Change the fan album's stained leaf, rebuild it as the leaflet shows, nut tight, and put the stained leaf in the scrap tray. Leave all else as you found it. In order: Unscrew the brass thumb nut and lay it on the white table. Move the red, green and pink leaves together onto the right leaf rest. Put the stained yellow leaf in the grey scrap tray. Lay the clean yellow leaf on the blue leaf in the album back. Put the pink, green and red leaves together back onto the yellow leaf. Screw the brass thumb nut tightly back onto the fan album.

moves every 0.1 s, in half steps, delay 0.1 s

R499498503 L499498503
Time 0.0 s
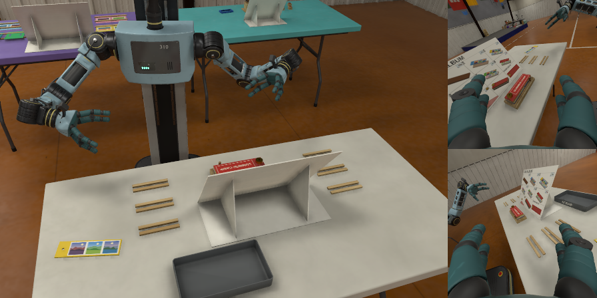C538 R401670493595530497488528405112t519434631i519566631m481566631r481434631e338681565 L541667557441530425430527566112t519566631i519434631m481434631r481566631e533696646

R499494503 L499494503
R499482503e502484499 L499482503e500484500
R498466501e502466499 L498466501e500466500
R498446501e501450497 L498446501e502450499
R499436503e501442497 L499436503e505444497
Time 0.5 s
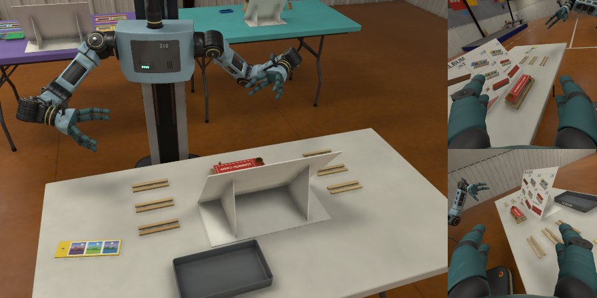C538 R401667493595530497488528405112t519434631i519566631m481566631r481434631e338679565 L541665557441530425429527566112t519566631i519434631m481434631r481566631e533693646

R499436503e501442497 L499434503e505442497
R499438503e499442498 L499438503e504444498
R498444501e500446500 L499446503e500446500
R498448501e500446500 L499448503e500448500
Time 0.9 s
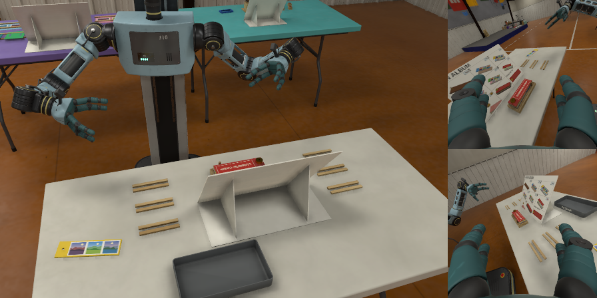C538 R401657493595530497488528405112t519434631i519566631m481566631r481434631e338669564 L541655557441530425430527566112t519566631i519434631m481434631r481566631e534684646

R499448503e502448499 L499448503e500448500
R499450503e500448500 L498448501e500448500
R499458503e501452502 L498458501e495450503
R499474503e501466502 L498474501e495466503
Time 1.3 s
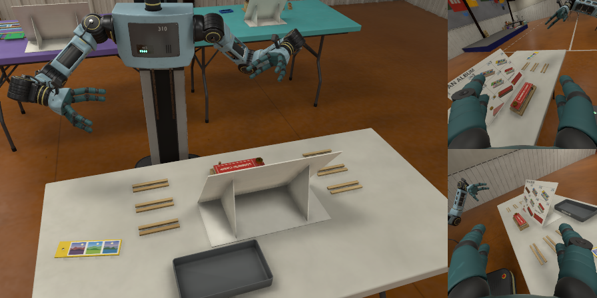C538 R401648493595530497488528405112t519434631i519566631m481566631r481434631e338660564 L541646557441530425430527566112t519566631i519434631m481434631r481566631e534675646

L499488503
hold
hold
hold
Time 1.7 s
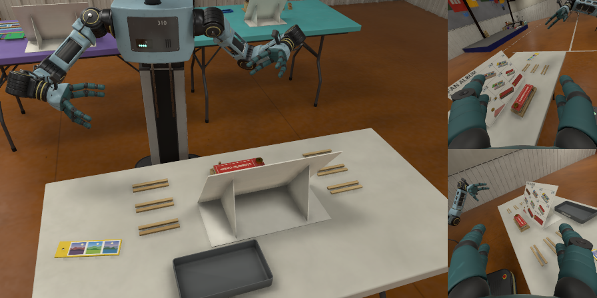C538 R401645493595530497488528405112t519434631i519566631m481566631r481434631e338656565 L541643557441530425429527566112t519566631i519434631m481434631r481566631e533671646

B503505503
B508514508
B513526513
B518537519
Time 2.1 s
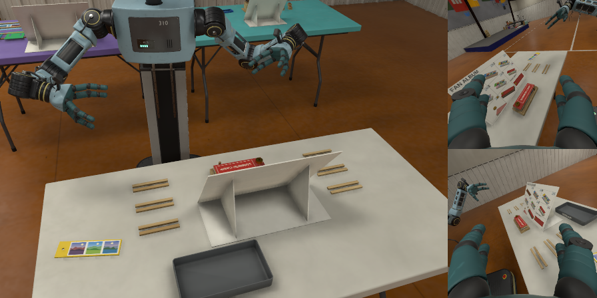C538 R406645491595530498489528405112t519434631i519566631m481566631r481434631e341656563 L544642557443530424429528564112t519566631i519434631m481434631r481566631e536671646

B523546524
B527552527
B529556529
B529558531
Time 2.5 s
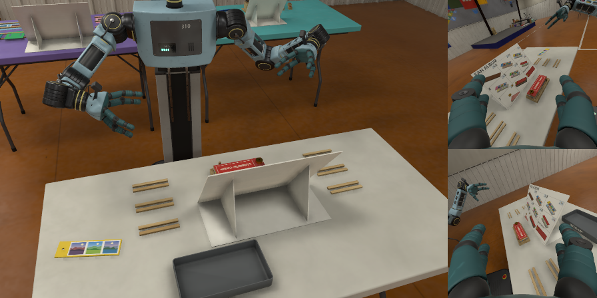C538 R439645480595530505496528404112t519434631i519566631m481566631r481434631e365656549 L572643557448530420424527559112t519566631i519434631m481434631r481566631e554671645

B528558531
R500496504 B527555529
B525550526
B522542522
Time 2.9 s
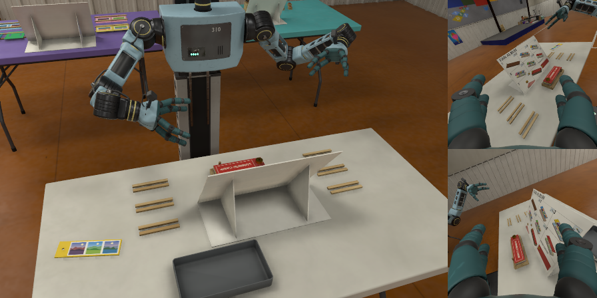C538 R478645472594531514505528404112t519434631i519566631m481566631r481434631e398656534 L604643560455529416419527552112t519566631i519434631m481434631r481566631e577671646

B517533518
B512522512
B506511506
hold
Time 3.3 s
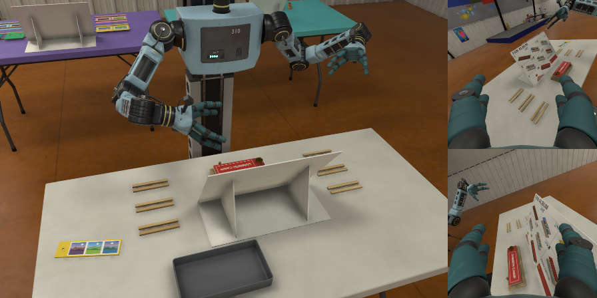C538 R498645469593531518509528404112t519434631i519566631m481566631r481434631e418656525 L620643562459529414417527549112t519566631i519434631m481434631r481566631e592671647

hold
hold
hold
hold
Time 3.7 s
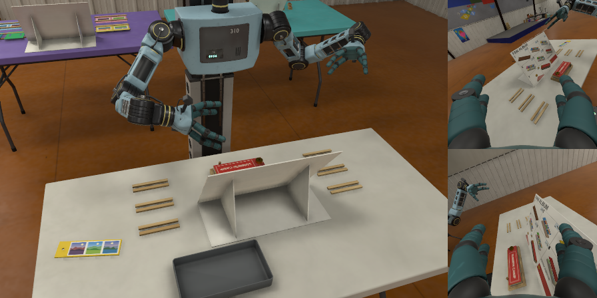C538 R497645469594530518509528404112t519434631i519566631m481566631r481434631e420656525 L619643563459530414417527548112t519566631i519434631m481434631r481566631e592671647

hold
hold
hold
hold
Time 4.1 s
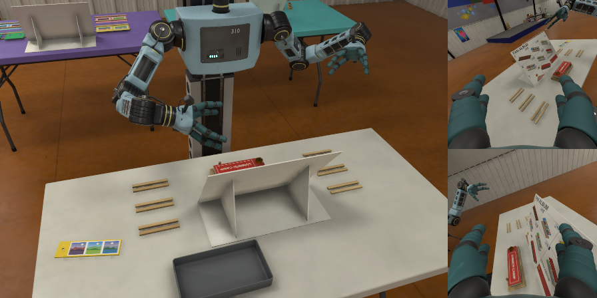C538 R498645469594530518509528404112t519434631i519566631m481566631r481434631e420656525 L620643562459530414417527548112t519566631i519434631m481434631r481566631e592671647

hold
R500504504498500501500t500502500i500498500m500498500r500502500 L491504491494506483500t500498500i500503500m500503500r500497500
R501510511t500512500i500488500m500488500r500512500 L482510477486512462500t500488500i500512500m500512500r500488500
R501518515495500504500 L471518458477522433500t500488500i500512500m500512500r500488500
R501524520496500506500t500511500i500489500m500489500r500511500 L461524443470532410500t500489500i500511500m500511500r500489500
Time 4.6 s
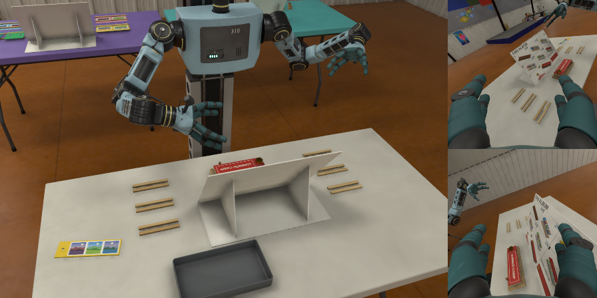C538 R498646469593531518509528404110t519437631i519563632m481563632r481437631e419657525 L619644561459530414421535550110t519563631i519437631m481437631r481563631e592672647

R501530524495500507500t500511499i500490499m500490499r500510499 L454530427468538396500t500489500i500511500m500511500r500489500
R503536530493498508500t500511500i500489500m500489500r500511500 L447534417468542391500t500489500i500511500m500511500r500489500
R503542534491498509500t500511500i500489500m500489500r500511500 L442538412469546389500t500489500i500511500m500511500r500489500e520500473
R503548539490498511500t500512500i500488500m500488500r500512500 L440540411469548390500t500489500i500511500m500511500r500489500e528492475
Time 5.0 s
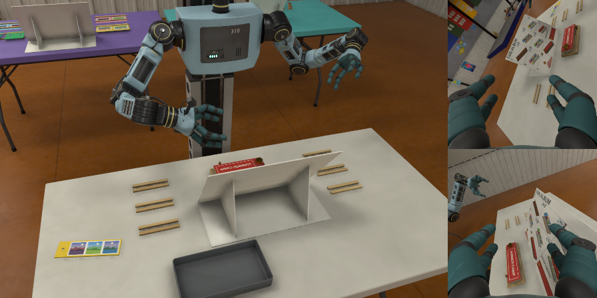C538 R498651472592535517508525404080t519453631i519549631m481549631r481451631e417659528 L612649549461538416462577552081t519548631i519451631m481451631r481549631e593674641

R505552542490500511500t500512500i500489500m500489500r500511500 L440540411469552390500t500489500i500511500m500511500r500489500
R506554544488498512500t500512500i500489500m500489500r500511500 L438540412470554392500t500488500i500511500m500511500r500489500
R506554544488498512500t500512500i500488500m500488500r500512500 L436540413476558394500t500488500i500511500m500511500r500489500
R505556542488498512500t500505500i500488500m500488500r500512500 L431542416478562395500t500495500i500512500m500512500r500488500
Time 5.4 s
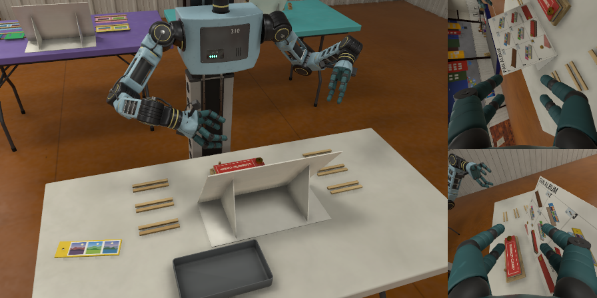C538 R499659479590542515507520402054t519467631i519537631m481537631r481463631e413662533 L602656534464548420530587538055t519534631i519463631m481463631r481537631e599672637

R505556542491500513500t500505500i500495500m500495500r500505500 L427544422483566395500t500494500i500505500m500505500r500495500
R505556542491500513500t500501500 L423546428486570398500i500506500m500506500r500494500
R504554545491498513500t500510498i500489497m500489497r500511497 L419548437492574400500t500490498i500513497m500513497r500487497e570430420
R504554545488498512500t500501499i500498499m500498499r500502499 L416550445495576402500t500498499i500503499m500503499r500497499e552444400
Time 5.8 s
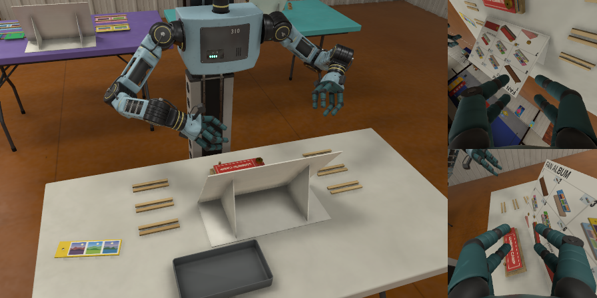C538 R500669485586549512506514401038t519474631i519528632m481528632r481472632e409664538 L591663520467561427583555508038t519526631i519472632m481472632r481528632e610664628

R506554544488498512500t500508498i500486497m500486497r500514497 L411552454501582406500t500501500e524472380
R506554544488498512500t500496501i500502501m500502501r500498501 L407552463508586410500i500496501m500496501r500504501e499494365
R505554542490498511500t500497501 L401552474514592413500e477506356
R507556541490500511500 L395550484520598417500
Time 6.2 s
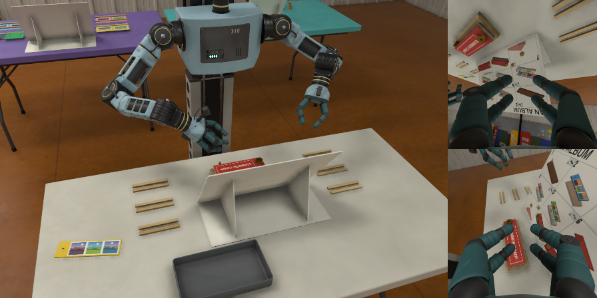C538 R501678492582556509506508400024t519479630i519519630m481519630r481481630e405665542 L576672511475577441594504465032t519524631i519476631m481476631r481524631e616658610

R507558539492500511500 L393550494526602425500
R511558537492500511500i500502500m500502500r500498500 L392548501530606432500
R513558532493498508500 L393548505534610441500
R517558525495498507500 L396550506536614450500
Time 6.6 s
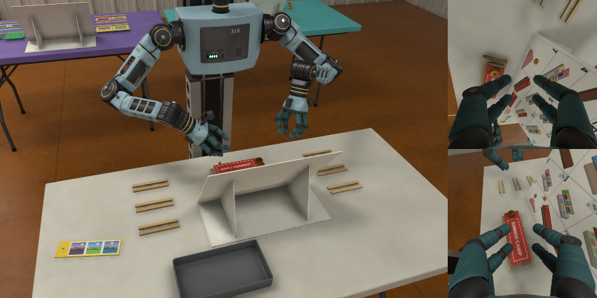C538 R503688498579562506505503400033t519475631i519524631m481524631r481476631e403666546 L559682509485592465555478419034t519525631i519475631m481475631r481525631e609659587

R519554517 L401556506538616459500e423474391
R520548510 L410566506536618469500e433458406
R519540507498500501500 L436572506525618479500e455460435
R515534504 L464574504514614489500e476472465
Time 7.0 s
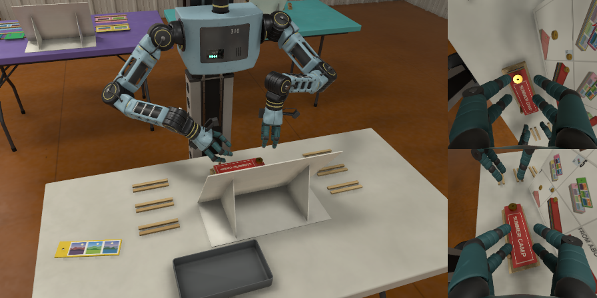C538 R505698501577564505506501400034t519475631i519525631m481525631r481475631e405669548 L542692510497600492487492401034t519525631i519475631m481475631r481525631e597655567

R512526503 L487564504507582497500
R511518504 L497550504503546501500
L499530503
R504506503 L501514502
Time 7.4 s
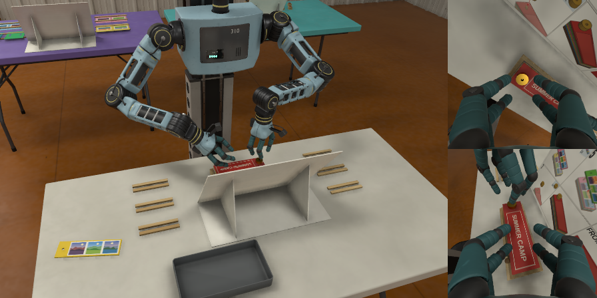C538 R508703502577564505506500400034t519475631i519525631m481525631r481475631e407671548 L538703511501600501440501420034t519525631i519475631m481475631r481525631e593651563

hold
R501500502
hold
hold
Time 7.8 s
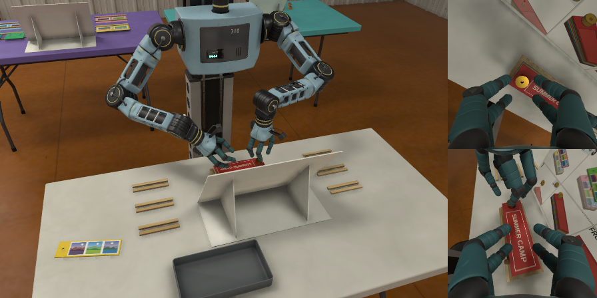C538 R508704502577564505506500400034t519475631i519525631m481525631r481475631e407671548 L538705511500600501438501422034t519525631i519475631m481475631r481525631e593652563

hold
hold
R500496504 L500498504
hold
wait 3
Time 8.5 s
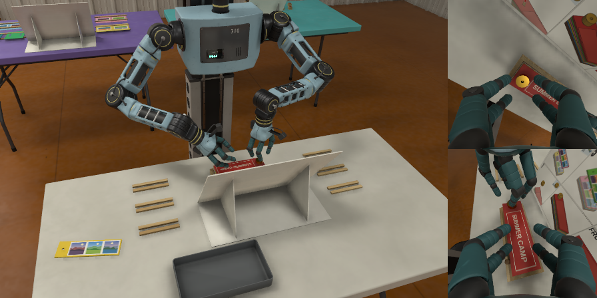C538 R508703502577564505506500400034t519475631i519525631m481525631r481475631e407671548 L538705511500600500438500421034t519525631i519475631m481475631r481525631e594652563

R501514502t500505500i500495500m500495500r500505500 L501512502t500495500i500505500m500505500r500495500
R501526502 L499524503
R502534504500502500500t500502500i500498500m500498500r500502500 L499534503t500495500i500505500m500505500r500495500
R501532502t500504499i500494499m500494499r500506499 L499534503t500495500i500505500m500505500r500495500
R499528503t500501500i500499500m500499500r500501500 L501532502t500498499i500502499m500502499r500498499
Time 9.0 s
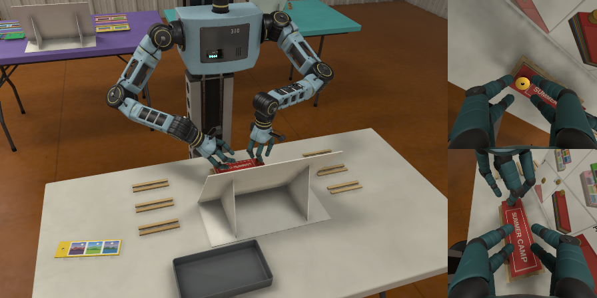C538 R508706502577564505506500400026t519479631i519521631m481521631r481479631e407672549 L538708511500600501438501421025t519520631i519479631m481479631r481521631e593653564

R501522502t500505499i500494498m500494498r500506498 L501528502t500495499i500508498m500508498r500492498
R501514502t500499500i500501500m500501500r500499500 L501520502t500498499i500503499m500503499r500497499
Lt500494499i500508498m500508498r500492498
Rt500498501i500502501m500502501r500498501 L501502502t500501501i500498501m500498501r500502501
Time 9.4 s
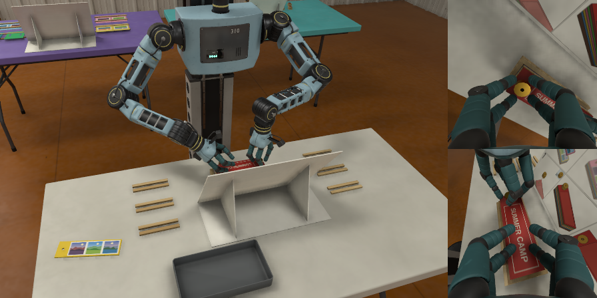C538 R508711502577564504505500400020t519482630i519518630m481518630r481482630e408673550 L537713511500600501438501422016t519516630i519485630m481485630r481515630e593655564

Lt500498499i500503499m500503499r500497499
Rm500503502r500497502 Lt500498501i500501501m500501501r500499501
hold
Rm500504502r500496502 Li500502501m500502501r500498501
Lt500496500i500503501m500503501r500497501
Rr500495501 Lt500495500i500503501m500503501r500497501
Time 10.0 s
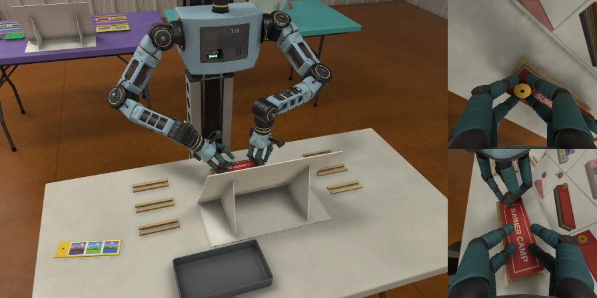C538 R508710502577564504505500400024t519480631i519520631m481518631r481482631e408673550 L537713511500600500438500421009t519512631i519488630m481488630r481512630e592655564

Rm500505501 Lt500495500i500504500m500504500r500496500
Rr500494501 Lt500495500i500505500m500505500r500495500
Rm500506501 Lt500495500i500501500m500505500r500499500
Rr500494502 Lt500498500i500501500r500499500
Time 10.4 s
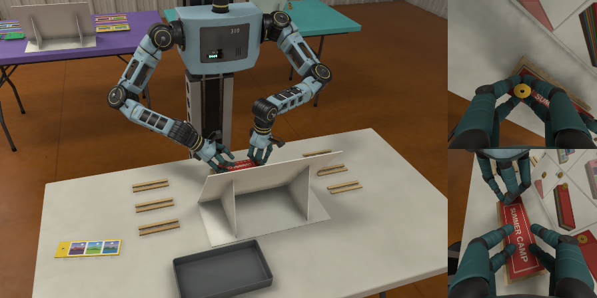C538 R508710502577564504505500400024t519480631i519520631m481518631r481481631e408673550 L538713511500600500438500421000t519507632i519491632m481491632r481509632e592655564

Rr500494502 Lt500496498i500507497m500506497r500493497
R499504503501500502500m500506502 Lt500492495i500514493m500512493r500487493
Rr500494502 Lt500490494i500517491m500516491r500483491
Lt500489495i500517492m500516492r500483492
Lm500515493
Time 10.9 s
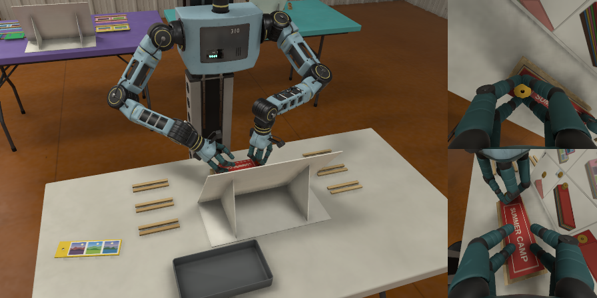C538 R508710502576564504505500400024t519480631i519520631m481520631r481480631e408673550 L538713511500600501438500422000t519505630i519493630m481495630r481506630e592655564

Rr500494501 Lt499492496i500514494m500512494r500487494
Lt499493497i500511495m500510495r500490495
hold
Rr500495501 L500496500
hold
Rm500504501r500496501
Lm500510495
hold
Rr500497500
L500498500498474501500
Rm500504500 L499498503500430500500
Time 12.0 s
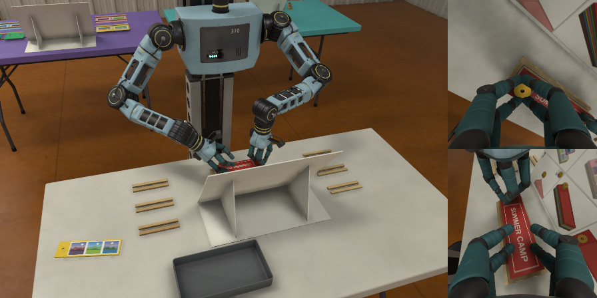C538 R508710502576564504505500400024t519480631i519520631m481520631r481479631e408673550 L538713511500600501438500422000t519505630i519493631m481494630r481506630e592655564

R502504504 L499498503500388500500
Rr500498501 L499498503500364500500
R501502502 L500498500499356498500t499491496i500514494m500513494r500487494
Rm500503501r500499501 L500498500499354498500i500516493m500514493r500486493
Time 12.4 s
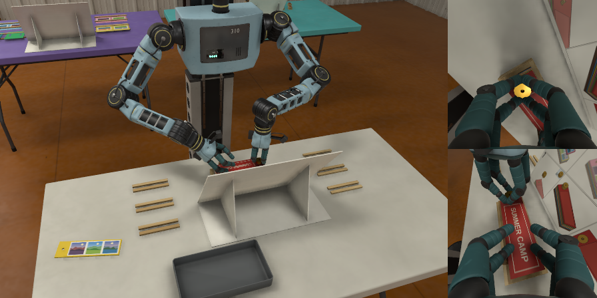C538 R508710502576564504505500400024t519480631i519520631m481521631r481478631e408673550 L538713511500600500484500401000t519505631i519493631m481494630r481506630e592658566

L500498500500354500500t499490495i500516492m500515492r500485493
Rm500502501 L499498503500352500500
L499498503500352500500
Rm500501501r500499501 L499498503500352500500
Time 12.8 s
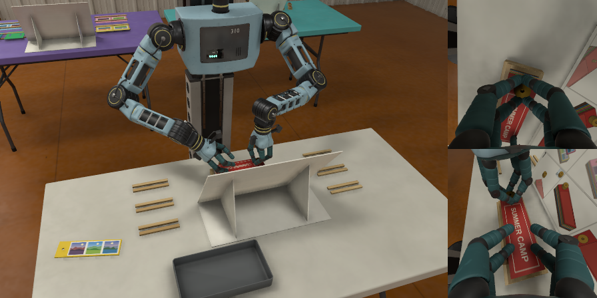C538 R508710502576564504505500400024t519480631i519520631m481522631r481479631e408673550 L538713511500600500563500422000t519505630i519493631m481494630r481506630e589663568

L501498502500354500500
L501498502500354500500
Rr500500501 L499498503500354500500
Rm500501501r500501500 L499498503500352500500
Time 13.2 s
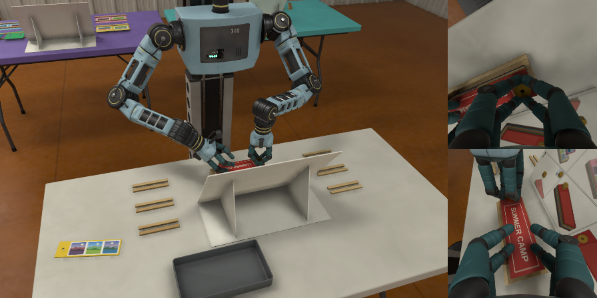C538 R508710502576564504505500400024t519480631i519520631m481521631r481479632e408673550 L538713511500600500600500495000t519505630i519493631m481494630r481506630e585668570

L499498503500352500500
Rm500500501 L501498502500352500500
Rm500499500 L500498500499352498500
Rr500501499 L500498500499354498500
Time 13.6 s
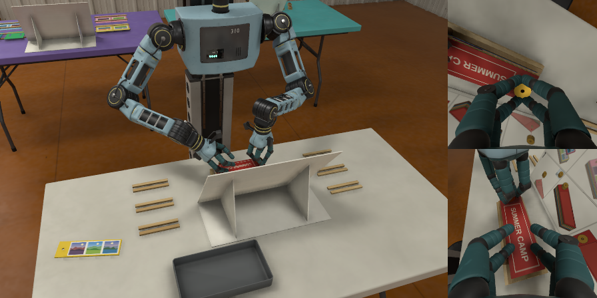C538 R508710502576564504505500400024t519480631i519520631m481521632r481479632e408673550 L537713511499600500569500572000t519505630i519493631m481494630r481506630e580673573

L499498503500354500500
L499496503500354500500
Rm500499499 L499496503500352500500
Rr500501500 L498496501499352498500
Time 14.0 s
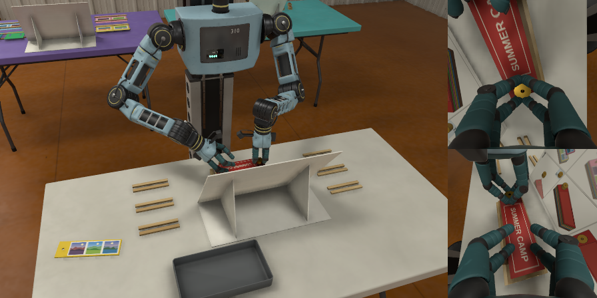C538 R508710502576564504505500400024t519480631i519520631m481521632r481479631e408673550 L538713511500600500493500600000t519505630i519493631m481494630r481506630e572678576

L498498501499352498500
L498498501499354498500
Rr500501500 L498498501499354498500
L498498501499354498500
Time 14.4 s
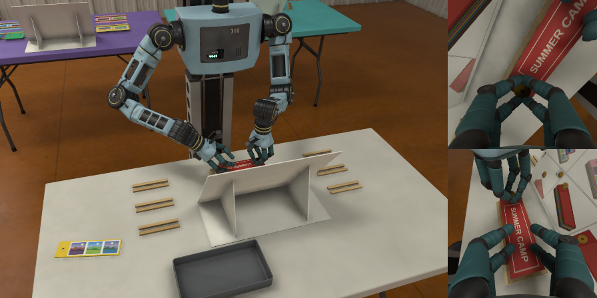C538 R508710502576564504505500400024t519480631i519520631m481521631r481480631e408673550 L538713511500600500420499560000t519505630i519493631m481494630r481506630e562682579

L499498503499354498500e454506511
Rm500498500 L499498503499354498500e478502504
L500496500499354498500e497500499
L500496500499352498500e503500496
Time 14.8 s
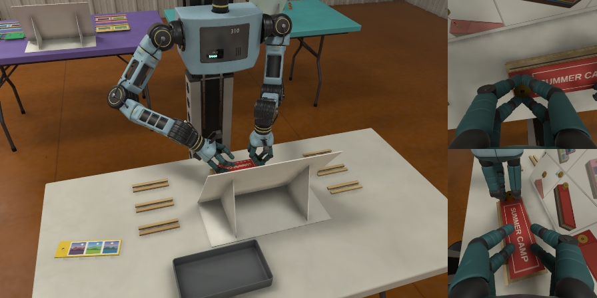C538 R508710502576564504505500400024t519480631i519520631m481521631r481480631e408673550 L538713511500600501402500481000t519505630i519493631m481494630r481506630e554683581

Rm500498500 L500496500499374498500t500492496i500514493m500513494r500488494e504498498
L500498500500414500500t500500498i500505496m500504497r500496497
L500498500498454501500t499508500i500495499m500494500r500507500
Rm500498500 Lt499511501i500491501m500490501r500510501
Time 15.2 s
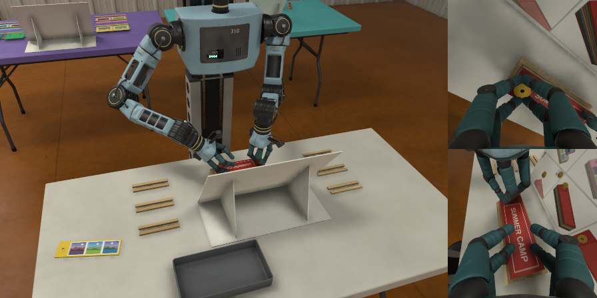C538 R508710502576564504505500400024t519480631i519520631m481521631r481480631e408673550 L538713511500600500440500420000t519505630i519493631m481494631r481506630e554683581

Lt499511501i500491501m500490501r500511501e505500497
Rm500498500 L501498502t500507501i500492501m500491501r500509501
Rr500502500 Lt500502500i500496500m500496500r500503500
Li500499500m500499500
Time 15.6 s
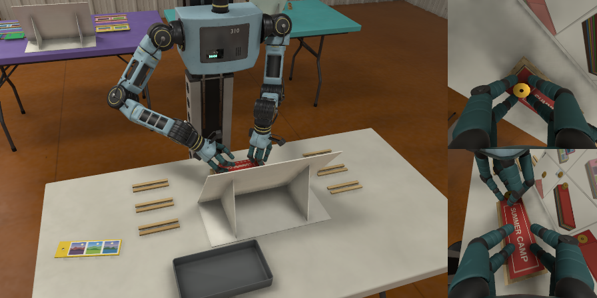C538 R508710502576564504505500400024t519480631i519520631m481520631r481480631e408673550 L537713511500600500447500415016t518517631i519484631m481484631r481516631e554683581

L501500502500508500500t500499500i500501500m500501500
L501500502500546500500
L502500504500592500500
L502500504500628500500
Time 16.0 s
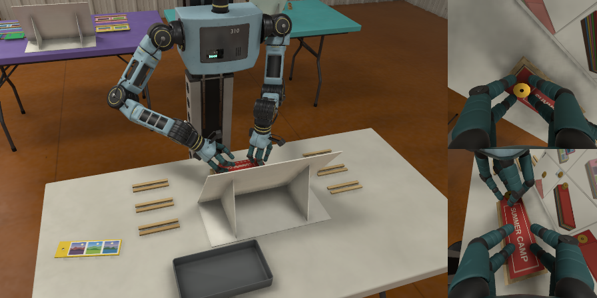C538 R508710502576564504505500400024t519480631i519520631m481520631r481480631e408673550 L537713511500600500441500419017t518516631i519483631m481483631r481517631e555683581

L502500504500642500500e565486482
L501500502500646500500
L501500502501648502500
L502500504503648501500
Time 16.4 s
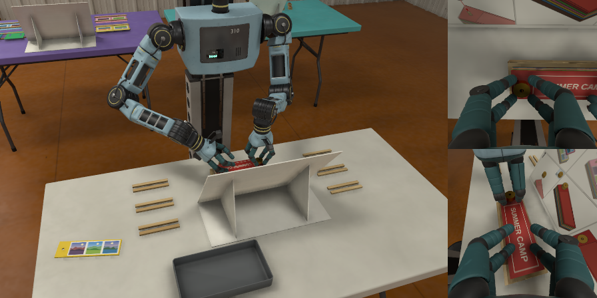C538 R508710502576564504505500400024t519480631i519520631m481520631r481480631e408673550 L537713511501600499402501482016t518516631i519484631m481483631r481517631e565681579

L502500504503648501500
L503500501501648502500
L503500501501648502500e554466478
L503498501501648502500
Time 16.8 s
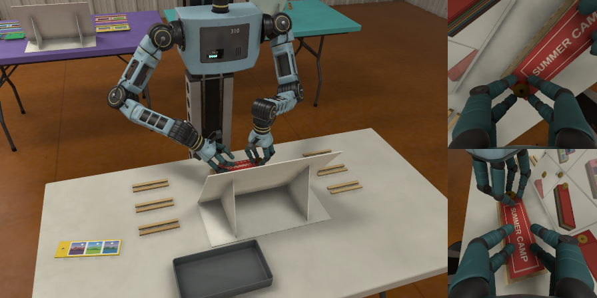C538 R508710502576564504505500400024t519480631i519520631m481520631r481480631e408673550 L537713511501600500422501562016t518516631i519484631m481484631r481517631e574678576

L502498504501648502500
L501498502501648502500
L501498502501648502500
L503498501501648502500
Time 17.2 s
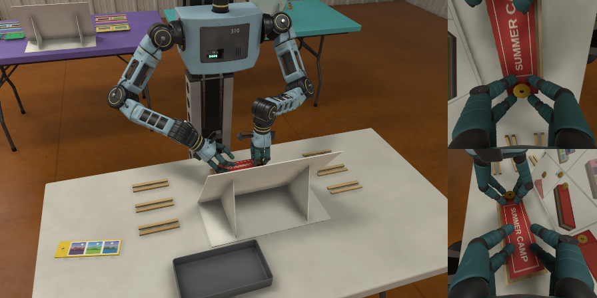C538 R508710502576564504505500400024t519480631i519520631m481520631r481480631e408673550 L537713511500600500495500600016t518516631i519484631m481484631r481517631e581672572

L503500501500648500500
L501500502500648500500
Rr500502499 L501500502502648499500
L501498502502648499500
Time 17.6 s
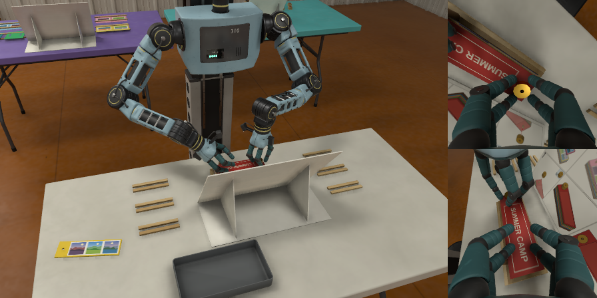C538 R508710502576564504505500400024t519480631i519520631m481520631r481480631e408673550 L537713511500600499572500569016t518516631i519484631m481484631r481517631e587667570

L500498500503648501500
L501498502501648502500
L501498502501648502500
Rr500500501 L503498501500648500500
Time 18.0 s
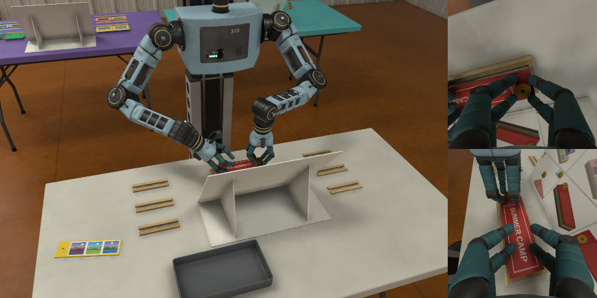C538 R508710502576564504505500400024t519480631i519520631m481519631r481481630e408673550 L537713511500600500600500491016t518516631i519484631m481484631r481517631e590661567

Rr500499501 L501500502500648500500
L501500502500648500500
Rr500498500 L501500502500648500500
L501498502500648500500
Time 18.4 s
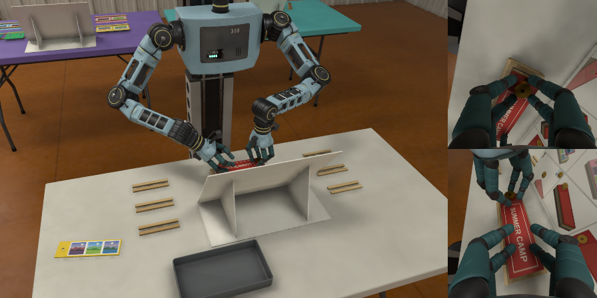C538 R508710502576564504505500400024t519480631i519520631m481519631r481482631e408673550 L537713511500600500559500419016t518516631i519484631m481484631r481517631e592657565

L501498502500648500500t500495500i500505500m500506500r500495500
Rr500498501 L501498502501648502500
Rm500500499r500498501 L501498502501640502500t500495500i500506500
Rr500498501 L501500502500600500500t500495500i500506500m500506500r500495500
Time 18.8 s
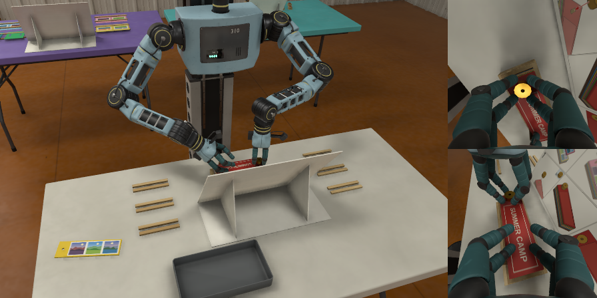C538 R508710502576564504505500400024t519480631i519520631m481519631r481481631e408673550 L537713511500600500478500402010t518513631i519487631m481487631r481514631e593652563

Rm500501500 L501498502500554500500t500495500i500506500m500506500r500495500
Rr500497501 Lt500495500i500506500m500506500r500495500
Li500502500m500503500r500499500
Lt500495498i500509497m500508497r500492497
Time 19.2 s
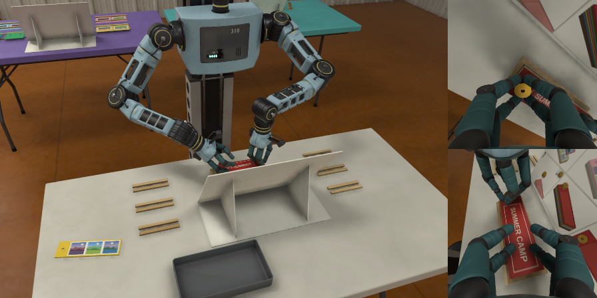C538 R508710502576564504505500400024t519480631i519520631m481519630r481481631e408673550 L538713511500600500439500421001t519508632i519491632m481492632r481510632e594650562

Lt500490496i500515493m500515493r500485494
Rm500501501 Lt500488494i500519490m500519490r500481491
Rr500496501 Lt500490495i500515492m500514492r500486493
L499500503t499493497i500513494m500512494r500489495
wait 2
Rm500502501r500496501 L501500502500454500500
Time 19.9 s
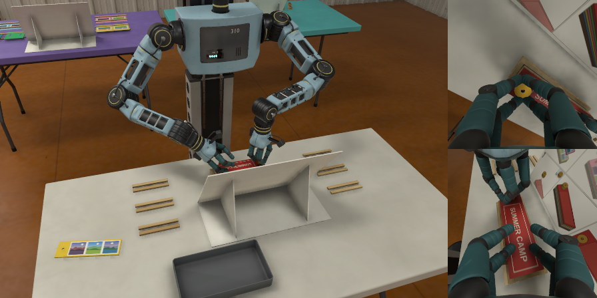C538 R508710502576564504505500400024t519480631i519520631m481519631r481480631e408673550 L538713511500600500439500421000t519506631i519494631m481495631r481507631e594650562

L501500502500408500500
L501500502500370500500t500492496r500488494e496516506
L499500503500358500500t500491496i500515493m500514493r500486494
Rm500502501 L501500502500354500500t500490495i500516492m500515492r500485493
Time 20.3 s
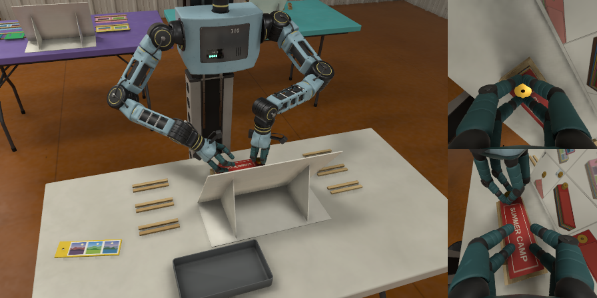C538 R508710502576564504505500400024t519480631i519520631m481519631r481480631e408673550 L537713511500600500474500403000t519506631i519494631m481495631r481507631e594652563

L501500502499352498500i500517491m500516491r500484492
Rm500503501 L501500502499352498500t499490495
L501500502500352500500
L501500502500354500500
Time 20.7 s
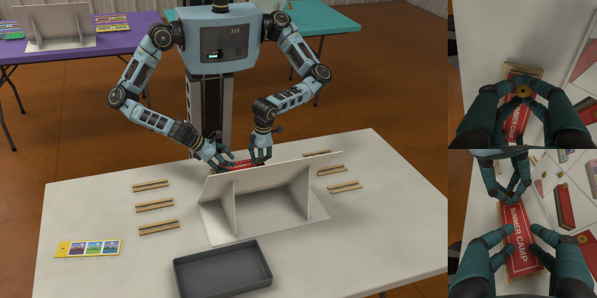C538 R508710502576564504505500400024t519480631i519520631m481519631r481479631e408673550 L537713511500600500555500416000t519505631i519494631m481495631r481507631e592656565

L501500502500354500500m500514493
L501500502500352500500
Rr500498501 L501500502500352500500
L501500502500352500500
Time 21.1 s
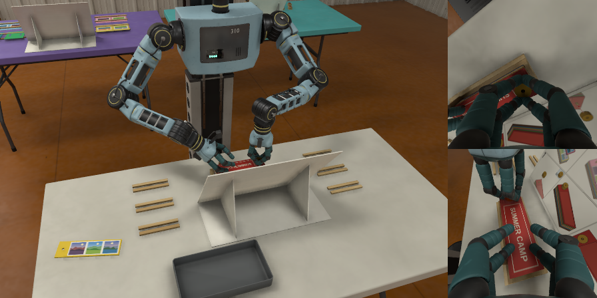C538 R508710502576564504505500400024t519480631i519520631m481519631r481479631e408673550 L537713511500600500599500485000t519505631i519494631m481497630r481504630e590661567

L502500504499354498500
Rm500504501 L502500504499354498500
L502500504500352500500
L499500503500352500500
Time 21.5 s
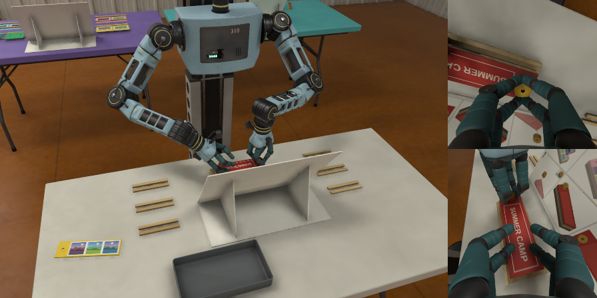C538 R508710502576564504505500400024t519480631i519520631m481520631r481479631e408673550 L537713511500600500577500564000t519505631i519494631m481497631r481504630e587666569

L499500503500352500500e474530515
Rr500499500 L499500503500354500500
L499500503500354500500
L499500503499354498500
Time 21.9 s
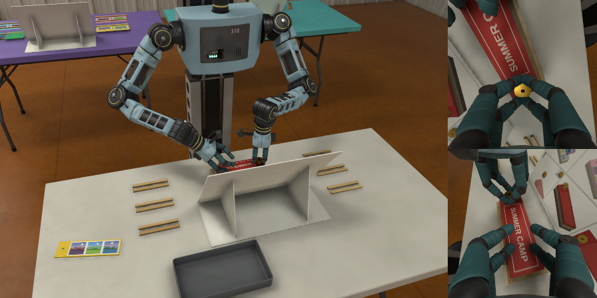C538 R508710502576564504505500400024t519480631i519520631m481520631r481480631e408673550 L538713511500600500503500600000t519505631i519494631m481497631r481503630e582671572

L497498504499352498500
L497498504499352498500
Rm500503500 L498500501500352500500
L498500501500354500500
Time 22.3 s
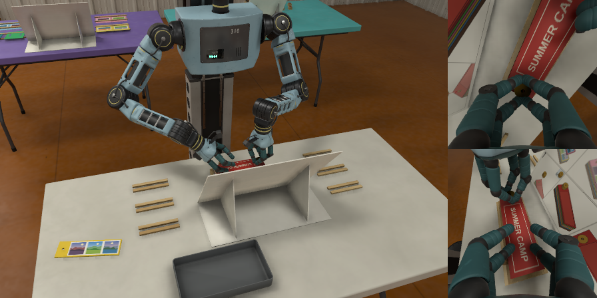C538 R508710502576564504505500400024t519480631i519520631m481520631r481480631e408673550 L538713511500600500427500568000t519505631i519494631m481497631r481503630e575677575

L498498501499354498500
L498498501499354498500e446520517
L498500501499354498500
L498500501499354498500
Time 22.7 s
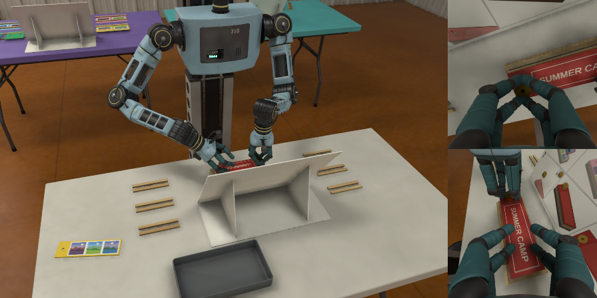C538 R508710502576564504505500400024t519480631i519520631m481521631r481480631e408673550 L538713511500600501400500491000t519505631i519494631m481497631r481503630e566681578

Rm500502501 L498498501499360498500m500514492r500488494
L499498503499394498500t499495497i500511494m500508495r500494496
L499498503499434498500t499504499i500499498m500496499r500504500e474502506
Lt499510501i500491500m500488501r500512502
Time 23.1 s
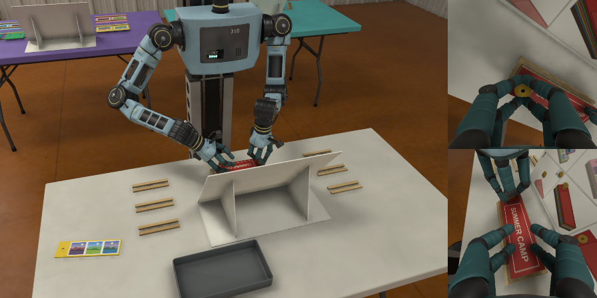C538 R508710502576564504505500400024t519480631i519520631m481521631r481480631e408673550 L538713511500600500436500423000t519506631i519494631m481497630r481504630e556683581

Rm500501501 L498498501500488500500t499510501i500489500m500486501r500513502
Lt499510501i500489501m500486501r500514502
Lm500493500
Lt500501500i500498500m500498500r500502500
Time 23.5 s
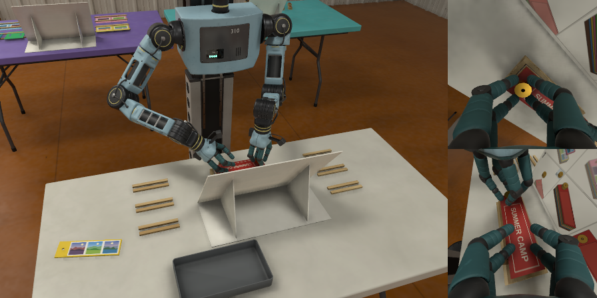C538 R508710502576564504505500400024t519480631i519520631m481521631r481480631e408673550 L537713512500600500447500415015t518516631i519485631m481485631r481515631e555683581

Lr500499500
L501500502498526501500t501498500i500501500
L503500501498572501500i500501500r500498500
L503500501500614500500t500499500
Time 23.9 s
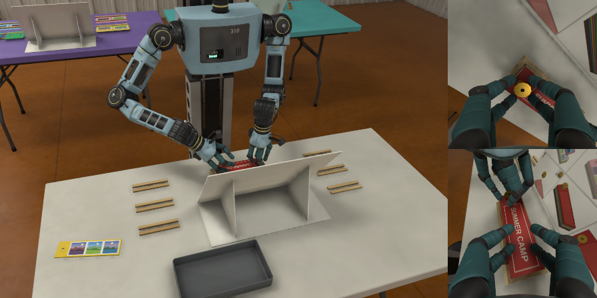C538 R508710502576564504505500400024t519480631i519520631m481520631r481480631e408673550 L537713511500600500445500417018t518517631i519483631m481483631r481517631e555683581

L503500501500636500500e564486480
Rm500501501 L503500501500644500500
L503500501501648502500
L501500502501648502500
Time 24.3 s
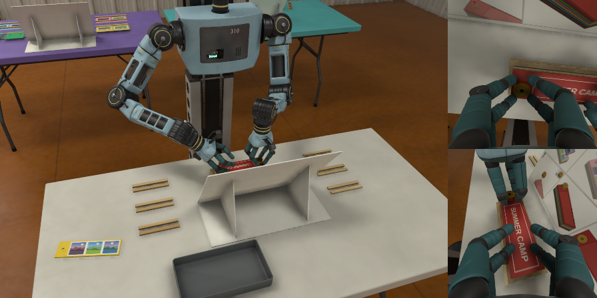C538 R508710502576564504505500400024t519480631i519520631m481520631r481480631e408673550 L537713511501600500404501472017t518516631i519484631m481483631r481516631e564682579

Rm500501500 L502500504501648502500
L502498504501648502500
L503498501501648502500
L503498501501648502500e549464477
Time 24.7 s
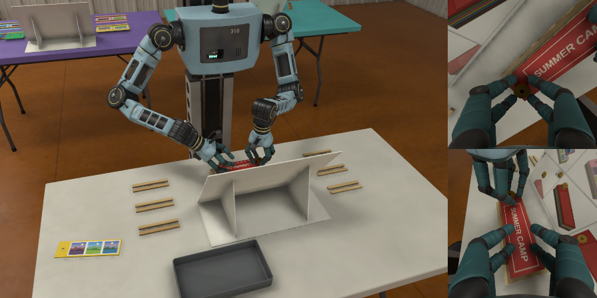C538 R508710502576564504505500400024t519480631i519520631m481520631r481479631e408673550 L537713511501600500416501554017t518516631i519484631m481483631r481516631e574678576

L503500501501648502500
L501500502501648502500
L501498502501648502500
L501498502500648500500
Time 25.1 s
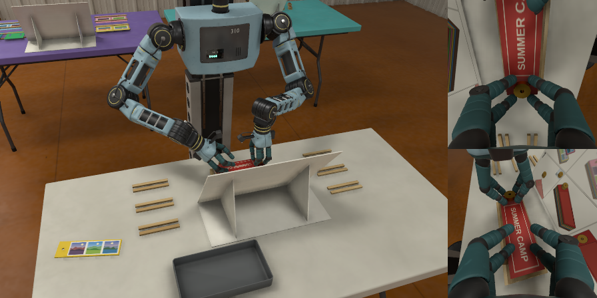C538 R508710502576564504505500400024t519480631i519520631m481520631r481479631e408673550 L537713511500600500485500599017t518516631i519484631m481483631r481516631e581672573

Rm500500501r500500501 L501498502500648500500
L501500502500648500500
L503500501503648501500
L503500501503648501500
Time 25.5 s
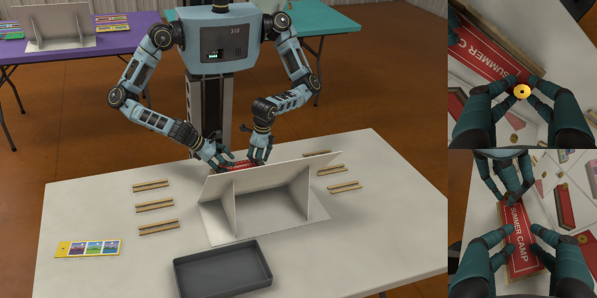C538 R508710502576564504505500400024t519480631i519520631m481520631r481480631e408673550 L537713511500600499565500576017t518516631i519484631m481483631r481516631e586667570

L503498501503646501500
Rm500500499 L501498502500646500500
Rr500500499 L500498500500648500500
L501500502500648500500
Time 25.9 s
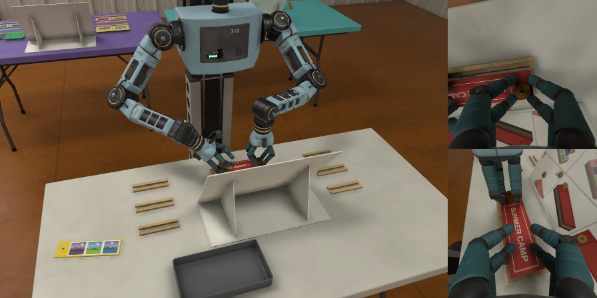C538 R508710502576564504505500400024t519480631i519520631m481520632r481480632e408673550 L537713511500600500600500502017t518516631i519484631m481483631r481516631e590662567

L501500502501648502500
L501500502501648502500
L501498502500648500500
L501498502500648500500
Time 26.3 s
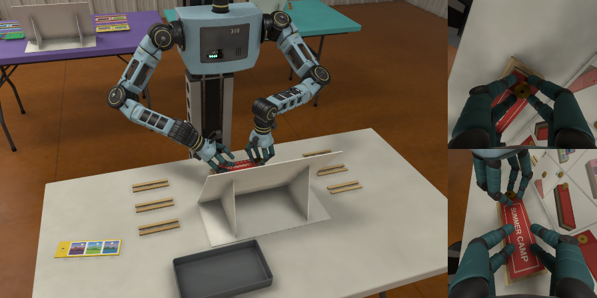C538 R508710502576564504505500400024t519480631i519520631m481520631r481480631e408673550 L537713511500600500567500426017t518516631i519484631m481483631r481516631e592657565

L501498502500648500500
Rm500499501 L501498502500648500500t500495500i500505500m500504500r500495500
L501498502500648500500
L501500502500622500500t500495500i500505500m500504500r500495500
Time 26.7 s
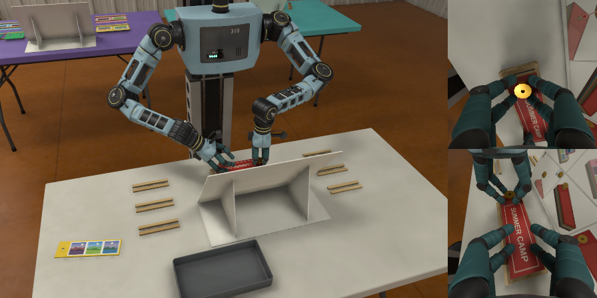C538 R508710502576564504505500400024t519480631i519520631m481520631r481480631e408673550 L537713511500600500489500401015t518515631i519484631m481484631r481515631e593653563

Rr500501501 L500498500501578502500t500495500i500505500m500504500r500495500
Lt500495500i500505500m500504500r500495500
Lt500495500i500505500m500504500r500499500
Lt500495500i500506500m500504501
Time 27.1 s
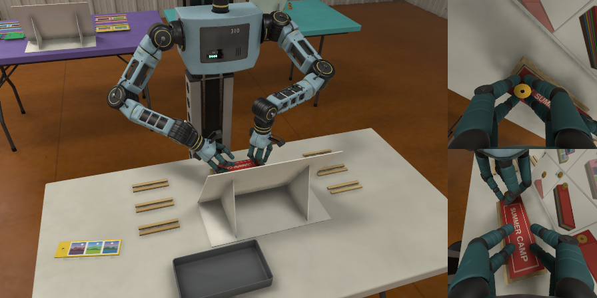C538 R508710502576564504505500400024t519480631i519520631m481520631r481480631e408673550 L537713511500600500439500421003t519509631i519490631m481489631r481510632e594650562

Lt500497499i500504498m500503499r500495498
L501500502498492501500t500494497i500509495m500509496r500488495
Rr500500499 L501500502500452500500t500488494i500517491m500516492r500480491e500502500
L501500502500408500500i500517491m500517492r500481491
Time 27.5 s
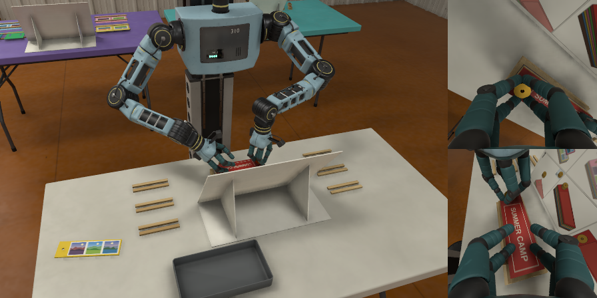C538 R508710502576564504505500400024t519480631i519520631m481520631r481480631e408673550 L537713511500600500440500420000t519506631i519493631m481492630r481507631e594650562

L501500502500374500500t500490495i500515493m500513494r500485493
L501498502499360498500t499489495i500516492m500511494r500488494
L502498504499354498500
L501498502500352500500
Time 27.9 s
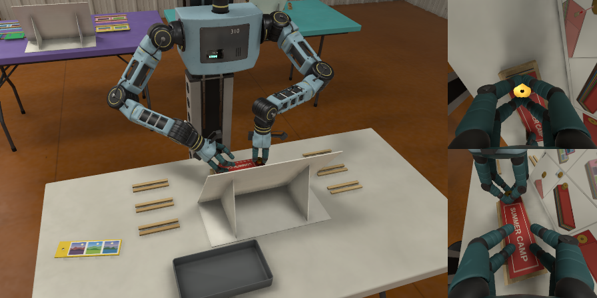C538 R508710502576564504505500400024t519480631i519520631m481519631r481480631e408673550 L537713511500600500505500400000t519505631i519494631m481496629r481502629e594652563

L501498502500352500500
Rm500501500 L501498502500352500500r500488494
L501498502500354500500
L501498502500354500500
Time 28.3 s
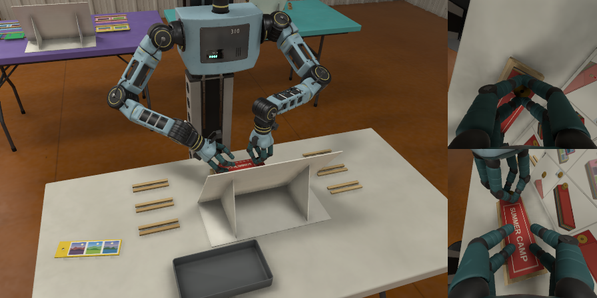C538 R508710502576564504505500400024t519480631i519520631m481519631r481480631e408673550 L538713511500600500578500438000t519503630i519496630m481495629r481501629e592657565

Rm500501500r500500501 L499498503500354500500
L499498503500352500500
Rr500499501 L499498503500352500500
Rm500501500 L501498502500352500500
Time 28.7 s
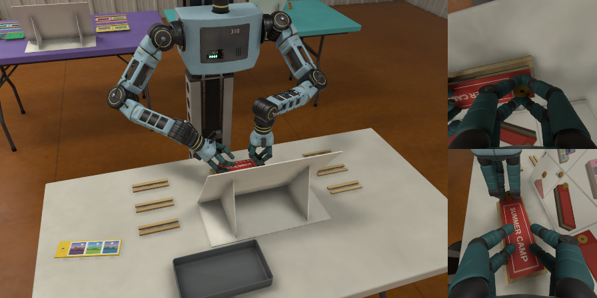C538 R508710502576564504505500400024t519480631i519520631m481520631r481481631e408673550 L538713511500600500599500517000t519503630i519496630m481495629r481501630e590662567

L500498500500352500500e479526512
L500498500500354500500
L499500503499354498500m500512494r500488493
L499498503499354498500
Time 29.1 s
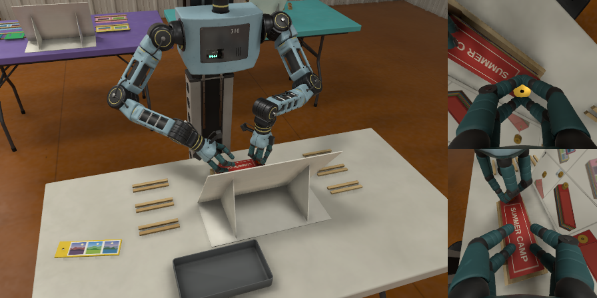C538 R508710502576564504505500400024t519480631i519520631m481520631r481481631e408673550 L538713511500600500553500585000t519503630i519496630m481495629r481501630e586667570

Rm500501501r500498501 L499498503500352500500
L499498503500352500500
L501498502500352500500
L501498502499354498500
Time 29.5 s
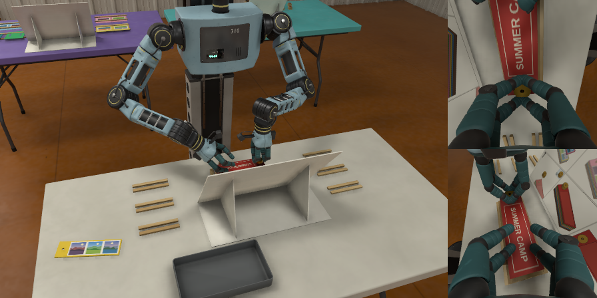C538 R508710502576564504505500400024t519480631i519520631m481520631r481481631e408673550 L538713511500600501472499596000t519503630i519496630m481495629r481501629e581672572

Rm500502501 L500498500499354498500
Rr500497500 L499498503499352498500e457526516
L499498503499352498500
L499498503499352498500
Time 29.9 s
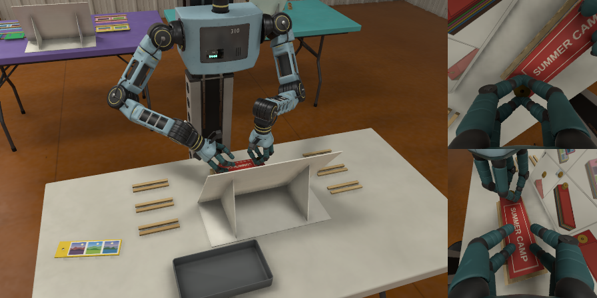C538 R508710502576564504505500400024t519480631i519520631m481520631r481480631e408673550 L538713511500600501409500542000t519503630i519496630m481495629r481501629e574677575

L500498500499354498500
L500498500499354498500
L501498502499354498500
L499498503499360498500i500514493m500512494e442514517
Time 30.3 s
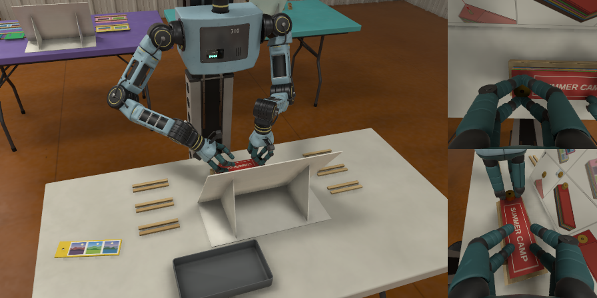C538 R508710502576564504505500400024t519480631i519520631m481520631r481479631e408673550 L538713511500600501408500460000t519503630i519496630m481495629r481501629e565681578

L499498503499394498500t499497497i500508495m500507496r500495496
L499498503499434498500t499506500i500497499m500497500r500506500
Rr500500501 Lt499512501i500489501m500489502r500514502
Rm500503500 Lt499513501i500487501m500488502r500515502
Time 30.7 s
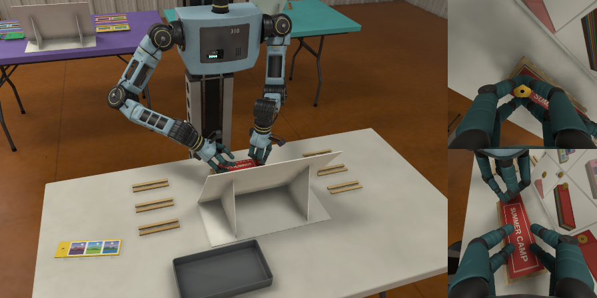C538 R508710502576564504505500400024t519480631i519520631m481520631r481479631e408673550 L538713511500600500445500417000t519505630i519495629m481495629r481503629e557683581

Lt499512501i500487502m500487502r500515502
Lt500506500i500490501m500491501r500510501
L503500501500500500500t500501501i500497501m500497501r500503501
Lt500498500i500501500m500501500r500499500
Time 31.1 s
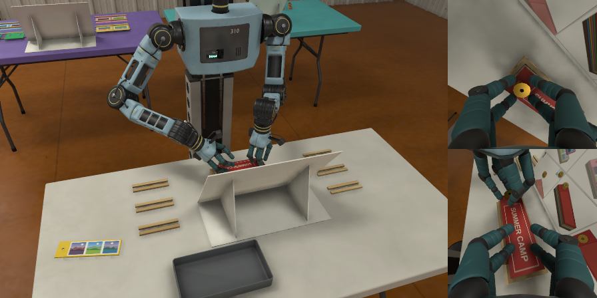C538 R508710502576564504505500400024t519480631i519520631m481521631r481480631e408673550 L537712511500600500446500416021t518518631i519482631m481482631r481518631e556683581

Rm500501501 L503500501500524500500
L501500502500570500500
L501500502500612500500e555488485
L501500502500636500500r500499500
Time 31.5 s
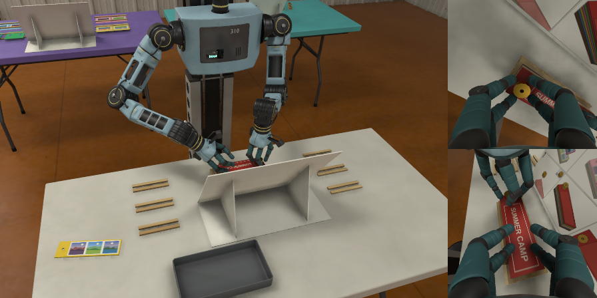C538 R508710502576564504505500400024t519480631i519520631m481521631r481480632e408673550 L537712511500600500430500429017t518516631i519483631m481483631r481517631e558683580

Rr500500499 L503500501501646502500
Rm500501500 L503500501501648502500
L503500501501648502500
L502500504501648502500
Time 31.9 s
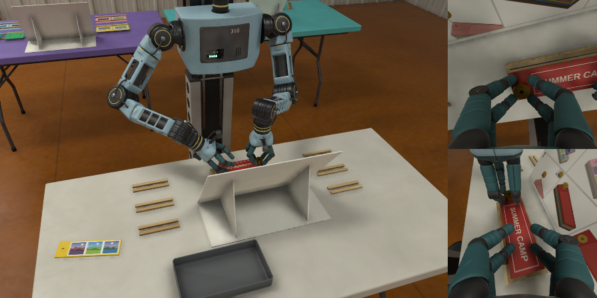C538 R508710502576564504505500400024t519480631i519520631m481521631r481479631e408673550 L537713511501600500400501503017t518516631i519483631m481483631r481516631e568680578

Rm500500501 L502500504501648502500e556470478
L502498504501648502500
L503498501501648502500
L503498501501648502500
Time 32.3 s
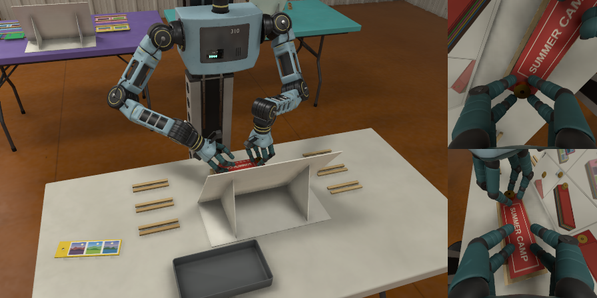C538 R508710502576564504505500400024t519480631i519520631m481520631r481479631e408673550 L537713511501600500437501577017t518516631i519483631m481483631r481516631e577676574

L503500501503648501500
L501500502501648502500
L501500502501648502500
L501498502501648502500
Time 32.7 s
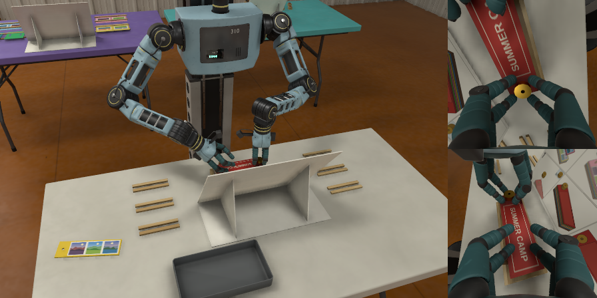C538 R508710502576564504505500400024t519480631i519520631m481520631r481479631e408673550 L537713511500600500517500599017t518516631i519483631m481483631r481516631e583670571

Rm500501500 L501498502500648500500
L503498501500648500500
L501498502500648500500
L501498502500648500500
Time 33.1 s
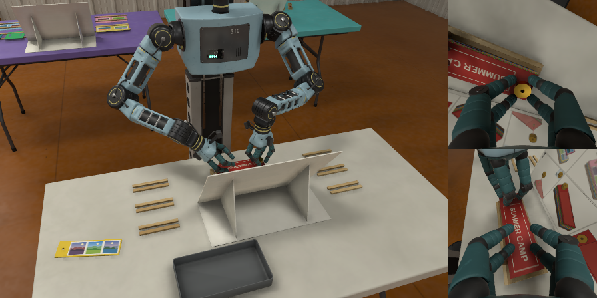C538 R508710502576564504505500400024t519480631i519520631m481520631r481480631e408673550 L538713511500600500585500552017t518516631i519483631m481483631r481516631e588665569

L501500502502648499500
Rm500500501r500500501 L501500502502648499500
Rm500499500 L503498501500648500500
Rm500499500 L500498500501648502500
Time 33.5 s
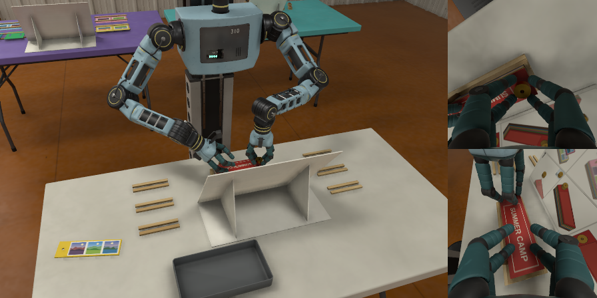C538 R508710502576564504505500400024t519480631i519520631m481520631r481480631e408673550 L538713511501600500595499470017t518516631i519483631m481483631r481516631e591660566

Rm500500499 L500498500501648502500
Rm500500499 L501500502500648500500
Rm500499500 L501500502500648500500e509468487
Rm500500501 L501498502500648500500
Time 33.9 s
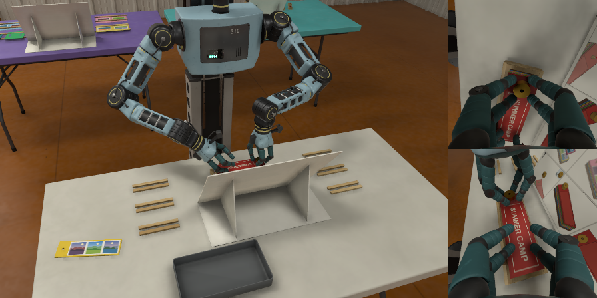C538 R508710502576564504505500400024t519480631i519520631m481520631r481480631e408673550 L537713511500600500540500409017t518516631i519483631m481483631r481516631e593655564

L501498502500648500500t500496500i500505500m500505500r500495500
L501498502500648500500
L501498502500622500500t500496500i500505500m500505500r500495500
L503500501500576500500t500496500i500505500m500505500r500495500
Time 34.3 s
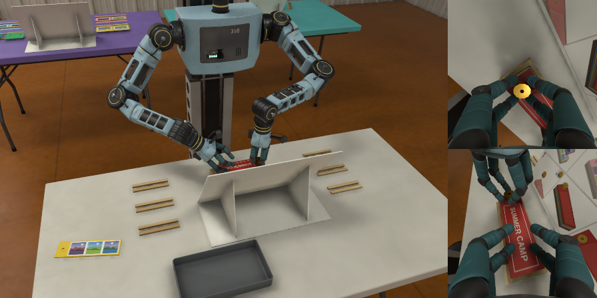C538 R508710502576564504505500400024t519480631i519520631m481520631r481480631e408673550 L537713511500600500458500409010t518513631i519487631m481487631r481513631e594651563

L501500502t500496500i500505500m500505500r500495500
Rr500501500 Lt500496500i500505500m500505500r500495500
Lt500495500i500505500m500499500r500501500
Lt500499500i500503499m500503499r500497499
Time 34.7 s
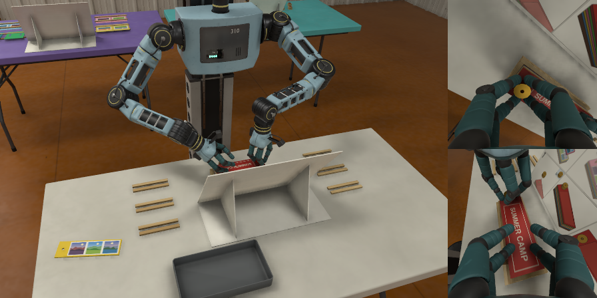C538 R508710502576564504505500400024t519480631i519520631m481520631r481480631e408673550 L537713511500600500438500421002t518509631i519492632m481490632r481509632e594649562

L501500502500492500500t500496498i500508496m500509496r500491496
L501500502500452500500t500494496i500511494m500513494r500487494
Rr500500499 L501498502500404500500
L500498500500368500500t500493497i500511495m500512495r500488495
L501498502500352500500t500492497i500512495m500512495r500488495
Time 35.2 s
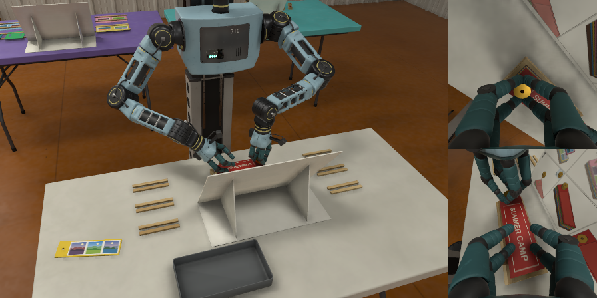C538 R508710502576564504505500400024t519480631i519520631m481520631r481480631e408673550 L537713511500600500457500410000t519507630i519495630m481494630r481505630e594650562

Rm500500499 L501498502500348500500i500513494m500513494r500487494
Rr500500501 L501496502500346500500t500493497i500512494
L501496502499346498500m500513493r500487493e493522508
L501498502499346498500t499493497i500512494
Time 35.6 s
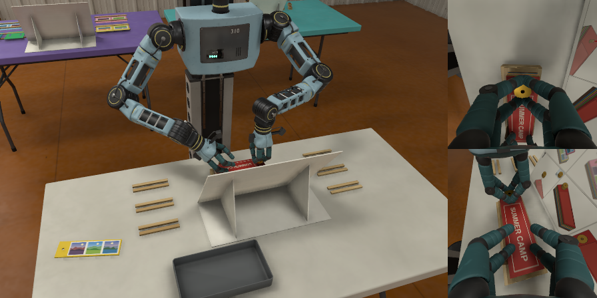C538 R508710502576564504505500400024t519480631i519520631m481520631r481480630e408673550 L538713511500600500540500408000t519505629i519497629m481496629r481503630e593655564

Rm500500501 L501498502499346498500
L501498502500346500500
Rr500499500 L501498502500346500500
L501498502500346500500
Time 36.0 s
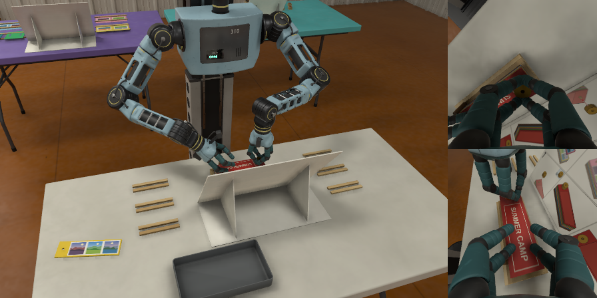C538 R508710502576564504505500400024t519480631i519520631m481520631r481481631e408673550 L538713511500600500596500473000t519504629i519497630m481496629r481502629e591659566

Rr500499500 L501498502500346500500m500513494
L501498502500346500500
L501498502500346500500
L501498502499346498500t499493497m500513493
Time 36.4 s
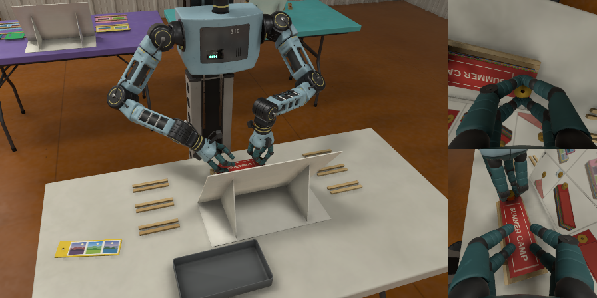C538 R508710502576564504505500400024t519480631i519520631m481520631r481480631e408673550 L538713511500600500582500557000t519504629i519497630m481497630r481503629e588665568

L501498502499346498500r500487493
Rr500499501 L499498503499346498500i500513493
L499498503497346499500t499492496e468530517
L499498503498346501500
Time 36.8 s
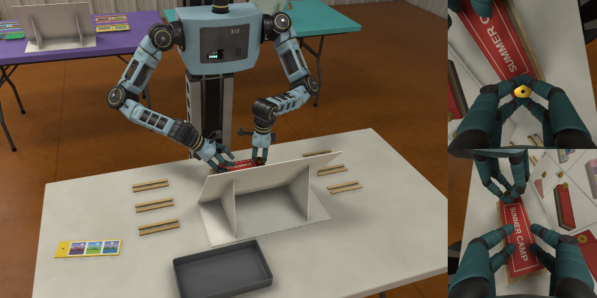C538 R508710502576564504505500400024t519480631i519520631m481520631r481480631e408673550 L538713511500600501508499600000t519504630i519497630m481497630r481503630e583670571

L499496503498346501500
Rr500498500 L498496501500346500500
L498496501499346498500
L498498501499354498500t499493497i500513493
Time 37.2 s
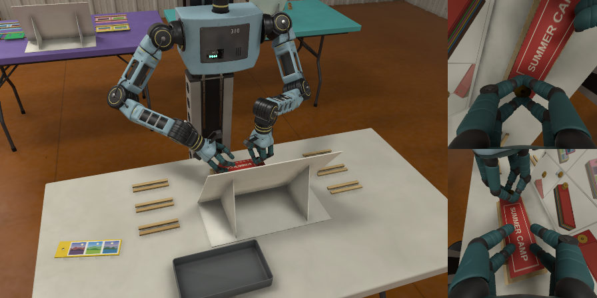C538 R508710502576565504505500400024t519480631i519520631m481520631r481480631e408673550 L538712511499600500428499569000t519504629i519497630m481497630r481502629e577676574

L498498501499390498500t499500499i500505496m500505496r500496497
L499498503500432500500t499512501i500489500m500490500r500511501
L498498501499468498500t499521501i500478501m500479501r500522501
Rm500501501 Lt499522502i500476502m500477502r500524502
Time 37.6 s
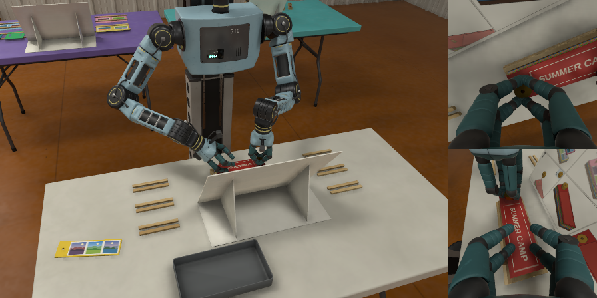C538 R508710502576564504505500400024t519480631i519520631m481520631r481480631e408673550 L538712511500600501400500507000t519506629i519496629m481495629r481504629e570680577

Lt500515501i500478501m500478501r500523501
Lt500505500i500490500m500490500r500510500
Li500498500m500498500r500503500
Rm500502501r500499501 Lt500499500r500498500
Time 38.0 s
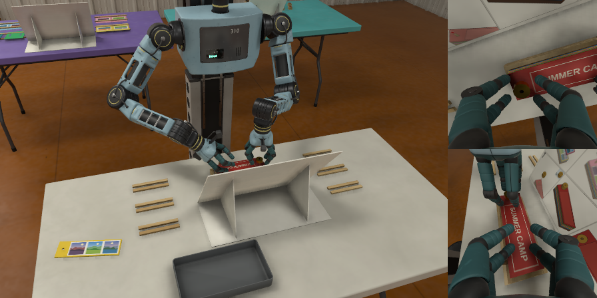C538 R508710502576564504505500400024t519480631i519520631m481519631r481480631e408673550 L537712511501600500400501502039t518527631i519472631m481472631r481528631e569680577

L501500502500528500500e517492494
L501500502501574502500
L503500501501618502500
Rm500502500 L503498501501644502500
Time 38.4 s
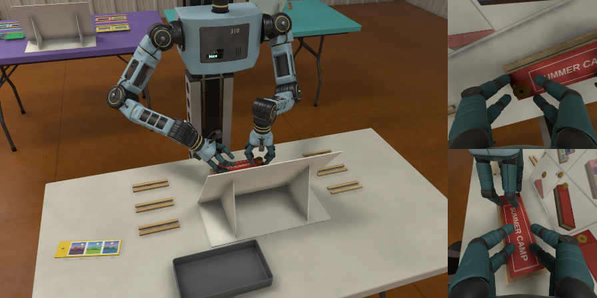C538 R508710502576564504505500400024t519480631i519520631m481520631r481480631e408673550 L537712511501600500401501516037t518526631i519473631m481473631r481526631e571679576

L503498501501652502500
L501498502501654502500
L501500502501654502500
L502500504501656502500
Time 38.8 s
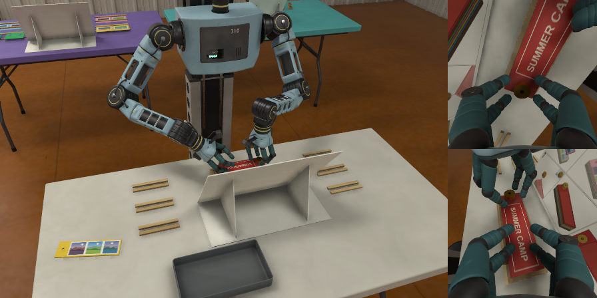C538 R508710502576564504505500400024t519480631i519520631m481520631r481480631e408673550 L537712511501600500446500584037t518526631i519474631m481474631r481526631e579674573

L503498501501656502500e541460480
L503498501501656502500
Rr500498500 L504498498501654502500
L505500493501654502500
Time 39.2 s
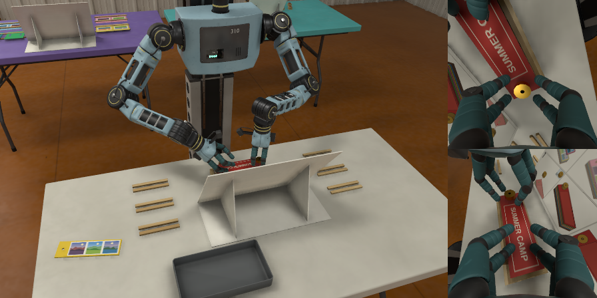C538 R508710502576564504505500400024t519480631i519520631m481520631r481480631e408673550 L537712511500600500533500595037t518526631i519474631m481474631r481526631e585668570

L503500488501656502500
L501500484500656500500
L494498483500656500500
L486498485500654500500
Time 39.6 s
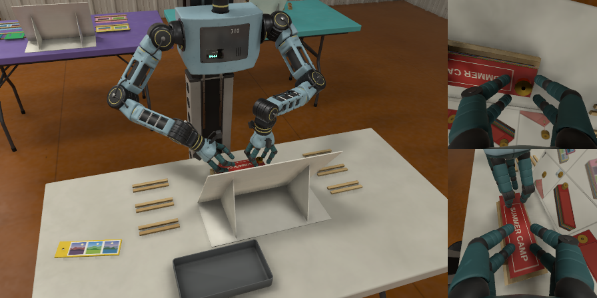C538 R508710502576564504505500400024t519480631i519520631m481520631r481480631e408673550 L538712509500600500594500534037t518526631i519474631m481474631r481526631e589662567

L483498488500628500500
L488498494500582500500
hold
hold
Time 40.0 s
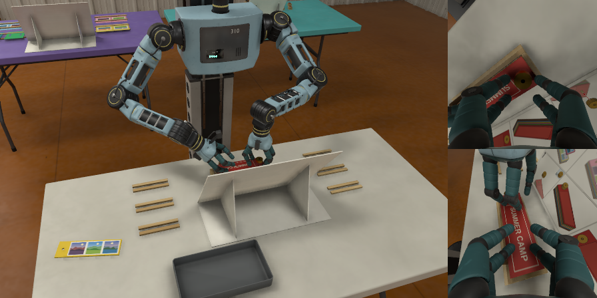C538 R508710502576564504505500400024t519480631i519520631m481520631r481480631e408673550 L536712507500600500592500460037t518526631i519474631m481474631r481526631e588657563

hold
Rm500503501
Lt500495500i500505500m500505500r500495500
L503500501
Rr500499501 Lt500495500i500505500m500505500
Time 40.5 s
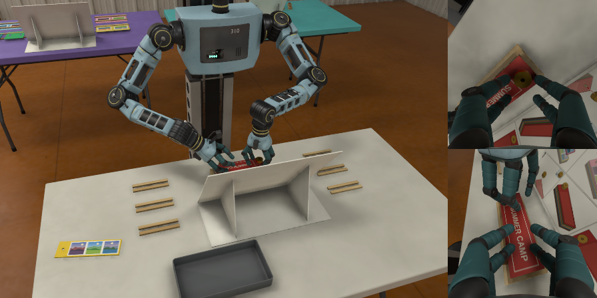C538 R508710502576564504505500400024t519480631i519520631m481520631r481480631e408673550 L535712507500600500590500456035t518525631i519474631m481474631r481526631e588657563

Lt500495500i500505500m500505500r500495500
Lt500495500i500505500m500505500r500495500
Lt500499500i500501500m500505500
Lt500501500m500505500r500495500
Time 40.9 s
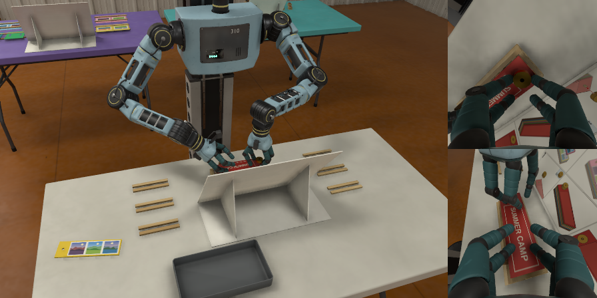C538 R508710502576564504505500400024t519480631i519520631m481520631r481480631e408673550 L536712507500600500590500456025t518520631i519479631m481480631r481520631e588657563

Lm500505500r500495500
Rm500502501 Lm500505500
Rr500498501 Lm500505500r500495500
Lm500505500r500495500
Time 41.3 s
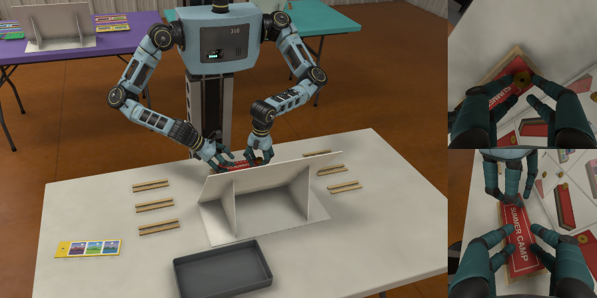C538 R508710502576564504505500400024t519480631i519520631m481520631r481480631e408673550 L536712507500600500590500456027t518521631i519479631m481486631r481514631e588657563

Lm500505500
Rr500498500 Lm500505500r500495500
Lm500505500r500495500
Lm500505500r500495500
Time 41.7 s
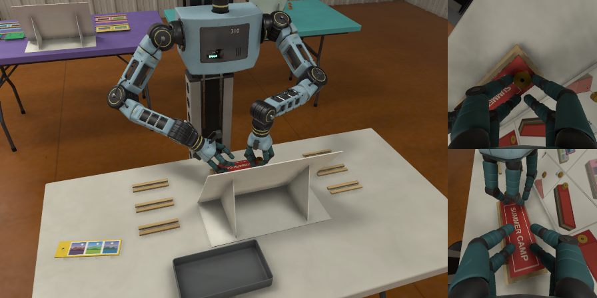C538 R508710502576564504505500400024t519480631i519520631m481520631r481480631e408673550 L536712507500600500590500456027t518521631i519479631m481491631r481510631e588657563

Lt500497499i500505499m500503499r500497499
Lt500491497i500513495m500511494r500490494
Lt500486495i500521492m500518489r500482489
Lt500485494i500524490m500520488r500480488
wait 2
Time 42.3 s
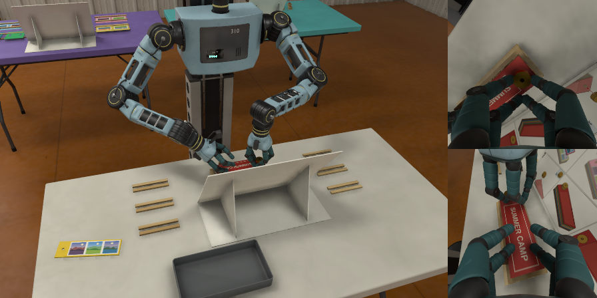C538 R508710502576564504505500400024t519480631i519520631m481520631r481480631e408673550 L536712507500600500590500456022t518519630i519481631m481495630r481506630e588657563

L509498500500452500500
L515498499500406500500
L521498499500368500500
L523498502500356500500
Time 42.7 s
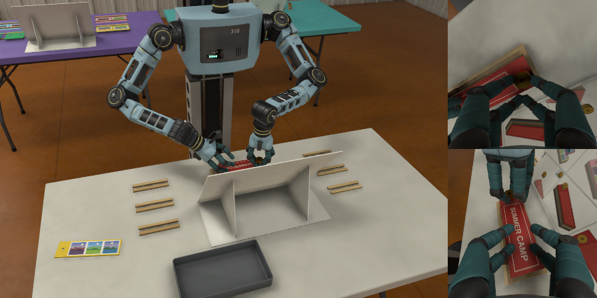C538 R508710502576564504505500400024t519480631i519520631m481520631r481480631e408673550 L537712506500600500599500485022t518518630i519481631m481495630r481506630e588658563

Rm500502500 L523498507500354500500
L521498512500352500500e501524521
L518500518500352500500
L514500520499352498500
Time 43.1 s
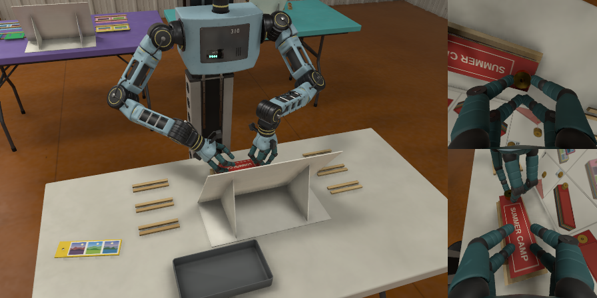C538 R508710502576564504505500400024t519480631i519520631m481520631r481480631e408673550 L541712507500600500577500564022t518519630i519481631m481495630r481506630e588663567

L509500522499352498500
L505500524500352500500
L501500524500352500500
L496500524500352500500
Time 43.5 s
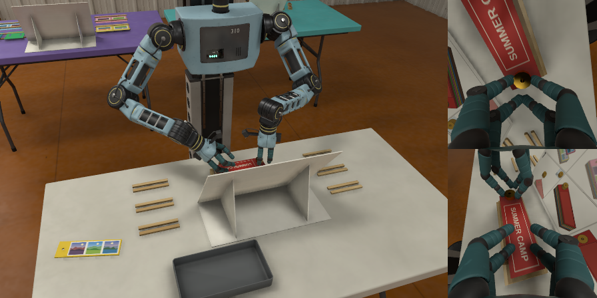C538 R508710502576564504505500400024t519480631i519520631m481520631r481480631e408673550 L542712511500600500503500600022t518519630i519481631m481495630r481506630e587668572

L491500522500352500500
Rm500501501 L485500520500352500500
L482500518500352500500e452536521
L480498514500360500500
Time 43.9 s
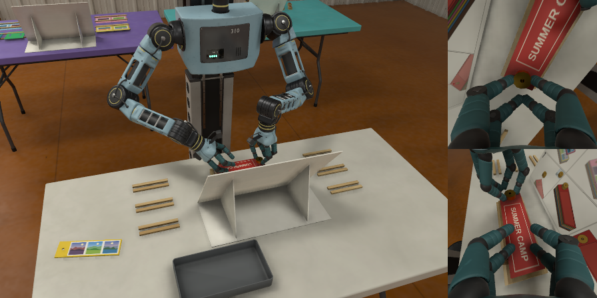C538 R508710502576564504505500400024t519480631i519520631m481520631r481480631e408673550 L541712514500600500427500568022t518519630i519481631m481495630r481506630e582675577

L485498510500398500500
L491500504
Rr500499501
hold
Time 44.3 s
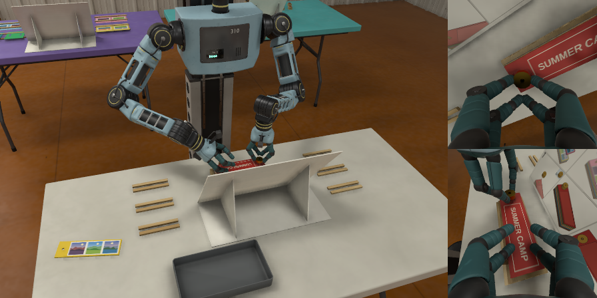C538 R508710502576564504505500400024t519480631i519520631m481520631r481480631e408673550 L539712516499600500402499520022t518519630i519481631m481495630r481506630e575680580

hold
hold
L501496502
L501492502
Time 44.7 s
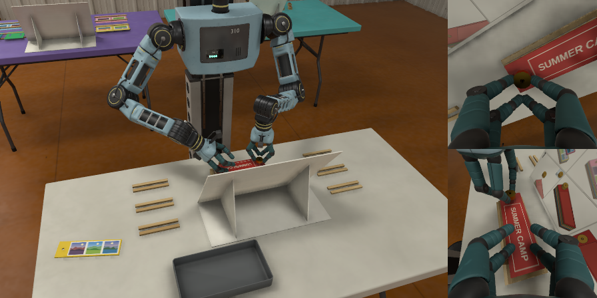C538 R508710502576564504505500400024t519480631i519520631m481520631r481480631e408673550 L539712516500600500402500519022t518519630i519481631m481495630r481506630e575680580

L501488502
L500486500
hold
Rr500499500
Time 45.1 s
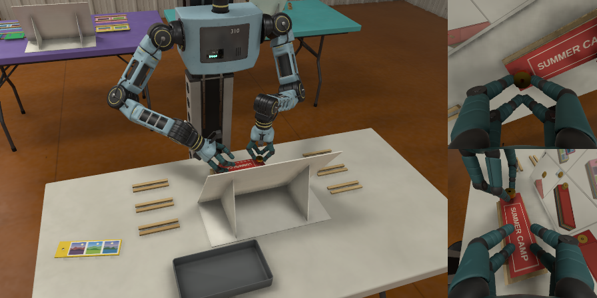C538 R508710502576564504505500400024t519480631i519520631m481520631r481480631e408673550 L539711516500600500402500520022t518519630i519481631m481495630r481506630e575680579

Rm500501500
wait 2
R501490502t500488500i500512500m500513500r500486500 L504484503e512490492
R502476504500498504500t500477500i500523500m500528499r500471499 L512472506e529482486
R505468502496496515500m500532498r500471498 L542472513e558476496
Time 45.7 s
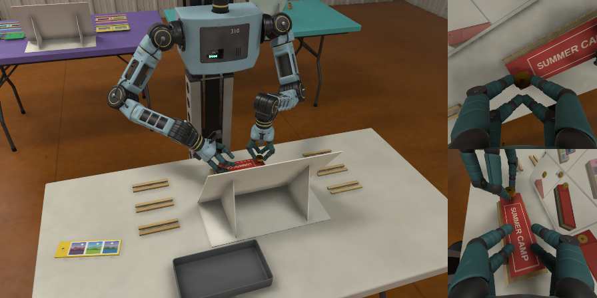C538 R508710502576565504505500400033t519475632i519524631m481525631r481475631e408673550 L539709516500600500402500520022t518519630i519481631m481495630r481506630e575679579

R509470505495492527500m500516499r500485499 L573486523e587470514
R512478506495490536500m500503500r500497500 L602500531502500499500e610460531
R512484506494490538500r500503501 L616510538e623448543
R511490504495490540500 L620518538e615446554
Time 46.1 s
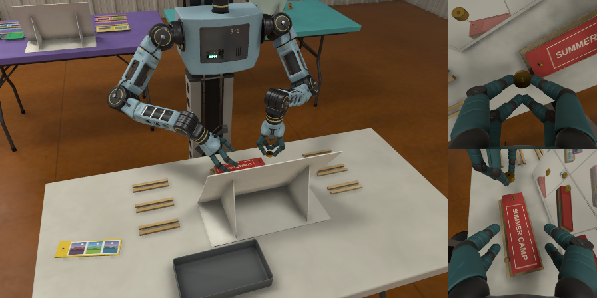C538 R509706502566575506510499400069t519457631i519542631m481546631r481455631e410671545 L550707519500600500402500520022t518519630i519481631m481495630r481506630e587675580

R511492504495490540500 L610526536e589458561
R511494504495490540500m500499500 L585544528e555478554
R512494506495490540500 L553560519
R511496504495490540500 L528568511
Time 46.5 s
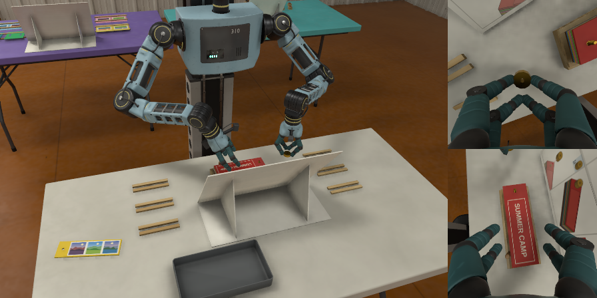C538 R511705503547588506516499401069t519457631i519543631m481544631r481457631e417669537 L567713524500600500402500520022t518519630i519481631m481495630r481506630e603668590

R509496505495490540500 L512564506
R509496505493492537500 L504552503
R509494505494492529500 L501538502t500490497i500518493m500515492r500485492
R509496505495494522500 L499520503t500497499i500506498m500505498r500495498
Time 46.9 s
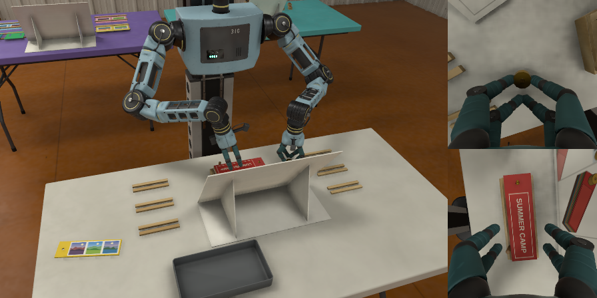C538 R512705503526596505521500402069t519457631i519543631m481543631r481457631e427667530 L570723525500600501402500520022t518519630i519481631m481495630r481506630e604669593

R511496504497494517500 L499508503t500501500i500499500m500499500r500501500
R507498505 Lt500503500i500497500m500497500r500503500
R504498505498498505500 Lt500505500i500495500m500495500r500505500
Lt500510500i500490500m500482500r500517500
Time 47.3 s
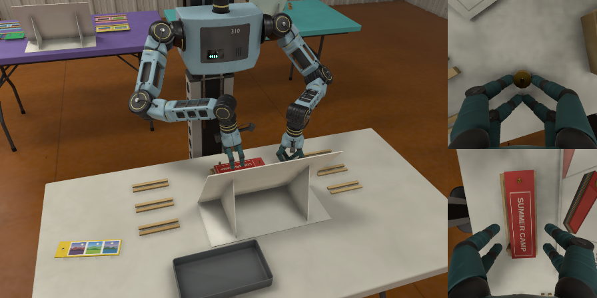C538 R513705504517598504524500403069t519457631i519543631m481543631r481457631e433665527 L570725525500600501402500520027t518521630i519479631m481493631r481508630e603670594

Lt500508500i500493500m500482500
R498500501 Lt500502500i500498500m500485500r500514500
Lt500498500r500507500
hold
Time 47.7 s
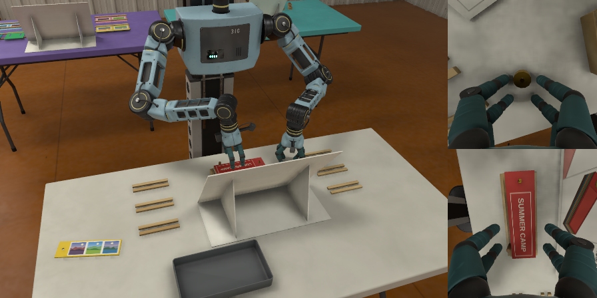C538 R514705504516599504524500403069t519457631i519543631m481543631r481457631e434665527 L570725525500600501402500520041t518528631i519472631m481476631r481524631e603670594

hold
R498500501
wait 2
R504500503499498503500 L500484500
R509500505498498505500e521504499 L500466500497500499500
R514502506497498508500 L500446500492500502500
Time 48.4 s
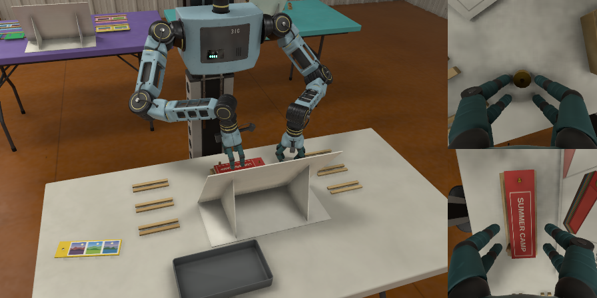C538 R513705504516599504524500403069t519457631i519543631m481543631r481457631e434665527 L570725525500600501402500520037t518526631i519473631m481474631r481525631e603670594

R514502506498498510500 L503434501482502504500
R515500508498498510500 L507430501464506508500
R515500508498498510500 L513430498448508512500
R517500507497498508500 L515432499431510518500
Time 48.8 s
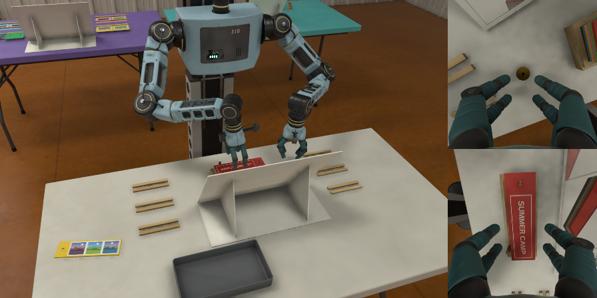C538 R516705505511599503526500403069t519457631i519543631m481543631r481457631e438665526 L570715524498600491402500521037t518526631i519473631m481474631r481525631e607667597

R517500507497498508500 L517432498421512520500e564422629
R516502506498498510500 L517436498421514520500
R514502506496498511500 L513442498429514519500
R513502505495498509500 L506454499444512518500
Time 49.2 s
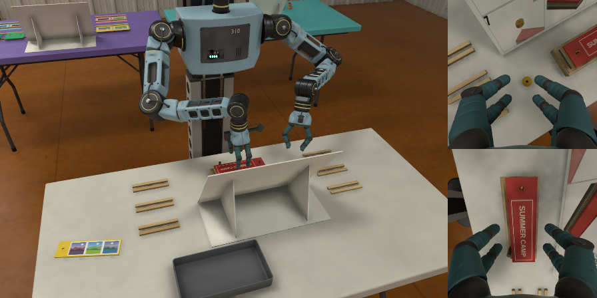C538 R519706506506600502527500404069t519457631i519543631m481543631r481457631e443665525 L573704523488587453403500526037t518526631i519473631m481474631r481525631e617657616

R513502505497498508500 L504466498458510514500
R509500505498498505500e516488492 L500480500474506510500
hold
hold
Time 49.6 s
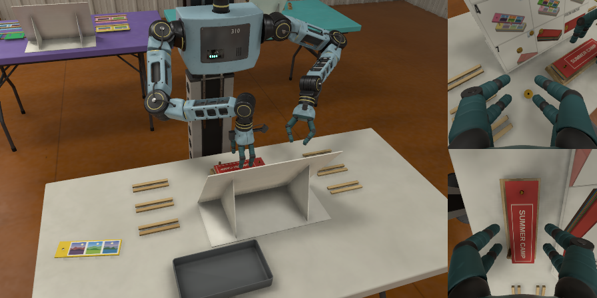C538 R521706506501600500528500404069t519457631i519543631m481543631r481457631e447663524 L574697522478570432405501531037t518526631i519473631m481474631r481525631e621644626

hold
L498498501
hold
hold
hold
L496498502
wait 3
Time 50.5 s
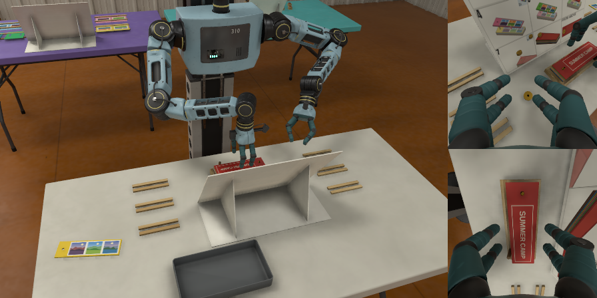C538 R521706506500600500528500404069t519457631i519543631m481543631r481457631e447662524 L574697522477568431405500532037t518526631i519473631m481474631r481525631e621643627

R498516501
R497534499
R497548499
R498552501t500504500i500495500m500495500r500505500
R498548501
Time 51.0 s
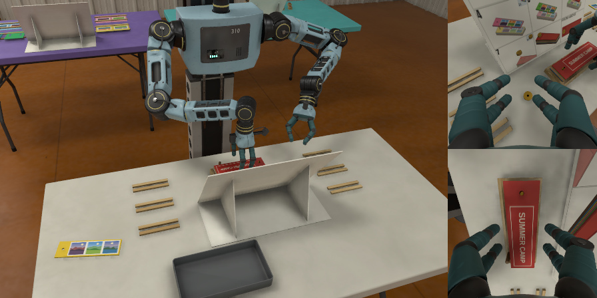C538 R521710506500600500528500404069t519457631i519543631m481543631r481457631e447663525 L574697522477568431405500532037t518526631i519473631m481474631r481525631e621643627

R498542501t500504500i500495500m500495500
R498528501t500505500i500495500m500495500r500505500
Rt500505500i500495500m500495500r500505500
Rt500505500i500495500m500495500r500505500
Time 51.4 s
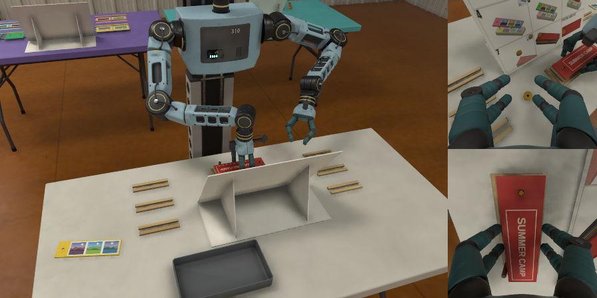C538 R521718506500600500528500404060t519462631i519538631m481538631r481462631e447665526 L574697522477568431405500532037t518526631i519473631m481474631r481525631e621643627

R496500502t500501500i500495500m500495500r500505500
Rt500502500i500497500m500497500r500503500
Rt500507499i500489499m500489499r500511499
Rt500513498i500481497m500482497r500519497
R498498501t500514497i500478495m500479495r500522495
R498488501r500521495
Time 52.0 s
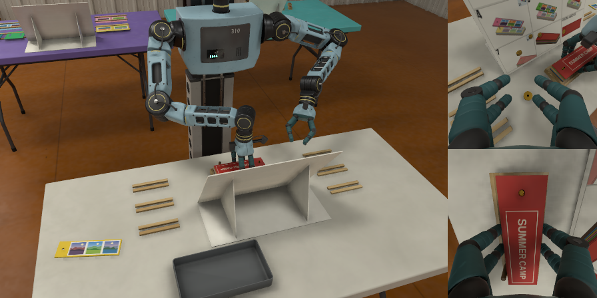C538 R521718506500600500528500404053t519466631i519534631m481534631r481465632e447665526 L574697522477568431405500532037t518526631i519473631m481474631r481525631e621643627

R498478501
R498468501m500480496
R498464501e503496496
R498464501
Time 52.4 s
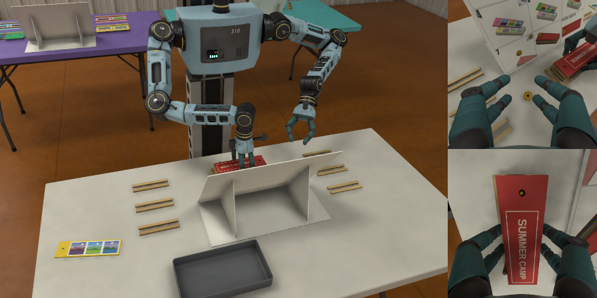C538 R521715506500600500528500404052t519466631i519534631m481534631r481466631e447665525 L574697522477568431405500532037t518526631i519473631m481474631r481525631e621643627

R498466501
R498476501
hold
hold
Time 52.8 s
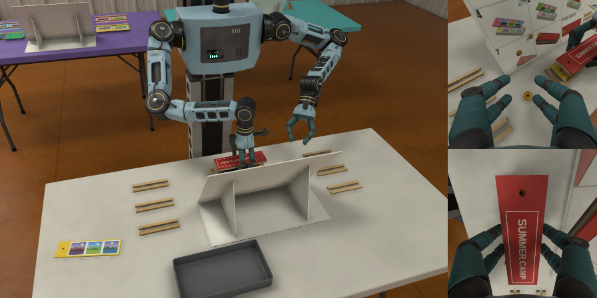C538 R521710506500600500528500404052t519466631i519534631m481534631r481466631e447664525 L574697522477568431405500532037t518526631i519473631m481474631r481525631e621643627

hold
hold
R481494498
R461490492
R430484485
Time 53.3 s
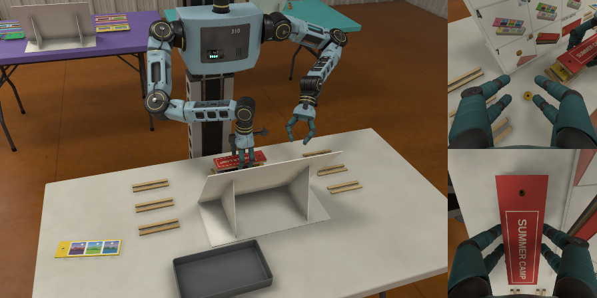C538 R520709506500600500528500404052t519466631i519534631m481534631r481466631e447664525 L574697522477568431405500532037t518526631i519473631m481474631r481525631e621643627

R405482477
R383484474
R370490474e391488517
R362496476
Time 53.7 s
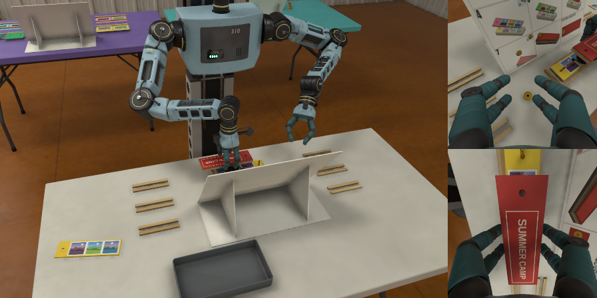C538 R505707502501600500528499404052t519466631i519534631m481534631r481466631e434662524 L574697522477568431405500532037t518526631i519473631m481474631r481525631e621643627

R360500476
R358502477
R359502479
R361502478
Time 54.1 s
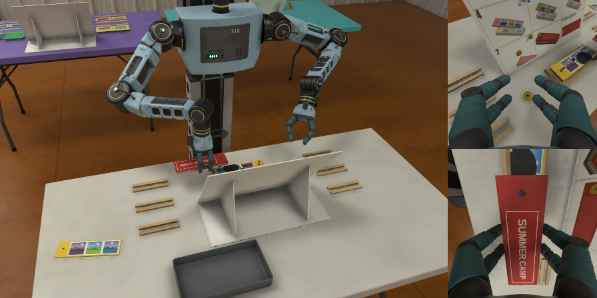C538 R482707498501600500528500404052t519466631i519534631m481534631r481466631e415659529 L574697522477568431405500532037t518526631i519473631m481474631r481525631e621643627

R361502478
R361502478
R363504477
R368512479
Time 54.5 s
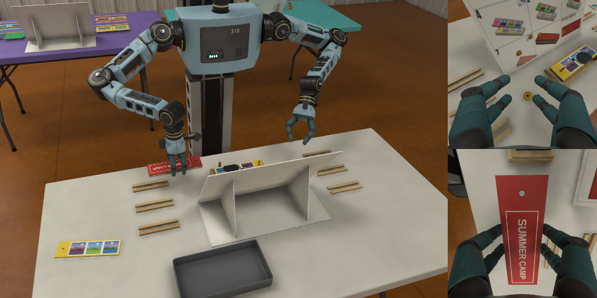C538 R459708494501600500528500404052t519466631i519534631m481534631r481466631e398650537 L574697522477568431405500532037t518526631i519473631m481474631r481525631e621643627

R380522480
R409544486499500503500
R443562492
R472570498
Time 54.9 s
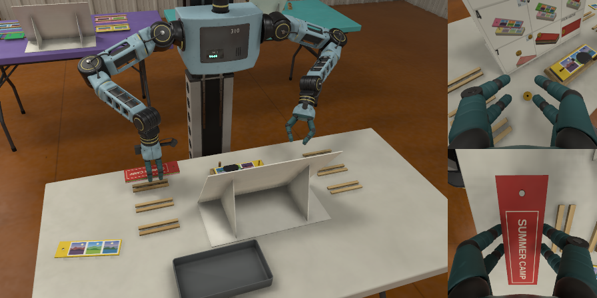C538 R441713490500600500528500404052t519466631i519534631m481534631r481466631e389642544 L574697522477568431405500532037t518526631i519473631m481474631r481525631e621643627

R489566501
R496552502
R499536503
R499520503
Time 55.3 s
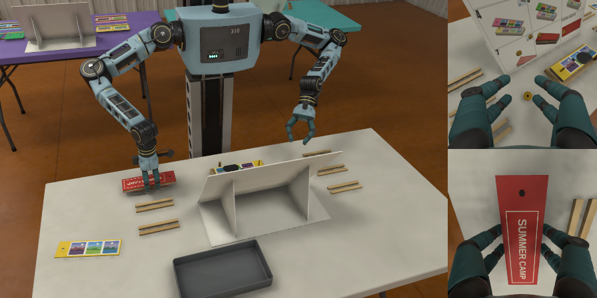C538 R438723490500600500528500404052t519466631i519534631m481534631r481466631e389645544 L574697522477568431405500532037t518526631i519473631m481474631r481525631e621643627

hold
hold
hold
R501498502
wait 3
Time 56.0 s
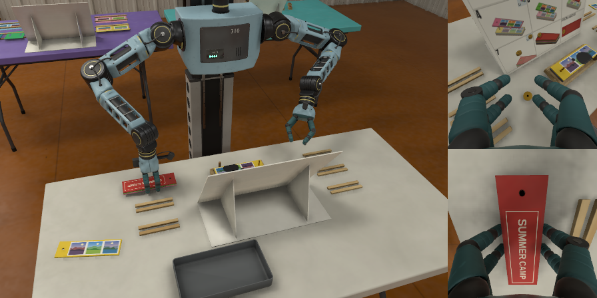C538 R438725490500600500528500404052t519466631i519534631m481534631r481466631e390646544 L574697522477568431405500532037t518526631i519473631m481474631r481525631e621643627

R501496502
hold
hold
R501498502
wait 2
Rt500506499i500489498m500490498r500510498
Rt500501500i500501500m500499500r500499500
Rt500498500i500502500m500502500r500498500
Rt500496500i500504500m500504500r500496500
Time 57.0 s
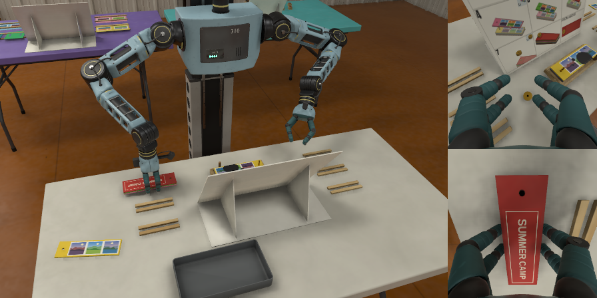C538 R439725490500600500528500404054t519465631i519535631m481535631r481465631e390646544 L574697522477568431405500532037t518526631i519473631m481474631r481525631e621643627

Rt500493500i500506500m500507500r500493500
Rt500493500i500506500m500507500
Rt500496500m500504500r500496500
Ri500502500
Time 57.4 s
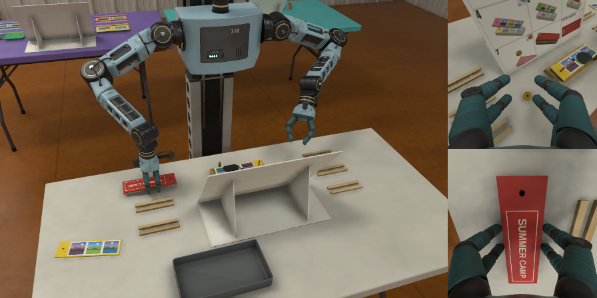C538 R439725490500600500528500404065t519459631i519540631m481541631r481459631e390646544 L574697522477568431405500532037t518526631i519473631m481474631r481525631e621643627

R501490502
R501472502
R503444501
R505416502501500497500
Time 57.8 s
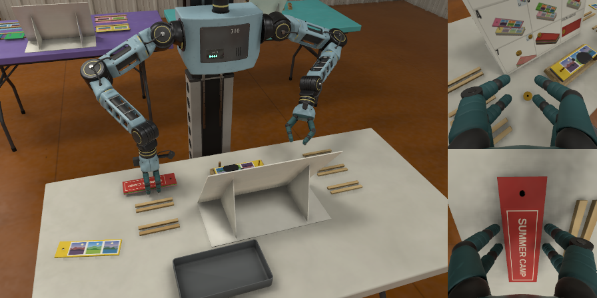C538 R439723490500600500528500404068t519458631i519542631m481542631r481458631e390645544 L574697522477568431405500532037t518526631i519473631m481474631r481525631e621643627

R528406507504500489500
R562416513507500479500
R595440518511500468500
R619464521513498458500
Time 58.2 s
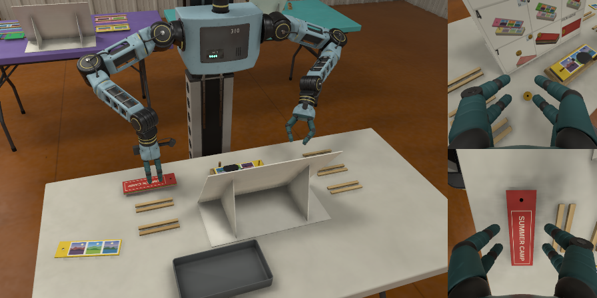C538 R443710491504600501528500404068t519458631i519542631m481542631r481458631e388641545 L574697522477568431405500532037t518526631i519473631m481474631r481525631e621643627

R631482523513498454500 L500500500
R634492524512500452500
R636494525514500451500
R636496525514500451500
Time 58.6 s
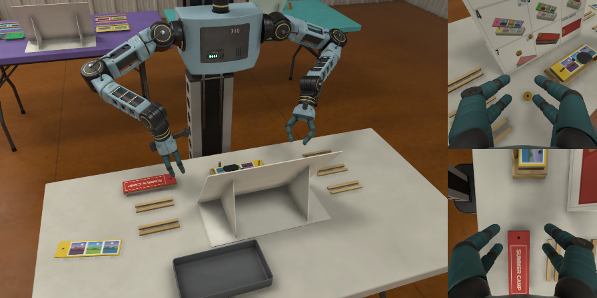C538 R463705494528596508529500404068t519458631i519542631m481542631r481458631e392646541 L574697522477568431405500532037t518526631i519473631m481474631r481525631e621644627

R636496525514500451500
R636496525514500451500
R636498525513500454500
R637500527513502454500
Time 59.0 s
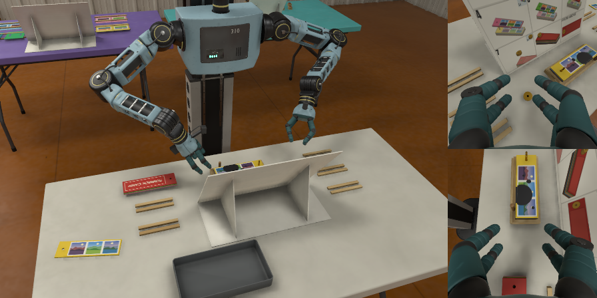C538 R486704499552584516529500404068t519458631i519542631m481542631r481458631e399654539 L574697522477568431405500532037t518526631i519473631m481474631r481525631e621644627

R634506529510502462500
R626512531507502472500
R607518528
R583516525500500491500
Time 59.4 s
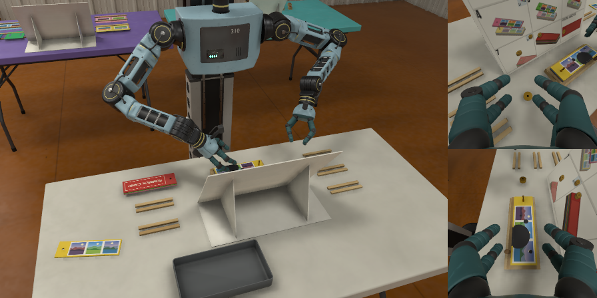C538 R509705503569570521529501404068t519458631i519542631m481542631r481458631e409664537 L574697522477568431405500532037t518526631i519473631m481474631r481525631e621644627

R555514518
hold
hold
hold
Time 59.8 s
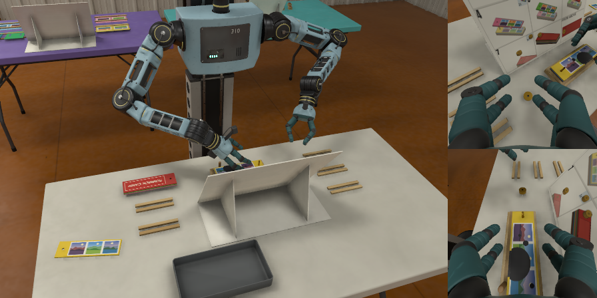C538 R520707506571567522529500404068t519458631i519542631m481542631r481458631e417668536 L574697522477568431405500532037t518526631i519473631m481474631r481525631e621644627

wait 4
R498500501
hold
hold
R504510503500502500500
R508522503
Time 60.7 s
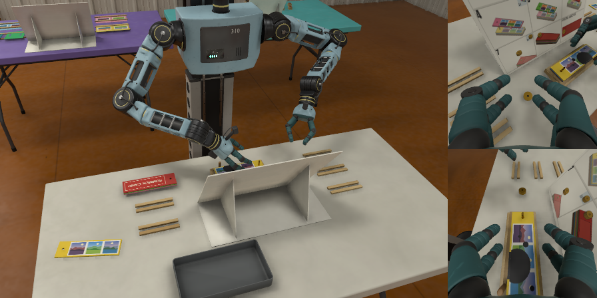C538 R520708506571567521529500404068t519458631i519542631m481542631r481458631e417668536 L574697522477568431405500532037t518526631i519473631m481474631r481525631e621644627

R511534504
R508536503t500506500i500495500m500495500r500505500
R504536503
R501530502i500495500m500495500
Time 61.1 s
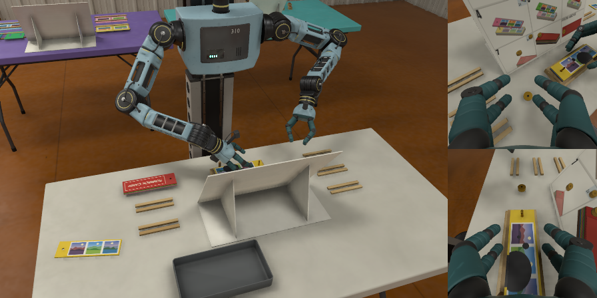C538 R522713506571567521528500404064t519460631i519541631m481540631r481460631e419670537 L574697522477568431405500532037t518526631i519473631m481474631r481525631e621644627

R498522501t500505500i500495500m500495500r500505500
Rt500505500i500495500m500495500r500505500
Rt500505500i500495500m500495500r500505500
Rt500505500i500495500m500499500r500500499
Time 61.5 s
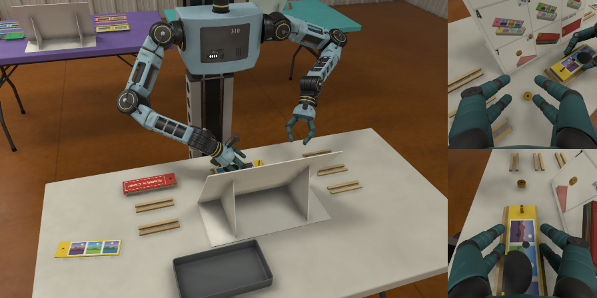C538 R522716506571567521528500404053t519466631i519535631m481536631r481464631e420671537 L574697522477568431405500532037t518526631i519473631m481474631r481525631e621644627

Rt500505500i500495500m500501500r500499500
Rt500505500i500495500
Rt500505500i500495500
Rt500504500i500495500
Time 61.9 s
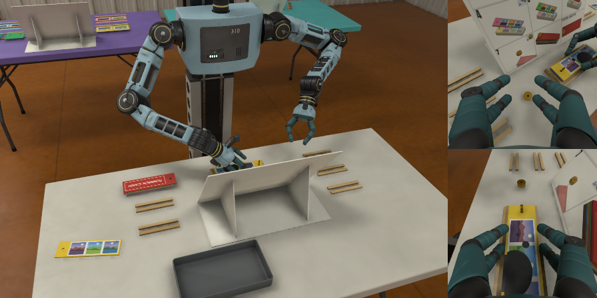C538 R522716506571567521528500404042t519472631i519530631m481536631r481463631e420671537 L574697522477568431405500532037t518526631i519473631m481474631r481525631e621644627

Rt500504500i500495500
Rt500504500i500495500
Rt500504500i500495500
Rt500504500i500495500
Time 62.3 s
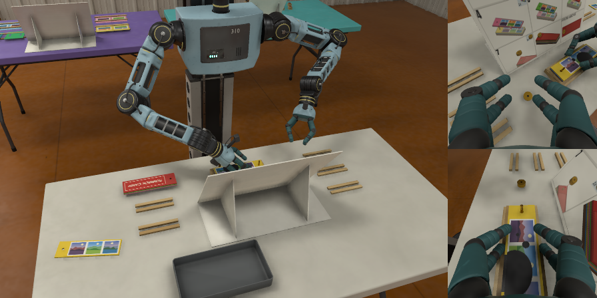C538 R522716506571567521528500404031t519477631i519524631m481536631r481463631e420671537 L574697522477568431405500532037t518526631i519473631m481474631r481525631e621644627

Rt500504500i500495500
Rt500504500i500495500
Rt500504500i500495500
Rt500504500i500495500
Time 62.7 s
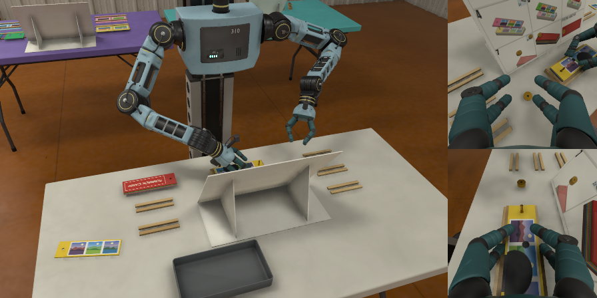C538 R522716506571567521528500404021t519482631i519519631m481536631r481463631e420671537 L574697522477568431405500532037t518526631i519473631m481474631r481525631e621644627

Rt500504500i500495500
Rt500504500i500495500
Rt500504500i500495500
Rt500504500i500495500
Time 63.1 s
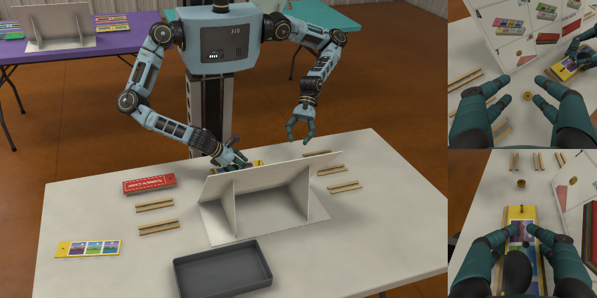C538 R522716506571567521528500404011t519486631i519513631m481536631r481463631e420671537 L574697522477568431405500532037t518526631i519473631m481474631r481525631e621644627

Rt500504500i500495500
Rt500504500i500495500
Rt500504500i500495500
Rt500504500i500495500
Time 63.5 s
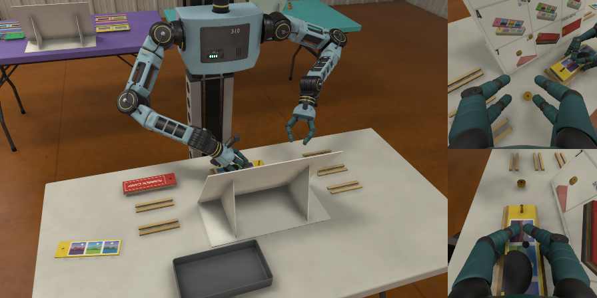C538 R522716506571567521528500404001t519491631i519508631m481536631r481463631e420671537 L574697522477568431405500532037t518526631i519473631m481474631r481525631e621644627

Ri500499500m500499500
Rt500504498i500492496m500491499r500509499
Rt500510495i500483491m500481497r500519497
Rt500515491i500475485m500472493r500529493
Rt500515492i500475485m500472493r500529493
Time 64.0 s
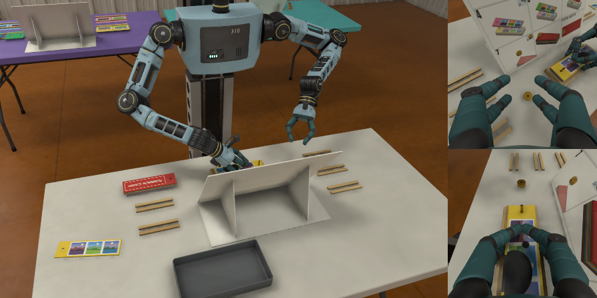C538 R522716506571567521528500404000t519494630i519505631m481534631r481464631e420671537 L574697522477568431405500532037t518526631i519473631m481474631r481525631e621644627

Rt500515492
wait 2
R498488501
R499476503e500500500
R499464503m500472492
R497462504
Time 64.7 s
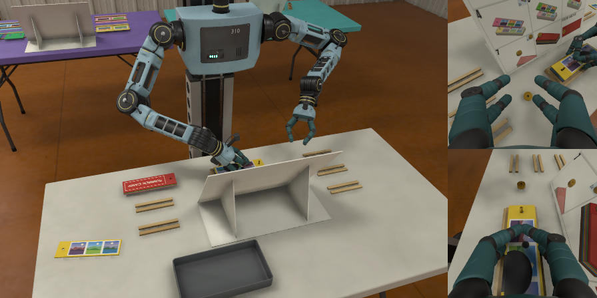C538 R522714506571567521528500404000t519495630i519505631m481533631r481465631e419671537 L574697522477568431405500532037t518526631i519473631m481474631r481525631e621644627

R498454501
R500444500
R500430500
R501420502
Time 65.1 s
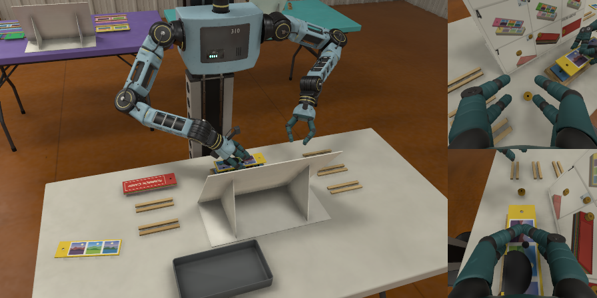C538 R522707506571567520528500404000t519495630i519505631m481533631r481465631e418669536 L574697522477568431405500532037t518526631i519473631m481474631r481525631e621644627

R499426503
R498440501
R498462501
hold
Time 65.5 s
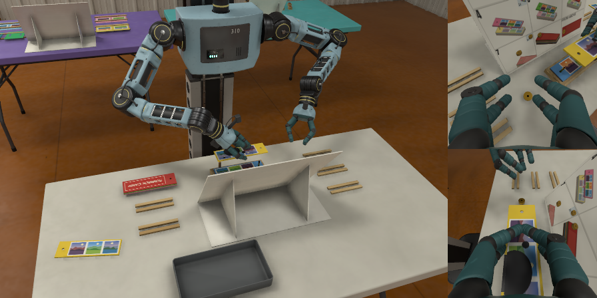C538 R522695506571567520528500404000t519495630i519505631m481533631r481465631e417666534 L574697522477568431405500532037t518526631i519473631m481474631r481525631e621644627

hold
hold
hold
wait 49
B500497504
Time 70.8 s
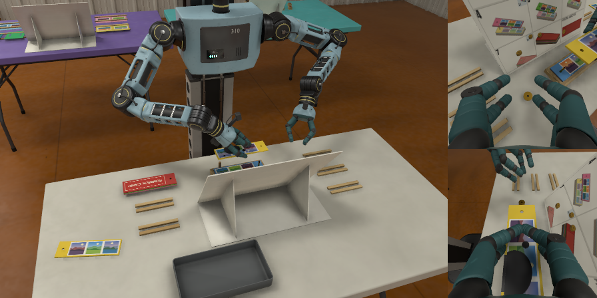C538 R522694506571567521528500404000t519495630i519505631m481533631r481465631e417665533 L574697522477568431405500532037t518526631i519473631m481474631r481525631e621644627

B500490513
B499480524
B499471536
B500463547
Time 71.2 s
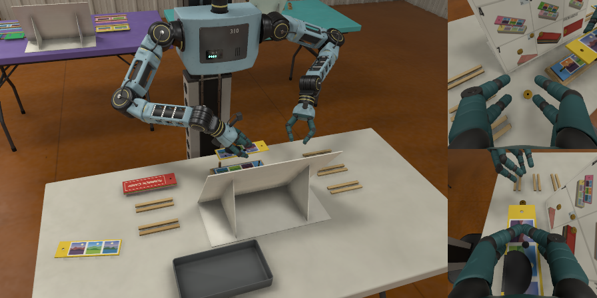C538 R523694506570567523531500405000t519495630i519505631m481533631r481465631e416665529 L574697524479568430404500528037t518526631i519473631m481474631r481525631e617644630

B500455556
B500448564
B501443571
B502440576
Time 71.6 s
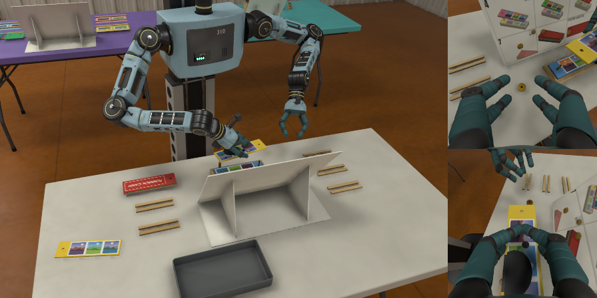C538 R522694506566567534546500411000t519495630i519505631m481533631r481465631e413665512 L569697532491568428401500513037t518526631i519473631m481474631r481525631e595644643

B501438578
B501436580
B502436579
B502439577
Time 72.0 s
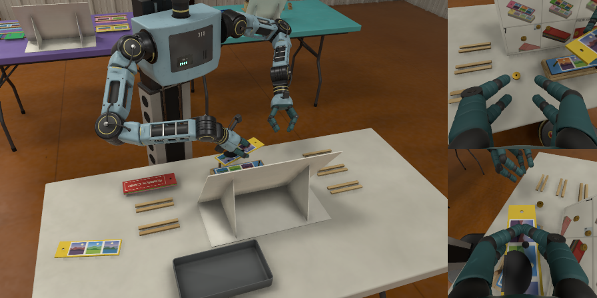C538 R521694506556567548565500424000t519495630i519505631m481533631r481465631e414665487 L561697542507568427401500490037t518526631i519473631m481474631r481525631e561644656

B501443572
B500447566
B500453558
B500461550
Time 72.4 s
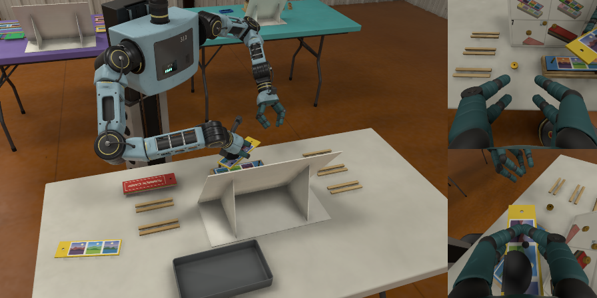C538 R520694505545567559580500440000t519495630i519505631m481533631r481465631e420665463 L552697548523568431405500469037t518526631i519473631m481474631r481525631e527644661

B500469540
B500478528
B500487516
hold
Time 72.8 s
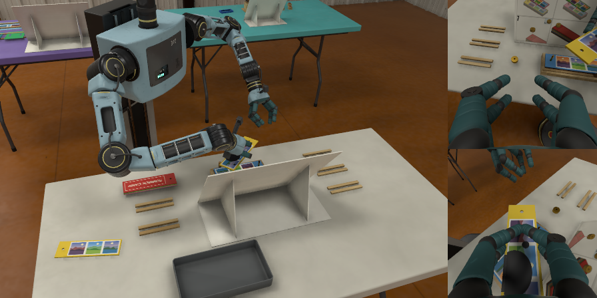C538 R520694504537567564587500450000t519495630i519505631m481533631r481465631e425665451 L546697551531569434410500457037t518526631i519473631m481474631r481525631e508644660

hold
hold
hold
hold
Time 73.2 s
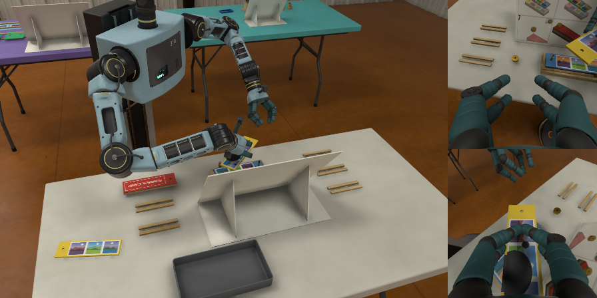C538 R520694505536567565587500451000t519495630i519505631m481533631r481465631e426665450 L546697552532568434410500456037t518526631i519473631m481474631r481525631e506644660

hold
hold
hold
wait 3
R494482492500502500500
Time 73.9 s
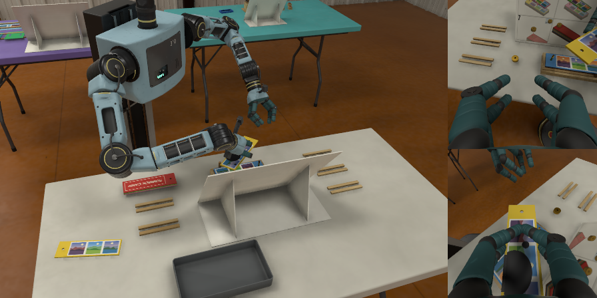C538 R520694505536567565587500451000t519495630i519505631m481533631r481465631e426665450 L546697552532568434410500456037t518526631i519473631m481474631r481525631e506644660

R490462480500506500500
R484432466500512500500
R480408454500516500500
R477390447500518500500
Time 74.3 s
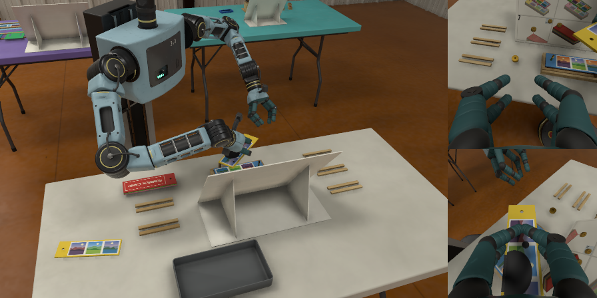C538 R518687501539567563585500447000t519495630i519505631m481533631r481465631e424663448 L546697552532568434410500456037t518526631i519473631m481474631r481525631e506644660

R474380441500518500500
R472376438498520501500
R472374433498520501500
R472378427500520500500
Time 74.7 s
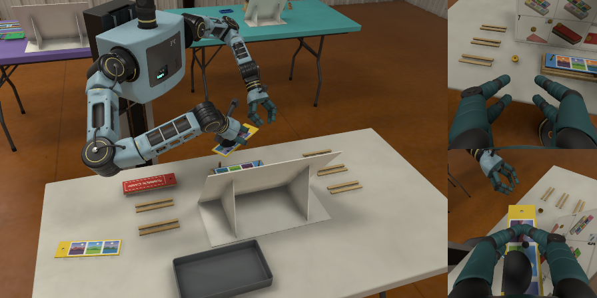C538 R515668491546568558578500438000t519495630i519505631m481533631r481465631e419655442 L546697552532568434410500456037t518526631i519473631m481474631r481525631e506644660

R472384418501520502500
R471394407501522502500
R472406396500522500500
R472422382500522500500
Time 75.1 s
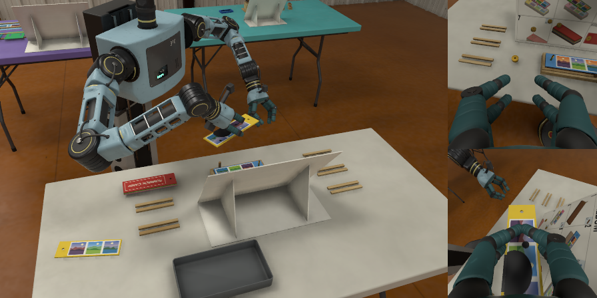C538 R511649477552568552570500429000t519495630i519505631m481533631r481465631e415646438 L546697552532568434410500456037t518526631i519473631m481474631r481525631e506644660

R472438373500522500500
R473456366500520500500
R476470363500520500500
R477484360500520500500
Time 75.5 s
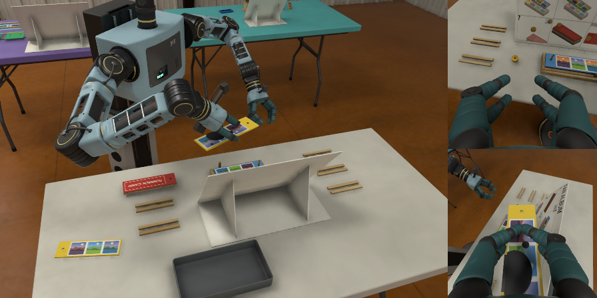C538 R507639456558568545561500421000t519495630i519505631m481533631r481465631e408639436 L546697552532568434410500456037t518526631i519473631m481474631r481525631e506644660

R476492358498520501500
R477498356498518501500
R478504357498518501500
R480516361498520501500
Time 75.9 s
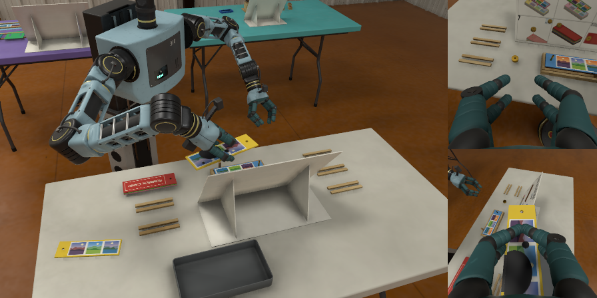C538 R503638432562568539553500415000t519495630i519505631m481533631r481465631e406637435 L546697552532568434410500456037t518526631i519473631m481474631r481525631e506644660

R483532364498522501500
R487556375498524501500
R491580389497526504500
R498604412497526504500
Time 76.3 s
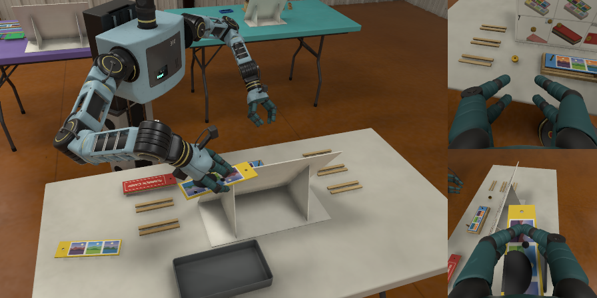C538 R501644410566568532543501410000t519495630i519505631m481533631r481465631e408636435 L546697552532568434410500456037t518526631i519473631m481474631r481525631e506644660

R503622437495526504500
R508634461495524504500
R510640480496522506500
R512644492498522505500
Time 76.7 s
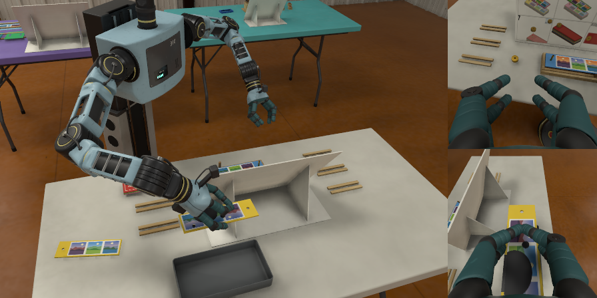C538 R502663399568570522530501405000t519495630i519505631m481533631r481465631e408640436 L546697552532568434410500456037t518526631i519473631m481474631r481525631e506644660

R514646498498520505500
R513644500497520504500
R512640501497518504500
R507630501497514504500
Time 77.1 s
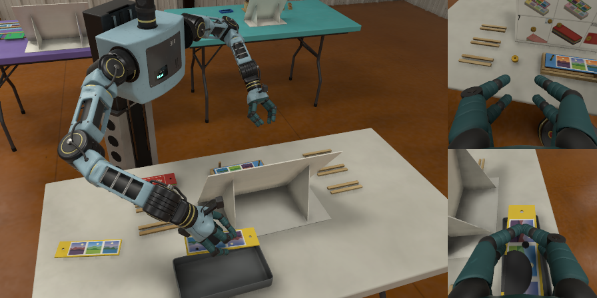C538 R505687398568572514519501402000t519495630i519505631m481533631r481465631e407647438 L546697552532568434410500456037t518526631i519473631m481474631r481525631e506644660

R505618502497510504500
R504606503
R501596502
R499588503
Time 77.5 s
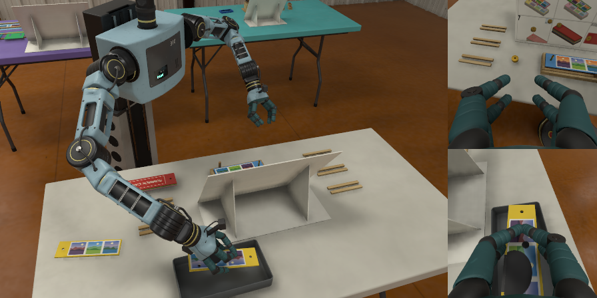C538 R506706398568573510514500401000t519495630i519505631m481533631r481465631e410654441 L546697552532568434410500456037t518526631i519473631m481474631r481525631e506644660

R497576504
R497560504
R497542504t500514493i500477486m500473493
R498524501t500503497i500490493m500481496r500520496
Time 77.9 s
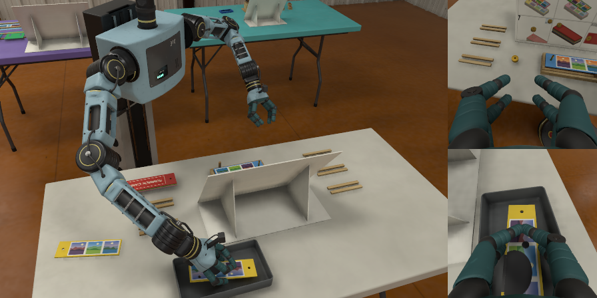C538 R506719398568573510514500401000t519495630i519505631m481533631r481465631e414659444 L546697552532568434410500456037t518526631i519473631m481474631r481525631e506644660

Rt500481502i500516501m500496500r500505500
Rt500467502i500535501m500507500r500494500
Rt500466501i500537501m500509500r500492500
Rm500509500r500492500
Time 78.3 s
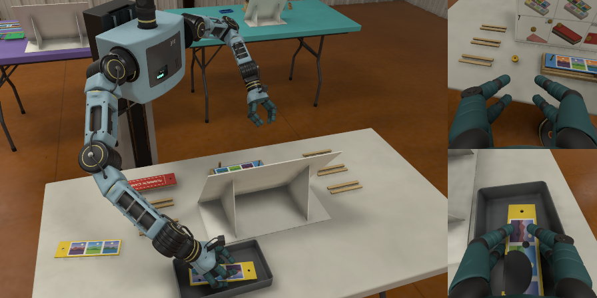C538 R506721398568573509514500401033t519473632i519522632m481536631r481463631e416660445 L546697552532568434410500456037t518526631i519473631m481474631r481525631e506644660

Rm500505500r500495500
Rr500499500
Ri500502500
Rm500499500
hold
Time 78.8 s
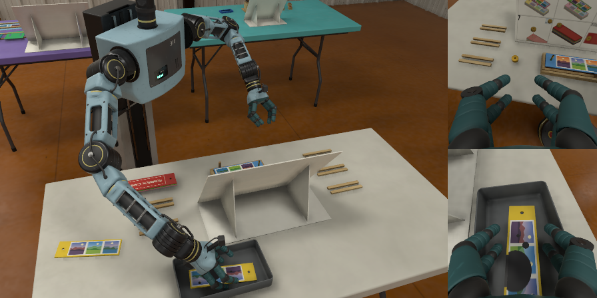C538 R506721398567573509514500401069t519458631i519542631m481542631r481458631e416660445 L546697552532568434410500456037t518526631i519473631m481474631r481525631e506644660

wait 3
R499498503
hold
hold
R499482503
R499466503
R498442501
R498424501
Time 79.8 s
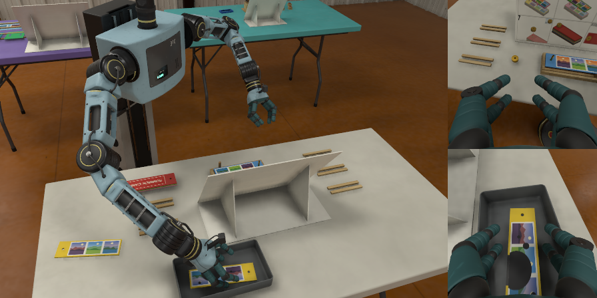C538 R506718398567573509513500401069t519458631i519542631m481542631r481458631e415659444 L546697552532568434410500456037t518526631i519473631m481474631r481525631e506644660

R498404501
R499394503
R499394503
R499404503
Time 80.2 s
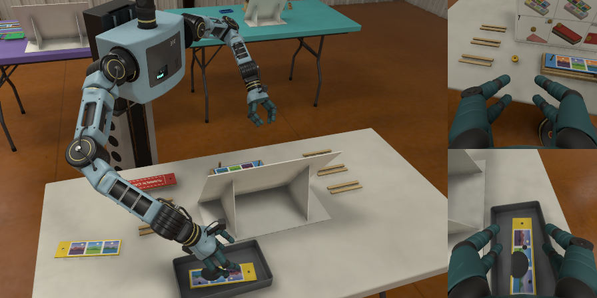C538 R506703398567573509513499401069t519457631i519542631m481542631r481458631e410654441 L546697552532568434410500456037t518526631i519473631m481474631r481525631e506644660

R498422501
R498442501
R498464501
hold
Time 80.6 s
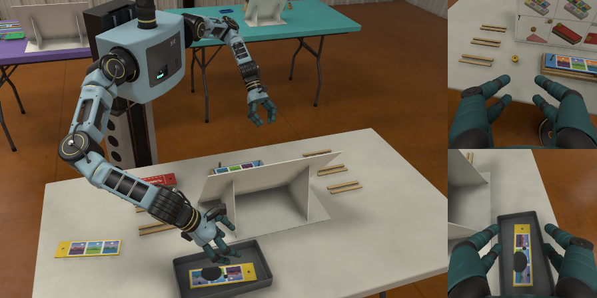C538 R506690398567573509513500401069t519457631i519542631m481542631r481458631e407649439 L546697552532568434410500456037t518526631i519473631m481474631r481525631e506644660

hold
hold
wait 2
B500502493
B500506481
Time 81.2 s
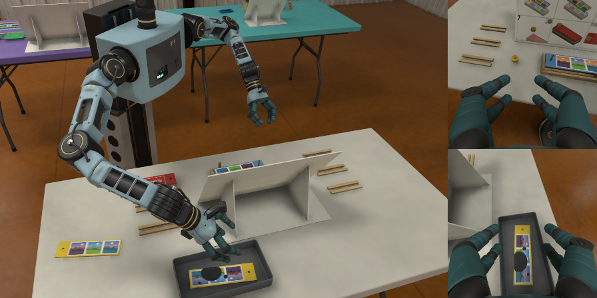C538 R506689398567573509514500401069t519457631i519542631m481542631r481458631e407648439 L546697552532568434410500456037t518526631i519473631m481474631r481525631e506644660

B499510467
B499514455
B500517444
B500520435
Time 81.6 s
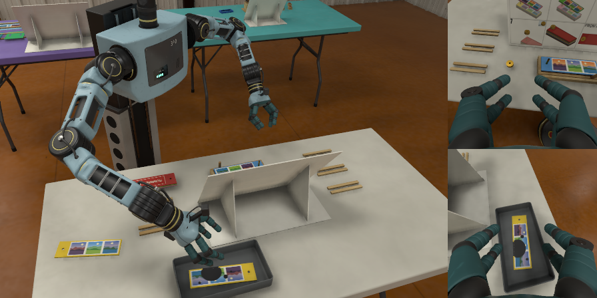C538 R493689395568573503505500400069t519457631i519542631m481542631r481458631e398648444 L546697545526569432407500464037t518526631i519473631m481474631r481525631e516644656

B500521428
B500522424
B500523423
B499523425
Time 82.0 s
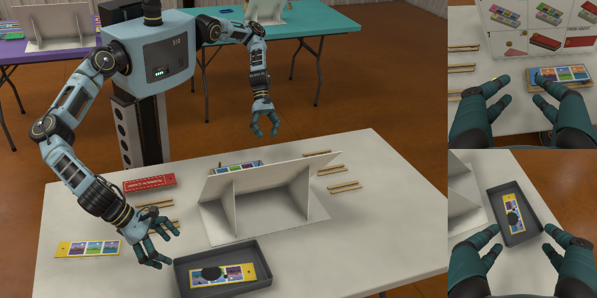C538 R462689393567573489484500401069t519457631i519542631m481542631r481458631e379648460 L544697528511568428401500484037t518526631i519473631m481474631r481525631e538644643

B500521429
B500519436
R500500500 B500517445
B499513456
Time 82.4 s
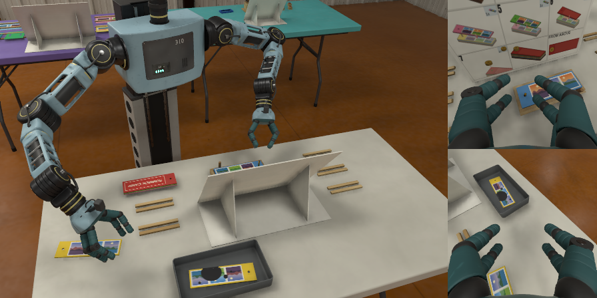C538 R430689397564573475464500407069t519457631i519542631m481542631r481458631e363648480 L539697512496568427400500505037t518526631i519473631m481474631r481525631e557644625

B499509468
B500505482
hold
hold
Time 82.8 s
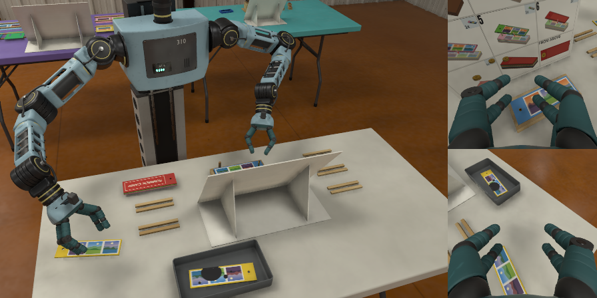C538 R415689401561573469455500411069t519457631i519542631m481542631r481458631e357648491 L536697505489568428401500515037t518526631i519473631m481474631r481525631e565644616

hold
hold
hold
R498498505501510502500
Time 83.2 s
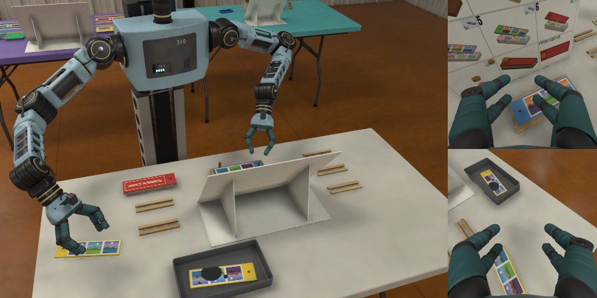C538 R415689401561573469455500411069t519457631i519542631m481542631r481458631e357648491 L536697504489568428401500515037t518526631i519473631m481474631r481525631e565644616

R497500508503520505500
R494504512504532509500
R491506513507540510500
R490508516510550511500
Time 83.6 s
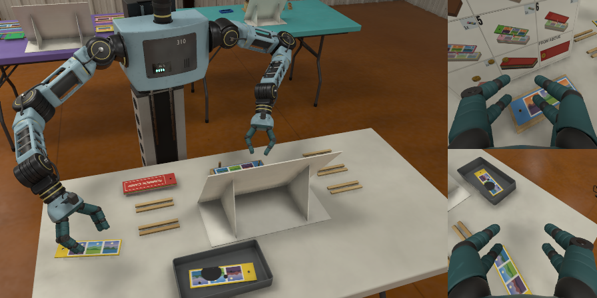C538 R415689401556575465447500415069t519457631i519542631m481542631r481458631e355647492 L536697504489568428401500515037t518526631i519473631m481474631r481525631e565644616

R489512519512560512500
R486516522518576514500
R484518526520590515500
R480520527526602512500
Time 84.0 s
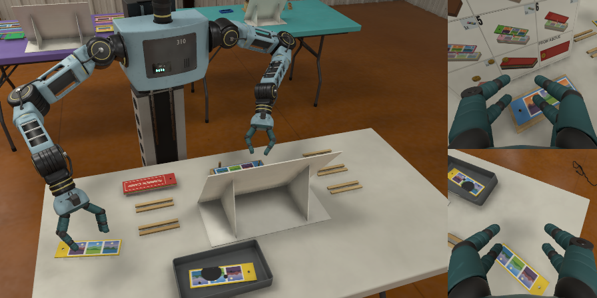C538 R412692404537581455422500437069t519457631i519542631m481542631r481458631e351644494 L536697504489568428401500515037t518526631i519473631m481474631r481525631e565644616

R479522526527610509500
R477524526531614505500
R477524526532614502500
R475524527531614496500
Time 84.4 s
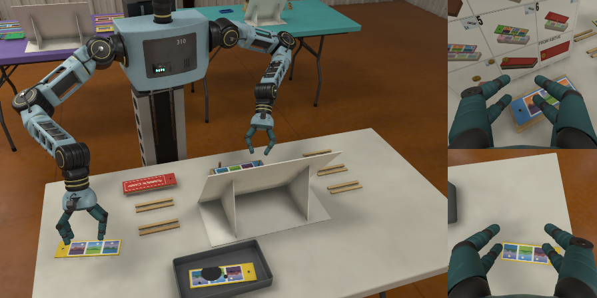C538 R408696408505590456400501492069t519457631i519542631m481542631r481458631e356647491 L536697504489568428401500515037t518526631i519473631m481474631r481525631e565644616

R475524527531612492500
R475526527531612485500
R475526527529612482500
R475526526525608479500e532522493
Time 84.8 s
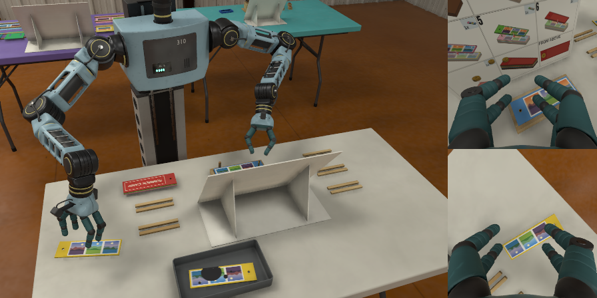C538 R404700412487596476416502553069t519457631i519542631m481542631r481458631e365651487 L536697504489568428401500515037t518526631i519473631m481474631r481525631e565644616

R475526526518602478500e519522502
R478524524514588478500
R481524520509574482500
R484524517506560484500
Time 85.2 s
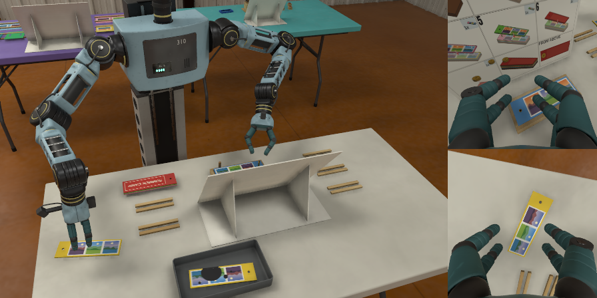C538 R400705416492600495460501592069t519457631i519542631m481542631r481458631e368654487 L536697504489568428401500515037t518526631i519473631m481474631r481525631e565643616

R486528513503548488500
R489534510502532490500
R495536507502518495500
R497528504
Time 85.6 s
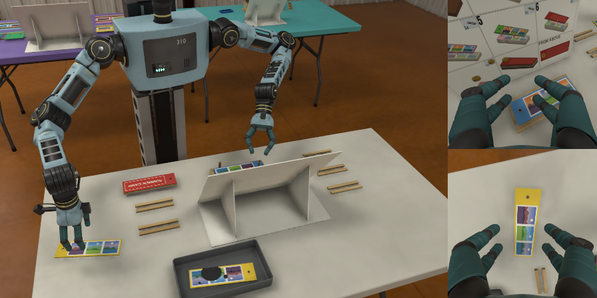C538 R397710419499600500490500599069t519457631i519542631m481542631r481458631e366656489 L536697504489568428401500515037t518526631i519473631m481474631r481525631e565644616

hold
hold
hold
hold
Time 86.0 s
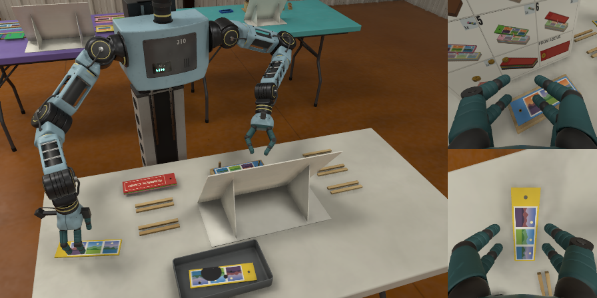C538 R397713419500600500493500600069t519457631i519542631m481542631r481458631e367657489 L536697504489568428401500515037t518526631i519473631m481474631r481525631e565644616

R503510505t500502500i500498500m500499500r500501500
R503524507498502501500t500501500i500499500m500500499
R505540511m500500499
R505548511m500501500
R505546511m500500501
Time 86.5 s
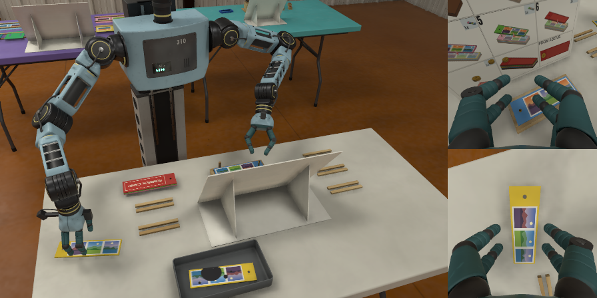C538 R398717420500600500494500600067t519458631i519541631m481541631r481458631e367658490 L536697504489568428401500515037t518526631i519473631m481474631r481525631e565644616

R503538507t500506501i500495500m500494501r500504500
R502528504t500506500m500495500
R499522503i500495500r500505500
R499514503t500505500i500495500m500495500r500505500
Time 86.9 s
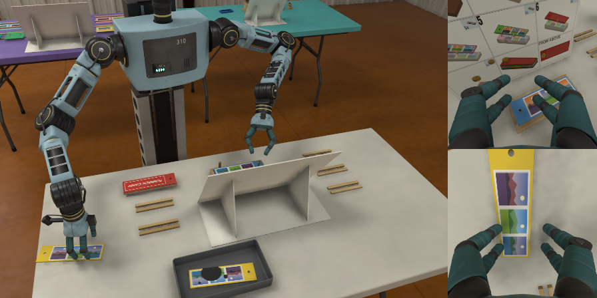C538 R398724421500600500494500600060t519462631i519539631m481539631r481461631e368661491 L536697504489568428401500515037t518526631i519473631m481474631r481525631e565644616

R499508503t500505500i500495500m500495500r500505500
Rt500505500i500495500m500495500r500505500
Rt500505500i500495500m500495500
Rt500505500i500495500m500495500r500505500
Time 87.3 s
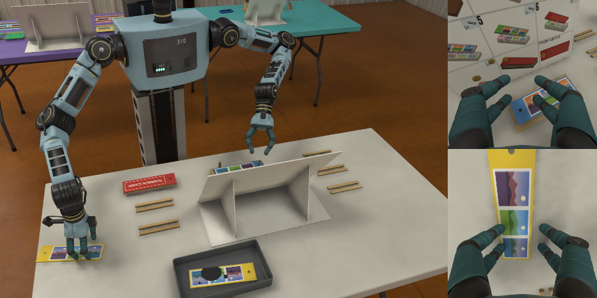C538 R398725420500600498494502600052t519466631i519534631m481534631r481463631e368661491 L536697505489568428401500515037t518526631i519473631m481474631r481525631e565644616

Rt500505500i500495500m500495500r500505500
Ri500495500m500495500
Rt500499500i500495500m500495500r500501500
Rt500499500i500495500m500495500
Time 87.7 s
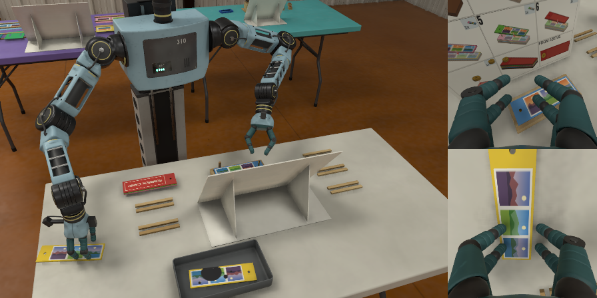C538 R398725420500600498494502600045t519468631i519528631m481529631r481465631e368661491 L536697505489568428401500515037t518526631i519473631m481474631r481525631e565644616

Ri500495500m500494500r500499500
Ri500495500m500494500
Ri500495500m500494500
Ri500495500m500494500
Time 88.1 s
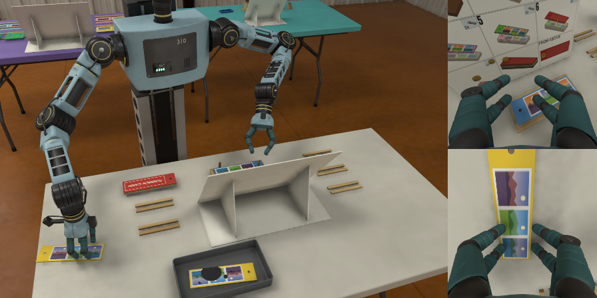C538 R398725420500600498494502600039t519467631i519522631m481522631r481464631e368661491 L536697505489568428401500515037t518526631i519473631m481474631r481525631e565644616

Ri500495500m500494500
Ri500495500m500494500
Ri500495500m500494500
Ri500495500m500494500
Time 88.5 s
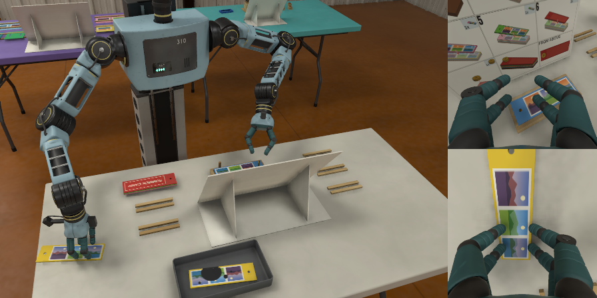C538 R398725421500600498494502600034t519466631i519516631m481516632r481464631e368661491 L536697505489568428401500515037t518526631i519473631m481474631r481525631e565644616

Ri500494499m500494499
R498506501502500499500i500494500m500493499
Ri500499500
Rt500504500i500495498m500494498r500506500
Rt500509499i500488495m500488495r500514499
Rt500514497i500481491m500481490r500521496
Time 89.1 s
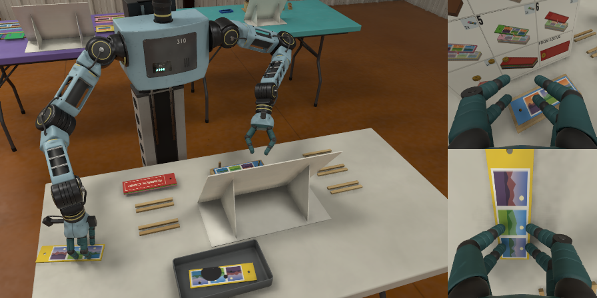C538 R398725421500600499494501600031t519466631i519513631m481512632r481464631e368661491 L536697505489568428401500515037t518526631i519473631m481474631r481525631e565644616

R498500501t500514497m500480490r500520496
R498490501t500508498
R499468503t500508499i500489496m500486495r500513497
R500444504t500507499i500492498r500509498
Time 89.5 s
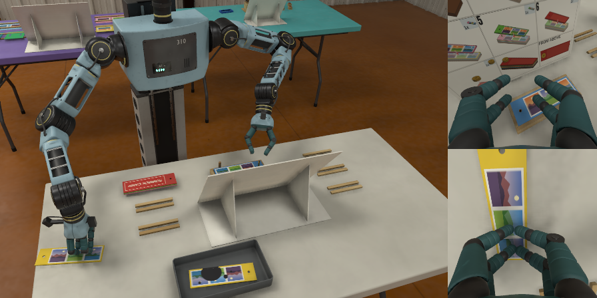C538 R398724420500600499494501600000t519480628i519495623m481495623r481483628e368661491 L536697504489569428401500515037t518526631i519473631m481474631r481525631e565644616

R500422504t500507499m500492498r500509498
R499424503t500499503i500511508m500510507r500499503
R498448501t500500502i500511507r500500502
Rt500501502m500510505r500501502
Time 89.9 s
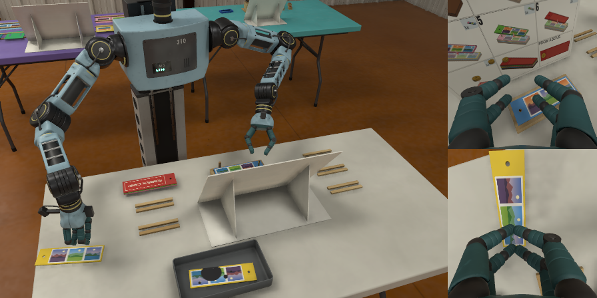C538 R398713421500600499494501600000t519482630i519496627m481496627r481482630e365658491 L536697505489568428401500515037t518526631i519473631m481474631r481525631e565644616

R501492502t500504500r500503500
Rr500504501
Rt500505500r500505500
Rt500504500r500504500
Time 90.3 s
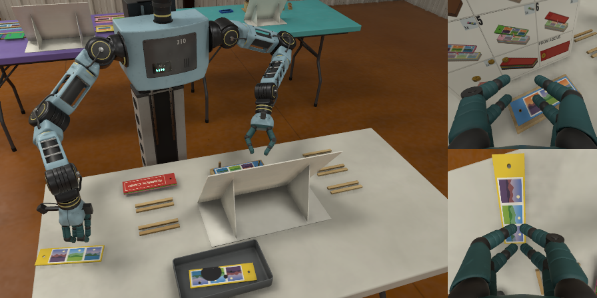C538 R398711421500600499494501600003t519485631i519504631m481504631r481485631e365657490 L536697504489568428401500515037t518526631i519473631m481474631r481525631e565644616

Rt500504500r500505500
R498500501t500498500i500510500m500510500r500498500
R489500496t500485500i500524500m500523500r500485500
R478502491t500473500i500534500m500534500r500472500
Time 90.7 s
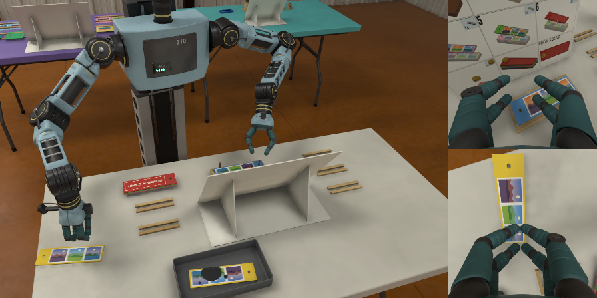C538 R398711421500600500494500600004t519487631i519507631m481508631r481487631e365657490 L536697504489568428401500515037t518526631i519473631m481474631r481525631e565644616

R466504485500498500500t500473500i500531500m500531500r500473500
R463504482
R460506482t500492500
R460506482500498500500
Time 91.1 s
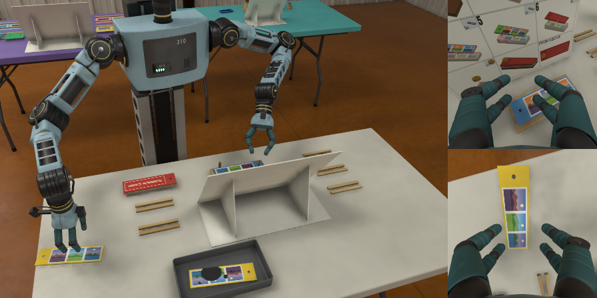C538 R393712418500600500493500600064t519459631i519539632m481539631r481461631e365656489 L536697504489568428401500515037t518526631i519473631m481474631r481525631e565644616

R463506482
R466504485
R477502489
R487500495
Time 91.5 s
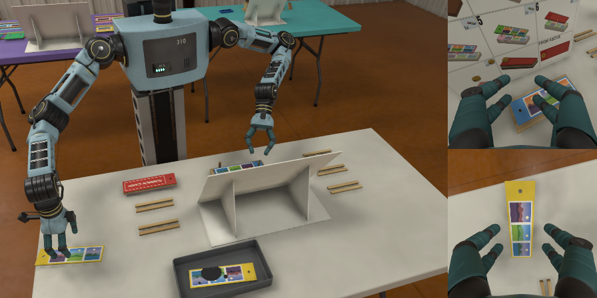C538 R387713415500600500492500600068t519458631i519542631m481542631r481459631e365655488 L536697504489568428401500515037t518526631i519473631m481474631r481525631e565644616

hold
hold
hold
R501510502i500499500m500499500r500501500
R501524502t500501500i500500499r500499500
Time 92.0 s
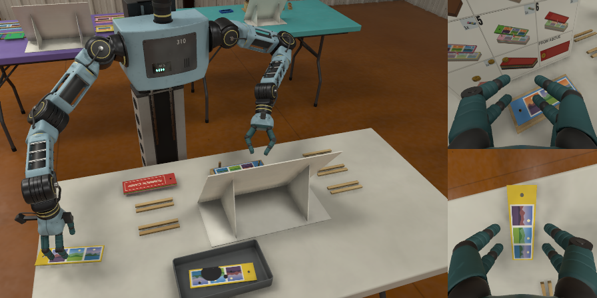C538 R386713414500600500492500600068t519458631i519542631m481542631r481459631e366654488 L536697504489568428401500515037t518526631i519473631m481474631r481525631e565644616

R501540502498498501500r500499500
R499548503
R499546503
R499538503t500505500i500494501m500495500r500505500
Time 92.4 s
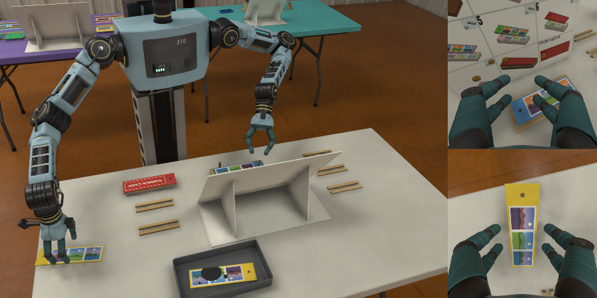C538 R386720414500600500491500600067t519458631i519542631m481541631r481458631e367656488 L536697504489568428401500515037t518526631i519473631m481474631r481525631e565644616

R501528502
R501522502t500505500m500495500
Rt500505500i500495500m500495500r500505500
Rt500505500i500495500m500495500r500505500
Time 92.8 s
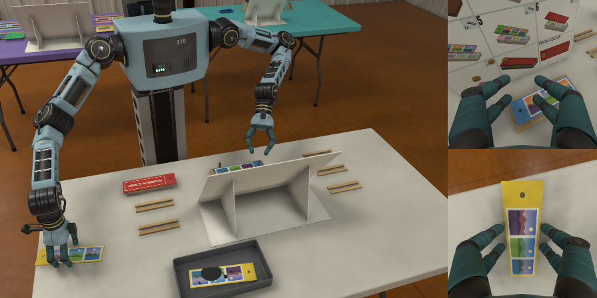C538 R386725414500600500491500600057t519463631i519536631m481537631r481462631e369657488 L536697504489568428401500515037t518526631i519473631m481474631r481525631e565644616

Rt500505500i500495500m500495500r500505500
R499500503500500500500t500502500i500495500m500495500r500505500
Rt500499500i500500499m500499500r500501500
Rt500505499i500492499m500493499r500508499
Rt500507499i500491499m500492499r500509499
Ri500491499
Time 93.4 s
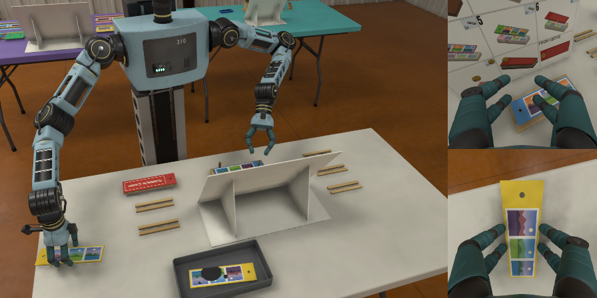C538 R386725414500600500491500600050t519467631i519533631m481533631r481467631e369657488 L536697504489568428401500515037t518526631i519473631m481474631r481525631e565644616

Rm500492499
Rt500506499i500490498m500490498r500510498
R500504500t500507499i500490498m500489498r500510498
Rt500508499i500489498m500489498r500511498
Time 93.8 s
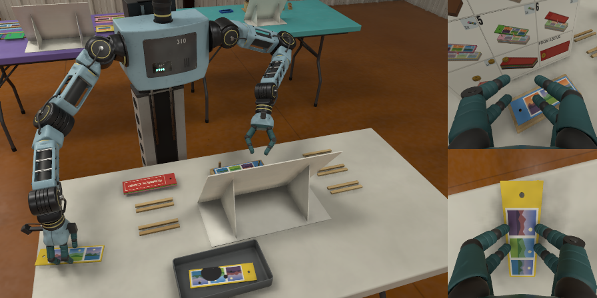C538 R386725414500600500492500600038t519473630i519527630m481527630r481473631e369657488 L536697505489568428401500515037t518526631i519473631m481474631r481525631e565644616

Rt500509498i500488497m500488497r500513497
Rt500509498i500486497m500486497r500514497
Rt500510497i500485496m500485496r500515496
R499494503t500511498i500483496m500484496r500516496
R499480503t500512497i500482495m500482495r500518495
R498456501t500513497i500481495m500481495r500519495
R499434503
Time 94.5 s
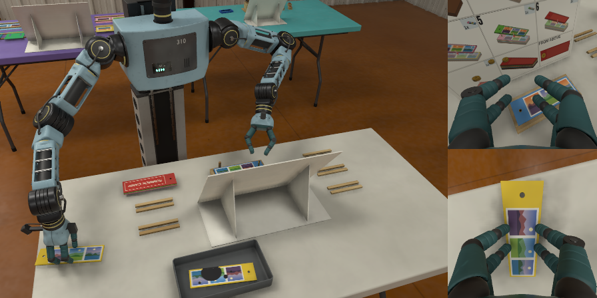C538 R386724414500600500491500600038t519473631i519527631m481527631r481473631e368657488 L536697504489568428401500515037t518526631i519473631m481474631r481525631e565644616

R499414503
R502406504
R501414502
R501432502
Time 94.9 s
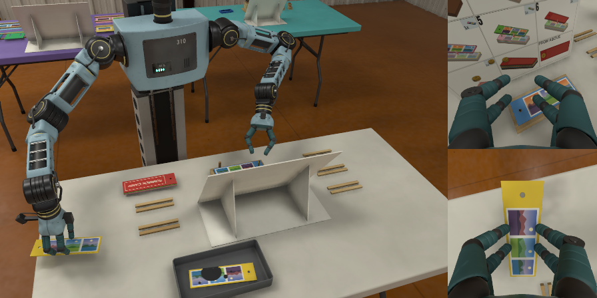C538 R386712414500600499491501600038t519474631i519527631m481527631r481474631e364654488 L536697504489568428401500515037t518526631i519473631m481474631r481525631e565644616

R501458502
R499478503
hold
hold
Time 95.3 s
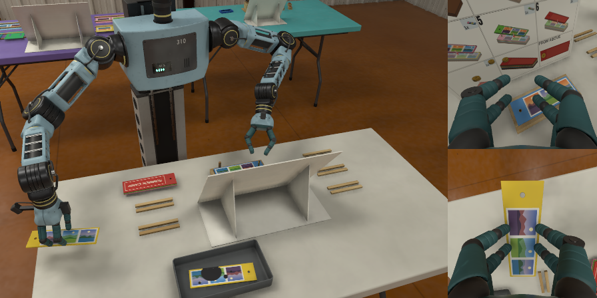C538 R386704414500600499491501600038t519474631i519528631m481527631r481474631e363651488 L536697504489568428401500515037t518526631i519473631m481474631r481525631e565644616

hold
hold
R510498511500486500500e504510503
R520498519500468500500e496508506
R533496533500444500500e490508511
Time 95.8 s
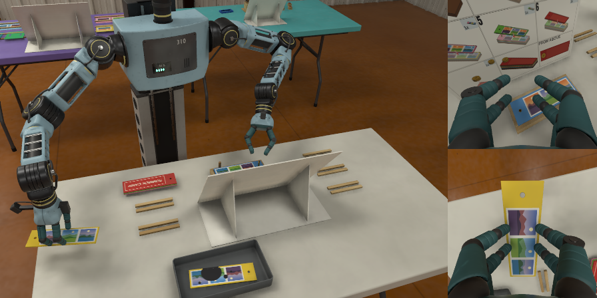C538 R387703415500600500490500599038t519474631i519528631m481527631r481474631e363651488 L536697504489568428401500515037t518526631i519473631m481474631r481525631e565644616

R543496544500426500500
R556494553500408500500
R565494562502396499500
R571494565502386499500
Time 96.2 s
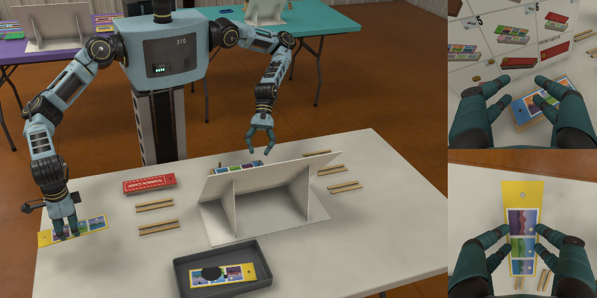C538 R393703420500600499454501589038t519474631i519528631m481527631r481474631e360652490 L536697504489568428401500515037t518526631i519473631m481474631r481525631e565644616

R574492566502382499500
R573492569502380499500
R573494569504380498500
R573494569504380498500
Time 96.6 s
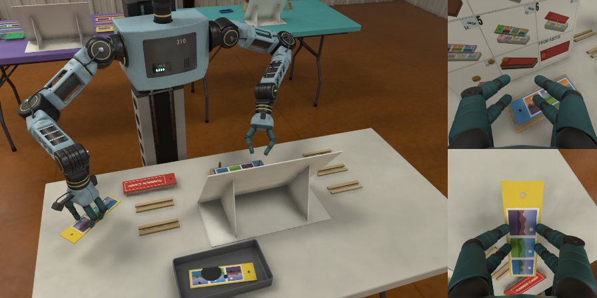C538 R405702431499600499409500542038t519474631i519527631m481527631r481474631e358651492 L536697504489568428401500515037t518526631i519473631m481474631r481525631e565644616

R575494568504380498500
R575492568502380499500
R575492568502380499500
R575492568502380499500e524516491
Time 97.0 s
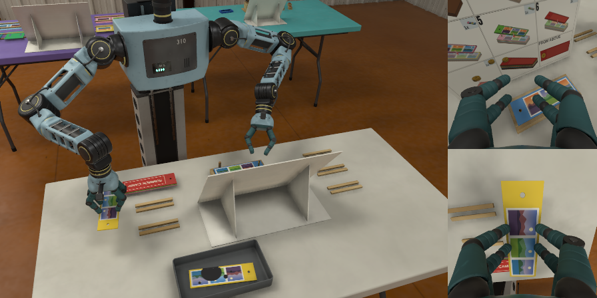C538 R417701442499600500403499474038t519474631i519528631m481527631r481474631e359651491 L536697504489568428401500515037t518526631i519473631m481474631r481525631e565644616

R573494569502380499500
R572494567501380497500
R572492567502380499500
R572492567502382499500
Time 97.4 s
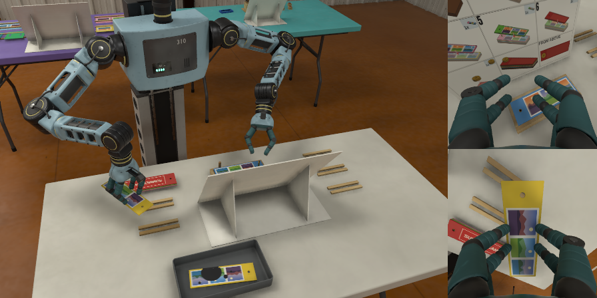C538 R430700453499600500442499418038t519474631i519528631m481527631r481474631e363653489 L536697504489568428401500515037t518526631i519473631m481474631r481525631e565644616

R571492565502384499500
R567494561502394499500
R559494554502406499500
R546496545502424499500
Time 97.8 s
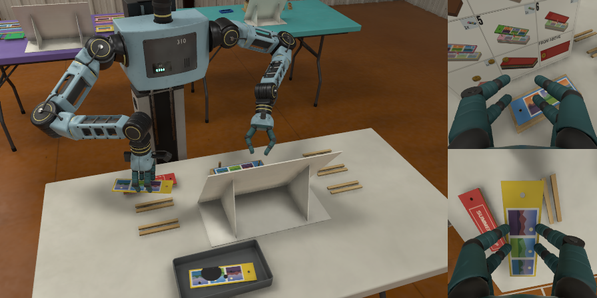C538 R442699464499600500505500400038t519474631i519527631m481527631r481474631e369655486 L536697504489568428401500515037t518526631i519473631m481474631r481525631e565644616

R533496533501442497500
R520496519501464497500
R510498511
hold
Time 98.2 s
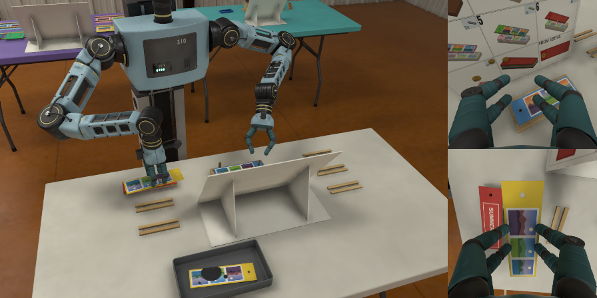C538 R448698470500600500542500409038t519474631i519527631m481527631r481474631e374655484 L536697504489568428401500515037t518526631i519473631m481474631r481525631e565644616

hold
R498500501500500500500
hold
B500503499
R498498501 B498512495
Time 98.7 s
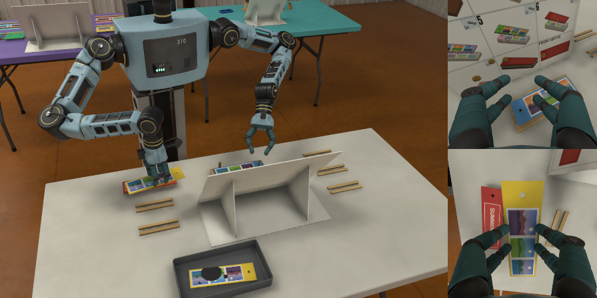C538 R449698471500600501544501410038t519474631i519527631m481527631r481474631e375655484 L536697504489568428401500515037t518526631i519473631m481474631r481525631e565644616

B496524490
B494536484
B493547480
B492555477
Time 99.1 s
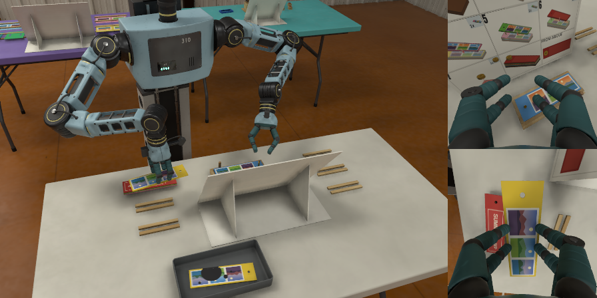C538 R453698475500600501542501409038t519474631i519527631m481527631r481474631e379655491 L540697507487569428402500518037t518526631i519473631m481474631r481525631e573643618

B492559475
B492561474
B492560474
B492557476
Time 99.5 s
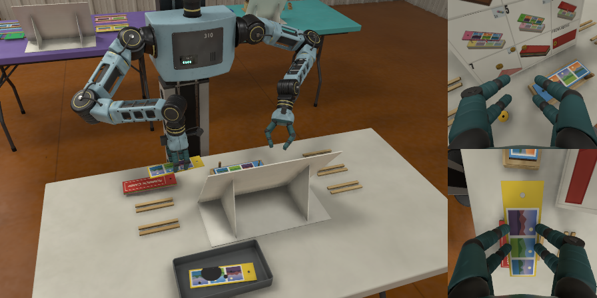C538 R466698489500600500535500406038t519474631i519527631m481527631r481474631e394655510 L556697514482568429403500525037t518526631i519473631m481474631r481525631e596644622

B492550479
B494541482
B496529487
B497516493
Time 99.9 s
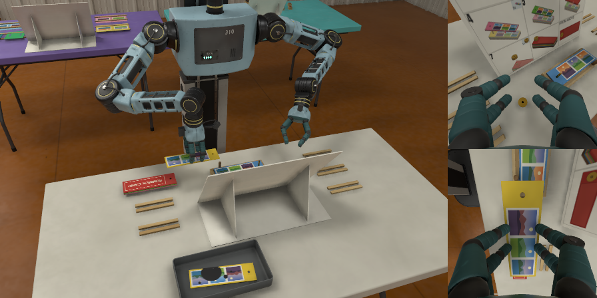C538 R479698500500600500529500404038t519474631i519527631m481527631r481474631e407655525 L570697519477568431405500531037t518526631i519473631m481474631r481525631e616644624

hold
hold
hold
hold
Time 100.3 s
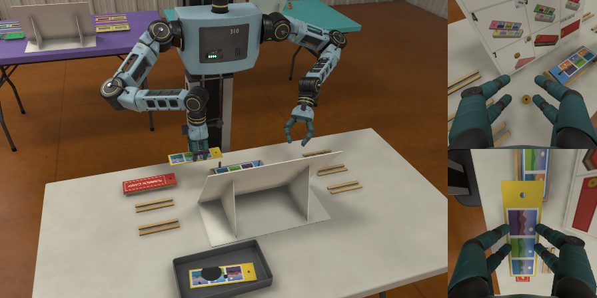C538 R480698502500600501528501404038t519474631i519527631m481527631r481474631e409655528 L572697520476568431405500533037t518526631i519473631m481474631r481525631e620644624

hold
hold
hold
hold
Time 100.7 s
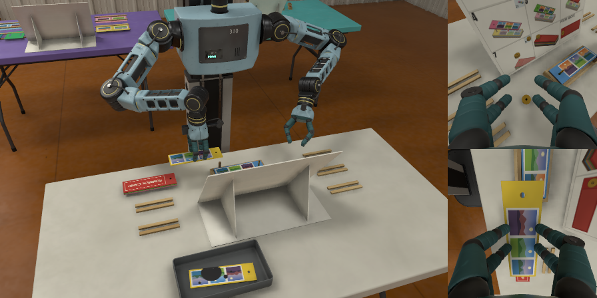C538 R481698502500600501528501404038t519474631i519527631m481527631r481474631e410655528 L572697520476568431405500532037t518526631i519473631m481474631r481525631e620644624

R515502504
R536504505
R566506508500498500500
R589510510
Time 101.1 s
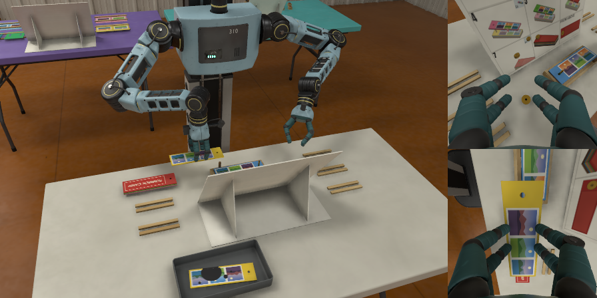C538 R483699502500600501528501404038t519474631i519527631m481527631r481474631e412656527 L572697520476568431405500532037t518526631i519473631m481474631r481525631e620644624

R611512513499496498500e596506465
R622514514e606502467
R627514514497496499500
R625514515
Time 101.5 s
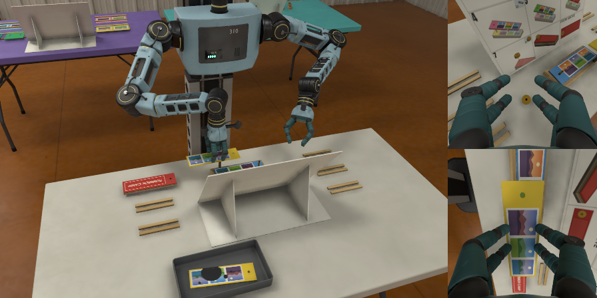C538 R499701504500600501529501404038t519474631i519527631m481527631r481474631e426658522 L572697520476568431405500532037t518526631i519473631m481474631r481525631e620644624

R609522514
R587530511499498498500
R554536507
R524538504
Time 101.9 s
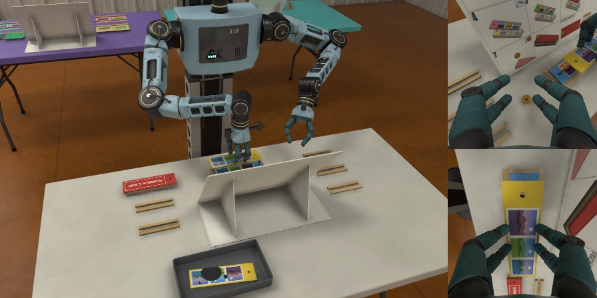C538 R518704506499600501531501405038t519474631i519528631m481527631r481474631e444658520 L572697520476568431405500532037t518526631i519473631m481474631r481525631e620644624

R505526502
R498514501
R498504501
hold
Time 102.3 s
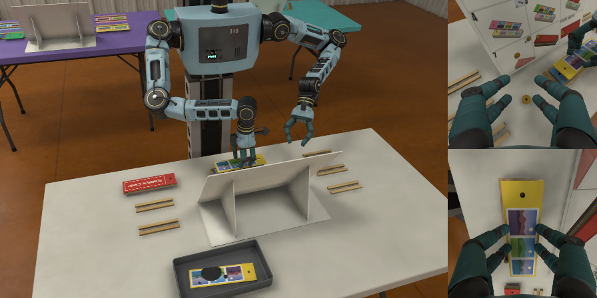C538 R522709506500600500531501405038t519474631i519527631m481527631r481474631e447659521 L572697520476568431405500533037t518526631i519473631m481474631r481525631e620644624

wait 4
R496500502
hold
hold
R496500502
hold
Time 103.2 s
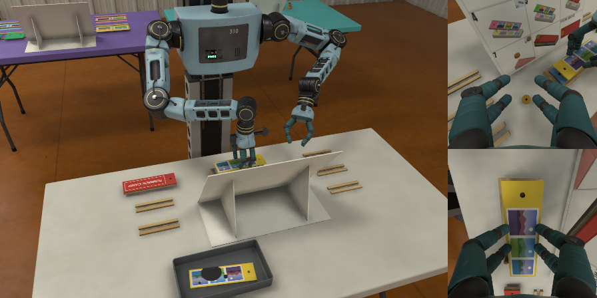C538 R522710506500600500531500405038t519474631i519527631m481527631r481474631e447660521 L572697520476568431405500533037t518526631i519473631m481474631r481525631e620644624

R496506502
R498512501
R498518501
R498524501
R496528502
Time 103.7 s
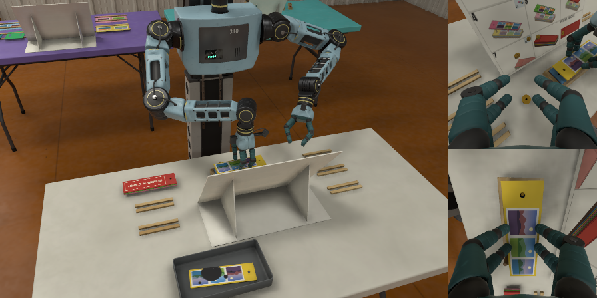C538 R522711506500600500531500405038t519474631i519527631m481527631r481474631e447660521 L572697520476568431405500533037t518526631i519473631m481474631r481525631e620643624

R496530502497500499500
R497524504497502499500
R497516504497504499500
R497506504500504500500
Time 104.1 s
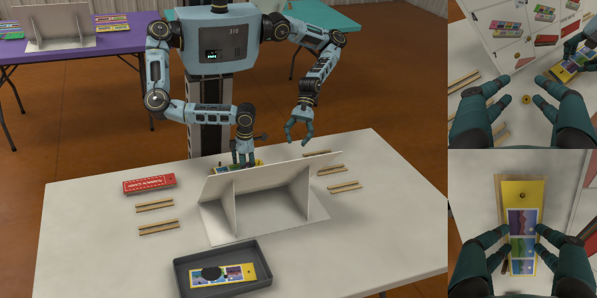C538 R521716506500600500531500405038t519474631i519527631m481527631r481474631e446661522 L572697520476568431405500533037t518526631i519473631m481474631r481525631e620644624

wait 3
Rt500510497i500483495m500483495r500516495
Rt500500499i500495499m500495499r500503499
Rt500488500i500509500m500509500r500490500
Rt500484500i500515500m500515500r500485500
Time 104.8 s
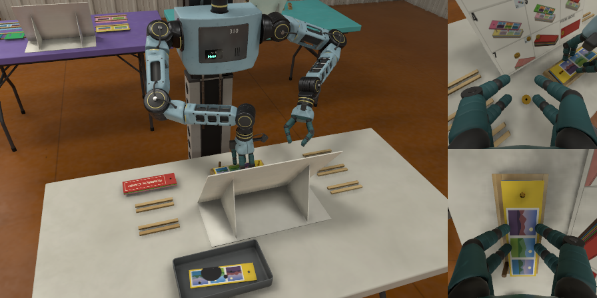C538 R521717506500600500529500404038t519474630i519527631m481527631r481473631e446662523 L572697520476568431405500533037t518526631i519473631m481474631r481525631e620644624

Rt500485501i500517500m500518500r500482500
Rt500493501i500515500m500514500r500487500
R498500501i500505500m500505500r500495500
hold
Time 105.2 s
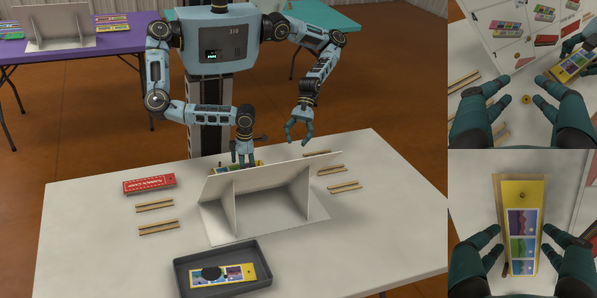C538 R521717506500600500529500404068t519458631i519542631m481542631r481458631e446662523 L572697520476568431405500533037t518526631i519473631m481474631r481525631e620644624

R498490501i500498500m500498500r500501500
R496472502e499498498
R487448500e490492494
R470428497
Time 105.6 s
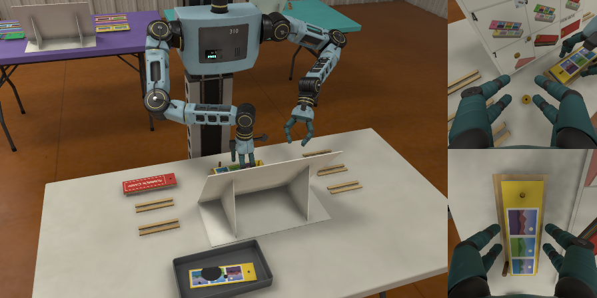C538 R521716506500600500529500404069t519458632i519543631m481543631r481457631e446662522 L572697520476568431405500533037t518526631i519473631m481474631r481525631e620644624

R440430491
R405452482
R376476478
R362492476
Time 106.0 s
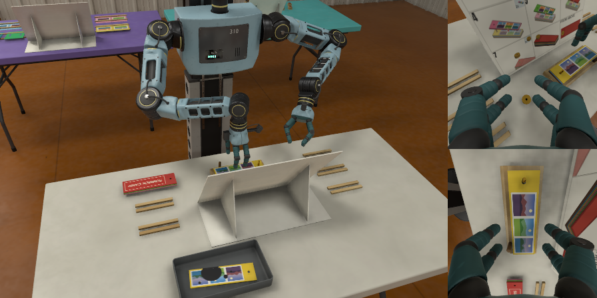C538 R514705505500600499529499404068t519458632i519542631m481542631r481457631e439659521 L572697520476568431405500533037t518526631i519473631m481474631r481525631e620644624

R357496475e377484526
R357500475
R357500475501502502500
R357500475
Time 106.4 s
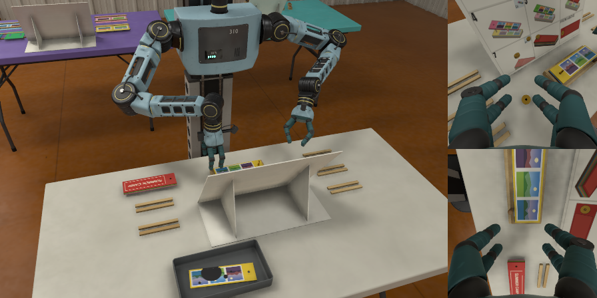C538 R491704501501600499529499404068t519458632i519542631m481542631r481457631e418656524 L572697520476568431405500533037t518526631i519473631m481474631r481525631e620644624

R356498474
R357498475
R359498475
R360500476
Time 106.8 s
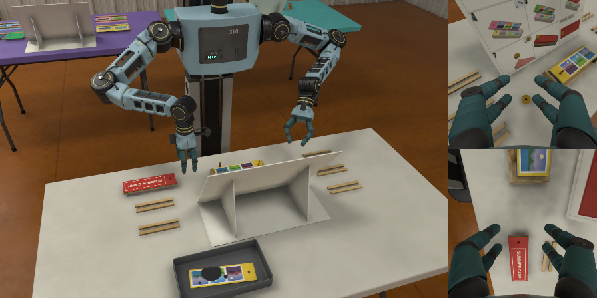C538 R468704496501600499528499404068t519458632i519542631m481542631r481457631e400649532 L572697520476568431405500533037t518526631i519473631m481474631r481525631e620644624

R364506476
R374518478
R404530484
R442540490
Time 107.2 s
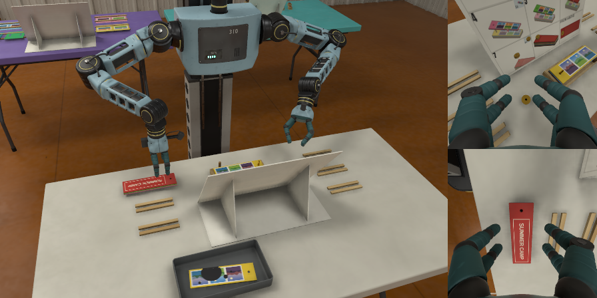C538 R445705492500600500528500404068t519458632i519542631m481542631r481457631e387640541 L572697520476568431405500533037t518526631i519473631m481474631r481525631e620644624

R476536496
R494524501
hold
hold
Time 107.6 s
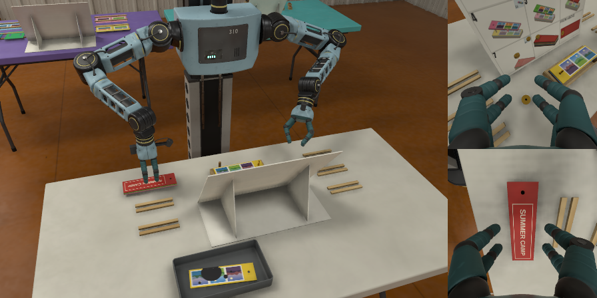C538 R438711490500600500528500404068t519458632i519542631m481542631r481457631e386639543 L572697520476568431405500533037t518526631i519473631m481474631r481525631e620644624

hold
hold
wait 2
R503498501
hold
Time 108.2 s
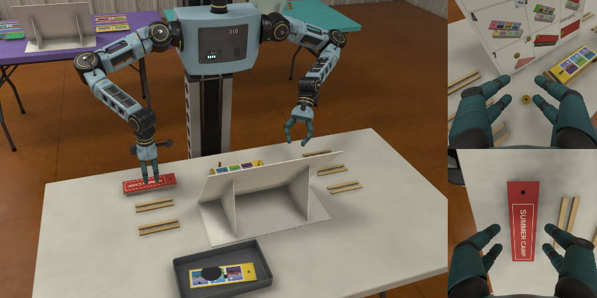C538 R438712490500600500528500404068t519458632i519542631m481542631r481457631e386639544 L572697520476568431405500533037t518526631i519473631m481474631r481525631e620644624

hold
hold
R501512502
R503526501
R503540501
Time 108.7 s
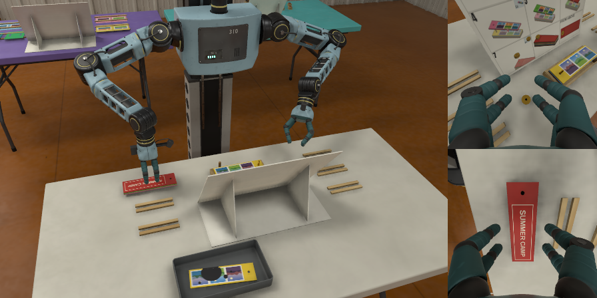C538 R438712490500600500528500404068t519458632i519542631m481542631r481457631e386639543 L572697520476568431405500533037t518526631i519473631m481474631r481525631e620644624

R503546501
R500546500
R501542502t500504499i500495500m500495500r500505500
R501538502
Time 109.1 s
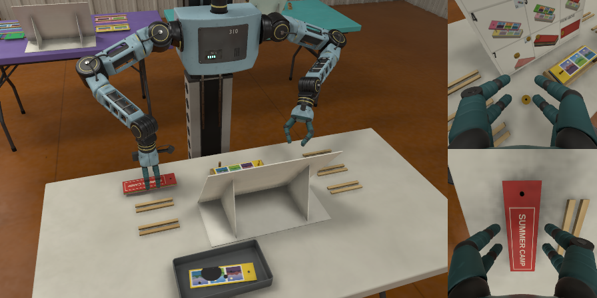C538 R439719490500600500528500404068t519458632i519542631m481542631r481457631e387642543 L572697520476568431405500533037t518526631i519473631m481474631r481525631e620644624

R499532503t500504500i500495500m500495500r500505500
R499522503t500505500i500495500m500495500r500505500
Rt500505500i500495500m500495500r500505500
Rt500505500i500495500m500495500r500505500
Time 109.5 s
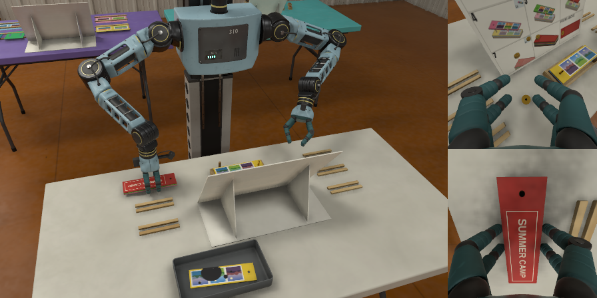C538 R439725490500600500528500404059t519463631i519537631m481537631r481462631e389644542 L572697520476568431405500533037t518526631i519473631m481474631r481525631e620644624

Rt500501500i500499500m500499500r500501500
Rt500505499i500492499m500492499r500508499
Rt500510499i500484498m500484498r500516498
R500492500t500514498i500478496m500478496r500522496
R500482500
R500468500r500520496
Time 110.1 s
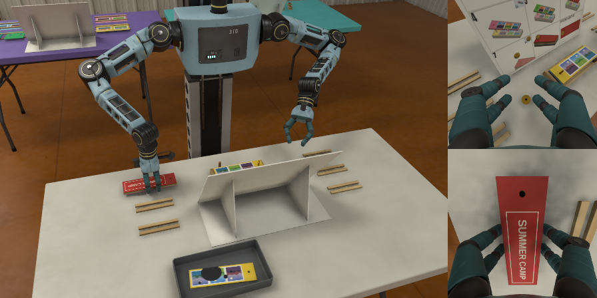C538 R439725490500600500528500404053t519466631i519535631m481534631r481466631e389645542 L572697520476568431405500533037t518526631i519473631m481474631r481525631e620644624

R501456502
R499454503
R499456503
R499468503
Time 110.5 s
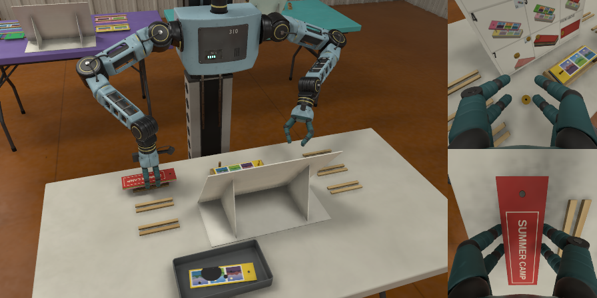C538 R439718490500600499528499404052t519466631i519535631m481534631r481466631e387642543 L572697520476568431405500533037t518526631i519473631m481474631r481525631e620644624

hold
hold
hold
hold
R515492504
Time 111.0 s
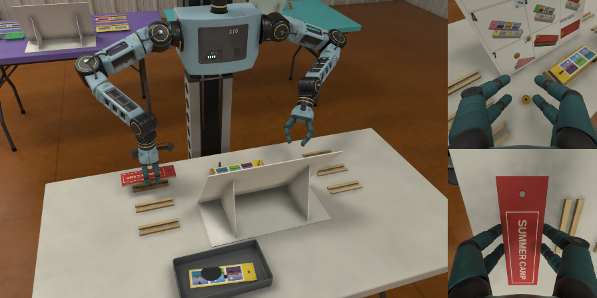C538 R439716490500600500528500404052t519466631i519535631m481534631r481466631e387641543 L572697520476568431405500533037t518526631i519473631m481474631r481525631e620644624

R534484506
R562474508
R583468511
R604464514
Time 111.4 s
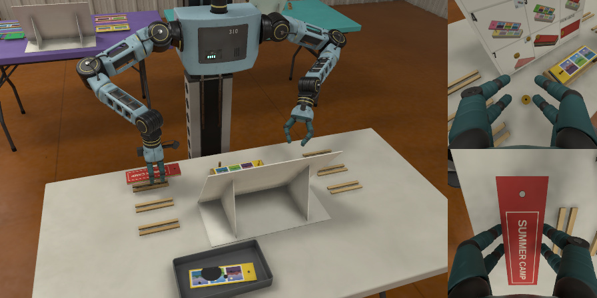C538 R445713491500600500528500404052t519466631i519535631m481534631r481466631e388642541 L572697520476568431405500532037t518526631i519473631m481474631r481525631e620644624

R615462518
R626466522
R627472523
R629480524
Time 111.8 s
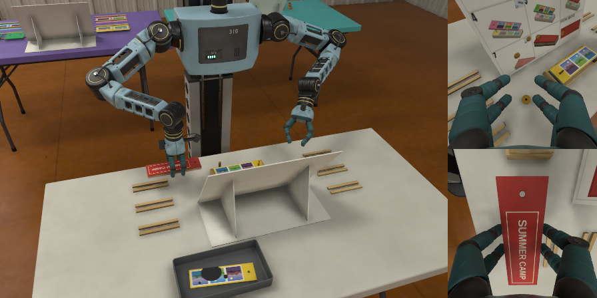C538 R464707494500600500528500404052t519466631i519535631m481534631r481466631e397648534 L572697520476568431405500532037t518526631i519473631m481474631r481525631e620644624

R630486526500498500500
R631492528
R631494528
R629496529498498501500
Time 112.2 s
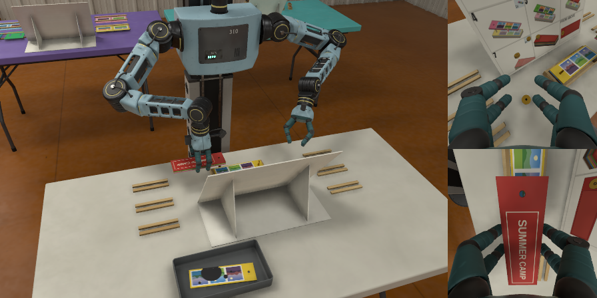C538 R486705498499600500529500404052t519466631i519535631m481534631r481466631e413655526 L572697520476568431405500532037t518526631i519473631m481474631r481525631e620644624

R629496529
R629496529498498501500
R624498527500498500500e620510491
R607508524
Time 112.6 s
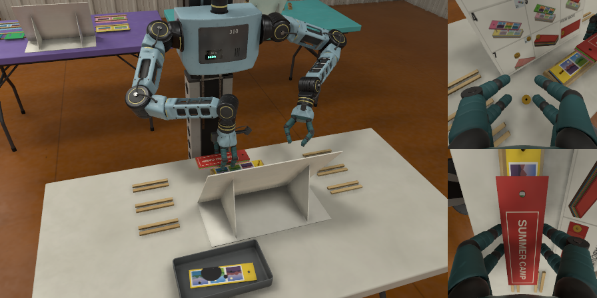C538 R508705502498600500530500404052t519466631i519535631m481534631r481466631e432658521 L572697520476568431405500532037t518526631i519473631m481474631r481525631e620644624

R586518521499498498500
R553530514
R526534508
R505526502
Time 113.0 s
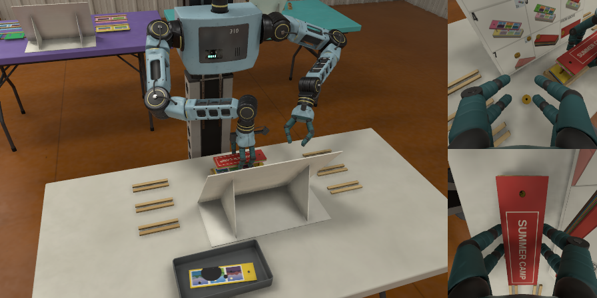C538 R521708505497600500530501405052t519466631i519535631m481534631r481466631e447659521 L572697520476568431405500532037t518526631i519473631m481474631r481525631e620643624

hold
hold
hold
hold
hold
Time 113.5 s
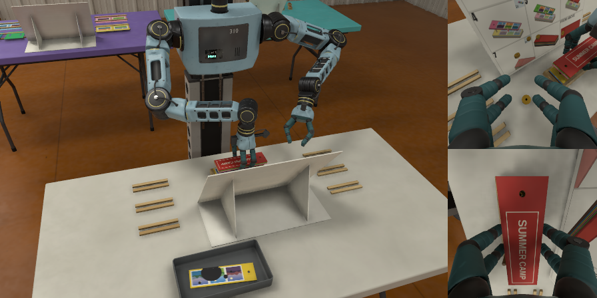C538 R522711505498600500531500405052t519466631i519535631m481534631r481466631e448660522 L572697520476568431405500533037t518526631i519473631m481474631r481525631e620643624

hold
R496500502
R495500503
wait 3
R496500502499498503500
R496504502
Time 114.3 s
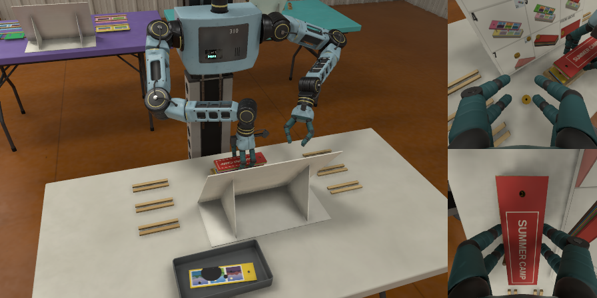C538 R521711505498600500531500405052t519466631i519535631m481534631r481466631e447660522 L572697520476568431405500533037t518526631i519473631m481474631r481525631e620643624

R496508502
R497512504
R497516504
R499520503
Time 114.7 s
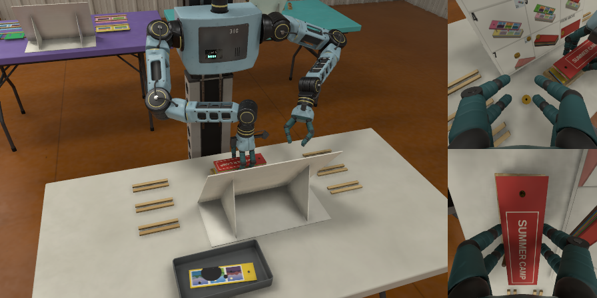C538 R521713506497600499531500405052t519466631i519535631m481534631r481466631e448660522 L572697520476568431405500533037t518526631i519473631m481474631r481525631e620643624

R498524501
R498526501
R496520502499502498500
R495514504500504496500
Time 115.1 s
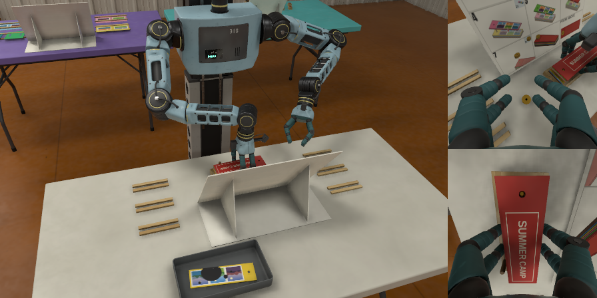C538 R521717506497600499531500405052t519466631i519535631m481534631r481466631e448661522 L572697520476568431405500533037t518526631i519473631m481474631r481525631e620643624

R497508504500504496500
hold
hold
hold
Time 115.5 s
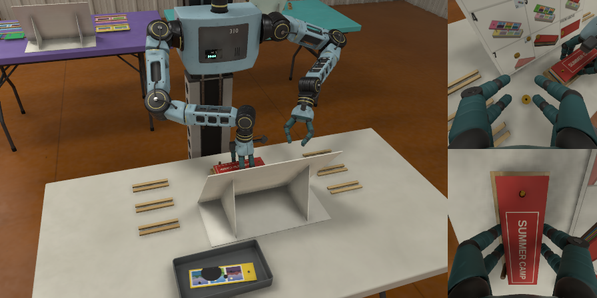C538 R521718506499600500530500404052t519466631i519534631m481534631r481466631e447662523 L572697520476568431405500533037t518526631i519473631m481474631r481525631e620643624

Rt500506499i500489498m500489498r500510498
Rt500501500i500501500m500501500r500501500
Rt500498500i500502500m500502500r500498500
Rt500496500i500504500m500504500r500496500
Rt500492500i500507500m500507500r500493500
Rr500493500
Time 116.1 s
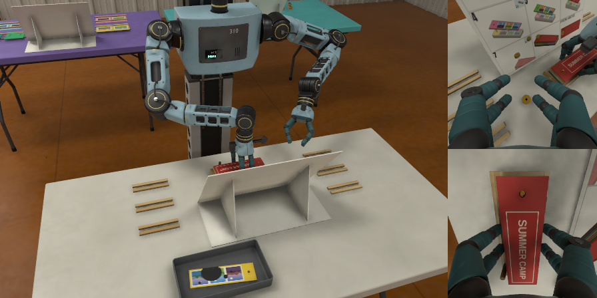C538 R521718506499600500530500404058t519463631i519537631m481537631r481463631e447662523 L572697520476568431405500533037t518526631i519473631m481474631r481525631e620644624

Rt500496500i500504500m500504500r500496500
hold
R498490501 L499500503504500498500
R498474501 L497504504509498496500
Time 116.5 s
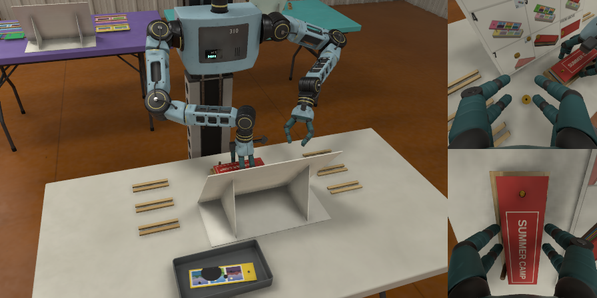C538 R521718506499600500530500404068t519458631i519542631m481542631r481458631e447662523 L572697520476568431405500533037t518526631i519473631m481474631r481525631e620643624

R493456499502502495500t500512500i500488500m500488500r500512500 L495508504519496493500
R488440497503504488500e472494493 L494514505529494491500
R480440496505508478500t500512500i500488500m500488500r500512500 L492518506539492488500
R473452495508510470500t500512500i500488500m500488500r500512500 L489520510547490486500
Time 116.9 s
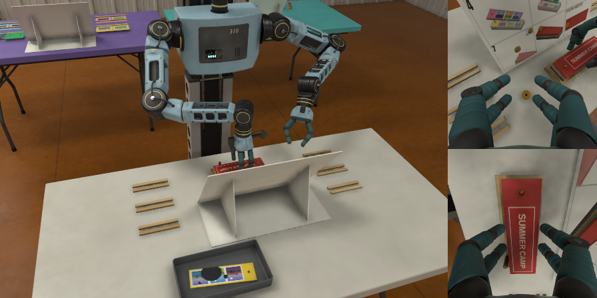C538 R520711506503600500528499404050t519467631i519534631m481533631r481467631e445661522 L572699521481577439405500530037t518526631i519473631m481474631r481525631e619647622

R468466493510512462500t500511500i500488500m500488500r500512500 L489522510550490485500
R468478493510512457500t500503499i500494499m500494499r500505499 L489524510555490485500
R468484493509512454500t500503500i500496500m500496500r500504500 L488526508555490485500
R468488493508512452500t500503500i500495499m500495499r500505499 L488526508555490485500
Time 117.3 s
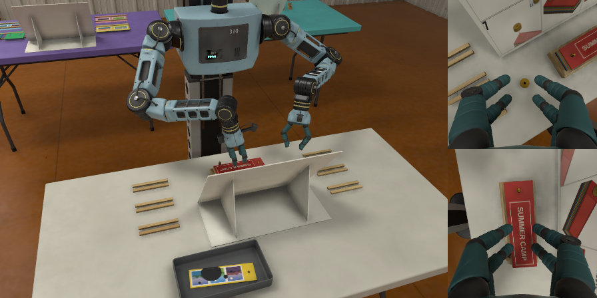C538 R516705505525597505522499402030t519477631i519523631m481523631r481477631e432662524 L571704522490592462403499524037t518526631i519473631m481474631r481525631e615658612

R468492493509512449500t500509498i500488497m500488497r500512497 L491526509549490487500
R470494492508514447500t500501500i500497500m500497500r500503500 L493526508543492488500
R471496494508514447500t500505499i500491498m500491498r500509498 L495532507536494492500
R472498493508514447500t500497502i500504502m500504502r500496502e428512562 L495538504528496493500
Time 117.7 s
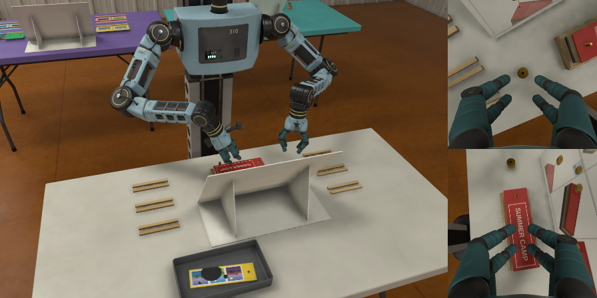C538 R512704503551586506514499401018t519482630i519516630m481516630r481484630e416664531 L570709524497599489402500519037t518526631i519473631m481474631r481525631e609664598

R475500494507512450500t500498501m500504501 L497542504520496495500
R480500494504510458500t500497501 L499538503
R485500496503508470500 L499528503
hold
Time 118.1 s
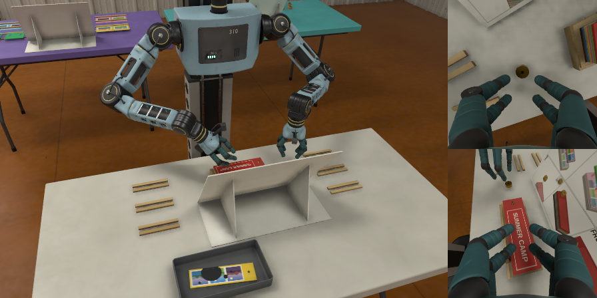C538 R509703502573569505507500400023t519480631i519519631m481519631r481481631e405666540 L570715525500600500402500517037t518526631i519473631m481474631r481525631e605667593

R496500500i500501500
hold
R498500501499500498500
hold
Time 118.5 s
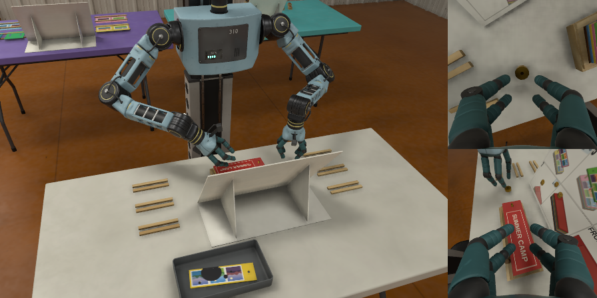C538 R508703502576565505506500400024t519480631i519520631m481520631r481481631e403666543 L569717525500600500402500517037t518526631i519473631m481474631r481525631e604667593

hold
R501498502
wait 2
R502498504
R504498503
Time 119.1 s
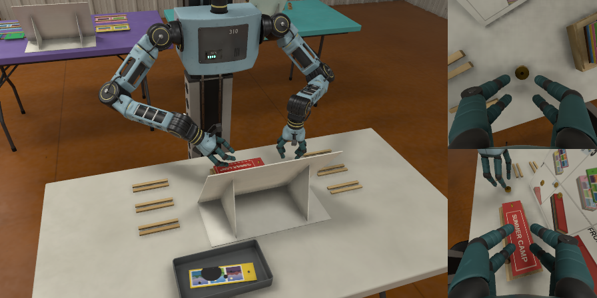C538 R508703502576565504506500400024t519480631i519520631m481520631r481481631e403666543 L569716525500600500401500517037t518526631i519473631m481474631r481525631e604667593

hold
hold
hold
L502512504
L502524504
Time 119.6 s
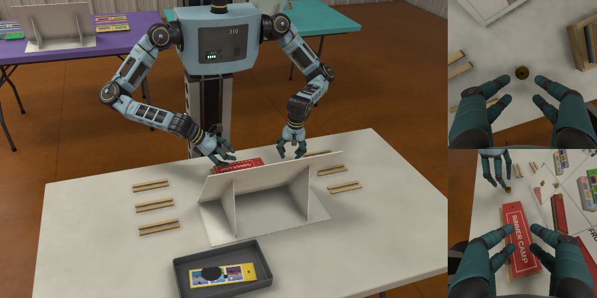C538 R509703502576565504506500400024t519480631i519520631m481520631r481481631e403666543 L569716525500600500401500517037t518526631i519473631m481474631r481525631e604667593

L500534504
L500536504
L500534504
L501528502
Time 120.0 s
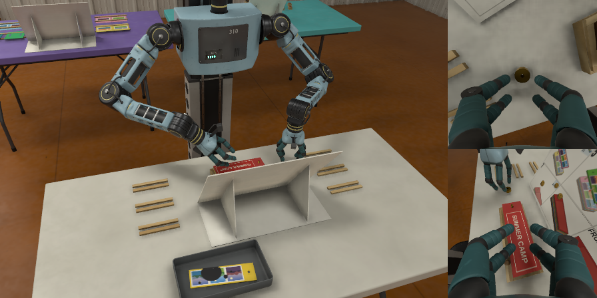C538 R509703502576565504506500400024t519480631i519520631m481520631r481481631e403666543 L570721525500600500402500517037t518526631i519473631m481474631r481525631e604668594

L501518502
hold
hold
Lt500496500i500505500m500504500r500496500
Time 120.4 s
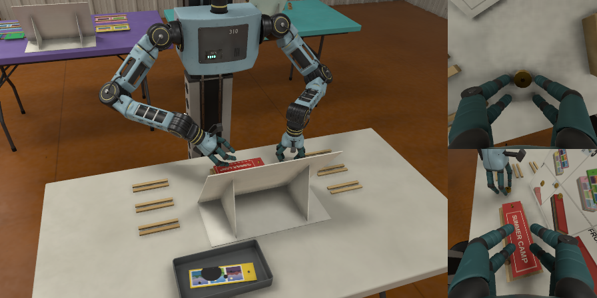C538 R508703502576565504506500400024t519480631i519520631m481520631r481481631e403666543 L570725525500600500401500517037t518526631i519473631m481474631r481525631e603669594

hold
Li500505500
Lt500496500i500505500m500504500r500496500
Li500505500m500504500r500496500
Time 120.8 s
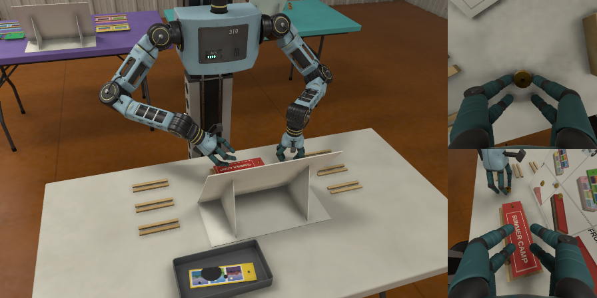C538 R508703502576565504506500400024t519480631i519520631m481520631r481481631e403666543 L570725525500600500402500517029t518523631i519478631m481477631r481522631e603669594

Lt500496500i500505500
Lt500501500i500499500m500504500r500496500
Li500499500m500504501r500496501
hold
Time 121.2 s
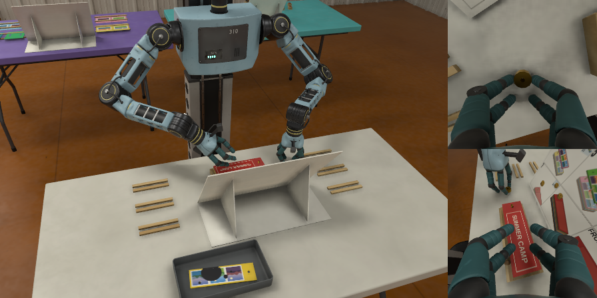C538 R508703502576565504506500400024t519480631i519520631m481520631r481481631e403666543 L570725525500600500401500517026t518521631i519480631m481482631r481518631e603669594

Lm500504500r500496500
Lm500505500r500495500
Lm500506500r500494500
Lm500505500r500495500
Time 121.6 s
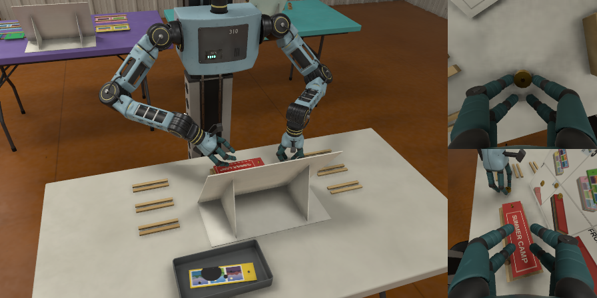C538 R508703502576565504506500400024t519480631i519520631m481520631r481481631e403666543 L570725525500600500401500517027t518522631i519479631m481486631r481513631e603669594

Lm500505500r500495500
Lm500505500r500495500
Lm500505500r500495500
Lt500498499i500505498m500504498r500496498
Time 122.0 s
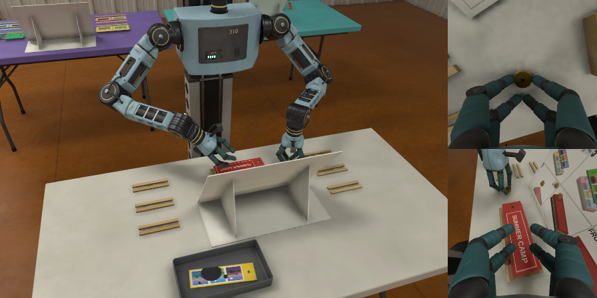C538 R508703502576565504506500400024t519480631i519520631m481520631r481481631e403666543 L570725525500600500401500517027t518522631i519479631m481492631r481508631e603669594

Lt500492498i500514495m500512494r500488494
Lt500496501i500505500m500503500r500497500
Lt500497500i500505499m500507498r500493498
Lt500492497i500513495m500515493r500485493
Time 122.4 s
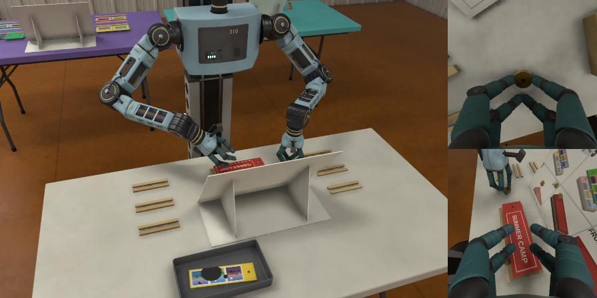C538 R508703502576565504506500400024t519480631i519520631m481520631r481481631e403666543 L570725525500600500402500517024t518521631i519481631m481493631r481506631e603669594

L498496501t500486494i500523490m500523486r500477486
L498484501
L498464501t500486495m500523487r500477487
L498436501e513480489
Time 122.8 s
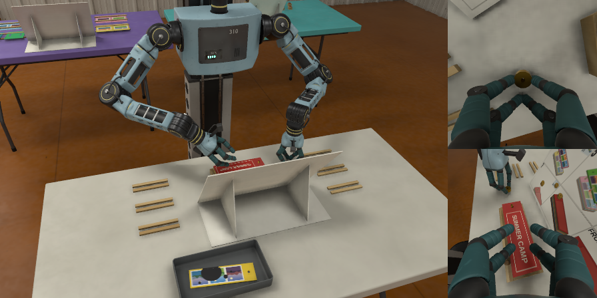C538 R509703502576565504506500400024t519480631i519520631m481520631r481481631e403666543 L570724525500600500402500517022t518519630i519482631m481495631r481505631e603669594

L493414499
L464412491500498500500
L431424482500496500500
L400450473501494502500e458502422
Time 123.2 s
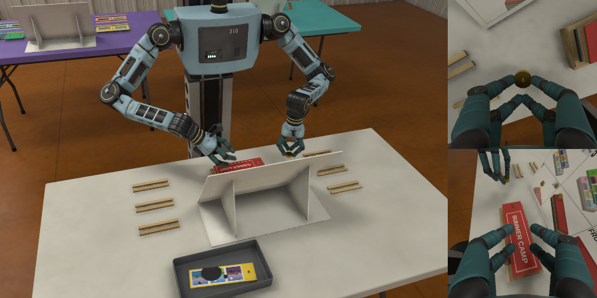C538 R509703502576565504506500400024t519480631i519520631m481520631r481481631e403666543 L567711524500600499401500517022t518519630i519482631m481495631r481505631e605666592

L385474469500492500500e447502417
L385488469500492500500e441500420
L391494472500494500500e443494428
L412496478500494500500e453492443
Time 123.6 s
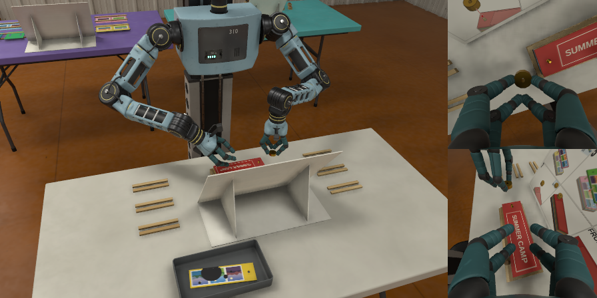C538 R508703502576565504506500400024t519480631i519520631m481520631r481481631e403666543 L549707519500600500401500513022t518519630i519482631m481495631r481505631e597667579

L435498485
L463500491
hold
hold
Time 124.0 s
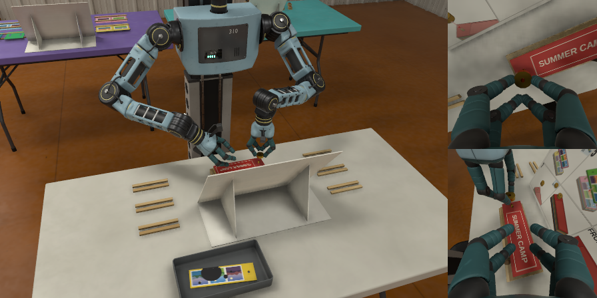C538 R508703502576565504506500400024t519480631i519520631m481520631r481481631e403666543 L538707516501600500401501510022t518519630i519482631m481495631r481505631e590666571

hold
L501498502
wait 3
L504498503
hold
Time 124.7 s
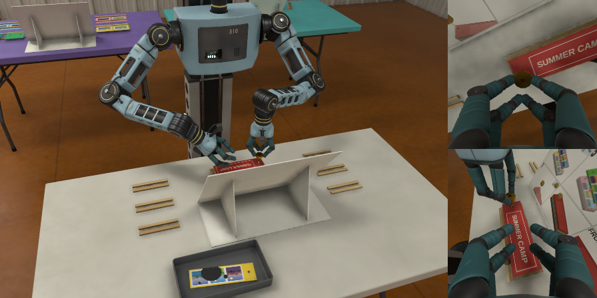C538 R508703502576565504506500400024t519480631i519520631m481520631r481481631e403666543 L538707516500600500401500510022t518519630i519482631m481495631r481505631e589666571

hold
hold
hold
R499512503 L498510501
R497526504 L498522501
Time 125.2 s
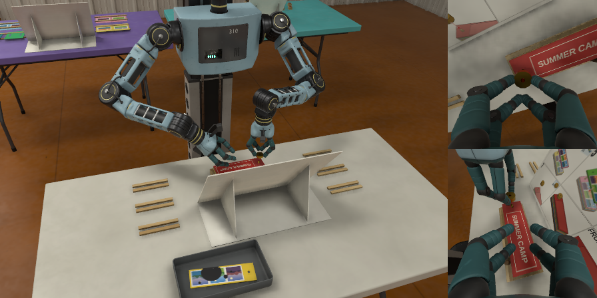C538 R508703502576565504506500400024t519480631i519520631m481520631r481481631e403666543 L538706516500600500401500510022t518519630i519482631m481495631r481505631e589666571

R498534505 L498526501
R498534505 L498524501
R500530504500502500500 L501520502
R501524502 L501516502
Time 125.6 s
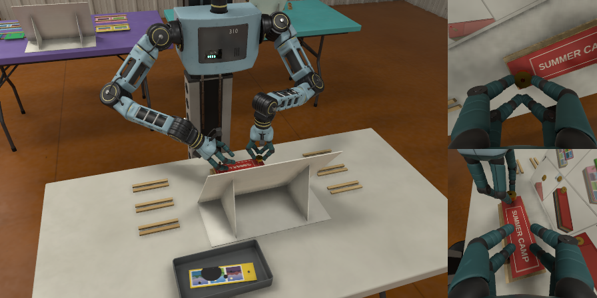C538 R508708502576564504506500400024t519480631i519520631m481520631r481480631e404667544 L538711516500600500401500510022t518519630i519482631m481495631r481505631e589667571

R501514502
hold
L499500503
Rr500499500
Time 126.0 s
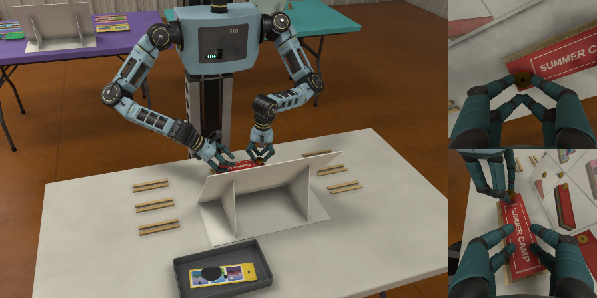C538 R508710502576564504505500400024t519480631i519520631m481520631r481481631e404668544 L538712516500600500401500510022t518519630i519482631m481495631r481505631e589668572

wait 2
L506500499500550500500
Rm500501501 L513500496500598500500
L518500491501636502500
L518500487501650502500e529458482
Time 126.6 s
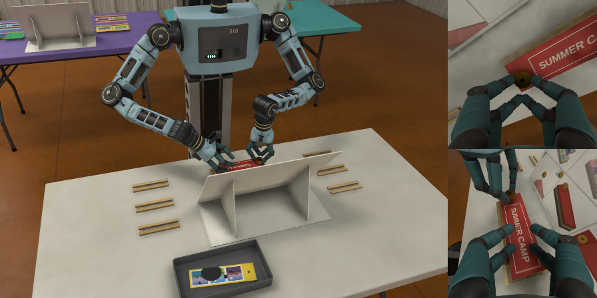C538 R508710502576564504505500400024t519480631i519520631m481520631r481480631e404668544 L539712516501600500405501532022t518519630i519482631m481495631r481505631e590666572

L515500481501654502500
L510500480500654500500
Rr500499501 L505500478500654500500
L500500478500654500500
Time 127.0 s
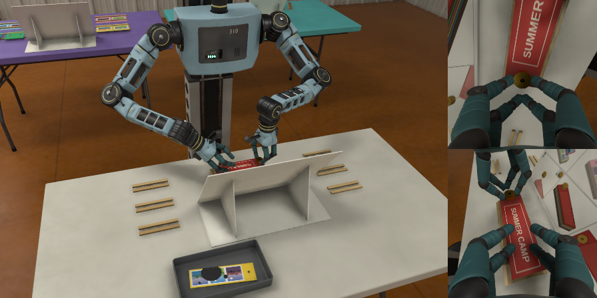C538 R508710502576564504505500400024t519480631i519520631m481520631r481480631e404668544 L542712513500600500463500593022t518519630i519481631m481495631r481505631e594660569

L496500478500654500500
Rm500502500r500498500 L490498480500654500500
L485500483500654500500e491468473
L482500486500654500500
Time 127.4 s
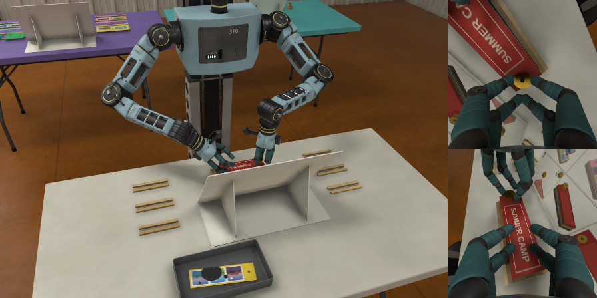C538 R508710502576564504505500400024t519480631i519520631m481519631r481480631e404668544 L542712509500600500548500588022t518519630i519482631m481495631r481505631e594655565

L480500490500654500500
L477500493500654500500t501488496i500523490
L476500501500654500500
L476500505500654500500
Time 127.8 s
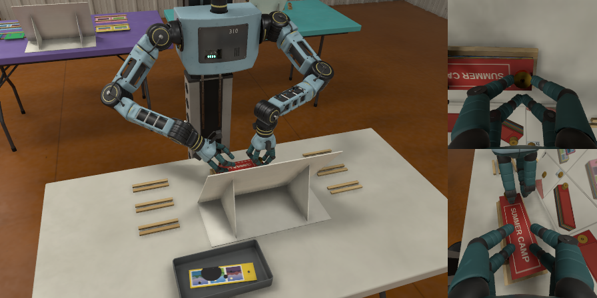C538 R508710502576564504505500400024t519480631i519520631m481519631r481480631e404668544 L538713507500600500598500519022t518519630i519481631m481495631r481505631e592650561

Rm500503501r500498501 L478500510498654501500
L481500516500654500500e498478487
L485500519500654500500e502476490
L489500523500654500500e505476493
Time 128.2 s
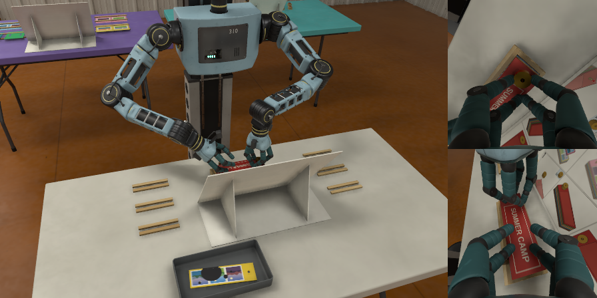C538 R508710502577564504505500400024t519480631i519520631m481520631r481480631e404668544 L534713508500600500577500436022t519519630i519482631m481495631r481505631e591648558

Rm500503501r500498501 L496500524500654500500
L501500524498654501500
L505500524500654500500
Rr500498501 L509500522500646500500t500491497i500518493m500517491r500483491
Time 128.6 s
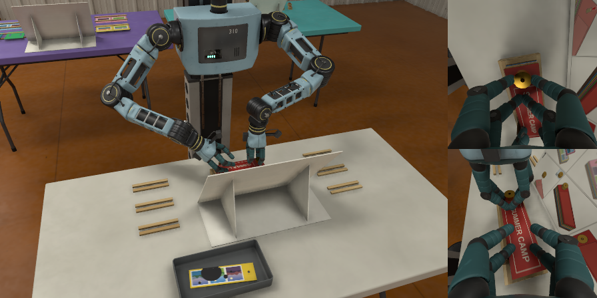C538 R508710502577564504505500400024t519480631i519520631m481520631r481480631e404668544 L533713511500600500499500400022t519519630i519482631m481495631r481505631e592644558

L510500515500606500500t500497499i500506498m500506497r500494497
Lt500501500i500499500m500499500r500501500
Lt500503500i500497500m500497500r500503500
Rr500497501 L501500502t500505500i500495500m500495500r500505500
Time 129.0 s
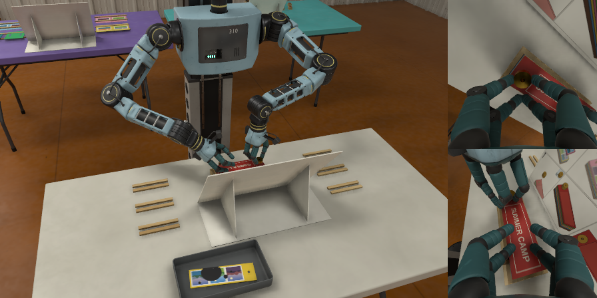C538 R508710502576564504505500400024t519480631i519520631m481520631r481480631e404668544 L534713514500600500438500422024t519520630i519481631m481494631r481506631e594642558

Lt500510501i500491500m500482500r500518500
Lt500508501
Lt500502501i500498500
Lt499496500i500502500
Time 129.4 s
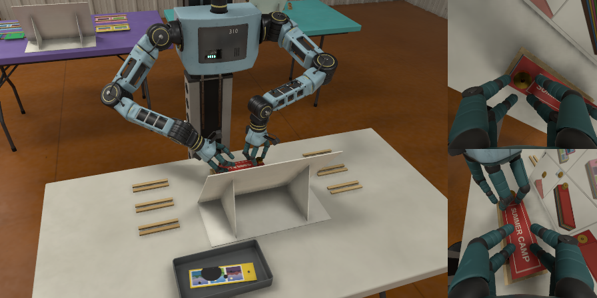C538 R508710502576564504505500400024t519480631i519520631m481520631r481480631e404668544 L534713514500600500436500423039t519529631i519473631m481481632r481518632e594642558

hold
hold
Lt500499500
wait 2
L503498492500454500500
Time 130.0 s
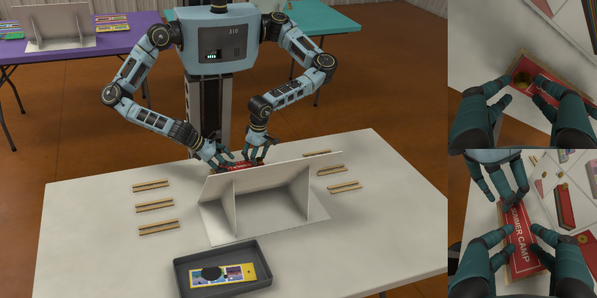C538 R508710502576564504505500400024t519480631i519520631m481520631r481480631e404668544 L534713514500600500436500423034t518525631i519475631m481475632r481525632e594642558

Rr500496501 L506498484500406500500e495506498
L509498482500368500500e496510500
L513500485500356500500
L516500492500352500500
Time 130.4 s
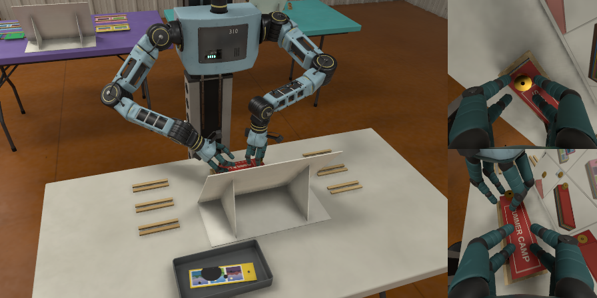C538 R508710502576564504505500400024t519480631i519520631m481520631r481480631e404668544 L534712512500600500472500404034t518525631i519475631m481475632r481525632e594643558

L519500498500350500500
L514500502500350500500
L508500503500352500500t500495500i500505500m500506499r500494499
L502500504500352500500e497518508
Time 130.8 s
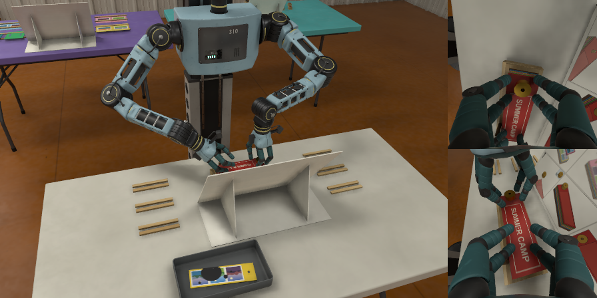C538 R508710502576564504505500400024t519480631i519520631m481520631r481480631e404668544 L537712511500600500554500416034t518525631i519475631m481475632r481525632e595646560

L501500502500352500500r500494499
L500500500500350500500t500495500i500505500m500505500r500495500
Rm500502501 L500500500500350500500t500496500i500505500m500504500r500496500
L501500502500350500500t500497499i500504499m500504499r500496499
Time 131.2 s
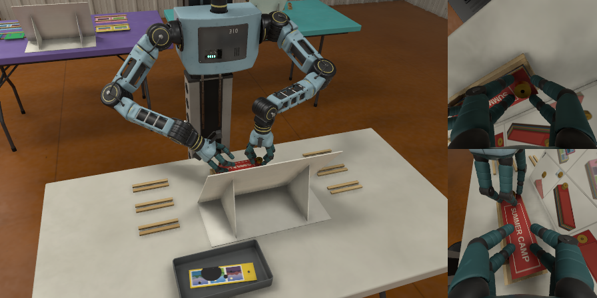C538 R508710502576564504505500400024t519480631i519520631m481520631r481480631e404668544 L537713511500600500599500485024t518520631i519480631m481480631r481519631e594649562

L501500502500352500500t500498500i500502500m500502500r500498500
L501498502500352500500t500497499i500505498m500505498r500494498e493522508
L499498503500352500500t500501500i500499500m500499500r500501500
L499500503500350500500t500497499i500506498m500505498r500495498
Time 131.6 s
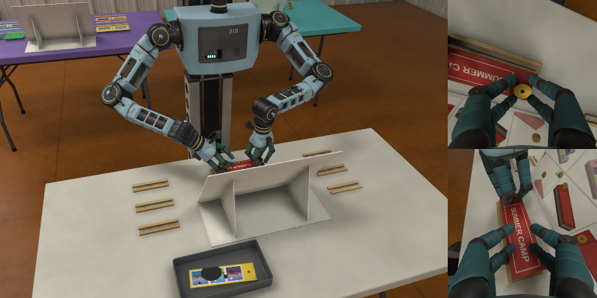C538 R508710502576564504505500400024t519480631i519520631m481520631r481480631e404668544 L537713511500600500576500565016t518516631i519484630m481484630r481515630e593654563

L501500502500350500500t500502501i500498501m500498501r500502501
L501500502500350500500t500497499i500504499m500504499r500495499
L501500502500350500500t500494498i500509497m500509497r500491497e487526511
L500500500499352498500t500501500i500498501m500498501r500502501
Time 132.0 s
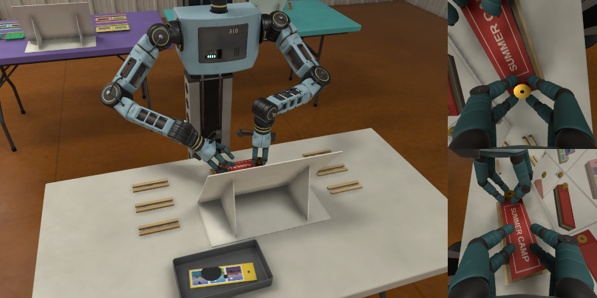C538 R508710502576564504505500400024t519480631i519520631m481520631r481480631e404668544 L537712511500600500500500600014t518515630i519486630m481485630r481514630e591658565

L501500502499352498500m500496502r500505502
Rr500496500 L499500503500352500500i500493503m500493503r500508503
Rm500502500 L501500502500350500500t500502501m500497501
L501500502499350498500r500502501e478530515
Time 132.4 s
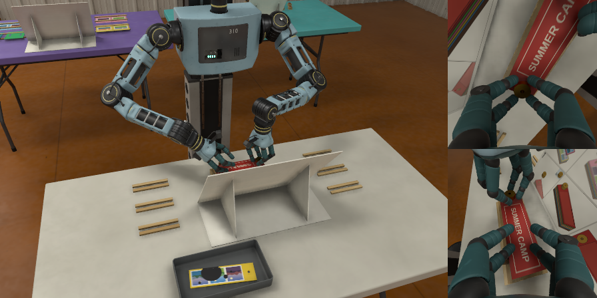C538 R508710502576564504505500400024t519480631i519520631m481520631r481480631e404668544 L537713511500600500425500566014t518516630i519485631m481485631r481515631e589663567

L501500502499350498500t500497501i500505500m500505500r500495500
L499500503499352498500t500496500
Rr500498501 L498500501499360498500t500495500i500506499r500494499
L499500503499398498500t500495500i500506500m500505500r500494500
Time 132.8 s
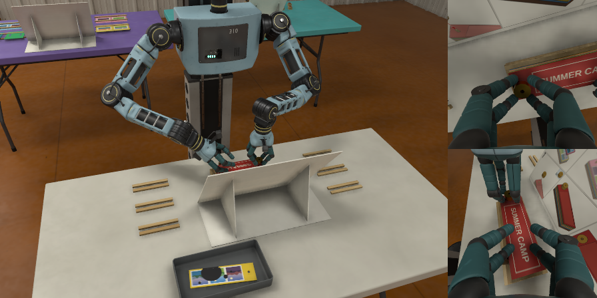C538 R508710502576564504505500400024t519480631i519520631m481520631r481479631e404668544 L537713511500600500401500486011t518514631i519487631m481487631r481513632e585669570

Lt500495500i500505500m500505500r500494500
L501500502t500495500i500499500m500505500r500495500
Rr500498501 Lt500499500i500501500m500501500
L501500502500498500500t500496498i500507497m500507497r500494497
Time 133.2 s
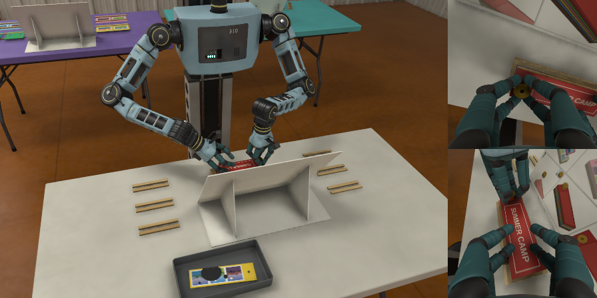C538 R508710502576564504505500400024t519480631i519520631m481520631r481479631e404668544 L537713511500600500417500444002t519509631i519491631m481491632r481508632e582672572

Rr500499501 Lt500493496i500513494m500512494r500489494
hold
Rm500502501 Lt500493497i500511495m500511495r500489495
Rr500499501 L500498500500526500500e512490492
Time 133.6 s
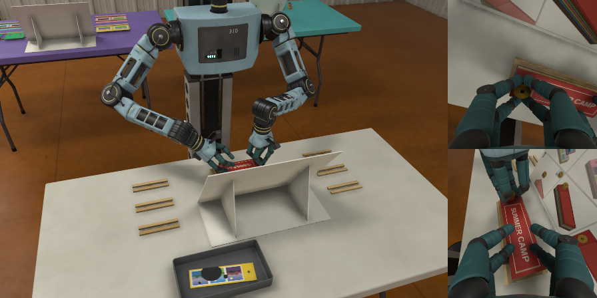C538 R508710502576564504505500400024t519480631i519520631m481520631r481479631e404668544 L537713511500600500417500444000t519507630i519493630m481493631r481506630e582672572

L500498500500572500500
L500498500500614500500
R501504502r500499501 L501498502500636500500
L501498502501644502500t500493497i500513494m500513494r500487494
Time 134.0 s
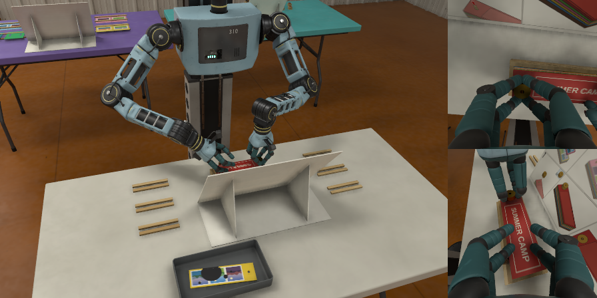C538 R508710502576564504505500400024t519480631i519520631m481521631r481480631e404668544 L537713511500600500404500472000t519506630i519493630m481493630r481506631e584670570

L501498502501648502500t500492497i500515493m500514493r500486493e527462483
L501498502501648502500t499492496m500515492r500485492
L501498502500648500500
L501498502500648500500t499492496i500515492
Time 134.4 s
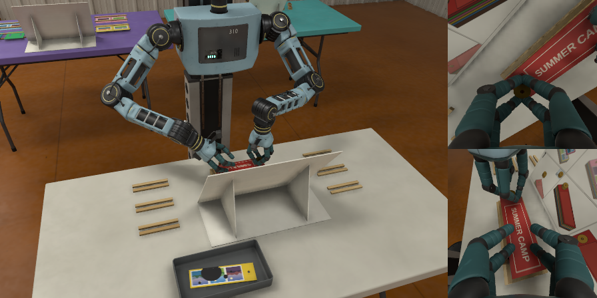C538 R508710502576564504505500400024t519480631i519520631m481521631r481480631e404668544 L537713511500600500415500553000t519506630i519494630m481493630r481505630e588664568

L501498502501648502500m500515493
L501498502501648502500
L500498500501648502500e515466484
Rm500501500 L500498500500648500500i500515493
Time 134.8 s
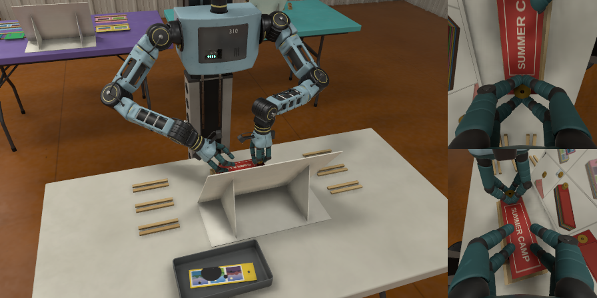C538 R508710502576564504505500400024t519480631i519520631m481521631r481480631e404668544 L537713511500600500483500599000t519506630i519494630m481493630r481505630e591659566

L499498503500648500500
Rr500499500 L499498503500648500500
L499498503500648500500
Rm500500501 L500498500500648500500
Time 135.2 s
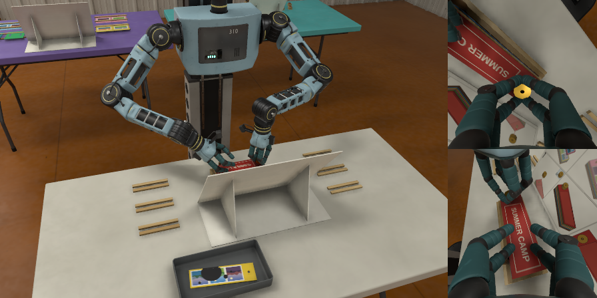C538 R508710502576564504505500400024t519480631i519520631m481521631r481480631e404668544 L537713511500600500563500578000t519506630i519494630m481494630r481505630e593654564

L501498502500648500500
L501498502500648500500e505470487
L501498502500648500500
L500498500500648500500
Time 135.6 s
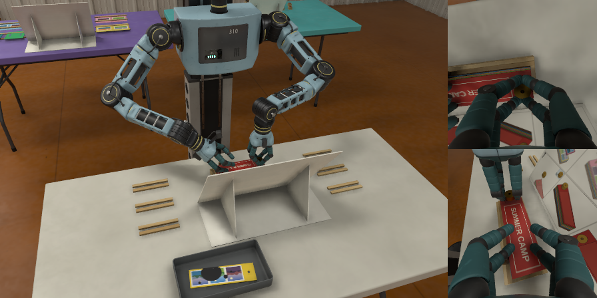C538 R508710502576564504505500400024t519480631i519520631m481520632r481479631e404668544 L537713511500600500600500504000t519506630i519494630m481494630r481505630e594651562

Rm500501500 L500498500500648500500
L500498500500648500500
Rm500500499 L501498502500648500500
L501498502499648498500
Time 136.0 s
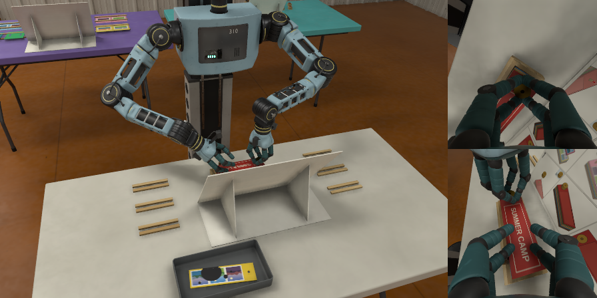C538 R508710502576564504505500400024t519480631i519520631m481520631r481479631e404668544 L537713511500600500569500427000t519506630i519494630m481494630r481505630e595647561

L501498502498648501500e503476492
Rr500500501 L501498502500648500500
L501498502500648500500
L501498502500626500500t500494497i500513494m500512494r500488494
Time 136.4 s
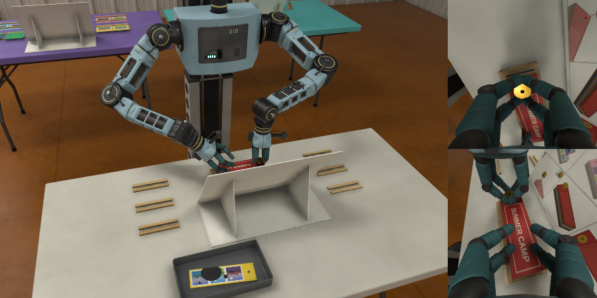C538 R508710502576564504505500400024t519480631i519520631m481521631r481480631e404668544 L537713511500600500491500400000t519506630i519494630m481494630r481505630e595643559

L500498500498586501500t500500499i500504497m500504497r500497497
L500498500498546501500t500508501i500494500m500494500r500507500
Rm500499501r500499500 Lt499510502i500490501m500490501r500510501
Li500489501m500490501r500511501
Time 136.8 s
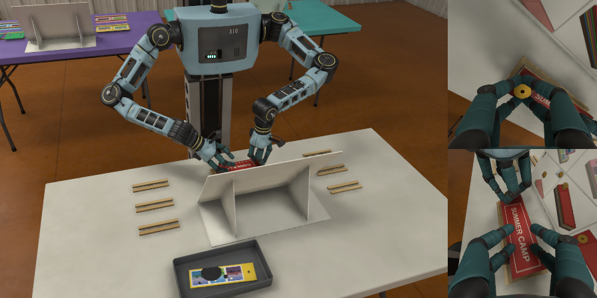C538 R508710502576564504505500400024t519480631i519520631m481521631r481480631e404668544 L537713511500600500438500421000t519507630i519493630m481493630r481507630e595641559

L501498502500502500500i500490501m500492501r500509501
Lt500502500i500496500m500497500r500503500
Li500499500
Rr500501500 L501500502500492500500i500502500m500501500
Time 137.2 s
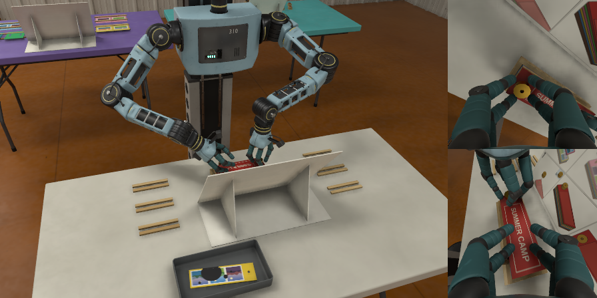C538 R508710502576564504505500400024t519480631i519520631m481520631r481480631e404668544 L537713511500600500436500423018t518516632i519482631m481483631r481517631e595641559

L499500503500452500500r500499500
L499500503500406500500
L499500503500372500500e496512502
L501500502500358500500
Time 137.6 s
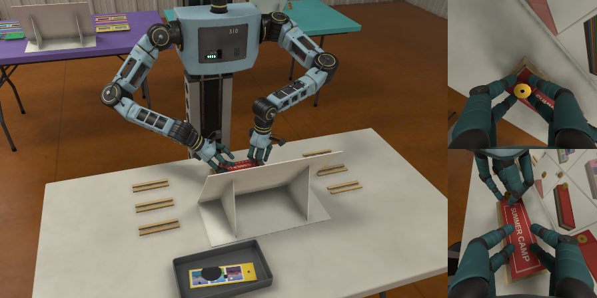C538 R508710502576564504505500400024t519480631i519520631m481520631r481480631e404668544 L537713511500600500454500411017t519516631i519484631m481484631r481517631e595642559

Rm500500499 L501500502500352500500
L501500502500350500500
L500500500500350500500
L501500502500352500500
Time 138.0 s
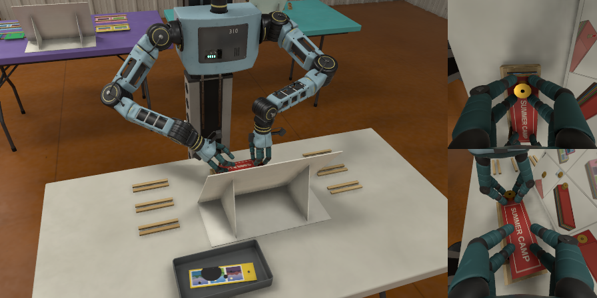C538 R508710502576564504505500400024t519480631i519520631m481520631r481480631e404668544 L537713511500600499535500406017t519516631i519484631m481484631r481516631e595645560

L501500502500352500500e496518506
L501498502500350500500
Rm500499500 L500500500500350500500
L500500500501350502500
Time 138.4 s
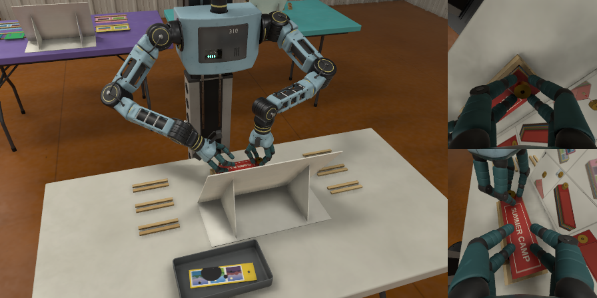C538 R508710502576564504505500400024t519480631i519520631m481520631r481480631e404668544 L537713511500600500594500465017t519516631i519484631m481484631r481516631e595648561

L499500503501352502500
Rm500499501 L499500503500352500500e495522507
L499500503500352500500
L500500500500350500500
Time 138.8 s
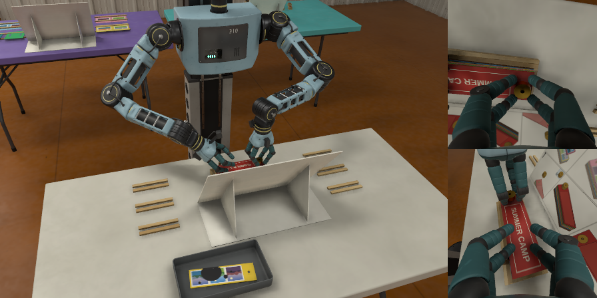C538 R508710502576564504505500400024t519480631i519520631m481520631r481480631e404668544 L537713511500600500588500548016t519516631i519484631m481484631r481516631e594653563

L500498500500350500500
L501500502500350500500
L502500504500350500500
L501500502500352500500e488526512
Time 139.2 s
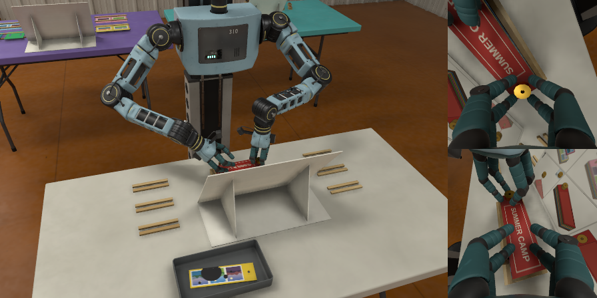C538 R508710502576564504505500400024t519480631i519520631m481520631r481480631e404668544 L537713511500600500521500598016t519516631i519484631m481484631r481516631e592657564

L501500502499352498500
L501500502499352498500
L501500502499350498500
L501500502500350500500
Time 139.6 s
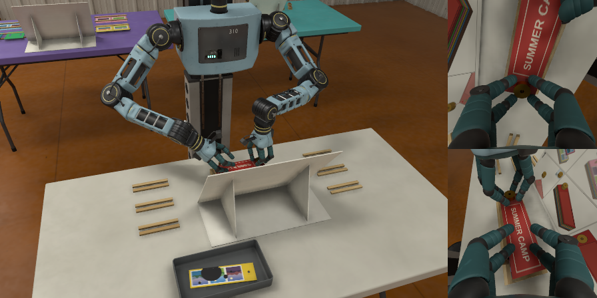C538 R508710502576564504505500400024t519480631i519520631m481520631r481480631e404668544 L537713511500600500440500580016t519516631i519484631m481484631r481516631e590662567

Rm500500499 L500500500500350500500e478530515
L498500501500352500500t500495500i500505500m500505500r500495500
L501500502499352498500
L499500503499358498500t500495500i500505500m500505500r500495500
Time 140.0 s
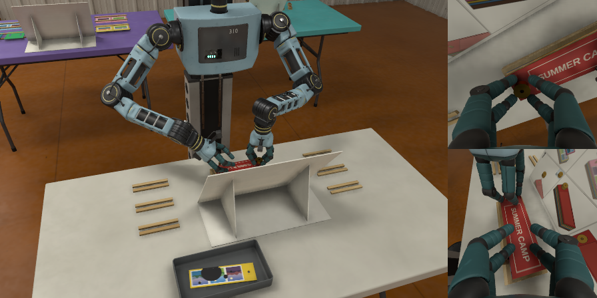C538 R508710502576564504505500400024t519480631i519520631m481520631r481480631e404668544 L537713511499600500400499507015t519516631i519485631m481484631r481516631e586667569

L501500502499398498500t500494500i500505500m500505500r500495500
L499500503500444500500t500495500i500505500m500505500r500495500
Lt500494500i500505500m500505500r500495500
Lt500500499i500505500m500506500r500499500
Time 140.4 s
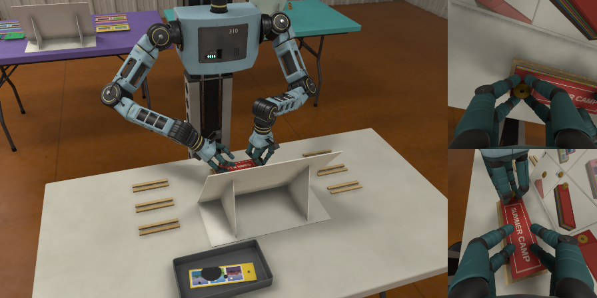C538 R508710502576564504505500400024t519480631i519520631m481520631r481480631e404668544 L537713511500600500416500446003t519509632i519490631m481490631r481510631e582672572

Rm500500501r500499500 Lt500495498i500507497m500507497r500494497
Lt500490496i500513494m500513494r500487494
L498500501500526500500t500487494i500518490m500517490r500482491e510490493
L498498501500572500500i500517491m500516492
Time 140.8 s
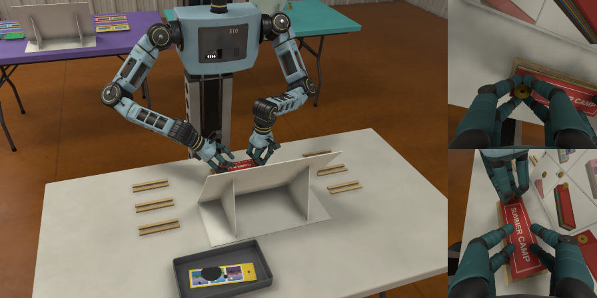C538 R508710502576564504505500400024t519480631i519520631m481520631r481480631e404668544 L538713511500600500417500444000t519507631i519493631m481494631r481508631e582672572

R500504504 L500498500500612500500m500515492
L501498502500636500500t499493497i500514493r500488494
L501498502498644501500e529464482
R500504504 L501498502498648501500
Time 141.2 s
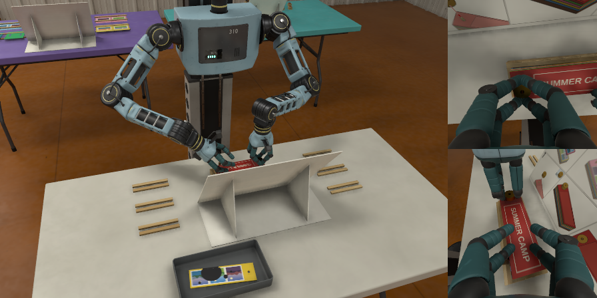C538 R508710502576564504505500400024t519480631i519520631m481520631r481480631e404668545 L537713511500600500400500492000t520502629i519495630m481497630r481503629e585668570

R500504504 L500496500500648500500
L500498500501648502500i500515492r500487494
L500498500501648502500
L500498500501648502500
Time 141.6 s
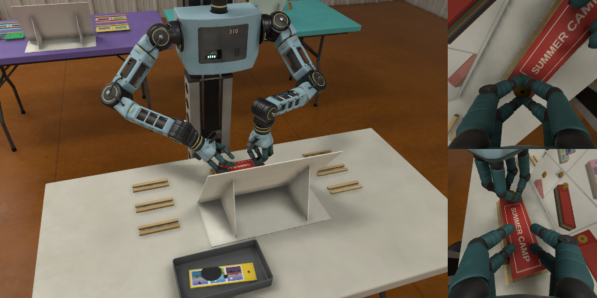C538 R508710502576564503505499400024t519480631i519520631m481520631r481480631e404668545 L537713511500600500428501569000t520501629i519495631m481498629r481504630e589663567

L499498503500648500500r500487493e515466484
L499498503500648500500
Rr500499501 L499498503500648500500
L500498500500648500500
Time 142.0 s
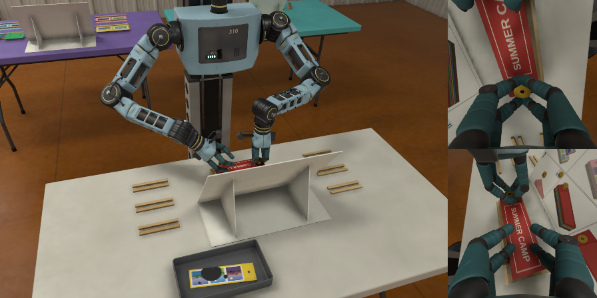C538 R508710502576564503505499400024t519480631i519520631m481520631r481480631e404668545 L537713511500600500504500600000t520501629i519495631m481497629r481504630e592658565

L500498500500648500500
L500498500500648500500
L501498502500648500500e506470486
L501498502500648500500
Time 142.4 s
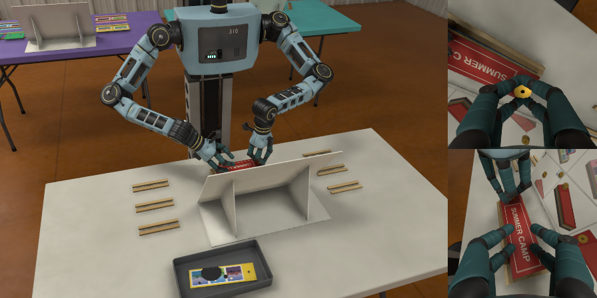C538 R508710502576564504505499400024t519480631i519520631m481520631r481480631e404668545 L537713511500600500578501563000t520501629i519496630m481498629r481505630e594653563

L501498502500648500500
L501498502500648500500
L501498502500648500500
L500498500500648500500
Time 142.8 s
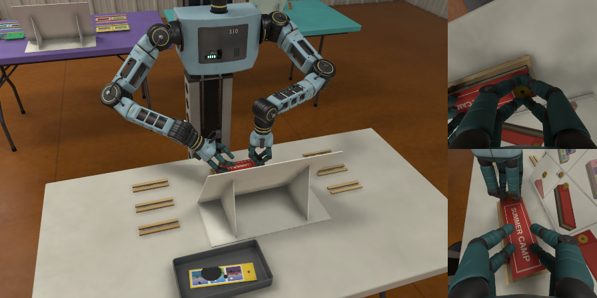C538 R508710502576564504505500400024t519480631i519520631m481520631r481480631e404668545 L537713511500600500598500483000t520501629i519495631m481498629r481504630e595649562

L500498500499648498500e502474490
Rm500500499 L501498502498648501500
L501498502498648501500
L501498502500648500500
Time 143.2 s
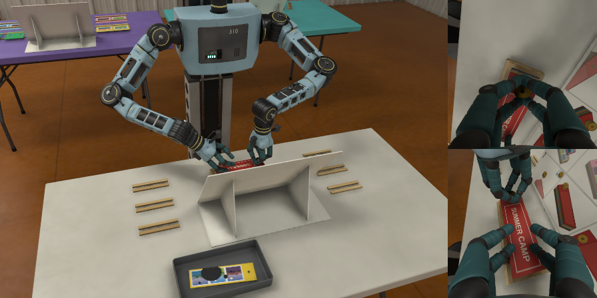C538 R508710502576564504505500400024t519480631i519520631m481520631r481480631e404668545 L537713511500600500552500415000t520501629i519495631m481498629r481504630e595645560

L501498502500648500500
Rm500499500r500498501 L501498502500648500500
L501498502500626500500t499495498i500513493m500510495r500488494e501480493
L501498502498588501500t499503500i500503497m500500498r500497497
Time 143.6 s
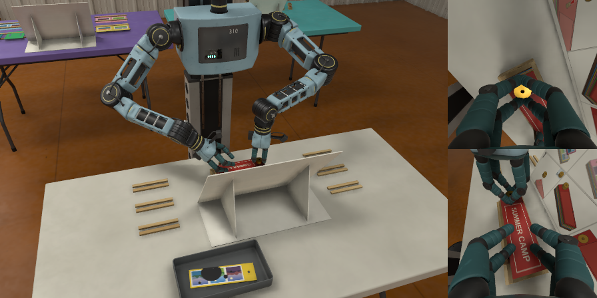C538 R508710502576564504505500400024t519480631i519520631m481520630r481480631e404668545 L537713511500600500470500405000t520501629i519495631m481498629r481505630e595643559

Rm500499501 L500498500498548501500t499512502i500492500m500490501r500507500
Lt499515502i500488501m500486502r500512501
Lt499515502i500487501m500485502r500513501
L501498502t499510501i500489501m500487502r500511501
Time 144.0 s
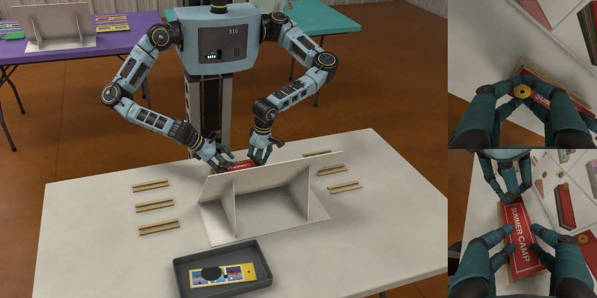C538 R508710502576564504505500400024t519480631i519520631m481520631r481480631e404668545 L537713511500600500436500423003t519510630i519491630m481493629r481509630e595641558

Lt500502500i500495500m500493501r500504500
Li500499500m500499500r500500501
Rr500498500 L499500503500492500500i500502500m500502500r500498500
L499500503500452500500
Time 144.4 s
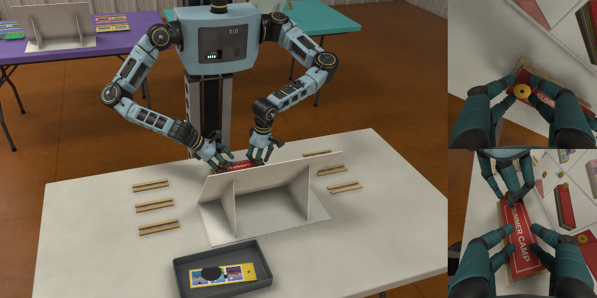C538 R508710502576564504505500400024t519480631i519520631m481520631r481480631e404668545 L537713511500600500435500424020t519518631i519482631m481481631r481518631e595641558

Rm500501500 L501498502500406500500t500499500r500499500
L501498502500372500500
L501500502500356500500
L501500502500352500500e498516505
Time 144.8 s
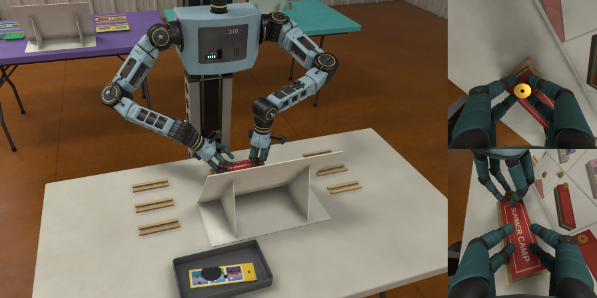C538 R508710502576564504505500400024t519480631i519520631m481519631r481480631e404668545 L537713511500600500472500404017t519516631i519484631m481483631r481516631e595642559

L501500502502350499500
L500500500500352500500
L498500501500352500500
L499500503500352500500
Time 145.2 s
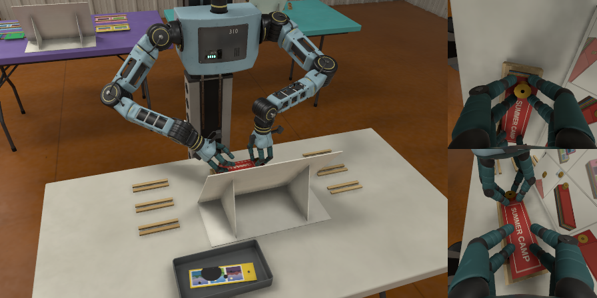C538 R508710502576564504505500400024t519480631i519520631m481520631r481480631e404668545 L537713511500600500554500416017t519516631i519484631m481484631r481516631e595645560

L501500502500350500500
L501500502500350500500e496518506
Rm500502500 L500498500500350500500
L501500502500350500500
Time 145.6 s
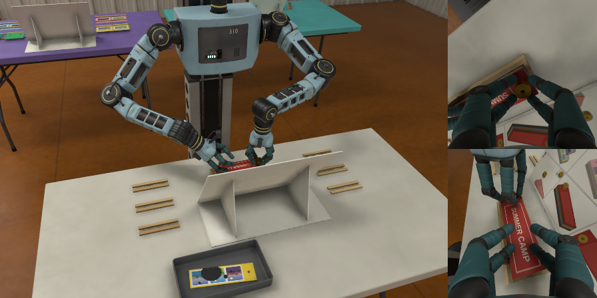C538 R508710502576564504505500400024t519480631i519520631m481520631r481480631e404668545 L537713511500600500599500485017t519516631i519484631m481484631r481516631e594649562

L501500502500350500500
L501500502500352500500
Rr500498501 L501500502500352500500
Rm500501501 L501500502500352500500
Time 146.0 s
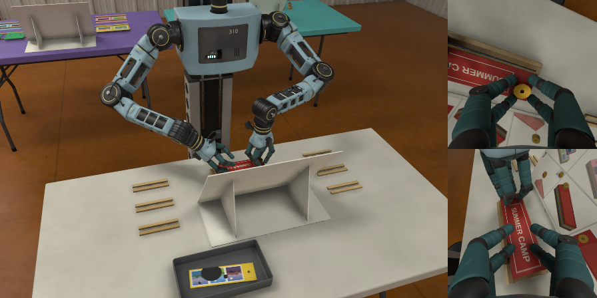C538 R508710502576564504505500400024t519480631i519520631m481520631r481480631e404668545 L537713511500600500576500565017t519516631i519484631m481484631r481516631e593653563

L501500502500350500500e492524511
L499500503500350500500
L500500500499350498500
Rm500502501r500498501 L499500503500352500500
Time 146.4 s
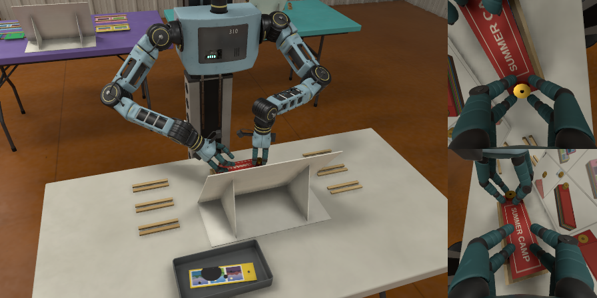C538 R508710502576564504505500400024t519480631i519520631m481520631r481480631e404668545 L537713511500600500500500600017t519516631i519484631m481484631r481516631e592658565

L501500502497352499500
L501500502499350498500e485528514
L500500500499350498500
Rr500498501 L500500500500350500500
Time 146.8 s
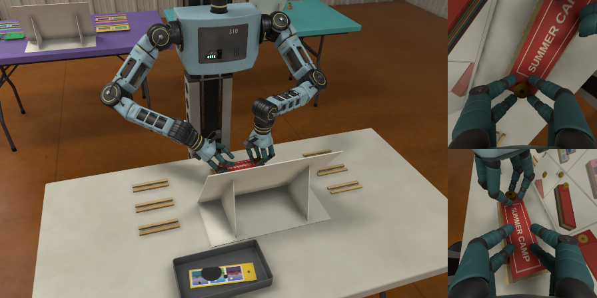C538 R508710502576564504505500400024t519480631i519520631m481520631r481480631e404668545 L537713511500600500425500566017t519516631i519484631m481484631r481516631e589663567

L499500503500352500500t500495500i500505500m500505500r500495500
L501500502500352500500
L501500502499358498500t500495500m500505500r500495500e474530515
L501500502499398498500t500495500i500505500m500505500r500495500
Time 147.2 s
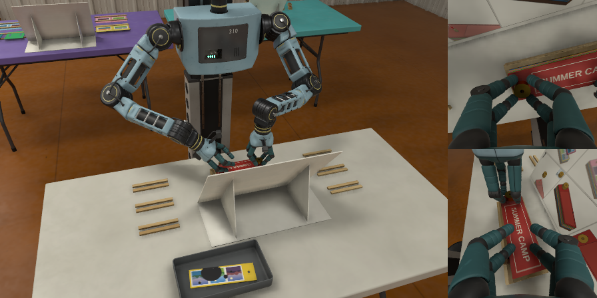C538 R508710502576564504505500400024t519480631i519520631m481520631r481480631e404668545 L537713511499600500401499486010t519513631i519486631m481486631r481513631e585668570

L499500503499444498500t500495500i500505500m500505500r500495500
Lt500500499m500505500r500495500
Lt500501500i500499500m500505500r500497500
Lt500497499i500503499m500503499r500497499
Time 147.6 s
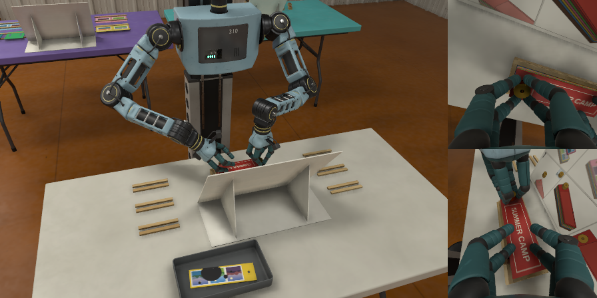C538 R508710502576564504505500400024t519480631i519520631m481520631r481480631e404668545 L537713511500600500417500444003t519509631i519490631m481491631r481509631e583671571

Lt500492498i500509496m500508496r500491496
L501500502500526500500t500490496i500513494m500511494r500488494
R500504504 L501498502500570500500t500492497m500510495
Rr500497501 L501498502500612500500
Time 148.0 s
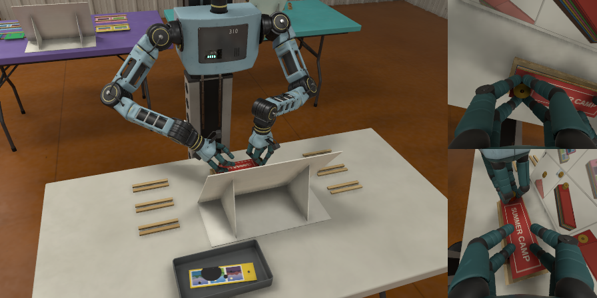C538 R508710502576564504505500400024t519480631i519520631m481520631r481480631e404668545 L537713511500600500416500446000t519506630i519491631m481494631r481507631e583671571

R500502504m500502500 L500498500500636500500t499494497i500512495m500510495r500489494
L501498502501646502500t499493497i500513494m500511494r500487494e529464482
L501498502501648502500t499492496i500515493m500513493r500486493
L501498502501648502500m500514493r500485493
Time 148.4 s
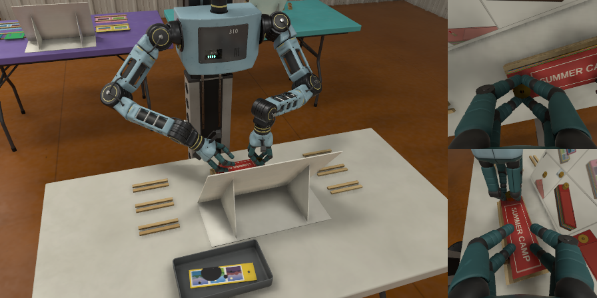C538 R508710503576564504505500400024t519480631i519520631m481520631r481481631e404668545 L537713511501600500401501513000t519505630i519493630m481494630r481506630e587667569

L501498502500648500500
L500496500500648500500
L500496500500648500500e517464485
L500496500501648502500
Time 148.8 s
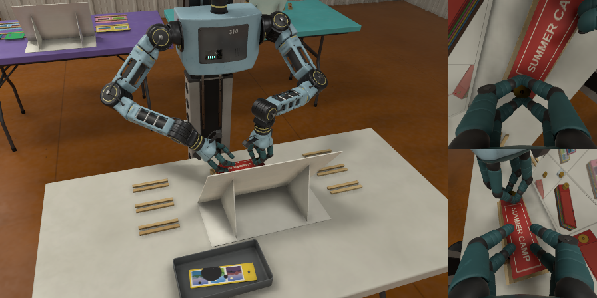C538 R508710503576564504505500400024t519480631i519520631m481521631r481481631e404668545 L537713511501600500444500583000t519502629i519495629m481497629r481503630e590661567

Rr500496501 L499498503501648502500
L499498503501648502500
L501498502500648500500
L500496500500648500500
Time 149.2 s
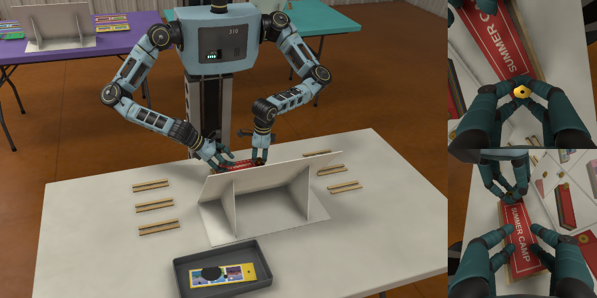C538 R508710503576564504505500400024t519480631i519520631m481521631r481480631e404668545 L537713511500600500526500597000t519502629i519496629m481497629r481504630e593656564

Rm500501501 L501496502500648500500e506470486
L501498502500648500500
Rr500496500 L501498502500648500500
L501498502500648500500
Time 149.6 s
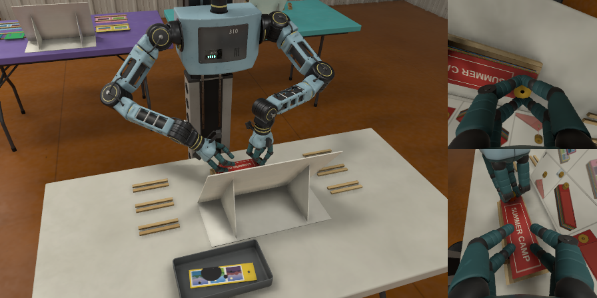C538 R508710503576564504505500400024t519480631i519520631m481520631r481480631e404668545 L537713511500600500590500544000t519502629i519496629m481497629r481504630e594652563

L501496502500648500500
L501496502500648500500
Rm500501500 L501498502500648500500e501474488
L501498502500648500500
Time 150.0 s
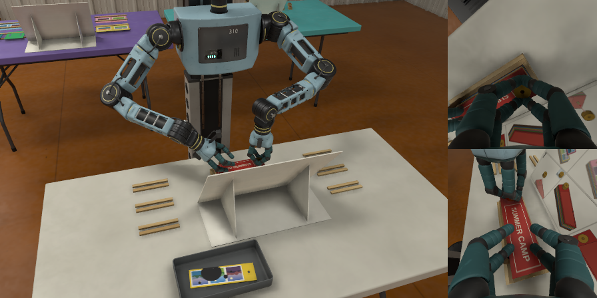C538 R508710503576564504505500400024t519480631i519520631m481520631r481478631e404668545 L537713511500600500593500462000t519502629i519496629m481497629r481504630e595648561

L501498502500648500500
Rr500499501 L500496500500648500500
L501496502500648500500
L501498502500648500500
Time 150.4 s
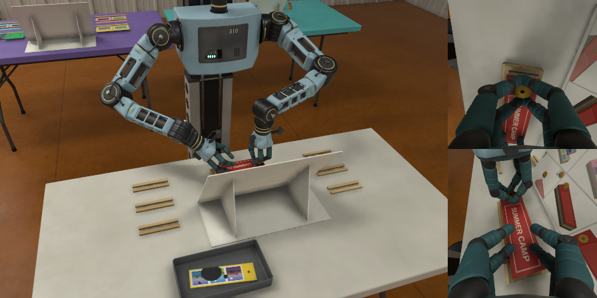C538 R508710503576564504505500400024t519480631i519520631m481520631r481478631e404668545 L537714511500600500533500405000t519502629i519496629m481497629r481504630e595645560

Rr500499501 L501498502498648501500e500478491
Rr500500501 L501498502500626500500t499496498i500510495m500509495r500489494
L499498503500586500500t499503500i500502498m500500498r500498497
L499496503500546500500t499511502i500492501m500490501r500509500
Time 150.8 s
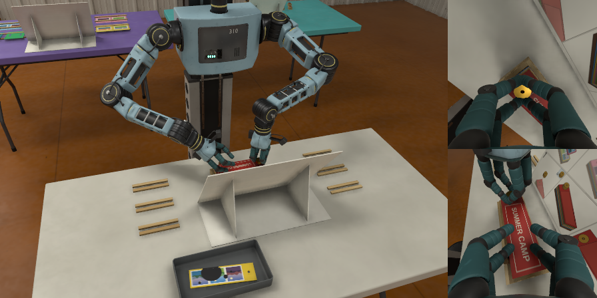C538 R508710503576564504505500400024t519480631i519520631m481521631r481479631e404668545 L537714511500600500453500412000t519502629i519496629m481497629r481504630e595641559

L498496501498520501500t499513502i500488501m500487502r500512501
Lt499513502i500488502m500486503r500513502
R501502502500500500500m500499500 L501498502t500509501i500489502m500488502r500510502
Rr500501500 Lt500502500m500494501r500504501
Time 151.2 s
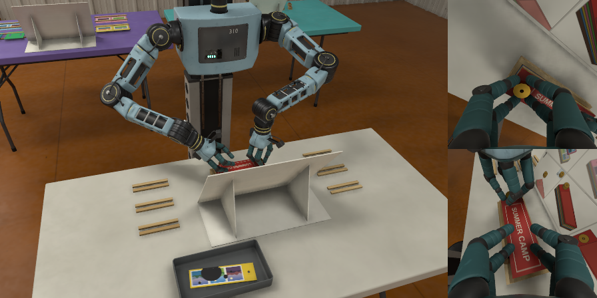C538 R508710503576564504505500400024t519480631i519520631m481521631r481479632e404668545 L537713511500600500436500424012t518515631i519487630m481487630r481513630e595641558

R501502502 Li500499500m500499500r500501500
L501500502500492500500t500498500i500502500m500502500r500499500
L501500502500452500500
L501500502500406500500
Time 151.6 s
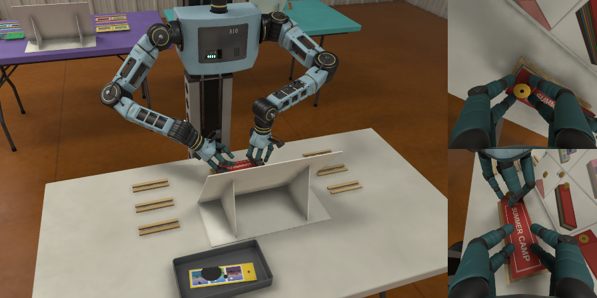C538 R508710503576564504505500400024t519480631i519520631m481521631r481479632e404668545 L537713511500600500436499423019t518517631i519482631m481482631r481517631e595641559

Rr500501499 L501500502502372499500
L501500502502356499500
L500500500500352500500e497516504
L501500502500350500500
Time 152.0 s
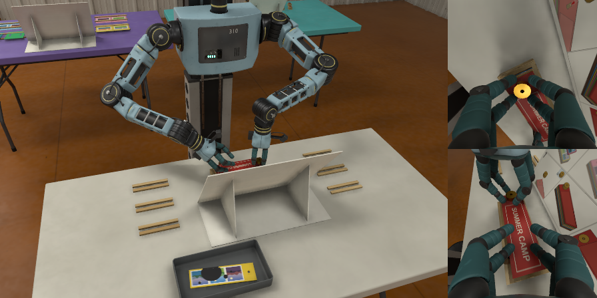C538 R508710503576564504505500400024t519480631i519520631m481521631r481479631e404668545 L537713511500600500492500400017t518516631i519484631m481484631r481517631e595643559

Rr500501500 L501500502500352500500
Rm500498500 L501500502500352500500
Rr500502500 L501500502500352500500
L499500503500350500500e496518506
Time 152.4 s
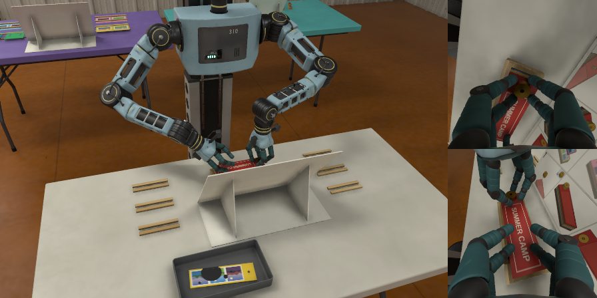C538 R508710503576564504505500400024t519480631i519520631m481520631r481479631e404668545 L537713511500600500570500429016t518516631i519484631m481484631r481516631e595646561

L499500503500350500500
L500500500500350500500
L500500500500350500500
L501500502500350500500
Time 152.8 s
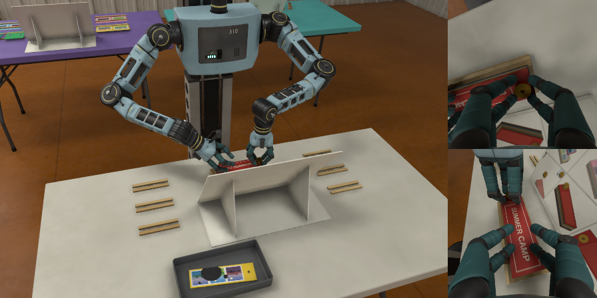C538 R508710503576564504505500400024t519480631i519520631m481520631r481480631e404668545 L537713511500600500600500507016t518516631i519484631m481484631r481516631e594650562

L501500502500352500500
L501500502500352500500
Rr500501500 L501500502500352500500e492524511
L501500502500350500500
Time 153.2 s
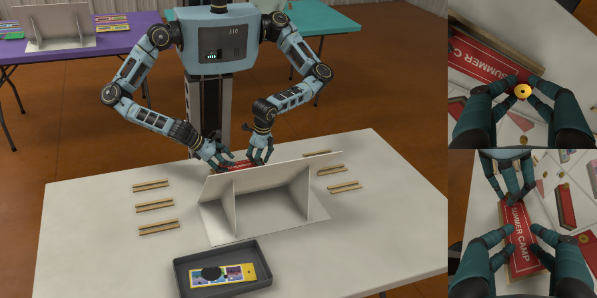C538 R508710503576564504505500400024t519480631i519520631m481520631r481480631e404668545 L537713511500600500560500580016t518516631i519484631m481484631r481516631e593654564

L501500502500350500500
L501500502500350500500
L499500503500350500500e488526512
L499500503500352500500
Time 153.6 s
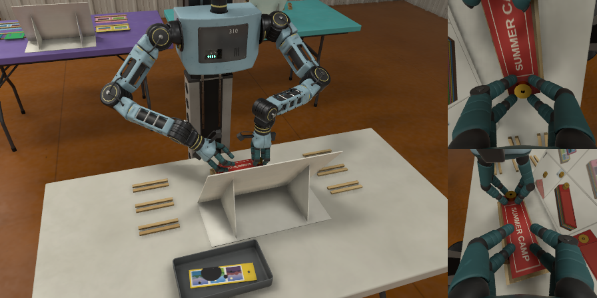C538 R508710503576564504505500400024t519480631i519520631m481520631r481480631e404668545 L537713511500600500479500598016t518516631i519484631m481484631r481516631e591659565

Rm500499499 L501500502499352498500
L501500502499352498500
L501500502499350498500
L499500503500350500500t500495500i500505500m500505500r500495500e478532515
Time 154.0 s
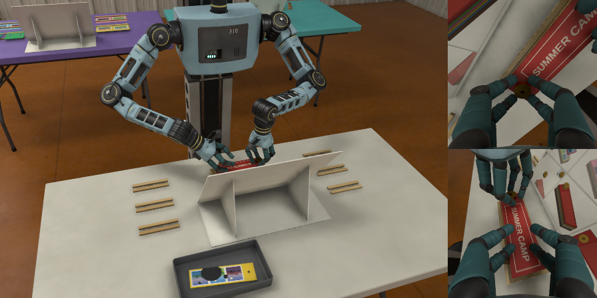C538 R508710503576564504505500400024t519480631i519520631m481520631r481480631e404668545 L537713511500600500413500548016t518516631i519484631m481484631r481516631e589664568

L499500503500350500500
L501500502499358498500t500495500i500505500m500505500r500495500
Rm500500501r500500501 L501500502499398498500t500495500i500505500m500505500r500495500
L501500502t500495500i500505500m500506500r500495500
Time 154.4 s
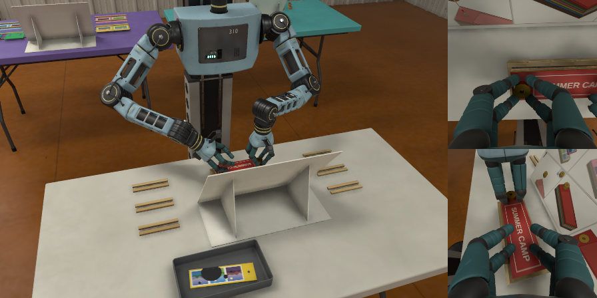C538 R508710503576564504505500400024t519480631i519520631m481519630r481481631e404668545 L537713511499600500406499466007t518512631i519489631m481488631r481512631e585669570

Rm500501501 Lt500495500i500505500m500501500r500495500
Rr500499500 Lt500495500i500499500r500499500
Lt500497498i500506497m500507497r500494497
L501502502500500500500t500494496i500512494m500514494r500488494
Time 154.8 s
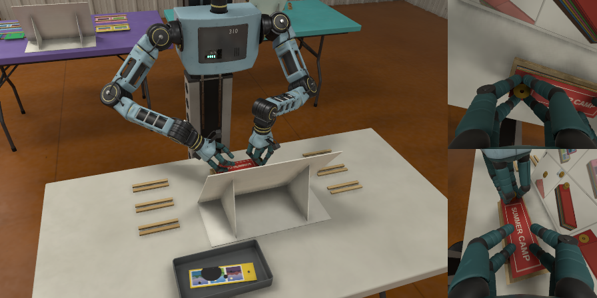C538 R508710503576564504505500400024t519480631i519520631m481519631r481481631e404668545 L537713511500600500417500444000t518507631i519491632m481489632r481509632e583671571

L501500502500526500500
Rm500502500r500499500 L501500502500570500500t500494497i500512495r500489495
Rr500498500 L500498500500614500500e525470483
L500498500500638500500t500494498i500512495m500511495r500489495
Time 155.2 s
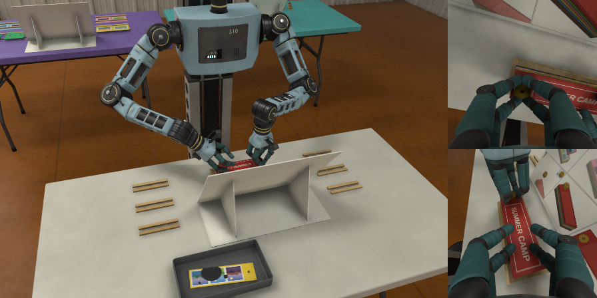C538 R508710503576564504505500400024t519480631i519520631m481519631r481481631e404668545 L537713511500600500410500456000t519506630i519493630m481494630r481507630e584670571

L500498500501646502500t500493497i500514494m500512494r500487494
L501500502501648502500t500492496i500515492m500514493r500486493
Rm500502501 L501500502501650502500i500516492r500485493
L499500503501650502500r500486493e521464483
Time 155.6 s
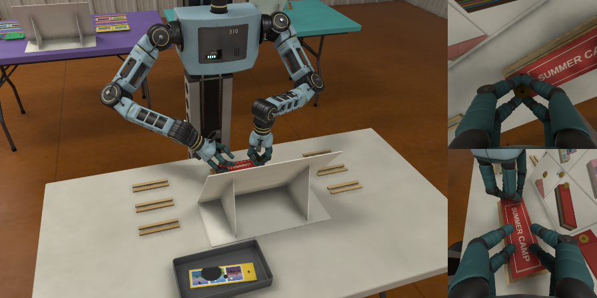C538 R508710503576564504505500400024t519480631i519520631m481519631r481481631e404668545 L537713511500600500406500534000t519505630i519493631m481495630r481506630e588665568

L498498501501650502500
Rr500497501 L499498503500648500500t499495498
Rm500503501 L499498503500648500500
L499498503500650500500
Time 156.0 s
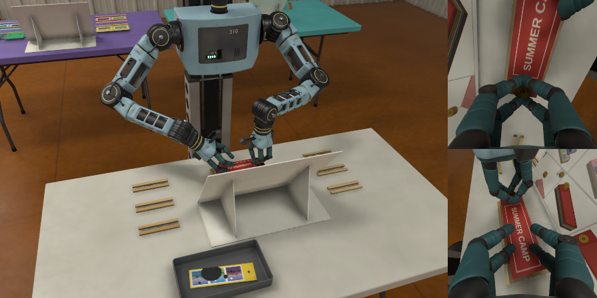C538 R508710503576564504505500400024t519480631i519520631m481519631r481480631e404668545 L537714511500600500465500594000t520502628i519496630m481497629r481504629e591659566

L501498502501650502500
L501498502501650502500m500511494e509468487
L501498502500650500500
L501498502500650500500
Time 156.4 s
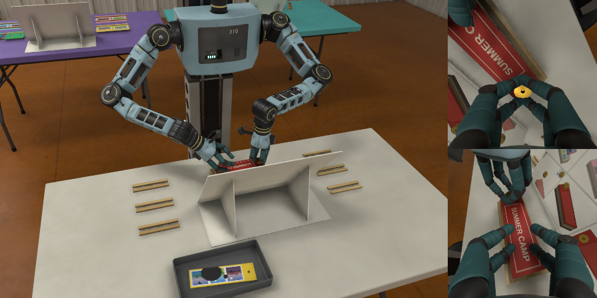C538 R508710503576564504505500400024t519480631i519520631m481519631r481480631e404668545 L537714511500600500548500588000t520502629i519496630m481498629r481504630e593655564

Rm500503501 L501498502500648500500
Rr500498501 L501498502500648500500
Rm500504501 L501498502500650500500
L501498502500650500500
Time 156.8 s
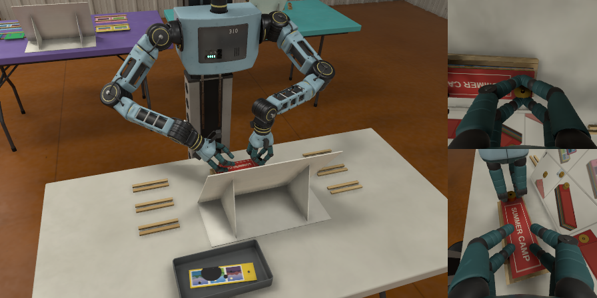C538 R508710503576564504505500400024t519480631i519520631m481520631r481480631e404668545 L537714511500600500598500522000t520502628i519496630m481498629r481505630e594651562

L501498502500650500500r500486493e503472488
L501498502500650500500t499495498
L503498501500650500500
Rm500503501 L501498502500650500500i500514493
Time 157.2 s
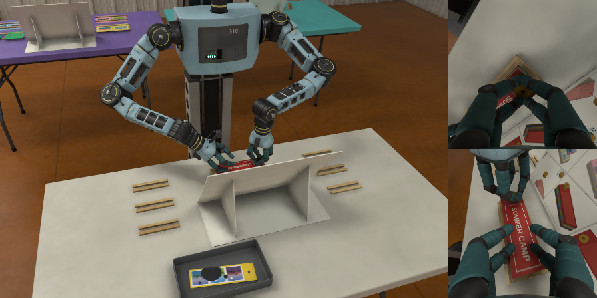C538 R508710503576564504505500400024t519480631i519520631m481520631r481480631e404668545 L537714511500600500580500440000t520502628i519495630m481498629r481505630e595647561

L501500502500650500500
L501500502500650500500i500515492m500511494
L500500500498650501500e500478491
L500500500498650501500
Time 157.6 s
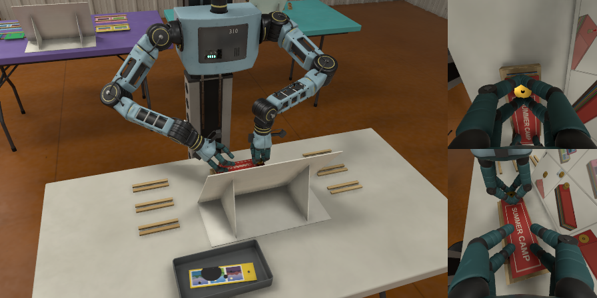C538 R508710503576564504505500400024t519480631i519520631m481521631r481480631e404668545 L537714511500600500507500400000t520501629i519495630m481498629r481506630e595644559

L500500500498624501500
Rm500502501 L500500500500578500500
L500500500500536500500
hold
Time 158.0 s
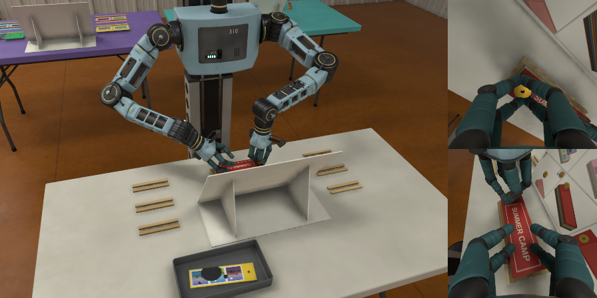C538 R508710503576564504505500400024t519480631i519520631m481521631r481480631e404668545 L537714511500600500440500420000t520501628i519494630m481498629r481506630e595641558

hold
hold
Rm500502500
Lt499500499i500509495m500504497r500491495
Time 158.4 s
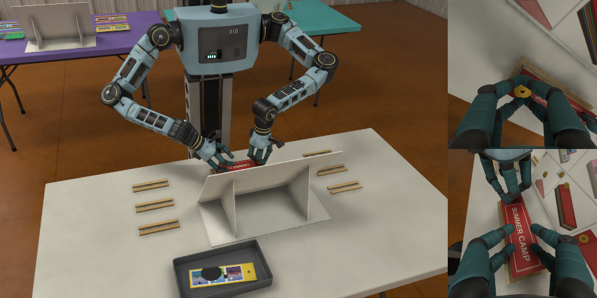C538 R508710503576564504505500400024t519480631i519520631m481520631r481480631e404668545 L537714511500600500435500424000t520501629i519494630m481498629r481505630e595640558

Lt499510502i500497499m500493501r500503499
Lt499516503i500489501m500485502r500512501
Lt499518503i500487501m500483502r500514501
Rm500501500 Lt499515502i500487502m500483503r500514502
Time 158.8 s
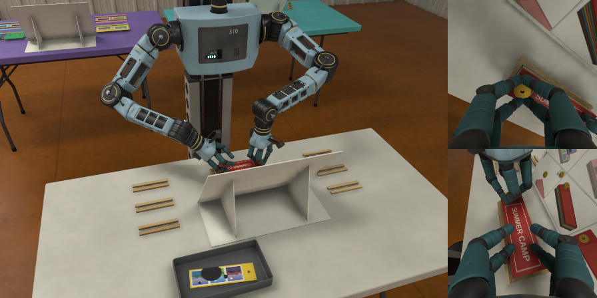C538 R508710503576564504505500400024t519480631i519520631m481521631r481480631e404668545 L537714511500600500436500424000t519507630i519492630m481495629r481507630e595641558

Rr500498500 Lt499511501i500490501m500488502r500506501
Li500497500m500497500
R499500503 L499498503t500511500i500494500m500493500r500506500
R499488503 L499484503t500523498i500484499m500480499r500521499
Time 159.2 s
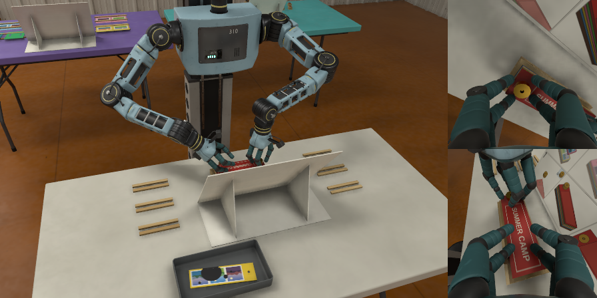C538 R508710503576564504505500400024t519480631i519520631m481521631r481480631e404668545 L537713511500600500436500424027t518522631i519479631m481480631r481519631e595640558

R496472502t500494500i500506500m500507500r500492500 L502464504t500536496i500473500m500471500r500537498
R487450495t500482500i500518500m500519500r500480500 L513438505495494503500t500522499i500476500m500476500r500526499
R469436491500502500500t500473500i500527500m500527500r500474500 L532420507485484505500t500507501m500486500r500514500
R446434480500504500500m500522500 L565422511471470514500
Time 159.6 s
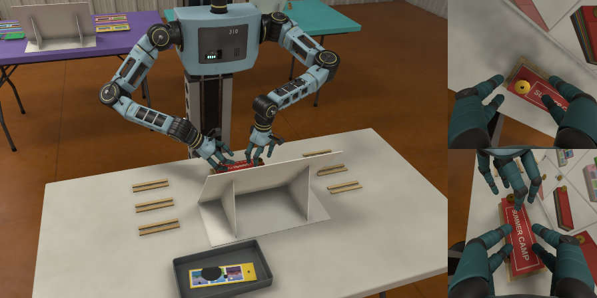C538 R507707502576564504505500400035t519474631i519525631m481526631r481473631e402666544 L538709511500600499436499423078t518553629i519459632m481457631r481546631e597638559

R424436470500508500500 L595430517459456522500t500495501
R409442464500508500500 L616440520452446530500
R404442462500508500500 L624444522448442536500
R401444461500508500500 L625448524448444540500
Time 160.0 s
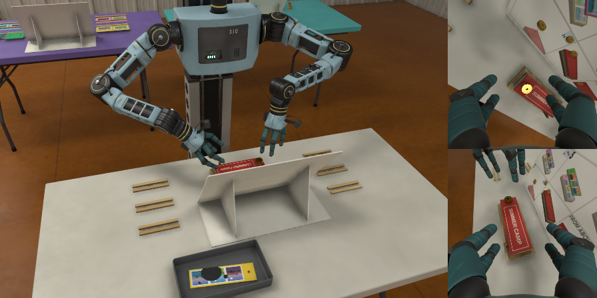C538 R496696498576565501501500400078t519452631i519547631m481547631r481453631e394658545 L551697512492597478455477414080t518548631i519452631m481452631r481549631e613634575

R401446461500510500500 L624448522450446544500
R408448462500508500500 L619452521455450546500
R416454465500508500500 L611456518460456546500
R433464472500506500500 L592464516465466539500
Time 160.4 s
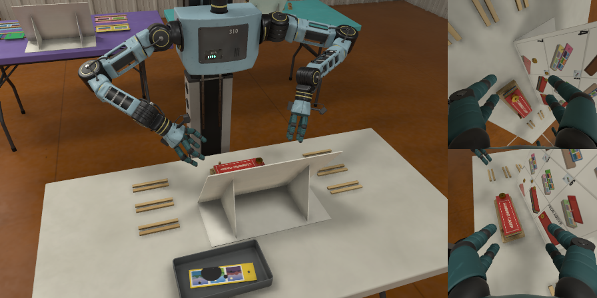C538 R480687491576565497496500400079t519452631i519547631m481548631r481452631e386647549 L570688515481583448492446417080t518548631i519452631m481452631r481548631e624630606

R450472480 L570472511475474530500
R470484488 L542482509485486519500
L521490503
L508496503497498504500
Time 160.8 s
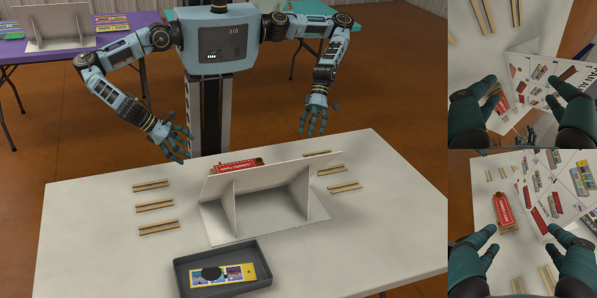C538 R471682487576565495494500400079t519452631i519547631m481548631r481452631e383641550 L583682517477569432517434427080t518548631i519452631m481452631r481548631e624625623

hold
hold
L499500503
hold
hold
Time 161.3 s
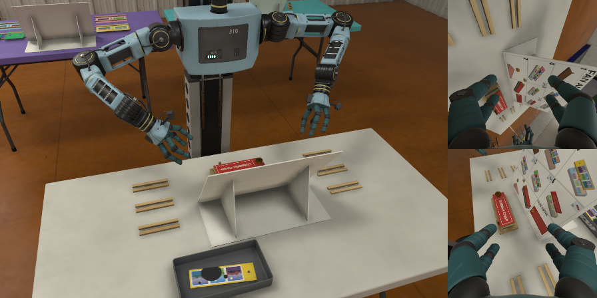C538 R470682486576565495494500400079t519452631i519547631m481548631r481452631e382640550 L584682517476568431518433428080t518548631i519452631m481452631r481548631e623625624

R498500501 L498502501
L496502502
hold
hold
hold
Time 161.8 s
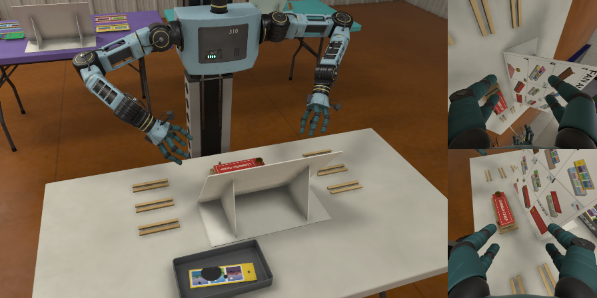C538 R470682486576565495494500400079t519452631i519547631m481548631r481452631e383640550 L584682517476568431518433428080t518548631i519452631m481452631r481548631e623625624

hold
hold
hold
hold
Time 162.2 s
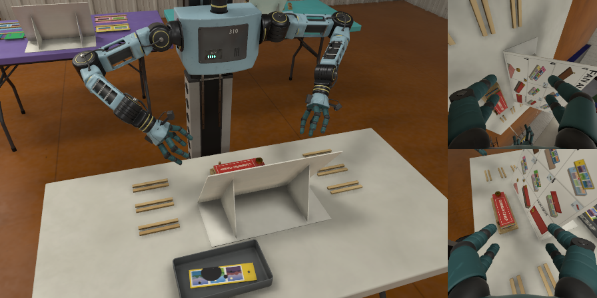C538 R470682486576565495494500400079t519452631i519547631m481548631r481452631e383640550 L584682517476568431518433428080t518548631i519452631m481452631r481548631e623625624

hold
hold
hold
hold
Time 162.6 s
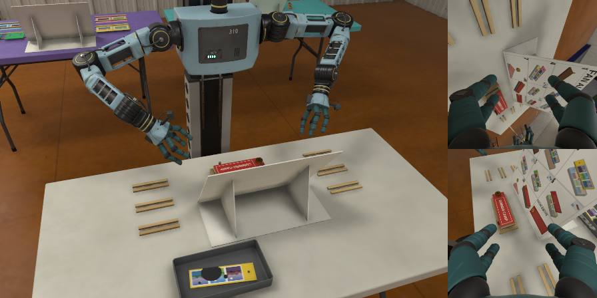C538 R470682486576565495494500400079t519452631i519547631m481548631r481452631e383640550 L584682517476568431518433428080t518548631i519452631m481452631r481548631e623625624

done
